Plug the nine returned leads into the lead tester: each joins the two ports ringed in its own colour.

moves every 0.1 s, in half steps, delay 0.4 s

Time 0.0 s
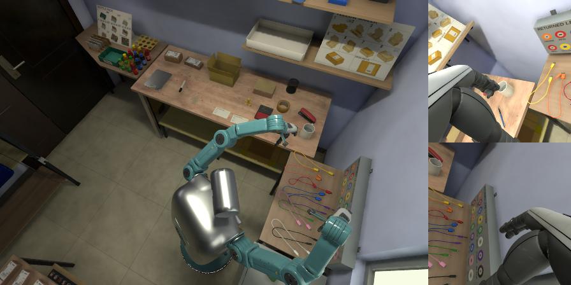C559 R604739302500600500585500553096t515488623i521606624m504606625e566752256 L579752406500600500415500447096t515512623i521394624m504394625e501748405

hold
R499496498 L499494498
R496484498e497484499 L496482498e506496499
R495468496e495470499 L495466496e510486497
R495454499e493456500 L495454499501500497500e510474485
R497446499502500499500e490450511 L497446499e512468453
R500450500e490454511 L502452499e508464444
R502458499e495458508 L502460499e506462436
R500462500e497462502 L501462502e501462446
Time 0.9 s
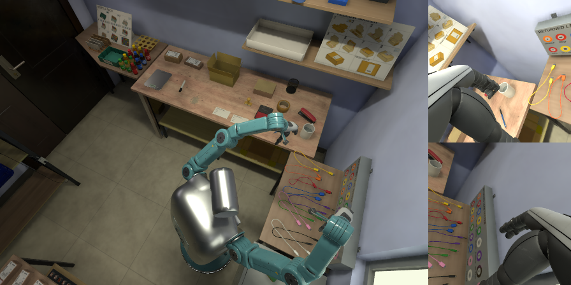C559 R603734301500600500585500553096t515488623i521606624m504606625e565748256 L578746406500600500415500447096t515512623i521394624m504394625e502746404

R501460502e495458503 L500454500e495458464
R501456502e494456506 L496450500e490456483
R501456502e494456506 L491446496502500499500e487452489
R501458502e494456506 L488442491e485450490
R503456501e493454509 L484436489502498499500e484448489
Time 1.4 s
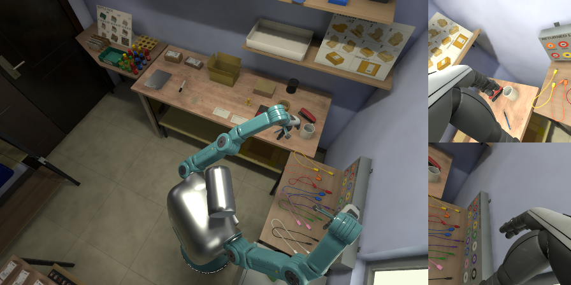C559 R603722301500600501585499553096t515488623i521606624m504606625e563736258 L578734406501600500415501447096t515512623i521394624m504394625e504737390

R503460501e496456505 L484440489502498499500e485450490
R504470502498500501500e501466497 L489454493502500499500e490456499
R504486502e502482496 L495476496e497476502
hold
hold
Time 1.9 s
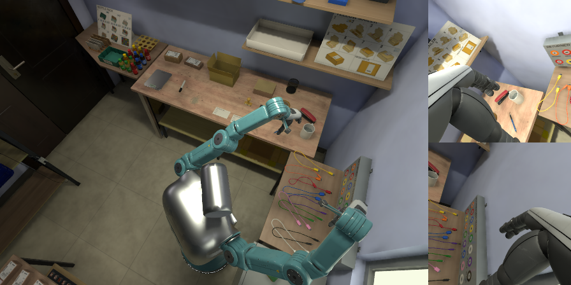C559 R603710301500600501585499553096t515488623i521606624m504606625e561724259 L574719404504600502415504447096t515512623i521394624m504394625e500724387

R500498500
hold
hold
hold
Ri499500500m500491500
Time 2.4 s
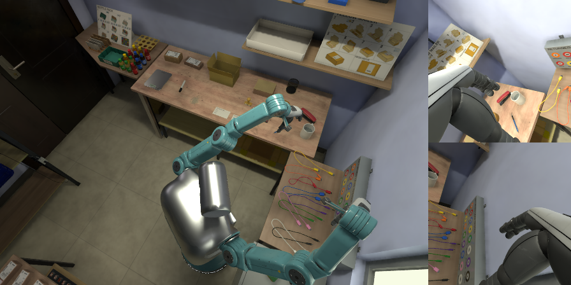C559 R604707302500600500585500553096t515488623i521606624m504606625e562720259 L573715403504600502415504447096t515512623i521394624m504394625e499718386

Ri497500500m500470494
Ri495500500m501447474
R500500500i495500500m502449453
Rm502470457
Rm501490475
Rm501499492
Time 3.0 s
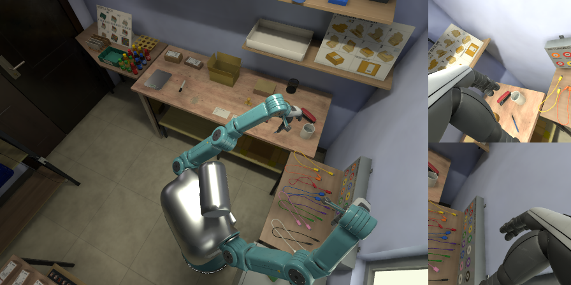C559 R604707302500600500585500553096t515488623i520606624m504594625e562720259 L573715403504600502415504447096t515512623i521394624m504394625e499718386

hold
Rm500500499
hold
hold
hold
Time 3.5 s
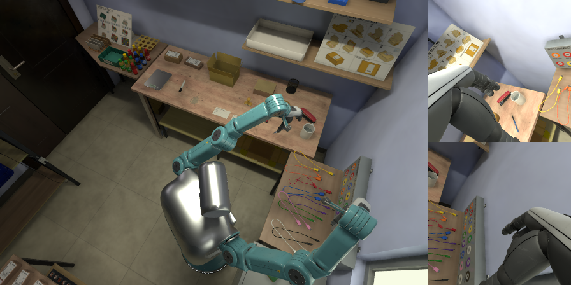C559 R604707302500600500585500553072t515488623i515605624m506544575e562720259 L573715403504600502415504447096t515512623i521394624m504394625e499718386

Lm500503500
Li498500500m500520498
Li496500500m500547483
Li495500500m502556459
Lm502539454
Li498500500m502516467
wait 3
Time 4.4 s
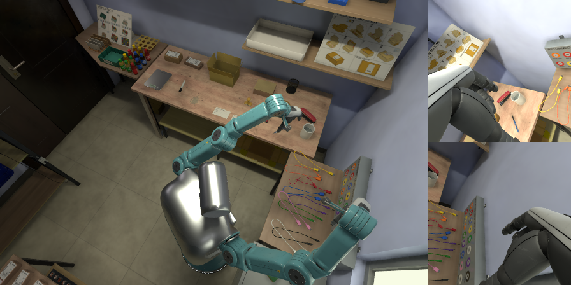C559 R604707302500600500585500553072t515488623i515605624m506544575e562720259 L573715403504600502415504447075t515512623i517395624m505449597e499718386

Lm500500499
hold
R501500502t500502501i500494502 L501500502t500498500i500501500e500500493
R500502516505500497500t500507502i500487502 L505498513503502498500t500493502i500507502e502500487
R499504538511500496500t500512501i500484498 L514496527508506493500t500488501i500511501e501502518
R496506568520500495500t500512501i500488496 L523492547513510490500t500485501i500515501e498510548
R492508593527498495500t500510500i500491489 L528492567517512485500i500512500e499510557
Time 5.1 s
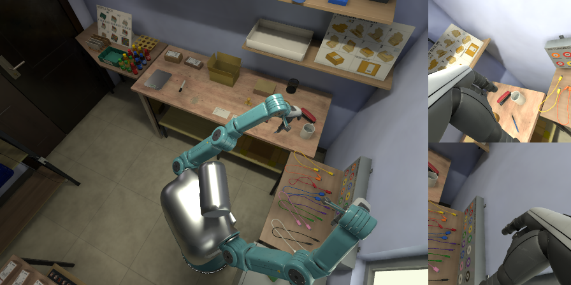C559 R604707302500600500585500553072t515488623i515605624m506544575e562720259 L573715403504600502415504447072t515512623i516395624m506457574e499718386

R486510601533498497500i500490484 L531488575520514483500t500490500i500512500e497512550
R478512597536496497500i501489487 L530490573521514485500t500489500i500512500
R472512589539496500500t500500497i501490493 L529490571520514483500t500489500i500512500
R467514585539496503500t500504493i501490499 L528492574520514483500t500490500i500512500
R465516579540496504500t501510485i501495500 L525494581519514482500t500491500i500511500
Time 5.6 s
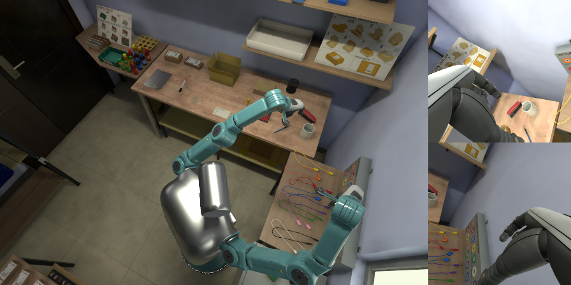C559 R603709318504599516584488552045t515503627i515584618m506544575e564722260 L578713415513598512412517455046t515496625i516412625m506457574e499719393

R466516572540496504500t501511484i501495500 L524494579519514482500t500491500i500505500
R465516558538498505500t501510488i501496500 L521496578517512481500t500500499i500502499
R465516551538498505500t500509495 L518498578514512477500t501491498i501512497m500500499
R466518544539496507500t501510498i500498500 L511500582513508476500t500497500i499502500m500499500
R467516538539494507500t500505499i500499499 L506502585512506474500
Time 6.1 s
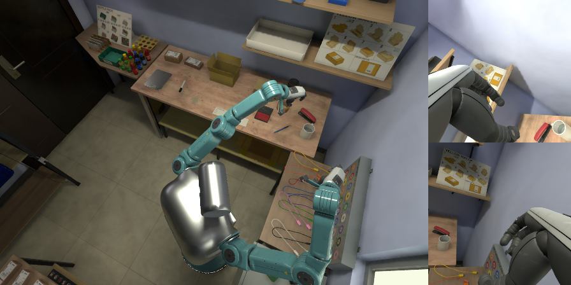C559 R595712342502587549583472548029t516512615i517569608m506544575e570730258 L586711435530592527412537471022t515481625i516430626m506457574e498723405

R468512528538494505500t500503498i501494497m500500498e505530474 L501506583510502473500t500497500i500501500
R468510521538492505500t500501500i500499500m500500499 L492510581507498473500t500499500i500498500
R466506518538490505500t501503500i500501501m500500501 L484514579507496473500e460548570
R467502515537490504500t501501500i500501501m500500501 L480518579506492471500m500501500
R466496509537488504500t501506498i501495498m500500498 L475524575504490472500
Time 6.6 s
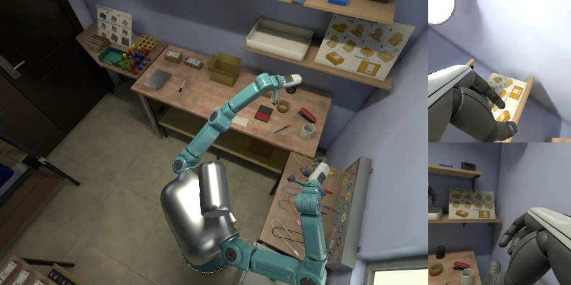C559 R586715356496565576583460539015t517525606i518565607m506544574e574740254 L590710457550579535420558484015t516475624i515434625m506456574e495731421

R467492503535486505500t500502500i499501500m499500500 L471528568504490472500
R468488498535484505500m500500501 L465528563503490473500
R468484493534482503500t500499501 L461528560501490471500
R469482491533480504500 L459526560500490472500
R472480489531478505500 L455524557500490472500
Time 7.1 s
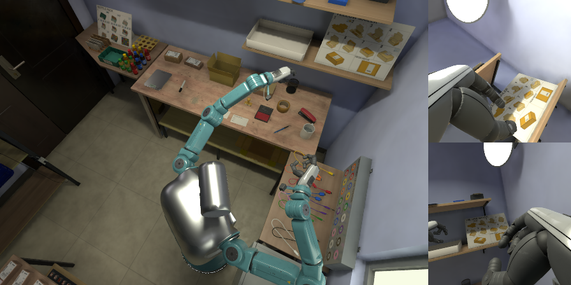C559 R576714360486536592582452531009t518529605i519562607m506544573e576748248 L586714478565562543438577483014t516474624i516433625m506457574e485745439

R476478484532478507500 L450518557498488473500
R481476479530476508500 L446516558498488473500
R485476474529474506500 L443514557496486474500
R489478469527474507500 L440514556496484474500
R492482463526474508500 L440516556495482475500e476544507
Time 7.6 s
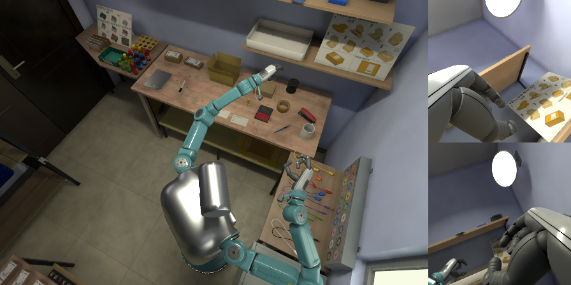C559 R567709358469507595578446530011t518529606i517565608m506544575e577758246 L575720494575544550461590479014t516474624i516433625m506457574e473761449

R496484458526472508500e504558507 L441518554494482478500e479544503
R496488451525470506500e502564503 L440518547492482479500
R500492444525470506500e495554496 L441524542492480479500
R497494437524470505500 L442524535492478479500
R494498431524468502500 L441526530490478480500
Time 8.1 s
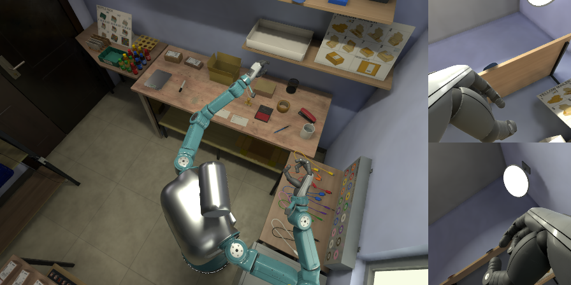C559 R563702349448481584575443534011t518529606i517565608m506544575e579769245 L560724509576528559486595472014t516474624i516433625m506457574e465774453

R490502424524468502500 L441526526490480480500
R488504421523468500500 L441528521490480480500
R481508418523468496500e477524469 L439528515490478480500
R477508414522468494500e476520468 L439526511490478480500
R474510413521468492500 L439528506490478480500
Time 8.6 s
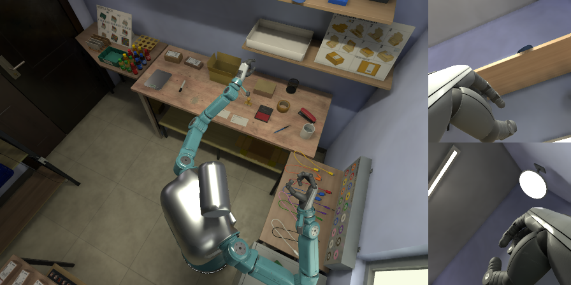C559 R561700332429463560567437540011t518529606i517565608m506544575e577781242 L543729519569520570510593464014t516474624i516433625m506457574e461787452

R470512415520468490500 L439530504491478482500e485534490
R469514416519466489500 L438530502491478482500e482530490
R469516416516464488500 L437530500490478480500
R472518417516464488500 L436532498489478481500
R473520419513466487500 L435534497490478483500
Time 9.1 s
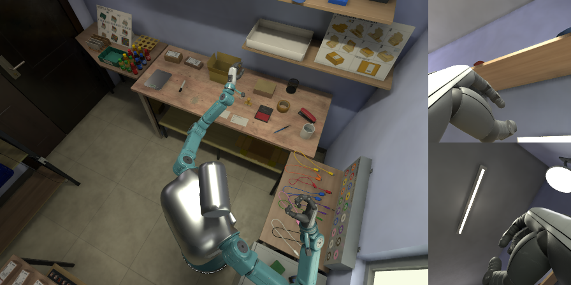C559 R555702308415458530552427544011t518529606i517565608m506544575e570787233 L526737523557515581533586461014t516474624i516433625m506457574e458798450

R475524419512466486500 L435538497490478483500
R476526421511464484500 L434540495490478483500
R482528420510464485500e490526499 L433540493490478483500e486528485
R485532420507464484500e493544509 L434540490488478484500e486526485
R489536418506464483500 L435542488488478484500e488526484
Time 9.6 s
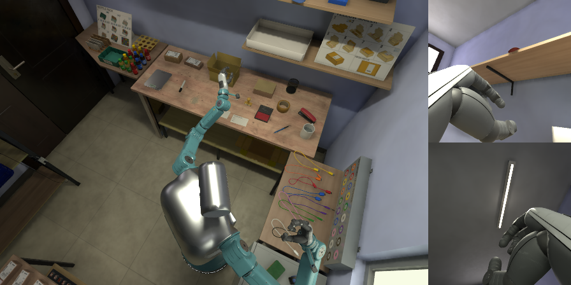C559 R547707285406465497530416546011t518529606i517565608m506544575e563787225 L509745523543513589555575462014t516474624i516433625m506457574e454807446

R492540416506464483500 L435544488488478484500e490526483
R497544416507464484500 L434544486488478484500e491526482
R499548417507464484500 L434544486488478484500e493526481
R502554417506464483500 L434542483488478484500e493526481
R502558417506466483500 L435542481488478484500e493524481
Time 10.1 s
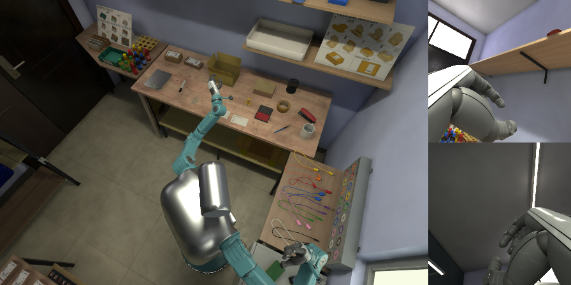C559 R543716263408480465502411545011t518529606i517565608m506544575e560794224 L490756521528517595572561468014t516474624i516433625m506457574e450815442

R502562417506468483500 L436542478488478484500e494524478
R503564419508468482500 L436542475490478483500e493524476
R502568422508468482500 L436542475491478485500
R500570426508468482500e474562534 L438542474491480485500
R499572428507468480500e475570552 L439542471490480483500
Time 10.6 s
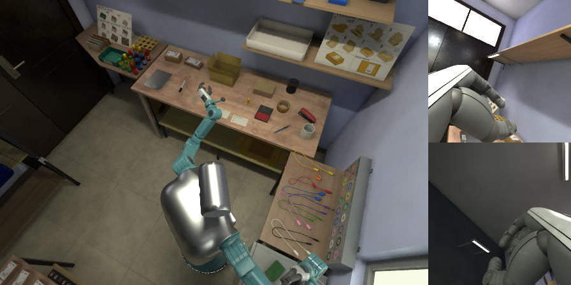C559 R544730239422495438476410537011t518529606i517565608m506544575e554807226 L472768516512524596586546478014t516474624i516433625m506457574e448822437

R500572433508470479500e480570568 L440542470490480483500
R499550456505480485500e488548554 L457528479494484490500
R499522482
hold
hold
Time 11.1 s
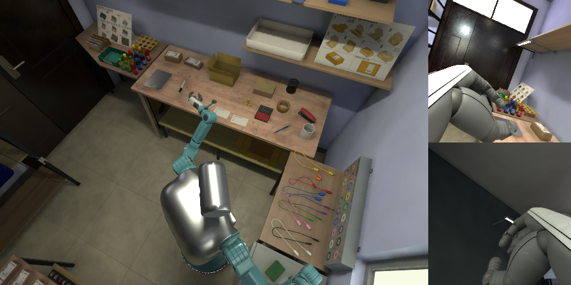C559 R545749218443512419452415521011t518529606i517565608m506544575e546823234 L455779509499532595595531491014t516474624i516433625m506457574e446828430

hold
R499528475504486491500 L476518487496492493500
R496556451507474480500e478536541 L450534471492484486500
R497568444509472476500e473540549 L439542464490480483500
R497566448509472476500 L440544466490478483500e521524469
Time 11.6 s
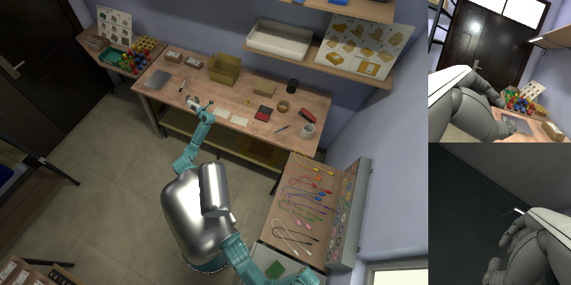C559 R545754214449516416447417517011t518529606i517565608m506544575e544829240 L451782507495533594596528495014t516474624i516433625m506457574e445830428

R501562451509472476500 L442546465491478485500e537524464
R503560454511472475500 L445544463489478486500e543522463
R507556456512472474500 L446544460489478486500e531516470
R509554460513472476500 L446546460488478484500e530514473
R514554461514474477500 L448546459488478484500e533510473
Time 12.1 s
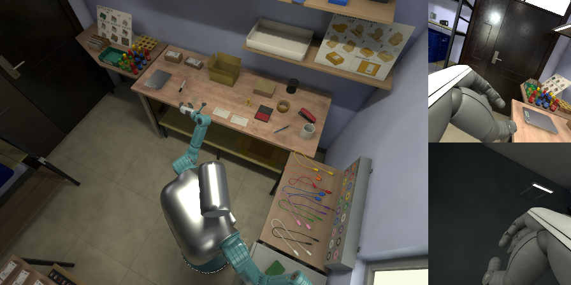C559 R545769202472528408432427498011t518529606i517565608m506544575e538836248 L437791499486541590598515508014t516474624i516433625m506457574e446834422

R515552463516474476500 L452544459489478486500e523508477
R519554465518474475500 L461538465491482489500
R519550470517476478500 L471528475493488492500
R512532481511486487500 L486514488495492496500
hold
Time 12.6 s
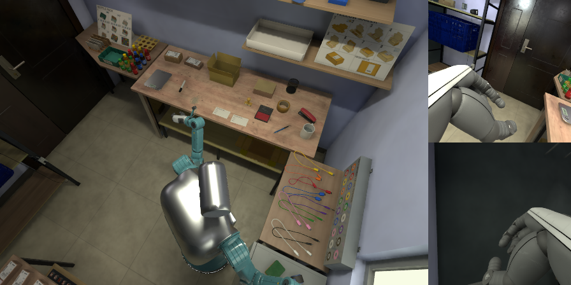C559 R548785190503542409421445472011t518529606i517565608m506544575e531841253 L423804488476553582596503526014t516474624i516433625m506457574e455839414

hold
hold
R500500500
B503502502
B509506504
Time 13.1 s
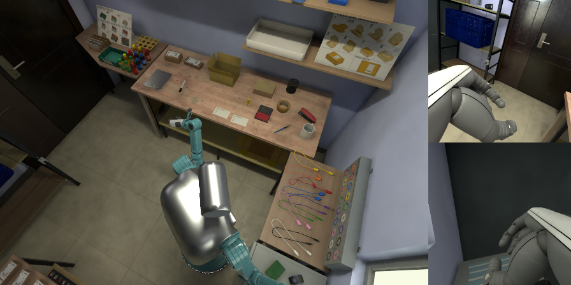C559 R552793185521549415419459457011t518529606i517565608m506544575e530843257 L418809484472557577594500534014t516474624i516433625m506457574e457840411

B517511508
R500498504500500500500 B524516511
B529520514
B535523516
R501500502 B540527519
B544530521
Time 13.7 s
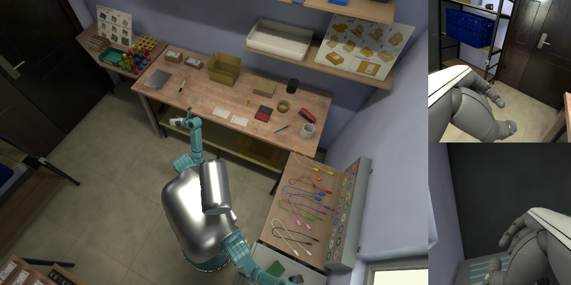C559 R554793188521549415420459456011t518529606i517565608m506544575e532843262 L417808486471557577594500535014t516474624i516433625m506457574e457840415

B548533523
B552536524
B554538526
B556539527
B557539527
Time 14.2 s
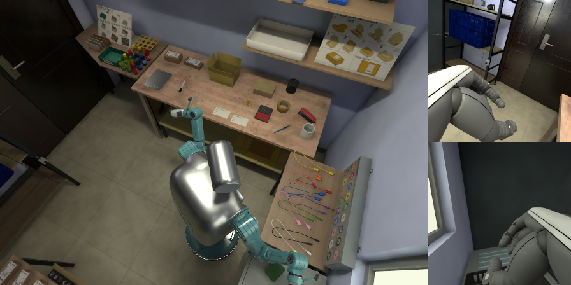C559 R574793219527549417423459451011t518529606i517565608m506544575e546843289 L416809506466557575591500541014t516474624i516433625m506457574e461840437

B557539527
B556539527
B555538527
B554537526
B551535524
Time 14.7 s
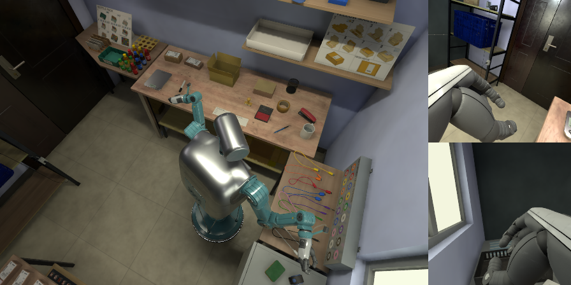C559 R595793260534549420428459444011t518529606i517565608m506544575e562843331 L412809531460557571587500549014t516474624i516433625m506457574e463840470

B547532522
B543529520
B538526518
B533523516
B527519513
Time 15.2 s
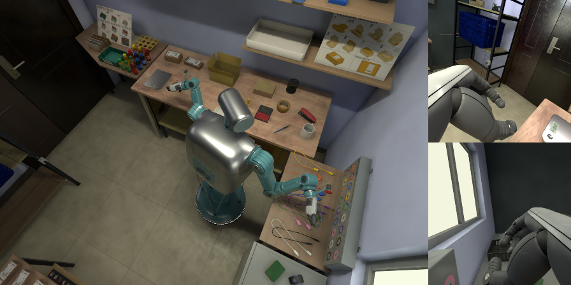C559 R614793308542549424434459437011t518529606i517565608m506544575e574843375 L405809559453558567581500558014t516474624i516433625m506457574e462840503

B521514510
B515509507
B508505504
hold
hold
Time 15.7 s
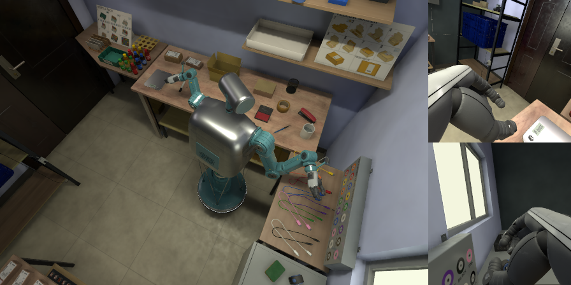C559 R625793345548549427439459432011t518529606i517565608m506544575e580843405 L398809580448558563577500564014t516474624i516433625m506457574e459840525

hold
hold
hold
hold
hold
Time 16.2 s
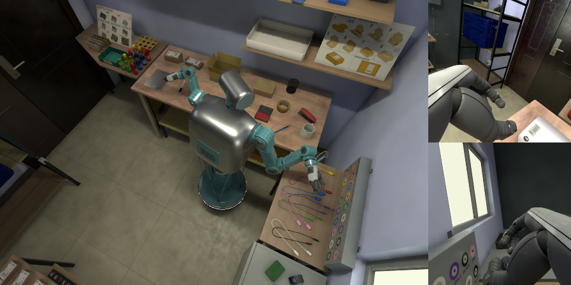C559 R627793351549549428440459431011t518529606i517565608m506544575e581843411 L396809583447557562576500565014t516474624i516433625m506457574e458840529

R505514497509494507500t500499500
R512532493517488513500
R519552489521484516500
R524570486523484514500e484506507
R529582485523484514500e477508504
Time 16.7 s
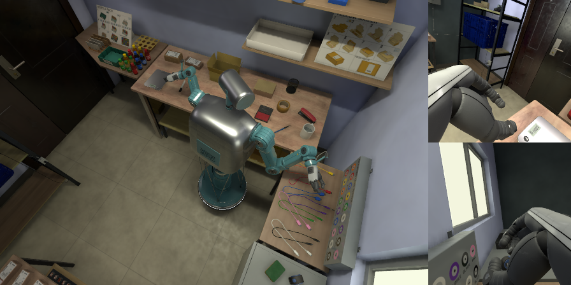C559 R627793351549549428440459431011t518529606i517565608m506544575e581843411 L396809583447557562576500565014t516474624i516433625m506457574e458840529

R530590484521484516500e477508504
R532594483521484516500e480508505
R532596483521484516500e485504502
R534594482523484514500e489502497
R534594482523484514500e495500491
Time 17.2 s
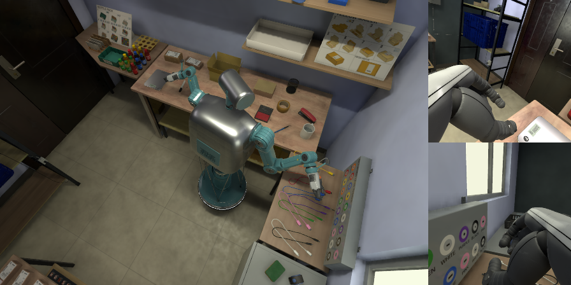C559 R633811348550569447456467416011t518528606i517565608m506544575e578844412 L396809583447557562576500565014t516474624i516433625m506457574e458840529

R534594482521484516500e498498489
R532594483521484516500e502498485
R531590486521484516500e508494482
R527582486521484516500e510492478
R521564488523484514500
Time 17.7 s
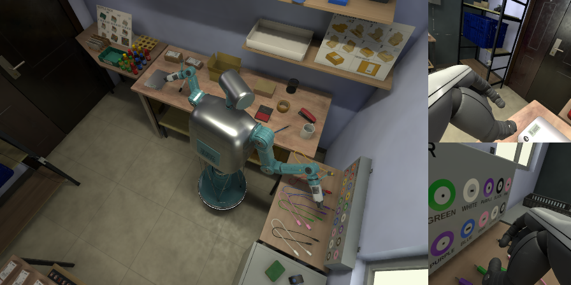C559 R642837345545584469473480406011t518528606i517565608m506544575e575845412 L396809583447557562576500565014t516474624i516433625m506457574e458840529

R514546489520486514500
R509524495512490509500
hold
hold
hold
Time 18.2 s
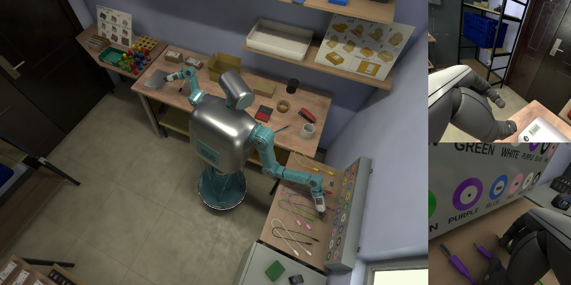C559 R649859342535593493488497401011t518528606i517565608m506544575e577843407 L396809583447557562576500565014t516474624i516433625m506457574e458840529

R506516494500502500500
R512530488
R513528490
R510516497
R504508500
hold
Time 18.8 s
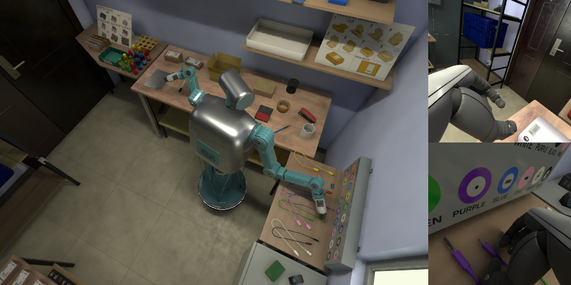C559 R650862341532595497491500400011t518528606i517565608m506544575e578842405 L396809583447557562576500565014t516474624i516433625m506457574e458840529

Rt500500501
hold
R501506502i500501500
hold
hold
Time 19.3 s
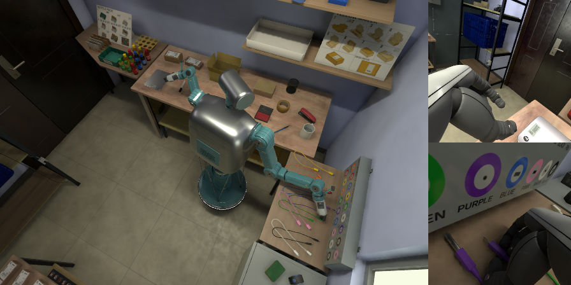C559 R651865340533594497491500400011t517528606i517565608m506544575e579842405 L396809583447558562576500565014t516474624i516433625m506457574e458840529

Rt500504501i500495501
Ri500495500
Rt500504500
Rt500503500i501495500
Ri501495500
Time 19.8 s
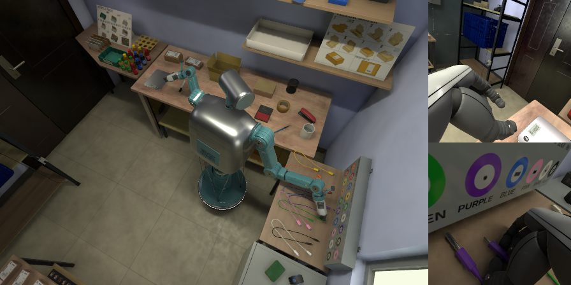C559 R651865340533594497491500400011t517529606i517566607m506544575e579842405 L396809583447558562576500565014t516474624i516433625m506457574e458840529

Ri501495500
Rt500502500
Rt500504498i500495497m500500498
Rt501510495i502490494m500500497
Rt502515492i503486491m500500497
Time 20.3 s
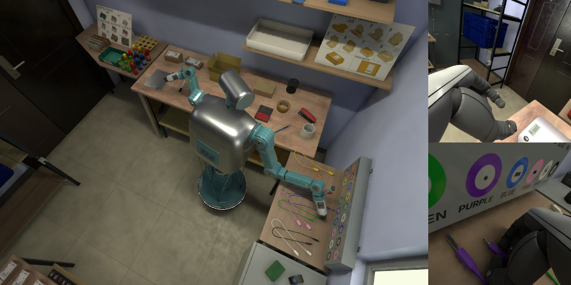C559 R652865340533594497491500400003t518533606i518559608m506544575e579842405 L396809583447557562576500565014t516474624i516433625m506457574e458840529

Rm500500497
Rt501515493i502486492m500500497
Rt502515493m500500497
Rm500500497
R500504500i503485491m500500497
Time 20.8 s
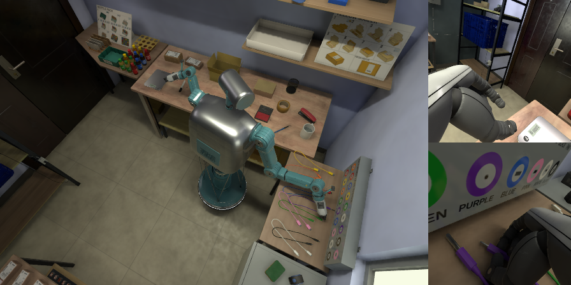C559 R652866340533594497491500400000t518535605i519556607m506544572e579842405 L396809583447557562576500565014t516474624i516433625m506457574e458840529

R500502500
R494498501m500500497
R488490503500502500500
R477476504500510500500t502513493i503487492m500500497
R469460507500520500500t502509496i502491495m500501498
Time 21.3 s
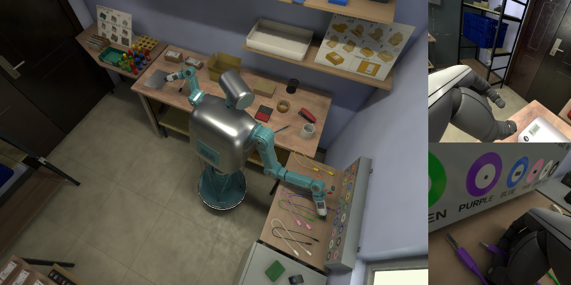C559 R652866340533594497491500400000t518536605i519556607m506544567e579842405 L396809583447557562576500565014t516474624i516433625m506457574e458840529

R469440511500524500500t501506498i501494497m500501498
R477426516500524500500t501507497i501493496m500501499e525492504
R503422517500526500500t501509496i501491495e546482496
R532428514500526500500t502511494i502490493
R548454502502524499500t502510495i502490494
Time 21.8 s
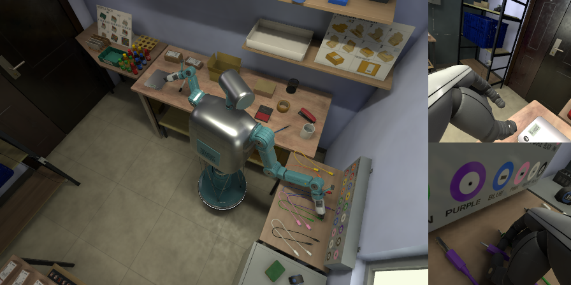C559 R647861341532594494484500401000t517535605i519556607m506544563e579842407 L396809583447557562576500565014t516474624i516433625m506457574e458840529

R547480489499522498500t502506497i502493496
R536496486500514500500t502508496i502492495
R523500488500506500500t502510495i502490494
Rt501509496i501491495
Rt501506497i501493496
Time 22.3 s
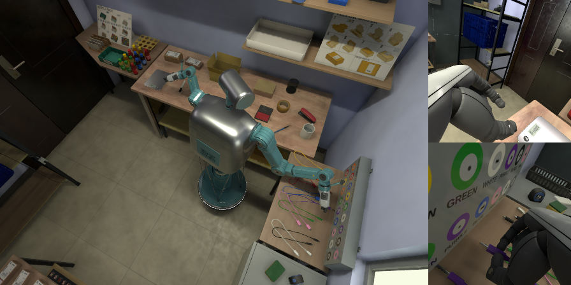C559 R650844344531594487462500408000t517535606i519556608m506545562e592837406 L396809583447557562576500565014t516474624i516433625m506457574e458840529

R500500500
hold
hold
hold
hold
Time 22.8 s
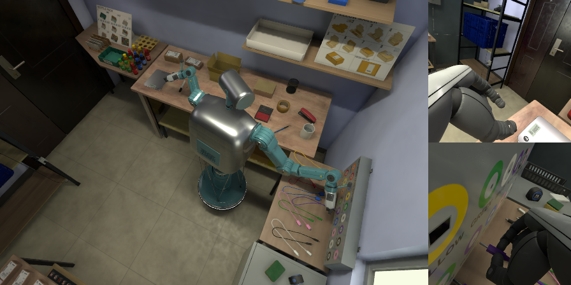C559 R655843341530594485455500410000t517535606i519556608m506545562e597833405 L396809583447557562576500565014t516474624i516433625m506457574e458840529

hold
R504502495498500497500
R509506492495500491500
R509506492496500489500
R509504495497500490500
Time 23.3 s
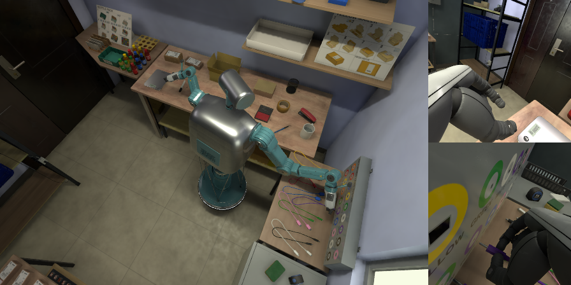C559 R655843341530594485456500410000t517535606i519556608m506545562e597833405 L396809583447557562576500565014t516474624i516433625m506457574e458840529

R510502494496500493500
R511500496497500495500
R508500498498500497500
Rt503507497
Rt503509496i501491495
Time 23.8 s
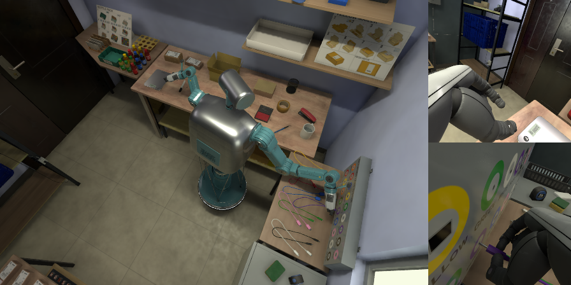C559 R658844339537591482456500410000t517535606i519556608m506545562e596834406 L396809583447557562576500565014t516474624i516433625m506457574e458840529

Rt503511495i502490494
Rt503512494i502488493
R505498497t503514492i501486490
R510496497499500498500t503515492i499484488
R511496496498500497500i502485490
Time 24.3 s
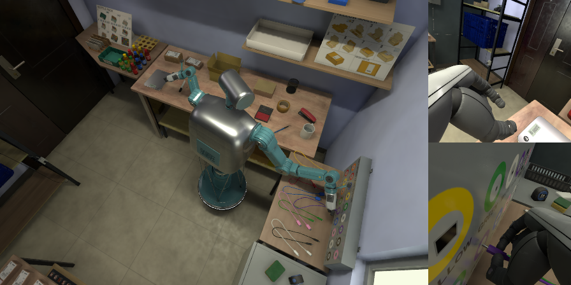C559 R659844339539590481456500410000t517535605i519556608m506545562e596834406 L396809583447557562576500565014t516474624i516433625m506457574e458840529

R513496495498500497500
R513496495498502497500i503486491
R515496494498502497500
R515496494498502497500
R516494493497500495500
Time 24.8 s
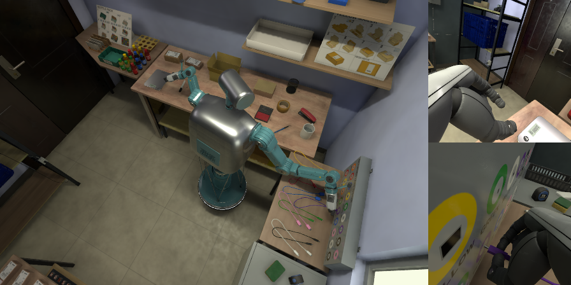C559 R660844339540590480455500411000t516536605i519555607m506545562e596834406 L396809583447558562576500565014t516474624i516433625m506457574e458840529

R515496494
hold
hold
hold
hold
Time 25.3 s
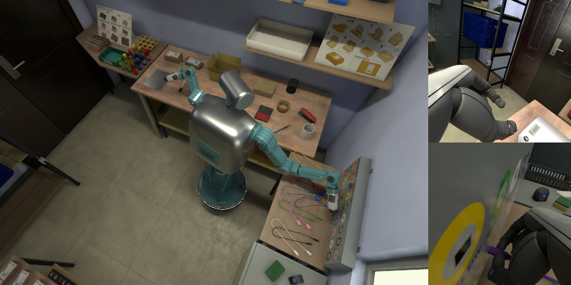C559 R661843338542588478454500411000t516536605i519556608m506545562e597833406 L396809583447558562576500565014t516474624i516433625m506457574e458840529

R515498494
hold
R515496494t504515492
hold
R505498497
R497500502
R495502503500500500500
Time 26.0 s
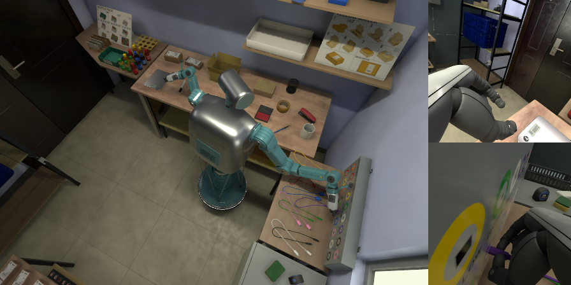C559 R662843338542588478454500411000t515536605i519556608m506545562e597833406 L396809583447558562576500565014t516474624i516433625m506457574e458840529

Rt503511494i502488493
R498500501t500504498i500496498
Rt499500500i499500500
Rt499499500i499501500
Rt499498500i500502499
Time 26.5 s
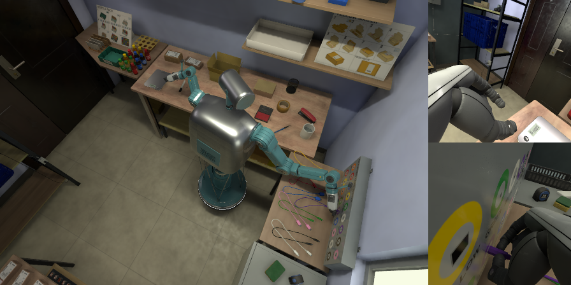C559 R661843338543588478454500411000t515536605i519556608m506545562e597834406 L396809583447557562576500565014t516474624i516433625m506457574e458840529

Rt500497499i500502499
Rt500494500i499507499m500499502
Rt501492502i499508500m500499506
Rt502496501i499505500m500498507
Rt502500500m500499507
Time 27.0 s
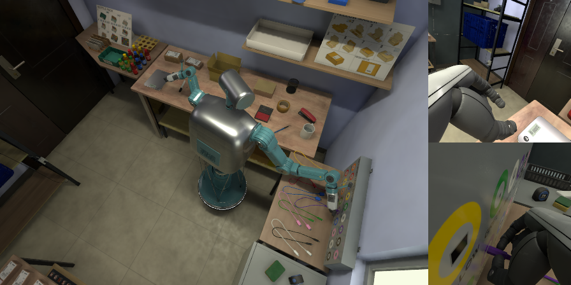C559 R661843338543588478454500411002t515534606i519558608m506545562e597834406 L396809583447557562576500565014t516474624i516433625m506457574e458840529

Rm500500506
hold
hold
R490488503m500500501
R480474510e492504498
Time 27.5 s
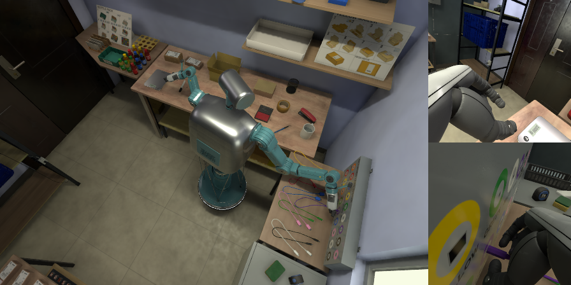C559 R661843338543588478454500411012t517527606i518565608m506543570e597834407 L396809583447557562576500565014t516474624i516433625m506457574e458840529

R462462514501498502500m500500501e485508498
R446458511e482510497
R436468487502498503500
R436484459502498503500
R450516444502496503500
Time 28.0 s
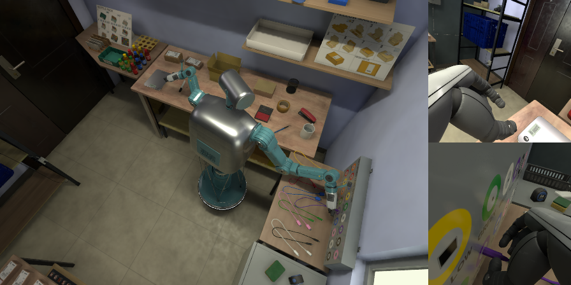C559 R659841339543588478454500411011t517529606i517565608m506543574e596834407 L396809583447557562576500565014t516474624i516433625m506457574e458840529

R466548443
R484576461499498503500
R495590480499498503500e464520505
R501590497499498503500
R502580511501496502500
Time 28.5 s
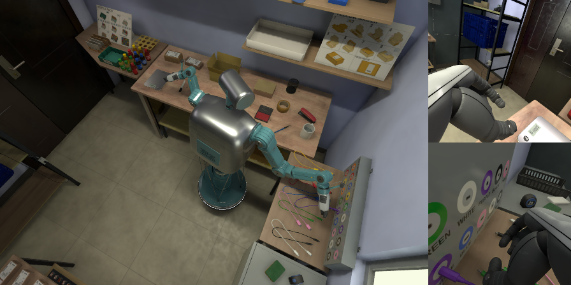C559 R644835333542589480456501410011t517529606i517565608m506543574e590837403 L396809583447557562576500565014t516474624i516433625m506457574e458840529

R504556526501496502500
R504532530502498503500
R503512521
hold
R499500503
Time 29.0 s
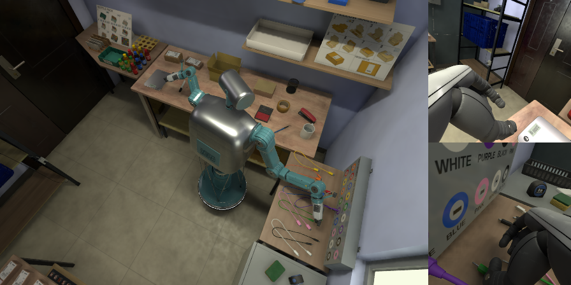C559 R642855328540590481458500409011t517529606i517565608m506543574e582841405 L396809583447557562576500565014t516474624i516433625m506457574e458840529

hold
hold
hold
hold
hold
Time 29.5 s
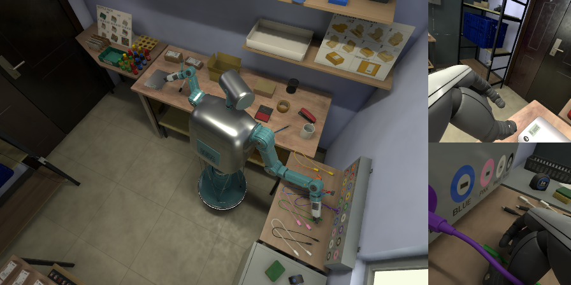C559 R643861333539591483459500409011t517529606i517565608m506543574e581842409 L396809583447557562576500565014t516474624i516433625m506457574e458840529

hold
R504514491
R507526484
R508526486
R508516493
R503508498
Rt500500501
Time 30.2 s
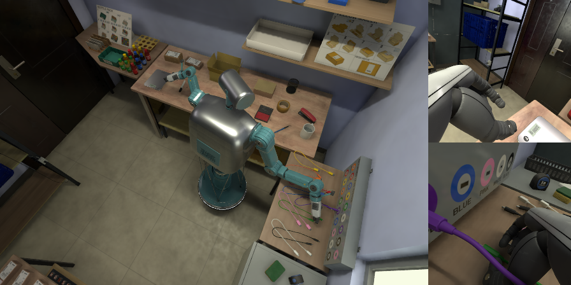C559 R643862333539591483459500409011t517529606i517565608m506543574e581842409 L396809583447557562576500565014t516474624i516433625m506457574e458840529

hold
hold
hold
Ri500500501
Rt500505501i500495501
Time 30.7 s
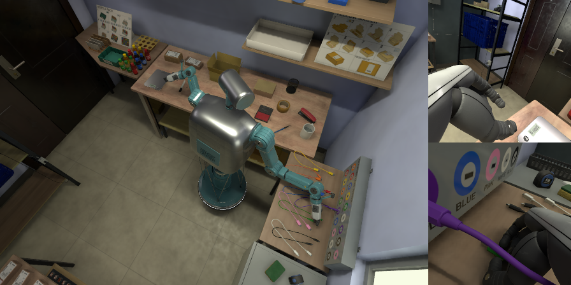C559 R644865331539591483459500409010t517529606i518565607m506543574e581842408 L396809583447557562576500565014t516474624i516433625m506457574e458840529

hold
Rt500504500i500495500
Rt500502500i501494500
hold
Rt500502500i501495500
Rt500500499i500498499
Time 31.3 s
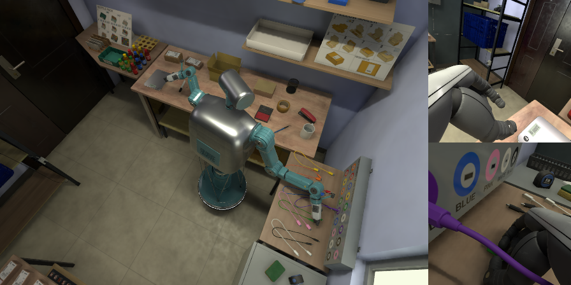C559 R644865331539590483459500409007t518531607i518563608m506543574e581842408 L396809583447558562576500565014t516474624i516433625m506457574e458840529

Rt500507496i501492495m500500498
Rt501513492i502487491m500500497
Rt502515492i503486491m500500497
Rt502516492i503485491m500500497
Rm500500497
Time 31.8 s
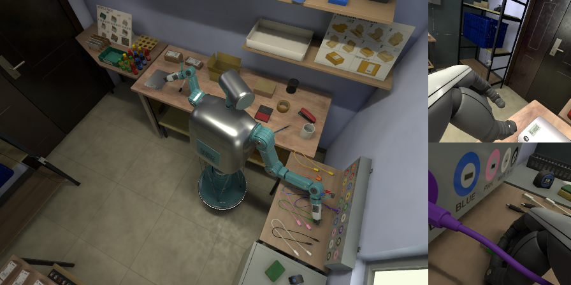C559 R644865331539590483459500409001t518534607i519557608m506543574e581842408 L396809583447557562576500565014t516474624i516433625m506457574e458840529

Rm500500497
Rm500500497
hold
R498504501m500500497
R494498501
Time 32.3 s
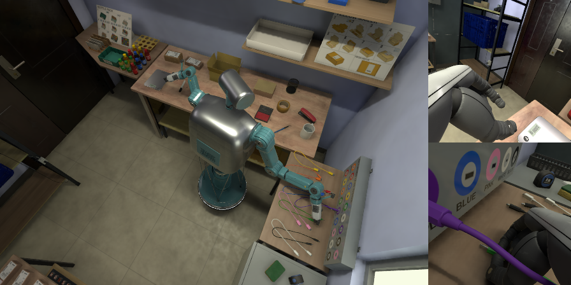C559 R644865331539590483459500409000t518535605i519556607m507543570e581842408 L396809583447557562576500565014t516474624i516433625m506457574e458840529

R488488500m500500497
R479468496501502502500t502514493i503487492m500501498
R472450496t502510495i502490494m500501498
R471428499499502503500t501506497i501494497m500501498e501494483
R475410501500502504500e513488476
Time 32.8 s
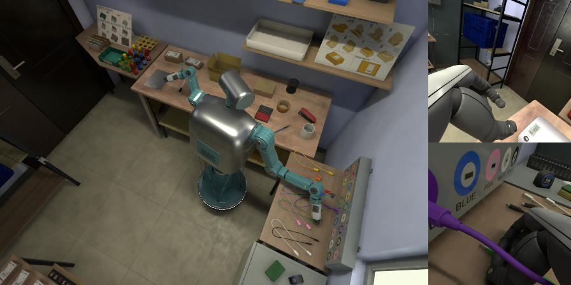C559 R644865331539591483459500409000t518535606i519556607m507543566e581842408 L396809583447557562576500565014t516474624i516433625m506457574e458840529

R490398506502502503500t501507496i501493496e532478472
R505396516502504503500t502509495i502491495e548472471
R521402532502504503500t502511494i502490493e564466490
R535412547502502503500t502513493i503488492e582460521
R548424553502502503500t501512494i502489493e590452546
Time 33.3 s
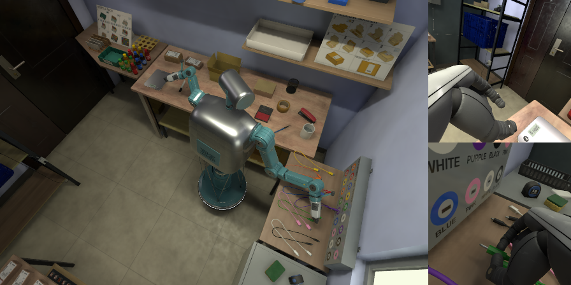C559 R638853330537591482458499409000t518535606i519555608m507545563e582841405 L396809583447557562576500565014t516474624i516433625m506457574e458840529

R555438549503502505500t501507497i502493496m500501500e587448553
R556462525501502506500e570450540
R554482501500502504500i500493496e551456523
R541494490t501508496i500492495e533468513
R524500490t502510495i501490494e520480509
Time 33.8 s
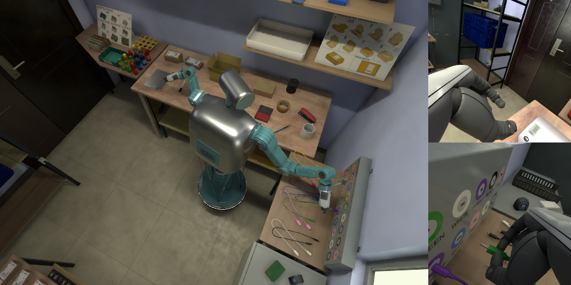C559 R644826339534593483456500410000t518535606i519555608m507545562e600832406 L396809583447557562576500565014t516474624i516433625m506457574e458840529

R511502496t501509495i501491495
Rt501507497i500493496
Ri500493496
hold
hold
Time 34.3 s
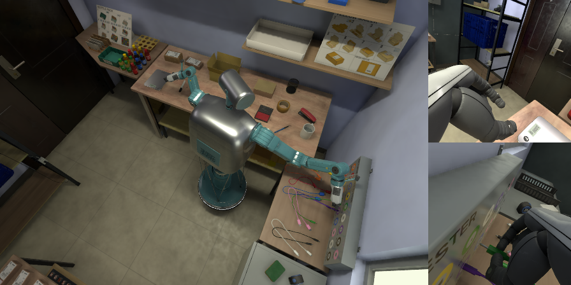C559 R655821341530594484455499411001t518535606i519555608m507546562e612822413 L396809583447557562576500565014t516474624i516433625m506457574e458840529

hold
R504502495498498497500
R509504492495496491500
R511504491497498490500
R510504494497500490500
R511504496496500493500
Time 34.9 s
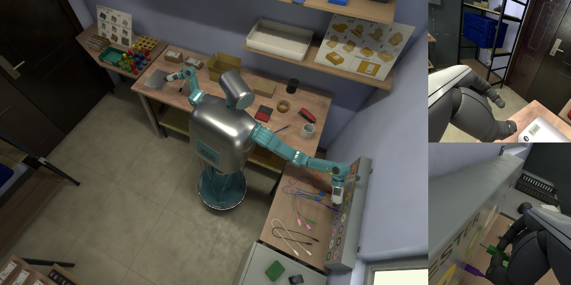C559 R656821341531594484455499411001t518535606i519555608m507546562e612821413 L396809583447557562576500565014t516474624i516433625m506457574e458840529

R510502497496500493500
R507500496
hold
Rt502508496i502492495
Rt502510495i502490494
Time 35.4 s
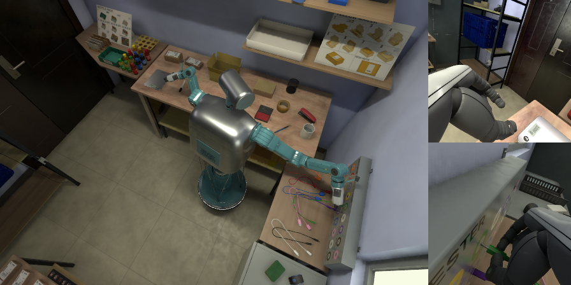C559 R658822339538591481456499410001t518535606i519555608m507546562e611823414 L396809583447557562576500565014t516474624i516433625m506457574e458840529

Rt502512494i502489493
Rt503514492i503487491
R504502500500502500500t503516491i503485490
R507500500499504498500
R510500497
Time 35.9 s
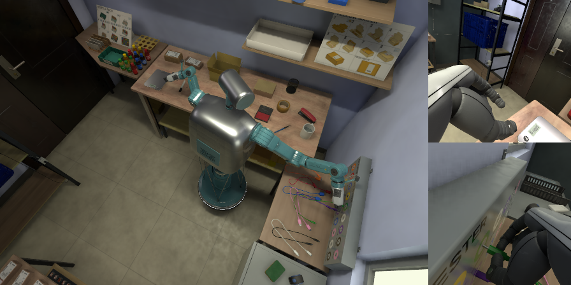C559 R659821339540590480456499410001t518535606i519555608m507546562e611823414 L396809583447557562576500565014t516474624i516433625m506457574e458840529

R513498495498500497500t503515492
R515498494498500497500
R516498493500500496500
R518498491500500496500
R515500494498500497500
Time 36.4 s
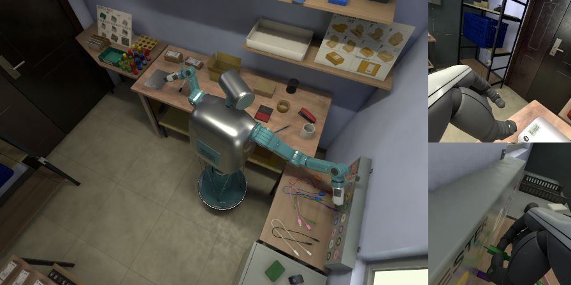C559 R660821339540589479454499411000t517535605i519555607m507546562e611823414 L396809583447558562576500565014t516474624i516433625m506457574e458840529

R511500496
hold
R511500496
hold
hold
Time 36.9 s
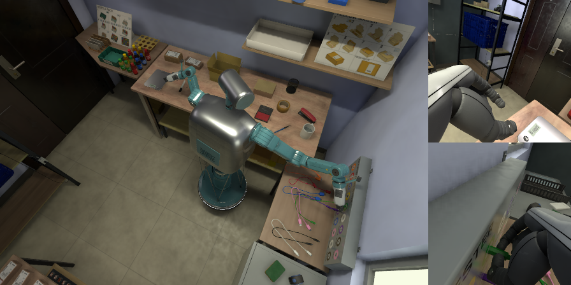C559 R662821338543587478454500411000t516535605i519556608m507546562e612822414 L396809583447558562576500565014t516474624i516433625m506457574e458840529

R513500495
R515500494
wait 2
R503502498
R497502502
R495502503
Rt502512494i503488493
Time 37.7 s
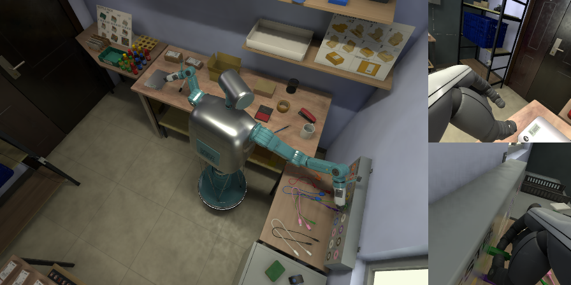C559 R662821338543587477454500411000t516535605i519556608m507546562e612822414 L396809583447558562576500565014t516474624i516433625m506457574e458840529

Rt500504498i501496498
Rt499500500i500501500
Rt499498500
Rt500497501i500502500
Rt500497501i500502500
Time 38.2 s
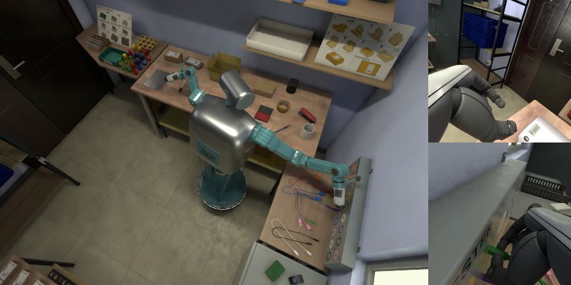C559 R661821338544587477454500411000t517535606i519556608m507546562e611823414 L396809583447557562576500565014t516474624i516433625m506457574e458840529

Rt499494500i499507500m500499502
Rt500494500i499507499m500498506
Rt500497500m500498507
Rt501500500m500499507
Ri500501500m500500506
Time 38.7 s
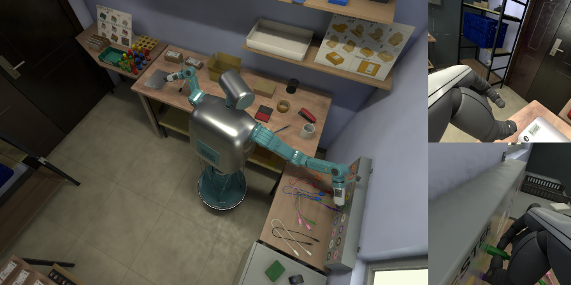C559 R661821338543587477454500411005t517532606i518558608m507546562e611823414 L396809583447557562576500565014t516474624i516433625m506457574e458840529

hold
Rm500500503
hold
hold
R489486504
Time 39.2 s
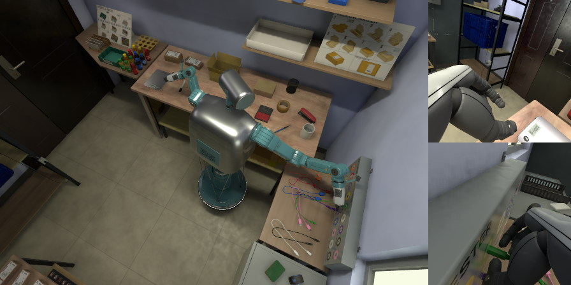C559 R661821338543587477454500411011t517528606i518565607m507543571e611823414 L396809583447557562576500565014t516474624i516433625m506457574e458840529

R477472512
R463462524500502500500
R456460540500504500500
R473468565499506498500e506498553
R498486583499506498500e510490587
R518522580500506500500e493500586
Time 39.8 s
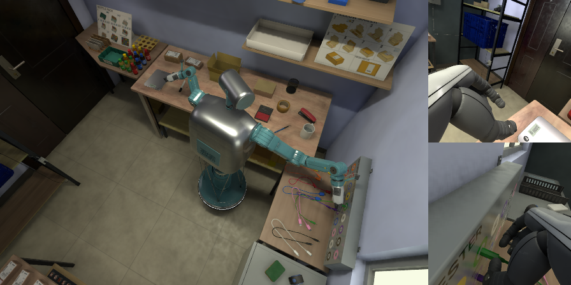C559 R658817340543587477454500411011t517528606i518565607m507543574e611823415 L396809583447557562576500565014t516474624i516433625m506457574e458840529

R525558562500506500500
R518586534499506498500
R511600514499506498500
R506604506499506498500
R505606504499506498500
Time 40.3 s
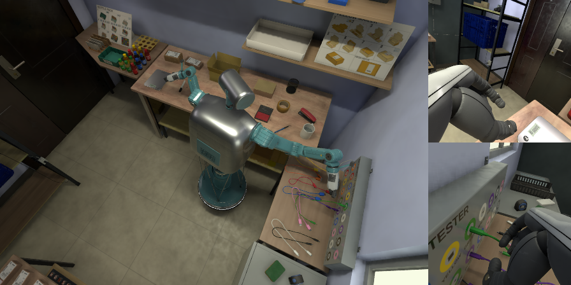C559 R655815357543586474450500414011t517528606i518566607m507543574e611823430 L396809583447557562576500565014t516474624i516433625m506457574e458840529

R504606502499506498500
R506602499501506497500e467526496
R509588480502506499500
R512570462500506500500
R513544455499506498500
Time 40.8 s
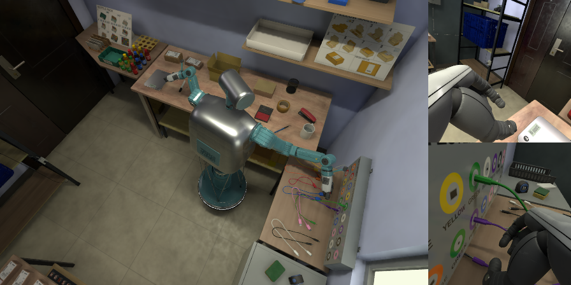C559 R658842360543586471445499417011t517528606i518566607m507543574e600831437 L396809583447557562576500565014t516474624i516433625m506457574e458840529

R510522459499504498500
R506506475499502498500
hold
hold
hold
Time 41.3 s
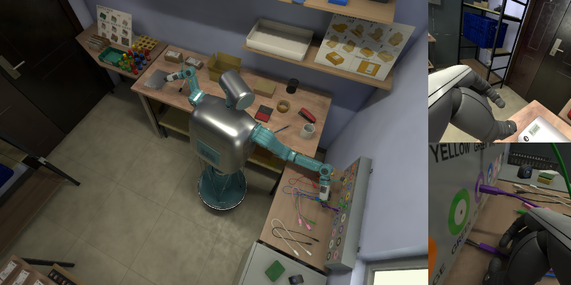C559 R661860353542585469440500420011t517528606i518566607m507543574e597835432 L396809583447557562576500565014t516474624i516433625m506457574e458840529

R502516492500502500500
R504528484
R505526485
R505518492
hold
hold
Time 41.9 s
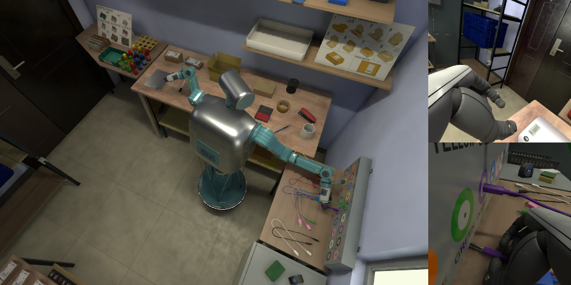C559 R661863350542585468439500421011t517528606i518566607m507543574e598834429 L396809583447557562576500565014t516474624i516433625m506457574e458840529

Rt500500501
Ri500500501
hold
Rt500505500i500496500
Ri500495500
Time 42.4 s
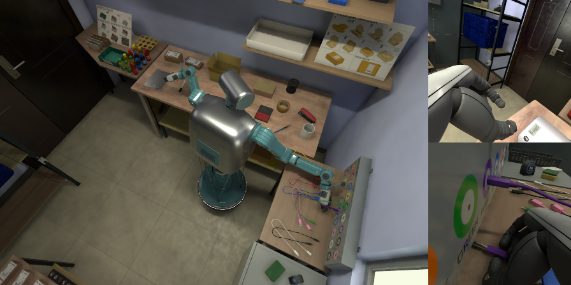C559 R662865348542585467439500421011t518528606i518565607m507543574e598834427 L396809583447557562576500565014t516474624i516433625m506457574e458840529

hold
Ri501495500
Ri500496500
Rt499502500i500496500
Rt499503500i500496500
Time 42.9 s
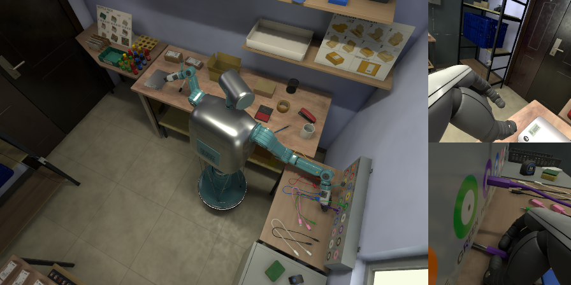C559 R662865348542584467439500421005t518532606i518562607m507543574e598834427 L396809583447557562576500565014t516474624i516433625m506457574e458840529

Rt500502499i501498499
Rt501508495i502492495m500500498
Rt502514492i503487492m500500497
Rt501514492i502487492m500500497
Rt501515492i503485492m500500497
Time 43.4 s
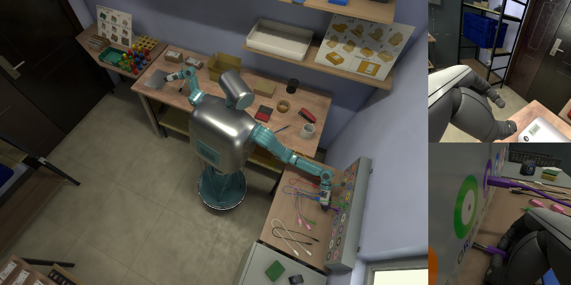C559 R662865348542584467439500421001t518534606i518558608m507543574e598834427 L396809583447557562576500565014t516474624i516433625m506457574e458840529

Rm500500497
Rm500500497
Ri503485491m500500497
hold
Rm500500497
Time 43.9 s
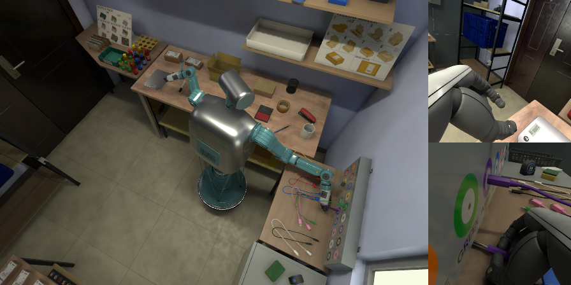C559 R662865348542585467439500421000t518536605i519556607m507543570e598834427 L396809583447557562576500565014t516474624i516433625m506457574e458840529

hold
hold
R500496504m500501498
R499486510
R496472525t502514492i503487491
R493462544t501510495i502490494m500501498
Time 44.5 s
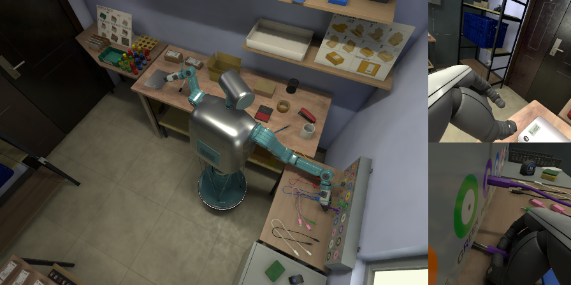C559 R662865348542585467439500421000t518535606i519556607m507543565e598834427 L396809583447557562576500565014t516474624i516433625m506457574e458840529

R490454562501498502500t500506497i501494496
R490444569503496505500
R491422547503496505500t501507497i502493496
R492398518503496505500t501509496i502491495m500500501
R496386500503496505500t501511495i502490494
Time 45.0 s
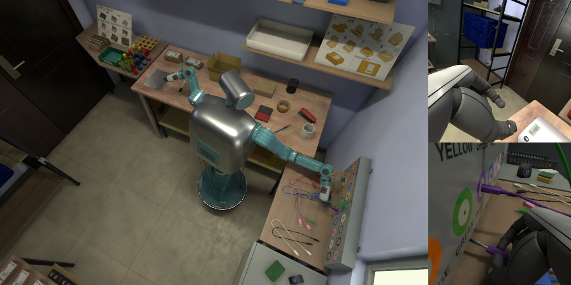C559 R661860353542585468439500421000t518535606i519556608m507545563e598834431 L396809583447557562576500565014t516474624i516433625m506457574e458840529

R495384496503496505500t501509495i501491494e549462485
R494386494503496505500t501508496i501492495
R490390487503496505500t501506497i501493496
R476408463503496505500
R460432437503496505500
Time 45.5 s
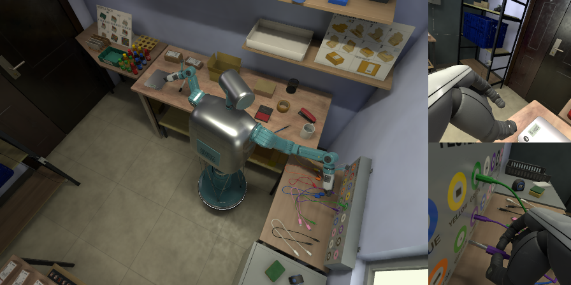C559 R659838363540587471442500418000t518535606i519556608m507545562e603829438 L396809583447557562576500565014t516474624i516433625m506457574e458840529

R447464415503496505500
R439488406501496506500
R437498402501496506500e504496437
R437500402502496503500t501507497e504494432
R437502402502496503500
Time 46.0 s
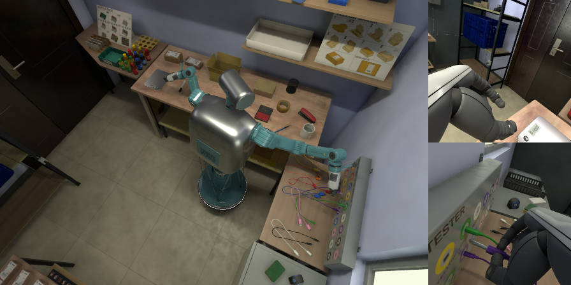C559 R652811354537590476446500416001t518535606i519556607m507545563e615819431 L396809583447557562576500565014t516474624i516433625m506457574e458840529

R439508406501494506500
R453530421501496506500t501509496i502491495
R474552436503496505500t501511495i502490494
R508548455503496505500t502513494i503488493
R534528468500496504500t502514492i503487491
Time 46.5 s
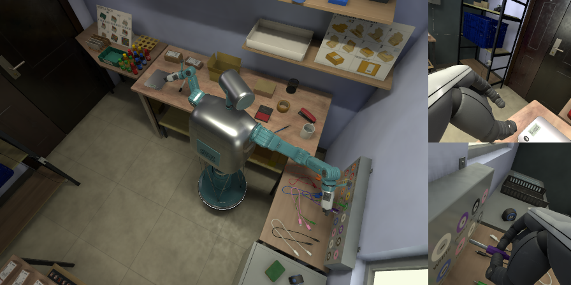C559 R636811328534592480449500414001t518535606i519556607m507545563e617816414 L396809583447557562576500565014t516474624i516433625m506457574e458840529

R537512480499498503500t502515491i503485490
R526504489
R513500495t501515492i503486491
Rt501510495i502489494m500500499
Rt501507497i501492496
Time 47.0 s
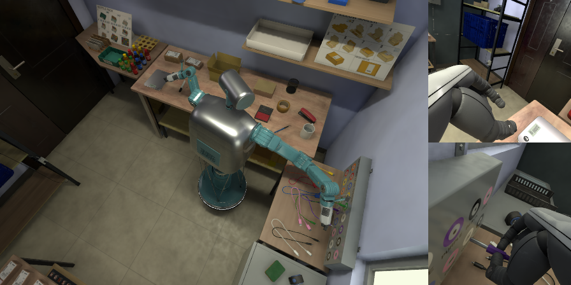C559 R634820315530594483453500412000t518536606i519556608m507545563e617814406 L396809583447557562576500565014t516474624i516433625m506457574e458840529

hold
hold
Rm500500501
R502500499499498498500
R506498494498492497500
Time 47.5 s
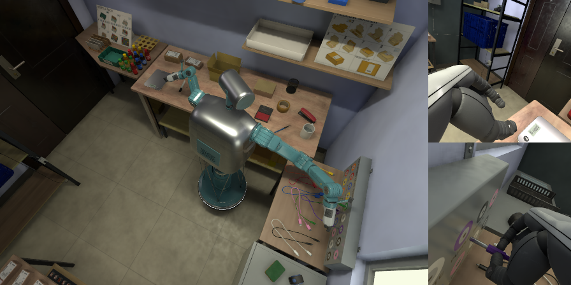C559 R638821314530594483453499412000t519536606i519556608m507545562e617813405 L396809583447557562576500565014t516474624i516433625m506457574e458840529

R509498492498492497500
R509498492
R510500494499498498500
R510500494
R510500497499500498500
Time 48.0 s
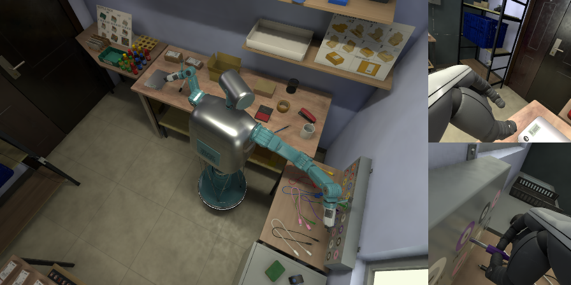C559 R639821313532593483456499410000t519535606i519556608m507545563e617813405 L396809583447557562576500565014t516474624i516433625m506457574e458840529

R510500497
R510500494499500498500
R510500494
R509500495499500498500
hold
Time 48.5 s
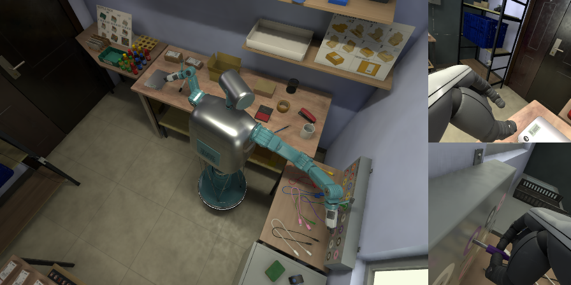C559 R641821312534593483457499410000t519535606i519556608m507545563e617812404 L396809583447557562576500565014t516474624i516433625m506457574e458840529

hold
Rt501508496i502491495
Rt501510495i502490494
Rt501507497i501492495
R503500501499500498500t501509496i501490494
R504500500499502498500t501508496i501491494
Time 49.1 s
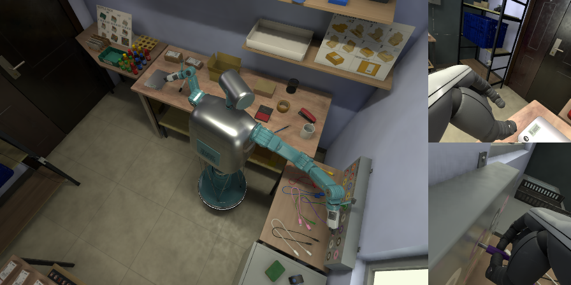C559 R643821310535592482457499410000t518535606i519556608m507545563e618811403 L396809583447557562576500565014t516474624i516433625m506457574e458840529

R505500497498502497500t500507497i500492495
R508500498498500497500t500509496i499490493e495504496
R510500497498500497500t501511495i501488493
R510502494498500497500t502512494i503487492
R513502495497500495500t503514493i503486491
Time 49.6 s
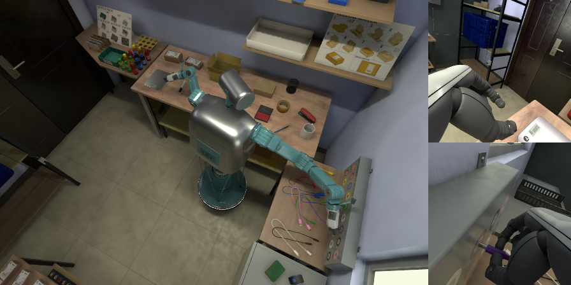C559 R643821310535592482456499410001t519535606i521556608m507545563e618811403 L396809583447557562576500565014t516474624i516433625m506457574e458840529

R513502495t503516492i503485490
R513502495500500496500t503516491i504484489
R513502495500498496500
R513502495497498495500
R513502495
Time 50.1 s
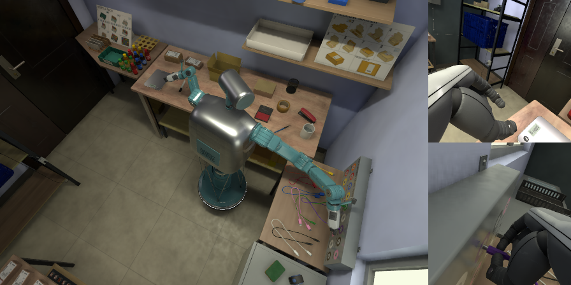C559 R645820310538590480456499410000t518535606i519556608m507545563e617812403 L396809583447557562576500565014t516474624i516433625m506457574e458840529

R513502495499500498500
hold
hold
R513502495
R515502494
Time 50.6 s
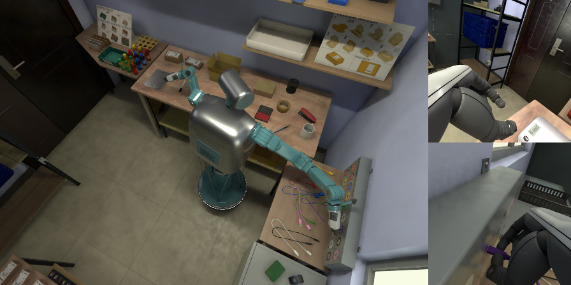C559 R647821309542588479456499410000t517536606i519556608m507545563e617812403 L396809583447558562576500565014t516474624i516433625m506457574e458840529

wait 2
R503502498
R497500502
R495500503t503516490
R495500503t502513493i503488492
Rt500504498i501495498
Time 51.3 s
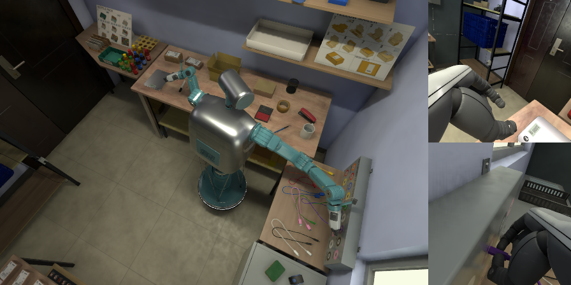C559 R647820309542588478456499410000t516536606i518556608m507545563e617812403 L396809583447558562576500565014t516474624i516433625m506457574e458840529

Rt499499500i500501500
R498500501t499498500
Rt500498501i500502500
Rt500497501i500502499
Rt499494500i499507500m500499502
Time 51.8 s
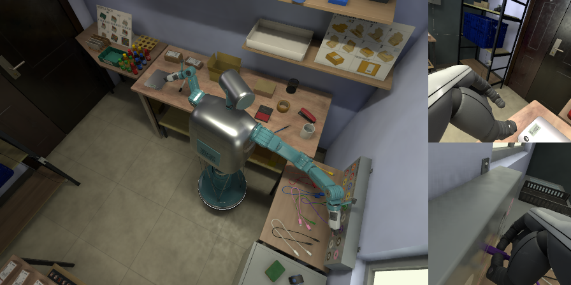C559 R647820309542588478456499410000t517536606i518556608m507545563e617812404 L396809583447557562576500565014t516474624i516433625m506457574e458840529

Rt500493500i499507499m500499505
Rt500497500m500500506
Rt501500500m500500506
Rm499500506
Rm499499505
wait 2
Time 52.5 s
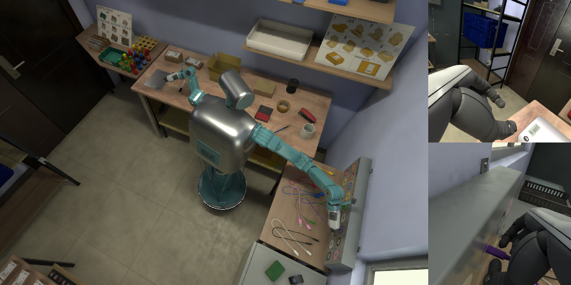C559 R647820309542588479456499410012t516527607i518564608m507544566e617812404 L396809583447557562576500565014t516474624i516433625m506457574e458840529

R489486504
R476472510
R459462517501496502500
R442460523500494504500
R422470525500492504500
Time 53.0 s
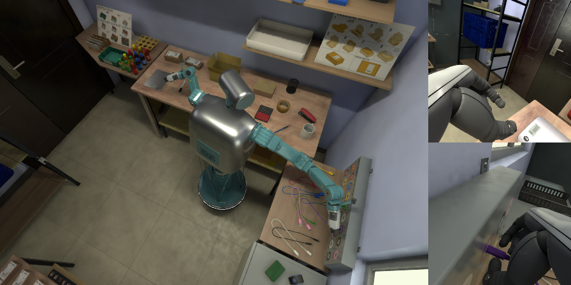C559 R646820309542588479456499410011t517528607i517566607m506543574e617812404 L396809583447557562576500565014t516474624i516433625m506457574e458840529

R413492526501492506500e489518504
R430536519501492506500
R454574509500492507500
R480598502500492507500
R495604499501492506500
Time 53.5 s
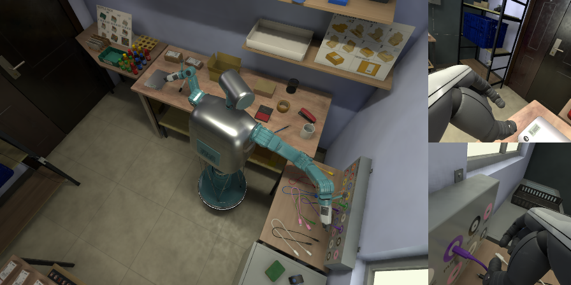C559 R631812315541589480460498408011t517528607i517566607m506543574e617812405 L396809583447557562576500565014t516474624i516433625m506457574e458840529

R499606498501492506500
R499606498500492507500e465540523
R504606502500492507500e464540521
R508600509500492504500
R522578529500492504500
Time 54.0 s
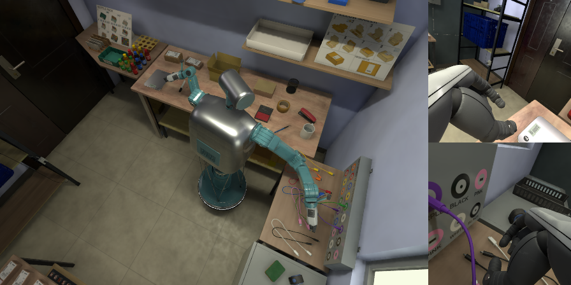C559 R623833316537591484468497405011t517528607i517566607m506543574e612822412 L396809583447557562576500565014t516474624i516433625m506457574e458840529

R533554548500492504500
R537530550499492505500
R529516541500492504500
R516504523500494504500
hold
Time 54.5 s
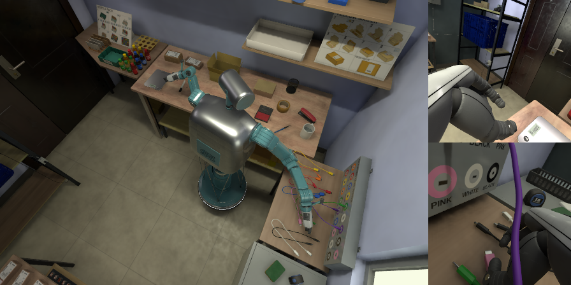C559 R626858320533593487475495403011t517528607i517566607m506543574e604831419 L396809583447557562576500565014t516474624i516433625m506457574e458840529

hold
R500500500
hold
R502508496
R506522487502502499500
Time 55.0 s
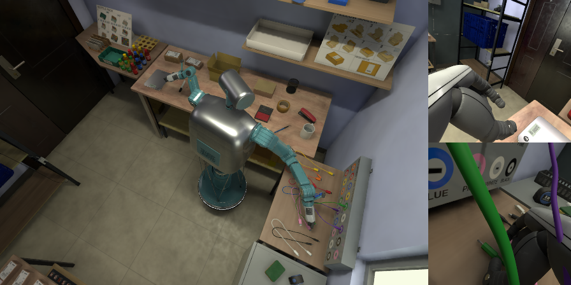C559 R630861328531594488480494402011t517528607i517566607m506543574e603831427 L396809583447557562576500565014t516474624i516433625m506457574e458840529

R508528486
R508522490
R505514497
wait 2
Rt500499501
hold
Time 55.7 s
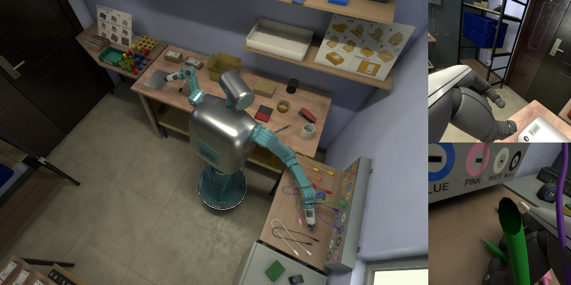C559 R632865325531594489479495402011t517529606i517566607m506543574e603831424 L396809583447557562576500565014t516474624i516433625m506457574e458840529

Rt500502501i500498500
Rt500504501i500495501
hold
Rt500503500i501495500
Rt500502500i501494499
Rt500502500i501494499
Rt500502501i501495500
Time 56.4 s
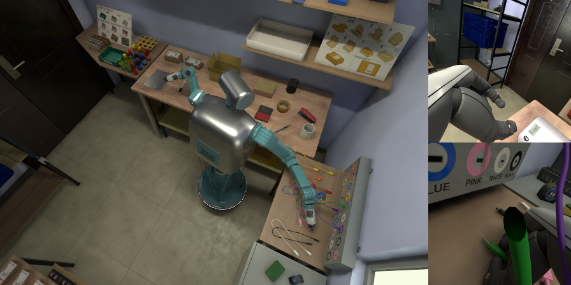C559 R632865325531594489479495402008t518531606i518563608m506543574e603831424 L396809583447558562576500565014t516474624i516433625m506457574e458840529

Rt500501500i500498499
Rt500507497i501493495m500500498
Rt501513493i502487491m500500497
Rt501515492i503486491
Rt502516492i502485491m501500497
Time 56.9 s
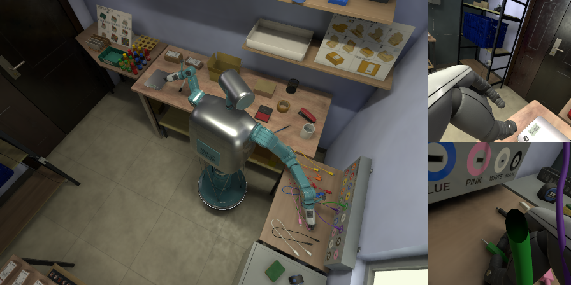C559 R632865325531594489479495402002t518533606i519557609m506543574e603831424 L396809583447558562576500565014t516474624i516433625m506457574e458840529

Rm501500497
Ri502485491m500500497
Rm500500497
hold
Rt503515492m500500497
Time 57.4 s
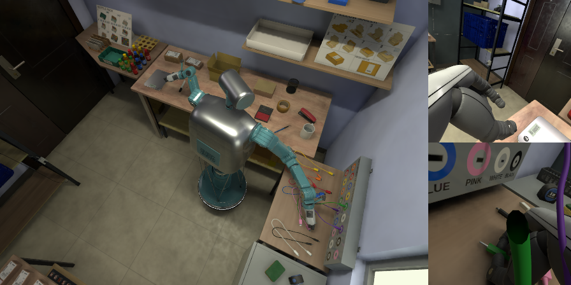C559 R632865325531594488479495402000t517535605i520555607m506544570e603831424 L396809583447557562576500565014t516474624i516433625m506457574e458840529

hold
Rm500500497
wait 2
R498496501m500501498
R493486500
R476474498t503513493i502487492
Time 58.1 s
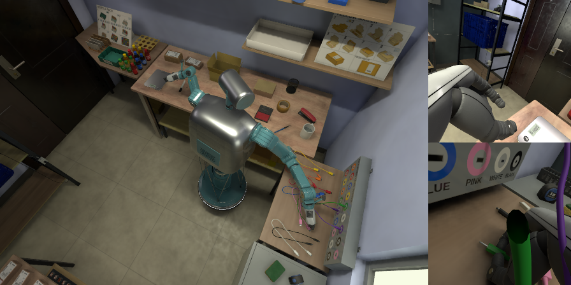C559 R632865325531594488479495402000t517536605i519555607m506544565e603831424 L396809583447557562576500565014t516474624i516433625m506457574e458840529

R456468496t503509496i501490495
R428470496500502500500t503506498i501493497
R413468498500504500500
R433442500500504500500
R462412499500504500500t501509496i501491495
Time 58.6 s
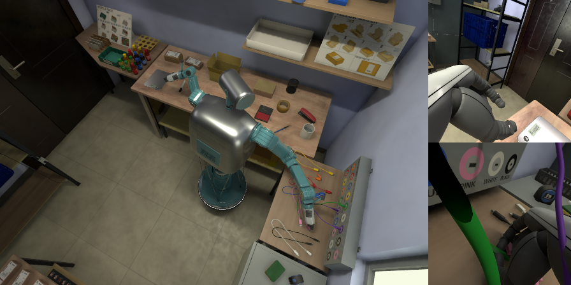C559 R629862325531594489479495402000t517535605i519555607m506545562e603831424 L396809583447557562576500565014t516474624i516433625m506457574e458840529

R492392498500506500500t501510494i501490493
R508388498t501512493i502488492
R513388499501504502500t502513493i503487492e535462453
R516388500501504502500t502509495i502491494e531460451
R526394508500506500500t502510495i502490494e532460460
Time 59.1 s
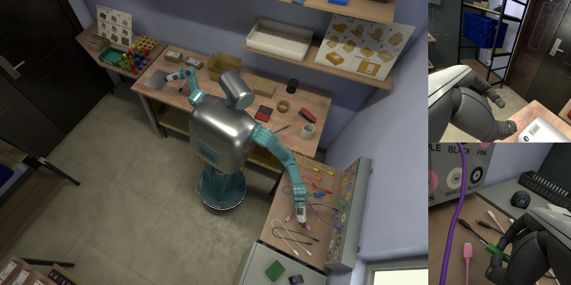C559 R614849324531594487476495403000t519535606i519556608m506545562e602832421 L396809583447557562576500565014t516474624i516433625m506457574e458840529

R538406524t502512494i503489493e530464475
R556438548500504500500t502513493i502487491e518482508
R572470566500504500500t502515492i501486490e507498535
R581492577502504499500t502516491e500508551
R583500581502504499500e506498564
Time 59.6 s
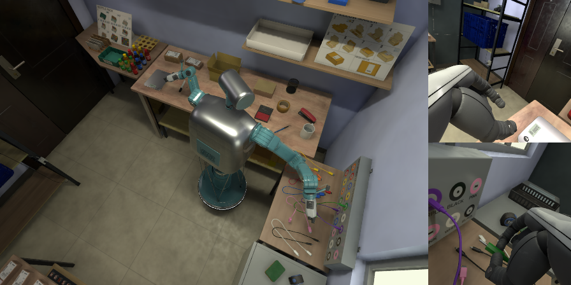C559 R617819325530594486472495404000t519535605i520555608m506545562e611822410 L396809583447557562576500565014t516474624i516433625m506457574e458840529

R583502581500504500500e512488574
R581504577500504500500e507490566
R572526571500504500500e492504553
R559554560502504499500e478520548
R538584540502504499500e463534540
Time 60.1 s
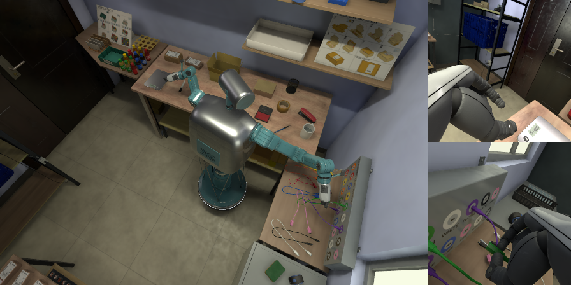C559 R638811344529594485467495406000t518535605i519555608m506545562e614820419 L396809583447557562576500565014t516474624i516433625m506457574e458840529

R518602519t502512494i502489493
R510608506499504498500t501507497i501492496
R516598500499504498500t501506497i501493496
R530568492500504500500
R539536484500504500500t502508496i502492495
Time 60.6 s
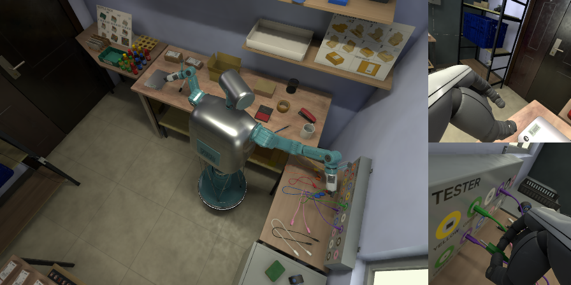C559 R653824359529594484464495407000t518535605i519555608m506545562e611823434 L396809583447557562576500565014t516474624i516433625m506457574e458840529

R535514481t502510495i502490494
R525504487t502509495i502491494
Rt501507497i500493496
hold
R500500500
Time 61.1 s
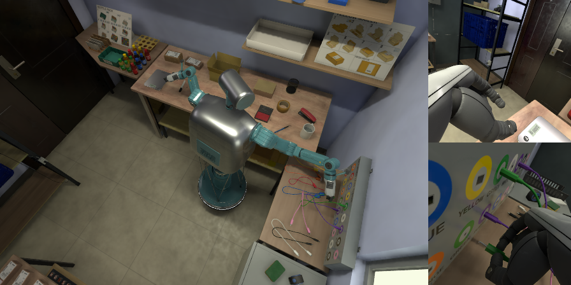C559 R660843357528594482460495408000t518535606i519555608m506545562e605828435 L396809583447557562576500565014t516474624i516433625m506457574e458840529

Rt502507497
hold
R502502499500504500500
R503504498500506496500
R507506496499508494500
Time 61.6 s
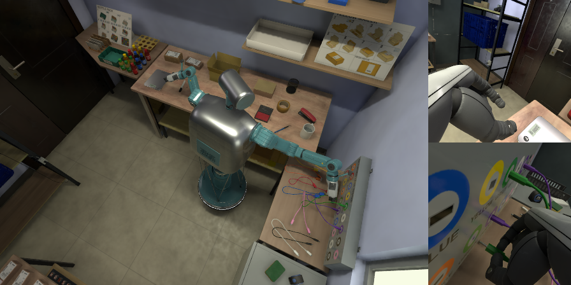C559 R662843356529594482460495408000t518535606i519555608m506545562e607826433 L396809583447557562576500565014t516474624i516433625m506457574e458840529

R507508496499510494500
R509508495497508495500
R509506495496504493500
R510500494496500493500
R510498494498500492500
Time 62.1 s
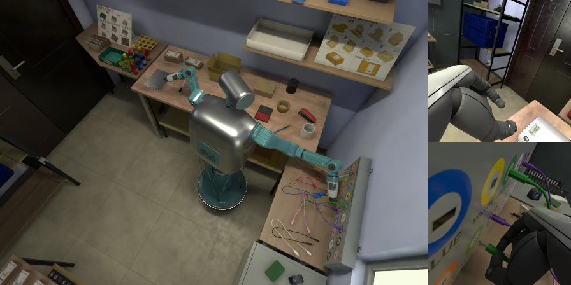C559 R663844355530593480456495410000t519535606i519555608m506545562e607826433 L396809583447557562576500565014t516474624i516433625m506457574e458840529

R510496494t502508496i502492495
R510498497498500497500t502510495i502490494
Rt502512494i502489493
Rt502514493i503487492
Rt502515492i502485490
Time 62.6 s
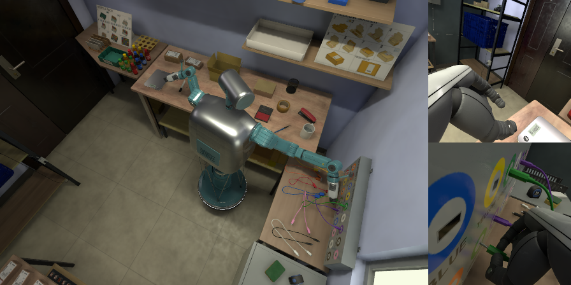C559 R665844354535591477453496412000t518535606i519556608m506545562e607826432 L396809583447558562576500565014t516474624i516433625m506457574e458840529

Rt502516491i500484489
Rt502514492i502487491
Rt502513493i502488492
Rt502509495i501492494m500501499
R503500498499500498500i501492495
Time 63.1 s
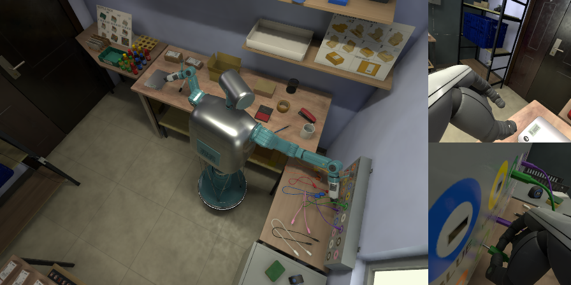C559 R666844354536590476453495412000t518535606i519555608m506545562e607826432 L396809583447557562576500565014t516474624i516433625m506457574e458840529

R507498496t502510495i502490494m501500500
R510496494500502496500t502512494i502489493m500500501
R512494493499502494500t503514493i503487492
R514492492497500495500t503515491i502486490
R516494493497500495500t504516491i500484489
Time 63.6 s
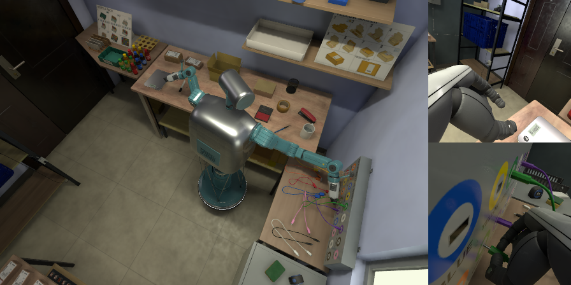C559 R666844354537590476453495412001t518535606i519555608m506546561e607826432 L396809583447557562576500565014t516474624i516433625m506457574e458840529

R515494491497502495500i503485490
R514492492497502495500
hold
hold
R506496494
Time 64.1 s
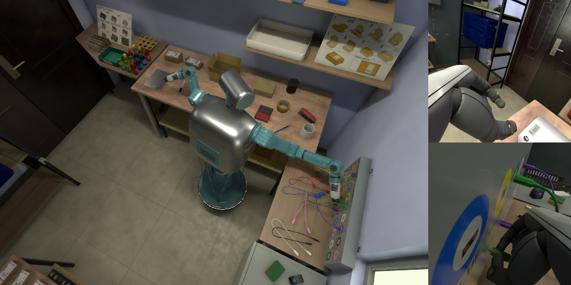C559 R668843353539588474452496412000t517535606i519555608m506546562e608826431 L396809583447557562576500565014t516474624i516433625m506457574e458840529

hold
R509496492
hold
R512496493
R510496494
R502498496t503515491
R497500499
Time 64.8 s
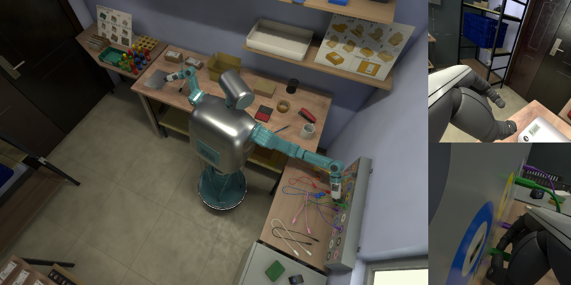C559 R670843352541587473451496413001t517535606i519556608m506546562e608825431 L396809583447558562576500565014t516474624i516433625m506457574e458840529

R496500500
R496500500t502512494i503488492
Rt500504498i501496498
Rt499500500i500501500
Rt499499500i500502500
Rt500498500i500502500
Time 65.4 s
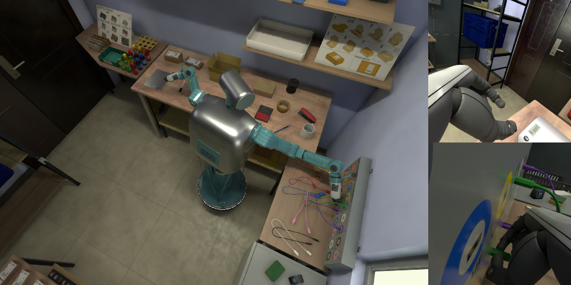C559 R669843352541587473451496413001t517535606i519555608m506546562e608826431 L396809583447557562576500565014t516474624i516433625m506457574e458840529

Rt500497500i500502500
Rt500494500i499507500m500499502
Rt500492501i499508500m500498506
Rt500496500i499506499m500498507
Rt500501500m500499507
Rm500500506
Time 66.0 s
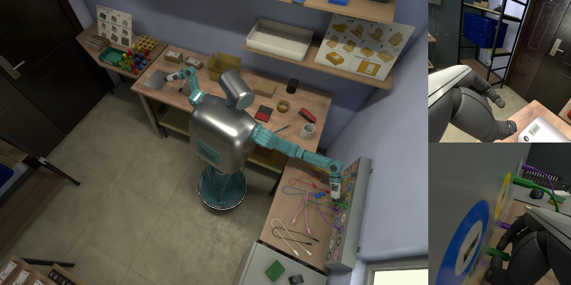C559 R669843352541587473451496413004t517532606i519558608m506546562e608826431 L396809583447557562576500565014t516474624i516433625m506457574e458840529

hold
hold
R490486506m500500501
R479468512m500500501
R469444514501494502500t500502499i500498499m500500499
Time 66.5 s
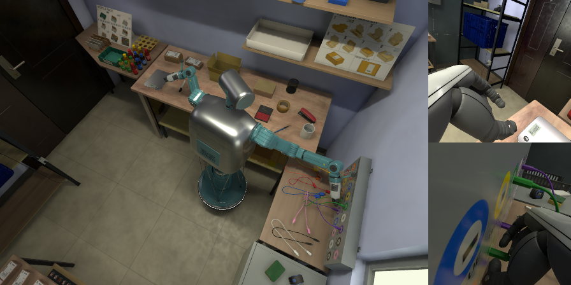C559 R669843352541587473451496413011t517528607i517565608m506543572e608826431 L396809583447557562576500565014t516474624i516433625m506457574e458840529

R463424513502490503500t500499500i500500501m500500501e502496508
R458408508502488503500t501500500i500499500
R455400499502486503500m500500501
R445412474503486505500
R436432447503486505500
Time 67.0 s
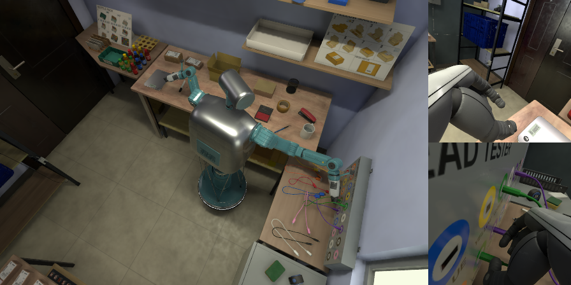C559 R665836354541587474453496412010t517529606i517565607m506543574e607826434 L396809583447557562576500565014t516474624i516433625m506457574e458840529

R431458423500488504500
R431480411500488504500e513488432
R432494405500486504500e509488425
R433498403500486504500e508482423
R433500403500488504500e507476421
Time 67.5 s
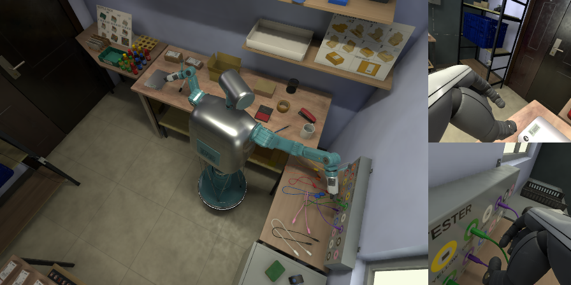C559 R652814350541589481464497407010t518529606i518565608m506543574e613821429 L396809583447557562576500565014t516474624i516433625m506457574e458840529

R433500403502488503500
R434506404502488503500
R435514406500488504500
R444540417501486506500
R455568432501486506500e486492457
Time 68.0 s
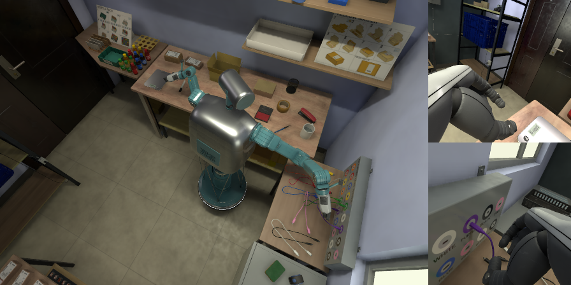C559 R634811326540591487476497403010t518529606i518565608m506543574e616816410 L396809583447557562576500565014t516474624i516433625m506457574e458840529

R471594455500488504500e483516482
R485610474500488504500
R493618488500488504500
R499618494500488504500
R501612495500488504500
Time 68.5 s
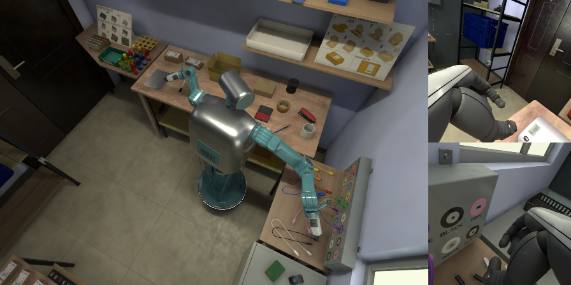C559 R618819303538592494488498401010t518529606i518565608m506543574e615808392 L396809583447557562576500565014t516474624i516433625m506457574e458840529

R503600493501488506500
R506578494500488504500e465536495
R509556495500488504500e461536493
R505532497501492502500e474524495
hold
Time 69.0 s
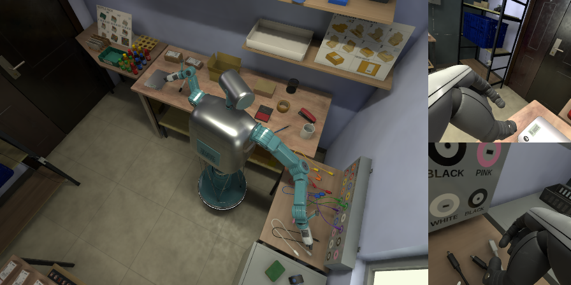C559 R616848299535594499500499400010t518529606i518565608m506543574e610816393 L396809583447557562576500565014t516474624i516433625m506457574e458840529

hold
hold
hold
R509514495e487510498
R515526491e476518495
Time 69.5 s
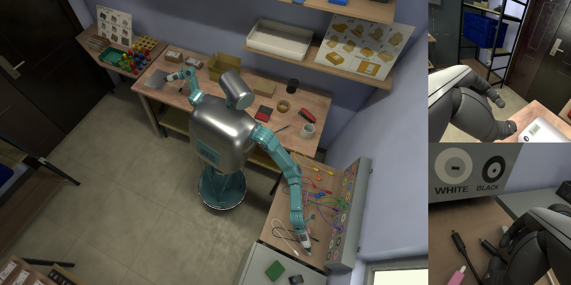C559 R617861298533594503508500400010t518529606i518565608m506543574e603822392 L396809583447557562576500565014t516474624i516433625m506457574e458840529

R514526492e476518495
R508516498e483514499
hold
Rt499500500
hold
hold
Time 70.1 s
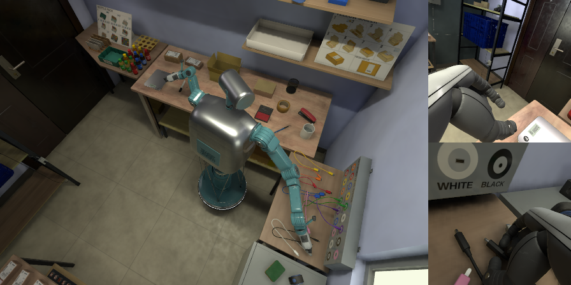C559 R619865297533595503508500400010t518529606i518565608m506543574e600825391 L396809583447557562576500565014t516474624i516433625m506457574e458840529

Rt500504501i501495501
hold
Ri500495500
Rt500503500i500495500
Ri501495500
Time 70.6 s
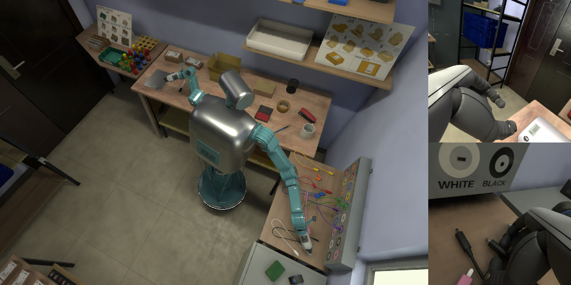C559 R620865297533594503508500400009t517530606i518565607m506543574e599826391 L396809583447557562576500565014t516474624i516433625m506457574e458840529

Rt500501500i500499500
Rt500505497i501494496m500500499
R501506502t501512494i502488493m500500497
Rt502516491i504484490
Ri503485491m500500497
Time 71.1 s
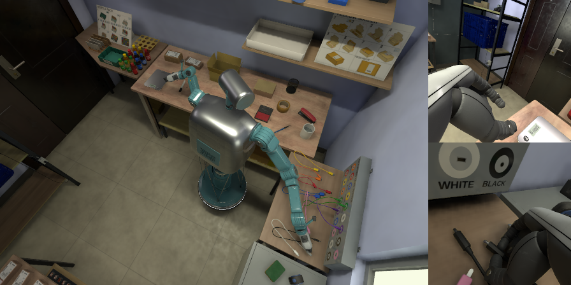C559 R620865297533594503508500400003t518533607i518559608m506543574e599826391 L396809583447558562576500565014t516474624i516433625m506457574e458840529

Rt502515492i503485491m500500497
Rm500500497
Rm500500497
hold
Rm500500497
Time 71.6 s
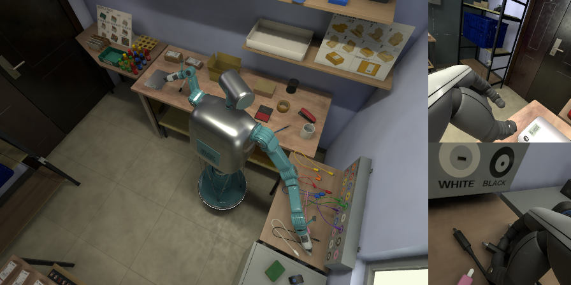C559 R620866297533594502508500400000t518536605i519556607m506543571e599826391 L396809583447557562576500565014t516474624i516433625m506457574e458840529

R500502500
R494496501m500500497
R488488503501502502500e488510503
R474472504500516500500t502513493i503486492m500501498e482518509
R467454503499528498500t501509496i501490495m500501498e487518513
R477434488498536497500t501506497i501493496e506494499
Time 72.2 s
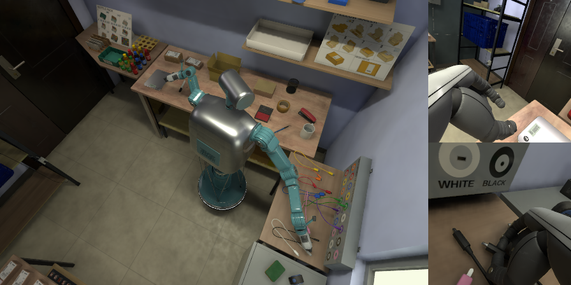C559 R620866297533594502508500400000t518536605i519556607m506543566e599826391 L396809583447557562576500565014t516474624i516433625m506457574e458840529

R496422470500536496500m500501499e525468480
R522426452501536497500e536448462
R543442444501538497500
R555462451499538498500i502492495
R551482465499534498500t501509495i502490494
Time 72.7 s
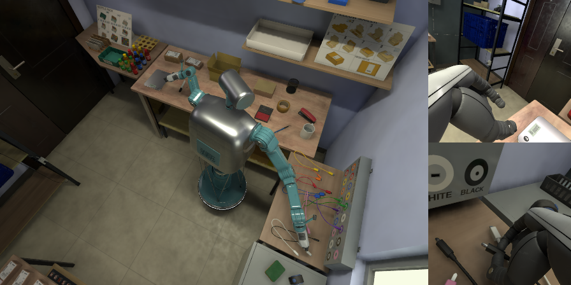C559 R614856296533594496491499400000t517535605i518556608m506544563e597828392 L396809583447557562576500565014t516474624i516433625m506457574e458840529

R539494479497522499500t502511495i503489493
R525500487t502512494i503487492
Rt502514493i503486491
R503500498t502510495i502489494
Rt501506497i501493496
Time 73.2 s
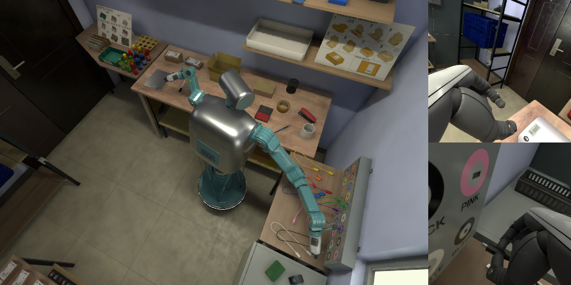C559 R624843284533593486459500409000t517535605i519556608m506545562e605815384 L396809583447557562576500565014t516474624i516433625m506457574e458840529

Ri500493496
hold
Rt502507497
hold
hold
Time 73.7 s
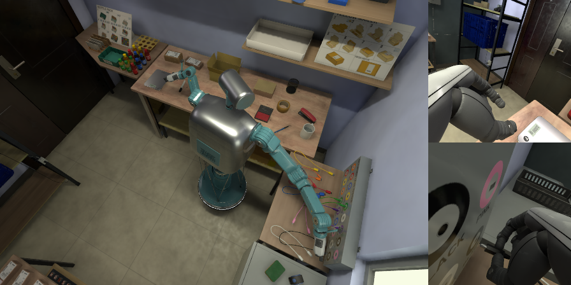C559 R627843282532593483455499411000t517535605i522555608m506545562e606813382 L396809583447557562576500565014t516474624i516433625m506457574e458840529

hold
R505504497500502496500
R509506492497504490500
R511504491494502490500
R510504494495500491500
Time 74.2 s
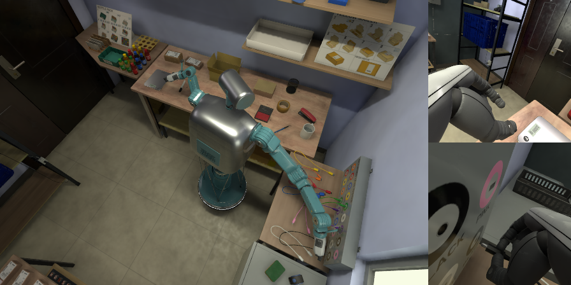C559 R627843282532593483455499411000t517535606i519556608m506545562e606813382 L396809583447557562576500565014t516474624i516433625m506457574e458840529

R511502496497500495500
R511500496498500497500
R510498497
Rt503509496i502490495
Rt503511495i502489493
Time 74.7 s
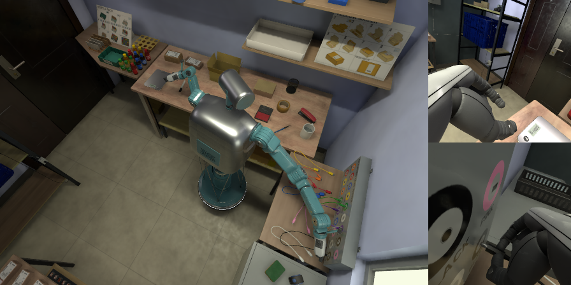C559 R630844281538590480454500411000t517535606i519556608m506545562e606813383 L396809583447557562576500565014t516474624i516433625m506457574e458840529

Rt503512494i502487492
Rt503514493i501486491
Rt503515492i500484489
R504500500500500500500
Ri503485490
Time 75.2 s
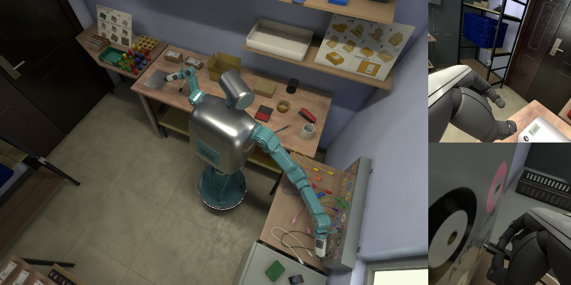C559 R631844280539590479454500411000t517535605i521556608m506545562e606813382 L396809583447557562576500565014t516474624i516433625m506457574e458840529

hold
R506498499500500500500
R510498497499502498500
R511496496
R513496495499502498500
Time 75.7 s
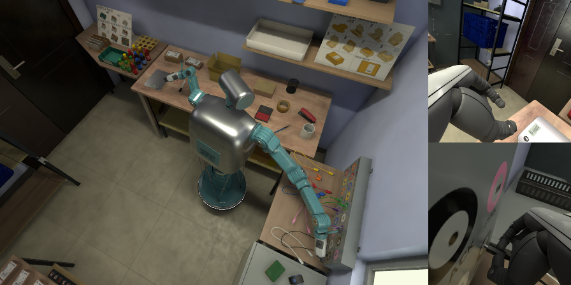C559 R631844280540589479454500411000t516536605i519555607m506545562e606813382 L396809583447557562576500565014t516474624i516433625m506457574e458840529

R515496494
R519496493499502498500
hold
R515498494499500498500
hold
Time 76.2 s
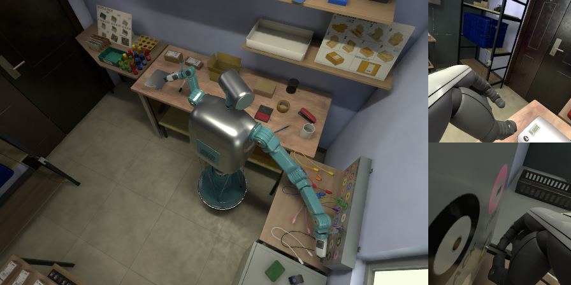C559 R631844280540589478453500412000t515536605i519555607m506545562e606812382 L396809583447558562576500565014t516474624i516433625m506457574e458840529

hold
R515498494
R518498494
hold
R515498494
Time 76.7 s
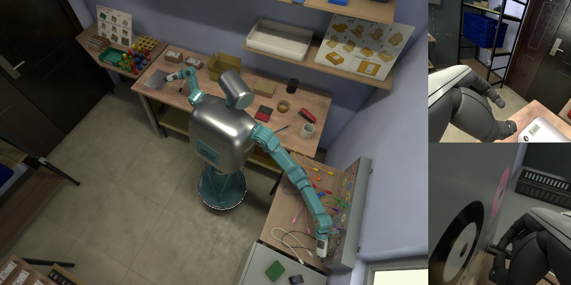C559 R632843279541588477451500413000t514536605i519555607m506545562e606812382 L396809583447558562576500565014t516474624i516433625m506457574e458840529

R505500497
R497502502
R495502503
Rt503512494i502488493
Rt500504498i501496498
Rt499500500i499500500
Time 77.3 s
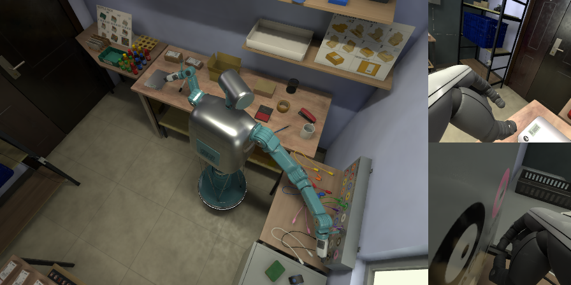C559 R633843279541588477451500413000t514536605i519555607m506545562e606812382 L396809583447558562576500565014t516474624i516433625m506457574e458840529

Rt499499500i499501500
Rt499498499i499501499
Rt500497500i500502499
Rt500494500i499507499m500499502
Rt501492502i499509500m500499506
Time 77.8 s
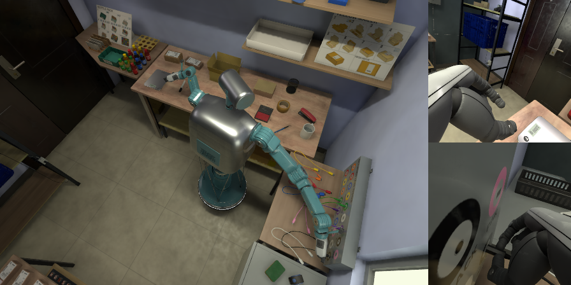C559 R632843280541588477452500412001t516535606i519557608m506545562e606813382 L396809583447557562576500565014t516474624i516433625m506457574e458840529

Rt502496501i499506500m500500507
Rt502500501m500500506
Rt501502500m500500506
Rm500499505
hold
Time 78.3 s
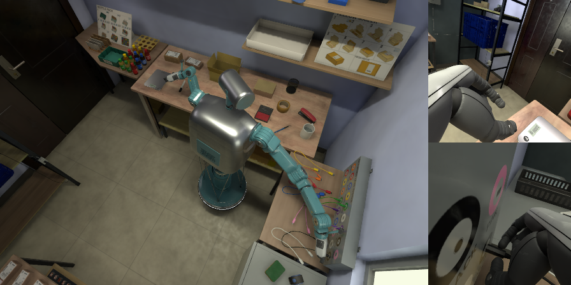C559 R632844280541588477452500412010t515529606i518563607m506544565e606813382 L396809583447557562576500565014t516474624i516433625m506457574e458840529

hold
R491486505
R480472510
R471454515496498493500
R465440516494498485500
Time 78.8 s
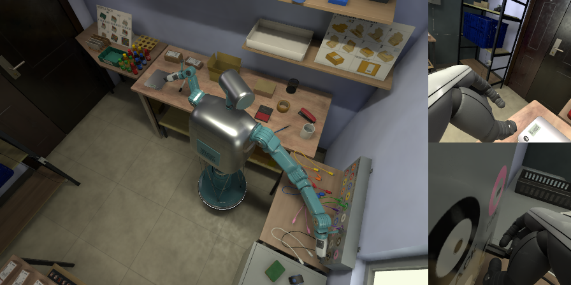C559 R632844280541588477452500412011t517528607i517566607m506543574e606813382 L396809583447557562576500565014t516474624i516433625m506457574e458840529

R463428515491498482500
R464422514491498482500
R467418515490496483500
R469418514489496481500
R472426512490498480500
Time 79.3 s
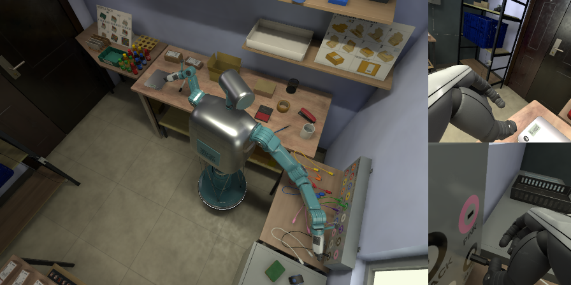C559 R625832282547584475452500412011t517529607i517566607m506543574e607814386 L396809583447557562576500565014t516474624i516433625m506457574e458840529

R476438510491498482500
R481454507491498482500
R486470504493498484500
R492486502494498490500e497504499
Re496506500
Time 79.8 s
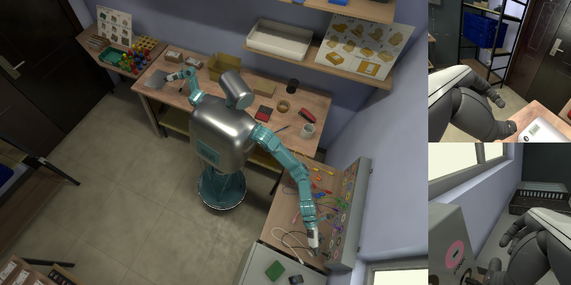C559 R618812286562572469455500411011t517529607i517566607m506543574e610812386 L396809583447557562576500565014t516474624i516433625m506457574e458840529

hold
hold
R500500500
Rt501499501i500501503
Rt501494508i498508511
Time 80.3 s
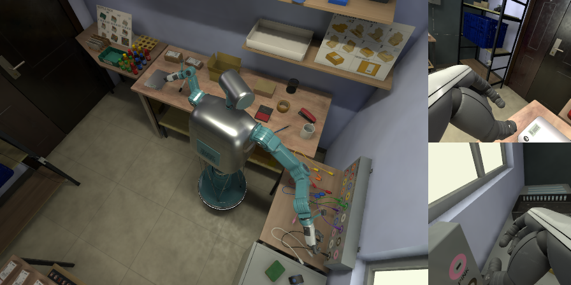C559 R615806287569564466456500410011t517529607i517566607m506543574e610811386 L396809583447557562576500565014t516474624i516433625m506457574e458840529

Rt502482516i497523517
Rt500470516i498532513
Rt499470509i500526505
Rt498476501
Rt497488499i501507499
Rt498494499
hold
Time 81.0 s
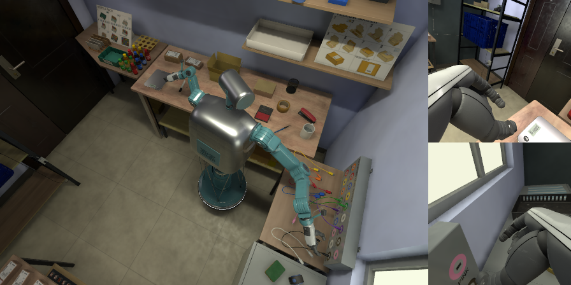C559 R615806287569564466456500410049t518505624i514595625m506543574e610811386 L396809583447557562576500565014t516474624i516433625m506457574e458840529

hold
hold
Rt500510501i500495501
R500502500t500515502i500490502
R501502502t500515501i500487501
R501504502502502499500t500512500i500487500
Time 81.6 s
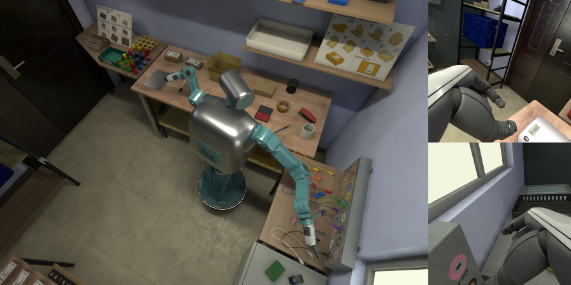C559 R615806287569564466456500410071t515488623i516605624m506543574e610811386 L396809583447557562576500565014t516474624i516433625m506457574e458840529

Rt500511500i500489500
R503502501500502500500t499512500i499488500
R503504501t500513500i500487500
R501504502t500510500i500488500
R501504502500502500500t500509500i500488500
R501504502t500508500i500490500
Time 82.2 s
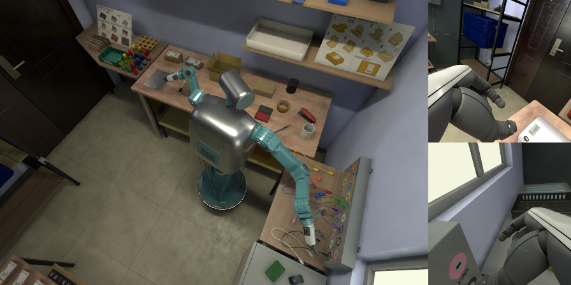C559 R616806287569564466455501411043t516508625i516588625m506543574e610811387 L396809583447557562576500565014t516474624i516433625m506457574e458840529

R501504502500502500500t500504500i500495500
R501504502t500504500i500496500
R501504502500502500500t500502499i500497499
R501504502t501509498i501490498m500500498
R503504501499502498500t500502499i500498499m499500500
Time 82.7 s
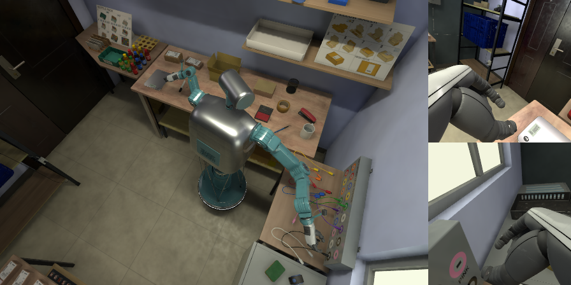C559 R616807287568564465454500411018t515523625i515569626m507543574e610812388 L396809583447557562576500565014t516474624i516433625m506457574e458840529

R503504501499502498500t500506499i500495499m500500499
R501504502500502500500t499498501i499504501m500500501
R501504502500502500500i499504501
R501504502500502500500
R502504503500502500500
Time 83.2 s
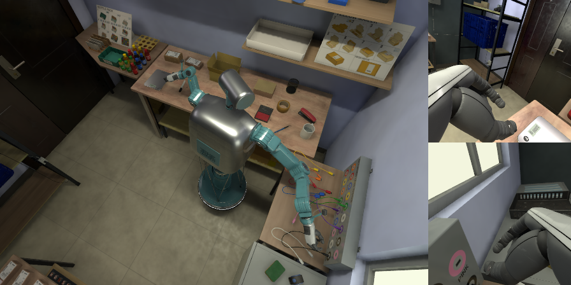C559 R616808288568564464453500412006t516531623i516561624m506543573e610813389 L396809583447557562576500565014t516474624i516433625m506457574e458840529

R502504503500504500500t500499500
R504510502500504500500
R513534511500510500500
R525564522499516498500
R533584532499518498500
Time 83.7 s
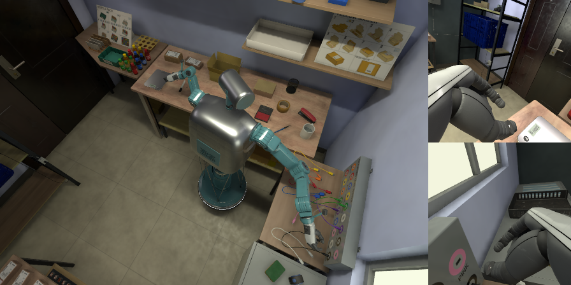C559 R617809288567564462451500413010t515529624i515565625m506543574e610814390 L396809583447557562576500565014t516474624i516433625m506457574e458840529

R535594535499518498500
R532600530499520498500e500526570
R526602524497520499500e500516558
R517604513497520499500
R507602503499520498500
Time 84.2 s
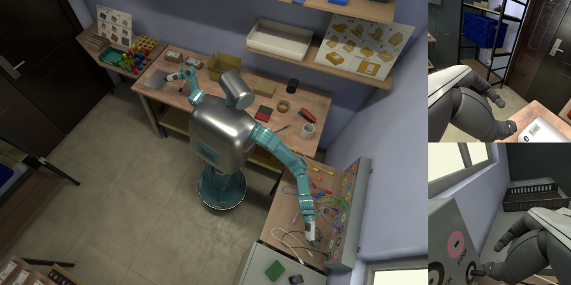C559 R620819291564563456443500418011t515528624i515565625m506543574e611819401 L396809583447557562576500565014t516474624i516433625m506457574e458840529

R485582479499518498500
R468558458499518498500
R463534454499520498500
R471516464499518498500e507480461
R485506479499512498500e500492477
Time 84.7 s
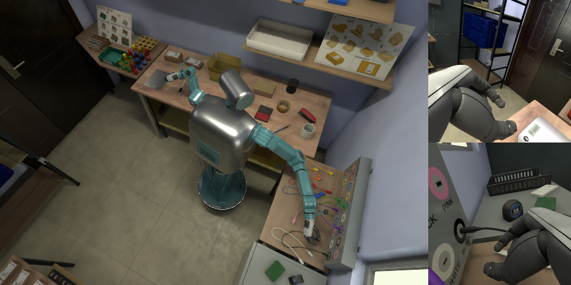C559 R626848297555562444428500430011t515528624i515565625m506543574e612822414 L396809583447557562576500565014t516474624i516433625m506457574e458840529

hold
hold
R498498501
hold
hold
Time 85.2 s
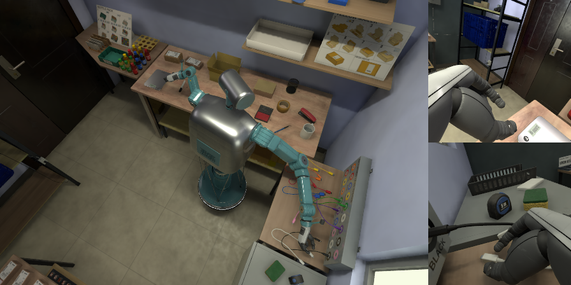C559 R619857287547560435419500442011t515528624i515565625m506543574e613818404 L396809583447557562576500565014t516474624i516433625m506457574e458840529

hold
hold
hold
hold
hold
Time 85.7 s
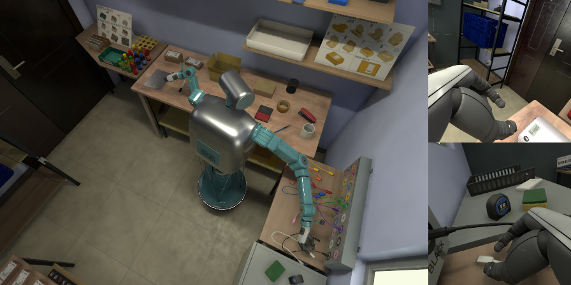C559 R619857287547560435419501442011t515528624i515565625m506543574e613818404 L396809583447557562576500565014t516474624i516433625m506457574e458840529

hold
hold
hold
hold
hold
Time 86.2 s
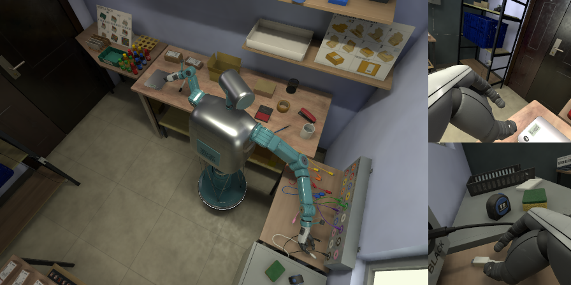C559 R619857287547560435419501442011t515528624i515565625m506543574e613818404 L396809583447557562576500565014t516474624i516433625m506457574e458840529

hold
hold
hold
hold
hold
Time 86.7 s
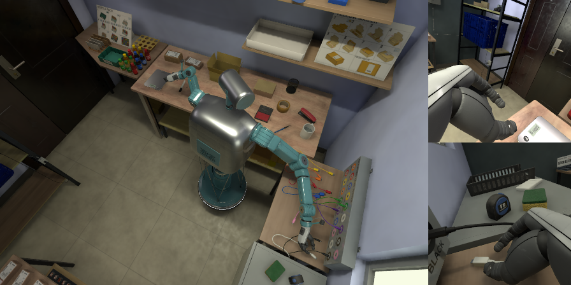C559 R619857287547560435419501442011t515528624i515565625m506543574e613818404 L396809583447557562576500565014t516474624i516433625m506457574e458840529

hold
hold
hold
R507506484500492500500e478520487
R513512471500482500500e456540473
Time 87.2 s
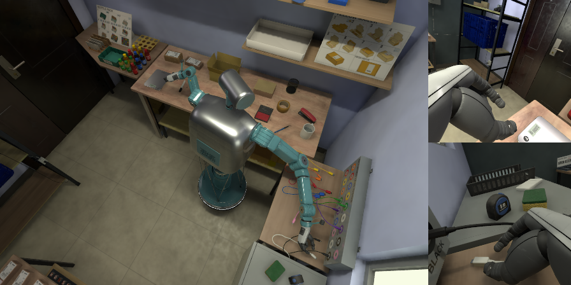C559 R619857287547560435419501442011t515528624i515565625m506543574e613818404 L396809583447557562576500565014t516474624i516433625m506457574e458840529

R513520471500478500500e440550470
R511522479500478500500e438546474
R507518489500486500500e454530481
R504512495e478514490
R502508499e492506495
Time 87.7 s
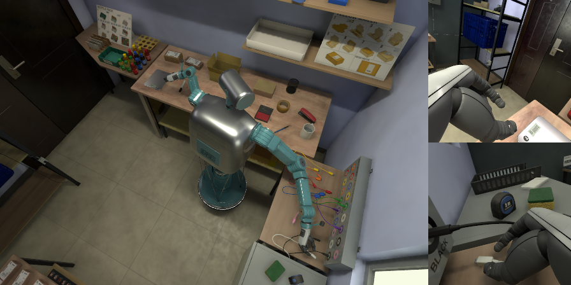C559 R621858284550560438422500437011t515528624i515565625m506543574e609822402 L396809583447557562576500565014t516474624i516433625m506457574e458840529

hold
hold
hold
hold
hold
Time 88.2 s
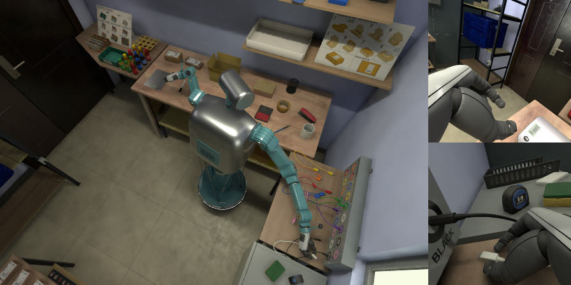C559 R622861281557560443429500430011t516528624i515565625m506543574e599829397 L396809583447558562576500565014t516474624i516433625m506457574e458840529

Rt499500500
hold
Ri500501501
hold
R505504497
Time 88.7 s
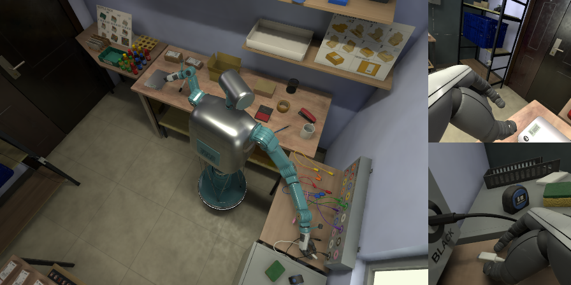C559 R622861281557560443429500430011t516528624i515565625m506543574e599829397 L396809583447557562576500565014t516474624i516433625m506457574e458840529

R510504494t499501500i500499500e497498490
R510504494t499505500i500494500
hold
Ri500493500
Rt500505500i501493499
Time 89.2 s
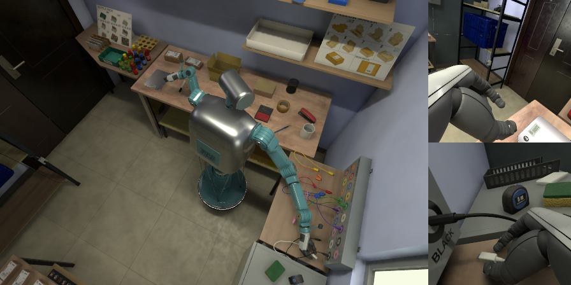C559 R623861281557560443429500430011t516528624i515565626m506543574e599829397 L396809583447557562576500565014t516474624i516433625m506457574e458840529

Ri501493499
Rt500502500i501496499
Rt500509497i502488496m500500499
Rt500517494i503481493m500500497
Rt501520493i504479492
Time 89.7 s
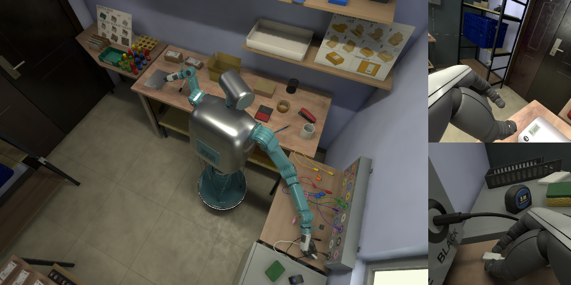C559 R624861280557560443429500430003t516533625i516558626m506543574e599829396 L396809583447557562576500565014t516474624i516433625m506457574e458840529

Rm500500497
Rm500500497
Rm500500497
Rm500500497
hold
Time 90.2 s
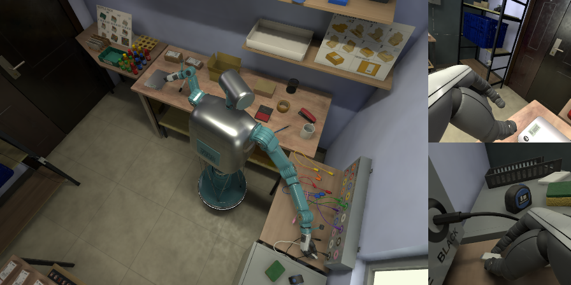C559 R624861280557560443429500430001t516534625i516556626m506543572e599829396 L396809583447557562576500565014t516474624i516433625m506457574e458840529

Rm500500497
R501502502
R500494504
R498484513m500501497e491512512
R492472526t501517495i503483494e483524526
R481468542500498500500t500511497i502489496
R469476565500490500500t500510497m500501499
R469474577500482500500t500512497i501488496
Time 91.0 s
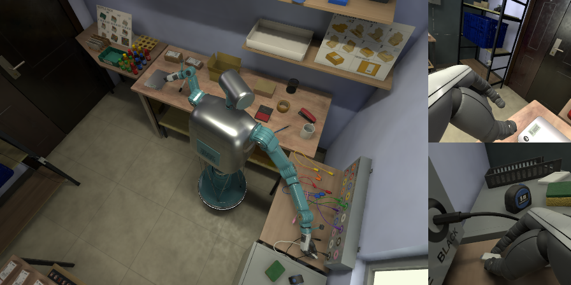C559 R624861281556560443429501430001t516533625i516555626m506544565e599829396 L396809583447557562576500565014t516474624i516433625m506457574e458840529

R488456570500478500500t501514496i502486495
R516436551499478498500t501516495i503484494
R546430522499480498500t501517494i503482493
R559438497500480500500t502519493i503480491
R559460481500480500500t502515495i502483493
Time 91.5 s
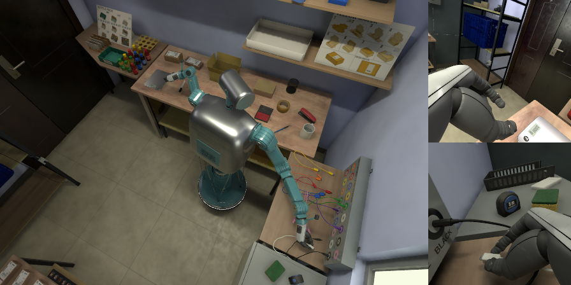C559 R618854294560560447433501425002t515533625i516556626m507545563e592837409 L396809583447557562576500565014t516474624i516433625m506457574e458840529

R549484478500482500500t502514496i503485495e497490455
R535496481t502512497i502488496
R522500489500496500500t501510497i501489496
Rt502510497
R502500499
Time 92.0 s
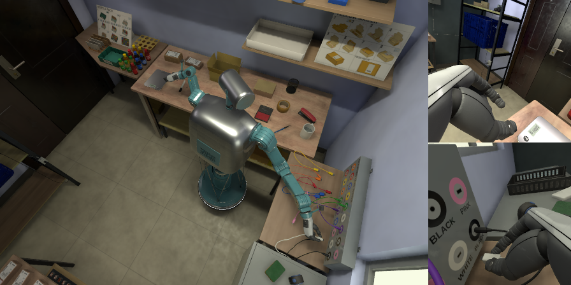C559 R629839299569560459449501414002t515533625i516555626m507545562e591837407 L396809583447557562576500565014t516474624i516433625m506457574e458840529

Rt502511497
hold
hold
R502500496504502500500
R506500490509506499500
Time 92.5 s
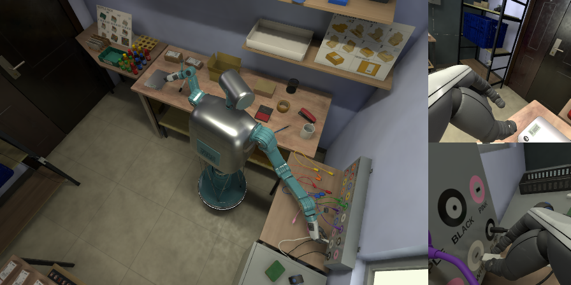C559 R635839297571560463453501412003t515533625i516555626m507545562e591836402 L396809583447557562576500565014t516474624i516433625m506457574e458840529

R507498489509506499500
R509500492
R510500497
R511500498
Rt502512496i502488496
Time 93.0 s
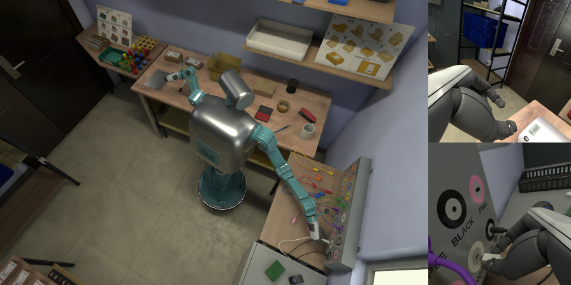C559 R635839296570561463452502412003t515533625i516555626m507545562e593834401 L396809583447557562576500565014t516474624i516433625m506457574e458840529

Rt502514496i502486495
Rt503516495i503484494
Rt503517495i503482493
Rt503519494i504480492
R506500499500502500500t504525490i505474488
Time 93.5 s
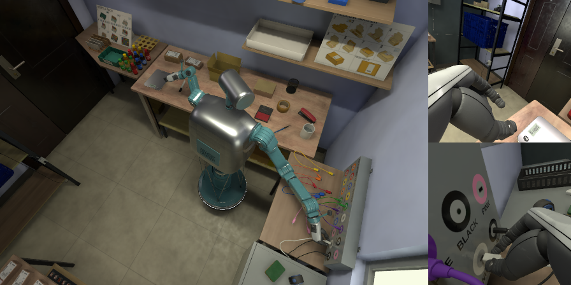C559 R637839295570562463450505414002t515533625i516556626m507545562e595833400 L396809583447557562576500565014t516474624i516433625m506457574e458840529

R506500499503502501500t505531486i507468483
R509500499503502501500t505532486
R512500497503502501500
R517500497
R519502496
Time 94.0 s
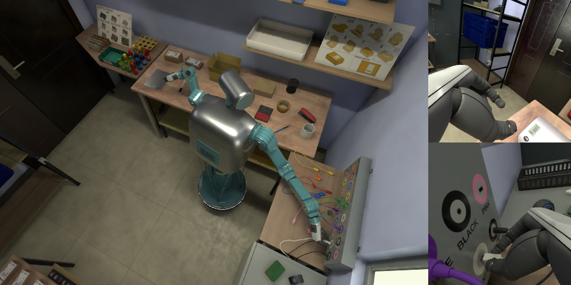C559 R637839295570562463450505414002t514534625i516555626m507545562e595833400 L396809583447557562576500565014t516474624i516433625m506457574e458840529

R519502496
hold
hold
Rt508531486
hold
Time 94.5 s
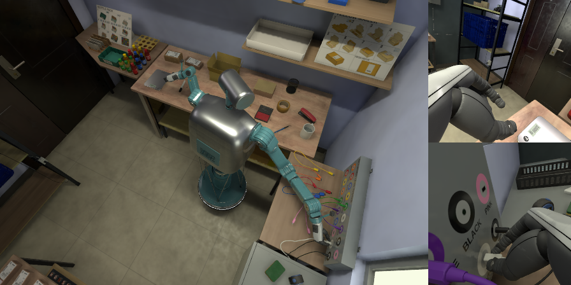C559 R638839294568563463448507415001t513535624i516555626m507545562e597831400 L396809583447558562576500565014t516474624i516433625m506457574e458840529

R516502495
R518502494
Rt506531486
hold
R510502497
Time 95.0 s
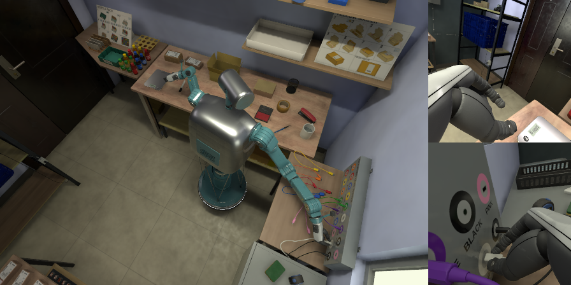C559 R638839295568563463448507415001t512535624i516556626m507545562e598831399 L396809583447558562576500565014t516474624i516433625m506457574e458840529

R498502501
R496502500
R496502500t506528488i506471485
Rt502513496i502486495
R498500501t499500500i500501500
Rt499499500
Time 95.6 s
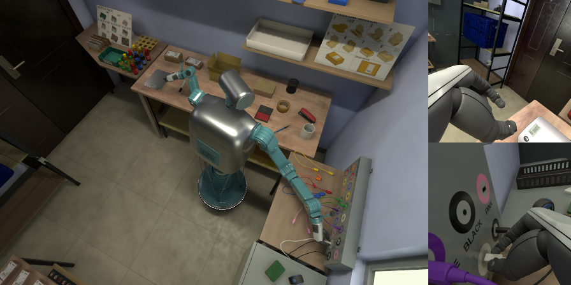C559 R638839295569563463448507415001t512535624i516555626m507545562e597831400 L396809583447557562576500565014t516474624i516433625m506457574e458840529

R500500500t500499500i500502500
Rt500499499i500502499
Rt500497499i500504499
Rt501493499i499509499m500498504
Rt502494500i499507500m500497505
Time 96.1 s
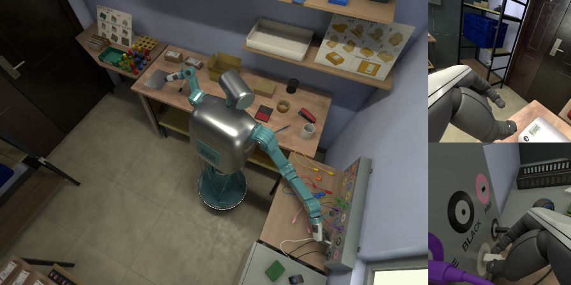C559 R638839295569563463448507415004t512533625i516557626m507545563e597831400 L396809583447557562576500565014t516474624i516433625m506457574e458840529

Rt502498500m500499505
Rt502501501m500500503
Rm500500502
Rm500500502
Rm500500502
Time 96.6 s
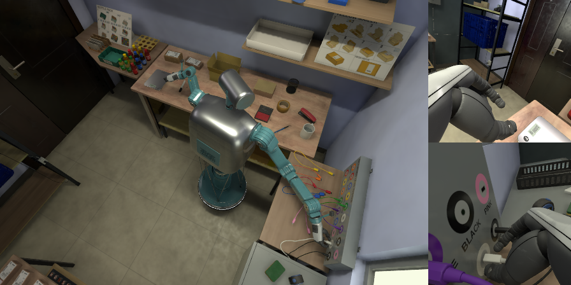C559 R638839295569563463448507415013t513526624i515565625m507543567e597831400 L396809583447557562576500565014t516474624i516433625m506457574e458840529

Rt500501500m500500502
Rm500500502
R497496502m500500502
R485482506m500500502
R476466510500498500500m500500502
R468444517498496501500m499500502
R466426520498496504500
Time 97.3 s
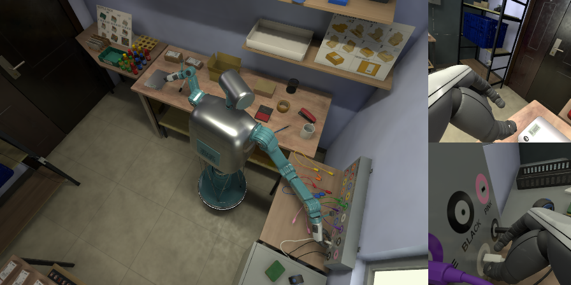C559 R638839295569563463448507415011t515528625i515566625m507543571e597831400 L396809583447557562576500565014t516474624i516433625m506457574e458840529

R465414523498494504500m500501501e499496482
R467410522498494504500m500501501e499490475
R470416520497494502500
R477430516497494502500
R484450512498494504500
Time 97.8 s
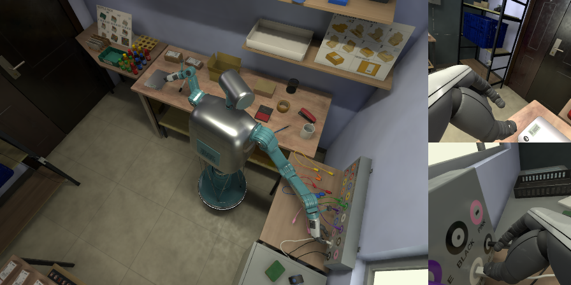C559 R631825299569563464450505413011t515528625i515566625m506543573e597832400 L396809583447557562576500565014t516474624i516433625m506457574e458840529

R489466509498494504500
hold
R498496501
hold
hold
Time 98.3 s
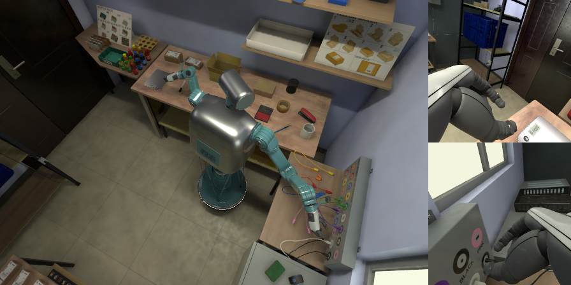C559 R624807303569564466455501411012t515528625i515566625m506544574e598828394 L396809583447557562576500565014t516474624i516433625m506457574e458840529

hold
Rt500494501i499508501
Rt500481502i499521502
Rt500470500i499529500
Rt501469498i501528498
Rt500476496i501520496
hold
Rt500494499
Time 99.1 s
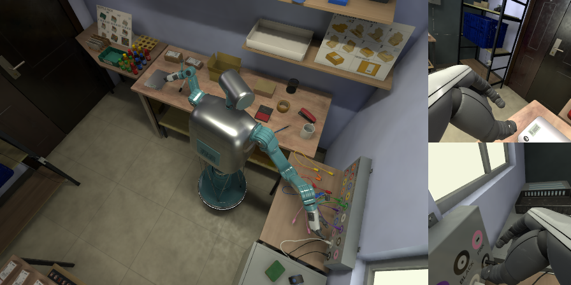C559 R624806304569564466456500410022t515522626i514575627m506544574e598828393 L396809583447557562576500565014t516474624i516433625m506457574e458840529

hold
hold
hold
hold
hold
hold
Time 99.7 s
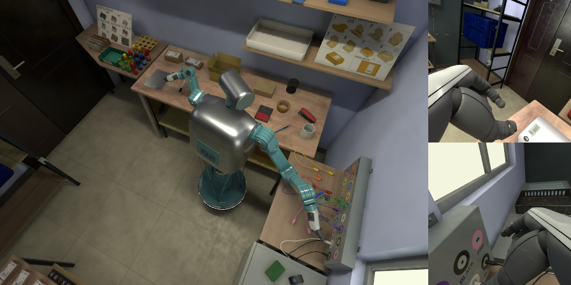C559 R624806304569564466456500410070t515488623i515601625m506544574e598828393 L396809583447557562576500565014t516474624i516433625m506457574e458840529

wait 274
Rt500503501i500501500
Rt500511501i500495500
R501502502500498500500t500515501i500489500
Rt500513498i500489497
R499504503501496502500t500510494i500489491
R500504504t500511486i500488483
R500504504498496501500t501511485i501489486
R500504504498496501500t501510488i502490491
R499504503501496502500t501512494i501490497
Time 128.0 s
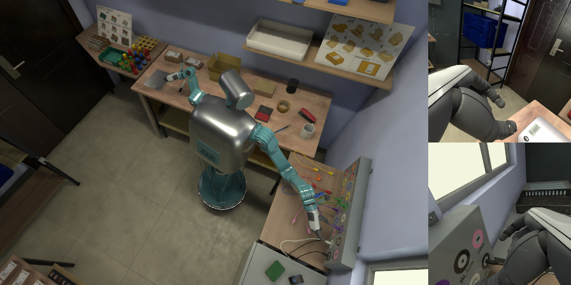C559 R624806304569564467457500410047t515504623i515589624m506544574e598828393 L396809583447557562576500565014t516474624i516433625m506457574e458840529

R500504504501496502500i501494499
R500504504500496500500t501508499i501495500
R500506504500496500500i500498500
R500506504501496502500t499498499i500496499m500500499
R500506504501496502500t500497500i500498500m500499500
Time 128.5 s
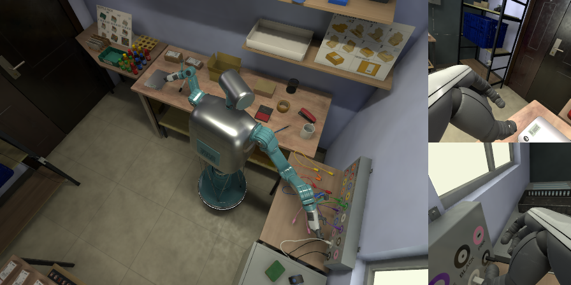C559 R624807305569565470460500408021t517521607i517571608m506544574e597829393 L396809583447557562576500565014t516474624i516433625m506457574e458840529

R500506504500496500500t500501500i500498500m500500501
R502508508498494501500m500500501
R502510511499494503500t500504500
R502512511501496502500t500504499i501495499m500500499
R502512511501496502500t500501500i500499500m500501500
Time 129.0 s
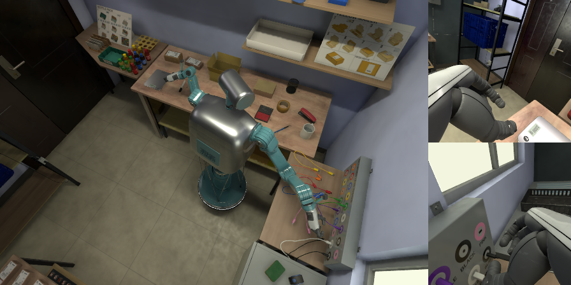C559 R624809306570566473464500407016t517524606i517567607m506543574e596829394 L396809583447557562576500565014t516474624i516433625m506457574e458840529

R502512511501494502500t500502499i500497499m500500499
R500512512501494502500t500500501i499502501m500500501
R500512512500494500500i500501501
R503512512498494501500
R503514512499494503500
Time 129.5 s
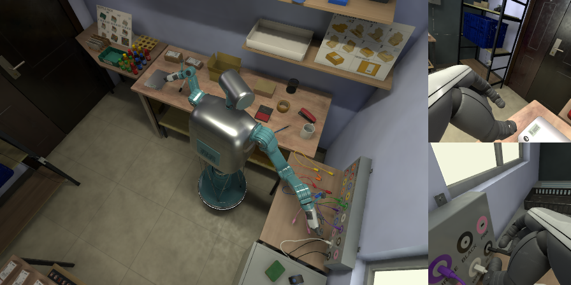C559 R625811309570567476468499405010t517529606i518564607m506544574e595831396 L396809583447557562576500565014t516474624i516433625m506457574e458840529

R502520515501494502500
R504548526502486503500e472526528
R505578536501478506500e456538543
R506596529500474507500
R506604518500474507500
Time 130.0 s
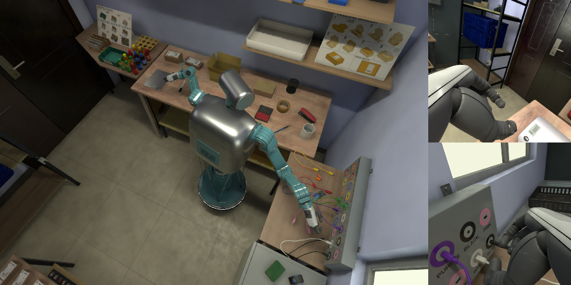C559 R625815313570568479473498404010t517529607i518565608m506543575e593833398 L396809583447557562576500565014t516474624i516433625m506457574e458840529

R504608507500474507500
R504608500501474506500
R512600481501474506500
R526586461500474507500
R536556439500474507500
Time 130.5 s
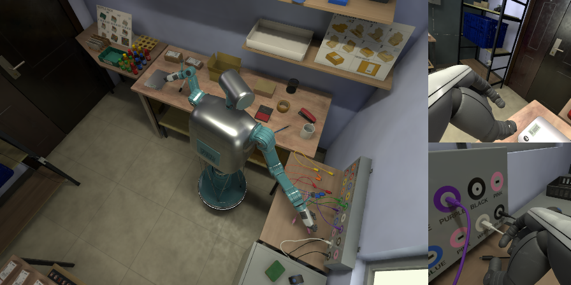C559 R626837320569572494494498400010t517529607i518565608m506543575e583841407 L396809583447557562576500565014t516474624i516433625m506457574e458840529

R540530427500474507500
R536512432501474509500
R529504448500476507500
R518500471500486504500
R507500491499496503500
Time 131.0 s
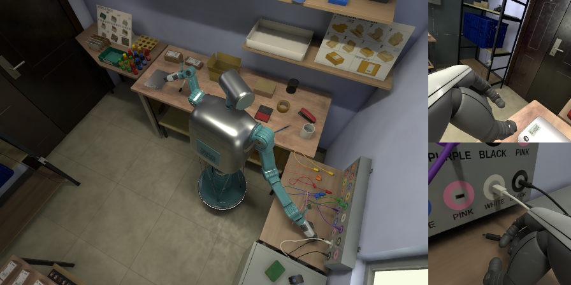C559 R632859311564576511518499402010t517529607i518565608m506543575e573842399 L396809583447557562576500565014t516474624i516433625m506457574e458840529

R502498499
hold
Ri499501499
hold
hold
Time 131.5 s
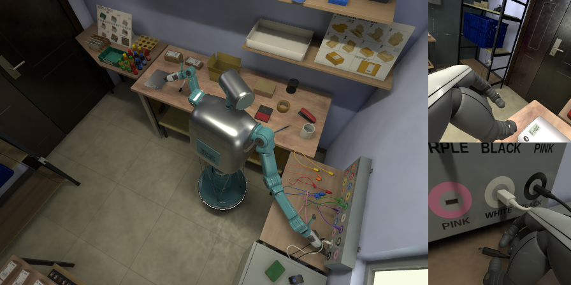C559 R637861302559579519531500405010t517529607i518565608m506543575e574834382 L396809583447557562576500565014t516474624i516433625m506457574e458840529

hold
hold
Ri500499500
hold
hold
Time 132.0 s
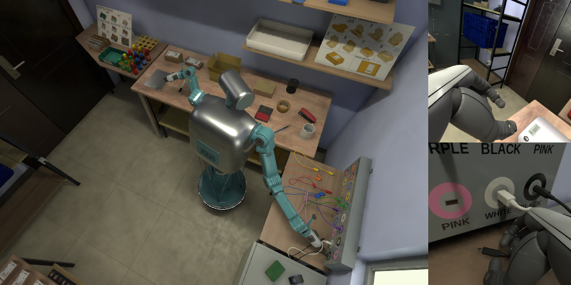C559 R637860302559579519531500405011t517529607i517566607m506543575e574834382 L396809583447557562576500565014t516474624i516433625m506457574e458840529

hold
R501500502501512502500t500498500i499501501
R504500502500528504500t499493500i498507501
R506502506501534506500i498509500
R506500506501534506500i499508499
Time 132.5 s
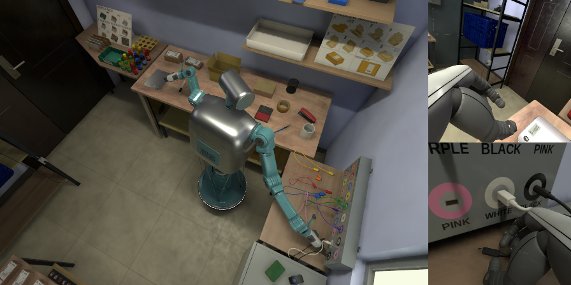C559 R637860302559579519531500405010t517529607i517565607m506543575e574834382 L396809583447557562576500565014t516474624i516433625m506457574e458840529

R508500505500534504500i499505499
R509500504499534505500
R509500504500534507500i499500500
R508500505501536506500
R508500505500536504500i500498500e551488535
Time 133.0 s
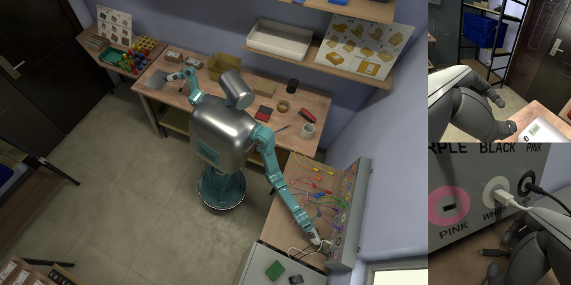C559 R638860303559581505506501400022t516522607i516574608m506543575e579836389 L396809583447557562576500565014t516474624i516433625m506457574e458840529

R508500505499534505500i500498500
R508500505500534507500i500498500
R507500503500532507500i500498500
R504500502500520504500
hold
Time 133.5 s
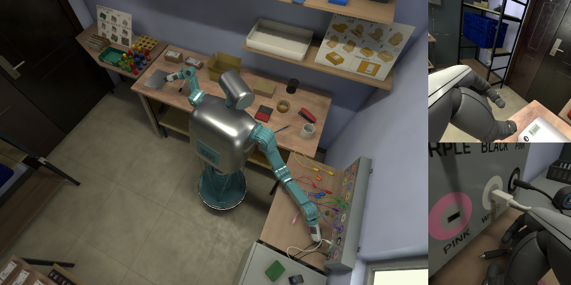C559 R639861303554583487474502403022t516522607i516575607m506543575e590835398 L396809583447557562576500565014t516474624i516433625m506457574e458840529

R500500500
hold
hold
hold
R504514491
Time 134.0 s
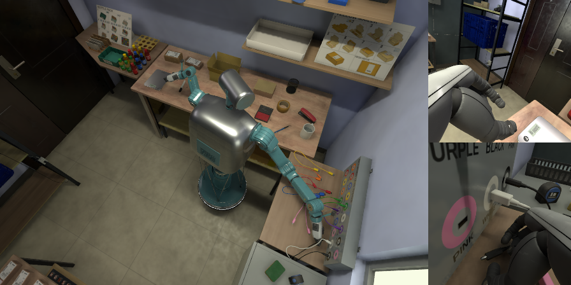C559 R640861303548585478457500410021t516522607i517572607m506543575e597832403 L396809583447557562576500565014t516474624i516433625m506457574e458840529

R507528484498502501500
R508528486
R506518494500500500500
R503508498
Rt500499500
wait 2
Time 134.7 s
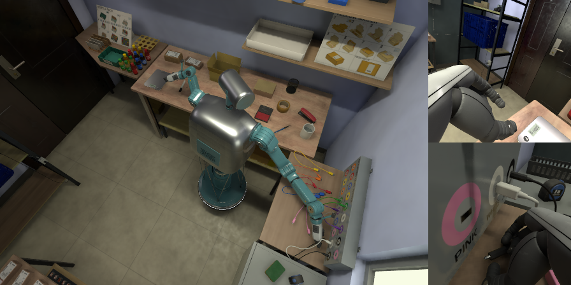C559 R641865301547585477456500410021t516522607i517572607m506543575e597831400 L396809583447557562576500565014t516474624i516433625m506457574e458840529

hold
hold
Rt501504500i501495500
hold
hold
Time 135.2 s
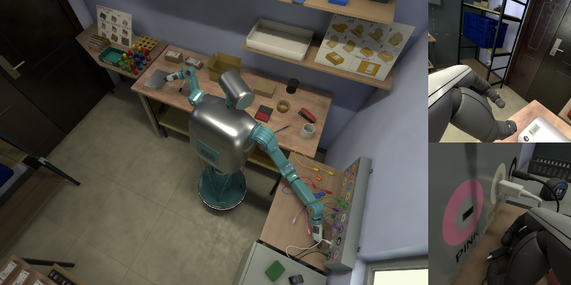C559 R641865301548585477457500410021t516522606i517572607m506543575e597831400 L396809583447557562576500565014t516474624i516433625m506457574e458840529

Rt500503500i500495500
hold
Ri500496500
Ri500497499m500500499
Rt500509497i502491496m500500497
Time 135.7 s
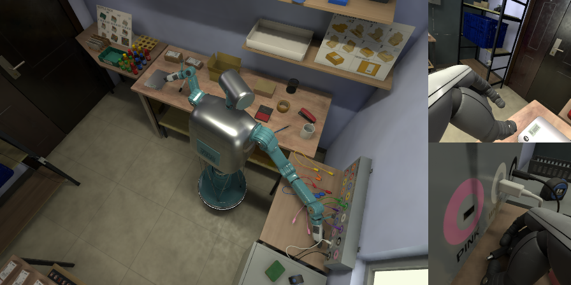C559 R642865301548585477457500410016t518525606i518567607m506543575e597831400 L396809583447557562576500565014t516474624i516433625m506457574e458840529

Rt501515495i503486493
Rt501516494i503486493m500500497
Rt501511496i501490496m500500497
Rt501507498i500494499m500500497
Ri501493498m500500497
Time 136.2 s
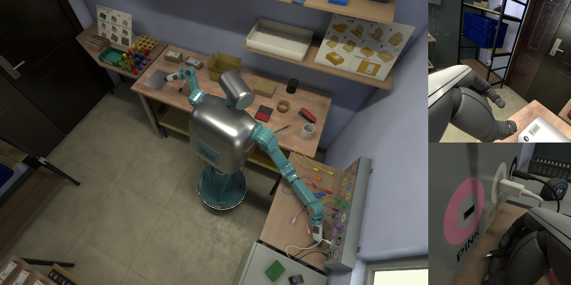C559 R642865301548585477457500410010t518528605i518562606m506543573e597831400 L396809583447557562576500565014t516474624i516433625m506457574e458840529

Rt500503499i501495499m500500497
Rt500504498i501494497m500500497
Rt500507496i501491495m500500497
Rt500509495i501489494m500500497
Rt500510495i502488494m500501498
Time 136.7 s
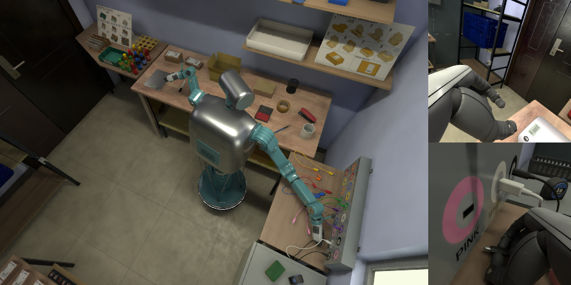C559 R641866301548585477457500410001t518535605i519557606m506543568e597831400 L396809583447557562576500565014t516474624i516433625m506457574e458840529

Rt501512494i503487493m500501498
Rm500501499
Rt501515493i503485492m500501499
Ri503485492
hold
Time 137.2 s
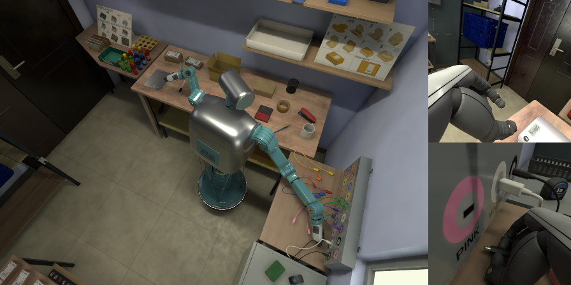C559 R642866301548585477457500410000t518535605i519557606m506544564e597831400 L396809583447557562576500565014t516474624i516433625m506457574e458840529

R501498502
R500490504
R495480515t501513493i503486492
R485470530t500509495i502490494
R470472548500502500500t500506497i502493496m500500499
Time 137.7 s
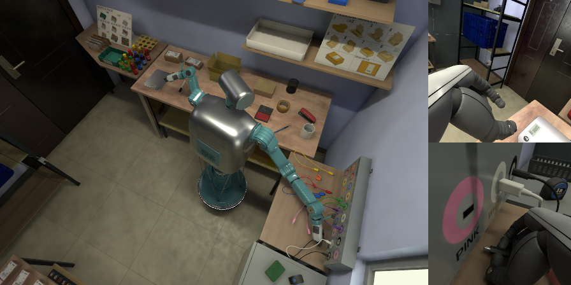C559 R641865301548585477457500410000t518535605i519556607m506545562e597831400 L396809583447557562576500565014t516474624i516433625m506457574e458840529

R453480565501504502500i502492495
R440486575502504503500t501508496i501490494
R434484581501504506500t501510495i501488493m500500501
R443464569501504506500t501512494i501487492
R460430547503504505500t501514493i502486491
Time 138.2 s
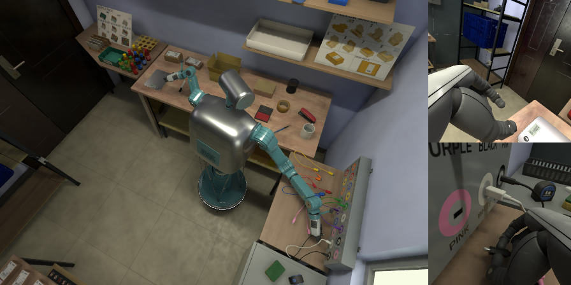C559 R637860309547585477456500410001t518535606i520557607m506545562e597834407 L396809583447557562576500565014t516474624i516433625m506457574e458840529

R480404521503506505500t502515492i504485490e527484491
R492392502503506505500i503485490
R500390488503504505500
R503392477503504505500t502511495i503488493
R508412455501506506500t502507497i502491495m500500499
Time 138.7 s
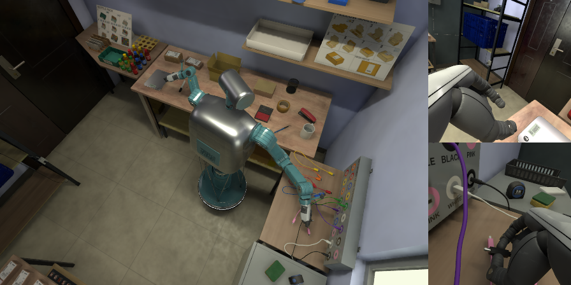C559 R623849325543587476453499412001t517535606i519556607m506545563e594837423 L396809583447557562576500565014t516474624i516433625m506457574e458840529

R516444425500506504500t501506498i501493496
R524472404502504503500e521452418
R530490401502504503500t500507496i502492495e514452422
R537498417500504504500t500509495i502490494m500500501e510456438
R544502441500504504500t501511494i503489493
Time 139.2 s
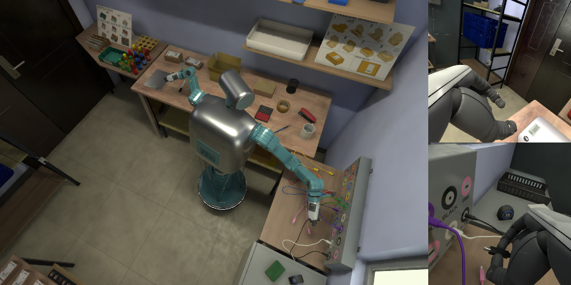C559 R623824320538589476449499414001t517535606i519556607m506545563e606827409 L396809583447557562576500565014t516474624i516433625m506457574e458840529

R542502466499504503500t501513493i502488492
R531504482t501514492i503487491
R518502491t501516492i503485491
Rt501512494i502489493
Rt501507497i501492496m500500499
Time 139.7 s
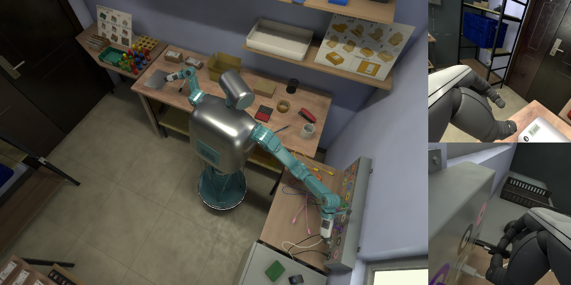C559 R633821298533591477446499416001t518534606i519556606m506545563e610815391 L396809583447557562576500565014t516474624i516433625m506457574e458840529

Rt500506498i501493497
Rt500506497
hold
hold
hold
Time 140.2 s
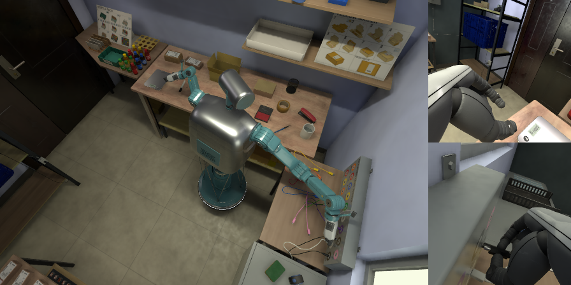C559 R636821296533591476445498417001t518534606i519556606m506545562e611812389 L396809583447557562576500565014t516474624i516433625m506457574e458840529

hold
hold
hold
hold
hold
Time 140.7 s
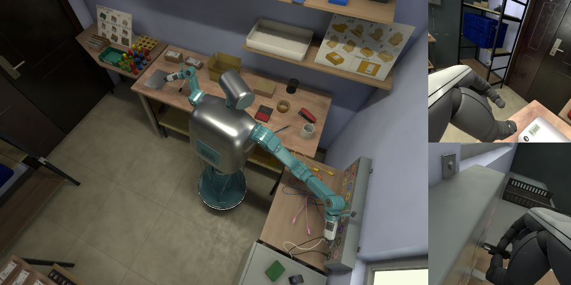C559 R636821296533591476445498416001t517534606i519556607m506545562e611812389 L396809583447557562576500565014t516474624i516433625m506457574e458840529

hold
R501502495496494493500
R506504490495488487500
R507502491496490489500
R509500495
R511500496
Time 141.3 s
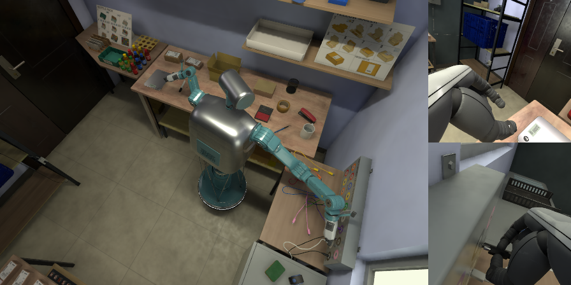C559 R636821296533591476445498416001t517534606i519556607m506545562e611812389 L396809583447557562576500565014t516474624i516433625m506457574e458840529

R511500496
R507498496t501507497i502492495m500500501
R503500498
Rt501506497
Ri500493496
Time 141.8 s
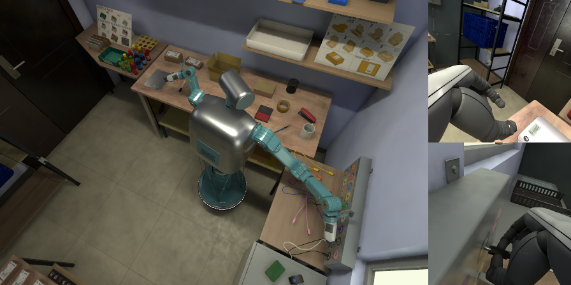C559 R638822294541588475450499413001t517534606i519556607m506545562e610813390 L396809583447557562576500565014t516474624i516433625m506457574e458840529

Ri500493496
hold
hold
hold
hold
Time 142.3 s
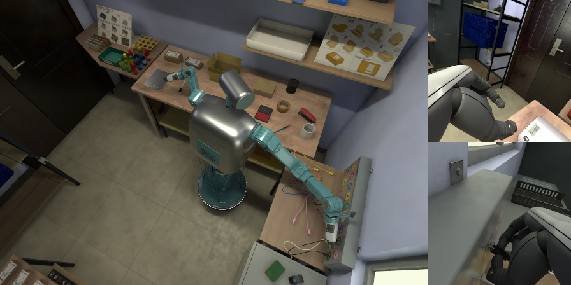C559 R639822294541588475450499413001t516534606i519555606m506545563e611813389 L396809583447557562576500565014t516474624i516433625m506457574e458840529

hold
hold
hold
hold
hold
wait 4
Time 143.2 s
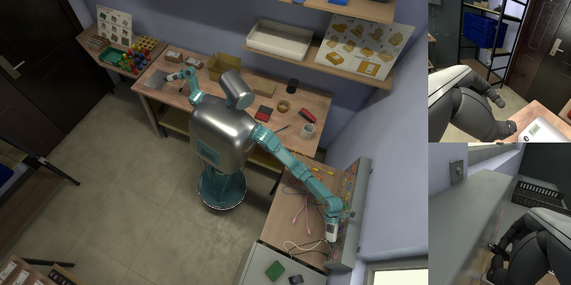C559 R639822294541588475450499413001t516534606i519555606m506545563e611813389 L396809583447557562576500565014t516474624i516433625m506457574e458840529

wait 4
R487500505
R478500511
R482500509
hold
hold
hold
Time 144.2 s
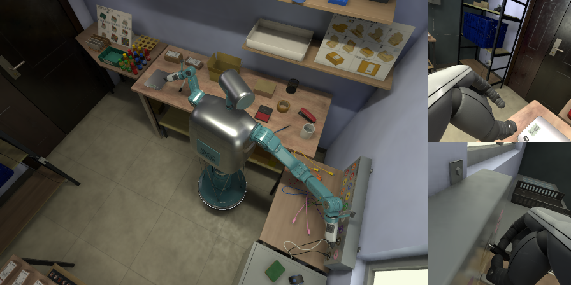C559 R638822294541588475450499413001t516534606i519555606m506545563e611813390 L396809583447557562576500565014t516474624i516433625m506457574e458840529

hold
hold
hold
Rt502507497i501494497
hold
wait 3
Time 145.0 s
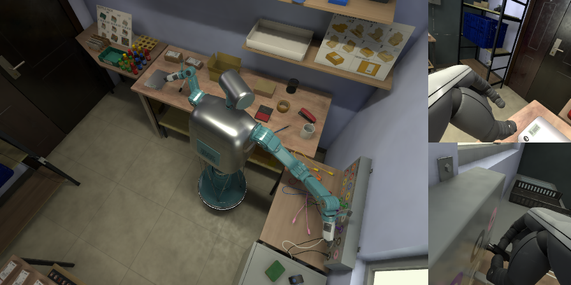C559 R636822295541588475450499413001t517534606i519555606m506545563e610814391 L396809583447557562576500565014t516474624i516433625m506457574e458840529

hold
hold
hold
hold
hold
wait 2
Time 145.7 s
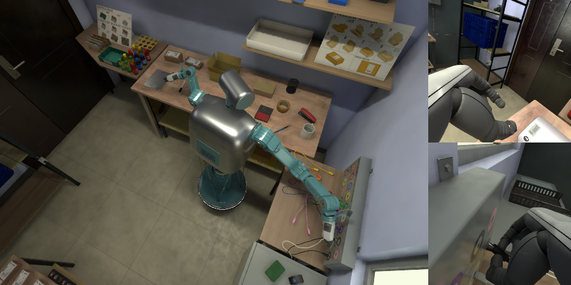C559 R636822295541588475450499413001t517534607i519555606m506545563e610814391 L396809583447557562576500565014t516474624i516433625m506457574e458840529

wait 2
R504504500501502502500
R508510498502506503500
R511512496505508504500
R510512497505508504500
R510508497502504499500
R511504496497500495500
R511500496497500495500
R510500497498500497500
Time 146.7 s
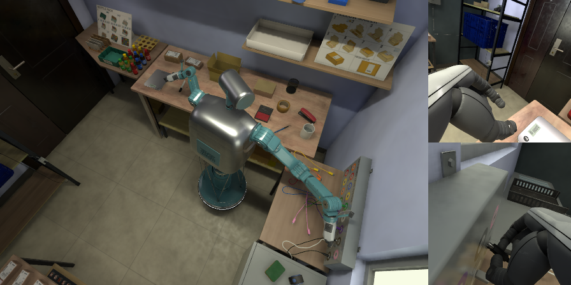C559 R637823295538589476447499415001t517534607i519555606m506545563e611813390 L396809583447557562576500565014t516474624i516433625m506457574e458840529

R505496497498500497500
R503492498t502509495i502492496
R502488499499500498500t502511494i502491495
R503486501499500498500t502512493i502489493
R504486500t503513493i502488492
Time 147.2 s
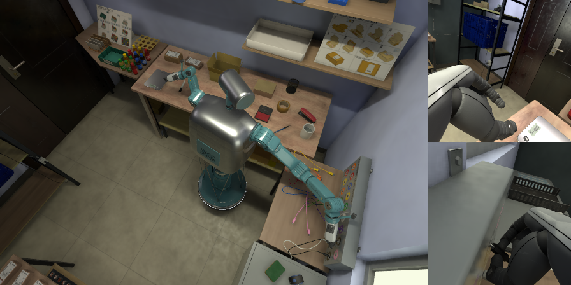C559 R640824294540588474445500416001t517534606i519555606m506545563e611812390 L396809583447557562576500565014t516474624i516433625m506457574e458840529

R504490500499500498500t504514493i502486491
Rt504514492
R502494499
hold
hold
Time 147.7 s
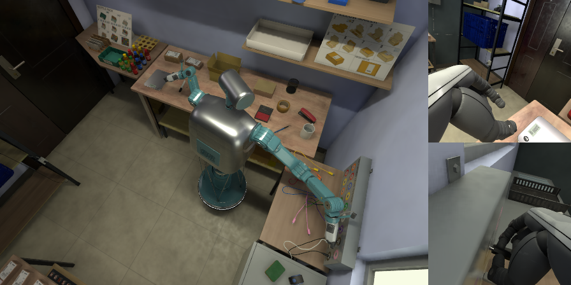C559 R640823294541587474445501416000t516535605i520556607m506545563e611812390 L396809583447557562576500565014t516474624i516433625m506457574e458840529

hold
hold
hold
hold
hold
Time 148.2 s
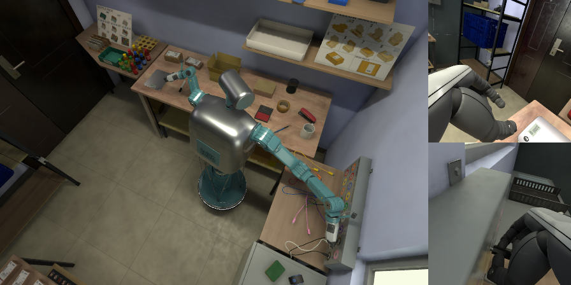C559 R640822294542587474445501416000t516536605i519556606m506545563e611812390 L396809583447557562576500565014t516474624i516433625m506457574e458840529

hold
hold
hold
hold
hold
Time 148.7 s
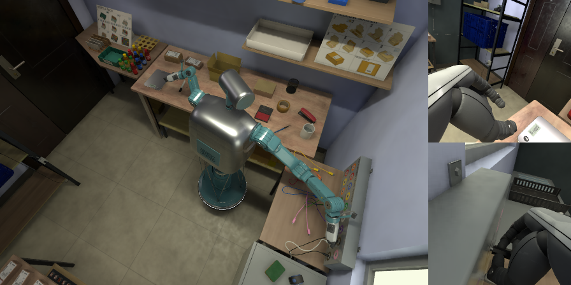C559 R640822294542587474445501416000t516536605i519556606m506545563e611812390 L396809583447557562576500565014t516474624i516433625m506457574e458840529

R500500500
R498500501t502511495i502489493
R497498502t501504499i501496498
R496494505t500499500i499500500
R492494507i498501500
R489498509t500498499i499501499
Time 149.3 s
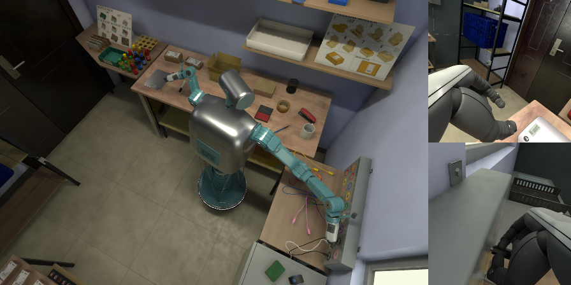C559 R640822294542587474445501416000t517536605i519556606m506545563e611812390 L396809583447557562576500565014t516474624i516433625m506457574e458840529

R491500508i500501499
hold
hold
Rt500501500
hold
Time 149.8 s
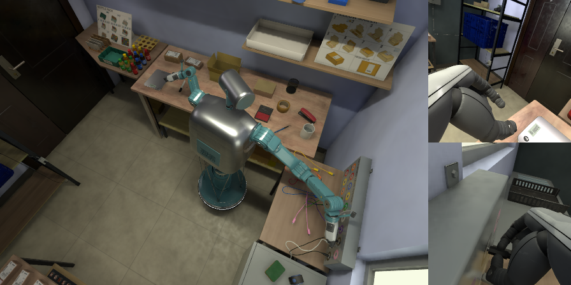C559 R639821294542587473445501416002t517534606i518558608m506545563e611812391 L396809583447557562576500565014t516474624i516433625m506457574e458840529

Rt501504501i500501501m500498512
Rt501504501
hold
Rt500501499i500497499m500501502
Rt501507495i501491495m500500498
Rt502513492i503486492m500500497
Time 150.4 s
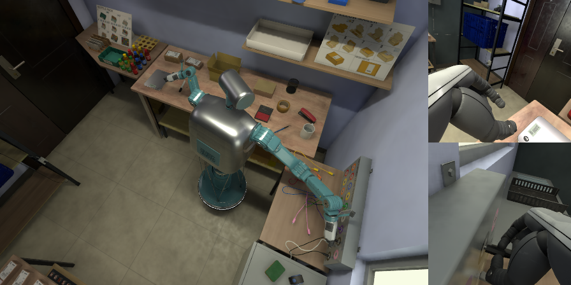C559 R639821295542587473445501416003t517534606i518559607m506544565e611813391 L396809583447557562576500565014t516474624i516433625m506457574e458840529

Rt502514492i503486492m500500497
Rt502515492i503486492m500500497
Rt502515491m500500497
Ri503486492m500500497
Rm500500497
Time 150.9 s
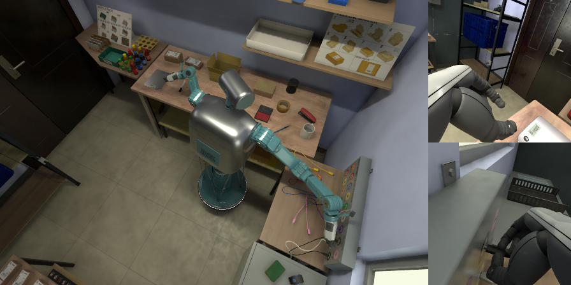C559 R639821295542587474445501416000t517536605i519558607m506543572e611813391 L396809583447557562576500565014t516474624i516433625m506457574e458840529

hold
R505500497m500500497
R509500495501498502500
R512498493
R514498492501498502500i503485491m500501498
R515498494499498503500
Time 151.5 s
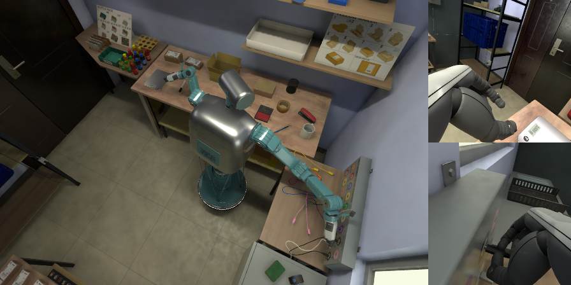C559 R639821295542587473445501416000t517536606i518557607m507543567e611813391 L396809583447557562576500565014t516474624i516433625m506457574e458840529

R516500493499498503500
R515500494501498502500
hold
hold
hold
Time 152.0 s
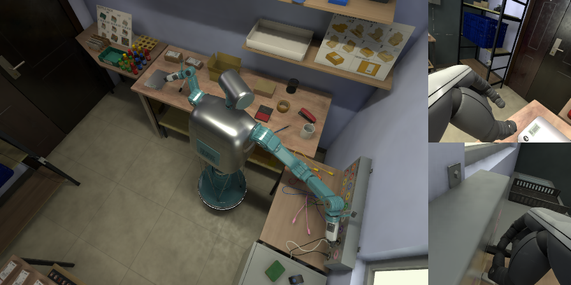C559 R640821295541588475447500415000t516537605i519558607m507544564e612811390 L396809583447558562576500565014t516474624i516433625m506457574e458840529

R515500494
R516500493
hold
R513500495
R503500498
R497500502
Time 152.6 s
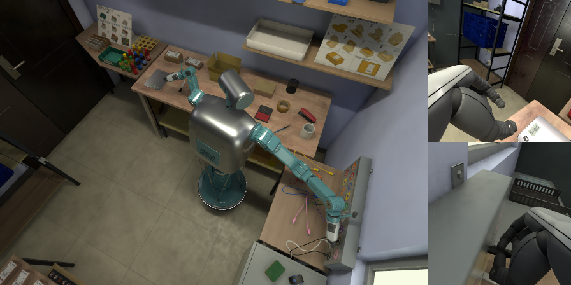C559 R640821294540588475447501415000t514537605i519558607m507544563e612811389 L396809583447558562576500565014t516474624i516433625m506457574e458840529

R495500503
Rt504511494i502489493
Rt500504498i500496498
Rt499500500i499500500
Rt498499500i498501500
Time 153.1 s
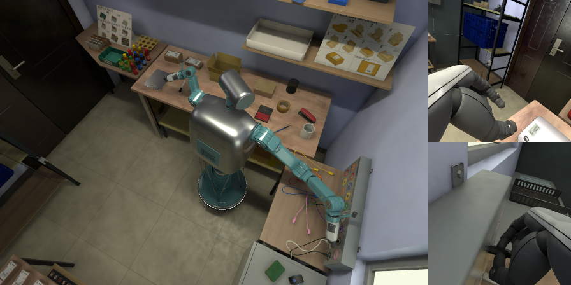C559 R640821294541588475447500415000t515537605i519557607m507544563e612811390 L396809583447557562576500565014t516474624i516433625m506457574e458840529

Rt499498500i499502500
Rt500497501i500502500
Rt500494501i499506499m500500502
Rt502494501i499506499m500499506
Ri499504500m500500506
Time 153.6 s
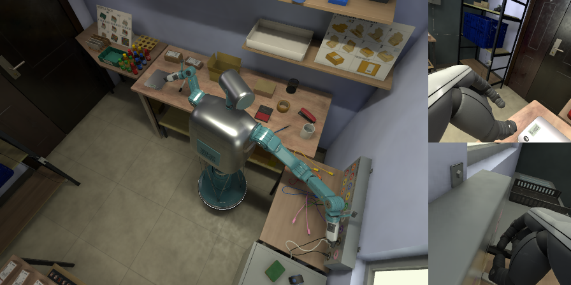C559 R640821295540588475447500415001t514536605i519559608m507544563e612811390 L396809583447557562576500565014t516474624i516433625m506457574e458840529

Rt502498500m500500506
Rm500500505
Rt501500500m500500504
Rt501500500
hold
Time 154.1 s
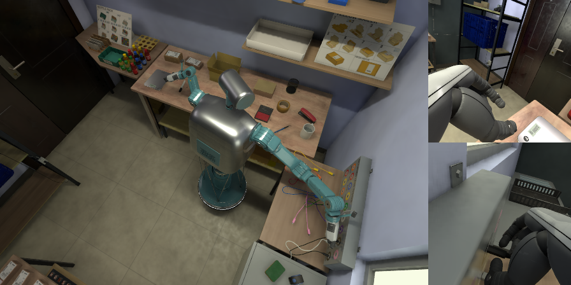C559 R640821295540588475447500415011t516529606i518565607m507544569e612811390 L396809583447557562576500565014t516474624i516433625m506457574e458840529

Rm500500501
hold
R493492504
R482476509
R460468515e494508501
R434468523500498500500
R413476526500496500500t499494500i499505500
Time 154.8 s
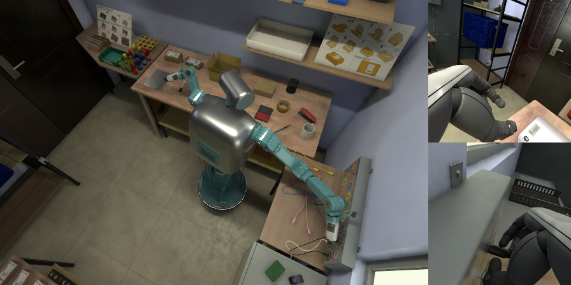C559 R640821295540588475447500415011t517529606i518566608m507544574e612811390 L396809583447557562576500565014t516474624i516433625m506457574e458840529

R400486527499494498500t499489501i498511500
R393502524t498488504i498515505
R393518519500496500500t497488507i498514508e481526504
R396536513500496500500t498491506e478528502
R400552504500496500500e475528501
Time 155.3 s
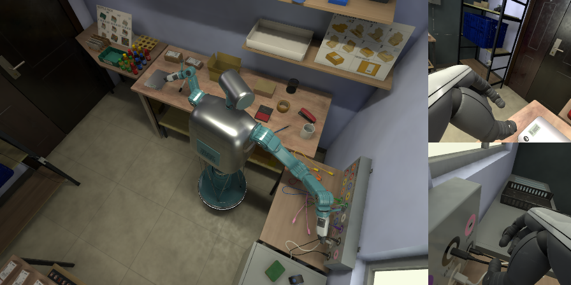C559 R627814299541588476449500414013t517527606i517566608m507544574e610814391 L396809583447557562576500565014t516474624i516433625m506457574e458840529

R411558499500496500500t499497502
R425556496500496500500t500498502
R442546497500496500500t501499502
R459534497498496501500t501500501
R474520499498496501500
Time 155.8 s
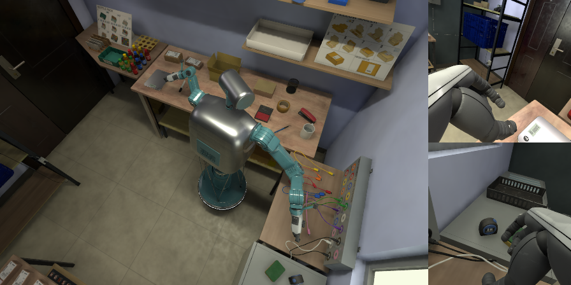C559 R597822303544587477453500412039t514510614i515584616m507544574e606821393 L396809583447557562576500565014t516474624i516433625m506457574e458840529

R488510500
hold
hold
hold
Rt500499500i500501501
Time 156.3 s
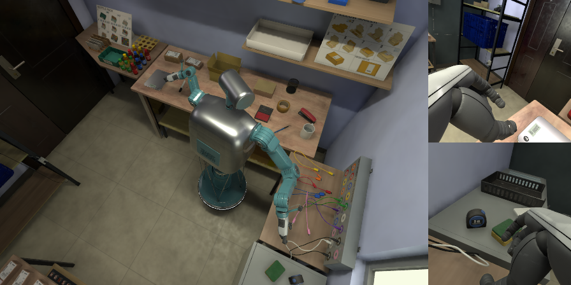C559 R585831303544587478456499410040t515509616i515584616m507544574e601825392 L396809583447557562576500565014t516474624i516433625m506457574e458840529

Rt501495504i500506506
Rt501488507i500513508
Rt497483507i501516506
Rt497485503i501513502
Rt501491501
Rt502496500i500503500
Rt502498500
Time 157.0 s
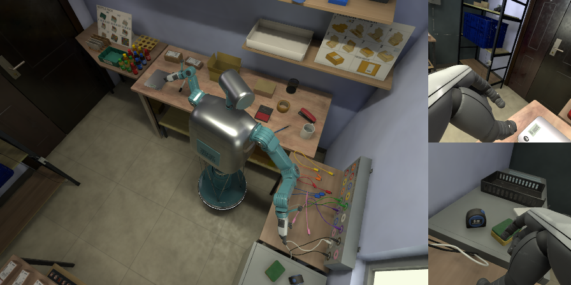C559 R585831303544587478456500410053t516501621i514595623m507544574e601825392 L396809583447557562576500565014t516474624i516433625m506457574e458840529

hold
hold
Rt500505501i500496501
R502498499t500511501i500490501
Rt500513501i500487501
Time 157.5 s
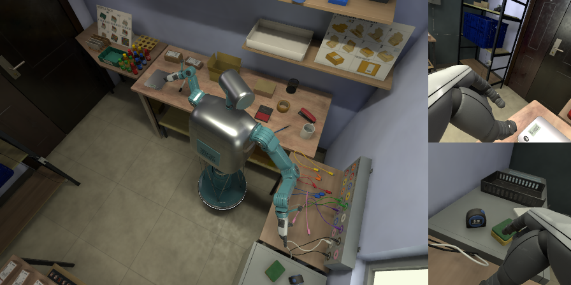C559 R585831303544587478456500410071t515489623i515606624m507544574e601825392 L396809583447557562576500565014t516474624i516433625m506457574e458840529

R502498499t500512501
R502498499501498497500i500490499
R504498500i500489500
R504498500t500501498i500488500
R503498498t500506499i500488500
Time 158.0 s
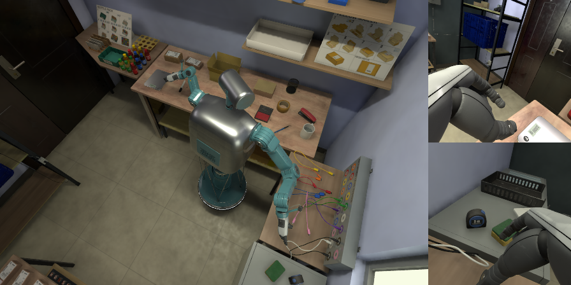C559 R585831303544587478456500410055t515498624i515592626m507544574e601825392 L396809583447557562576500565014t516474624i516433625m506457574e458840529

R502498499t500509500i500488500
R502498499t500510500i500495500
R504496500500498500500t500510500i500495500
Rt500510500
R503496498499498498500t500510500
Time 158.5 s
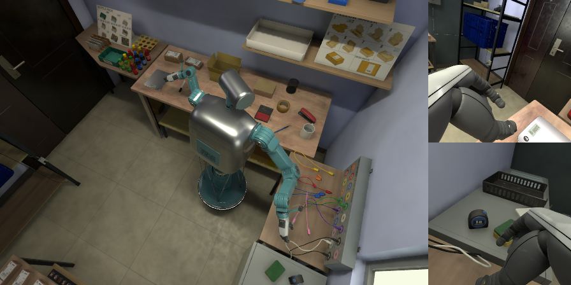C559 R586830303546586479457500410039t515506625i515577626m507544574e601824391 L396809583447557562576500565014t516474624i516433625m506457574e458840529

R503496498t500506499i500492499m500500499
R503498498t500501500i500499500m499500500
R504498500t500502500i500501500
R504496500500498500500t500501500m500500501
R503496498
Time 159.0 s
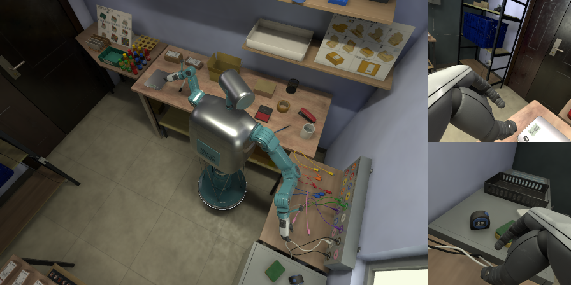C559 R587829302546586479458500409020t515521625i515569626m507544574e601824391 L396809583447557562576500565014t516474624i516433625m506457574e458840529

R503496498499498498500
R511494498499498498500
R533478497501494497500
R557464499500492496500
R573466524499490494500
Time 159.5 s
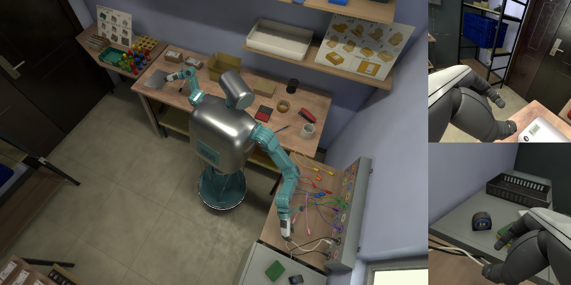C559 R588828302547586479459500409016t515525624i516568625m506544574e601824390 L396809583447557562576500565014t516474624i516433625m506457574e458840529

R577478555499488494500
R574490577499488494500e512522567
R568498587499490494500e506528576
R565500589500490493500e506524580
R565500589500488493500e503518580
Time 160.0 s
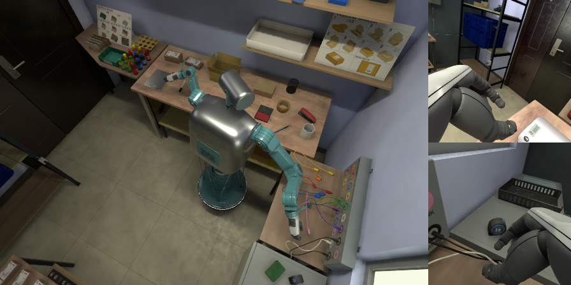C559 R598822303551584481464501407016t515525624i516568625m506544575e604821392 L396809583447557562576500565014t516474624i516433625m506457574e458840529

R564500588500488493500e498514583
R564502588500488493500e495512585
R564500588499488494500e492510584
R565500589499488494500e486508583
R567500588500488493500
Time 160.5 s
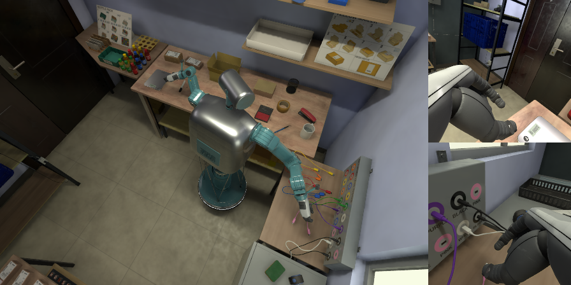C559 R617821326557581486474501404016t515525624i516568625m506544575e607827411 L396809583447557562576500565014t516474624i516433625m506457574e458840529

R566500587500488493500
R564502588499488494500
R563508586499488494500
R556534574499490494500e451508566
R545562560500490493500e436520552
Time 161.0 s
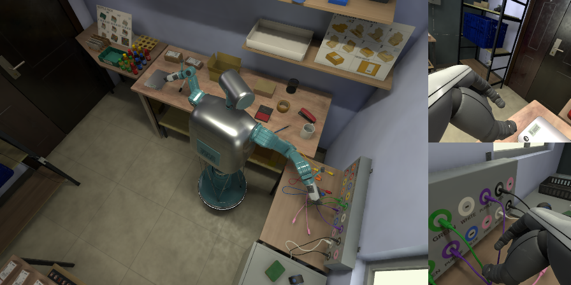C559 R636821352563577492485502401016t515525624i516568625m506544575e604829434 L396809583447557562576500565014t516474624i516433625m506457574e458840529

R526588536500488493500e427526534
R512604516499488494500e441516530
R504604500499490494500e465502528
R504596495499490494500e485498518
R504576491499490494500e492502502
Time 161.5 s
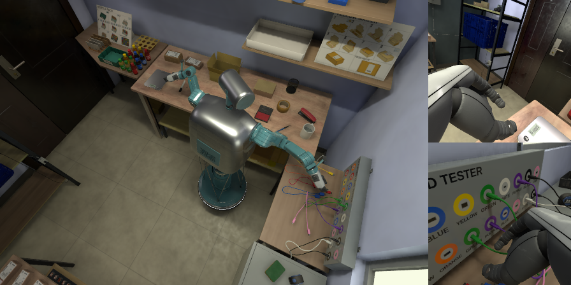C559 R651830371568574497495502400016t515525624i516568625m506544575e593831453 L396809583447557562576500565014t516474624i516433625m506457574e458840529

R503556489500490496500e494508490
R501528490e498506489
R500508496499498498500e500502496
R500500500
hold
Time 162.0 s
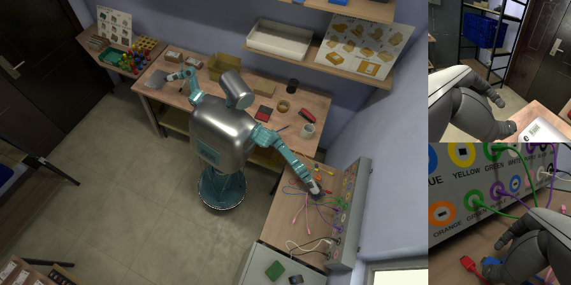C559 R652852371571570503504501400016t515525624i516568625m506544575e584833458 L396809583447557562576500565014t516474624i516433625m506457574e458840529

hold
R509516495e512494497
R514530492501500502500e523490496
R513528495e522490498
R508518498e515492502
R504508500e508494502
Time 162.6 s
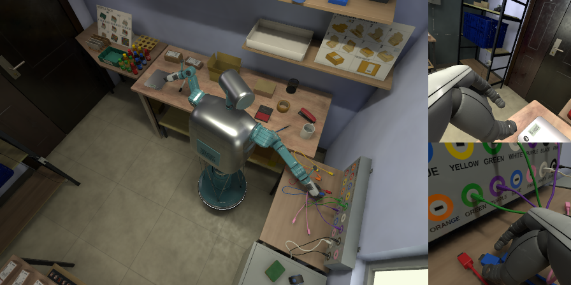C559 R652856370572569505506500400016t515525624i516568625m506544575e583833457 L396809583447557562576500565014t516474624i516433625m506457574e458840529

Re503498501
hold
Rt499500500
hold
Rt499505500i499495500
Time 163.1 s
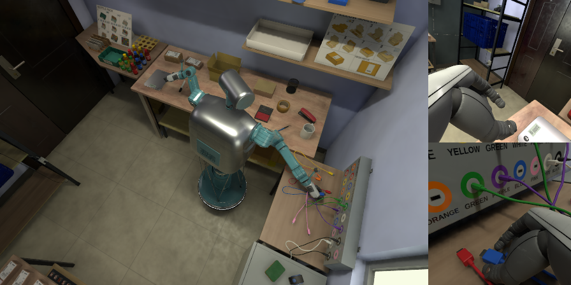C559 R655861369572569505507500400016t516525624i516568625m506544575e588831456 L396809583447557562576500565014t516474624i516433625m506457574e458840529

hold
Ri500495500
Rt500504500i501494500
Rt500504500i501494500
Rt500503499i501495499
Rt501513496i502487495m500500497
Rt502522492i504478491
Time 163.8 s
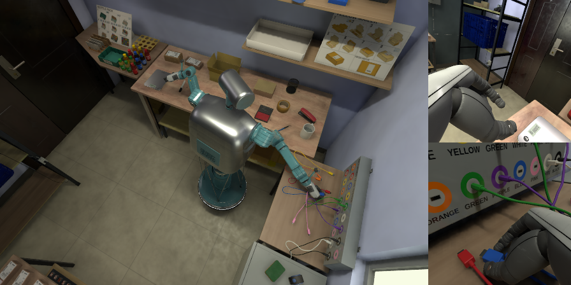C559 R655861369572569505506500400010t515529624i515564626m506544575e588831456 L396809583447557562576500565014t516474624i516433625m506457574e458840529

Rt501523491i503479491m500500497
Rt500516495i501486495m500500497
Rt500510497i500490496m500500497
Rt501511497i502489496m500500497
R500502500t501514496i502486495m500500497
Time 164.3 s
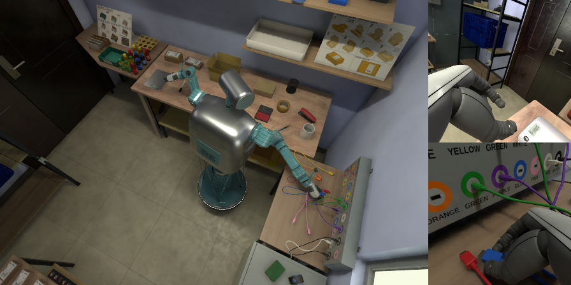C559 R655861369572569505507501400007t516530624i517561625m506544572e588831457 L396809583447557562576500565014t516474624i516433625m506457574e458840529

Rt501510497i502490497m500500497
R495494503t501511497i502488497m500500497e502494508
R487486510t501514496i502486496m500500497e509484518
R477470516500504500500t500510497i501489496m500500497e519462540
R468456524500510500500e531438556
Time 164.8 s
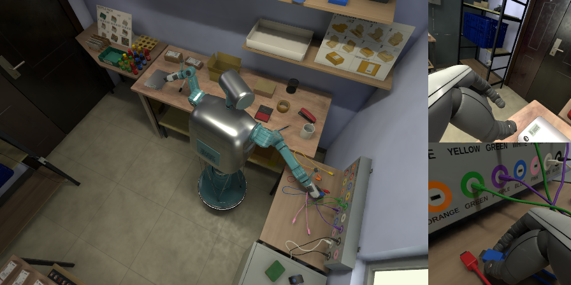C559 R655861369572569505506501400007t516531624i515562625m507544568e588831457 L396809583447557562576500565014t516474624i516433625m506457574e458840529

R456436528500514500500m500501498e542412566
R452418529500514500500t501512497i502488497e549392564
R457404521500514500500t502514496i502486496e557378550
R470398508500514500500t502517495i503483494e555382530
R495398484500514500500t502519494i503480493
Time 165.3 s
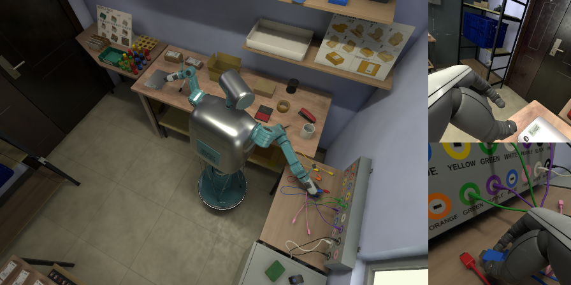C559 R649854373572569502502500400007t515531624i515562625m507544563e591824464 L396809583447557562576500565014t516474624i516433625m506457574e458840529

R512404458501514502500t502517494i503482493
R496432430501514502500t502514496i503485495
R466464411500514500500t502510498i502490497
R446488404499514498500
R440500407499512498500t501510497
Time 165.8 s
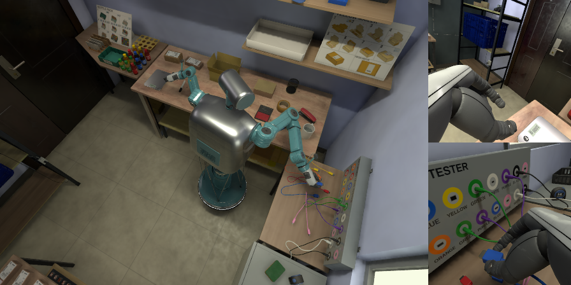C559 R642831375572569493491500400007t515531624i515561625m507545562e605795474 L396809583447557562576500565014t516474624i516433625m506457574e458840529

R453518428500512500500
R477532446498514501500t501511497
R522542452498514501500
R561546445500514500500t501512496i501488496
R562546433500514500500t502515496i502486495
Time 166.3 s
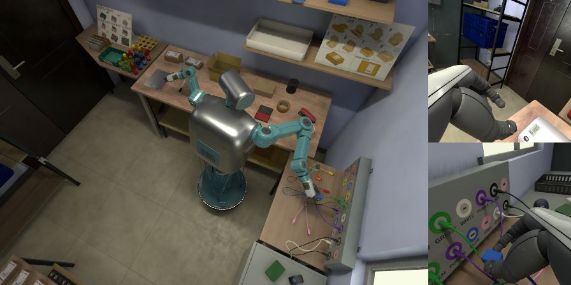C559 R633822353570569485478501402008t516530624i516562625m507545562e621793454 L396809583447557562576500565014t516474624i516433625m506457574e458840529

R546544424500516500500t502517495i502484494
R539536437500516500500t502519494i503481493
R544524460500514500500t502523492i504477491
R538514478t502525491i505475490
R525508487t502522492i504478491
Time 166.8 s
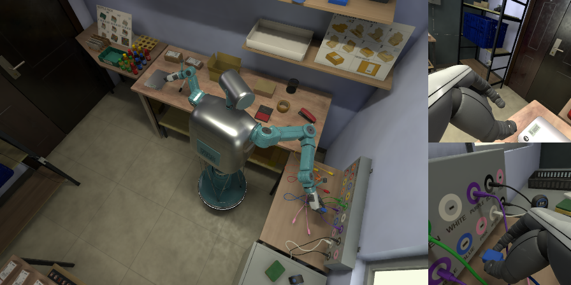C559 R640834335568570476465501406007t516531624i516561625m507545562e625795443 L396809583447557562576500565014t516474624i516433625m506457574e458840529

R511504496t501515496i503485495
R504502500t501512497i502488496
hold
R500500500
hold
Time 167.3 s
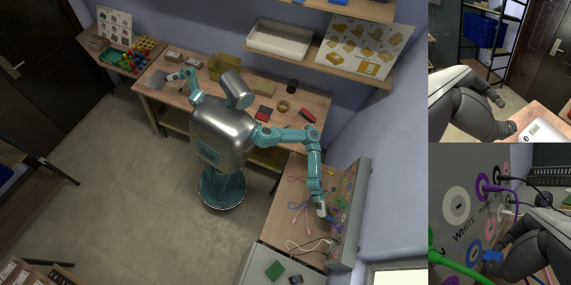C559 R649839326566570471458501409007t515531624i515561625m507545562e628792434 L396809583447557562576500565014t516474624i516433625m506457574e458840529

R502498496501496502500
R508498493505492504500
R508498490505490504500
R509498492504494502500
R510500497
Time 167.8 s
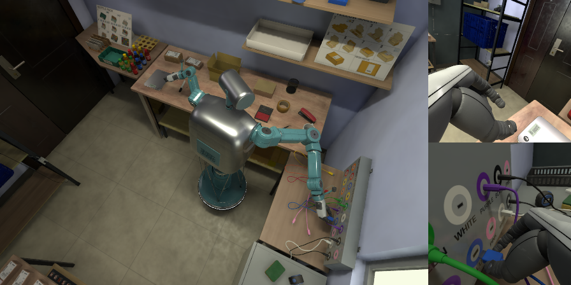C559 R649839326566570471459501409008t515530624i515561625m507545562e628792434 L396809583447557562576500565014t516474624i516433625m506457574e458840529

R511502498
R511502498
hold
R504500500t502515495i503485495
Rt502518494i503482494
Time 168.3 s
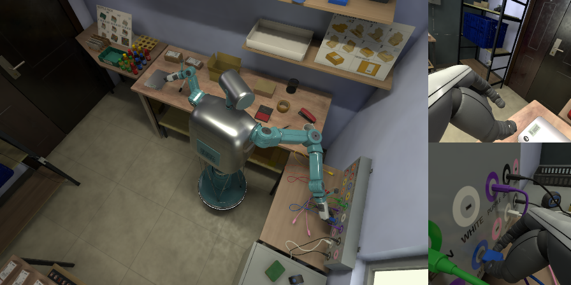C559 R651838325565572476463502407008t515530624i515561625m507545562e628791430 L396809583447557562576500565014t516474624i516433625m506457574e458840529

Rt503520493i504480492
Rt503522492i504477491
Rt504524491i504475489
Rt504525491i502474489
R505502501501500497500t503527489i501471487
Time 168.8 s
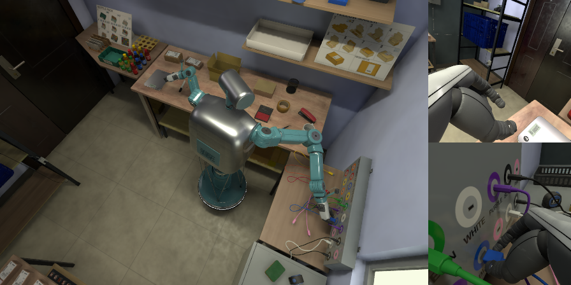C559 R652838325565572476463502407007t514531624i516561625m507545562e629790430 L396809583447557562576500565014t516474624i516433625m506457574e458840529

R504506502502508487500t504529488i506470486
R505508504504514479500t504530488
R509508504504510484500
R513506502
R516506500
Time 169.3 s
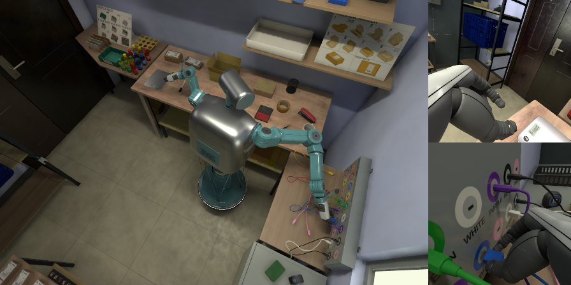C559 R652838325566571475462503408006t514532624i516561625m507545562e629790430 L396809583447557562576500565014t516474624i516433625m506457574e458840529

R518506499
R519506500
R521506499
R519506500
hold
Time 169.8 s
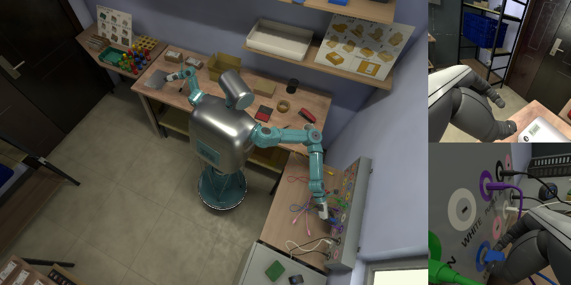C559 R653839325570566472456508410006t511532624i515561625m507545562e629790430 L396809583447558562576500565014t516474624i516433625m506457574e458840529

hold
R505504501
R498500501
R498500501
R497500502i506469486
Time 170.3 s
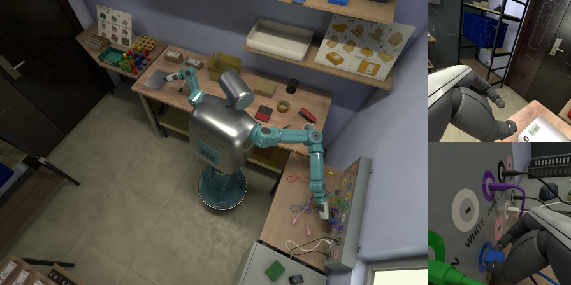C559 R653839324570566472456508410006t511533624i515561625m507545562e629789430 L396809583447558562576500565014t516474624i516433625m506457574e458840529

R498500501t505521492i504478491m500500502
Rt503505498i501494497m500499507
Rt502494500i500506499
Rt502492500i500508500m499499509
Rt502492501i500508501m499500507
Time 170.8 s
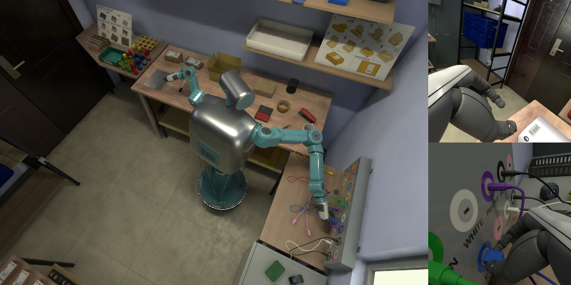C559 R653839324571565473457509410006t513532624i516561626m507545562e629789430 L396809583447557562576500565014t516474624i516433625m506457574e458840529

Rt500495501i499505501m499499506
Rt500499500i499501500m500500504
hold
hold
hold
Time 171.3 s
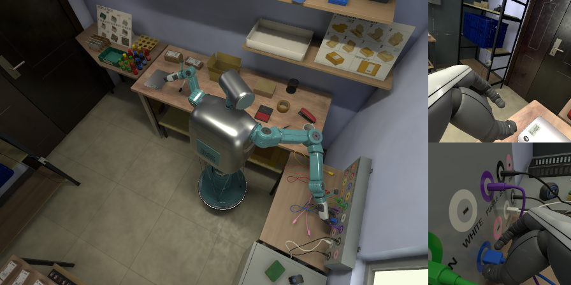C559 R653839324571565473457509410016t515525624i516569625m506543573e629790430 L396809583447557562576500565014t516474624i516433625m506457574e458840529

R490486503
R477474512
R461466528m500501499
R449468544m500500498
R441474558500496500500
R437478563500490500500
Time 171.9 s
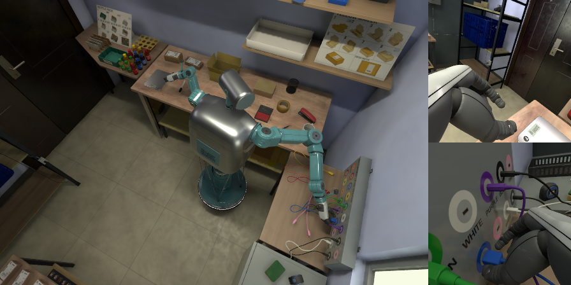C559 R652838325571565473457509410018t515524624i515570625m506543576e629789430 L396809583447557562576500565014t516474624i516433625m506457574e458840529

R438476553500488500500
R444472538500488500500
R456476524500488500500
R469484514500490500500
R482492506500494500500
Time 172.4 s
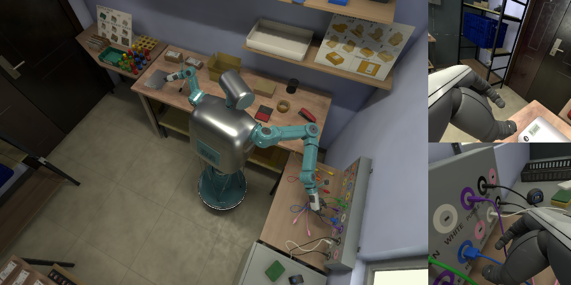C559 R639830337571565475460509409017t515524624i515570625m506543575e626790442 L396809583447557562576500565014t516474624i516433625m506457574e458840529

hold
hold
hold
hold
hold
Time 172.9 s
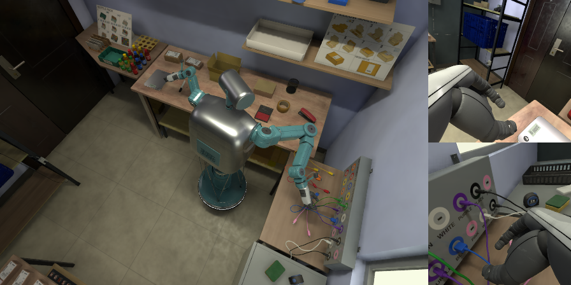C559 R628825343573565481468508406017t515524624i515570625m506543575e625792443 L396809583447557562576500565014t516474624i516433625m506457574e458840529

Re488530503
Re474566506
Re463586504
Re458588499
Re452584494
Re448582487
R500500500e443578483
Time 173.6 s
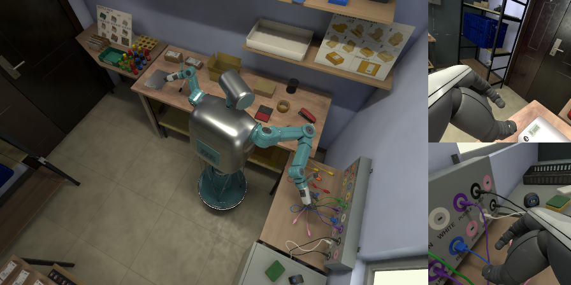C559 R628825343573565481468509406017t515524624i515570625m506543575e623799443 L396809583447557562576500565014t516474624i516433625m506457574e458840529

Re439574476
Re436570471
Re433566465
Re430560460
Re428552454
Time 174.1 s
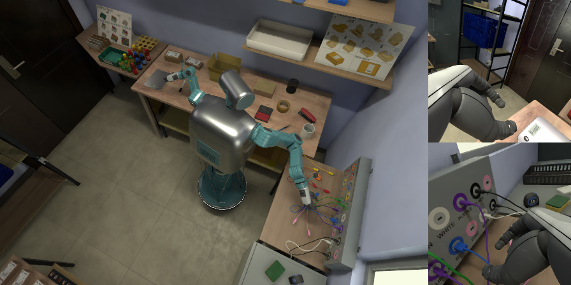C559 R628825343573565481468509406017t515524624i515570625m506543575e610821441 L396809583447557562576500565014t516474624i516433625m506457574e458840529

R501500502e426546451
Re426540446
Re427532443
Re446520456
hold
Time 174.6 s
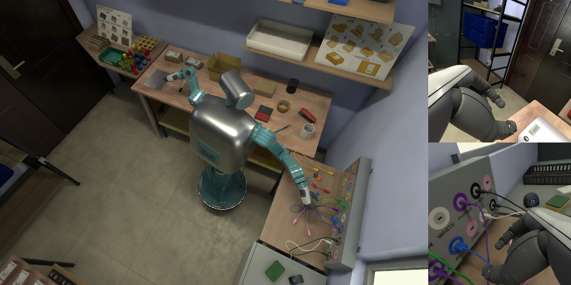C559 R628825343573565481468508406017t515524624i515570625m506543575e592838432 L396809583447557562576500565014t516474624i516433625m506457574e458840529

hold
R500500500500498500500
Re476506479
Re449510453
R500500500e434508439
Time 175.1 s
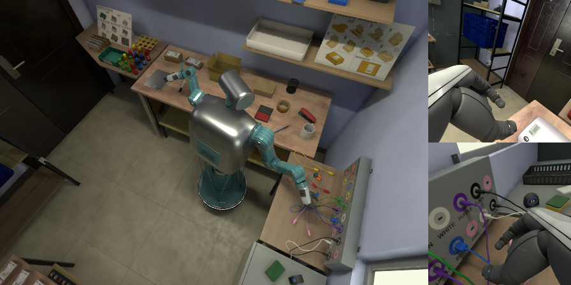C559 R628825343573565481468508406017t515524624i515570625m506543575e577845421 L396809583447557562576500565014t516474624i516433625m506457574e458840529

Re433502435
Re435496434
Re437490433
Re440484434
Re443478432
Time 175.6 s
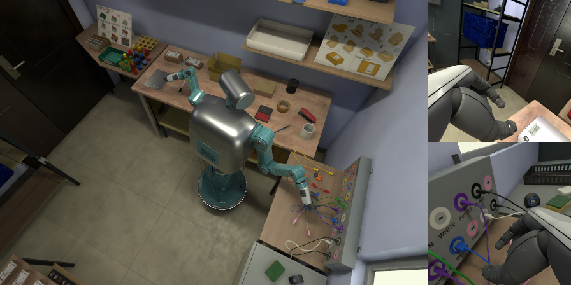C559 R628825343573565481469508405017t515524624i515570625m506543575e569846413 L396809583447557562576500565014t516474624i516433625m506457574e458840529

Re446472432
Re448464433
R502504508i500499500e458468446
R506510522499502498500t500506499i501493499m500500498e476484475
R512518544t500501500i500498500m500500499e496504509
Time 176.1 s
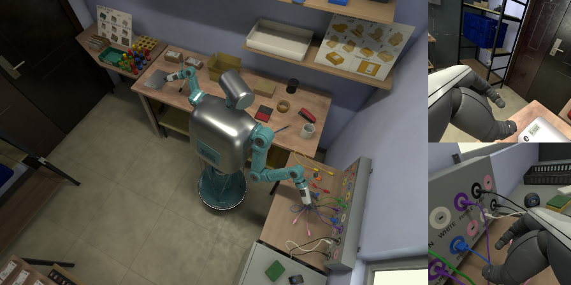C559 R628825343573565481468508406017t515524624i515570625m506543575e552843395 L396809583447557562576500565014t516474624i516433625m506457574e458840529

R516524562497504499500t500504499i500495499e508516530
R520530577497504499500t501511498i502489497m500500498e513522541
R523536586497502499500t500499500i500499500m500500501e516524546
R525538592497502499500t500504499i500496499m500500499e517524553
R523538593497504499500t499494502i498507502m500500502e518522554
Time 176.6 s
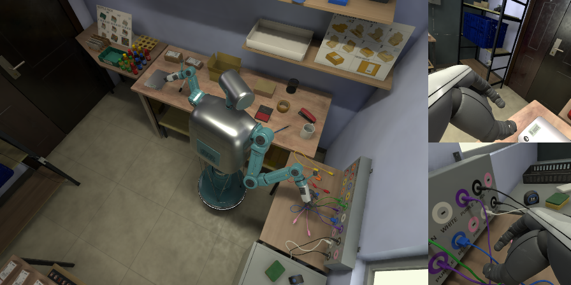C559 R630827348574565480468508406013t515527624i516566625m506543573e544838386 L396809583447557562576500565014t516474624i516433625m506457574e458840529

R523538593497504499500i499505501e520520553
R525538592497502499500e521518555
R526538594497502499500e521514555
R526538594497502499500e522510557
R528540590497504499500e525508557
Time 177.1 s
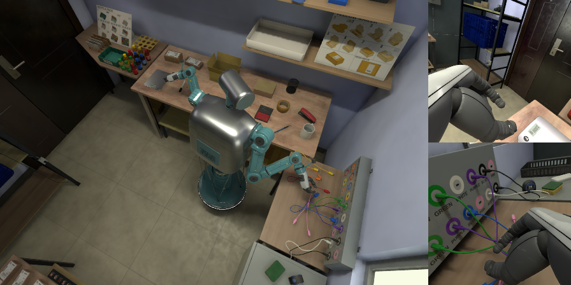C559 R635835368573563476465505407006t516531623i516561624m506543573e548844399 L396809583447557562576500565014t516474624i516433625m506457574e458840529

R530542589e528506558
R534540585499502498500e530504554
R536538576497502499500e534502550
R535534563497504499500
R530528547497504499500
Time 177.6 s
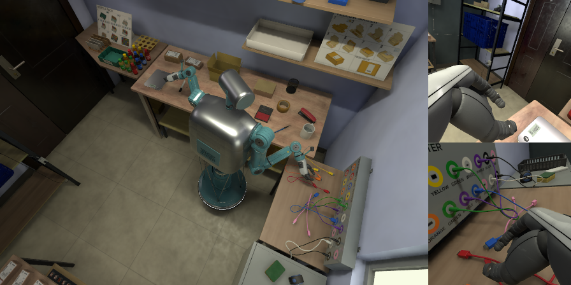C559 R642846395573562471461503408013t515526625i515566625m506543574e554847414 L396809583447557562576500565014t516474624i516433625m506457574e458840529

R520518530
hold
hold
hold
hold
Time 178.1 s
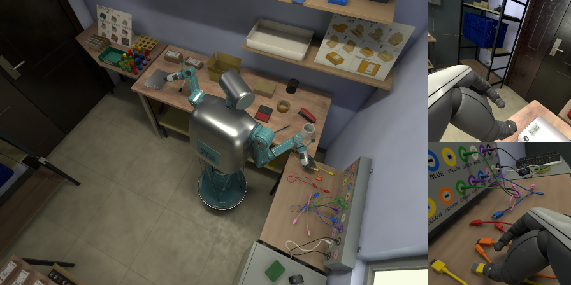C559 R650855412573561467458501409013t515526625i515566625m506543574e563847426 L396809583447557562576500565014t516474624i516433625m506457574e458840529

R504516491
R507530484
R508528486
R506516494
R503508498
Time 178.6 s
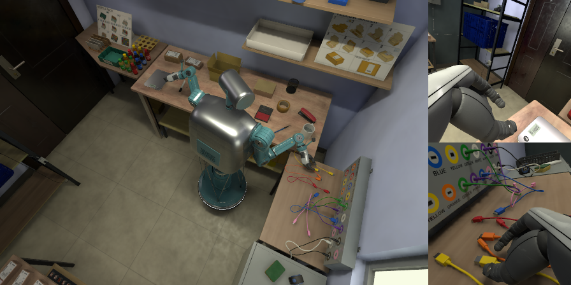C559 R652856415573560467458500409013t515526625i515566625m506543574e564847428 L396809583447557562576500565014t516474624i516433625m506457574e458840529

R502504499500500500500
hold
hold
Rt499506500i500496501
hold
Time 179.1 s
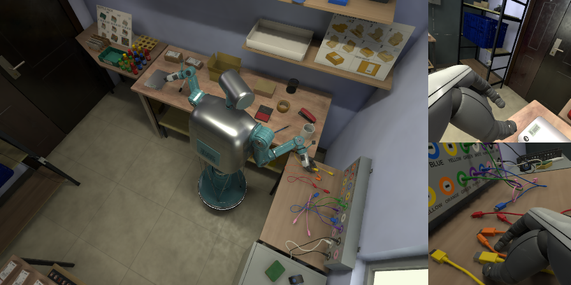C559 R653861412573560467458500409013t516527625i515566625m506543574e564847426 L396809583447557562576500565014t516474624i516433625m506457574e458840529

Rt499507500i500495500
Rt500506499i501492499
R501504502t500501499i501492499
Rt499500499
Rt499505499i500494498
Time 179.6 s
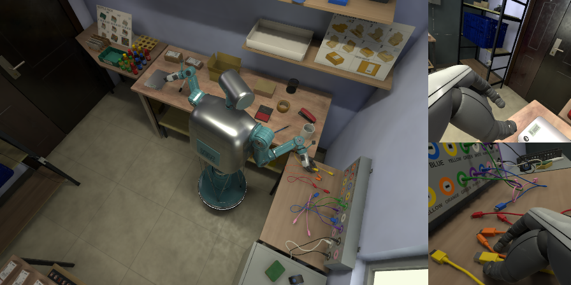C559 R653861412573560467458500409009t516530625i515564626m506543574e564847426 L396809583447557562576500565014t516474624i516433625m506457574e458840529

Rt500516495i502485494m500500497
Rt502525491i504477490
Rt502527489i505475488m500500497
Rm500500497
Rm500500497
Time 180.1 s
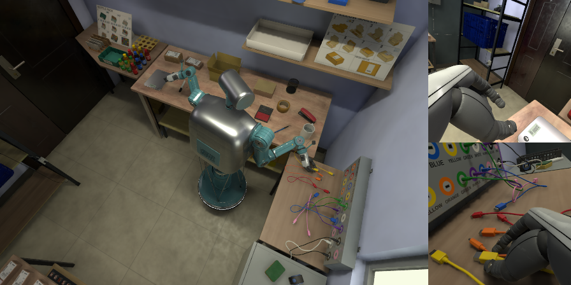C559 R653861412573560467458500409005t516531624i516560626m506543574e564847426 L396809583447557562576500565014t516474624i516433625m506457574e458840529

Rm500500497
Rm500500497
hold
R498500501m500500497
R497494499
R493484497t501523491i504478490m500500497
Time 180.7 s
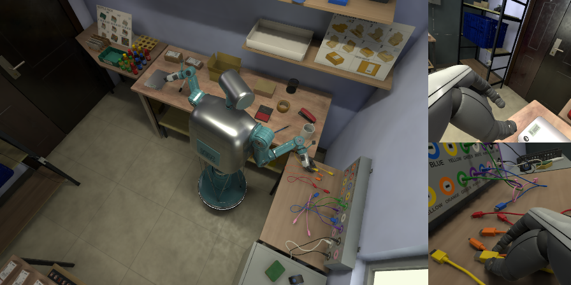C559 R654861412573560467458500409002t516534624i516558625m507544569e564847426 L396809583447557562576500565014t516474624i516433625m506457574e458840529

R487466494t501515495i503485495m500500497
R488452488500502500500t500512497i501488496m500501498e504500491
R506442471500504500500
R527438451m500501499
R544442437499504498500
R556450430499504498500
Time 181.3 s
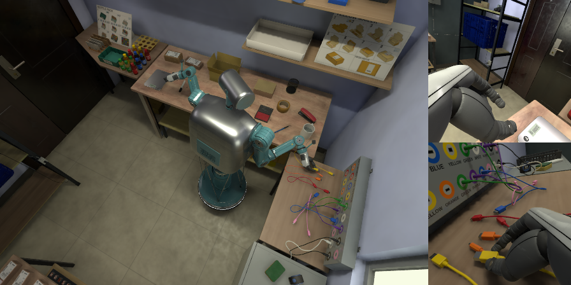C559 R652858412573560467458500409002t515534624i518559626m507544564e563848426 L396809583447557562576500565014t516474624i516433625m506457574e458840529

R562460433e564482471
R564470439500502500500t501514495i502487495e563480472
R557480452500504500500t502517494i503484494e554480482
R550492466t502519493i503482493
R534498480t503521492i504479491
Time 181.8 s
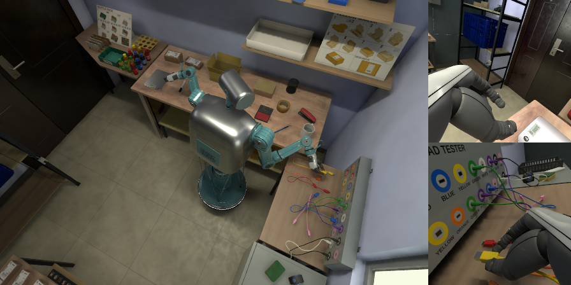C559 R660843398572560465455501411004t515533625i516559626m507545562e574846422 L396809583447557562576500565014t516474624i516433625m506457574e458840529

R522500489t502514496i503486495
R511500496t502512497i502488496
hold
R500500500t502512496
hold
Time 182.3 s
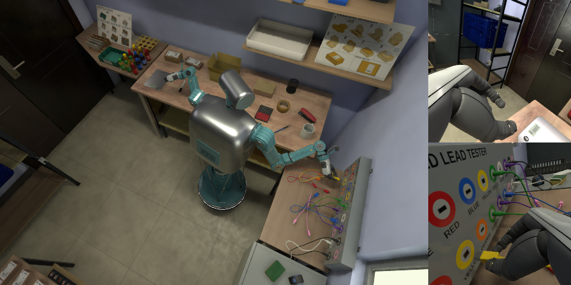C559 R674839387571560463453501411003t515534624i516559625m507545562e587841417 L396809583447557562576500565014t516474624i516433625m506457574e458840529

hold
R505500497507504496500
R510502494513506495500
R512502493510504497500
R510500494
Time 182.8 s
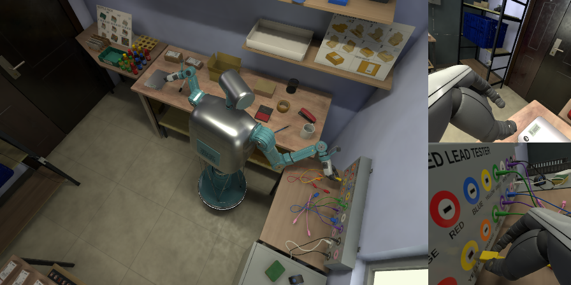C559 R675839386571560463454501411003t515534624i516559626m507545562e588841417 L396809583447557562576500565014t516474624i516433625m506457574e458840529

R511498496
R511500496
R507500496
R503500498
hold
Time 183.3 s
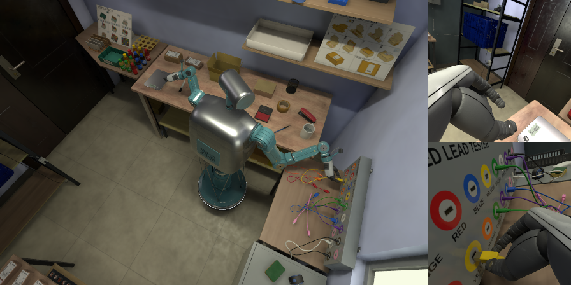C559 R677839385571561465451507413003t515534624i516559626m507545562e590839418 L396809583447557562576500565014t516474624i516433625m506457574e458840529

hold
R503500501497502499500t502514496i501486495
R503502501493502500500i502486495
R506502499t503516495i503484494
R510502497497500499500i503484494
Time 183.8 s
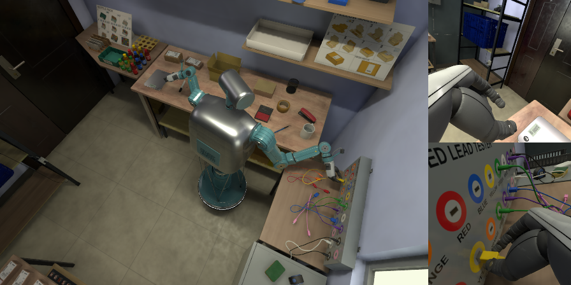C559 R679839384571560465451507413003t515534624i516559626m507545562e591839418 L396809583447557562576500565014t516474624i516433625m506457574e458840529

R511500496t503519493i503481492
R513500495t504522492i503478491
R515500494t504525490i504476489
R513500495t505527488i504473487
R511500496t506530487i506470485
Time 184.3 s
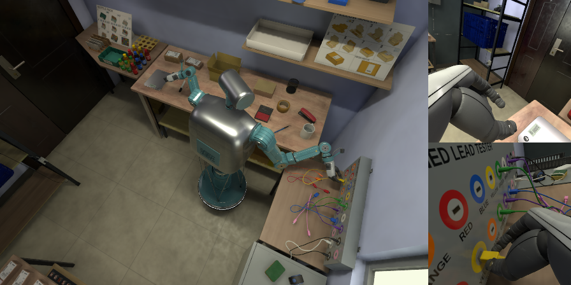C559 R679839384571559462450504413003t515534624i517559626m507545562e592839418 L396809583447557562576500565014t516474624i516433625m506457574e458840529

Ri506470485
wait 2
R503500501
R497500502
R497500502
R497500502t505523491i504477490
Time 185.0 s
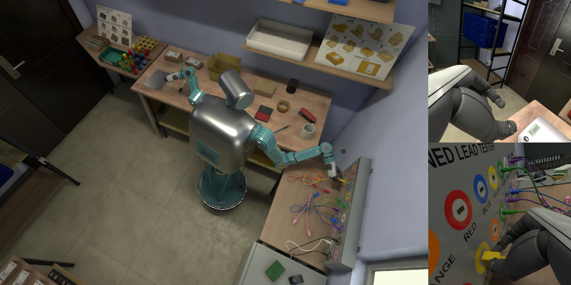C559 R681839384571559462450504413002t513535624i516559625m507545562e593838418 L396809583447558562576500565014t516474624i516433625m506457574e458840529

Rt501508498i501492498
Rt499500500i499500500
Rt499499500i499501500
Rt499499499i499501499
R500500500t500498499i500502499
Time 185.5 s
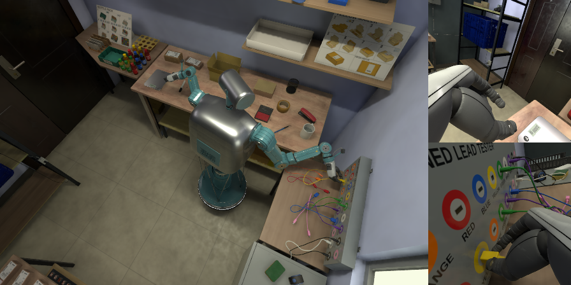C559 R680839384571559462450504413003t515534624i517559626m507545562e592838418 L396809583447557562576500565014t516474624i516433625m506457574e458840529

Rt500494499i500505499m500500502
Rt501494500i500507500
Ri500504500m500499507
Rt501499501m500500506
Rm500500506
Rm499501503
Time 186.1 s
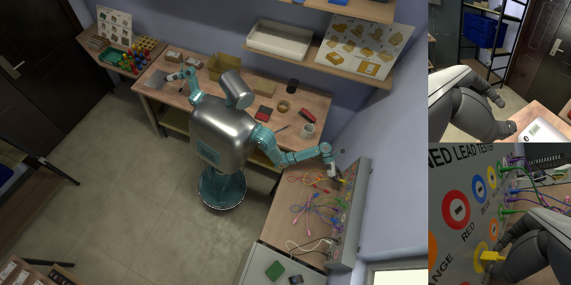C559 R680839384571559462450504413007t514531624i515562625m507545562e592838418 L396809583447557562576500565014t516474624i516433625m506457574e458840529

hold
Rm500500502
Rm500500502
hold
R495494503m500500501
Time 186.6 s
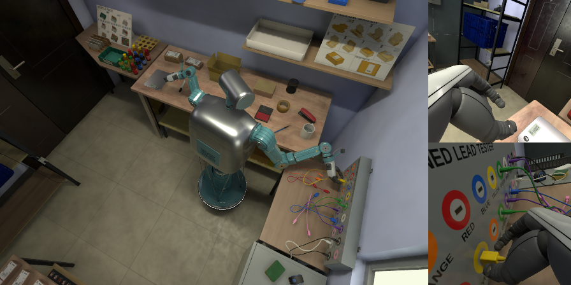C559 R680839384571559462450504413014t515527625i516567625m506545571e592838418 L396809583447557562576500565014t516474624i516433625m506457574e458840529

R485482506m500499501e497502495
R480472521500498500500
R481470542498494501500m500499501
R491484563498492501500e494504548
R503502580499492503500e496500563
R513530576499492503500e494500548
R516560554498492501500e486506523
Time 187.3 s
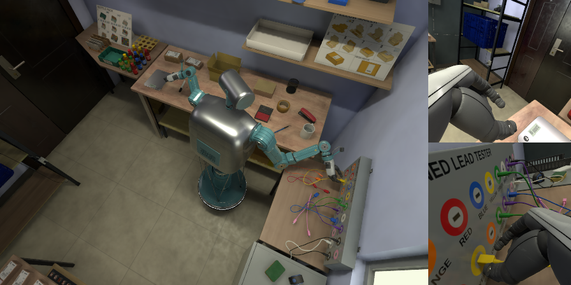C559 R678836385571559462450504413014t515527625i516567625m506544573e591839418 L396809583447557562576500565014t516474624i516433625m506457574e458840529

R509580532498492501500e478512506
R502582522498492501500e473512493
R498572515498492501500e476512484
R495556512498490501500e479510484
R495536508499492503500
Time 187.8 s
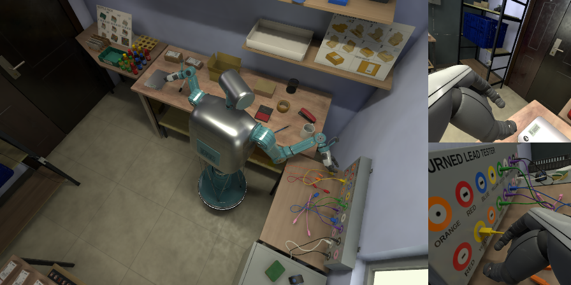C559 R678840403573559467457502410013t515527625i516567625m506543574e589840429 L396809583447557562576500565014t516474624i516433625m506457574e458840529

R499516505
R498504501
hold
hold
hold
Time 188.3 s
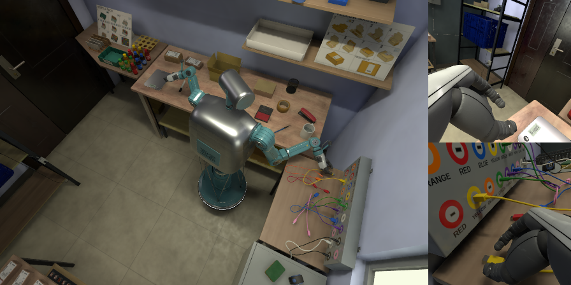C559 R678856407575560471464500407013t515527625i516567625m506543574e583842426 L396809583447557562576500565014t516474624i516433625m506457574e458840529

hold
R499512494500510500500
R499526487500516500500
R501526490500512500500
R503516493
R503508498
hold
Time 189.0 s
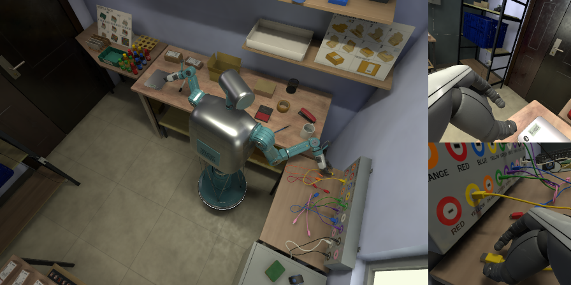C559 R678857407574560471464500407013t515527625i516567625m506543574e584842427 L396809583447557562576500565014t516474624i516433625m506457574e458840529

hold
Rt499499500
hold
Rt499505500i500497501
hold
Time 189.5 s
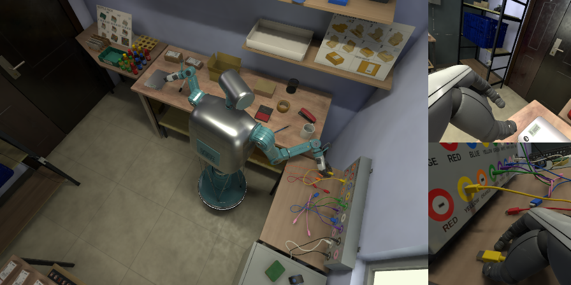C559 R678861405572560466457500410013t516527625i516567625m506543574e585841428 L396809583447557562576500565014t516474624i516433625m506457574e458840529

Rt499505500i500496500
Rt499505500i500493500
Rt499505500i500493500
Rt499505500i500493500
Rt499505498i500493498
R500504500t500515495i502484494m500500498
Rt502524490i504476489m500500497
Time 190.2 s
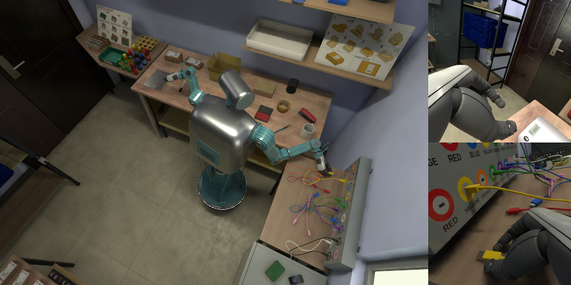C559 R678861405572560466457500410006t516532625i516563626m506543574e585841428 L396809583447557562576500565014t516474624i516433625m506457574e458840529

Rt502527488i505474488m500500497
Rt502527488m500500497
Rt503526489i499474488m500500497
Ri503474488m500500497
hold
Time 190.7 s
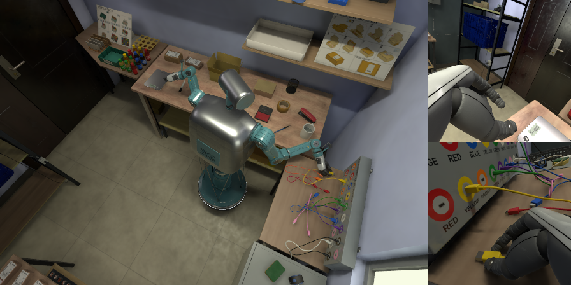C559 R678861405572560466457500410001t516534625i521559626m506543572e585842428 L396809583447557562576500565014t516474624i516433625m506457574e458840529

Rm500500497
R500502500
R498494501
R495482503m500500497
R490462503t502524491i504477490
R487442505500502500500t502516495i503485495
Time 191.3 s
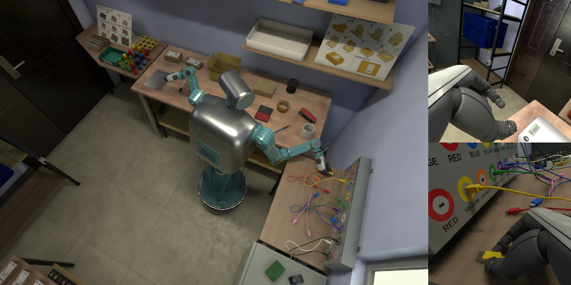C559 R678861405572560466457500410002t516534624i516559626m506544567e585842428 L396809583447557562576500565014t516474624i516433625m506457574e458840529

R488420503t501513496i501488496m500501498
R489404497t502513496
R489394486e520490514
R485396471499502498500t502515495i502486495e522488510
R474418445e508496502
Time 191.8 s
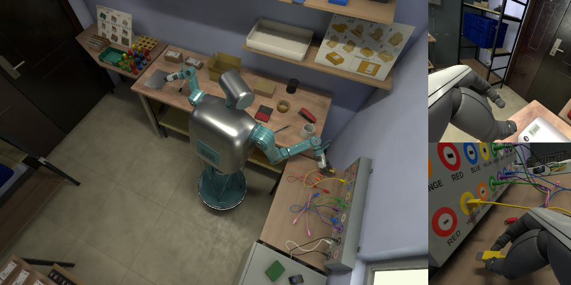C559 R676854406572560466457500410002t515535624i519559626m506544564e585842428 L396809583447557562576500565014t516474624i516433625m506457574e458840529

R462442420498504501500t502513496i502487496e493504492
R454462407
R453468402
R452472400499502498500
R452474400e485508448
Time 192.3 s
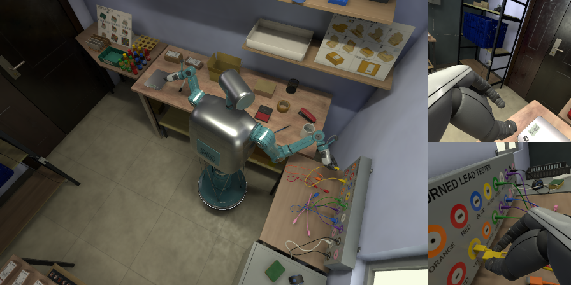C559 R671827398572560465456501410003t516534624i516560626m507545562e589840430 L396809583447557562576500565014t516474624i516433625m506457574e458840529

R459474403e492502447
R471476408500502500500e501496451
R499484428500504500500e514490464
R524494451e524486474
R530500473
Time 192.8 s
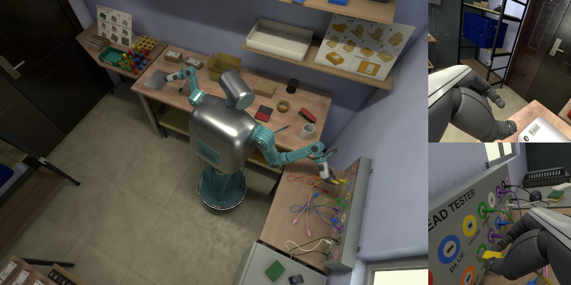C559 R659819372571560464455500411003t516534624i515560626m507545562e584842420 L396809583447557562576500565014t516474624i516433625m506457574e458840529

R522500487
R511500496
hold
hold
R500500500
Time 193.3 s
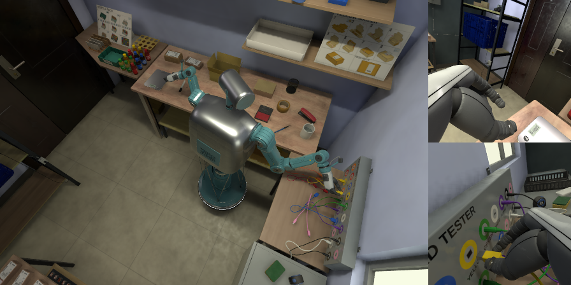C559 R661817357571560463453500412003t516534624i515560626m507545562e588840411 L396809583447557562576500565014t516474624i516433625m506457574e458840529

hold
hold
hold
hold
hold
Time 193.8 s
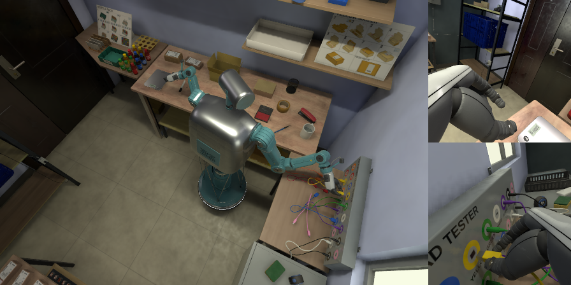C559 R662817357571560463453500412003t516534624i515560626m507545562e589839411 L396809583447557562576500565014t516474624i516433625m506457574e458840529

hold
hold
R502500499498500501500
R507500496494498506500
R512498493492496510500
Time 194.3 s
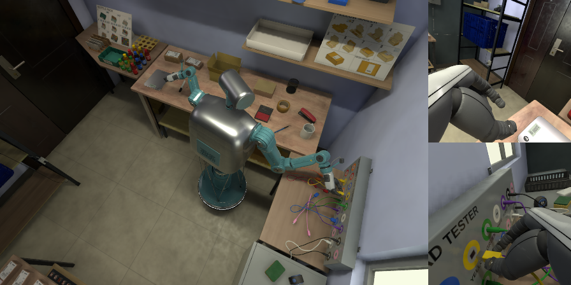C559 R662817357571560463453500412003t516534624i515560626m507545562e589839411 L396809583447557562576500565014t516474624i516433625m506457574e458840529

R512498493
R511500496498498504500
R511500496
R511500496
hold
hold
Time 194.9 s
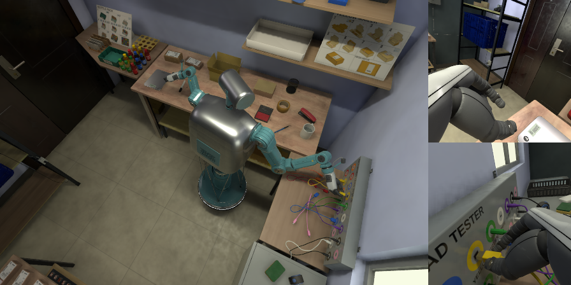C559 R663817356569561461455495411003t516534624i515560626m507545562e590839409 L396809583447557562576500565014t516474624i516433625m506457574e458840529

R502500499
Rt501515495i503484494
Rt501514496i503485495
Rt501517494i503482493
Rt502523491i504476490m500500501
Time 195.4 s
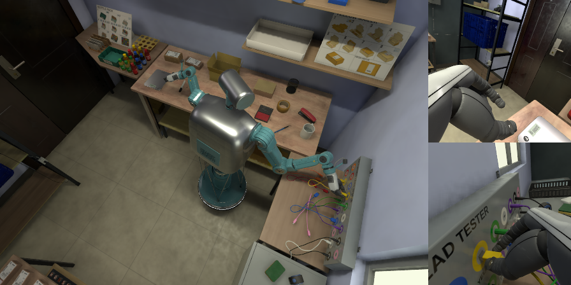C559 R665817355568562461455494411003t516534624i515560626m507545562e591838409 L396809583447557562576500565014t516474624i516433625m506457574e458840529

R503502501496500500500t503527489i505473488
R504502500t502520493i504480492m500501500
R508502498497500499500t502521492i504479491
R511502496t502524491i504476490
R514502496t503526489i504473487
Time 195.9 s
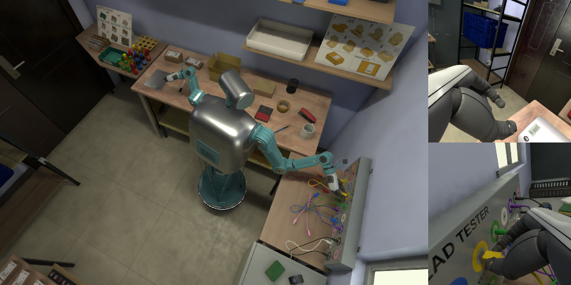C559 R665817355568562461455494411002t516535624i516559626m507545562e591838409 L396809583447557562576500565014t516474624i516433625m506457574e458840529

R518502494t503529487i504470485
R519502493t504530486i505469484
hold
R511502496
R511504496
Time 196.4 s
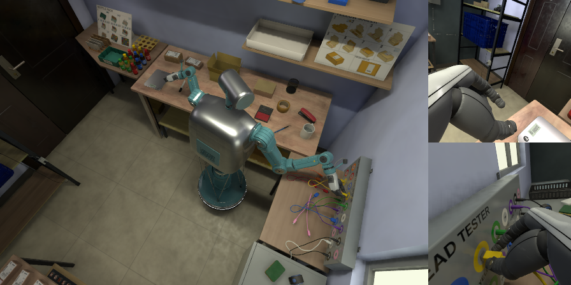C559 R666817354568561460455492411002t515535624i517560626m507546562e591838409 L396809583447558562576500565014t516474624i516433625m506457574e458840529

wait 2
R513504495
R515504494
hold
R513504495
R506502499
R498500501
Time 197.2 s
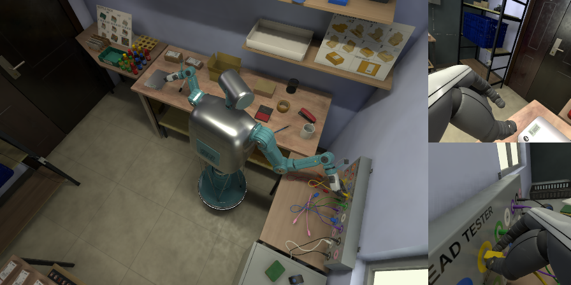C559 R667817354568561460455492411002t515536624i516560626m507546562e592837409 L396809583447558562576500565014t516474624i516433625m506457574e458840529

R498500501
R498500501t502523491i504476490
Rt500508498i501491498
Rt499500500i499500500
R502498499t499499500i499501500
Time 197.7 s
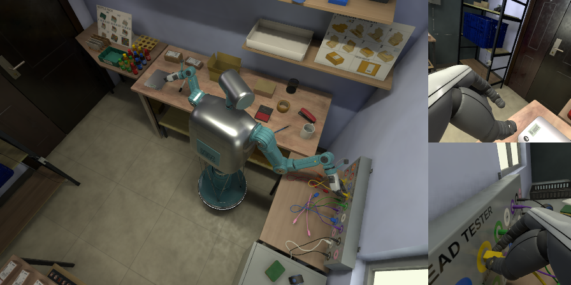C559 R667817354568561460455492411002t516536624i516560626m507546562e592838409 L396809583447557562576500565014t516474624i516433625m506457574e458840529

Rt499499499i499501499
Rt500498499i500502499
Rt500495499i499505499m500500502
Rt500493500i500506499m500497504
Rt500495501i500504500m500499504
Ri500501500m500500505
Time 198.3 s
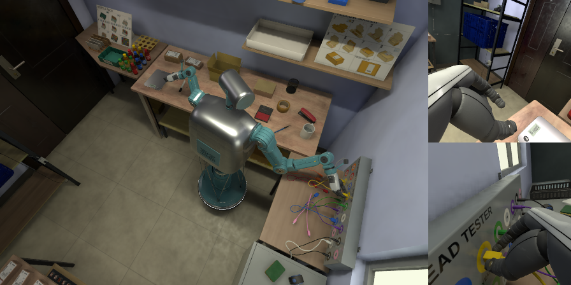C559 R667817354569561460455492411006t515533624i516562626m507546562e591838409 L396809583447557562576500565014t516474624i516433625m506457574e458840529

Rm500500506
Rm500500503
Rm500500502
Rm500500502
hold
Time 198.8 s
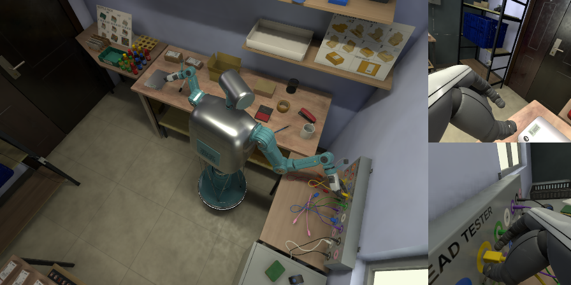C559 R667816354569561460455492411014t515526624i515568625m507544567e591838409 L396809583447557562576500565014t516474624i516433625m506457574e458840529

Rm500500502
R495494503m500500502e499500494
R485480509e500498493
R483474531
R494482560500502500500
R508500584502504499500
R521518597502506499500e511500566
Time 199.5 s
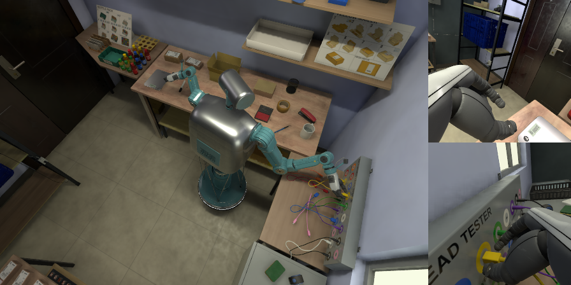C559 R666816355569561460455492411014t515526625i515567625m507544573e591838409 L396809583447557562576500565014t516474624i516433625m506457574e458840529

R531526603502504499500e511498582
R535528605502504499500e511494577
R533536602503504498500e505494562
R530550594503504498500e497496550
R526572571
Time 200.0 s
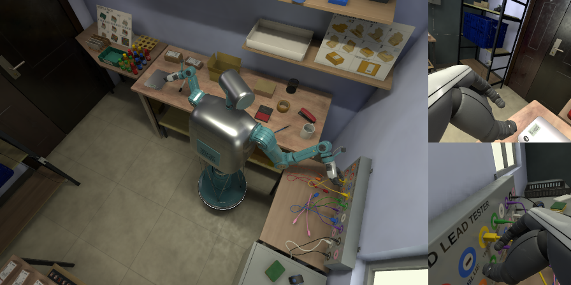C559 R667815374568561458452493412014t515526625i515567625m507544574e593838417 L396809583447557562576500565014t516474624i516433625m506457574e458840529

R518594543502504499500
R511608519503504498500e475514496
R505612504503504498500e475516485
R490600483e469520479
R468578454502502499500e455524471
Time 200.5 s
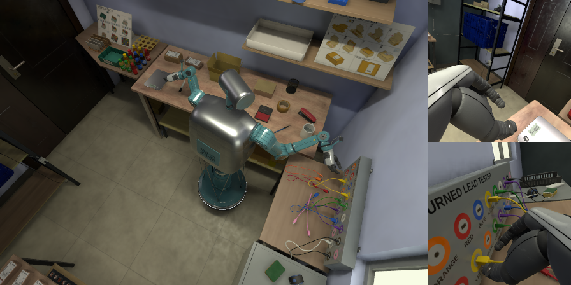C559 R675829396567560457449495414014t515526625i515567625m507544574e593837433 L396809583447557562576500565014t516474624i516433625m506457574e458840529

R452552431503504498500e449524461
R447528422503504498500
R451512429502504499500
R462506444502504499500
R477504465502504499500
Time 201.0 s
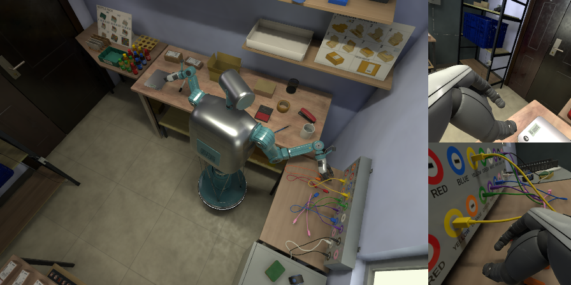C559 R673852394567560456446497416014t515526625i515567625m507544574e585842429 L396809583447557562576500565014t516474624i516433625m506457574e458840529

R489502486
hold
R500500500
hold
R499502498
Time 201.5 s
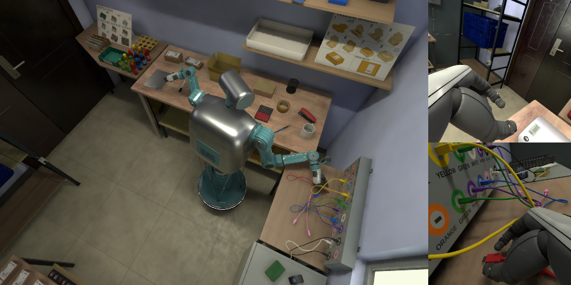C559 R662857377566560455443500418014t515526625i515567625m507544574e575845422 L396809583447557562576500565014t516474624i516433625m506457574e458840529

R499514494500506500500
R498526489500510500500
R502526492
R503518493
R502508496
Rm499500501
Ri500501500
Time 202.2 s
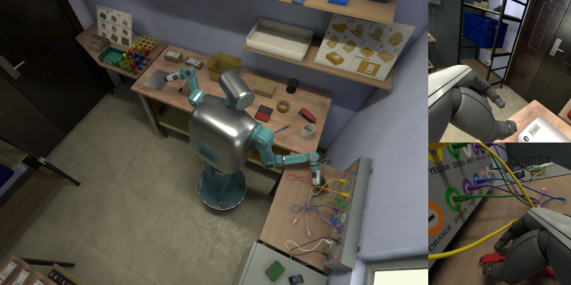C559 R661859376564560452440500420014t515526625i515567625m507544574e575845422 L396809583447557562576500565014t516474624i516433625m506457574e458840529

Rt499504499i500498500
Rt499506499i500496500
hold
Rt499504500i500496500
Ri500495500
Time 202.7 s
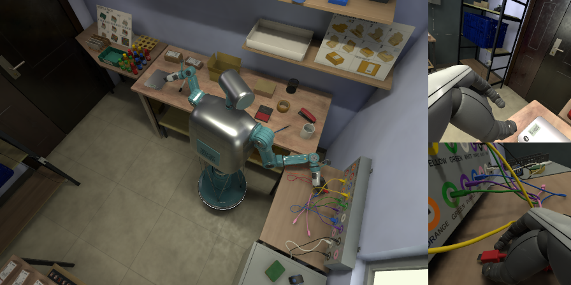C559 R662861375564560451440500420014t516526625i516567625m506543574e576845422 L396809583447557562576500565014t516474624i516433625m506457574e458840529

Rt499502500
Rt499503500i500495500
Rt499500500i500498499
Rt500510497i501488496m500500499
Rt501520493i503479492m501500497
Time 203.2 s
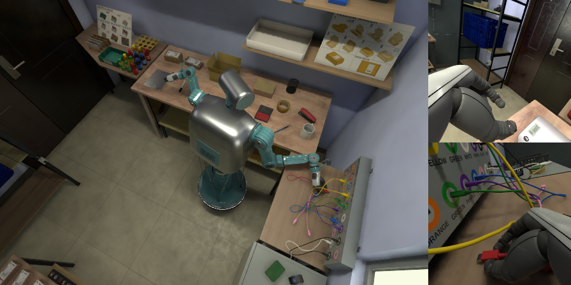C559 R662861375564560451439500420006t516532624i516564626m506543574e576845422 L396809583447557562576500565014t516474624i516433625m506457574e458840529

Rt502526490i505474489
Rm500500497
Rm500500497
Rm500500497
Rm500500497
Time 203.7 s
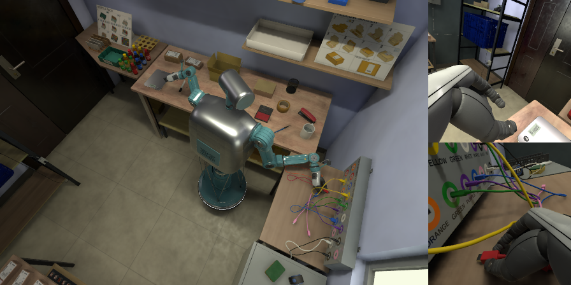C559 R662861375564560451440500420004t516533624i516561625m506544574e576845422 L396809583447557562576500565014t516474624i516433625m506457574e458840529

hold
R502498503m500500497
R502492508
R506480522t501522491i504478491m500500497
R511472538t500515495i502486495m500500497
R520472560t500511497i502489497e523492526
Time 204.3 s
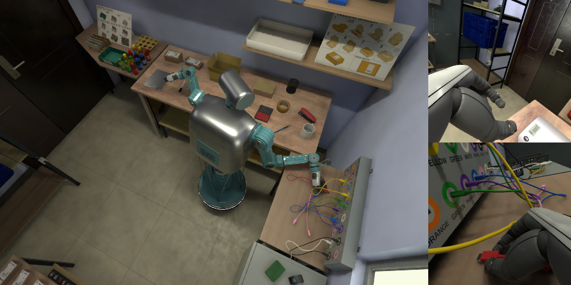C559 R662861375564560451440500420003t516534624i516559625m507544568e576845422 L396809583447557562576500565014t516474624i516433625m506457574e458840529

R529480580500498500500i501488496m500501498
R535478593500496500500
R537468597500496500500t501513496
R528444574500496500500
R513414534500494500500
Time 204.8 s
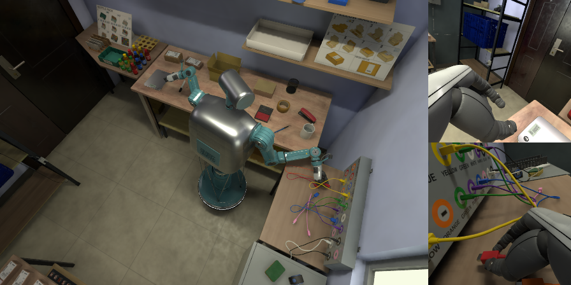C559 R665856385564560452440500420004t516533624i516560625m507544563e579844426 L396809583447557562576500565014t516474624i516433625m506457574e458840529

R500394496500494500500
R491392468500496500500e525492483
R490400452500496500500e525490487
R494410439499494498500e526486501
R506432440t501515495i503485495e527480514
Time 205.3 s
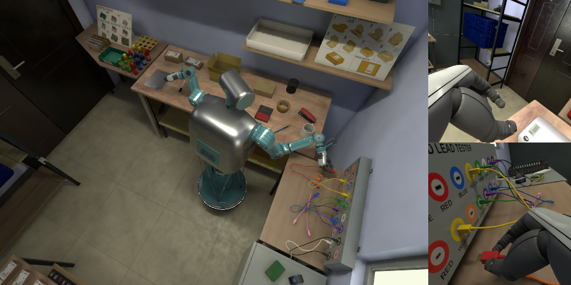C559 R672841402566560454443500418004t516533624i516560625m507545563e587839437 L396809583447557562576500565014t516474624i516433625m506457574e458840529

R527462451498496501500t501518494i503483494e532478507
R536486467t501520493i503480493
R530498480t500513496i501487496
R517500490499500498500i501488496
hold
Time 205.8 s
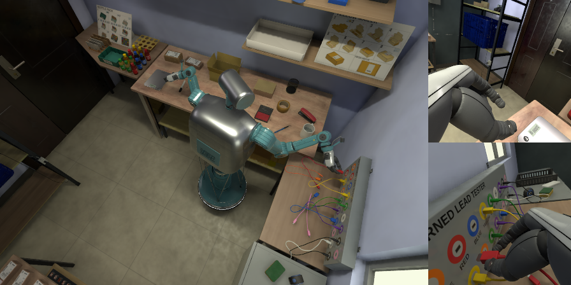C559 R671818389568560457447500415004t516533624i517560625m507545563e594836436 L396809583447557562576500565014t516474624i516433625m506457574e458840529

hold
hold
hold
hold
hold
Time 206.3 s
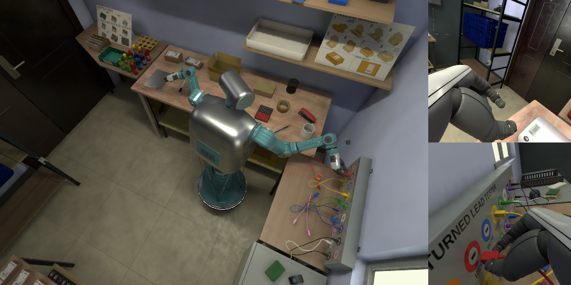C559 R677817385568560458447500415004t515533624i516560626m507545562e599833435 L396809583447557562576500565014t516474624i516433625m506457574e458840529

hold
R503500501498504492500
R507498500496510486500
R509500499498508489500
R510500497
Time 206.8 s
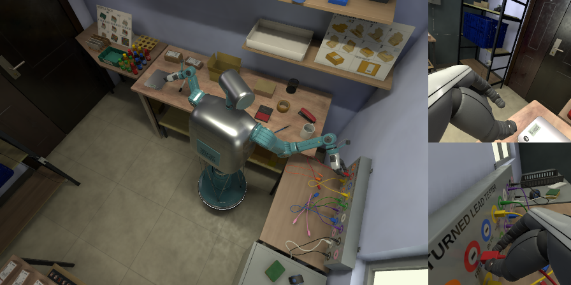C559 R677817385568559458447500415004t515533624i516560626m507545562e599833435 L396809583447557562576500565014t516474624i516433625m506457574e458840529

R509500495
R509500495
Rt501512497
Rt502513496i502486495
Rt503516495i503483494
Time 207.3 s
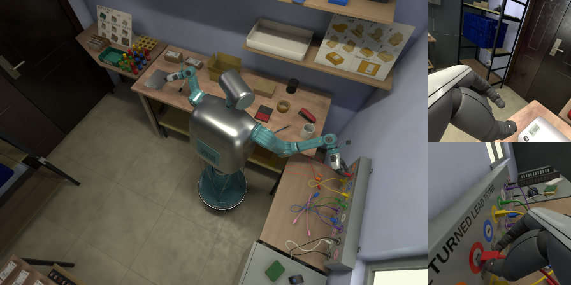C559 R679817385570554454444502417004t515533624i516560626m507545562e600832435 L396809583447557562576500565014t516474624i516433625m506457574e458840529

Rt503518494i504481493
Rt503521492i504479491
Rt503523491i504476490
Rt503525490i503474488
R503502501501500497500t503529488i505471486
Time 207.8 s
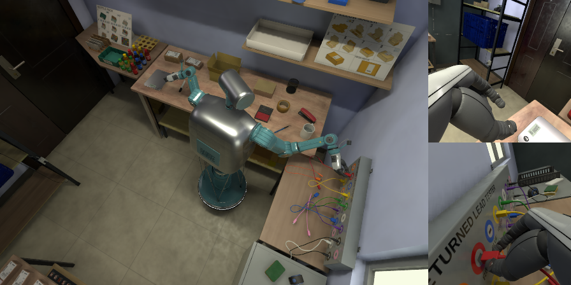C559 R679817384570554454444502417004t515533624i516560626m507545562e600832435 L396809583447557562576500565014t516474624i516433625m506457574e458840529

R503502498504502491500t504530487i506471485
R505504497504502491500
R510504497503500493500
R515504494
R516502493
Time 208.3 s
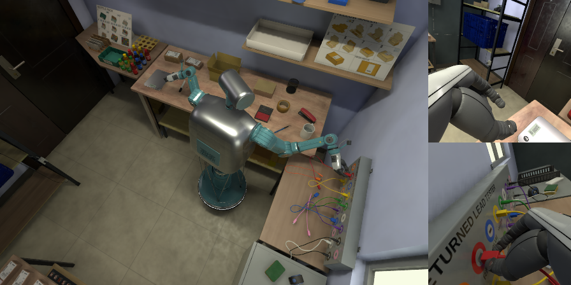C559 R679817385570554454444503418003t516534624i516559625m507545562e600832435 L396809583447557562576500565014t516474624i516433625m506457574e458840529

R515502494
R513502495
hold
hold
hold
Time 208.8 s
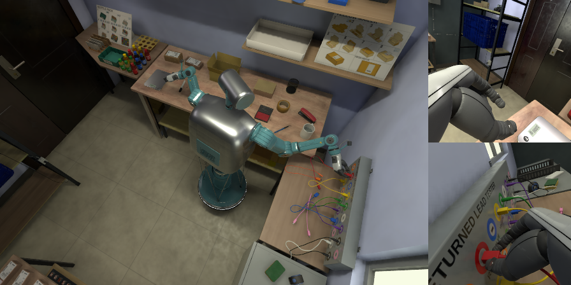C559 R681817384572551454443507418003t515534624i516559625m507545562e601832435 L396809583447558562576500565014t516474624i516433625m506457574e458840529

hold
R504502500
R498500501
R497500502
Rt504522491i504477490
Rt501508498i501492498
Rt499500500i499501500
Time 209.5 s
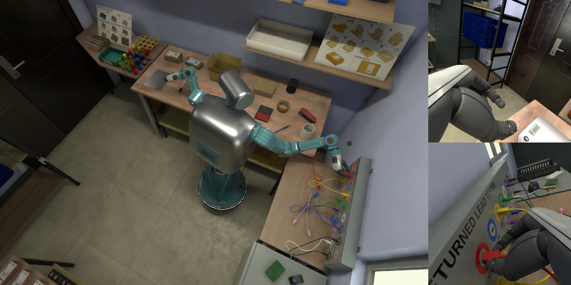C559 R681817384573551454443507418003t514535624i516560625m507545562e601831435 L396809583447558562576500565014t516474624i516433625m506457574e458840529

Rt499499500
Rt499499499i499502499
Rt500498499i499502499
Rt500494500i499505500m500500502
Rt500494500i499506500
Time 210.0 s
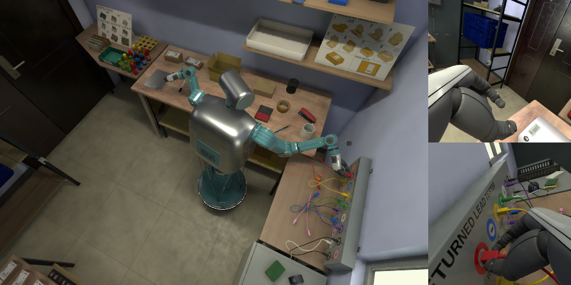C559 R680817384573551454443507418005t515533625i516561626m507545562e600832435 L396809583447557562576500565014t516474624i516433625m506457574e458840529

Ri500503500m500499507
Rt501498500i500501500m500499504
Rm500499507
Rm500500505
Rm499500505
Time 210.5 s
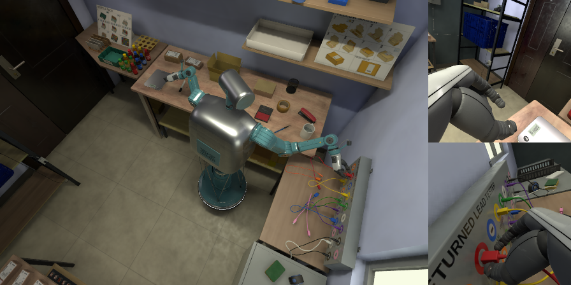C559 R680817384573551454443507418014t514527624i515567625m507545564e600832435 L396809583447557562576500565014t516474624i516433625m506457574e458840529

hold
hold
R489488504m500500501
R476474510500502500500t500502500i500498500
R456470517501508502500t500504499i500496499
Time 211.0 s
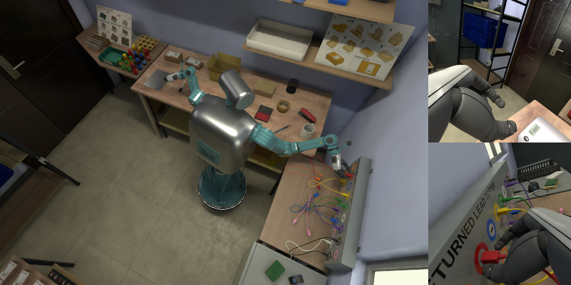C559 R680817384573551454443507418015t515526624i515568625m506543573e600832435 L396809583447557562576500565014t516474624i516433625m506457574e458840529

R437474523501516506500t500501500i500498500
R422490530501520506500t500503499i500496499
R416510531501520506500t500509498i501491498m500500497e464518521
R430544523503520505500t500500501i500499500m500501500e454524513
R453576514503520505500t500503500i500497500m500500499e454524509
R478596506502522508500t500495501i499506501m500500502e464518505
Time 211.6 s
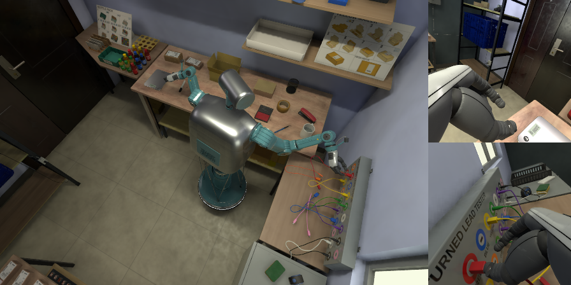C559 R671812387569553451439507421011t515528624i515565625m506543574e599832439 L396809583447557562576500565014t516474624i516433625m506457574e458840529

R492602502502522508500t500497501e478512502
R499602498503520505500
R499600494503520505500
R498592485504520507500
R497582476504518507500
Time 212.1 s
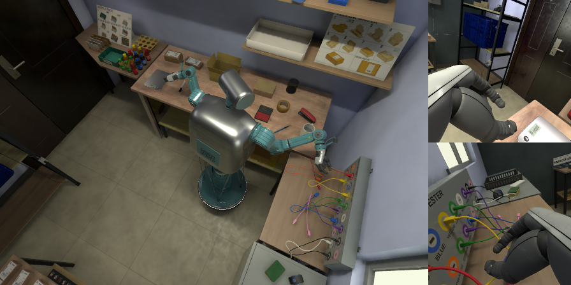C559 R656825392556557440425505434006t515531624i516562625m506543573e588837442 L396809583447557562576500565014t516474624i516433625m506457574e458840529

R498564473503518505500
R498544478503518505500
R500522488502512503500
hold
R500500500
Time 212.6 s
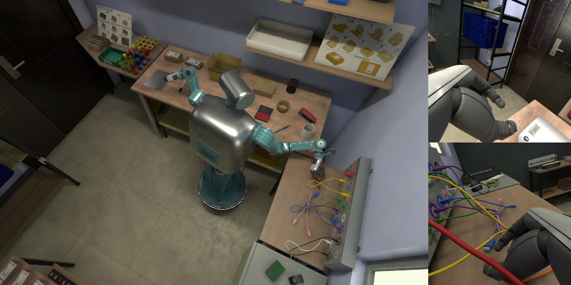C559 R655850389541561433414501449012t515528625i515566625m506543574e588838441 L396809583447557562576500565014t516474624i516433625m506457574e458840529

hold
hold
R497514490500498500500
R494526482500496500500
R495526484
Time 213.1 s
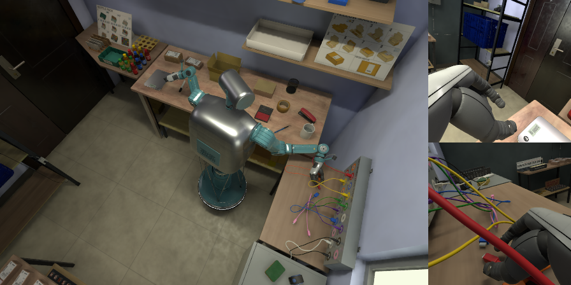C559 R654857386534563430410500456012t515528625i515566625m506543574e591837440 L396809583447557562576500565014t516474624i516433625m506457574e458840529

R499518491
hold
R502504499
hold
Ri500500501
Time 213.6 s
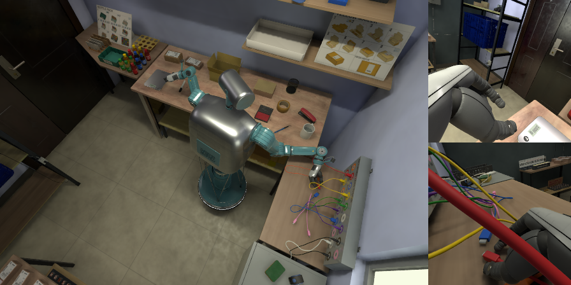C559 R654861383535563430411500455012t515528625i515566625m506543574e589838438 L396809583447557562576500565014t516474624i516433625m506457574e458840529

Rt498499500
Rt499506500i500497501
Ri500495500
Ri500493500
Rt499506499i500492499
Rt499506500i501493500
Rt499502499i500496499
Rt500509497i502489496m500500499
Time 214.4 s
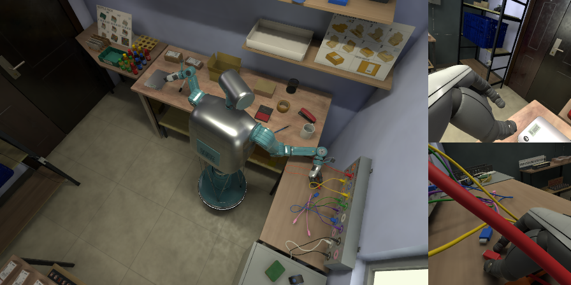C559 R654861383535562430411500455006t516532625i516563626m506543574e590838438 L396809583447557562576500565014t516474624i516433625m506457574e458840529

Rt501517494i503481493m500500497
Rt501521493i504478492
Rm500500497
Rm500500497
Rm500500497
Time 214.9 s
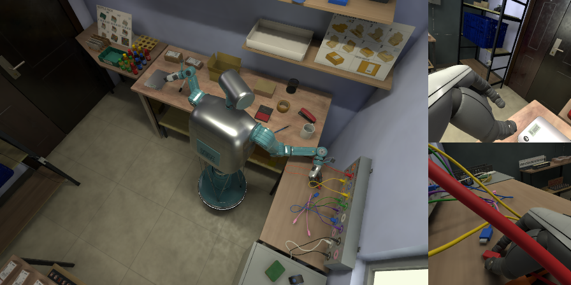C559 R654861383535562430411500455001t516535625i516558626m506543574e590838438 L396809583447557562576500565014t516474624i516433625m506457574e458840529

Ri492483492m500500497
hold
Rt502519493i493482492m500500497
Ri497479491m500500497
hold
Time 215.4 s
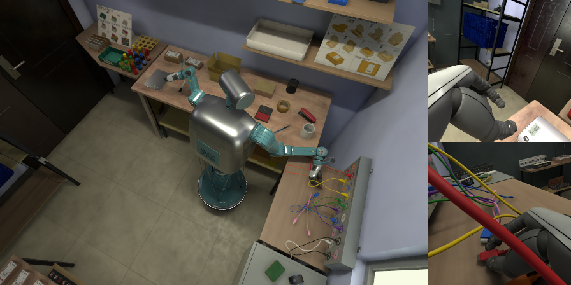C559 R654861383536562430411500455000t515537624i528555626m506544569e590838438 L396809583447557562576500565014t516474624i516433625m506457574e458840529

Rm500501497
hold
hold
R499494503
R496484509
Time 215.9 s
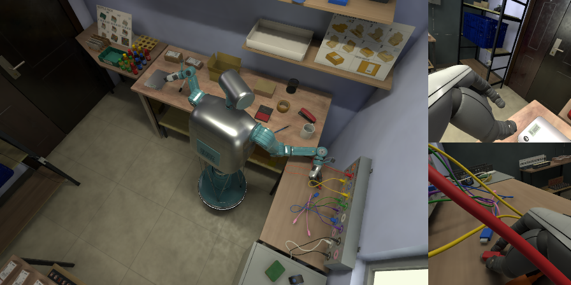C559 R654861383535562430411500455000t515537625i517558626m506544565e590838438 L396809583447557562576500565014t516474624i516433625m506457574e458840529

R491474524t502517494i502481493
R480468540500498500500t502511496i501486495
R465468563500492500500t502509497i501488496
R458464574500484500500
R470438560500480500500t502511497i502487496
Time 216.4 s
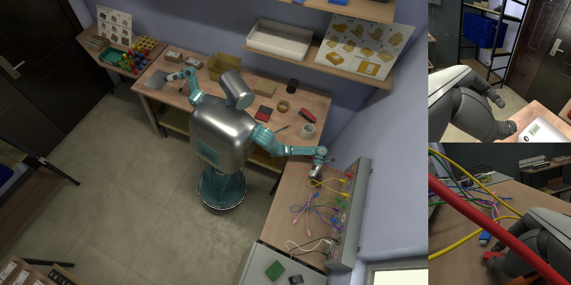C559 R653859384535563431411500455000t514537624i517558626m506545563e589838439 L396809583447557562576500565014t516474624i516433625m506457574e458840529

R492408533500480500500t502513496i502485495
R509392511500480500500t502515495i503483494
R518388499498478501500t503517494i503482493
R522388494498478501500t503519493i504480492e542484496
R527390495499480498500t503521492i504479491e553478494
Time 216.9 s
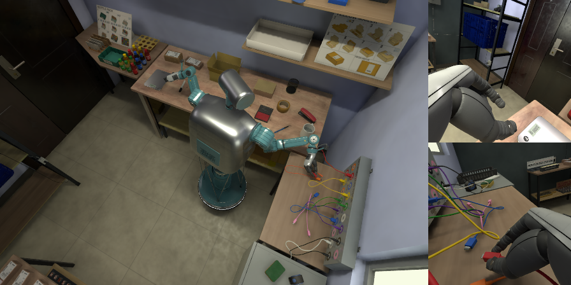C559 R646849398542563435416500446001t514535625i516558626m506545563e579840447 L396809583447557562576500565014t516474624i516433625m506457574e458840529

R551410500499480498500
R576438503498478501500t505520493
R597476507498478501500i498480491
R599514511499478498500t509519493
R574560512501478497500t510519493
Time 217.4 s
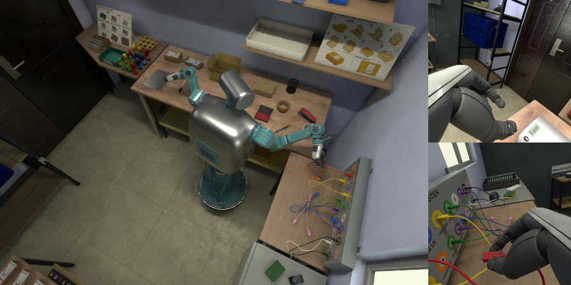C559 R651820400554563444428501431000t513536624i520557626m506545563e588836448 L396809583447557562576500565014t516474624i516433625m506457574e458840529

R544594511501476497500
R523610507500476500500i503480492
R516604500500478500500
R526572489500478500500e475528461
R538540482502480499500e500516444
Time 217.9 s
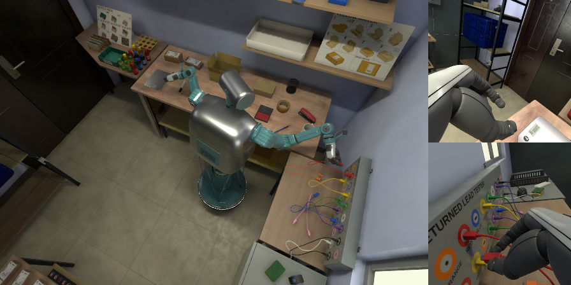C559 R674819402565563457444500417000t513536624i516557626m506545563e598829447 L396809583447557562576500565014t516474624i516433625m506457574e458840529

R535516481502488499500e513504455
R523506488
R511500496500498500500t502518494i503482494
Rt502513496i502488496
Rt501511497i501489497
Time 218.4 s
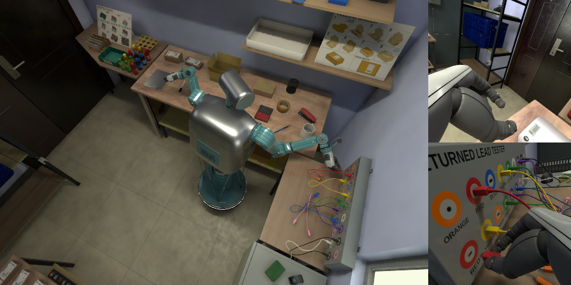C559 R681838401572562469460500408000t516536625i516557626m506545563e590838438 L396809583447557562576500565014t516474624i516433625m506457574e458840529

Ri502489496
hold
hold
hold
hold
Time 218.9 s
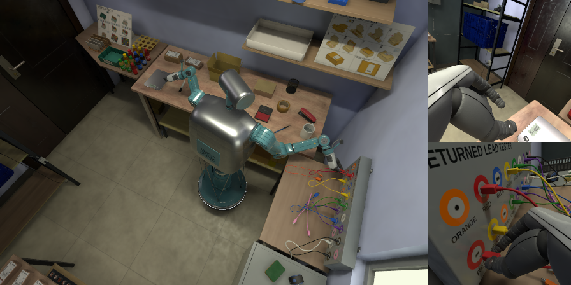C559 R685839400573562471462501407001t516535625i516558627m506545563e592837435 L396809583447557562576500565014t516474624i516433625m506457574e458840529

hold
hold
hold
R500502500498500501500
R504502500492502502500
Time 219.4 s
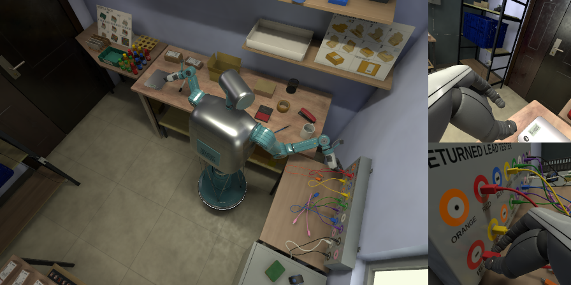C559 R685839400573562471462501407001t516535625i516558626m506545563e592837435 L396809583447557562576500565014t516474624i516433625m506457574e458840529

R511502498485502506500t500511497
R512502497489502504500
R510502497
R509500495
R509500495
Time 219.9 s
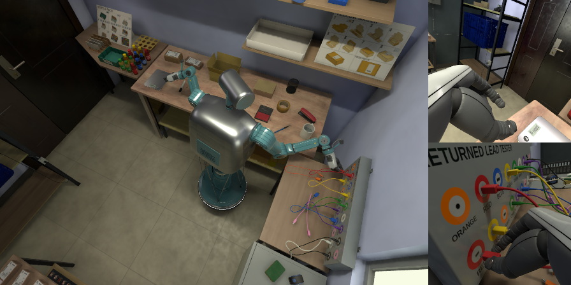C559 R685839399571562468461497408001t516535625i516558626m506545563e592837435 L396809583447557562576500565014t516474624i516433625m506457574e458840529

hold
Rt503513496i502487496
Rt503515495i502485495
Rt504517494i503483494
Rt504518494i503481493
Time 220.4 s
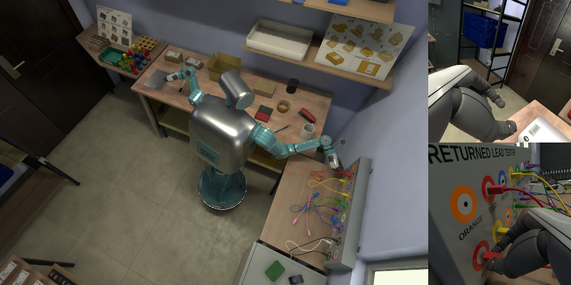C559 R687839398570562465461493408001t513535625i516558626m506545563e595836434 L396809583447557562576500565014t516474624i516433625m506457574e458840529

Rt505519493i504479492
Rt505520493i504478491
hold
Rt504519493
R499500503
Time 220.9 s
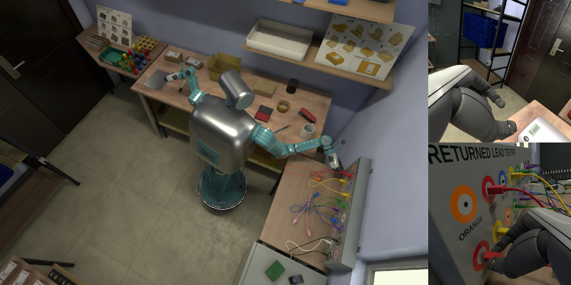C559 R687839398570562465461493408000t513536624i516558626m506545563e595836434 L396809583447557562576500565014t516474624i516433625m506457574e458840529

R488500507
R485500509
Rt504514495i500484494
R497500502t504509497i499488496
hold
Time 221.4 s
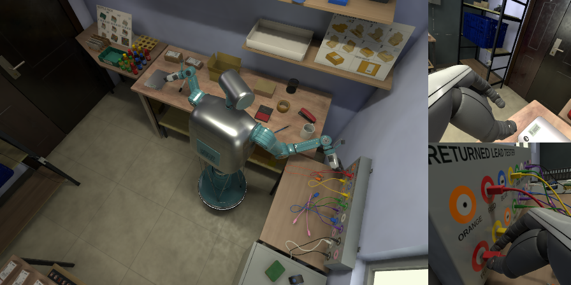C559 R687839398570562465461493408000t514537624i518558627m506545563e595836434 L396809583447557562576500565014t516474624i516433625m506457574e458840529

Ri501489496
hold
hold
hold
hold
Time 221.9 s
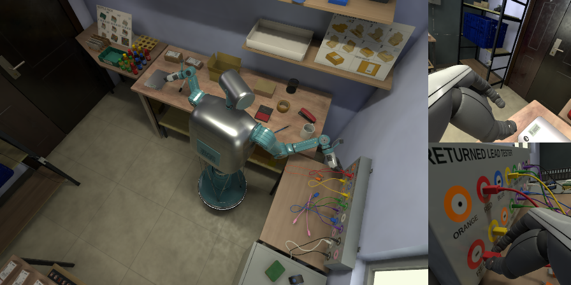C559 R685839400570562465461493408001t516535625i516558626m506545563e593837435 L396809583447557562576500565014t516474624i516433625m506457574e458840529

hold
hold
hold
Rt501511497
hold
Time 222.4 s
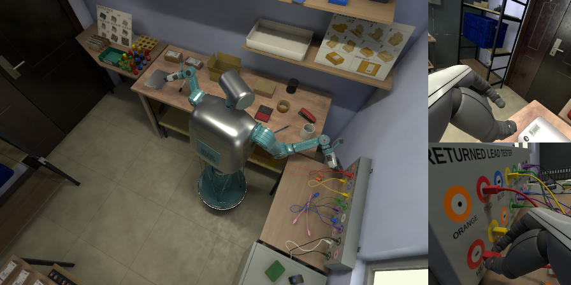C559 R685839400570562465461493408001t516535625i516558626m506545563e593837435 L396809583447557562576500565014t516474624i516433625m506457574e458840529

hold
hold
R503500498
R510500497499502503500
R511500496
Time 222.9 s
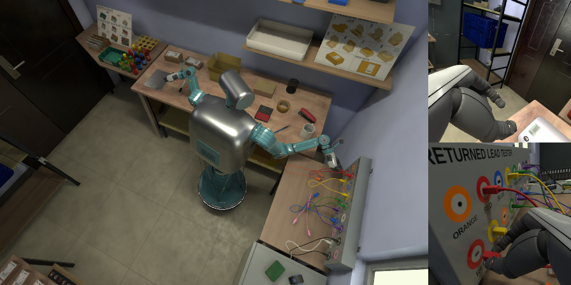C559 R685839400570562465461493408001t516535625i516558626m506545563e593837435 L396809583447557562576500565014t516474624i516433625m506457574e458840529

R511500496500500500500
R509500495
R507500496t500511497
Rt501512496i502488496
R506500499t502514496i503486496
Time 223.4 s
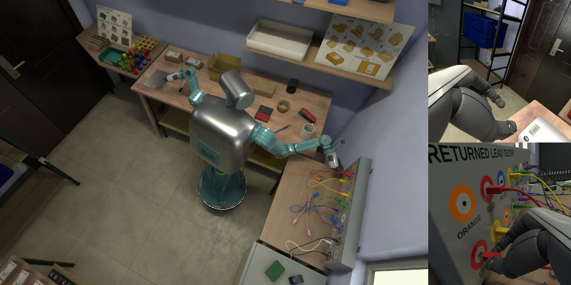C559 R687839399569563464460492409001t516535625i516558626m506545563e595836435 L396809583447557562576500565014t516474624i516433625m506457574e458840529

Rt503516495i503484495
Rt503517494i503482493
Rt503518494i502479492
R504502500505504497500t505526489i505471487
R504502500513512490500t506531486i507467484
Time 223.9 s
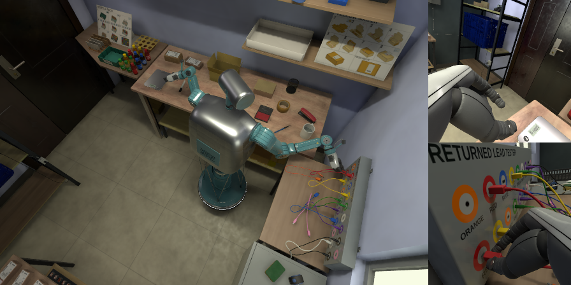C559 R687839398570563465460492409000t514536624i516559627m506545563e595835435 L396809583447557562576500565014t516474624i516433625m506457574e458840529

R507502500514512489500t506531485i507467483
R512502497508506493500
hold
hold
R511502498
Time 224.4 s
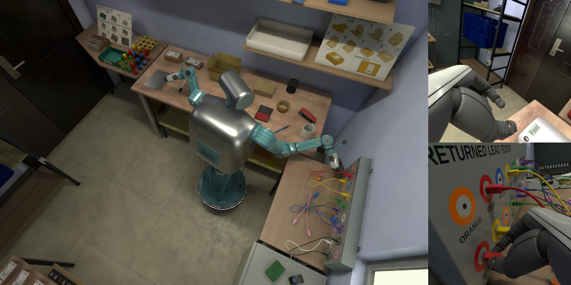C559 R688839398570562464455499411000t513537624i516558626m506545563e596834436 L396809583447557562576500565014t516474624i516433625m506457574e458840529

hold
hold
hold
R513498502504512500500
R515496502508524502500t509529486
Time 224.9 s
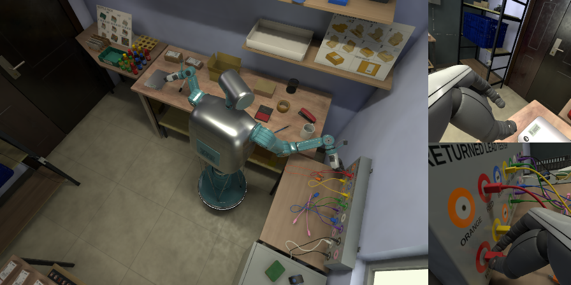C559 R688839398571561464454502411000t512538624i516559626m506545563e598833436 L396809583447558562576500565014t516474624i516433625m506457574e458840529

R515498502507518500500
R510500501
hold
R508500498500500500500
hold
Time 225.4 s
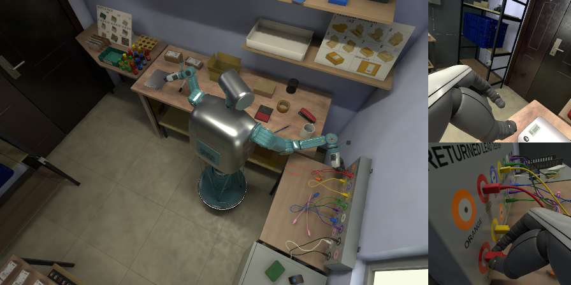C559 R689839398567563460446504416000t511539623i516559627m506545563e602830438 L396809583447558562576500565014t516474624i516433625m506457574e458840529

hold
hold
hold
hold
R503500501
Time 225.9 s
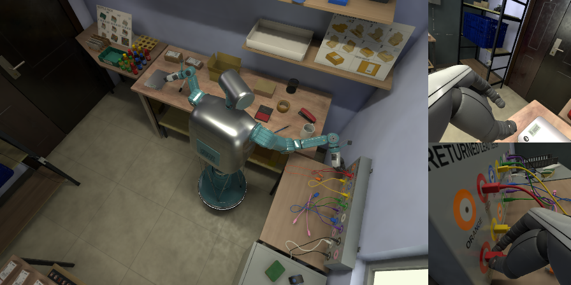C559 R689839398565564459443505418000t512539624i516559627m506545563e603828439 L396809583447558562576500565014t516474624i516433625m506457574e458840529

R498500501
R497500502t510529487
Rt507523491i505474489
Rt502508497i502491497
Rt499500500i500501500
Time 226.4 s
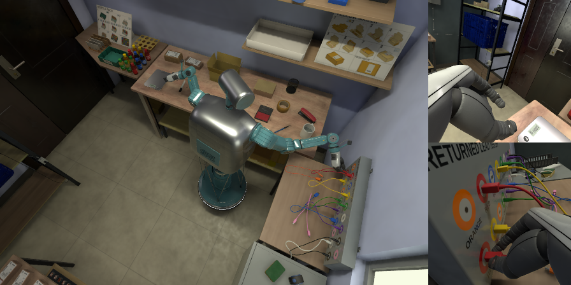C559 R689839398565563459443505418000t512538624i516559627m506545563e603829439 L396809583447557562576500565014t516474624i516433625m506457574e458840529

Rt499499500i500501500
Rt499499500i499501500
R500500500t500498499i499502499
Rt500495499i499505499m500500502
Rt502492500i500507499m500498504
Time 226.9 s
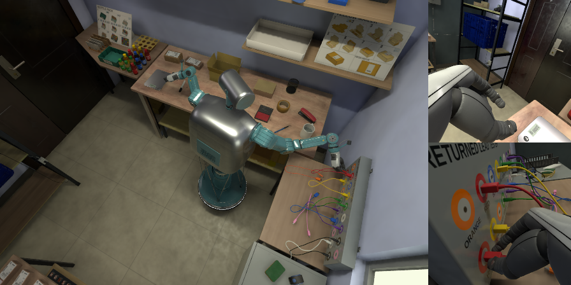C559 R689839399566563459444505418001t513536624i516561627m506545563e602829439 L396809583447557562576500565014t516474624i516433625m506457574e458840529

Rt502494500i500504499m500499507
Rt502497501i500501500m500500504
Ri500499500m500500502
Rm500500502
Rt501500500
Ri500499500m500500502
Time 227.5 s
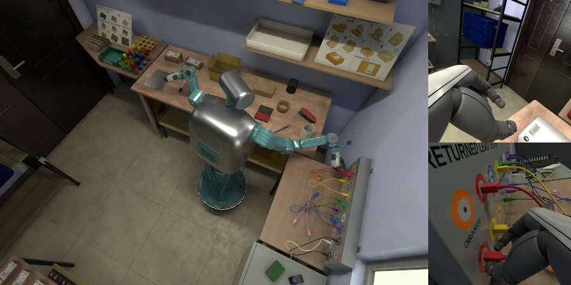C559 R689839399566563459444505418011t514529624i515567626m506543567e602829439 L396809583447557562576500565014t516474624i516433625m506457574e458840529

Rm500500502
Rm500500502
R495494503t500498500i500501500m500500502
R485480506m500500502
R467470515500498500500
R447468524498492501500m500501502
R430474535497488499500
R418482542497488499500e428540512
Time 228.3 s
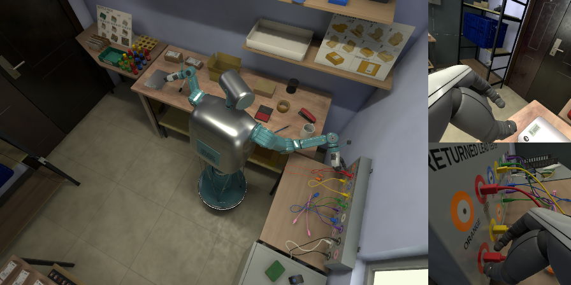C559 R688838399566563459443505418012t515528624i515566626m506543572e602829439 L396809583447557562576500565014t516474624i516433625m506457574e458840529

R409488543497490499500e422538509
R406492537497490499500e415534506
R408502513497490499500e414534488
R412512478498488501500e417538447
R423524445498488501500e422538412
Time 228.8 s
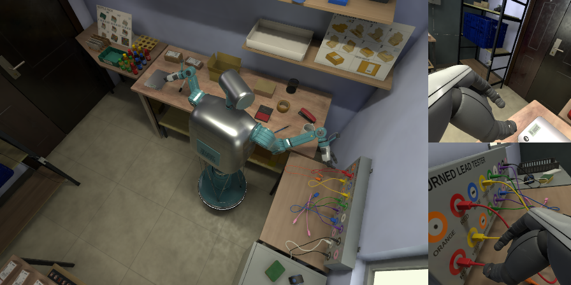C559 R671831407569562464451504413014t515527624i515568626m507544574e590836443 L396809583447557562576500565014t516474624i516433625m506457574e458840529

R438534427497488499500e422528395
R463552429497490499500e428516391
R490572443498490501500e442504402
R514584464498488501500e458498434
R527582486498488501500e479494449
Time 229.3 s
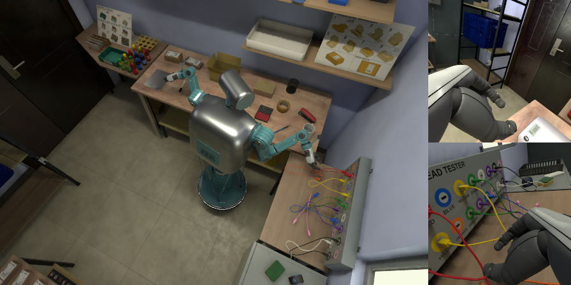C559 R649833404573561470461503408014t515527624i515567626m507544575e568846434 L396809583447557562576500565014t516474624i516433625m506457574e458840529

R530566508497488499500e500492453
R526544524497488499500e512492458
R517524525500490500500e513496471
R506508515
hold
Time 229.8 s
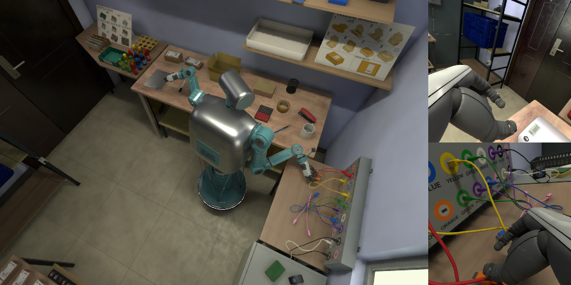C559 R649852394576561477470501405014t515527624i515568626m507544575e554847412 L396809583447557562576500565014t516474624i516433625m506457574e458840529

hold
hold
hold
R504514491e505494481
R510526485498498501500e509490464
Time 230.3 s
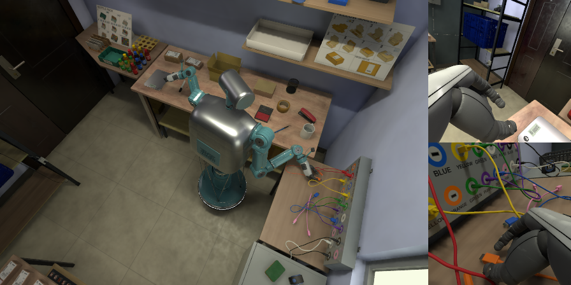C559 R652857398577560481476500403014t515527624i515568626m507544575e557846406 L396809583447557562576500565014t516474624i516433625m506457574e458840529

R511526487e509492472
R508516493500500500500
R504508500
hold
hold
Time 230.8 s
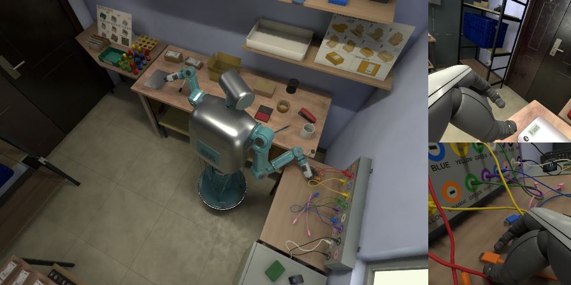C559 R654860396577560481476499403014t515527624i515568626m507544575e557845402 L396809583447557562576500565014t516474624i516433625m506457574e458840529

Rt499502500i500496499
Rt499504500i500494500
hold
Rt499505500i500495500
Rt499504500i500493500
Rt499504500
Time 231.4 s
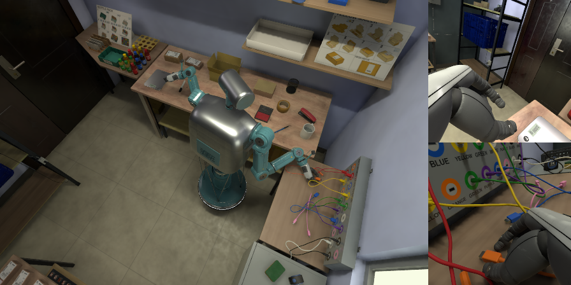C559 R654861395578560481476500403012t516527624i515566625m507544575e558845401 L396809583447557562576500565014t516474624i516433625m506457574e458840529

Rt499502499i500497499
Rt500513496i502486495m500500498
Rt501522493i504477491m500500497
Rt502528489i505472487
Ri505473488m500500497
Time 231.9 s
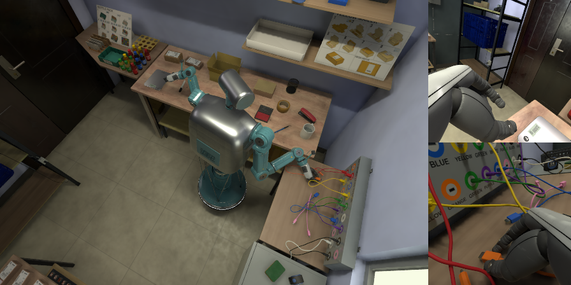C559 R654861395578560480476500403006t516531625i515560627m507544575e558845401 L396809583447557562576500565014t516474624i516433625m506457574e458840529

Rm500500497
Rm500500497
Rm500500497
hold
Rm500500497
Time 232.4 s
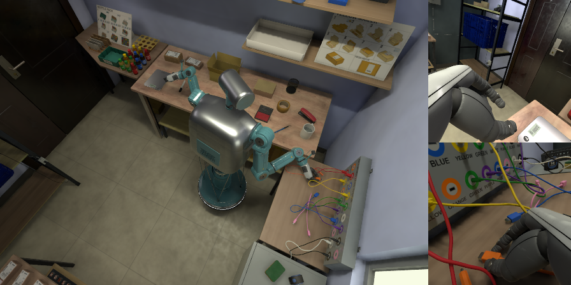C559 R655861395578560481476500403003t516533624i516558626m507544571e558845401 L396809583447557562576500565014t516474624i516433625m506457574e458840529

R497498499
R496488498m500500497
R485476495t502524491i504476489m500500497
R471466490t501516495i502483494
R466456483500502500500t501513496i502486495m500501498
R476444479500508500500e499496487
R507434484500510500500e540498497
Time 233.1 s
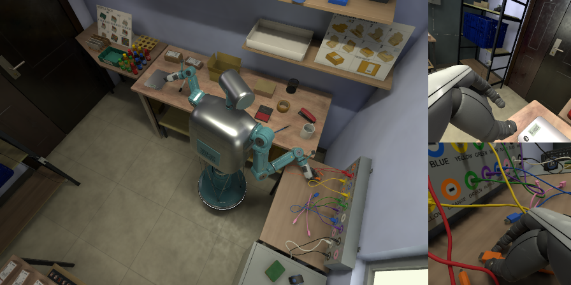C559 R654860395577560481476500403003t515533624i516559626m507544566e558845401 L396809583447557562576500565014t516474624i516433625m506457574e458840529

R547424493499512498500t501515496i502484495e585500517
R565426484499512498500t501514496i502486495e595502546
R559436463498512501500e576502562
R540462439498512501500t502515495i503484494e546502554
R523496421500512500500t502518494i503482493e518498519
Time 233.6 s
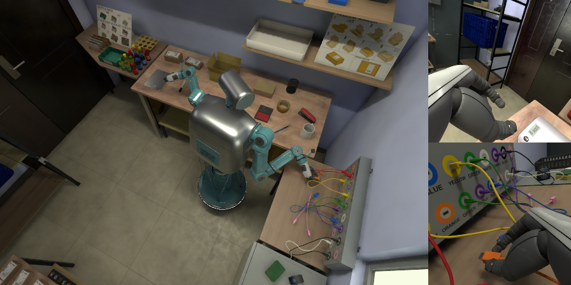C559 R649848391577560478472500404004t515533624i516559626m507545563e558844399 L396809583447557562576500565014t516474624i516433625m506457574e458840529

R521518425499512498500t502520493i504479492e512496493
R536520446499512498500t502523492i504477490e527490491
R541514471t503525491i504475489
R532508483500504500500t504527489i502473487
R515504491t505524491i501475489
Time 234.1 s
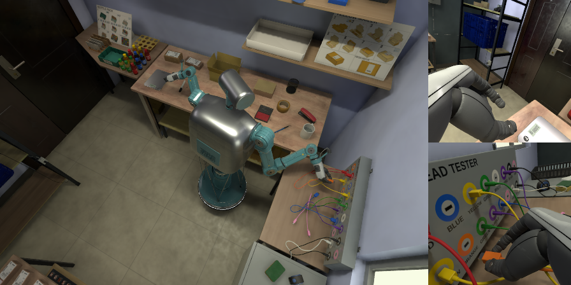C559 R661835382574561470463500407004t515533624i516559626m507545563e575844409 L396809583447557562576500565014t516474624i516433625m506457574e458840529

R505502497t505516495i502483493
Rt504513496i501486495
hold
hold
hold
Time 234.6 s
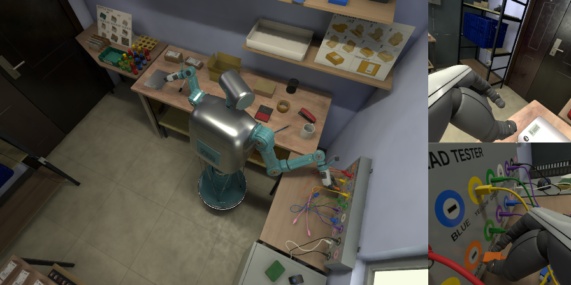C559 R669839371572560465456500410003t512534624i517558626m507545563e581842408 L396809583447557562576500565014t516474624i516433625m506457574e458840529

R503498498507506496500
R507498496516512493500
R509498495521516492500
R507498496521514492500
R503498498513510495500
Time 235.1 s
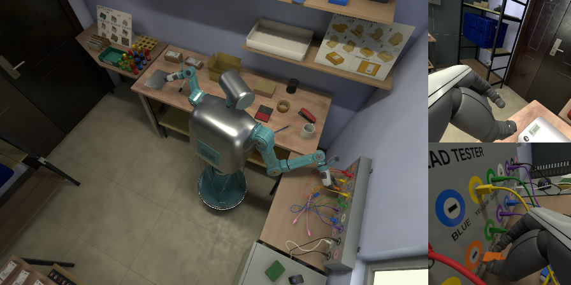C559 R669839371572560465456500410004t513533624i516559626m507545563e581842408 L396809583447557562576500565014t516474624i516433625m506457574e458840529

hold
hold
hold
R502500499490496503500t502514496
R502502499484494505500
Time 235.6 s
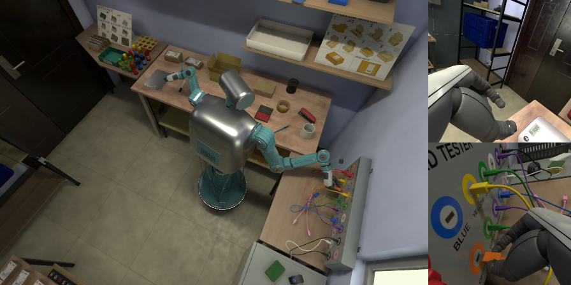C559 R671838370572561466447516417004t513533624i516559626m507545563e587840413 L396809583447557562576500565014t516474624i516433625m506457574e458840529

R503502498488496503500
R507502496
R509500495
R510500497
hold
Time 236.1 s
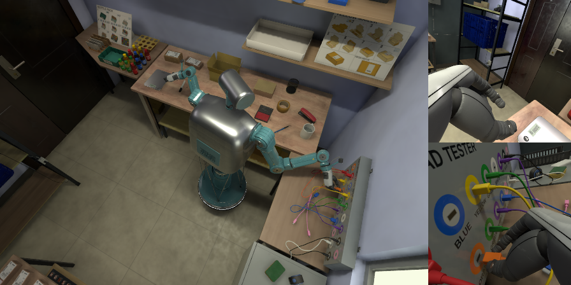C559 R671839370571560464449509415004t512533624i516559626m507545563e586841412 L396809583447557562576500565014t516474624i516433625m506457574e458840529

Rt503516495i503483494
Rt503519494i503480492
Rt503521493i504478491
Rt504523491i505475489
R504500500502500499500t505530487i506469484
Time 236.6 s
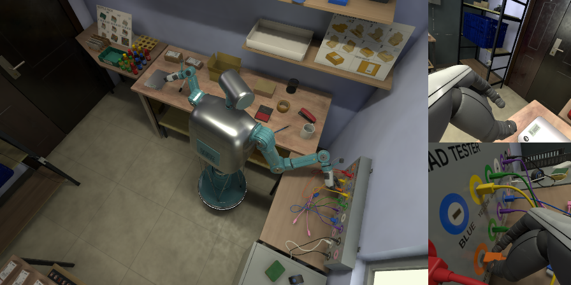C559 R673838369571560463449509415004t512533624i516559626m507545563e587840411 L396809583447557562576500565014t516474624i516433625m506457574e458840529

R504500500506502494500t506531487i507468484e505498497
R506500499506502494500i506468483
R510500497
R512500497502500499500
R514500496
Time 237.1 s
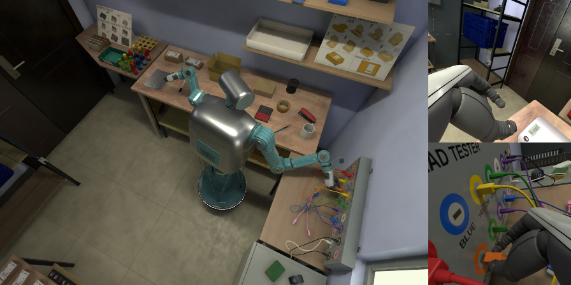C559 R673838369572560463448510415003t511534624i516559626m507545563e587840411 L396809583447557562576500565014t516474624i516433625m506457574e458840529

R518502494
R520502495
R520500495
hold
hold
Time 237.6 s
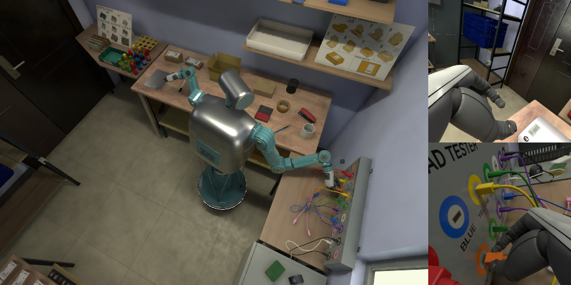C559 R673838368572559464447513416002t509535624i516559626m507545563e588840411 L396809583447558562576500565014t516474624i516433625m506457574e458840529

hold
R518504499502510496500
R520502502506520494500
R520502502504516495500
hold
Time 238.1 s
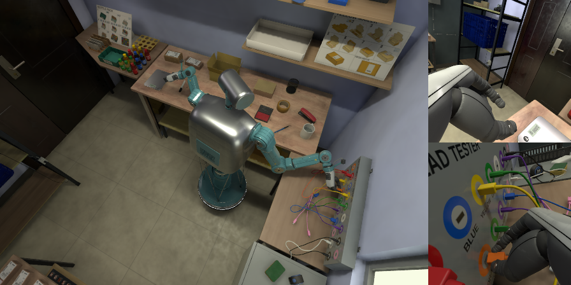C559 R674838368572559464447513416001t507536623i516559626m507545563e589839411 L396809583447558562576500565014t516474624i516433625m506457574e458840529

hold
R521504499504510495500
R524502502509518492500
R523502503508514493500
hold
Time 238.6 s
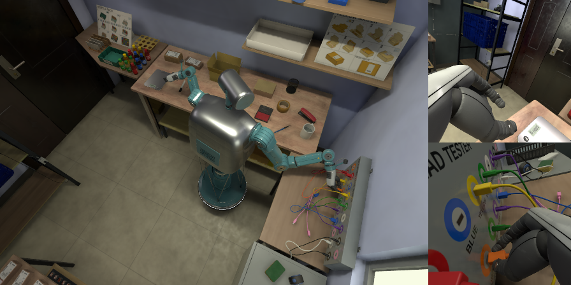C559 R675838368569559458439517423000t506539622i517561626m507545563e593838414 L396809583447558562576500565014t516474624i516433625m506457574e458840529

hold
R507500500
R498500501
R497500502
Rt509520493i503473489
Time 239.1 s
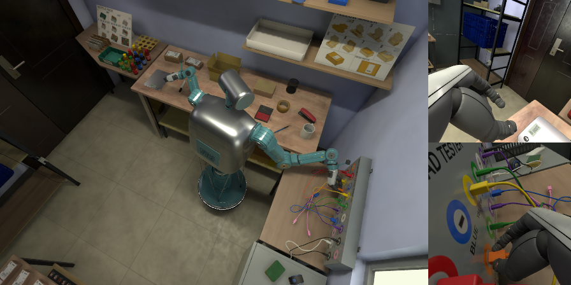C559 R676838369566559454432522431000t506539622i517561626m507545563e597835417 L396809583447558562576500565014t516474624i516433625m506457574e458840529

Rt503507498i501491497
R501498502t499500500i499501500
Rt499500500i499502500
Rt500499500
R500500500t500498499i500501499
Rt502494500i500504499m500499502
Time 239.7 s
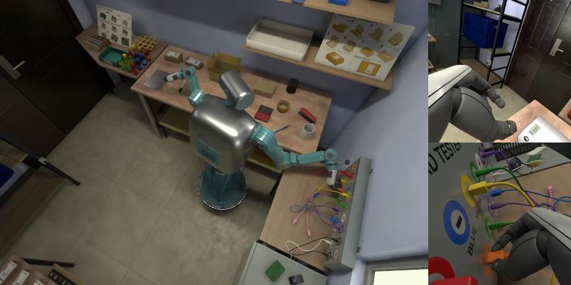C559 R675838369567558454432523430000t507538623i518561627m507545563e596836417 L396809583447557562576500565014t516474624i516433625m506457574e458840529

Rt506490501i499506499m500499505
Rt507492502i498504499m500499506
Rt506495502i498501500m500500506
Rt504498501i499498500m499500506
Rt505498501i500498500m500500502
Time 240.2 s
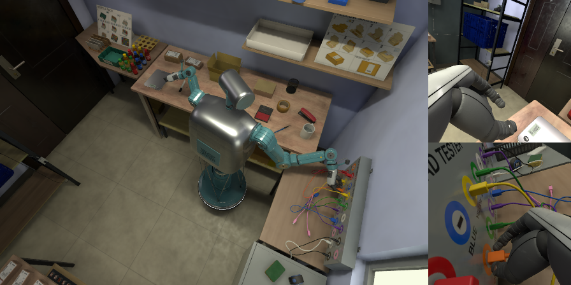C559 R675838369567558454433523430007t506534622i517566626m507545564e596836417 L396809583447557562576500565014t516474624i516433625m506457574e458840529

Rt505497501m500500502
Rt505497501m500500502
Rt506497501
Rt506496501m500500502
R496492500t507496501
R484478500
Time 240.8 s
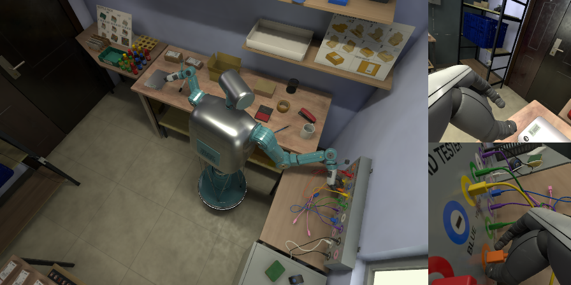C559 R675838369567558455433523430013t512528624i515568626m506544573e596836417 L396809583447557562576500565014t516474624i516433625m506457574e458840529

R469470514
R451470536t499500500e478514541
R440476556t497501500e468518572
R433482568t496502500e460518573
R426484567e452518552
R417482561500502500500
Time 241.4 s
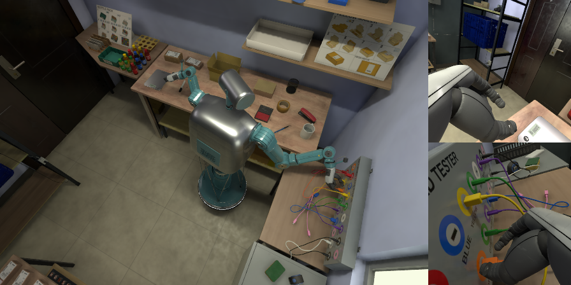C559 R670833371567558455433523429016t519524625i515568626m507544574e594837418 L396809583447557562576500565014t516474624i516433625m506457574e458840529

R417482549e446512551
R426482539e453506551
R441484530e464504533
R457488521498502501500
R475494513
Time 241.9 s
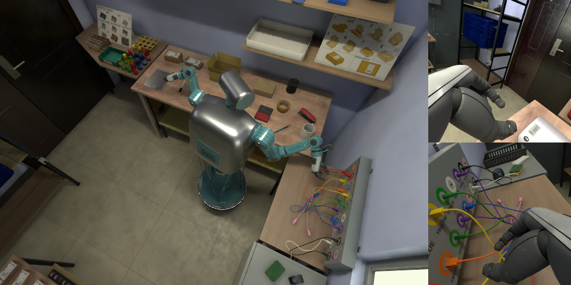C559 R653828386568558455433523430014t515526625i515568626m507544574e583842433 L396809583447557562576500565014t516474624i516433625m506457574e458840529

R490496506
hold
hold
hold
Rt500499500i500502501
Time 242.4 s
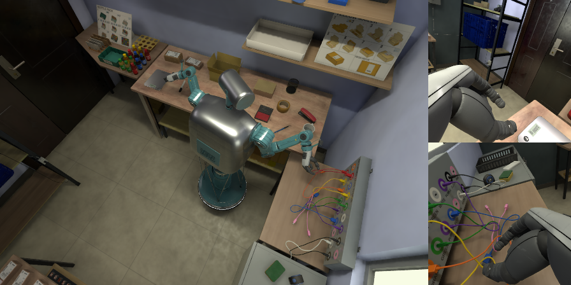C559 R639825393567558454432523430014t515526625i515568626m507544574e574843441 L396809583447557562576500565014t516474624i516433625m506457574e458840529

Rt500491501i500511502
Rt500477501i500522501
Rt500468499i500531498
Rt500470497i500526496
Ri500516497
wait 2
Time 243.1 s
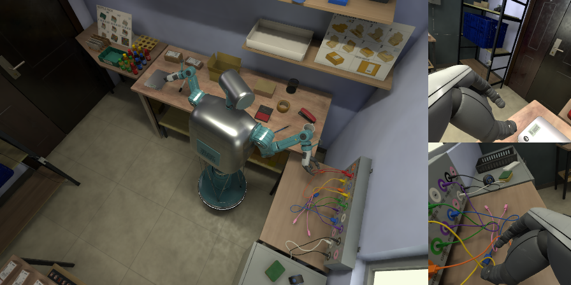C559 R639825394567558454432523430022t515522626i515575627m507544574e574843441 L396809583447557562576500565014t516474624i516433625m506457574e458840529

hold
hold
Rt500505502i500489502
R501500502t500511501i500484500
Rt500511501i500485497
R501500502501498502500t500512500i500488490
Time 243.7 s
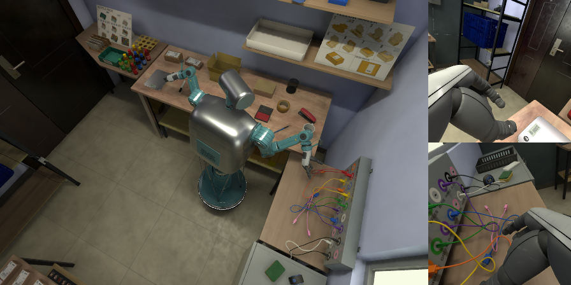C559 R639825394567558454432523430072t515488623i515606624m507544574e574843441 L396809583447557562576500565014t516474624i516433625m506457574e458840529

R501500502i501488483
R503500501500498500500i501489487
R504500502498498501500t500501497i501490492
R502500503499498503500t500504493i501490498
R502500503501498502500t501511485i501495499
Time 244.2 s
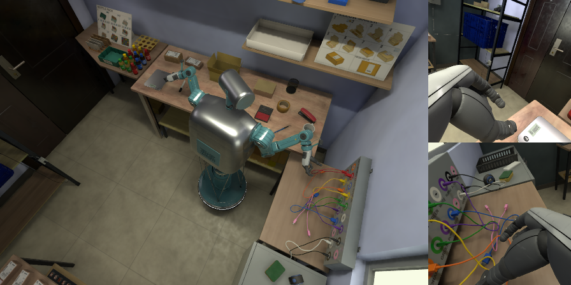C559 R639825394567559454432522430050t515499626i515586621m507544574e574843441 L396809583447557562576500565014t516474624i516433625m506457574e458840529

R504500502500498500500t501511484i501495500
R503500501500496500500t500510488i500496500
R501500502t500509495
R502500503499498503500t501510498
R505502504499498503500t500501499i500498499
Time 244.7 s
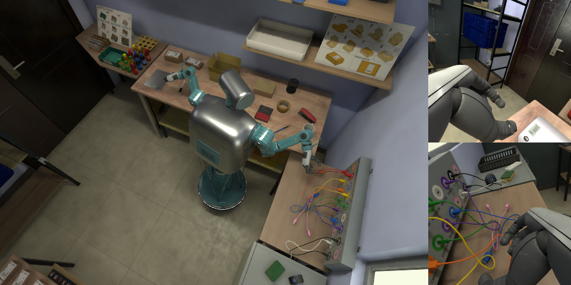C559 R640825395567559455433522429029t516513615i517569607m507544574e574843441 L396809583447557562576500565014t516474624i516433625m506457574e458840529

Rt500504498i501493497m500500498
R502500503501496502500t501502500i500500501m499500500
R502500503
R504500502498496501500i500502501m500500501
R504500502t500502500i500502500m500500501
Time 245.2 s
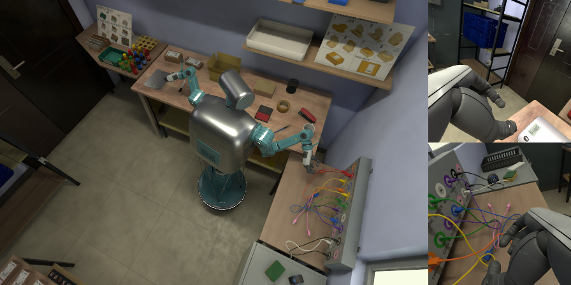C559 R640825395567560457435520427016t516523606i518565607m507544574e574843441 L396809583447557562576500565014t516474624i516433625m506457574e458840529

R502500503499498503500
R502500503501498502500
R504500502501496502500
R504500502
R507500508499496503500
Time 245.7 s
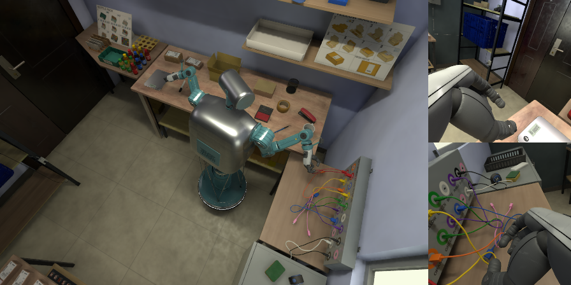C559 R641825396568561458437519425012t517527606i518565608m506544574e574843441 L396809583447557562576500565014t516474624i516433625m506457574e458840529

R529500529498486508500
R552504553497476514500e524490509
R568514567499472517500e530486512
R574526570499472517500e528486516
R573546564499470517500e516490511
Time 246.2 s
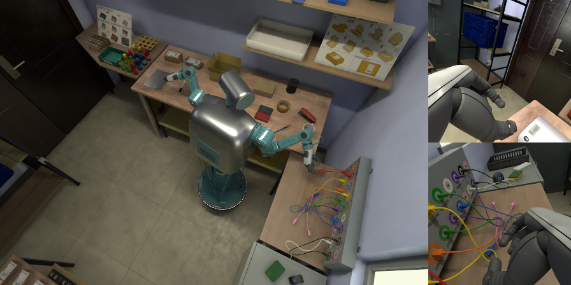C559 R642825397568562460438518423012t517528606i518566608m506544574e575843442 L396809583447557562576500565014t516474624i516433625m506457574e458840529

R566568552499470517500
R552588529500470516500
R535600505500470516500
R513598476499470517500
R497584455498470515500
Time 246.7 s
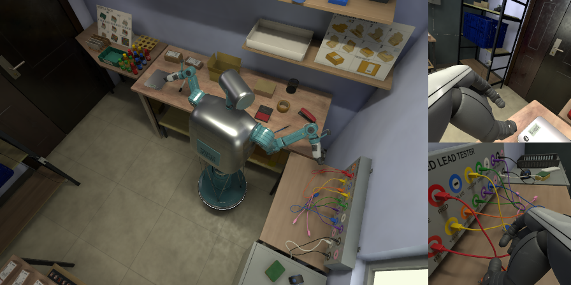C559 R661833415565572476458507409012t517528606i518566608m506544574e581840445 L396809583447557562576500565014t516474624i516433625m506457574e458840529

R490564452498470515500e465522437
R491542461499472514500e477516434
R493520476499482510500e490508455
R497506490500494504500
hold
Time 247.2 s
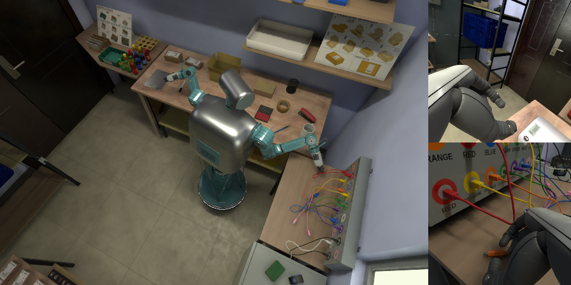C559 R666857412557582492483502401012t517528606i518566608m506544574e576843437 L396809583447557562576500565014t516474624i516433625m506457574e458840529

hold
hold
R504510495500488500500e493504469
R509518492500476500500e487506438
R511520491500470500500e486502425
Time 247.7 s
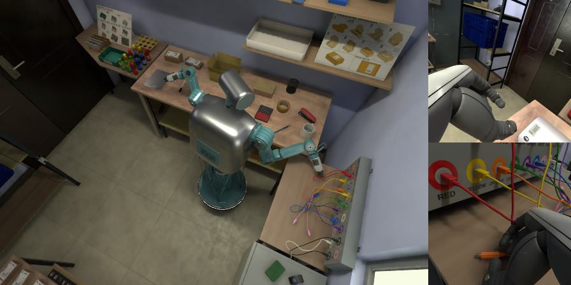C559 R665861408553585497494501400012t517528606i518566608m506544574e573846428 L396809583447557562576500565014t516474624i516433625m506457574e458840529

R510520497500472500500e487498431
R507516500500482500500i499499500e494496450
R504510500e500498469
Re502498487
hold
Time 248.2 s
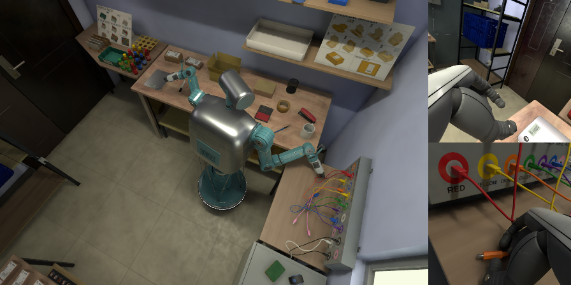C559 R667864407553585505510500401012t517528606i518566608m506544574e571846418 L396809583447557562576500565014t516474624i516433625m506457574e458840529

Rt500500501
hold
hold
R506506506500496500500e505498492
R512506512500494500500t500502500i500497500e508496486
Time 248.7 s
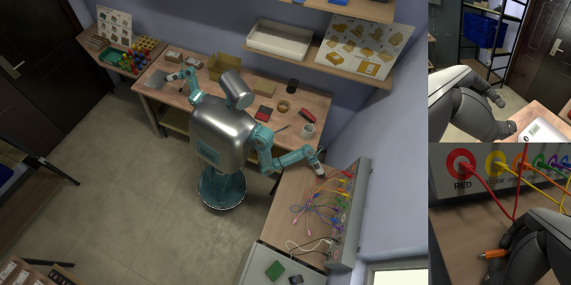C559 R667865407552585508515500401011t517528606i517566607m506544574e570846411 L396809583447557562576500565014t516474624i516433625m506457574e458840529

Rt500504500i500495500
hold
Rt500503500i501495500
Ri500501500
Rt500500499i501497499
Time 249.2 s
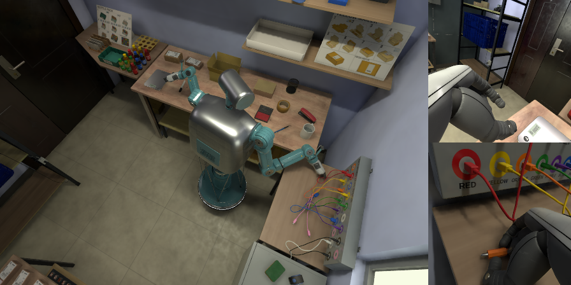C559 R669865409552585509518500402009t518530606i518565607m506543574e571845409 L396809583447557562576500565014t516474624i516433625m506457574e458840529

Rt500507496i501491496m500500497
Rt501513494i502486493
Rt502515493i503485492m500500497
Rt501514493m500500497
Rt501514493i502488494m500500497
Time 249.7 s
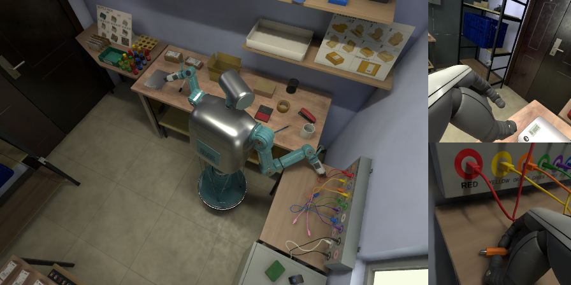C559 R669865409552585510518500402005t518533606i518562607m506543574e571845409 L396809583447557562576500565014t516474624i516433625m506457574e458840529

R500502500500500500500i502487494m500500497
Rt501515492m500500497
Ri500486493m500500497
hold
Rt501516491i500486492m500500497
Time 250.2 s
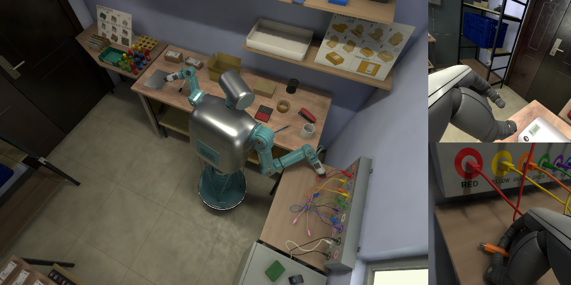C559 R669865409552585510518500402000t518536605i520557606m506543569e571845409 L396809583447557562576500565014t516474624i516433625m506457574e458840529

hold
R500502504
R499496510m500501499
R496486521501506502500
R496472533500518504500t502515492i501486493m500502499
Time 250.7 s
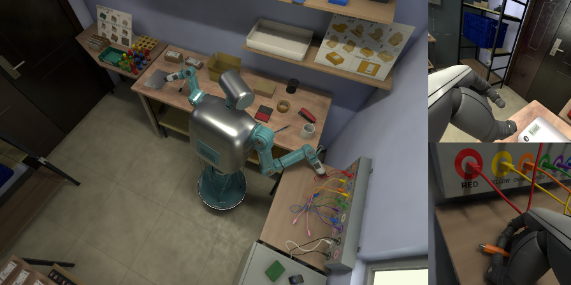C559 R669865409552585510519500402000t518536606i521556606m506543564e571845409 L396809583447557562576500565014t516474624i516433625m506457574e458840529

R496454540500526504500t502510494i501490495
R498432540500528504500t501508496i500492497m500501499
R501414530500528504500e563480574
R505404516501530506500t502511494i499490495e566470584
R509404499501530506500t502513493i501488493e567460588
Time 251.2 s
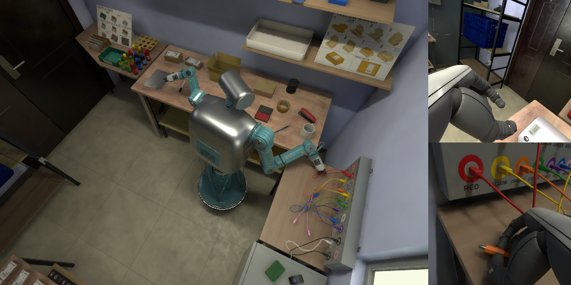C559 R668862413551585507513501401000t517536606i520556607m506545563e574845413 L396809583447557562576500565014t516474624i516433625m506457574e458840529

R514406480499528505500t502514492i502487492m500500501e565450582
R519414461499528505500t502516490i501486491e565442573
R526422450499530505500t503517490i499485491e569432561
R536438444500530507500t503516491i500487492e571424549
R550458440500528504500t504517490i502485491e570416535
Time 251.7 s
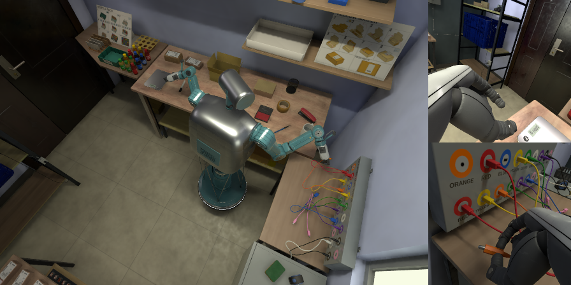C559 R669838418547588494484502401000t517536607i522556608m506546562e590839433 L396809583447557562576500565014t516474624i516433625m506457574e458840529

R556478446500528504500e563416520
R555492460499528505500e557420506
R544498476499522503500e544440495
R530500487
R515500494
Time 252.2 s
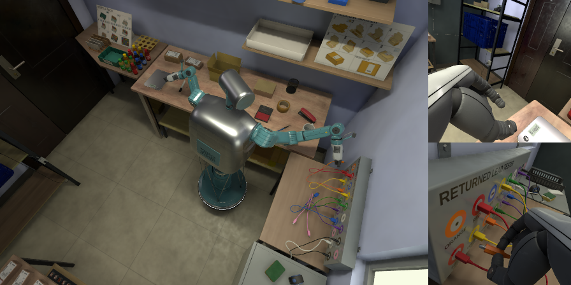C559 R678822404539591483459500409000t517536606i519556607m506546563e608820448 L396809583447557562576500565014t516474624i516433625m506457574e458840529

R505500497499500498500t502514492i502488493m500500499
Rt502510495i502492496
Rt501508496i501493497
Ri499493496
hold
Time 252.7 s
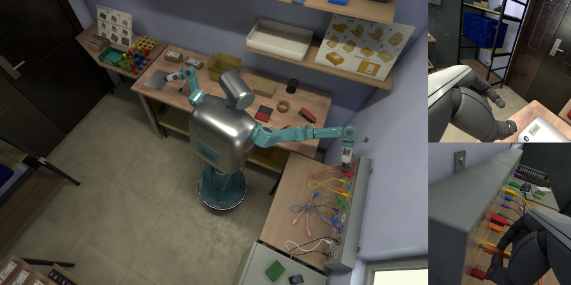C559 R686821399534591478448499415000t517536606i519556607m506546563e618807448 L396809583447557562576500565014t516474624i516433625m506457574e458840529

hold
hold
hold
hold
hold
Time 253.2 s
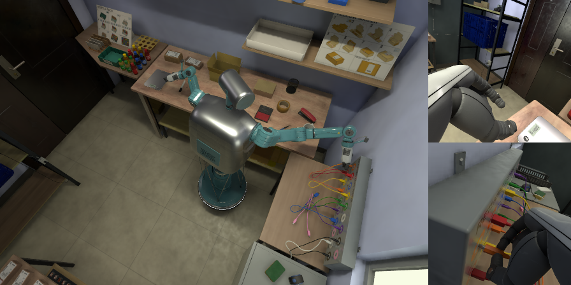C559 R686821399535591478448499415001t517535607i519556608m506546562e618807448 L396809583447557562576500565014t516474624i516433625m506457574e458840529

hold
hold
R498498501502504503500
R497496502502508503500e507480508
R500498500500506500500
R505502497497502495500e499494510
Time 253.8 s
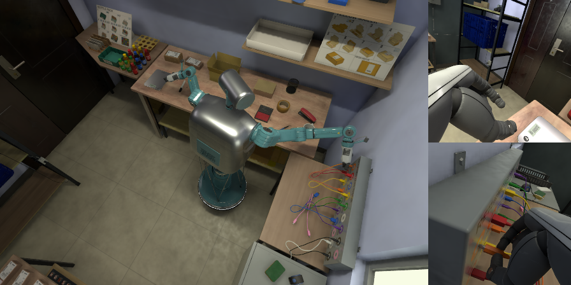C559 R686821399535591478448499415001t517535607i519556608m506546562e618807448 L396809583447557562576500565014t516474624i516433625m506457574e458840529

R510502494
R510500494498500497500
hold
R503502498499500498500t502510495i502491495m500500501
Rt502512494i502489494
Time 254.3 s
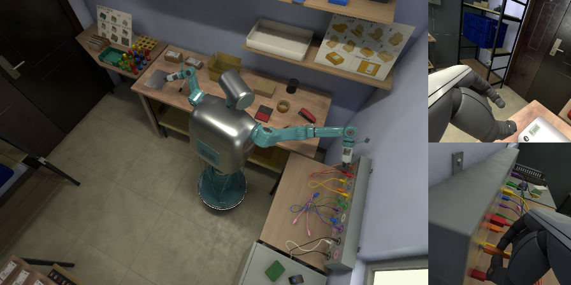C559 R686821398534591476445499417001t517535607i519556608m506546562e618804449 L396809583447557562576500565014t516474624i516433625m506457574e458840529

Rt503514493i503488493
Rt503515492i503487492
R505500497t503517490i503484490
R509498495499500498500
R510498494498502497500
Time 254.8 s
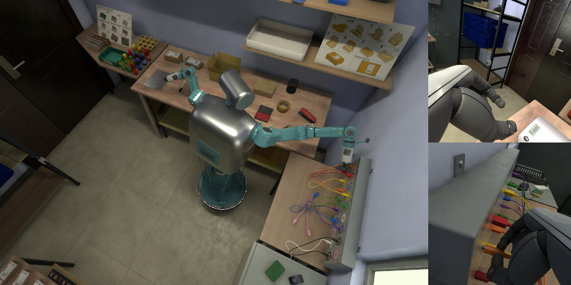C559 R688821398536590475444499417000t517536606i519556608m506546563e618804449 L396809583447557562576500565014t516474624i516433625m506457574e458840529

R512498493
R514498492498502497500
R514496492
R514498492498500497500
hold
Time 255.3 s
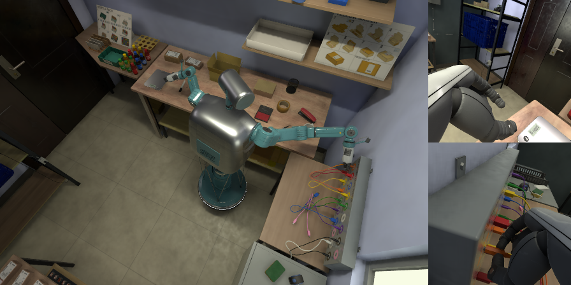C559 R688821397536590475444499417000t516536606i520556608m506546563e619804448 L396809583447558562576500565014t516474624i516433625m506457574e458840529

hold
hold
hold
R512500493t507517490
R514500492
Rt506516490
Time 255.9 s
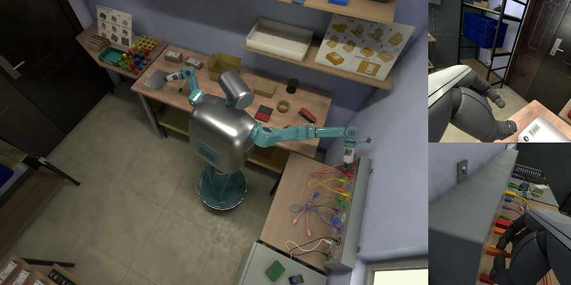C559 R690821397538588473443500418000t514536606i520556608m506546563e619803448 L396809583447558562576500565014t516474624i516433625m506457574e458840529

hold
R504500495
R498500501
R497500502
R497500502t504513493i501488493
Rt501505498i500496498
Rt499500500i499500500
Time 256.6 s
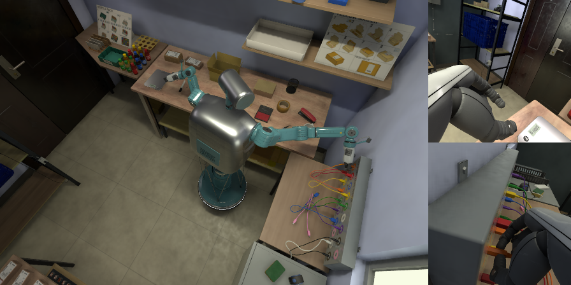C559 R690821397538588473443500418000t514536606i520556608m506546563e619803448 L396809583447558562576500565014t516474624i516433625m506457574e458840529

Rt499499500i499501500
R500500500t500498500i500502500
Rt500497501i500502499
Rt500494500i499507499m500499502
Rt501493501i498508499m500499505
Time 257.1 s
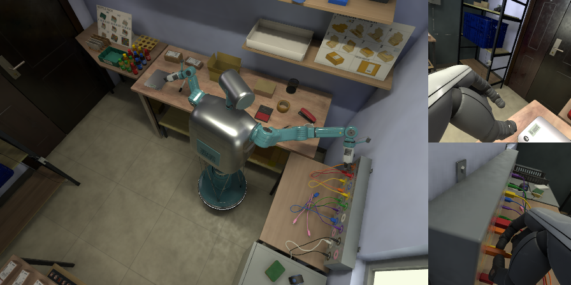C559 R689821397538588473443500418001t514535607i520557608m506546563e619804448 L396809583447557562576500565014t516474624i516433625m506457574e458840529

Rt502497500i498505500m500500506
Rt503499499m500500506
Rm500500505
Rm500499504
Rm500499503
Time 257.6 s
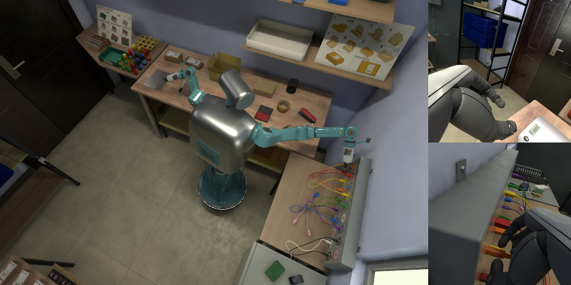C559 R689821397538588473443500418011t514528607i518565607m506545566e619804448 L396809583447557562576500565014t516474624i516433625m506457574e458840529

hold
Rm500500502
Rm500500501
R495492503
R484478507
R466464509496498493500
R445456505490492483500
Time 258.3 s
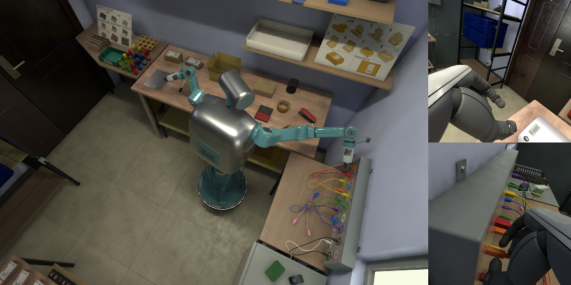C559 R689821397538588473443500418011t517528606i518565608m506544574e619804448 L396809583447557562576500565014t516474624i516433625m506457574e458840529

R431454497485488474500
R429460491483488471500
R439470487482488469500
R453480488482488469500
R471488494486490476500e454550485
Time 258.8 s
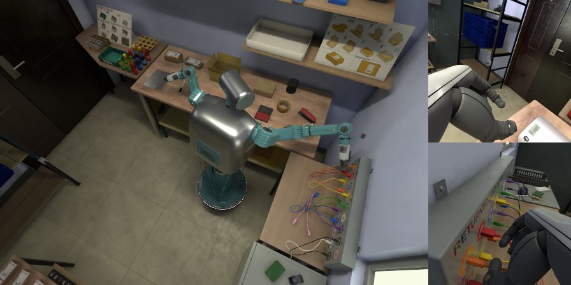C559 R681813398547583471447501415011t517528606i518565608m506544574e614809453 L396809583447557562576500565014t516474624i516433625m506457574e458840529

R487494498e479528484
Re496508493
hold
hold
hold
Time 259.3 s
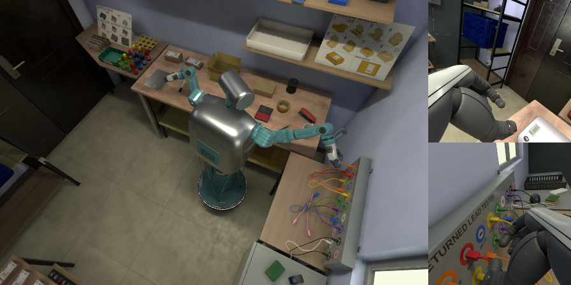C559 R669806396569565467456500410011t517528606i518565608m506544574e598825455 L396809583447557562576500565014t516474624i516433625m506457574e458840529

Rt501498505i499504506
Rt501487514i497516515
Rt501474518i497531516
Rt499466512i499534508
Rt500473504i501522501
Rt498485499i501509499
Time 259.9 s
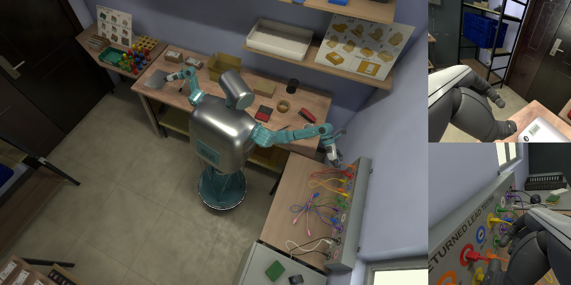C559 R669806396569565466456500410014t517527609i517568612m506544574e598826454 L396809583447557562576500565014t516474624i516433625m506457574e458840529

Rt498494498
hold
R499500498t499505501i500498501
R498500497500498500500t499511501i500493501
R495502496499496498500t500516501i500489501
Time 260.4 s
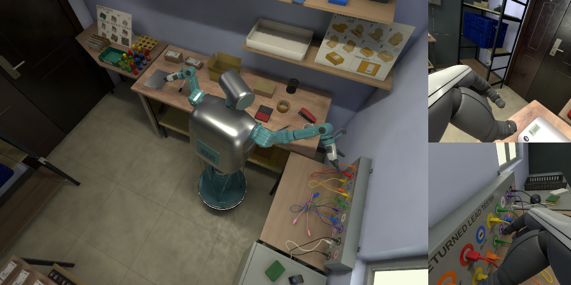C559 R669806396569565466456500410070t517490624i515605624m506544574e598826454 L396809583447557562576500565014t516474624i516433625m506457574e458840529

R493502492499494498500t500513500i500487500
R492502491500492500500t500512500i500487500e494516482
R492502491500490500500t500513500i500487500e495518473
R492500491500490500500t500514500i500487500e494518474
R491502489500490500500t500512500i500487500e493514481
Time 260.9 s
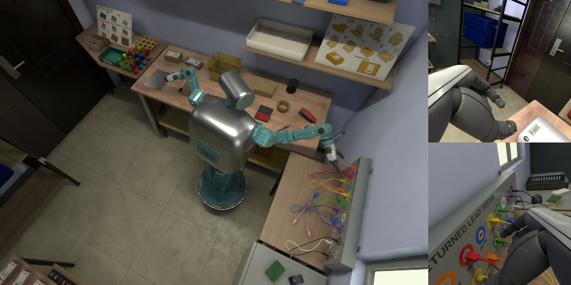C559 R668806395570564467458500409053t515502624i515595625m506544574e597826454 L396809583447557562576500565014t516474624i516433625m506457574e458840529

R489504486500490500500t500509500i500488500
R484504481500488500500t500504499i500494499m500500499
R481504479500488500500t500498500i500499500m500500501
R480504477499488498500t500501500i500498500m500500501
R478504476500488500500t501508499i501492499m500500499
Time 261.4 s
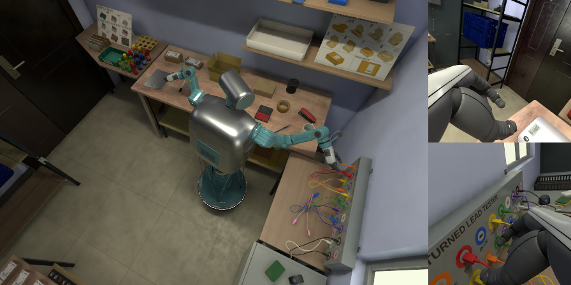C559 R666806393572564474466500406024t515520624i515575625m506544574e596831448 L396809583447557562576500565014t516474624i516433625m506457574e458840529

R476506472500488500500t500501500i500499500m500500499
R475506470500488500500t500504500i500497500
R473506470500488500500t499498501i499503501m500500501
R472506468502488499500
R472506465502486499500e487516466
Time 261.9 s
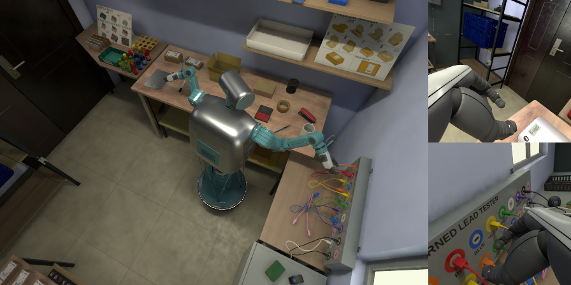C559 R661807387575564482477500403014t516526624i516567625m506543574e592834445 L396809583447557562576500565014t516474624i516433625m506457574e458840529

R473506463499486498500e486516462
R476508460499486498500
R481510460500486500500
R484512458500486500500
R482518457500484500500
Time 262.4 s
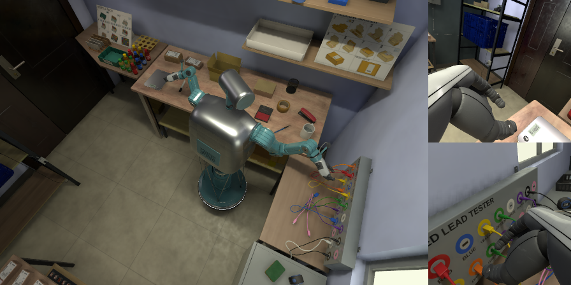C559 R654809379577563492489501401017t515524625i515570625m506543574e589838439 L396809583447557562576500565014t516474624i516433625m506457574e458840529

R469544463500478500500
R458572472499472498500e427528495
R462590483499470498500e406528507
R474598495501470497500e416518515
R486604497501468497500e448508526
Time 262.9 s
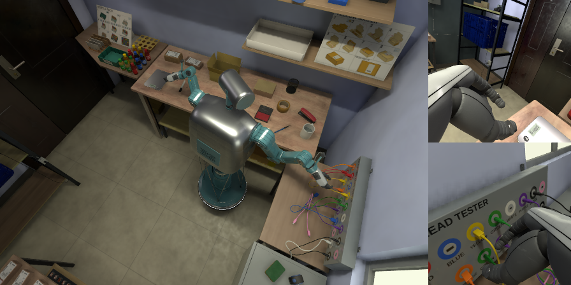C559 R649813368578563503503501400017t515524625i515570625m506543574e587841429 L396809583447557562576500565014t516474624i516433625m506457574e458840529

R492604495501468497500e483500526
R501596497500468500500e504498514
R509588499500470500500e511498498
R513570499499470498500e513500483
R512550500499470498500e505502469
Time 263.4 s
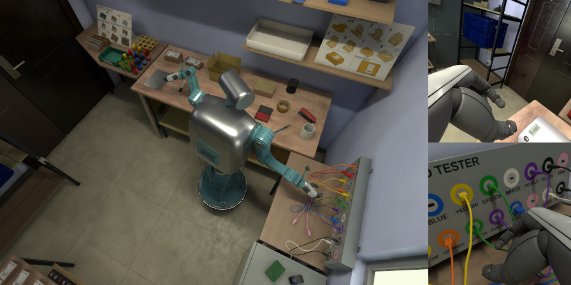C559 R641838366575561525531500405017t515524625i515570625m506543574e568846431 L396809583447558562576500565014t516474624i516433625m506457574e458840529

R507526500500480500500
hold
hold
hold
hold
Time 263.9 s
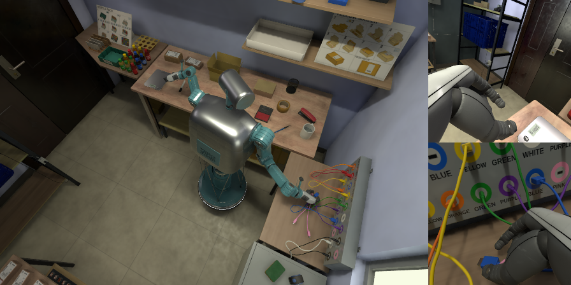C559 R643856366567560543554500416017t515524625i515570625m506543574e569846429 L396809583447557562576500565014t516474624i516433625m506457574e458840529

hold
R510514501500496500500
R518528499500494500500
R516526500
R510516501500498500500
R504508502
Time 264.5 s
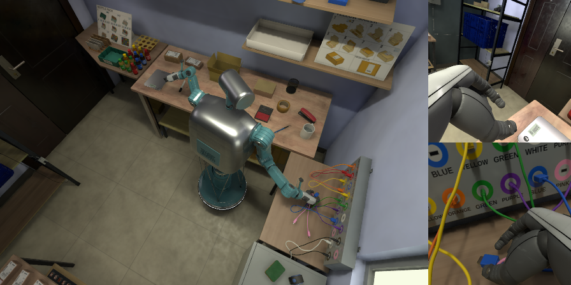C559 R643857366566561545556500417017t515524625i515570625m506543574e569846428 L396809583447557562576500565014t516474624i516433625m506457574e458840529

hold
hold
Rt499504500i500497500
Rt499506500i500495500
Rt499507500
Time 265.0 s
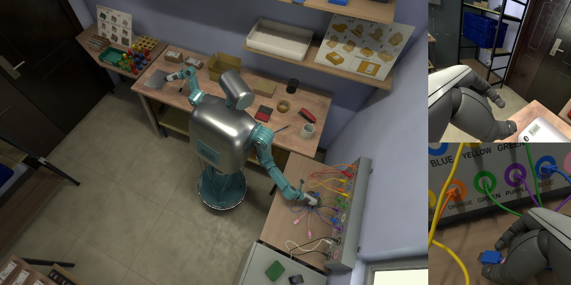C559 R646861366564560547559500419017t516524625i515570625m506543574e569846426 L396809583447557562576500565014t516474624i516433625m506457574e458840529

Rt499506500i500494500
Rt499506500i500494500
Rt498506500i500494500
Rt499507498i501493498
Rt500518494i502482494m500500497
Rt501528489i504473489
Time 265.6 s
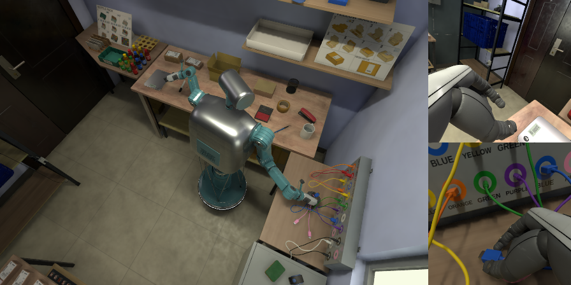C559 R646861366564560547559500419009t517530625i516565626m506543574e569846426 L396809583447557562576500565014t516474624i516433625m506457574e458840529

Rt502530488i505471488m500500497
Rm500500497
Rm500500497
Rm500500497
hold
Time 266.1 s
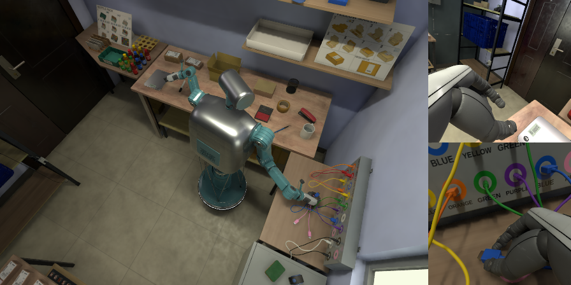C559 R646861367564560547559500419005t516533625i521562626m506543572e569846426 L396809583447557562576500565014t516474624i516433625m506457574e458840529

Rm500500497
hold
R498500501
R494494501m500500497
R487482501500508500500t501526490i504475490
R478466502499524498500t501518494i503482494e509494546
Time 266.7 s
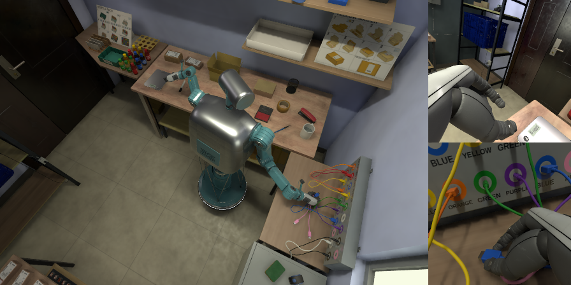C559 R646861367564560547559500419005t517533625i516562626m506544567e569846426 L396809583447557562576500565014t516474624i516433625m506457574e458840529

R474450506499534498500t501515496i502485496m500501498e533482576
R472436512500538500500t501516495i502484495e550472584
R475424513500538500500t501519494i502481493e566458584
R481416518501538502500t502522492i504478492e567450581
R501414521501538502500t502524491i504476491e567440577
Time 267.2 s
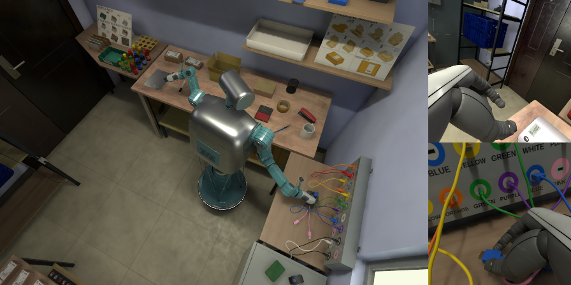C559 R643856367569560539550499413005t515533625i516563626m506544563e569846431 L396809583447557562576500565014t516474624i516433625m506457574e458840529

R526416520500538500500t503527489i504474489
R542420519500540500500t503529488i504471488
R545424525500540500500e561390587
R548434525500538500500t505525490i501473489e557358592
R554448521500538500500t507523491i501475490e552328583
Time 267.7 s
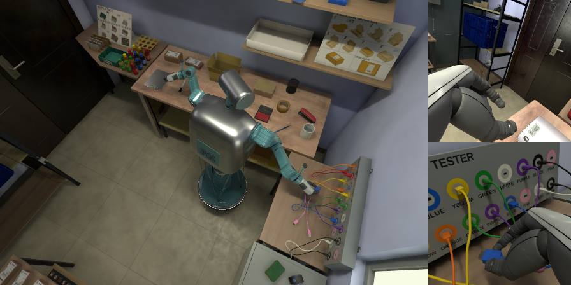C559 R639838370578561516521500402006t515533625i516563626m506545562e585835452 L396809583447557562576500565014t516474624i516433625m506457574e458840529

R565464512500538500500t508520493i503478492e546322558
R575480502498540501500t505523492i504476491
R569490491498538501500t505525490i500473488
R555494486498534501500t505528489i502471487
R541498487500528500500t505521492i502477491
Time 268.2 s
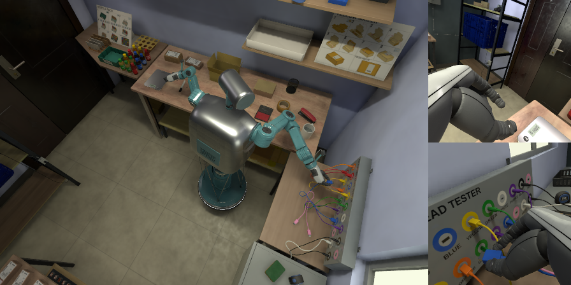C559 R653819374579560486482501402005t514534625i519563627m506545562e601802474 L396809583447557562576500565014t516474624i516433625m506457574e458840529

R531498493500516500500t502514496i502485496
R518498494i502485495
R508500498e504502495
R502500499e500510507
Re501508502
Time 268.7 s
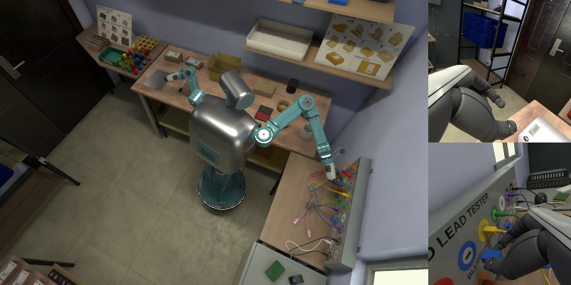C559 R668817371571560463453500411005t517533625i515563626m506545562e614755467 L396809583447557562576500565014t516474624i516433625m506457574e458840529

hold
R500500500
hold
hold
hold
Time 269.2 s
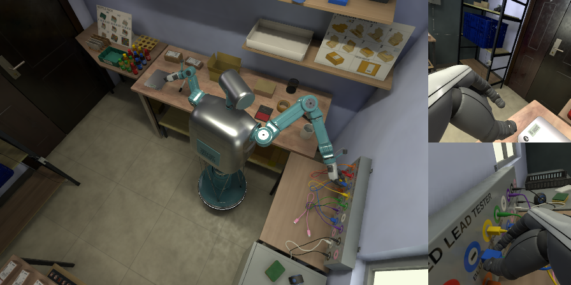C559 R669817371570560462453500412006t517532625i515563626m506545562e616750462 L396809583447557562576500565014t516474624i516433625m506457574e458840529

Rt499516495
hold
hold
hold
hold
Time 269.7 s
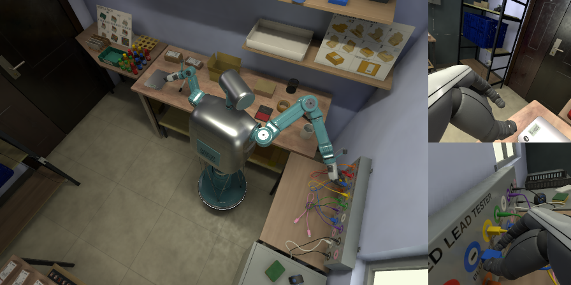C559 R669817371570560462453500412006t517532625i515563626m506545562e616750462 L396809583447557562576500565014t516474624i516433625m506457574e458840529

hold
hold
R506498499500498504500
R515496498500494507500
R514498496501496506500
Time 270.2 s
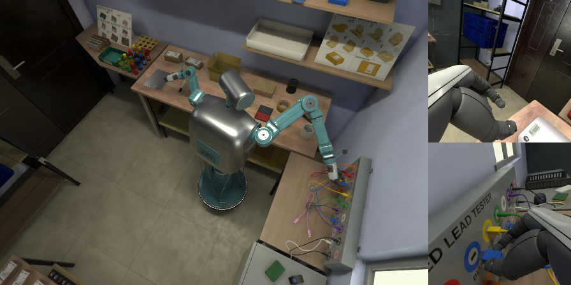C559 R669817371570560462453500412006t515533625i515563626m506545562e616750462 L396809583447557562576500565014t516474624i516433625m506457574e458840529

R511500496
R510500497
R511500498
hold
Rt503518494i503482494
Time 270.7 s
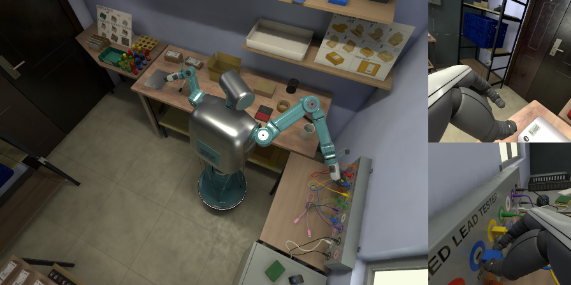C559 R672816370569563464455498411006t515533625i515563626m506545562e617747459 L396809583447557562576500565014t516474624i516433625m506457574e458840529

R504502500t503520493i503479493
Rt503523492i504477492
Rt504525491i505474490
R506500499t504529488i506470487m500500501
R510502497
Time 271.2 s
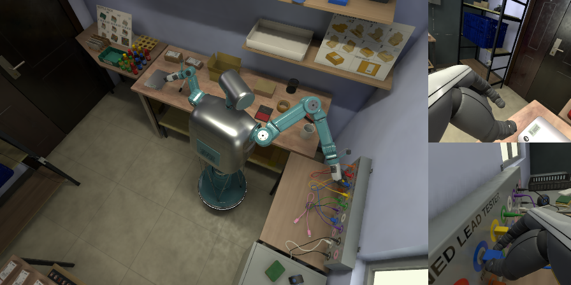C559 R673816370568563464454498411006t515533625i515563626m506545562e617746456 L396809583447557562576500565014t516474624i516433625m506457574e458840529

R511502496501500497500
R514502496
R517502497
R517504497
R517502497501498497500
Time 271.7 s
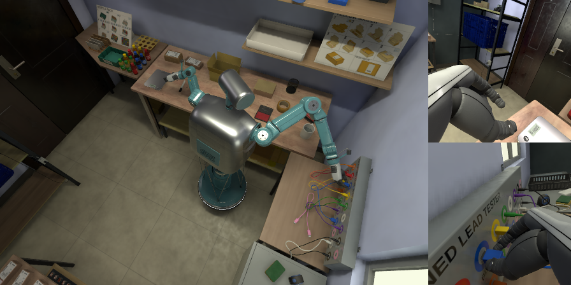C559 R673816370568563464454498411005t514534625i515563626m507545563e618746456 L396809583447558562576500565014t516474624i516433625m506457574e458840529

hold
hold
hold
R504502500
R498500501
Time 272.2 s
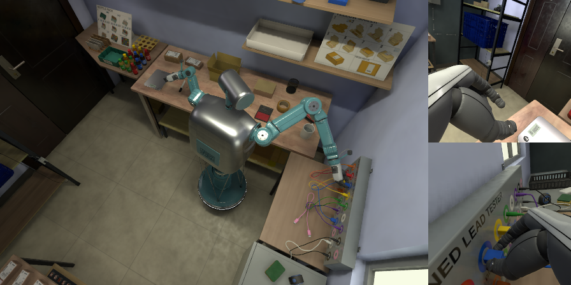C559 R675816369569562464454499411005t514534625i515563626m507545563e618746455 L396809583447558562576500565014t516474624i516433625m506457574e458840529

R497500502
R497500502500500500500t504522492i504477492
R498500501t501508498i501492498
Rt499500500i500501500
Rt499499500i500501500
R500500500t499498500i500501500
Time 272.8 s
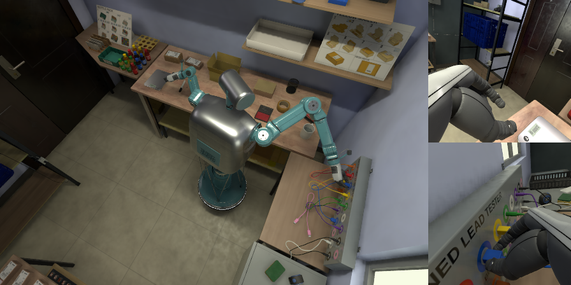C559 R674816369570562464455500411005t515534625i515563626m507545563e618747457 L396809583447557562576500565014t516474624i516433625m506457574e458840529

Rt500498499i500501499
Rt500494499i500504499m500499502
Rt500492500i500507499m500500504
Rt500494500i500504500m500499504
Ri500501500m500500506
Ri500498500m500500506
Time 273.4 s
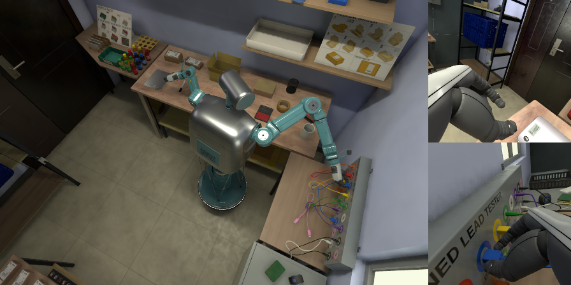C559 R674816369570562464454500411010t515531625i515566626m507545563e618747457 L396809583447557562576500565014t516474624i516433625m506457574e458840529

Rm500500503
Rm500500502
Rm500500502
hold
Rm500500502
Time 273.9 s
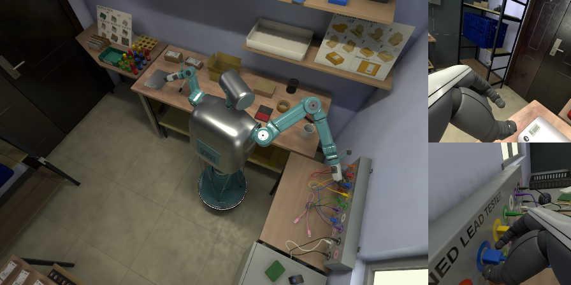C559 R674816369570562464454500411018t515524624i515570626m507544571e618747457 L396809583447557562576500565014t516474624i516433625m506457574e458840529

R495494503
R485482506
R473472514
R457470521499500498500
R443474529498498497500
R432482534498498497500
R432488534498500497500
R438492530498500497500
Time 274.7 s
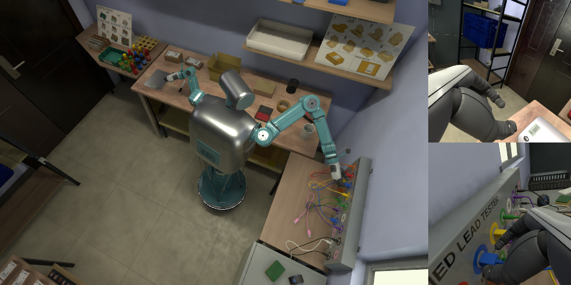C559 R671813371570562464455500411017t515524624i515570626m507543574e615745459 L396809583447557562576500565014t516474624i516433625m506457574e458840529

R451496522498500497500
R464498517500500496500
R478500511498500497500
R490500503
R498500501500500500500
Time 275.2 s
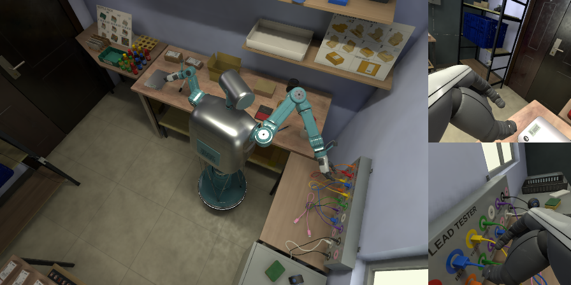C559 R655808379572559464456500410017t515524624i515570626m507543574e602753478 L396809583447557562576500565014t516474624i516433625m506457574e458840529

R502500499
hold
hold
hold
B500500499
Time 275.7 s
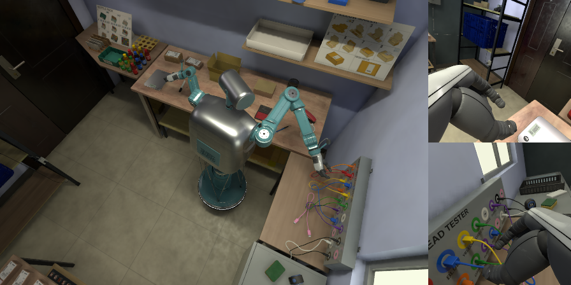C559 R650808382574557464456500410017t515524624i515570626m507543574e597758483 L396809583447557562576500565014t516474624i516433625m506457574e458840529

B500499496
B500498492
B500498488
B500497483
B500496479
B499495475
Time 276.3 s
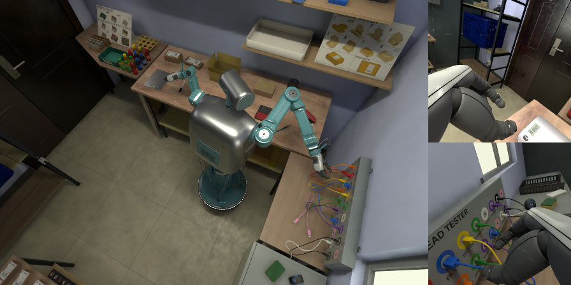C559 R649808381574557463455500411017t515524624i515570626m507543574e598758483 L397809583447557562576500565014t516474624i516433625m506457574e459840529

B499494471
B500494466
B500493462
B500492459
B499492456
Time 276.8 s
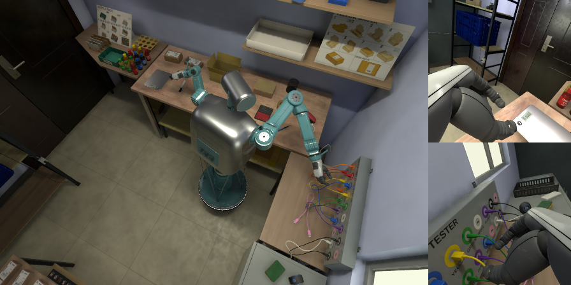C559 R646808369571557458449500414017t515524624i515570626m507543574e601758474 L408809589451557566580500559014t516474624i516433625m506457574e466840531

B499491452
B499490448
B499490445
B499489442
B500488438
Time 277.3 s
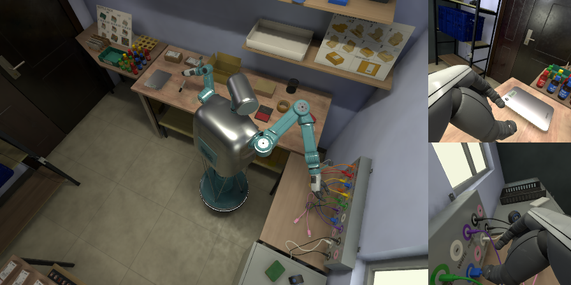C559 R636808345564557448437500422017t515524624i515570626m507543574e607758456 L433809598462557572588500547014t516474624i516433625m506457574e482840532

B499488435
B499488433
B499487431
B499486428
B499486425
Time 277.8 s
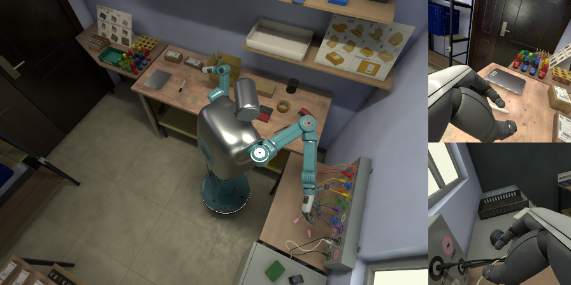C559 R615808314551557436422500438017t515524624i515570626m507543574e611758428 L471809604478557579596500527014t516474624i516433625m506457574e505840529

B499486423
R498500501 B498486422
B498485420
B498484419
B499484417
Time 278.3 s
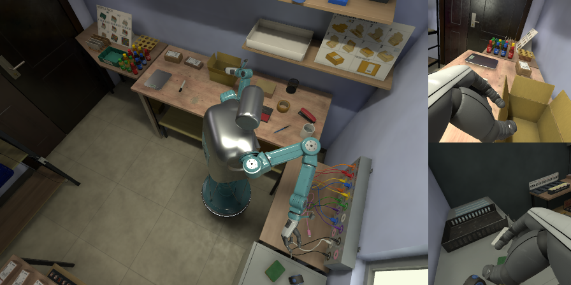C559 R580808282532557424408500461017t515524624i515570626m507543574e607758393 L520809600500557582600500500014t516474624i516433625m506457574e532840519

B499485416
B498485415
B498484415
B499484415
B499484414
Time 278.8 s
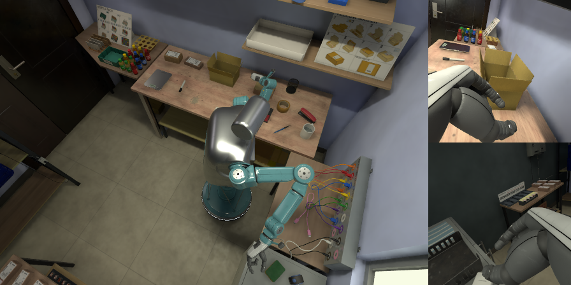C559 R531808259507557418400500491017t515524624i515570626m507543574e591758357 L572809580525557578595500469014t516474624i516433625m506457574e558840499

B498484414
B498484414
B498484415
B499484416
B499484417
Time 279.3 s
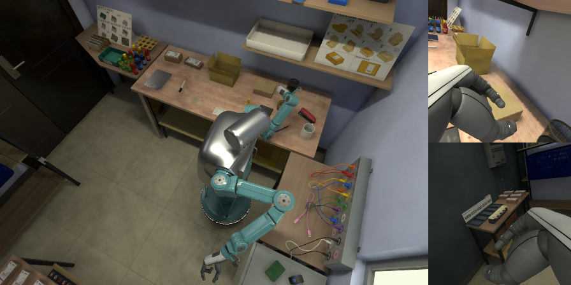C559 R474808252480557420403500524017t515524624i515570626m507543574e563758325 L617809543549557565580500440014t516474624i516433625m506457574e578840471

B498485417
B498485418
B499485420
B499485422
B499486424
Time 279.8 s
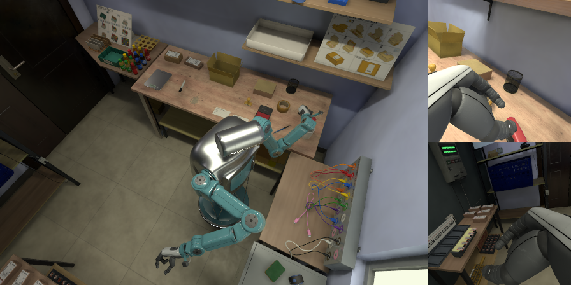C559 R419808264456557431416500554017t515524624i515570626m507543574e526758304 L648809493568557546556500417014t516474624i516433625m506457574e587840437

B499486426
B499487428
B498487431
B499487434
B499488436
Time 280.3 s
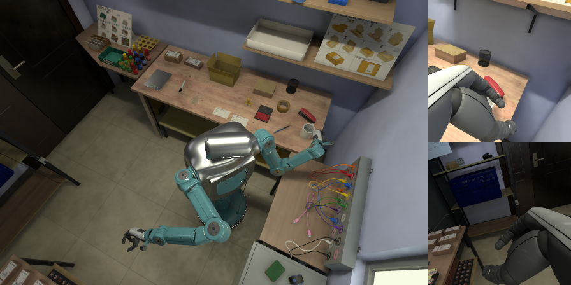C559 R373808291437557448436500577017t515524624i515570626m507543574e487758297 L660809439578557523528500404014t516474624i516433625m506457574e586840405

B499489439
B499489442
B499490445
B499491448
B500491452
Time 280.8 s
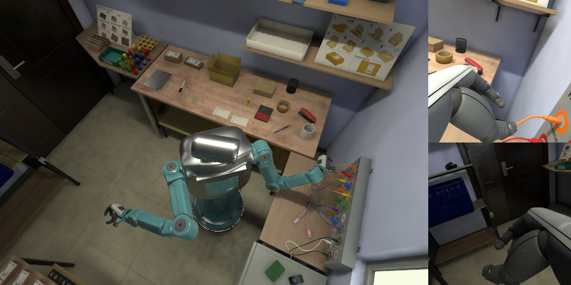C559 R341808324425557466459500591017t515524624i515570626m507543574e453758300 L657809392582557502502500400014t516474624i516433625m506457574e577840379

B500491456
B500492460
B499493464
B499494467
B500495471
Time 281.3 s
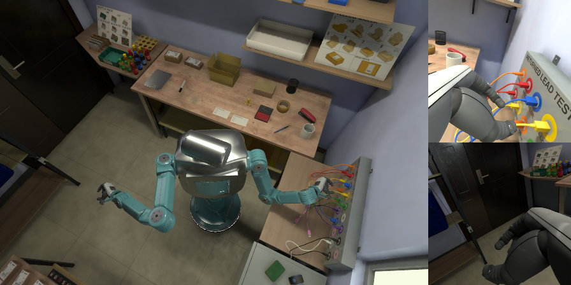C559 R324808353420557481477500597017t515524624i515570626m507543574e428758309 L648809360581557486483500401014t516474624i516433625m506457574e565840360

B500496476
B500496480
B500497484
B500498488
B500499492
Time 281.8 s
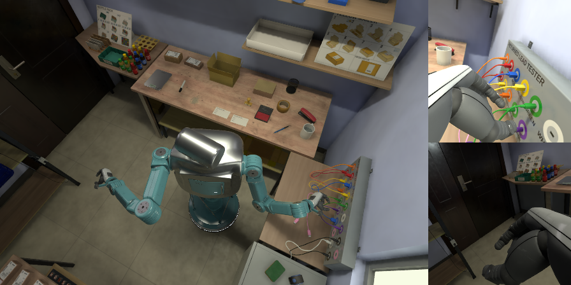C559 R315808378418557493492500600017t515524624i515570626m507543574e412758317 L636809335578557474468500405014t516474624i516433625m506457574e555840349

hold
hold
hold
hold
L499510498500514500500
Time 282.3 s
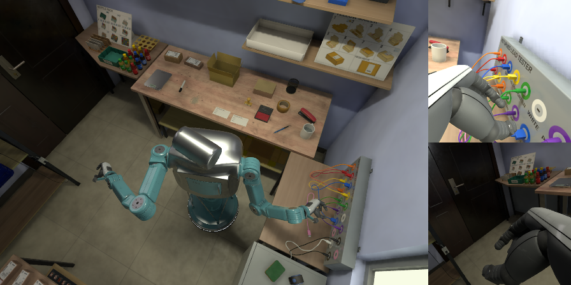C559 R313808388418557498498500600017t515524624i515570626m507543574e406758321 L630809326576557470463500407014t516474624i516433625m506457574e551840345

L496522498500530500500
L492534495500538500500
L489542490501538502500
L487550487503536501500e469522570
L486556485500536500500e468520579
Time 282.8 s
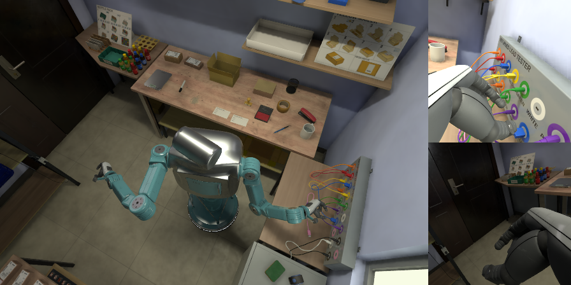C559 R313808388418557498498500600017t515524624i515570626m507543574e406758322 L630809326575558467459500409014t516474624i516433625m506457574e550841346

L487558487500536500500
L486558485500536500500
L486558485500536500500e484504586
L486560485501538502500e506494604
L488560484501538502500e519486607
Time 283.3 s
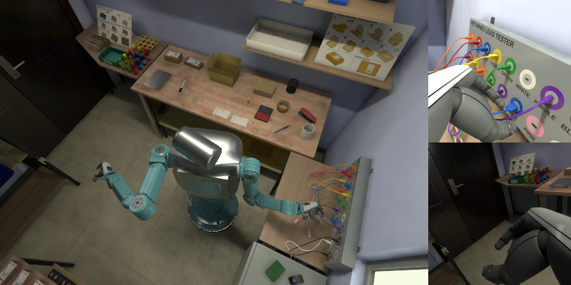C559 R313808388418557498498500600017t515524624i515570626m507543574e406758322 L627821322559558445431501427014t516474624i516433625m506457574e542847363

L489560486501538502500e527476605
L492560486500536500500e526474591
L498562489500536500500
L506560494501538502500
L512552500501538502500
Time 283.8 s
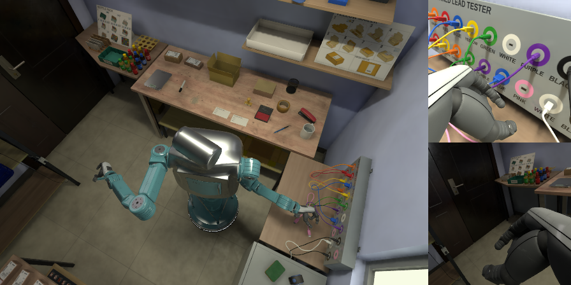C559 R313808388418557498498500600017t515524624i515570626m507543574e406758322 L623837318537559429411501454014t516474624i516433625m506457574e540847387

L514542503500536500500
L512530505500534500500
L507516503500522500500
hold
L500500500
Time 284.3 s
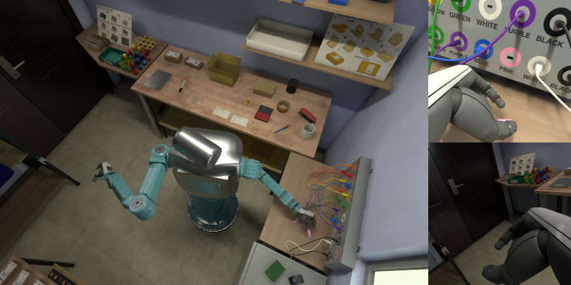C559 R313808388418557498498500600017t515524624i515570626m507543574e406758322 L622851315514560421401500483014t516474624i516433625m506457574e549839408

hold
hold
L507514491
L510528485502498499500
L508526486
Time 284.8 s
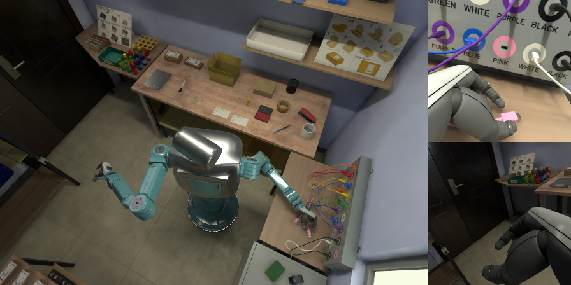C559 R313808388418557498498500600017t515524624i515570626m507543574e406758322 L623857315498560420400500502014t516474624i516433625m506457574e558831415

L502516492
L500508496
L499506498501500502500t499500500
Lt498499500
Lt499495499i500503499m500500499
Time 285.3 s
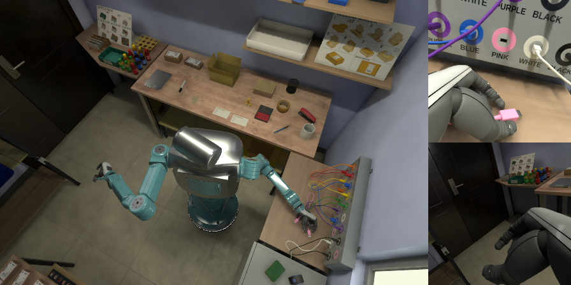C559 R313808388418557498498500600017t515524624i515570626m507543574e406758322 L625861313499560420400501501014t516474624i516433625m506457574e558834412

Lt499492499i500507499m500500497
Lt499486496i501512497
Lt500480493i502519494m500500497
Lt501479492i503520492m500500497
Li503520492m500500497
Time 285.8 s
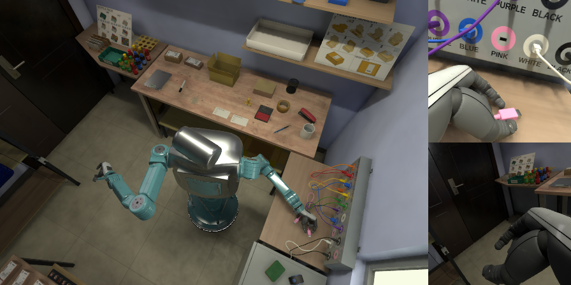C559 R313808388418557498498500600017t515524624i515570626m507543574e406758322 L624861313499560420400500502011t517472624i516434625m506457574e558834411

Lm500500497
Li504520492m500500497
Lm500500497
hold
Lt501480492i502522491m500500497
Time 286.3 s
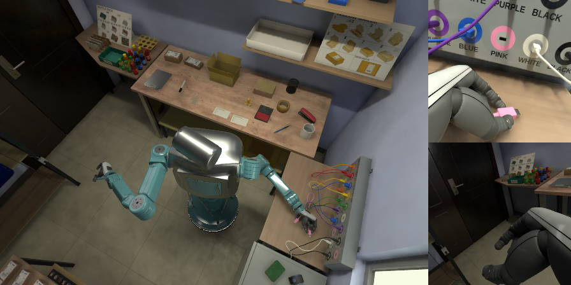C559 R313808388418557498498500600017t515524624i515570626m507543574e406758322 L624861313499560420400500502002t516465623i516439624m506457569e558834411

hold
hold
Lm500498499
hold
hold
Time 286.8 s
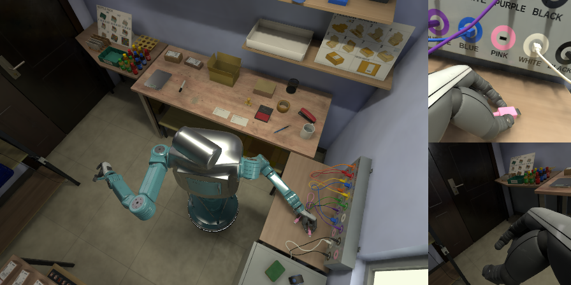C559 R313808388418557498498500600017t515524624i515570626m507543574e406758322 L624862313499560420400500502002t517465623i516439624m506457564e558834411

L495498503
L488490507500498500500
L477478509500484500500t501482494i503519493e454520493
L467466510500470500500t500490497i502511496
L455452515500462500500t500492498i501509497e405542458
L448440519500460500500t501489496i502512496e422530467
L449430521500460500500t501486495i502514495e454516478
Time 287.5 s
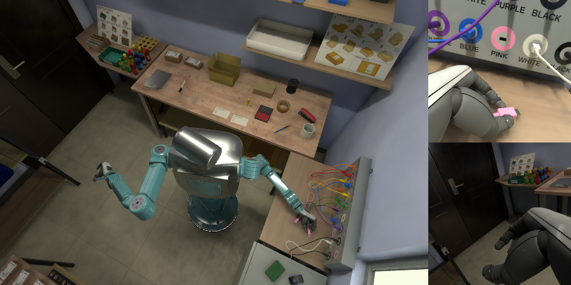C559 R313808388418557498498500600017t515524624i515570626m507543574e406758322 L623861313499560420400500501003t517465623i516439624m507455563e557834412

L456424517500460500500t502483494i503517494e491510477
L482424501500460500500t502481493i503519493e535514453
L514430485500460500500t502478491i504521491e569516424
L539454472500460500500e566516400
L555478467502460499500t502477491i504523490e547512391
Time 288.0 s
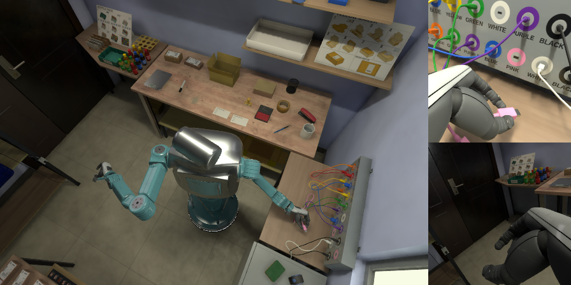C559 R313808388418557498498500600017t515524624i515570626m507543574e406758321 L613847318524561424405500469004t516466623i516439624m507455563e538842404

L567496467502460499500t502484495i502517494e537506394
L575504474502460499500t501492498i498510497m500500499e537498406
L574516495500460500500t504491497i495511496e528494430
L567524511499460498500t505487496i500513496e519492447
L553524503499460498500t504484494i503515494e517488443
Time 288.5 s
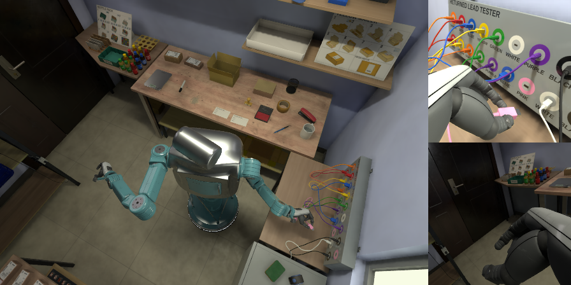C559 R313808388418557498498500600017t515524624i515570626m507543574e406758322 L618833315550560438422500437003t516465623i519439624m507455563e550846384

L543518486500464500500t500480493i503519493m500500501
L529512483500478500500t500478492i504521492
L518506491t499485495i502515495
L508502498500498500500t500490497i501510497
hold
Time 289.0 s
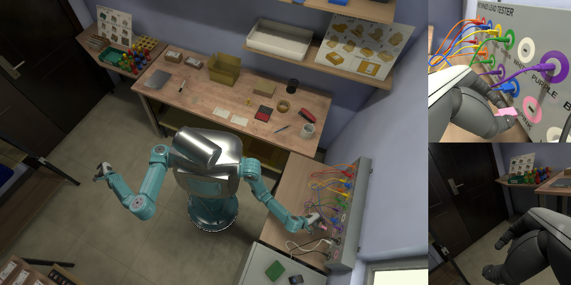C559 R313808388418557498498500600017t515524624i515570626m507543574e406758322 L637837314570560460450500413004t518466624i516439625m507455562e557844365

Li501511497
hold
hold
hold
L504498495501496502500
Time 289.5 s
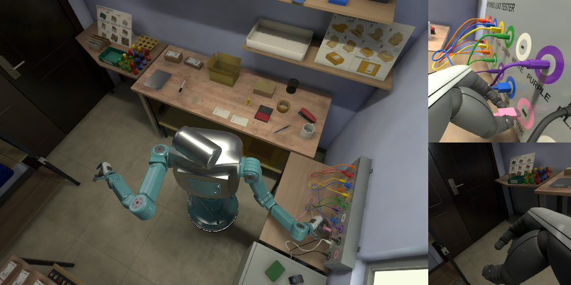C559 R313808388418557498498500600017t515524624i515570626m507543574e406758322 L641839312573560468460500408004t515465624i516438625m507455563e559842358

L508496490503492505500
L511496491
L510498494
L509500495
L509500495
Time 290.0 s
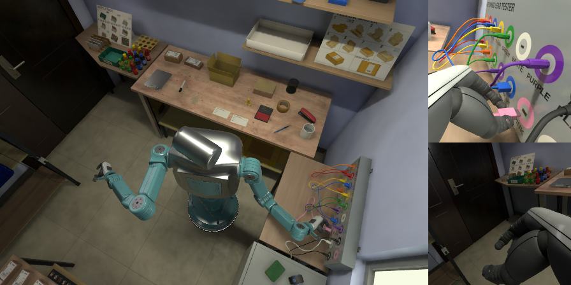C559 R313808388418557498498500600017t515524624i515570626m507543574e406758322 L642839312573561469461501408004t515465624i515438625m507455563e559842357

hold
Lt502487496i503515495
Lt502484495i503517494
Lt502481493i503520492
Lt503479492i504522491
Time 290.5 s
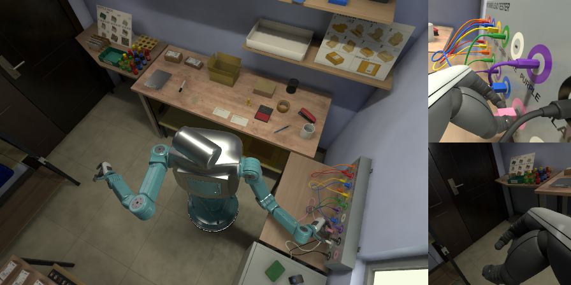C559 R313808388418557498498500600017t515524624i515570626m507543574e406758322 L644839310573562472463501407003t515465624i515438625m507455563e561840354

L505502497t504475490i505526489
L507502496499500498500
L510500494497498499500
L512502493497498499500
L514502492496500498500
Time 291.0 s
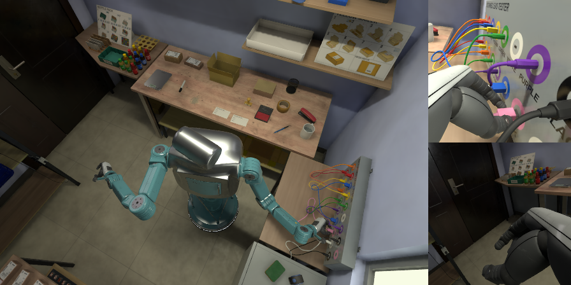C559 R313808388418557498498500600017t515524624i515570626m507543574e406758322 L644839310573562472463501407003t514464624i516439625m507455563e561840354

L514502492496500498500
L512502493
hold
hold
L503502498
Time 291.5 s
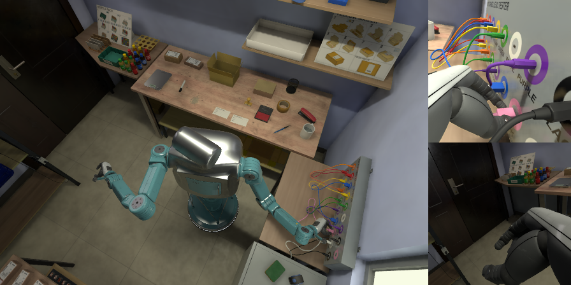C559 R313808388418557498498500600017t515524624i515570626m507543574e406758322 L645839309574561471464499407002t514464624i515439625m507455563e562839353

L498500501
L498500501
L498500501
Lt503483493i503519493m500500502
Lt502498498i501505498m500501504
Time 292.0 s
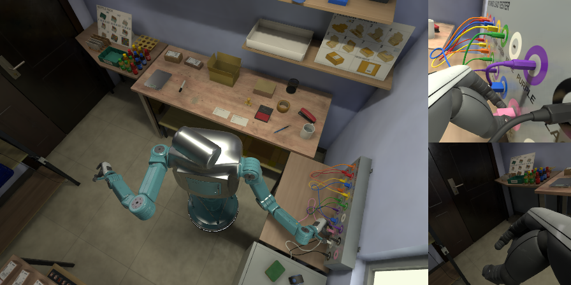C559 R313808388418557498498500600017t515524624i515570626m507543574e406758322 L645839309574561471465499406002t514464624i515439625m507455563e562839352

L500500500498500501500t501508500i500495500m500501510
Lt501509501i500494500m500501505
Lt501509501i500493500
Lt500504501i499495501m500500502
hold
hold
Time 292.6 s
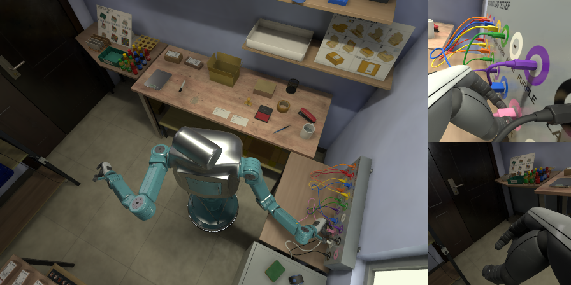C559 R313808388418557498498500600017t515524624i515570626m507543574e406758322 L645839310574561471464498407005t515467623i516438625m507456567e561840353

Lm499500502
Li500501500
Lm500500502
Li500502499
Li500502499m500500501
L495492503i500502499
L484480507
L465470512i500501500
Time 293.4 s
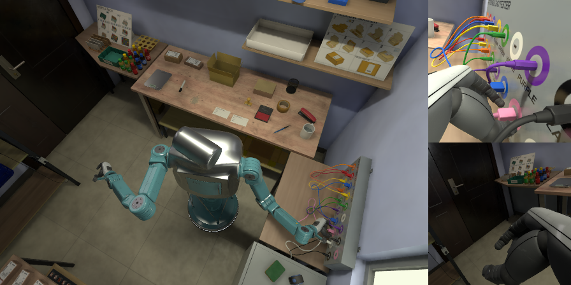C559 R313808388418557498498500600017t515524624i515570626m507543574e406758322 L645839309574561470464498407016t515474625i515430626m506457573e561840353

L442468511e465512500
L423472511500494500500e433516482
L409480512500486500500e418512467
L404482518502478499500
L404480527502474499500
L413480531500474500500e431498478
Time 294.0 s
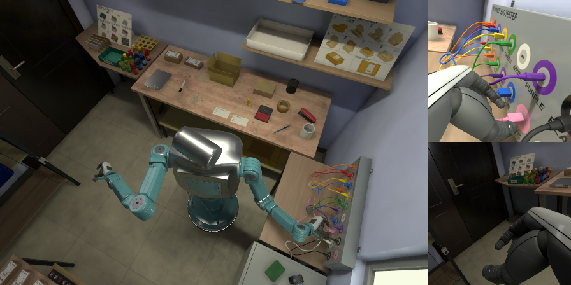C559 R313808388418557498498500600017t515524624i515570626m507543574e406758322 L640834311574561470464498407015t515474625i515433625m506457574e557841353

L425482531500474500500e424492471
L440484524500474500500e444490473
L456488517502474499500
L476492510502480499500
L490498503
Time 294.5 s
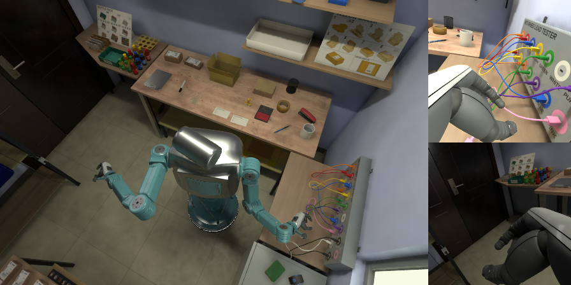C559 R313808388418557498498500600017t515524624i515570626m507543574e406758322 L614828318578560483481498402015t515474625i515433625m506457574e539843347

hold
hold
hold
L504502502499516503500e505510520
L507504503500532504500
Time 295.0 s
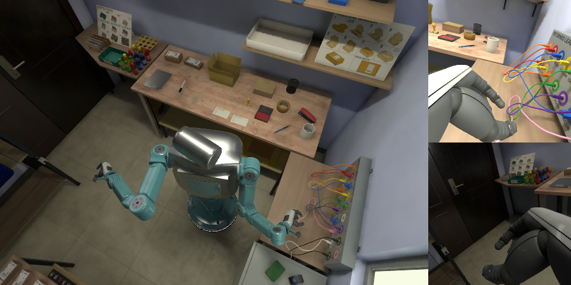C559 R313808388418557498498500600017t515524624i515570626m507543574e406758322 L604825322580560498499498400015t515474625i515433625m506457574e531841342

L511508503501538502500e504520554
L513510502501538502500e515520561
L514512501501538502500e518518561
L518514499501540502500e513516557
L519514500502540503500e509512558
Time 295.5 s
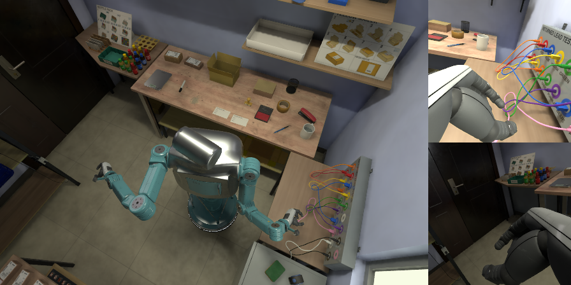C559 R313808388418557498498500600017t515524624i515570626m507543574e406758321 L605826322578561487484498401015t515474625i515433625m506457574e531843346

L519514500502538503500e510508559
L519514500501538502500e511506561
L519516500501538502500e513506562
L517516501501538502500e516502565
L517516501501538502500e533496578
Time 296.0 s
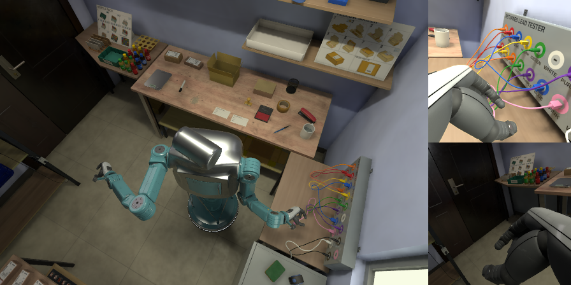C559 R313808388418557498498500600017t515524624i515570626m507543574e406758322 L609829321567563461451499413015t515474625i515433625m506457574e534847362

L515516502503538501500e553486597
L514518503503538501500e563474609
L509520507501540502500e562460617
L505520509501540502500e561448618
L502520511503538501500e559434614
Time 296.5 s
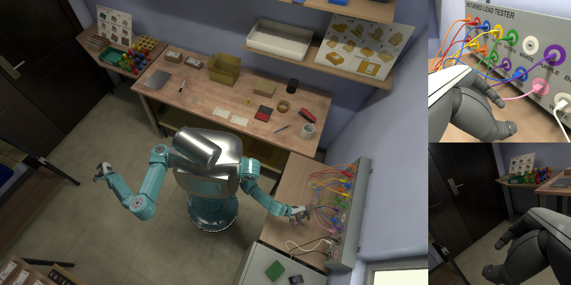C559 R313808388418557498498500600017t515524624i515570626m507543574e406758322 L613834320549565442424499435015t515474625i515433625m506457574e539848379

L500518512503538501500e554418607
L497518514504538502500e546414596
L495516515504538502500e530422578
L494516513503540501500e519428563
L493514511501540502500e518428554
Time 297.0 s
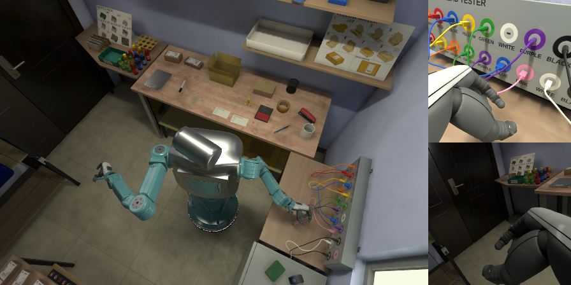C559 R313808388418557498498500600017t515524624i515570626m507543574e406758322 L614839322526567430406500465015t515474625i515433625m506457574e555836409

L495514512502538499500e524426544
L495516512502538499500e522434533
L494518510503538501500e520444523
L495518508503538501500e527446514
L497518507502540499500e538442505
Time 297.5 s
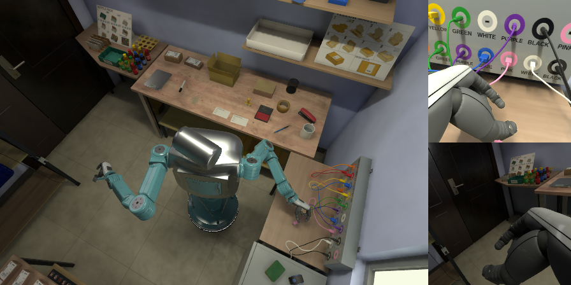C559 R313808388418557498498500600017t515524624i515570626m507543574e406758321 L611843325502569427400499497015t515474625i515433625m506457574e564816428

L499520505502540499500e538452498
L502520503502538499500e528476493
L504520502502536499500e526492485
L505520501502536499500e522504482
L506520499503538498500e509536476
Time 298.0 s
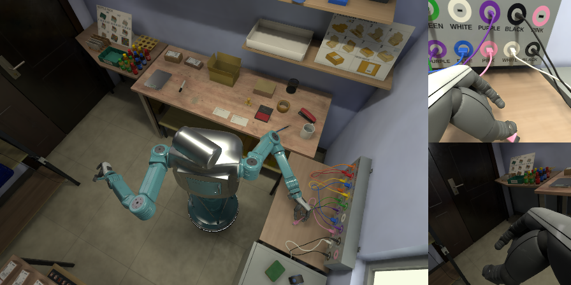C559 R313808388418557498498500600017t515524624i515570626m507543574e406758322 L609848328475571434406499535015t515474625i515433625m506457574e571800434

L504520495501540497500e495568468
L502518496501540497500e494574462
L502514499501540497500e501564455
L503510498501538497500e513542455
L502504499502526499500e515518470
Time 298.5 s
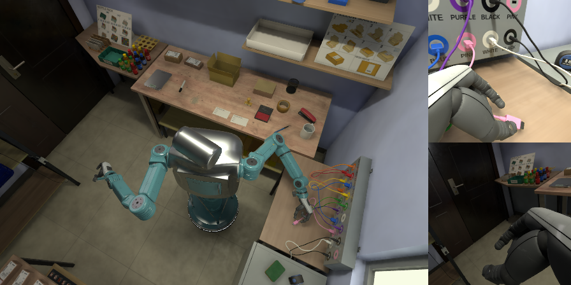C559 R313808388418557498498500600017t515524624i515570626m507543574e406758322 L610853328455572447423499564015t515474625i515433625m506457574e577800430

L500502500
L499500498500502500500
L500500500
hold
L498508497
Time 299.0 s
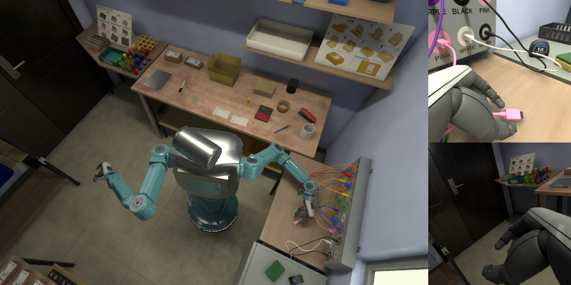C559 R313808388418557498498500600017t515524624i515570626m507543574e406758322 L610856329443573462445500583015t515474625i515433625m506457574e578813420

L496520486
L494526482
L495522487
L495514496
hold
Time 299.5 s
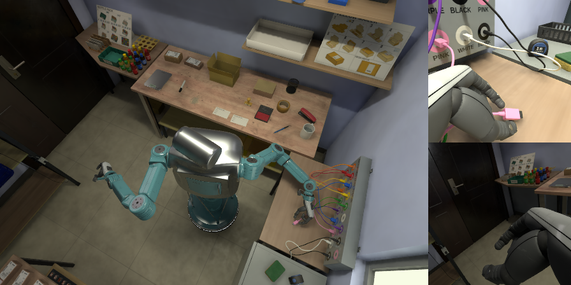C559 R313808388418557498498500600017t515524624i515570626m507543574e406758322 L610857328443573463445500584015t515474625i515433625m506457574e578814420

hold
hold
L500504496500498500500t498500500
L499504494t499497500i500502501
Lt499494500i500503501
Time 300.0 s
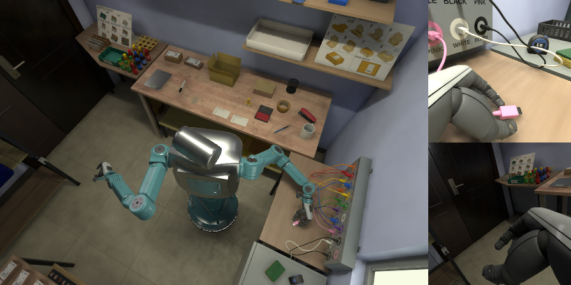C559 R313808388418557498498500600017t515524624i515570626m507543574e406758322 L609861326443573463445500584014t516474625i515433625m506457574e578816418

Li500504500
L499504498t499494500i500506500
Lt499494500i501506500
Lt499494500i501506500
Lt499494498i501507498
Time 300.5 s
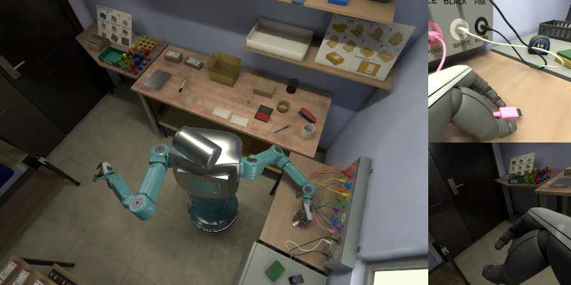C559 R313808388418557498498500600017t515524624i515570626m507543574e406758322 L609861325443573462444500583010t516471625i515435626m506457574e578816417

Lt500483494i502518494m500500497
Lt501474490i504527489
Lt502471488i505529487m500500497
Lm500500497
Lm500500497
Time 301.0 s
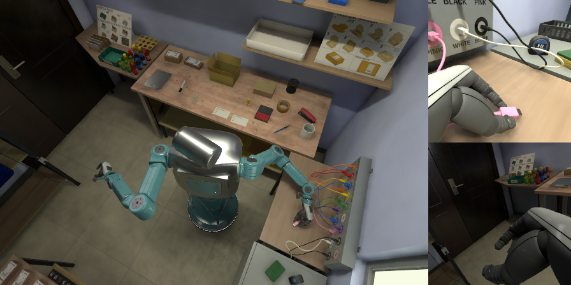C559 R313808388418557498498500600017t515524624i515570626m507543574e406758322 L609861325443573462445500583005t517467625i516439626m506457574e578816417

Lm500500497
hold
Lm500500497
hold
L498502501
L500498500m500500497
L500490500502490499500
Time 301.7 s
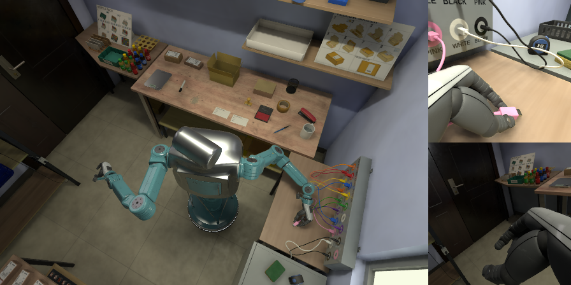C559 R313808388418557498498500600017t515524624i515570626m507543574e406758322 L609861325443573462445500583002t517466625i516441626m506456568e578816417

L498480501502476499500t501475490i504525489
L498470501500466500500t500483494i503518493m500499498
L500462496498462501500t500486496i502515495e469498530
L501458490500460500500e468506521
L503456486500460500500t501484495i502516494
L506456483498460501500
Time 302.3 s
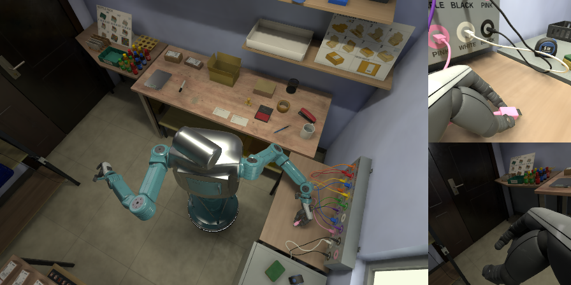C559 R313808388418557498498500600017t515524624i515570626m507543574e406758322 L609858325448574457436500576003t516466625i517440626m506456564e576815420

L508458479498460501500t502481493i503519493
L509460476500460500500t501484495i502516495
L509460476500460500500t501481493i502518493
L509460476500460500500t502479493i503521492
L509460476500460500500t502477491i504524490
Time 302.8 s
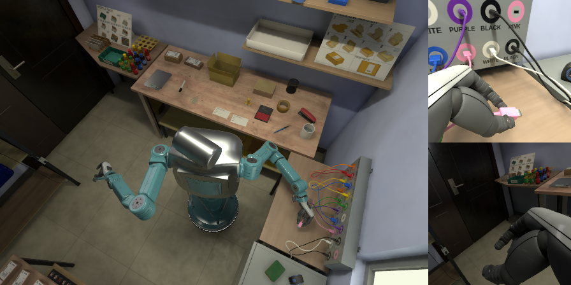C559 R313808388418557498498500600017t515524624i515570626m507543574e406758322 L610847321467573441413500549004t516467625i516440626m506455562e570816425

L508462474500460500500t503474490i505526489
L507462473500460500500t504472489i502529487
L506462471502462499500
L502462468502462499500
L498466466500460500500t503476490i505525489
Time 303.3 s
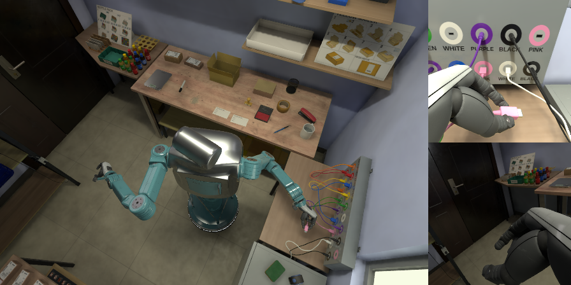C559 R313808388418557498498500600017t515524624i515570626m507543574e406758322 L614836314490573433401500515003t515466625i520440627m506455562e566828414

L497466464500460500500t502474489i505527488
L496468463502462499500t503473489i506529487
L494470462502462499500t502475490i505526489
L493472460500462500500t502478491i505524490e530484401
L497474460500462500500t501485495i503517494e510488399
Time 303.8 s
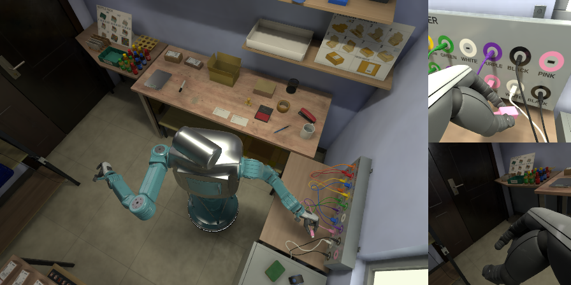C559 R313808388418557498498500600017t515524624i515570626m507543574e406758322 L615827306514573433402500479003t517465625i515440626m506455562e570836393

L503478461500462500500t501487496i503515495e459506380
L507482456500462500500e430510374
L511488456502462499500t501485495i503516494e436498384
L522492459502462499500t501482494i503519493e449484402
L530498464500462500500t501486496i502516495e453476414
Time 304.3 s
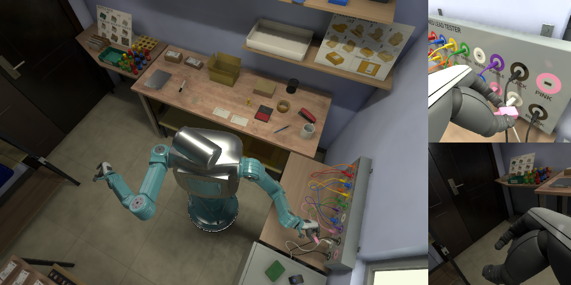C559 R313808388418557498498500600017t515524624i515570626m507543574e406758322 L615819296537573442416500446003t517466625i515440626m506455562e577834366

L532502467499462498500t501485495i502516494e455470420
L530504473499460498500t502483494i502519493e459464424
L526502477499460498500t502480493i503522491e464458428
L520502483500468500500t503477491i504524490e471460443
L514502489500482500500t503475490i505526489e480474466
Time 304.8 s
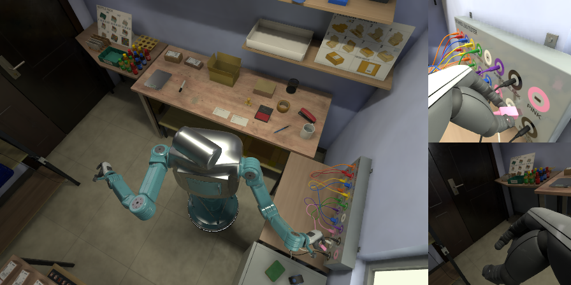C559 R313808388418557498498500600017t515524624i515570626m507543574e406758322 L620817287553574457437500423003t516466625i517440626m506455562e561832337

L509500495t502480493i504521492e489488486
L504500500t501487496i503515495e495498496
hold
hold
hold
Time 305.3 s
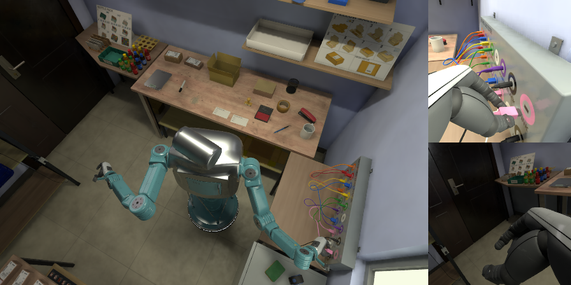C559 R313808388418557498498500600017t515524624i515570626m507543574e406758322 L627817282563573475462500407003t516465625i515440626m506455562e553823321

hold
hold
hold
hold
hold
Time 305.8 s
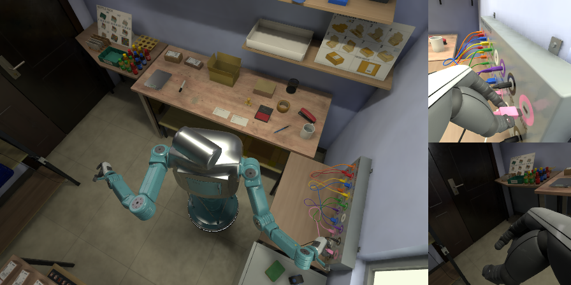C559 R313808388418557498498500600017t515524624i515570626m507543574e406758322 L628817282563573474462500407003t516466625i517440626m506455562e552823321

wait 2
L499502498495498491500e486504499
L499502498489494486500e472510500
L499504498485494483500
L501502497485494483500
L502502499491496489500
hold
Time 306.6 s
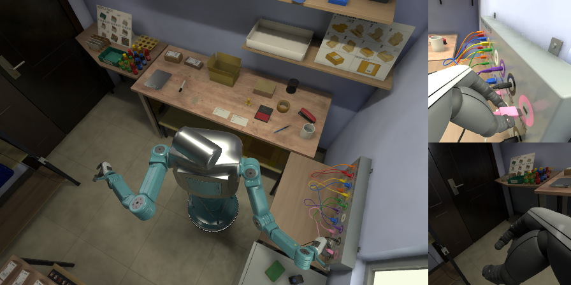C559 R313808388418557498498500600017t515524624i515570626m507543574e406758322 L628817282565571474463500407003t516466625i517440626m506455562e551823321

hold
Lt502486496
hold
hold
L499500498497500499500
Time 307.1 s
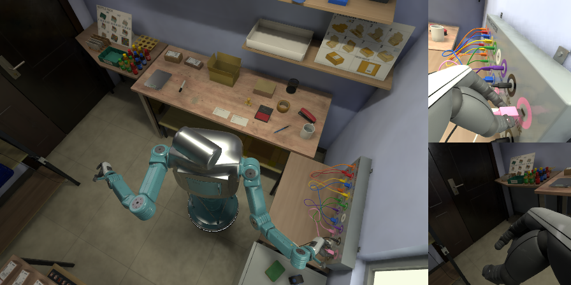C559 R313808388418557498498500600017t515524624i515570626m507543574e406758322 L628818282573561470466495406003t516466625i517440626m506455562e548826322

L499500498496500498500
L503500498
L508500498
L510500497
L509500495
hold
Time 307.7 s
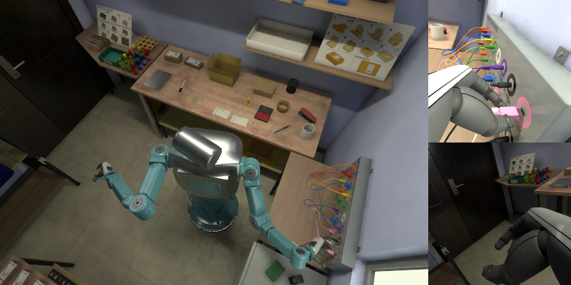C559 R313808388418557498498500600017t515524624i515570626m507543574e406758321 L628818282574560469466494406004t516466625i517440626m506455562e548826322

Lt503483494i502518493
Lt504481493i503521492
Lt504478492i503523491
Lt504476491i504525489
Lt504474490i505527488
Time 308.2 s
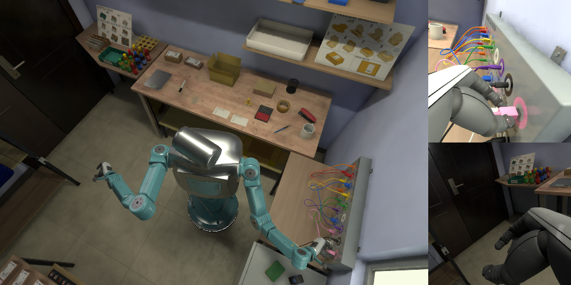C559 R313808388418557498498500600017t515524624i515570626m507543574e406758322 L629818281574560469466494406004t516466625i516440626m506455562e549825322

Lt504473489i505529487
hold
hold
hold
L503502498499502498500t504471487i504531485
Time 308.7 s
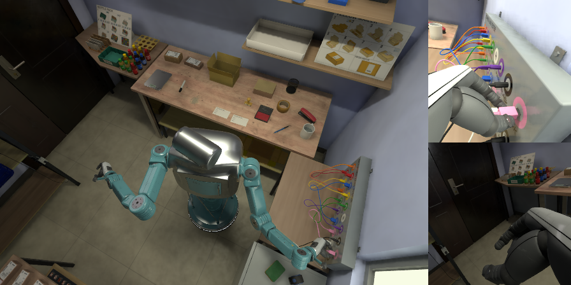C559 R313808388418557498498500600017t515524624i515570626m507543574e406758321 L629818281574560469466494406003t517465625i516440626m506455562e549825322

L506502499t505469486i505533484
L510502497499502498500i505533483
L513502495i506533484
L515502494
L518502491
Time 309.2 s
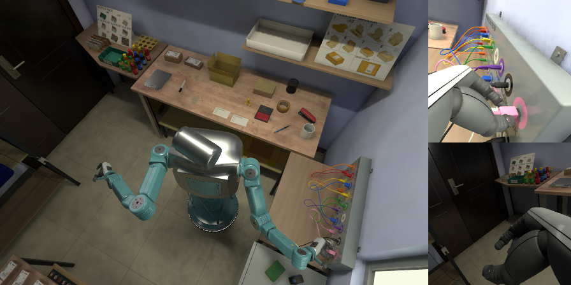C559 R313808388418557498498500600017t515524624i515570626m507543574e406758321 L629818281574560469466494406003t517465625i517440626m506455562e549825322

hold
hold
hold
L503502498
L497500499
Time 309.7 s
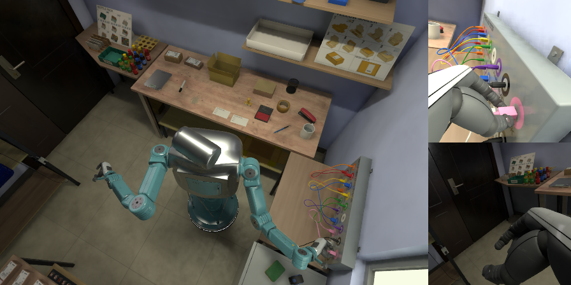C559 R312808388418557498498500600017t515524624i515570626m507543574e406758322 L631818280574559468465494406002t515465624i515440626m506455562e550825322

L496500500
Lt505476490i505526489
Lt501492497i501509497
Lt499500500i500499500
Lt499501500i500499500
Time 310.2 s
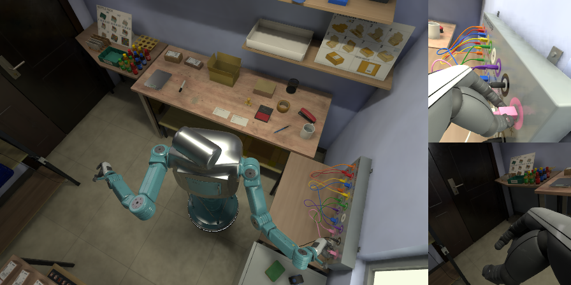C559 R313808388418557498498500600017t515524624i515570626m507543574e406758321 L631817280574559468465494407002t516465624i515440626m506455562e550825322

L500500500t500502500i500499500
Lt500502500i500499500
Lt500505499i500496499m500500502
Lt500506500i500493499m500503504
Li500495499m500500505
Li500498500m500502506
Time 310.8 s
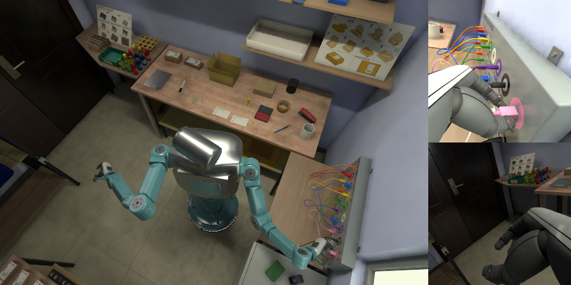C559 R313808388418557498498500600017t515524624i515570626m507543574e406758321 L631817280574559468465494407007t516468625i515437627m506455562e549825322

Lt500501500i500501500m500500506
Lm500500502
Lm500500502
Lm500500502
hold
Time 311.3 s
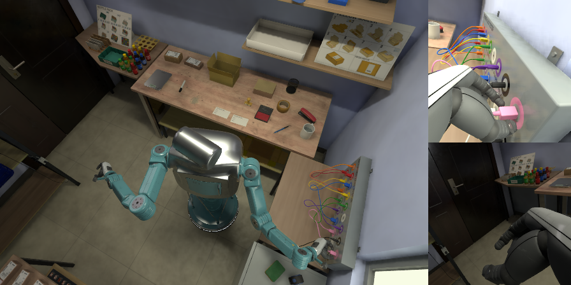C559 R313808388418557498498500600017t515524624i515570626m507543574e406758321 L631817280574559468465493407014t516473625i515431626m506457569e549825322

Lm500500502
L493492504m500499502
L480478510
L461472516503506501500t499495500i500506500
L440474520508516505500
L420486522510524508500t499495500i500506500
L404498522511526510500t501493498i501507498
L397514522512526509500t500499500i500501500
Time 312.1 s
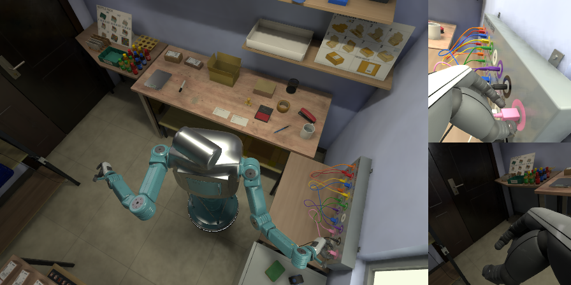C559 R313808388418557498498500600017t515524624i515570626m507543574e406758321 L629815281574559468465493407014t516473624i515432626m507457574e548825322

L397528519512526509500
L410550516513526511500e448536557
L431574513512526512500e474542574
L451594511511526510500e500544586
L465604507511526510500e514540590
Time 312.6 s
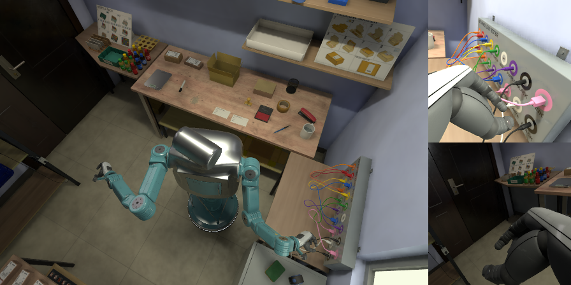C559 R313808388418557498498500600017t515524624i515570626m507543574e406758322 L607813286563566459447498415002t515466624i516441625m507457574e536833328

L475602505511526510500e516530581
L487596501511526510500e509522569
L493584500510520508500e503514552
L499568498506510506500e506508538
L502550499e515504526
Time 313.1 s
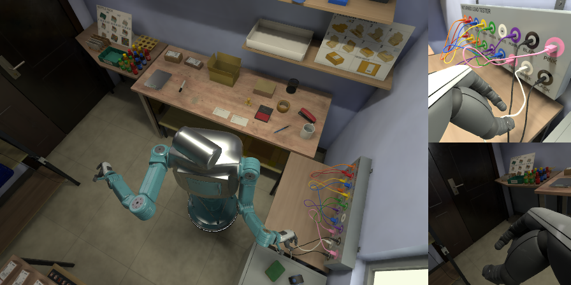C559 R313808388418557498498500600017t515524624i515570626m507543574e406758322 L589834290546576453428500430005t515468624i516439626m507457574e530843348

L502532499e518502519
L502516499e513502511
Le507502503
hold
L500500500
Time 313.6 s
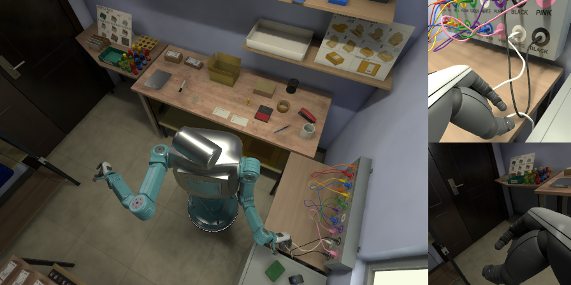C559 R313808388418557498498500600017t515524624i515570626m507543574e406758322 L587854289535581453419500441005t515468624i516439626m507457574e533847361

hold
hold
hold
hold
hold
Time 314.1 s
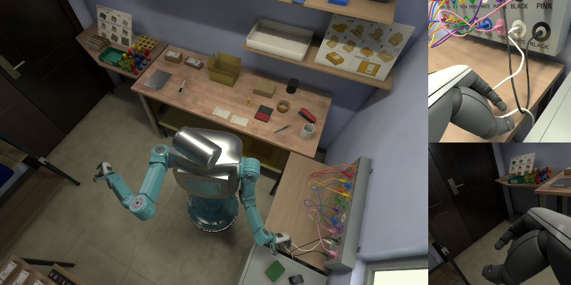C559 R313808388418557498498500600017t515524624i515570626m507543574e406758322 L587856289535581453419500441005t515468624i516439626m507457574e535847362

hold
Lt500497500i500504500
Lt500495500i500506500
Lt500495500i501506500
Lt500495500i501507500
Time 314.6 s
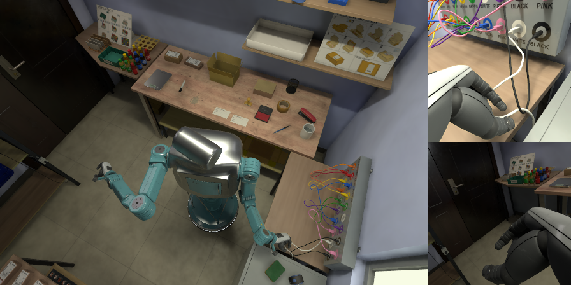C559 R313808388418557498498500600017t515524624i515570626m507543574e406758322 L587856289535581453419500441005t515468624i516439626m507457574e535847362

Lt500495500i501506499
Lt500495500i501506499
Lt500493499i501506498
Lt500492499
Lt500494498i500505498
Lt501489496i502512496m500500498
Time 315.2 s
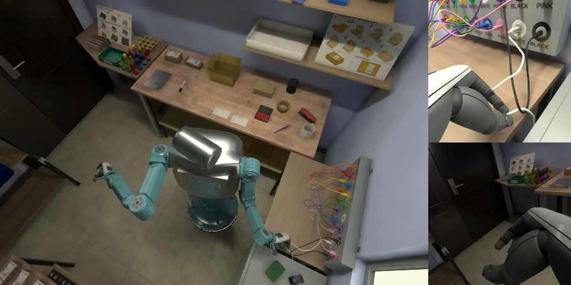C559 R313808388418557498498500600017t515524624i515570626m507543574e406758322 L587856289535581453419500441000t515463625i516446626m507457574e535847362

Lt502485494i503518494m500500497
Lt502482493i503520492m500500497
Lm500500497
Li501519492m500500497
Li495517493m500500497
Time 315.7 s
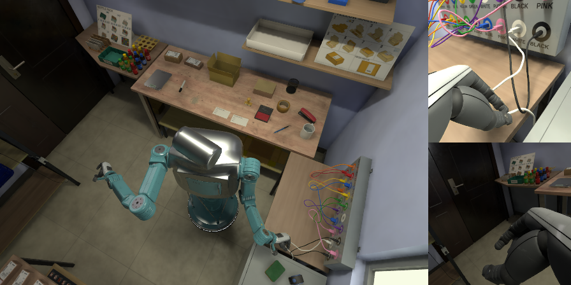C559 R313808388418557498498500600017t515524624i515570626m507543574e406758322 L587856289535581453419500441000t515460625i516445626m507456574e535847362

Lm500500497
Li501519492m500500497
Lt502480493m500500497
Lm500500497
Lm500500497
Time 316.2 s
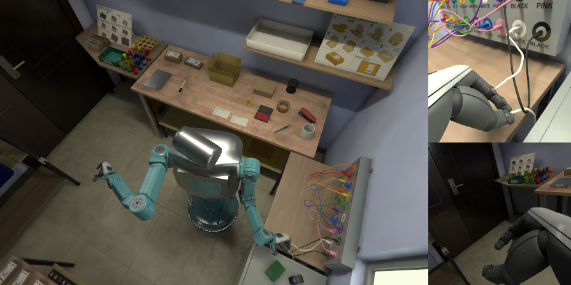C559 R313808388418557498498500600017t515524624i515570626m507543574e406758322 L587856289535581453419500441000t516461625i519447626m507456569e535847362

L500494500
L502486499m500499498
L506474499500508500500
L511464498500522500500
L514452501499534498500
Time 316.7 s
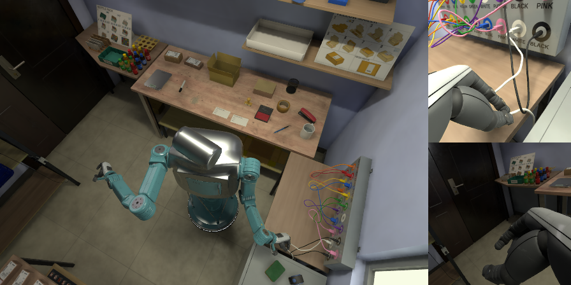C559 R313808388418557498498500600017t515524624i515570626m507543574e406758322 L587856289535581453419500441000t516461625i518447626m507456565e535847362

L516442500499538498500
L516436500500538500500e551496507
L516436500500536500500e554492501
L517436501500536500500e552490497
L515436502500536500500e549488492
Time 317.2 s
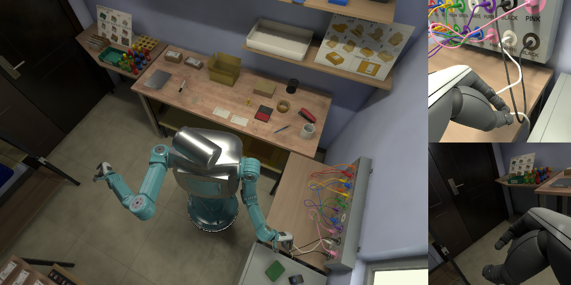C559 R313808388418557498498500600017t515524624i515570626m507543574e406758322 L588848289528581448412500453000t516461625i518447626m507455563e539847363

L515436505500536500500e549484489
L516436507500536500500
L513436511500536500500
L512436512500536500500
L511436514498538501500
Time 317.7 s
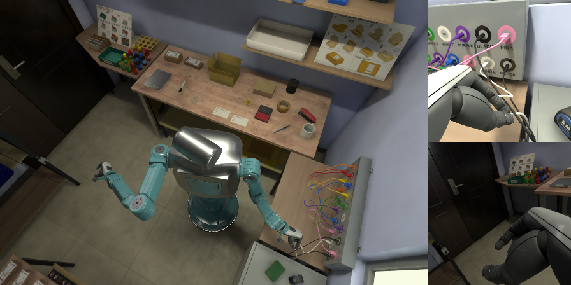C559 R313808388418557498498500600017t515524624i515570626m507543574e406758322 L592832289509581442401500485000t516461625i518447626m507455563e552845364

L511438519498538501500
L511442526500536500500e557468490
L510446533500536500500e575460521
L508456537500536500500e572462539
L507468540500536500500e550470538
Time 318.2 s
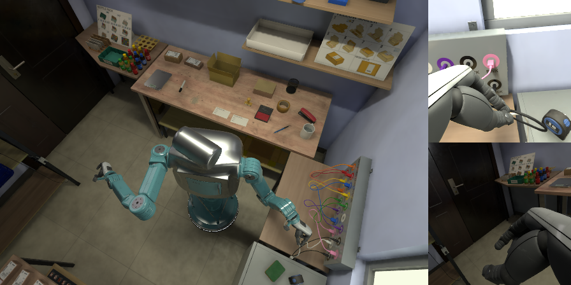C559 R313808388418557498498500600017t515524624i515570626m507543574e406758322 L595815292490581442402500518000t516461625i518447626m507455563e564840358

L506478534500538500500e535478531
L504484526500538500500e528480532
L503490517501530502500e522484524
Le510492513
hold
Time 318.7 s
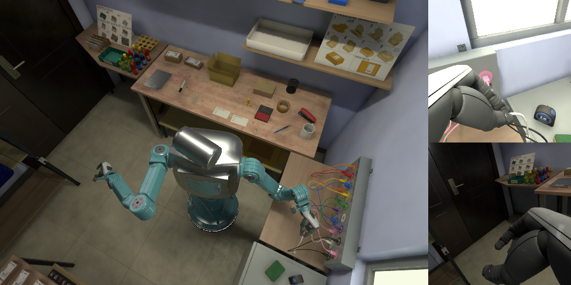C559 R313808388418557498498500600017t515524624i515570626m507543574e406758322 L597802301472581449413501549000t516461625i518447626m507455563e580831363

hold
hold
hold
L497504490500514500500e506496510
L495508480500530500500e515490521
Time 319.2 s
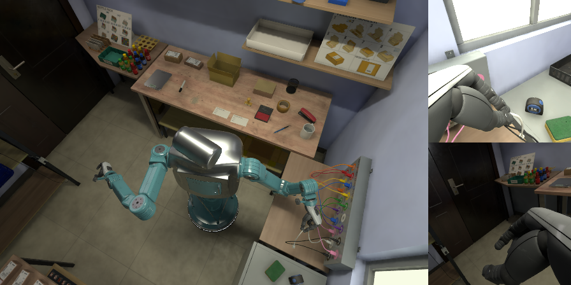C559 R313808388418557498498500600017t515524624i515570626m507543574e406758322 L597800305461581456425500566000t516461625i518447626m507455563e585828368

L492514470500536500500e519484524
L488516465500536500500e519482521
L486518462500534500500e521480516
L485518460498534501500e522478510
L490516467498536501500e518480499
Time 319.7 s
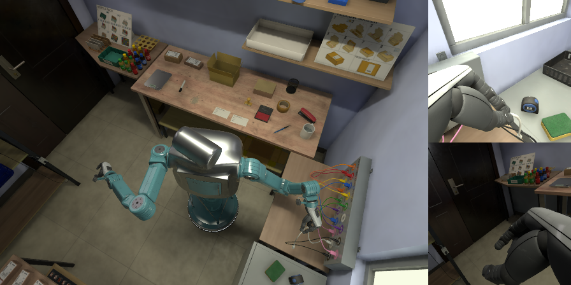C559 R313808388418557498498500600017t515524624i515570626m507543574e406758322 L596801303457581460432500573000t516461625i518447626m507455563e586827370

L493510476497532499500
L496504486499520498500
L497502495500508500500
L500500500
hold
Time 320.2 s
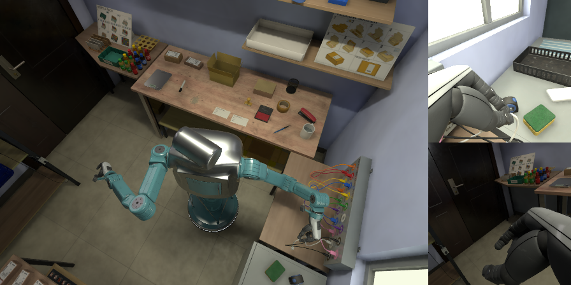C559 R313808388418557498498500600017t515524624i515570626m507543574e406758322 L592805294446581476459500591000t516461625i518447626m507455563e592821373

hold
L503506505500494500500
L506514510500490500500
L509522515500490500500
L512528521500490500500
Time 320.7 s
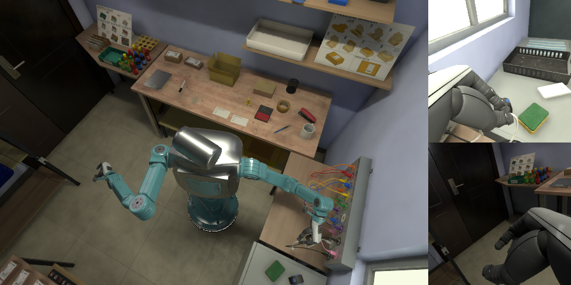C559 R313808388418557498498500600017t515524624i515570626m507543574e406758322 L592806293444581481468500595000t516461625i518447626m507455563e593820371

L518536526500490500500
L520542534500490500500
L521542539500490500500
L518540543502490499500
L518538545502490499500
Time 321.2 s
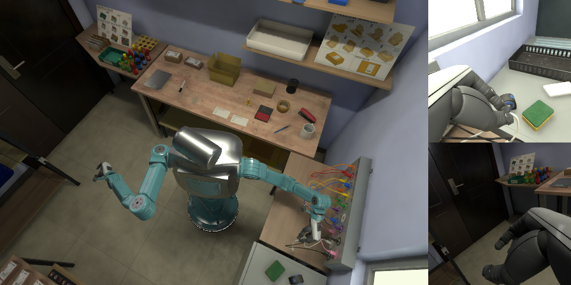C559 R313808388418557498498500600017t515524624i515570626m507543574e406758322 L593809295446581477462501592000t516461625i518447626m507455563e589823375

L517534548500490500500
L515532549500488500500
L514532550500488500500
L514532550500490500500
L514530550500490500500
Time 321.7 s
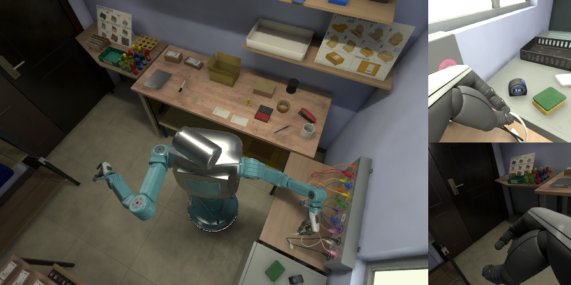C559 R313808388418557498498500600017t515524624i515570626m507543574e406758322 L599821306449581472452500588000t516461625i518447626m507455563e581830384

L512528544501490502500
L510522536500490500500
L509516527502490499500
L505512520502490499500
hold
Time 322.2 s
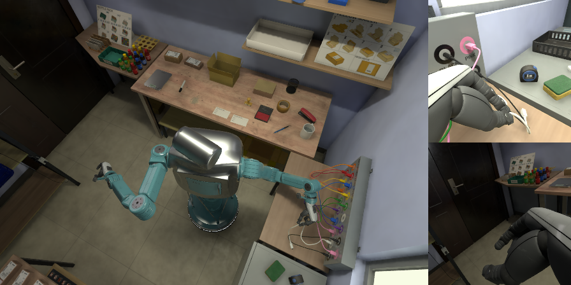C559 R313808388418557498498500600017t515524624i515570626m507543574e406758322 L603829319452581466444501583000t516461625i518447626m507455563e572835394

hold
hold
hold
L504494500500492500500
L512488500498484501500
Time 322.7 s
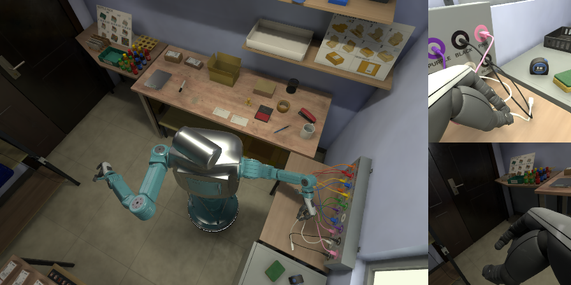C559 R313808388418557498498500600017t515524624i515570626m507543574e406758322 L605833325455581463437501578000t516461625i518447626m507455563e566837398

L517482501498482501500
L522478506500482500500
L525480518502480499500
L525488530500480500500
L521496536500482500500
L519500540500482500500
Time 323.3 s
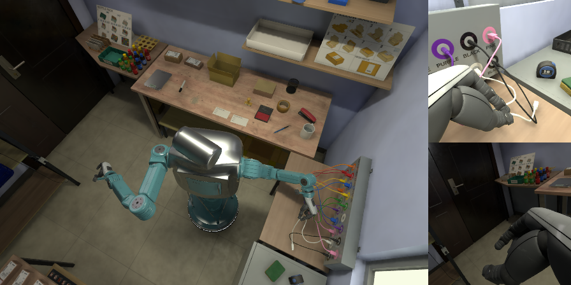C559 R313808388418557498498500600017t515524624i515570626m507543574e406758322 L607831325458581459430501572000t516461625i518447626m507455563e566837398

L517500541500480500500
L517502541500482500500
L518502538500490500500
L516502535500496500500
L512502528
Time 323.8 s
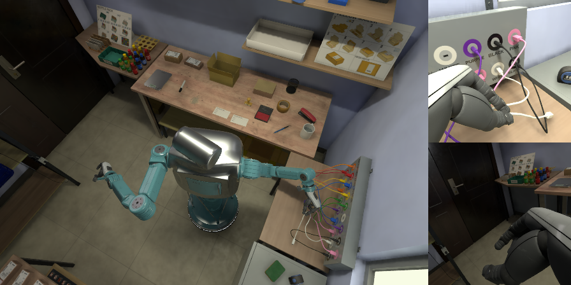C559 R313808388418557498498500600017t515524624i515570626m507543574e406758322 L613828332466581452419500559000t516461625i518447626m507455563e565836400

L508502521e499500503
L504500511
hold
hold
hold
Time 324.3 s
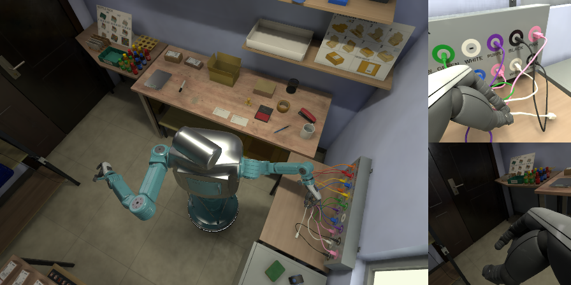C559 R313808388418557498498500600017t515524624i515570626m507543574e406758322 L618828341470581449414501551000t516461625i518447626m507455563e562836404

L500510500
L497520502
L493534504
L490544503
L490552503
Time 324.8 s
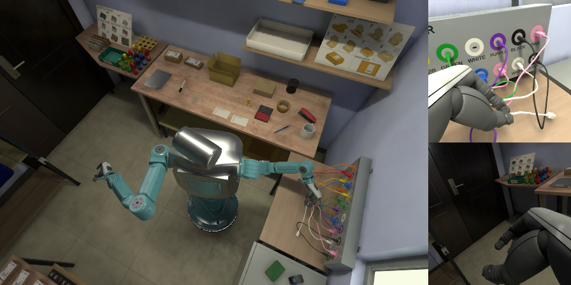C559 R313808388418557498498500600017t515524624i515570626m507543574e406758322 L618828343470581449414501551000t516461625i518447626m507455563e562836404

L491552505
L491552505
L489552504
L490552503
L491550505
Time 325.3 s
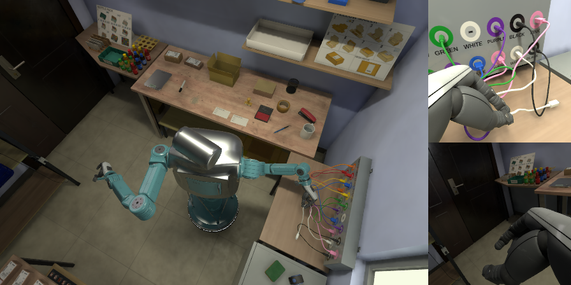C559 R313808388418557498498500600017t515524624i515570626m507543574e406758322 L616839344470581449414501551000t516461625i518447626m507455563e555839404

L493540504
L495526503e483506491
L498512501t500488495i500512495m500501503
Lt499501498i498497499m500502507
Lt499510499i497488499m500501507
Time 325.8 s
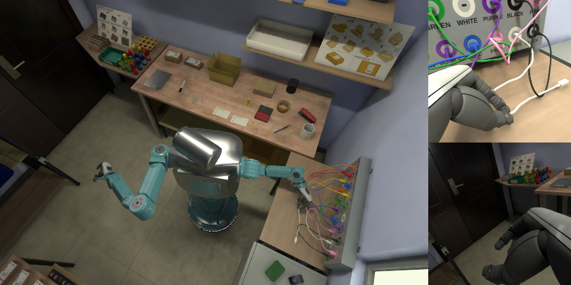C559 R313808388418557498498500600017t515524624i515570626m507543574e406758321 L614852345470581449414501552000t516461625i518447626m507455563e546841403

Lt500511499i498488499m500500506
Lt500511500i498489499m500500502
Lt500504500i499496500m500500502
Lm500500502
Li500501501
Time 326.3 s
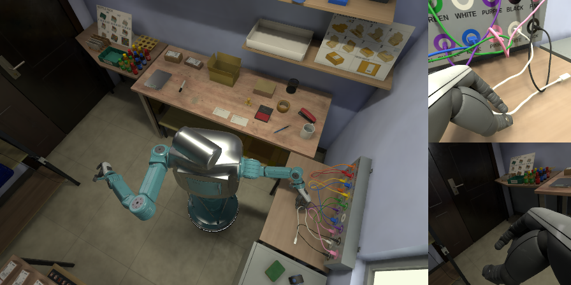C559 R313808388418557498498500600017t515524624i515570626m507543574e406758322 L614855346470581449414501551002t515465624i516441625m507457569e544842402

L502496503m500500502
L504488507
L508468514
L510454517
L508466514
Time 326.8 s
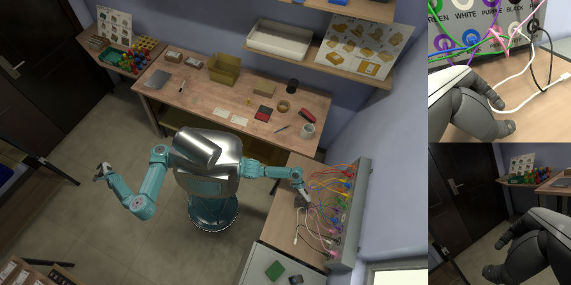C559 R313808388418557498498500600017t515524624i515570626m507543574e406758322 L614855346470581449414501551012t515472624i515434625m507457572e544842402

hold
L500498500
hold
hold
hold
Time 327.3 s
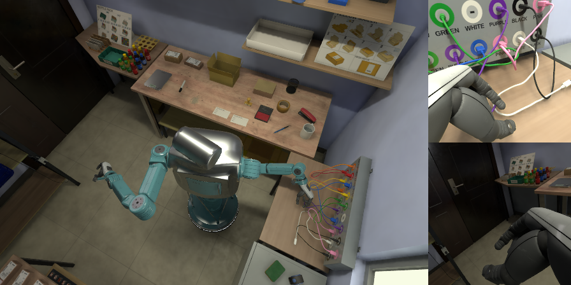C559 R313808388418557498498500600017t515524624i515570626m507543574e406758322 L615847349470581449414501551011t515472624i515435626m507457574e548840405

hold
hold
hold
hold
hold
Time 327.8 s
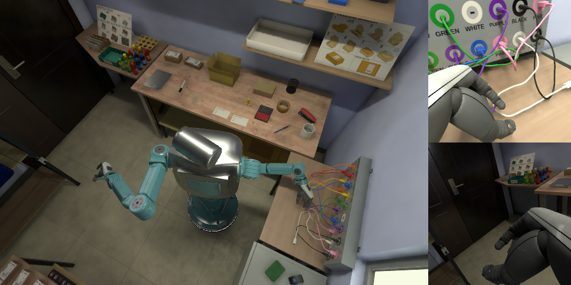C559 R313808388418557498498500600017t515524624i515570626m507543574e406758322 L615847349470581449414501551011t515472624i515435626m507457574e548840405

Le501492513
Le503478540
Le506464561
Le509456567
Le510452564
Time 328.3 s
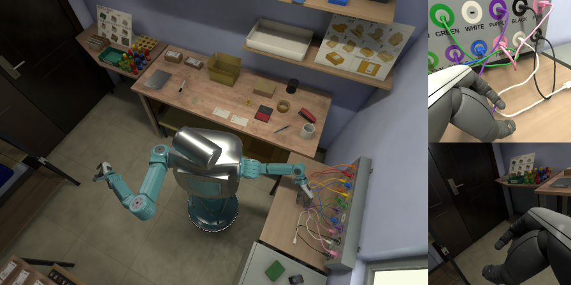C559 R313808388418557498498500600017t515524624i515570626m507543574e406758322 L615847349470581449414501551011t515472624i515435626m507457574e548840405

Le512450560
Le517446555
L497500495497498499500e510452545
L489498481492494495500e491478524
L475496461488490491500e472508500
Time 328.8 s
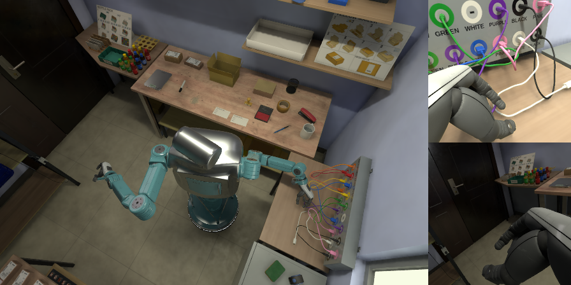C559 R313808388418557498498500600017t515524624i515570626m507543574e406758322 L615847349470581450414500552011t515472624i515435626m507457574e550831420

L463494441487488489500e471516494
L457492423488488491500e484510493
L456494410488488491500e496518481
L461498400487490489500e496540458
L467504394487490489500e492560432
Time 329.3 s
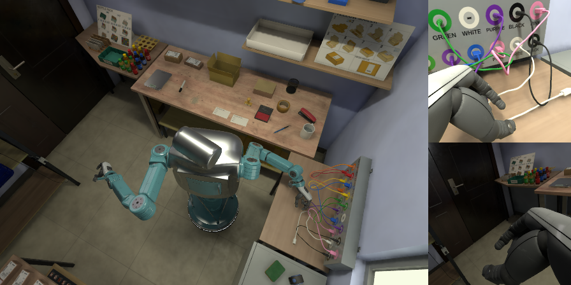C559 R313808388418557498498500600017t515524624i515570626m507543574e406758322 L612847343476579443412507547011t515472624i515435626m507457574e549823428

L475510396488488491500e484564419
L482524406488488491500e481552425
L488536428487488489500e477534446
L492546458487488489500e468520470
L496542481490490492500e466512485
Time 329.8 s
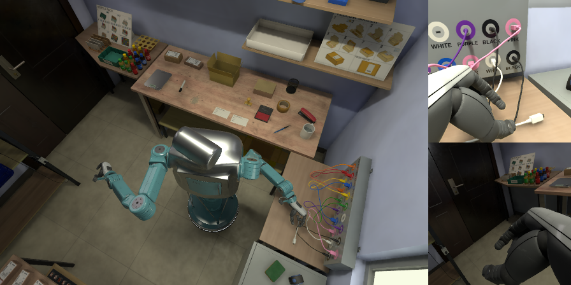C559 R313808388418557498498500600017t515524624i515570626m507543574e406758322 L602846317489573433409519536011t515472624i515435626m507457574e546832420

L497524495
L500508500499498498500
L501502502499500498500
L501500502
hold
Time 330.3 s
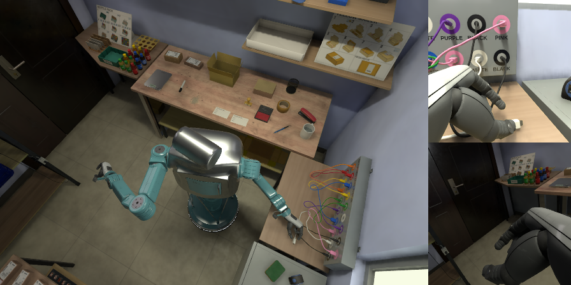C559 R313808388418557498498500600017t515524624i515570626m507543574e406758322 L600855304501566425408529525011t515472624i515435626m507457574e540840407

hold
L504506500495502512500e526492512
L511514498489506525500e555480526
L511520496484508533500e565474527
L509524495483506534500e559476521
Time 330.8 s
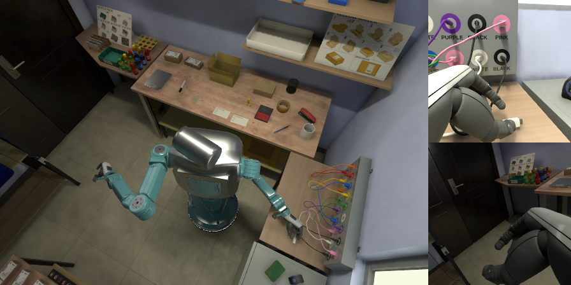C559 R313808388418557498498500600017t515524624i515570626m507543574e406758322 L600855304502566425408531524011t515472624i515435626m507457574e538841407

L504522495483506534500e554476517
L503518493484506533500
L502512496490504522500
L502508499496502509500
L499504498
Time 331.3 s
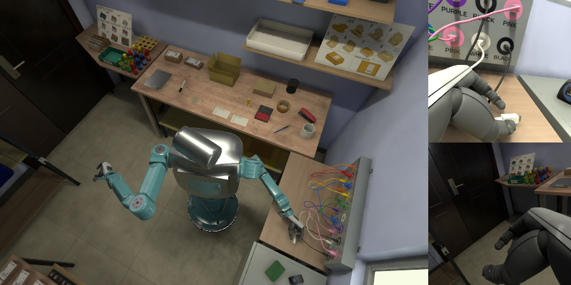C559 R313808388418557498498500600017t515524624i515570626m507543574e406758322 L601860302484555418404511527011t515472624i515435626m507457574e550836412

Lm499500501
hold
hold
Lt499499501
Li500500499
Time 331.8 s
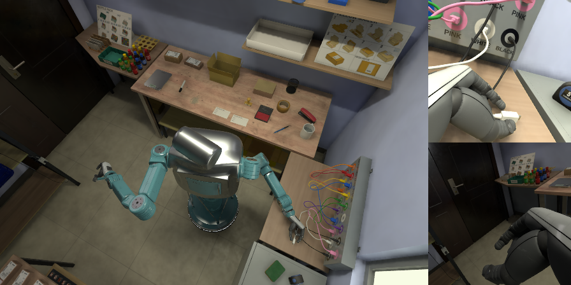C559 R313808388418557498498500600017t515524624i515570626m507543574e406758322 L601861301475547415404500529011t515472624i515435626m507457574e558833414

L499502498501502502500
L496502498501506502500t499500500
L495502499500506500500
Li500500501
Lt498502500m501500500
Lt498499500
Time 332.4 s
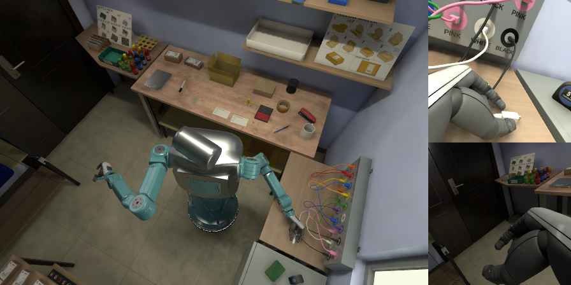C559 R313808388418557498498500600017t515524624i515570626m507543574e406758322 L601861301474547415404500529010t516471625i515435625m506457574e558832414

L500502500t499495500i500505500
Li500506500
Lt499494500i500507500m499500500
Lt499494500i500507500
Lt499494500i501507500
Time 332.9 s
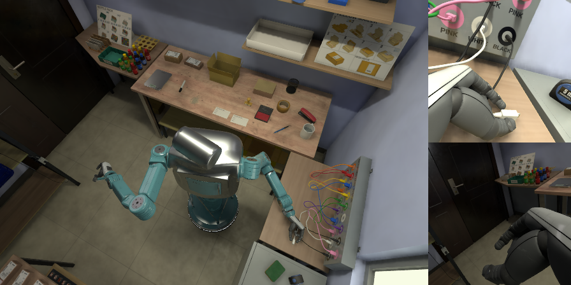C559 R313808388418557498498500600017t515524624i515570626m507543574e406758322 L601861301472547416405500532009t516470625i516435626m506456575e560831414

Lt500493498i502509498m500500499
Lt500484495i503517494m500500497
Lt501476491i504525490
Lm500500497
Lm500500497
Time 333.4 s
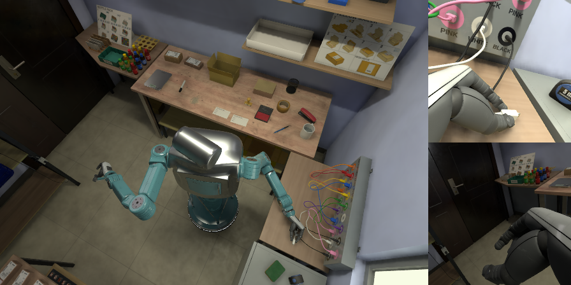C559 R313808388418557498498500600017t515524624i515570626m507543574e406758322 L601861301472547416405500532001t516465626i516441627m506456575e560831414

Lm501500497
Lm501500497
hold
L500500500m500500497
L500494500
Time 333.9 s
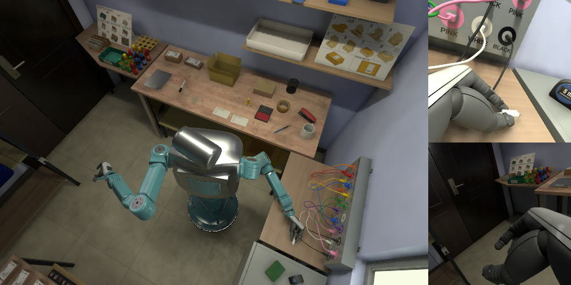C559 R313808388418557498498500600017t515524624i515570626m507543574e406758322 L600861301472547416405500532000t516464625i517443627m506456571e560831414

L500486500499498503500t501478492i503522491m500500497
L501474502493488516500t501484495i502516494m500500497
L500464504490480527500t500487496i501513496
L502454508488478530500m500499498
L507446512488478530500t501486495i502514495
L510442517488476530500t502484495i503517494
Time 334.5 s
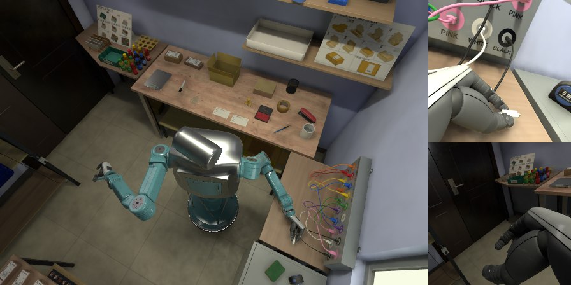C559 R313808388418557498498500600017t515524624i515570626m507543574e406758322 L601860301472546416405499532000t515464625i517443627m507456566e560831415

L512442521488476530500t502482494i503519493
L513442522488478530500t502480493i503520492
L513442522489478532500t502478492i504522491
L513442522489476532500t502476491i504523490
L514444524488476530500i504523491
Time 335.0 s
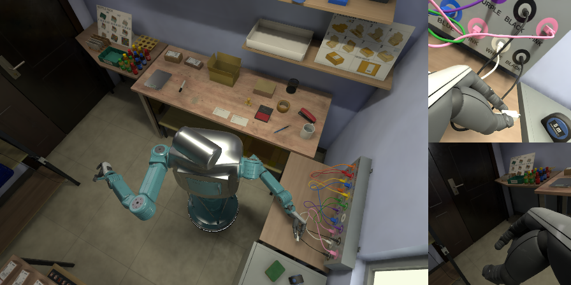C559 R313808388418557498498500600017t515524624i515570626m507543574e406758322 L602846304480529406404473512000t515464625i516443627m507455563e548836412

L517446525488478530500
L521450527488478530500t505477492
L527454530488478530500e523500488
L534458533490478529500
L537462534490478529500
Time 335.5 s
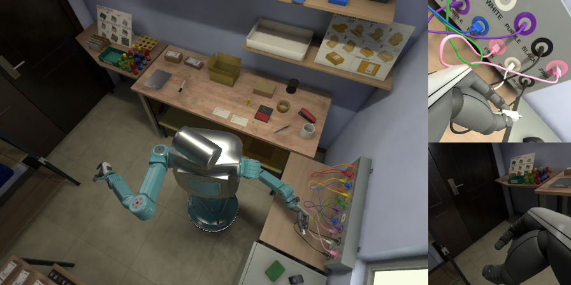C559 R313808388418557498498500600017t515524624i515570626m507543574e406758322 L607830310494515401415447497000t513464625i518444627m507455563e543840407

L538466536488476530500
L538468536489476532500t507477492
L540470537489478532500
L547474535488478530500
L549482531490476529500
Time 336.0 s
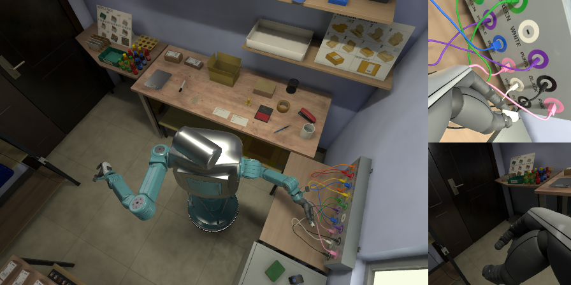C559 R313808388418557498498500600017t515524624i515570626m507543574e406758322 L615818319512505401435425488000t513463625i518443627m507455563e549840404

L552494525490476529500
L555508518488478530500
L556520511488478530500t508477491
L556524504491476531500
L554524496491476531500
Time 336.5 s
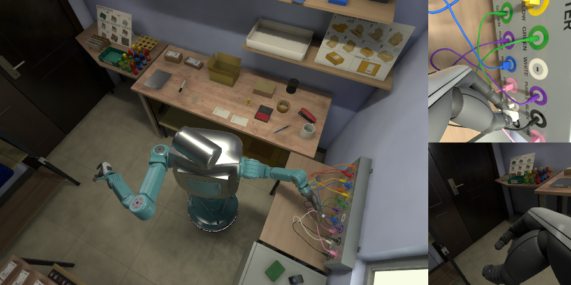C559 R313808388418557498498500600017t515524624i515570626m507543574e406758322 L628812328532501405462409486000t514463625i518443627m507455563e559839400

L549518489488476530500e533490469
L540512485488476530500e532490464
L529504485492480526500t503479492i502523491e525496452
L519502489497490514500t502481493i501521492e516500456
L510502494t501487496i501515495e507500473
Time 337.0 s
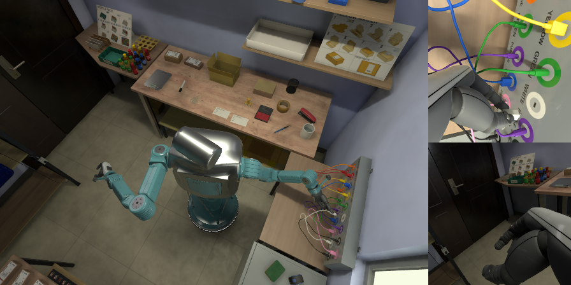C559 R313808388418557498498500600017t515524624i515570626m507543574e406758322 L643817330550503414492401491000t517463625i518443627m507455563e567838393

Lt500488496i502513496
L500500500500498500500i502514495
L500500500t499487496
L500500500500500500500
hold
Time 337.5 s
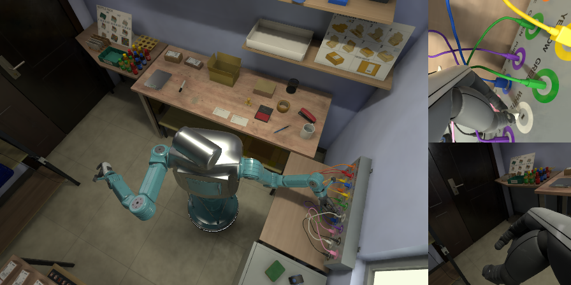C559 R313808388418557498498500600017t515524624i515570626m507543574e406758322 L649818327558507419508400497000t518464626i516443627m507455563e573837383

hold
L502498499504502495500
L502496499511504491500
L502496499515504486500
L501496497515504486500
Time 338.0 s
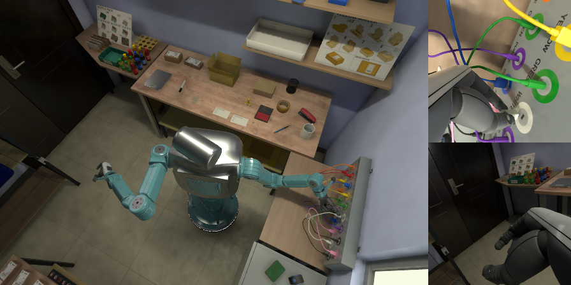C559 R313808388418557498498500600017t515524624i515570626m507543574e406758322 L649818328559507419508400497000t517464626i516443627m507455563e573837383

L502498496511502491500
L507498496
L509500495t499487496
L509500495
L507498496i503515495
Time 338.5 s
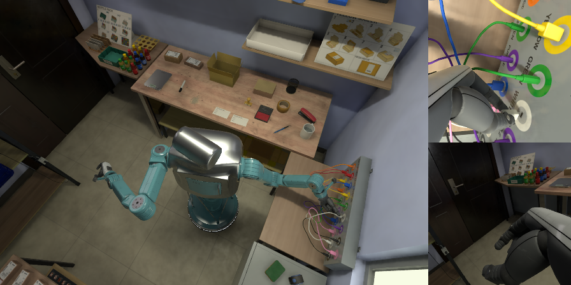C559 R313808388418557498498500600017t515524624i515570626m507543574e406758322 L650818327557510419498401486000t517464626i516443627m507455563e574836385

Lt501485495i503517494
Lt501483494i503519493
Lt501481493i503521492
Lt502480493i504523491
L502500496496500500500t503474489i506529487
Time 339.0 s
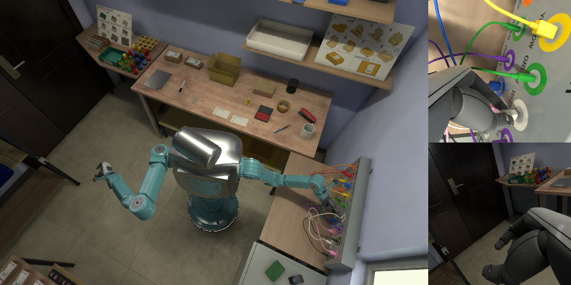C559 R313808388418557498498500600017t515524624i515570626m507543574e406758322 L651818327557511419498401485000t515464625i516442627m507455563e575835384

L503502498487500501500t504470487i507533485
L505502497480502502500i506533484
L505502497478502502500
L505500497482502501500
L507498496488500500500
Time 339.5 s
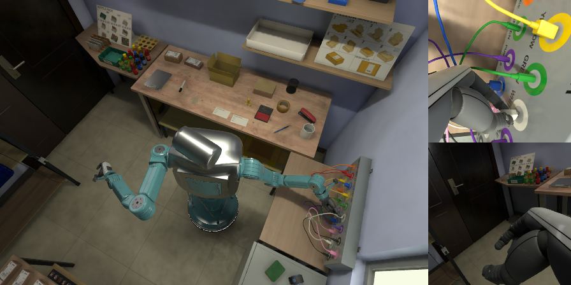C559 R313808388418557498498500600017t515524624i515570626m507543574e406758322 L651818326557510419498401487000t515463625i516442627m507455563e575835384

L510496494
L511496491
L509496492
hold
hold
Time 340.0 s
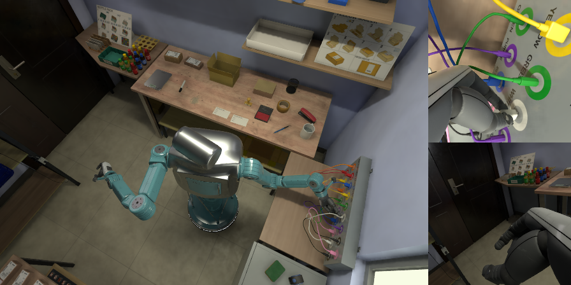C559 R313808388418557498498500600017t515524624i515570626m507543574e406758322 L651818327556500417500400500000t515463625i516443627m507455563e571838382

L503498498
L500500500
L498498501
L498498501500500500500t502477491i505525490
Lt500492498i501509498
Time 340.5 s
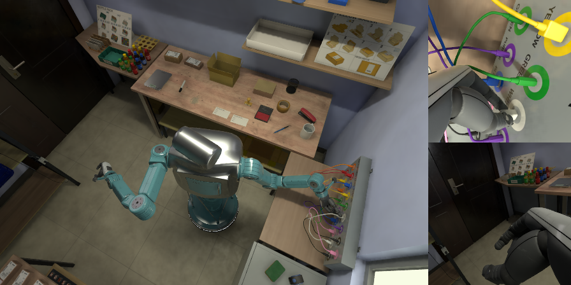C559 R313808388418557498498500600017t515524624i515570626m507543574e406758322 L652818326556499417500400501000t515463625i516443627m507455563e571838382

Lt500501500i500499500
Li500499500
Lt500502500i500499500
Lt500502499i500499499
Lt500505500i500495499m500500502
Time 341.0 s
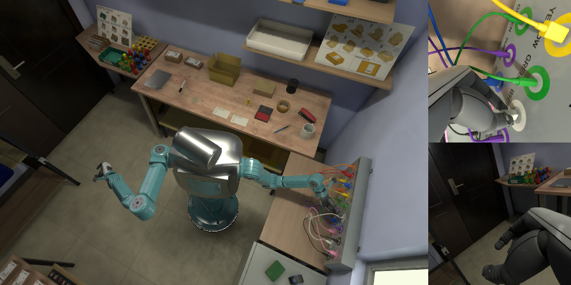C559 R313808388418557498498500600017t515524624i515570626m507543574e406758322 L652818326556499417500400501000t515464625i515442627m507455563e571838382

Lt500508499i499490498m500500504
Lt500505499i499493498m500501504
Li500498499m500501507
Li500502500
Lm499499504
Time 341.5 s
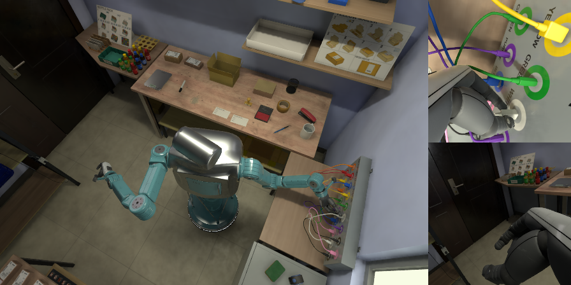C559 R313808388418557498498500600017t515524624i515570626m507543574e406758322 L652818326556499417500400501007t515468625i515438626m507455564e571838382

Li500502500m499500502
Lm500500502
Lm500500502
Lm500500502
L497500511
L492500530
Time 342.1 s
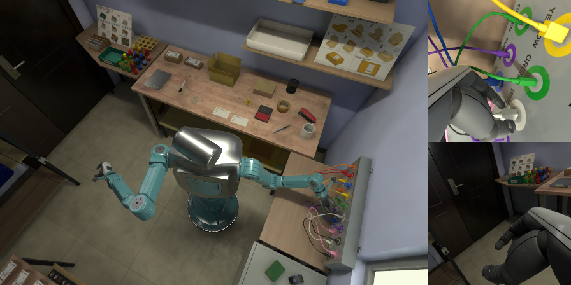C559 R313808388418557498498500600017t515524624i515570626m507543574e406758322 L652818326556499417500400501011t515472624i515434625m506456573e571838382

L483484545e491500528
L471458552e501494532
L459432548e512488528
L446416539
L440416531
L441428526
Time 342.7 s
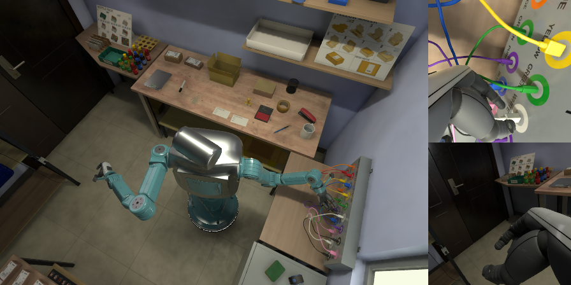C559 R313808388418557498498500600017t515524624i515570626m507543574e406758322 L650817332556499417500400501011t515472624i515435625m506456574e570838385

L450444518
L465458512
L479474508
hold
hold
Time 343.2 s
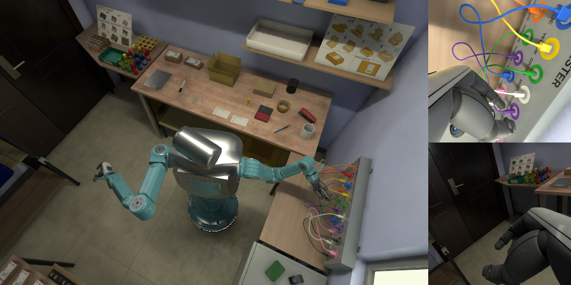C559 R313808388418557498498500600017t515524624i515570626m507543574e406758322 L636798342557499418500400501011t515472624i515435625m506456574e575834390

hold
L496500489508500486500t500499500i500502500e492502514
L495502475518500471500t501495499i501506499m500500499e484506521
L499506459522498466500t500499500i500502500m500500501e484506516
L506508448523496468500t501494499i501506499m500500499
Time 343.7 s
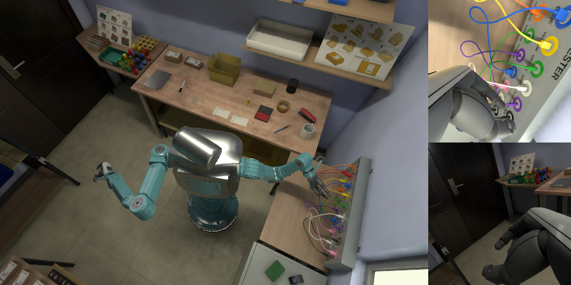C559 R313808388418557498498500600017t515524624i515570626m507543574e406758322 L631792344556499417500400501011t515472624i515435625m506456574e578832390

L512510437521496469500t499502501i499497501m500500501
L512510430521496469500e507500484
L503512431522494471500t499503501e505506462
L493512434523492472500i500499500e500512449
L483514440524490474500e493516446
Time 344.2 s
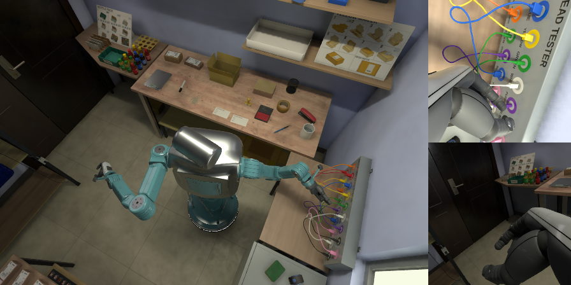C559 R313808388418557498498500600017t515524624i515570626m507543574e406758322 L632793334558499418475404484005t516468623i516440625m506456574e576832393

L476516447525490476500e487516447
L463522454526490477500e479520452
L455526459527490479500e471522455
L445530465528490484500e461524458
L439534471529488485500e453524460
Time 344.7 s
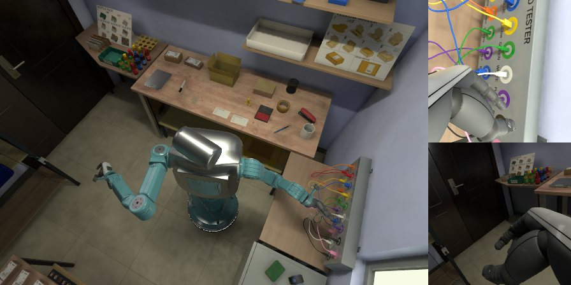C559 R313808388418557498498500600017t515524624i515570626m507543574e406758322 L631797317563500422454419463009t515471624i515436626m506456575e576834384

L444536473530488487500e448524459
L456536468531488489500e446522456
L464536463532490491500e444518452
L469538463533490492500e440514454
L475544466535490496500e438512458
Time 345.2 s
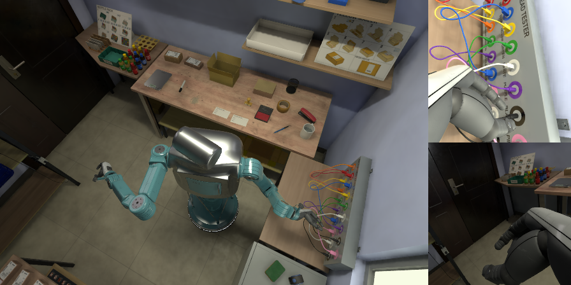C559 R313808388418557498498500600017t515524624i515570626m507543574e406758322 L617805308571509430447440440009t515471624i515436626m506456575e567840372

L484548470536492497500e456506468
L493554476537492499500
L503556482536492502500
L513554487536494502500
L522550489537496504500e491498485
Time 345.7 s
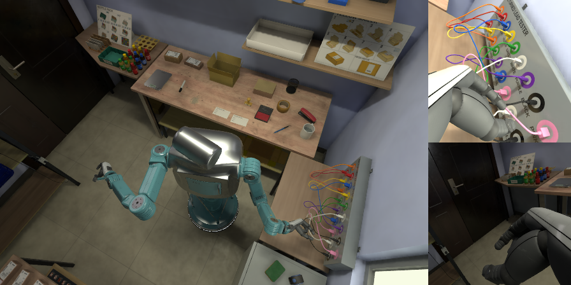C559 R313808388418557498498500600017t515524624i515570626m507543574e406758322 L609816299578524441450465420009t515471624i515436626m506456575e552844360

L534540491533498508500e493496481
L544530492526498512500e508492479
L555518498516500511500e507492477
L558512503509500511500e505492481
L556506508504500507500
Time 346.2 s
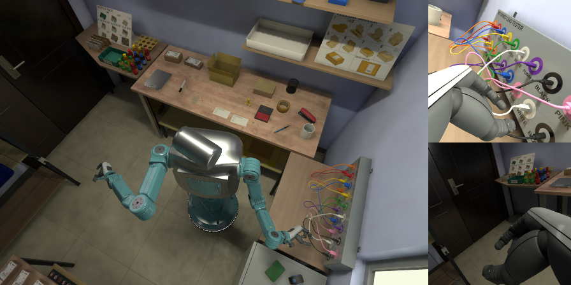C559 R313808388418557498498500600017t515524624i515570626m507543574e406758322 L612830296580542457455494411009t515471624i515436626m506456575e549844355

L552504513
L544504516
L534502515
L523500512
L517500509
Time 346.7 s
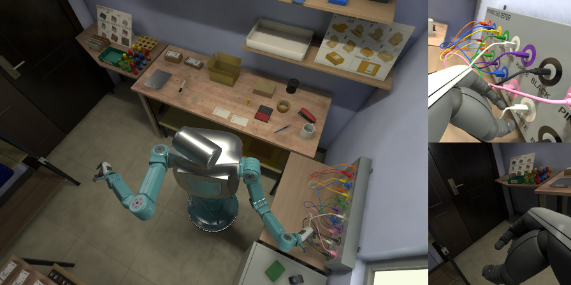C559 R313808388418557498498500600017t515524624i515570626m507543574e406758322 L625835296576553463456500410009t515471624i515436626m506456575e551842350

Li499499500
hold
hold
hold
L506506499500506500500i500499500
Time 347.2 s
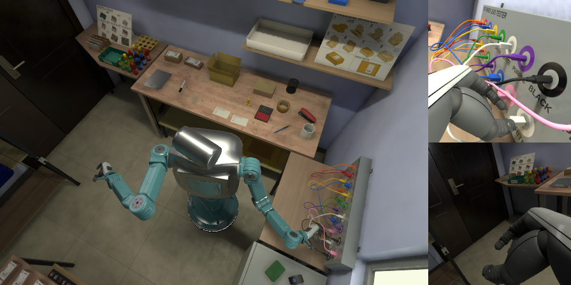C559 R313808388418557498498500600017t515524624i515570626m507543574e406758322 L633835299576553463456500410009t515471624i515436626m506456575e555841352

L513512495500510500500
L516514493500512500500
L516516493500512500500
L515516494500512500500
L514514492498512501500i499498500
hold
L504502500500504500500
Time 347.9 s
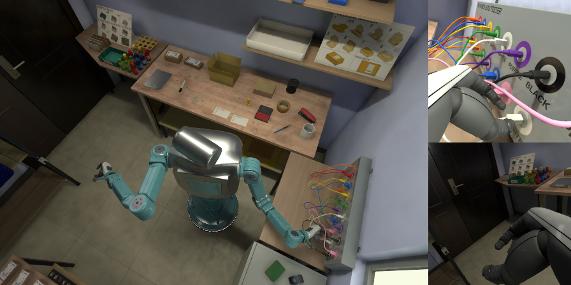C559 R313808388418557498498500600017t515524624i515570626m507543574e406758322 L635837298574553459451500413009t515471624i515436625m506456575e556842354

hold
Lt500494500i500505500
hold
Li501506500
Lt500500499i501506500
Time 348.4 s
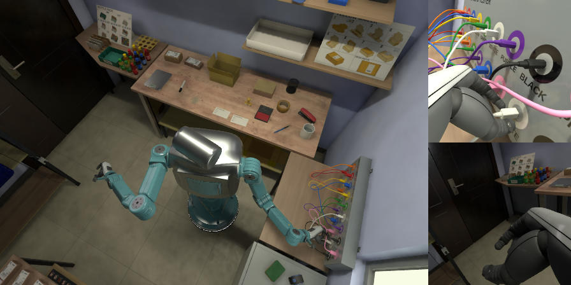C559 R313808388418557498498500600017t515524624i515570626m507543574e406758322 L638840297570553453445500417010t515471624i515435625m506456575e557842357

Li501506500
hold
Lt501492498i501507497m500500499
Lt502484496i502513495m500500497
Lt502479494i503517492
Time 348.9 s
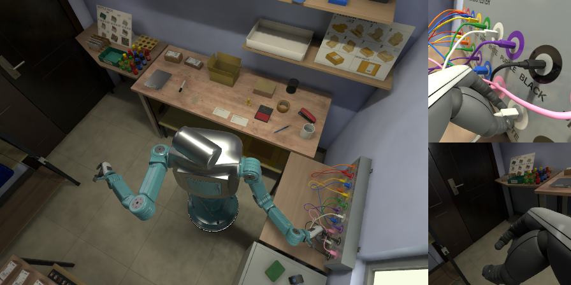C559 R313808388418557498498500600017t515524624i515570626m507543574e406758322 L638840297570553453444500417003t515467625i516441626m506456575e557842357

L499500498m500500497
Lm500500497
Lm500500497
Lm500500497
hold
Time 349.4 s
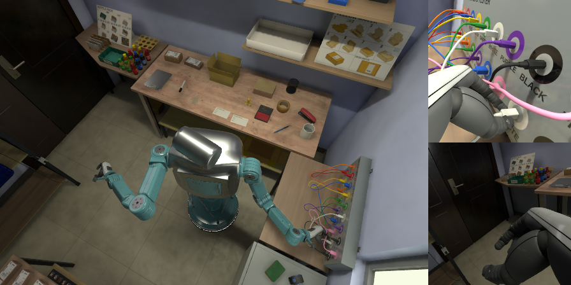C559 R313808388418557498498500600017t515524624i515570626m507543574e406758322 L638840297570553453444500417001t515466624i516444625m506456572e557842357

Lm500500497
L500500500500498500500t503478492i504521491m500500497
L500502496501486497500t504471487i506528486m500500497
L497502490501476495500t504470486i506529485m500500497
L499500491501482497500
L505500492m500499498
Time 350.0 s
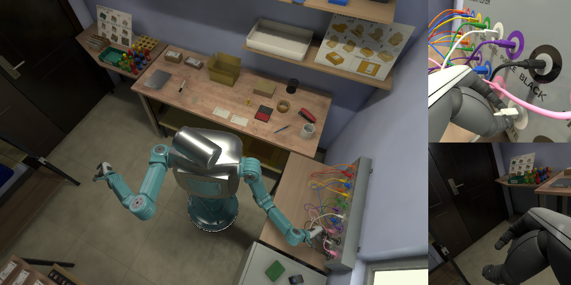C559 R313808388418557498498500600017t515524624i515570626m507543574e406758322 L638840297570553453444500417001t515465624i516443625m506456567e557842357

L510500494500498500500
L512500493
hold
L510502494
hold
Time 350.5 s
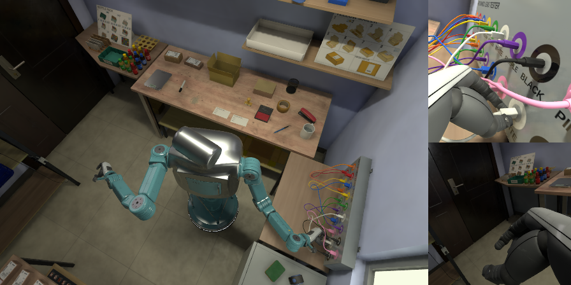C559 R313808388418557498498500600017t515524624i515570626m507543574e406758322 L638840296577552462455501411000t514464624i516443625m507455563e556841351

hold
L512502493
L514502492
hold
L512502493
L505502497
L499502503
L497502502
L498500501t504471487
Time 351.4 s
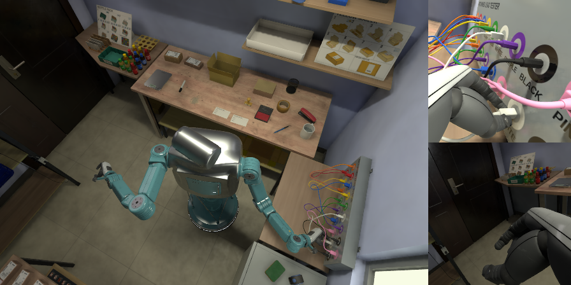C559 R312808388418557498498500600017t515524624i515570626m507543574e406758322 L638840295577552463456501410000t513463623i516443625m507455563e557840349

Lt503479492i504521490m500500502
Lt501495498i501505497m500501503
L500500500t500506500i499493500m500501509
Lt501508500i499492500m500501505
Lt501509501i499492501
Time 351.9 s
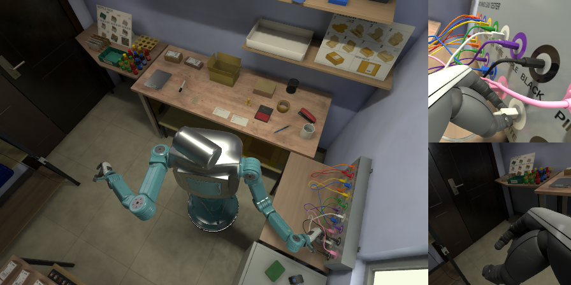C559 R313808388418557498498500600017t515524624i515570626m507543574e406758321 L638840296577551462455501411000t515464624i516443625m507455563e556841350

Lt500505501i499494501m500500502
Lt500501500i499496500
hold
Lt500499500m500500502
Li500501500
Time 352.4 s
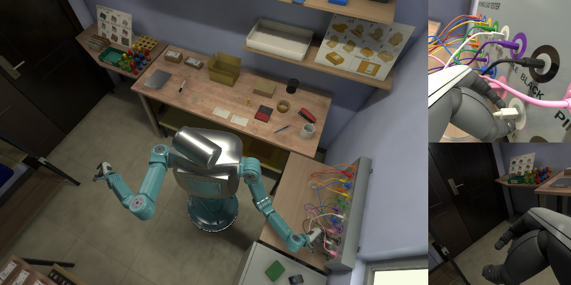C559 R313808388418557498498500600017t515524624i515570626m507543574e406758322 L638840296577551462455501411012t515472624i515434626m507456570e556841350

hold
Li500502500m499500501
Li500502500
L493492504e504502507
L482478509i500502500
L460468507
L434470499
L413478494
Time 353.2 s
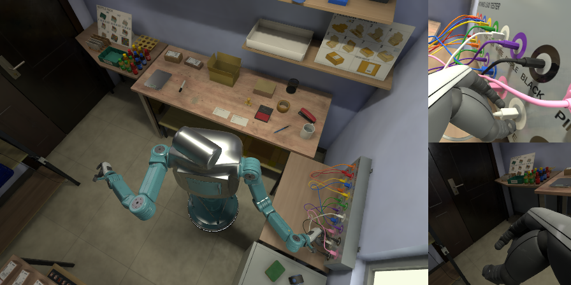C559 R313808388418557498498500600017t515524624i515570626m507543574e406758322 L637840296577552462455501411012t515472624i515433625m506456574e556841350

L398486493e453512503
L393482501
L396468513
L407448520
L421430524
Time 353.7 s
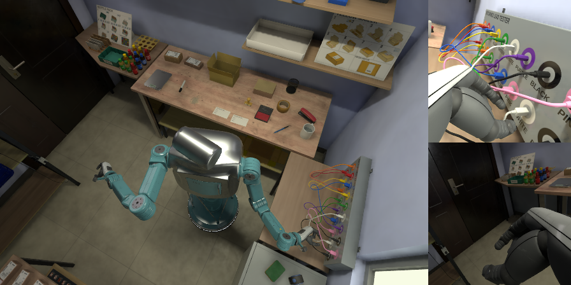C559 R313808388418557498498500600017t515524624i515570626m507543574e406758322 L622833296577552462455501411012t515472624i515435626m506456574e550843351

L443422522e463492469
L467420515e465484456
L484428507e466480450
L494446501e474482460
L498468501e487488475
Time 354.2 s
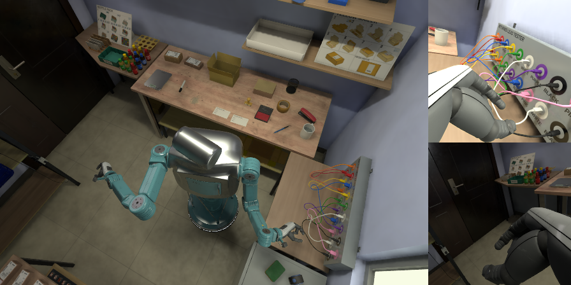C559 R313808388418557498498500600017t515524624i515570626m507543574e406758322 L599822300577551462455501411012t515472624i515435626m506456574e539844350

L500486500e497496490
hold
hold
L500500500
hold
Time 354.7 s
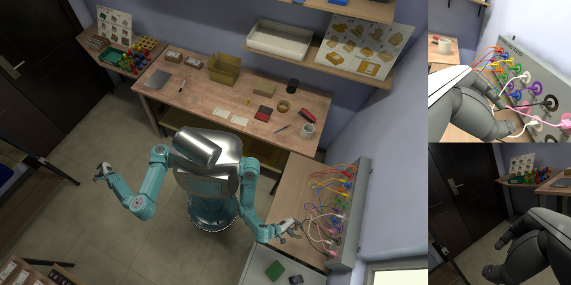C559 R313808388418557498498500600017t515524624i515570626m507543574e406758322 L594806302577552462455501411012t515472624i515435626m506456574e531840340

hold
hold
hold
hold
hold
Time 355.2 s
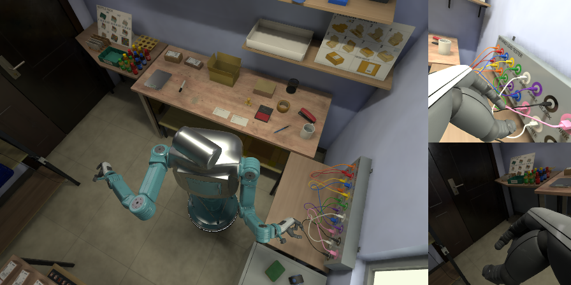C559 R313808388418557498498500600017t515524624i515570626m507543574e406758322 L594806302577552462455501411012t515472624i515435626m506456574e531840340

hold
hold
hold
hold
hold
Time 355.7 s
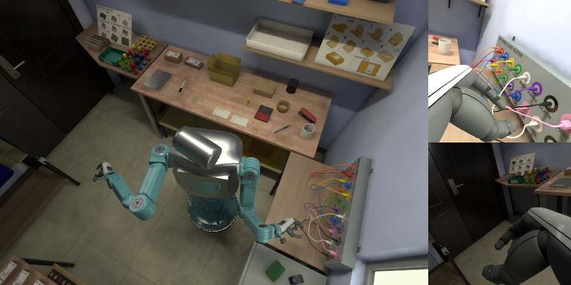C559 R313808388418557498498500600017t515524624i515570626m507543574e406758322 L594806302577552462455501411012t515472624i515435626m506456574e531840340

done
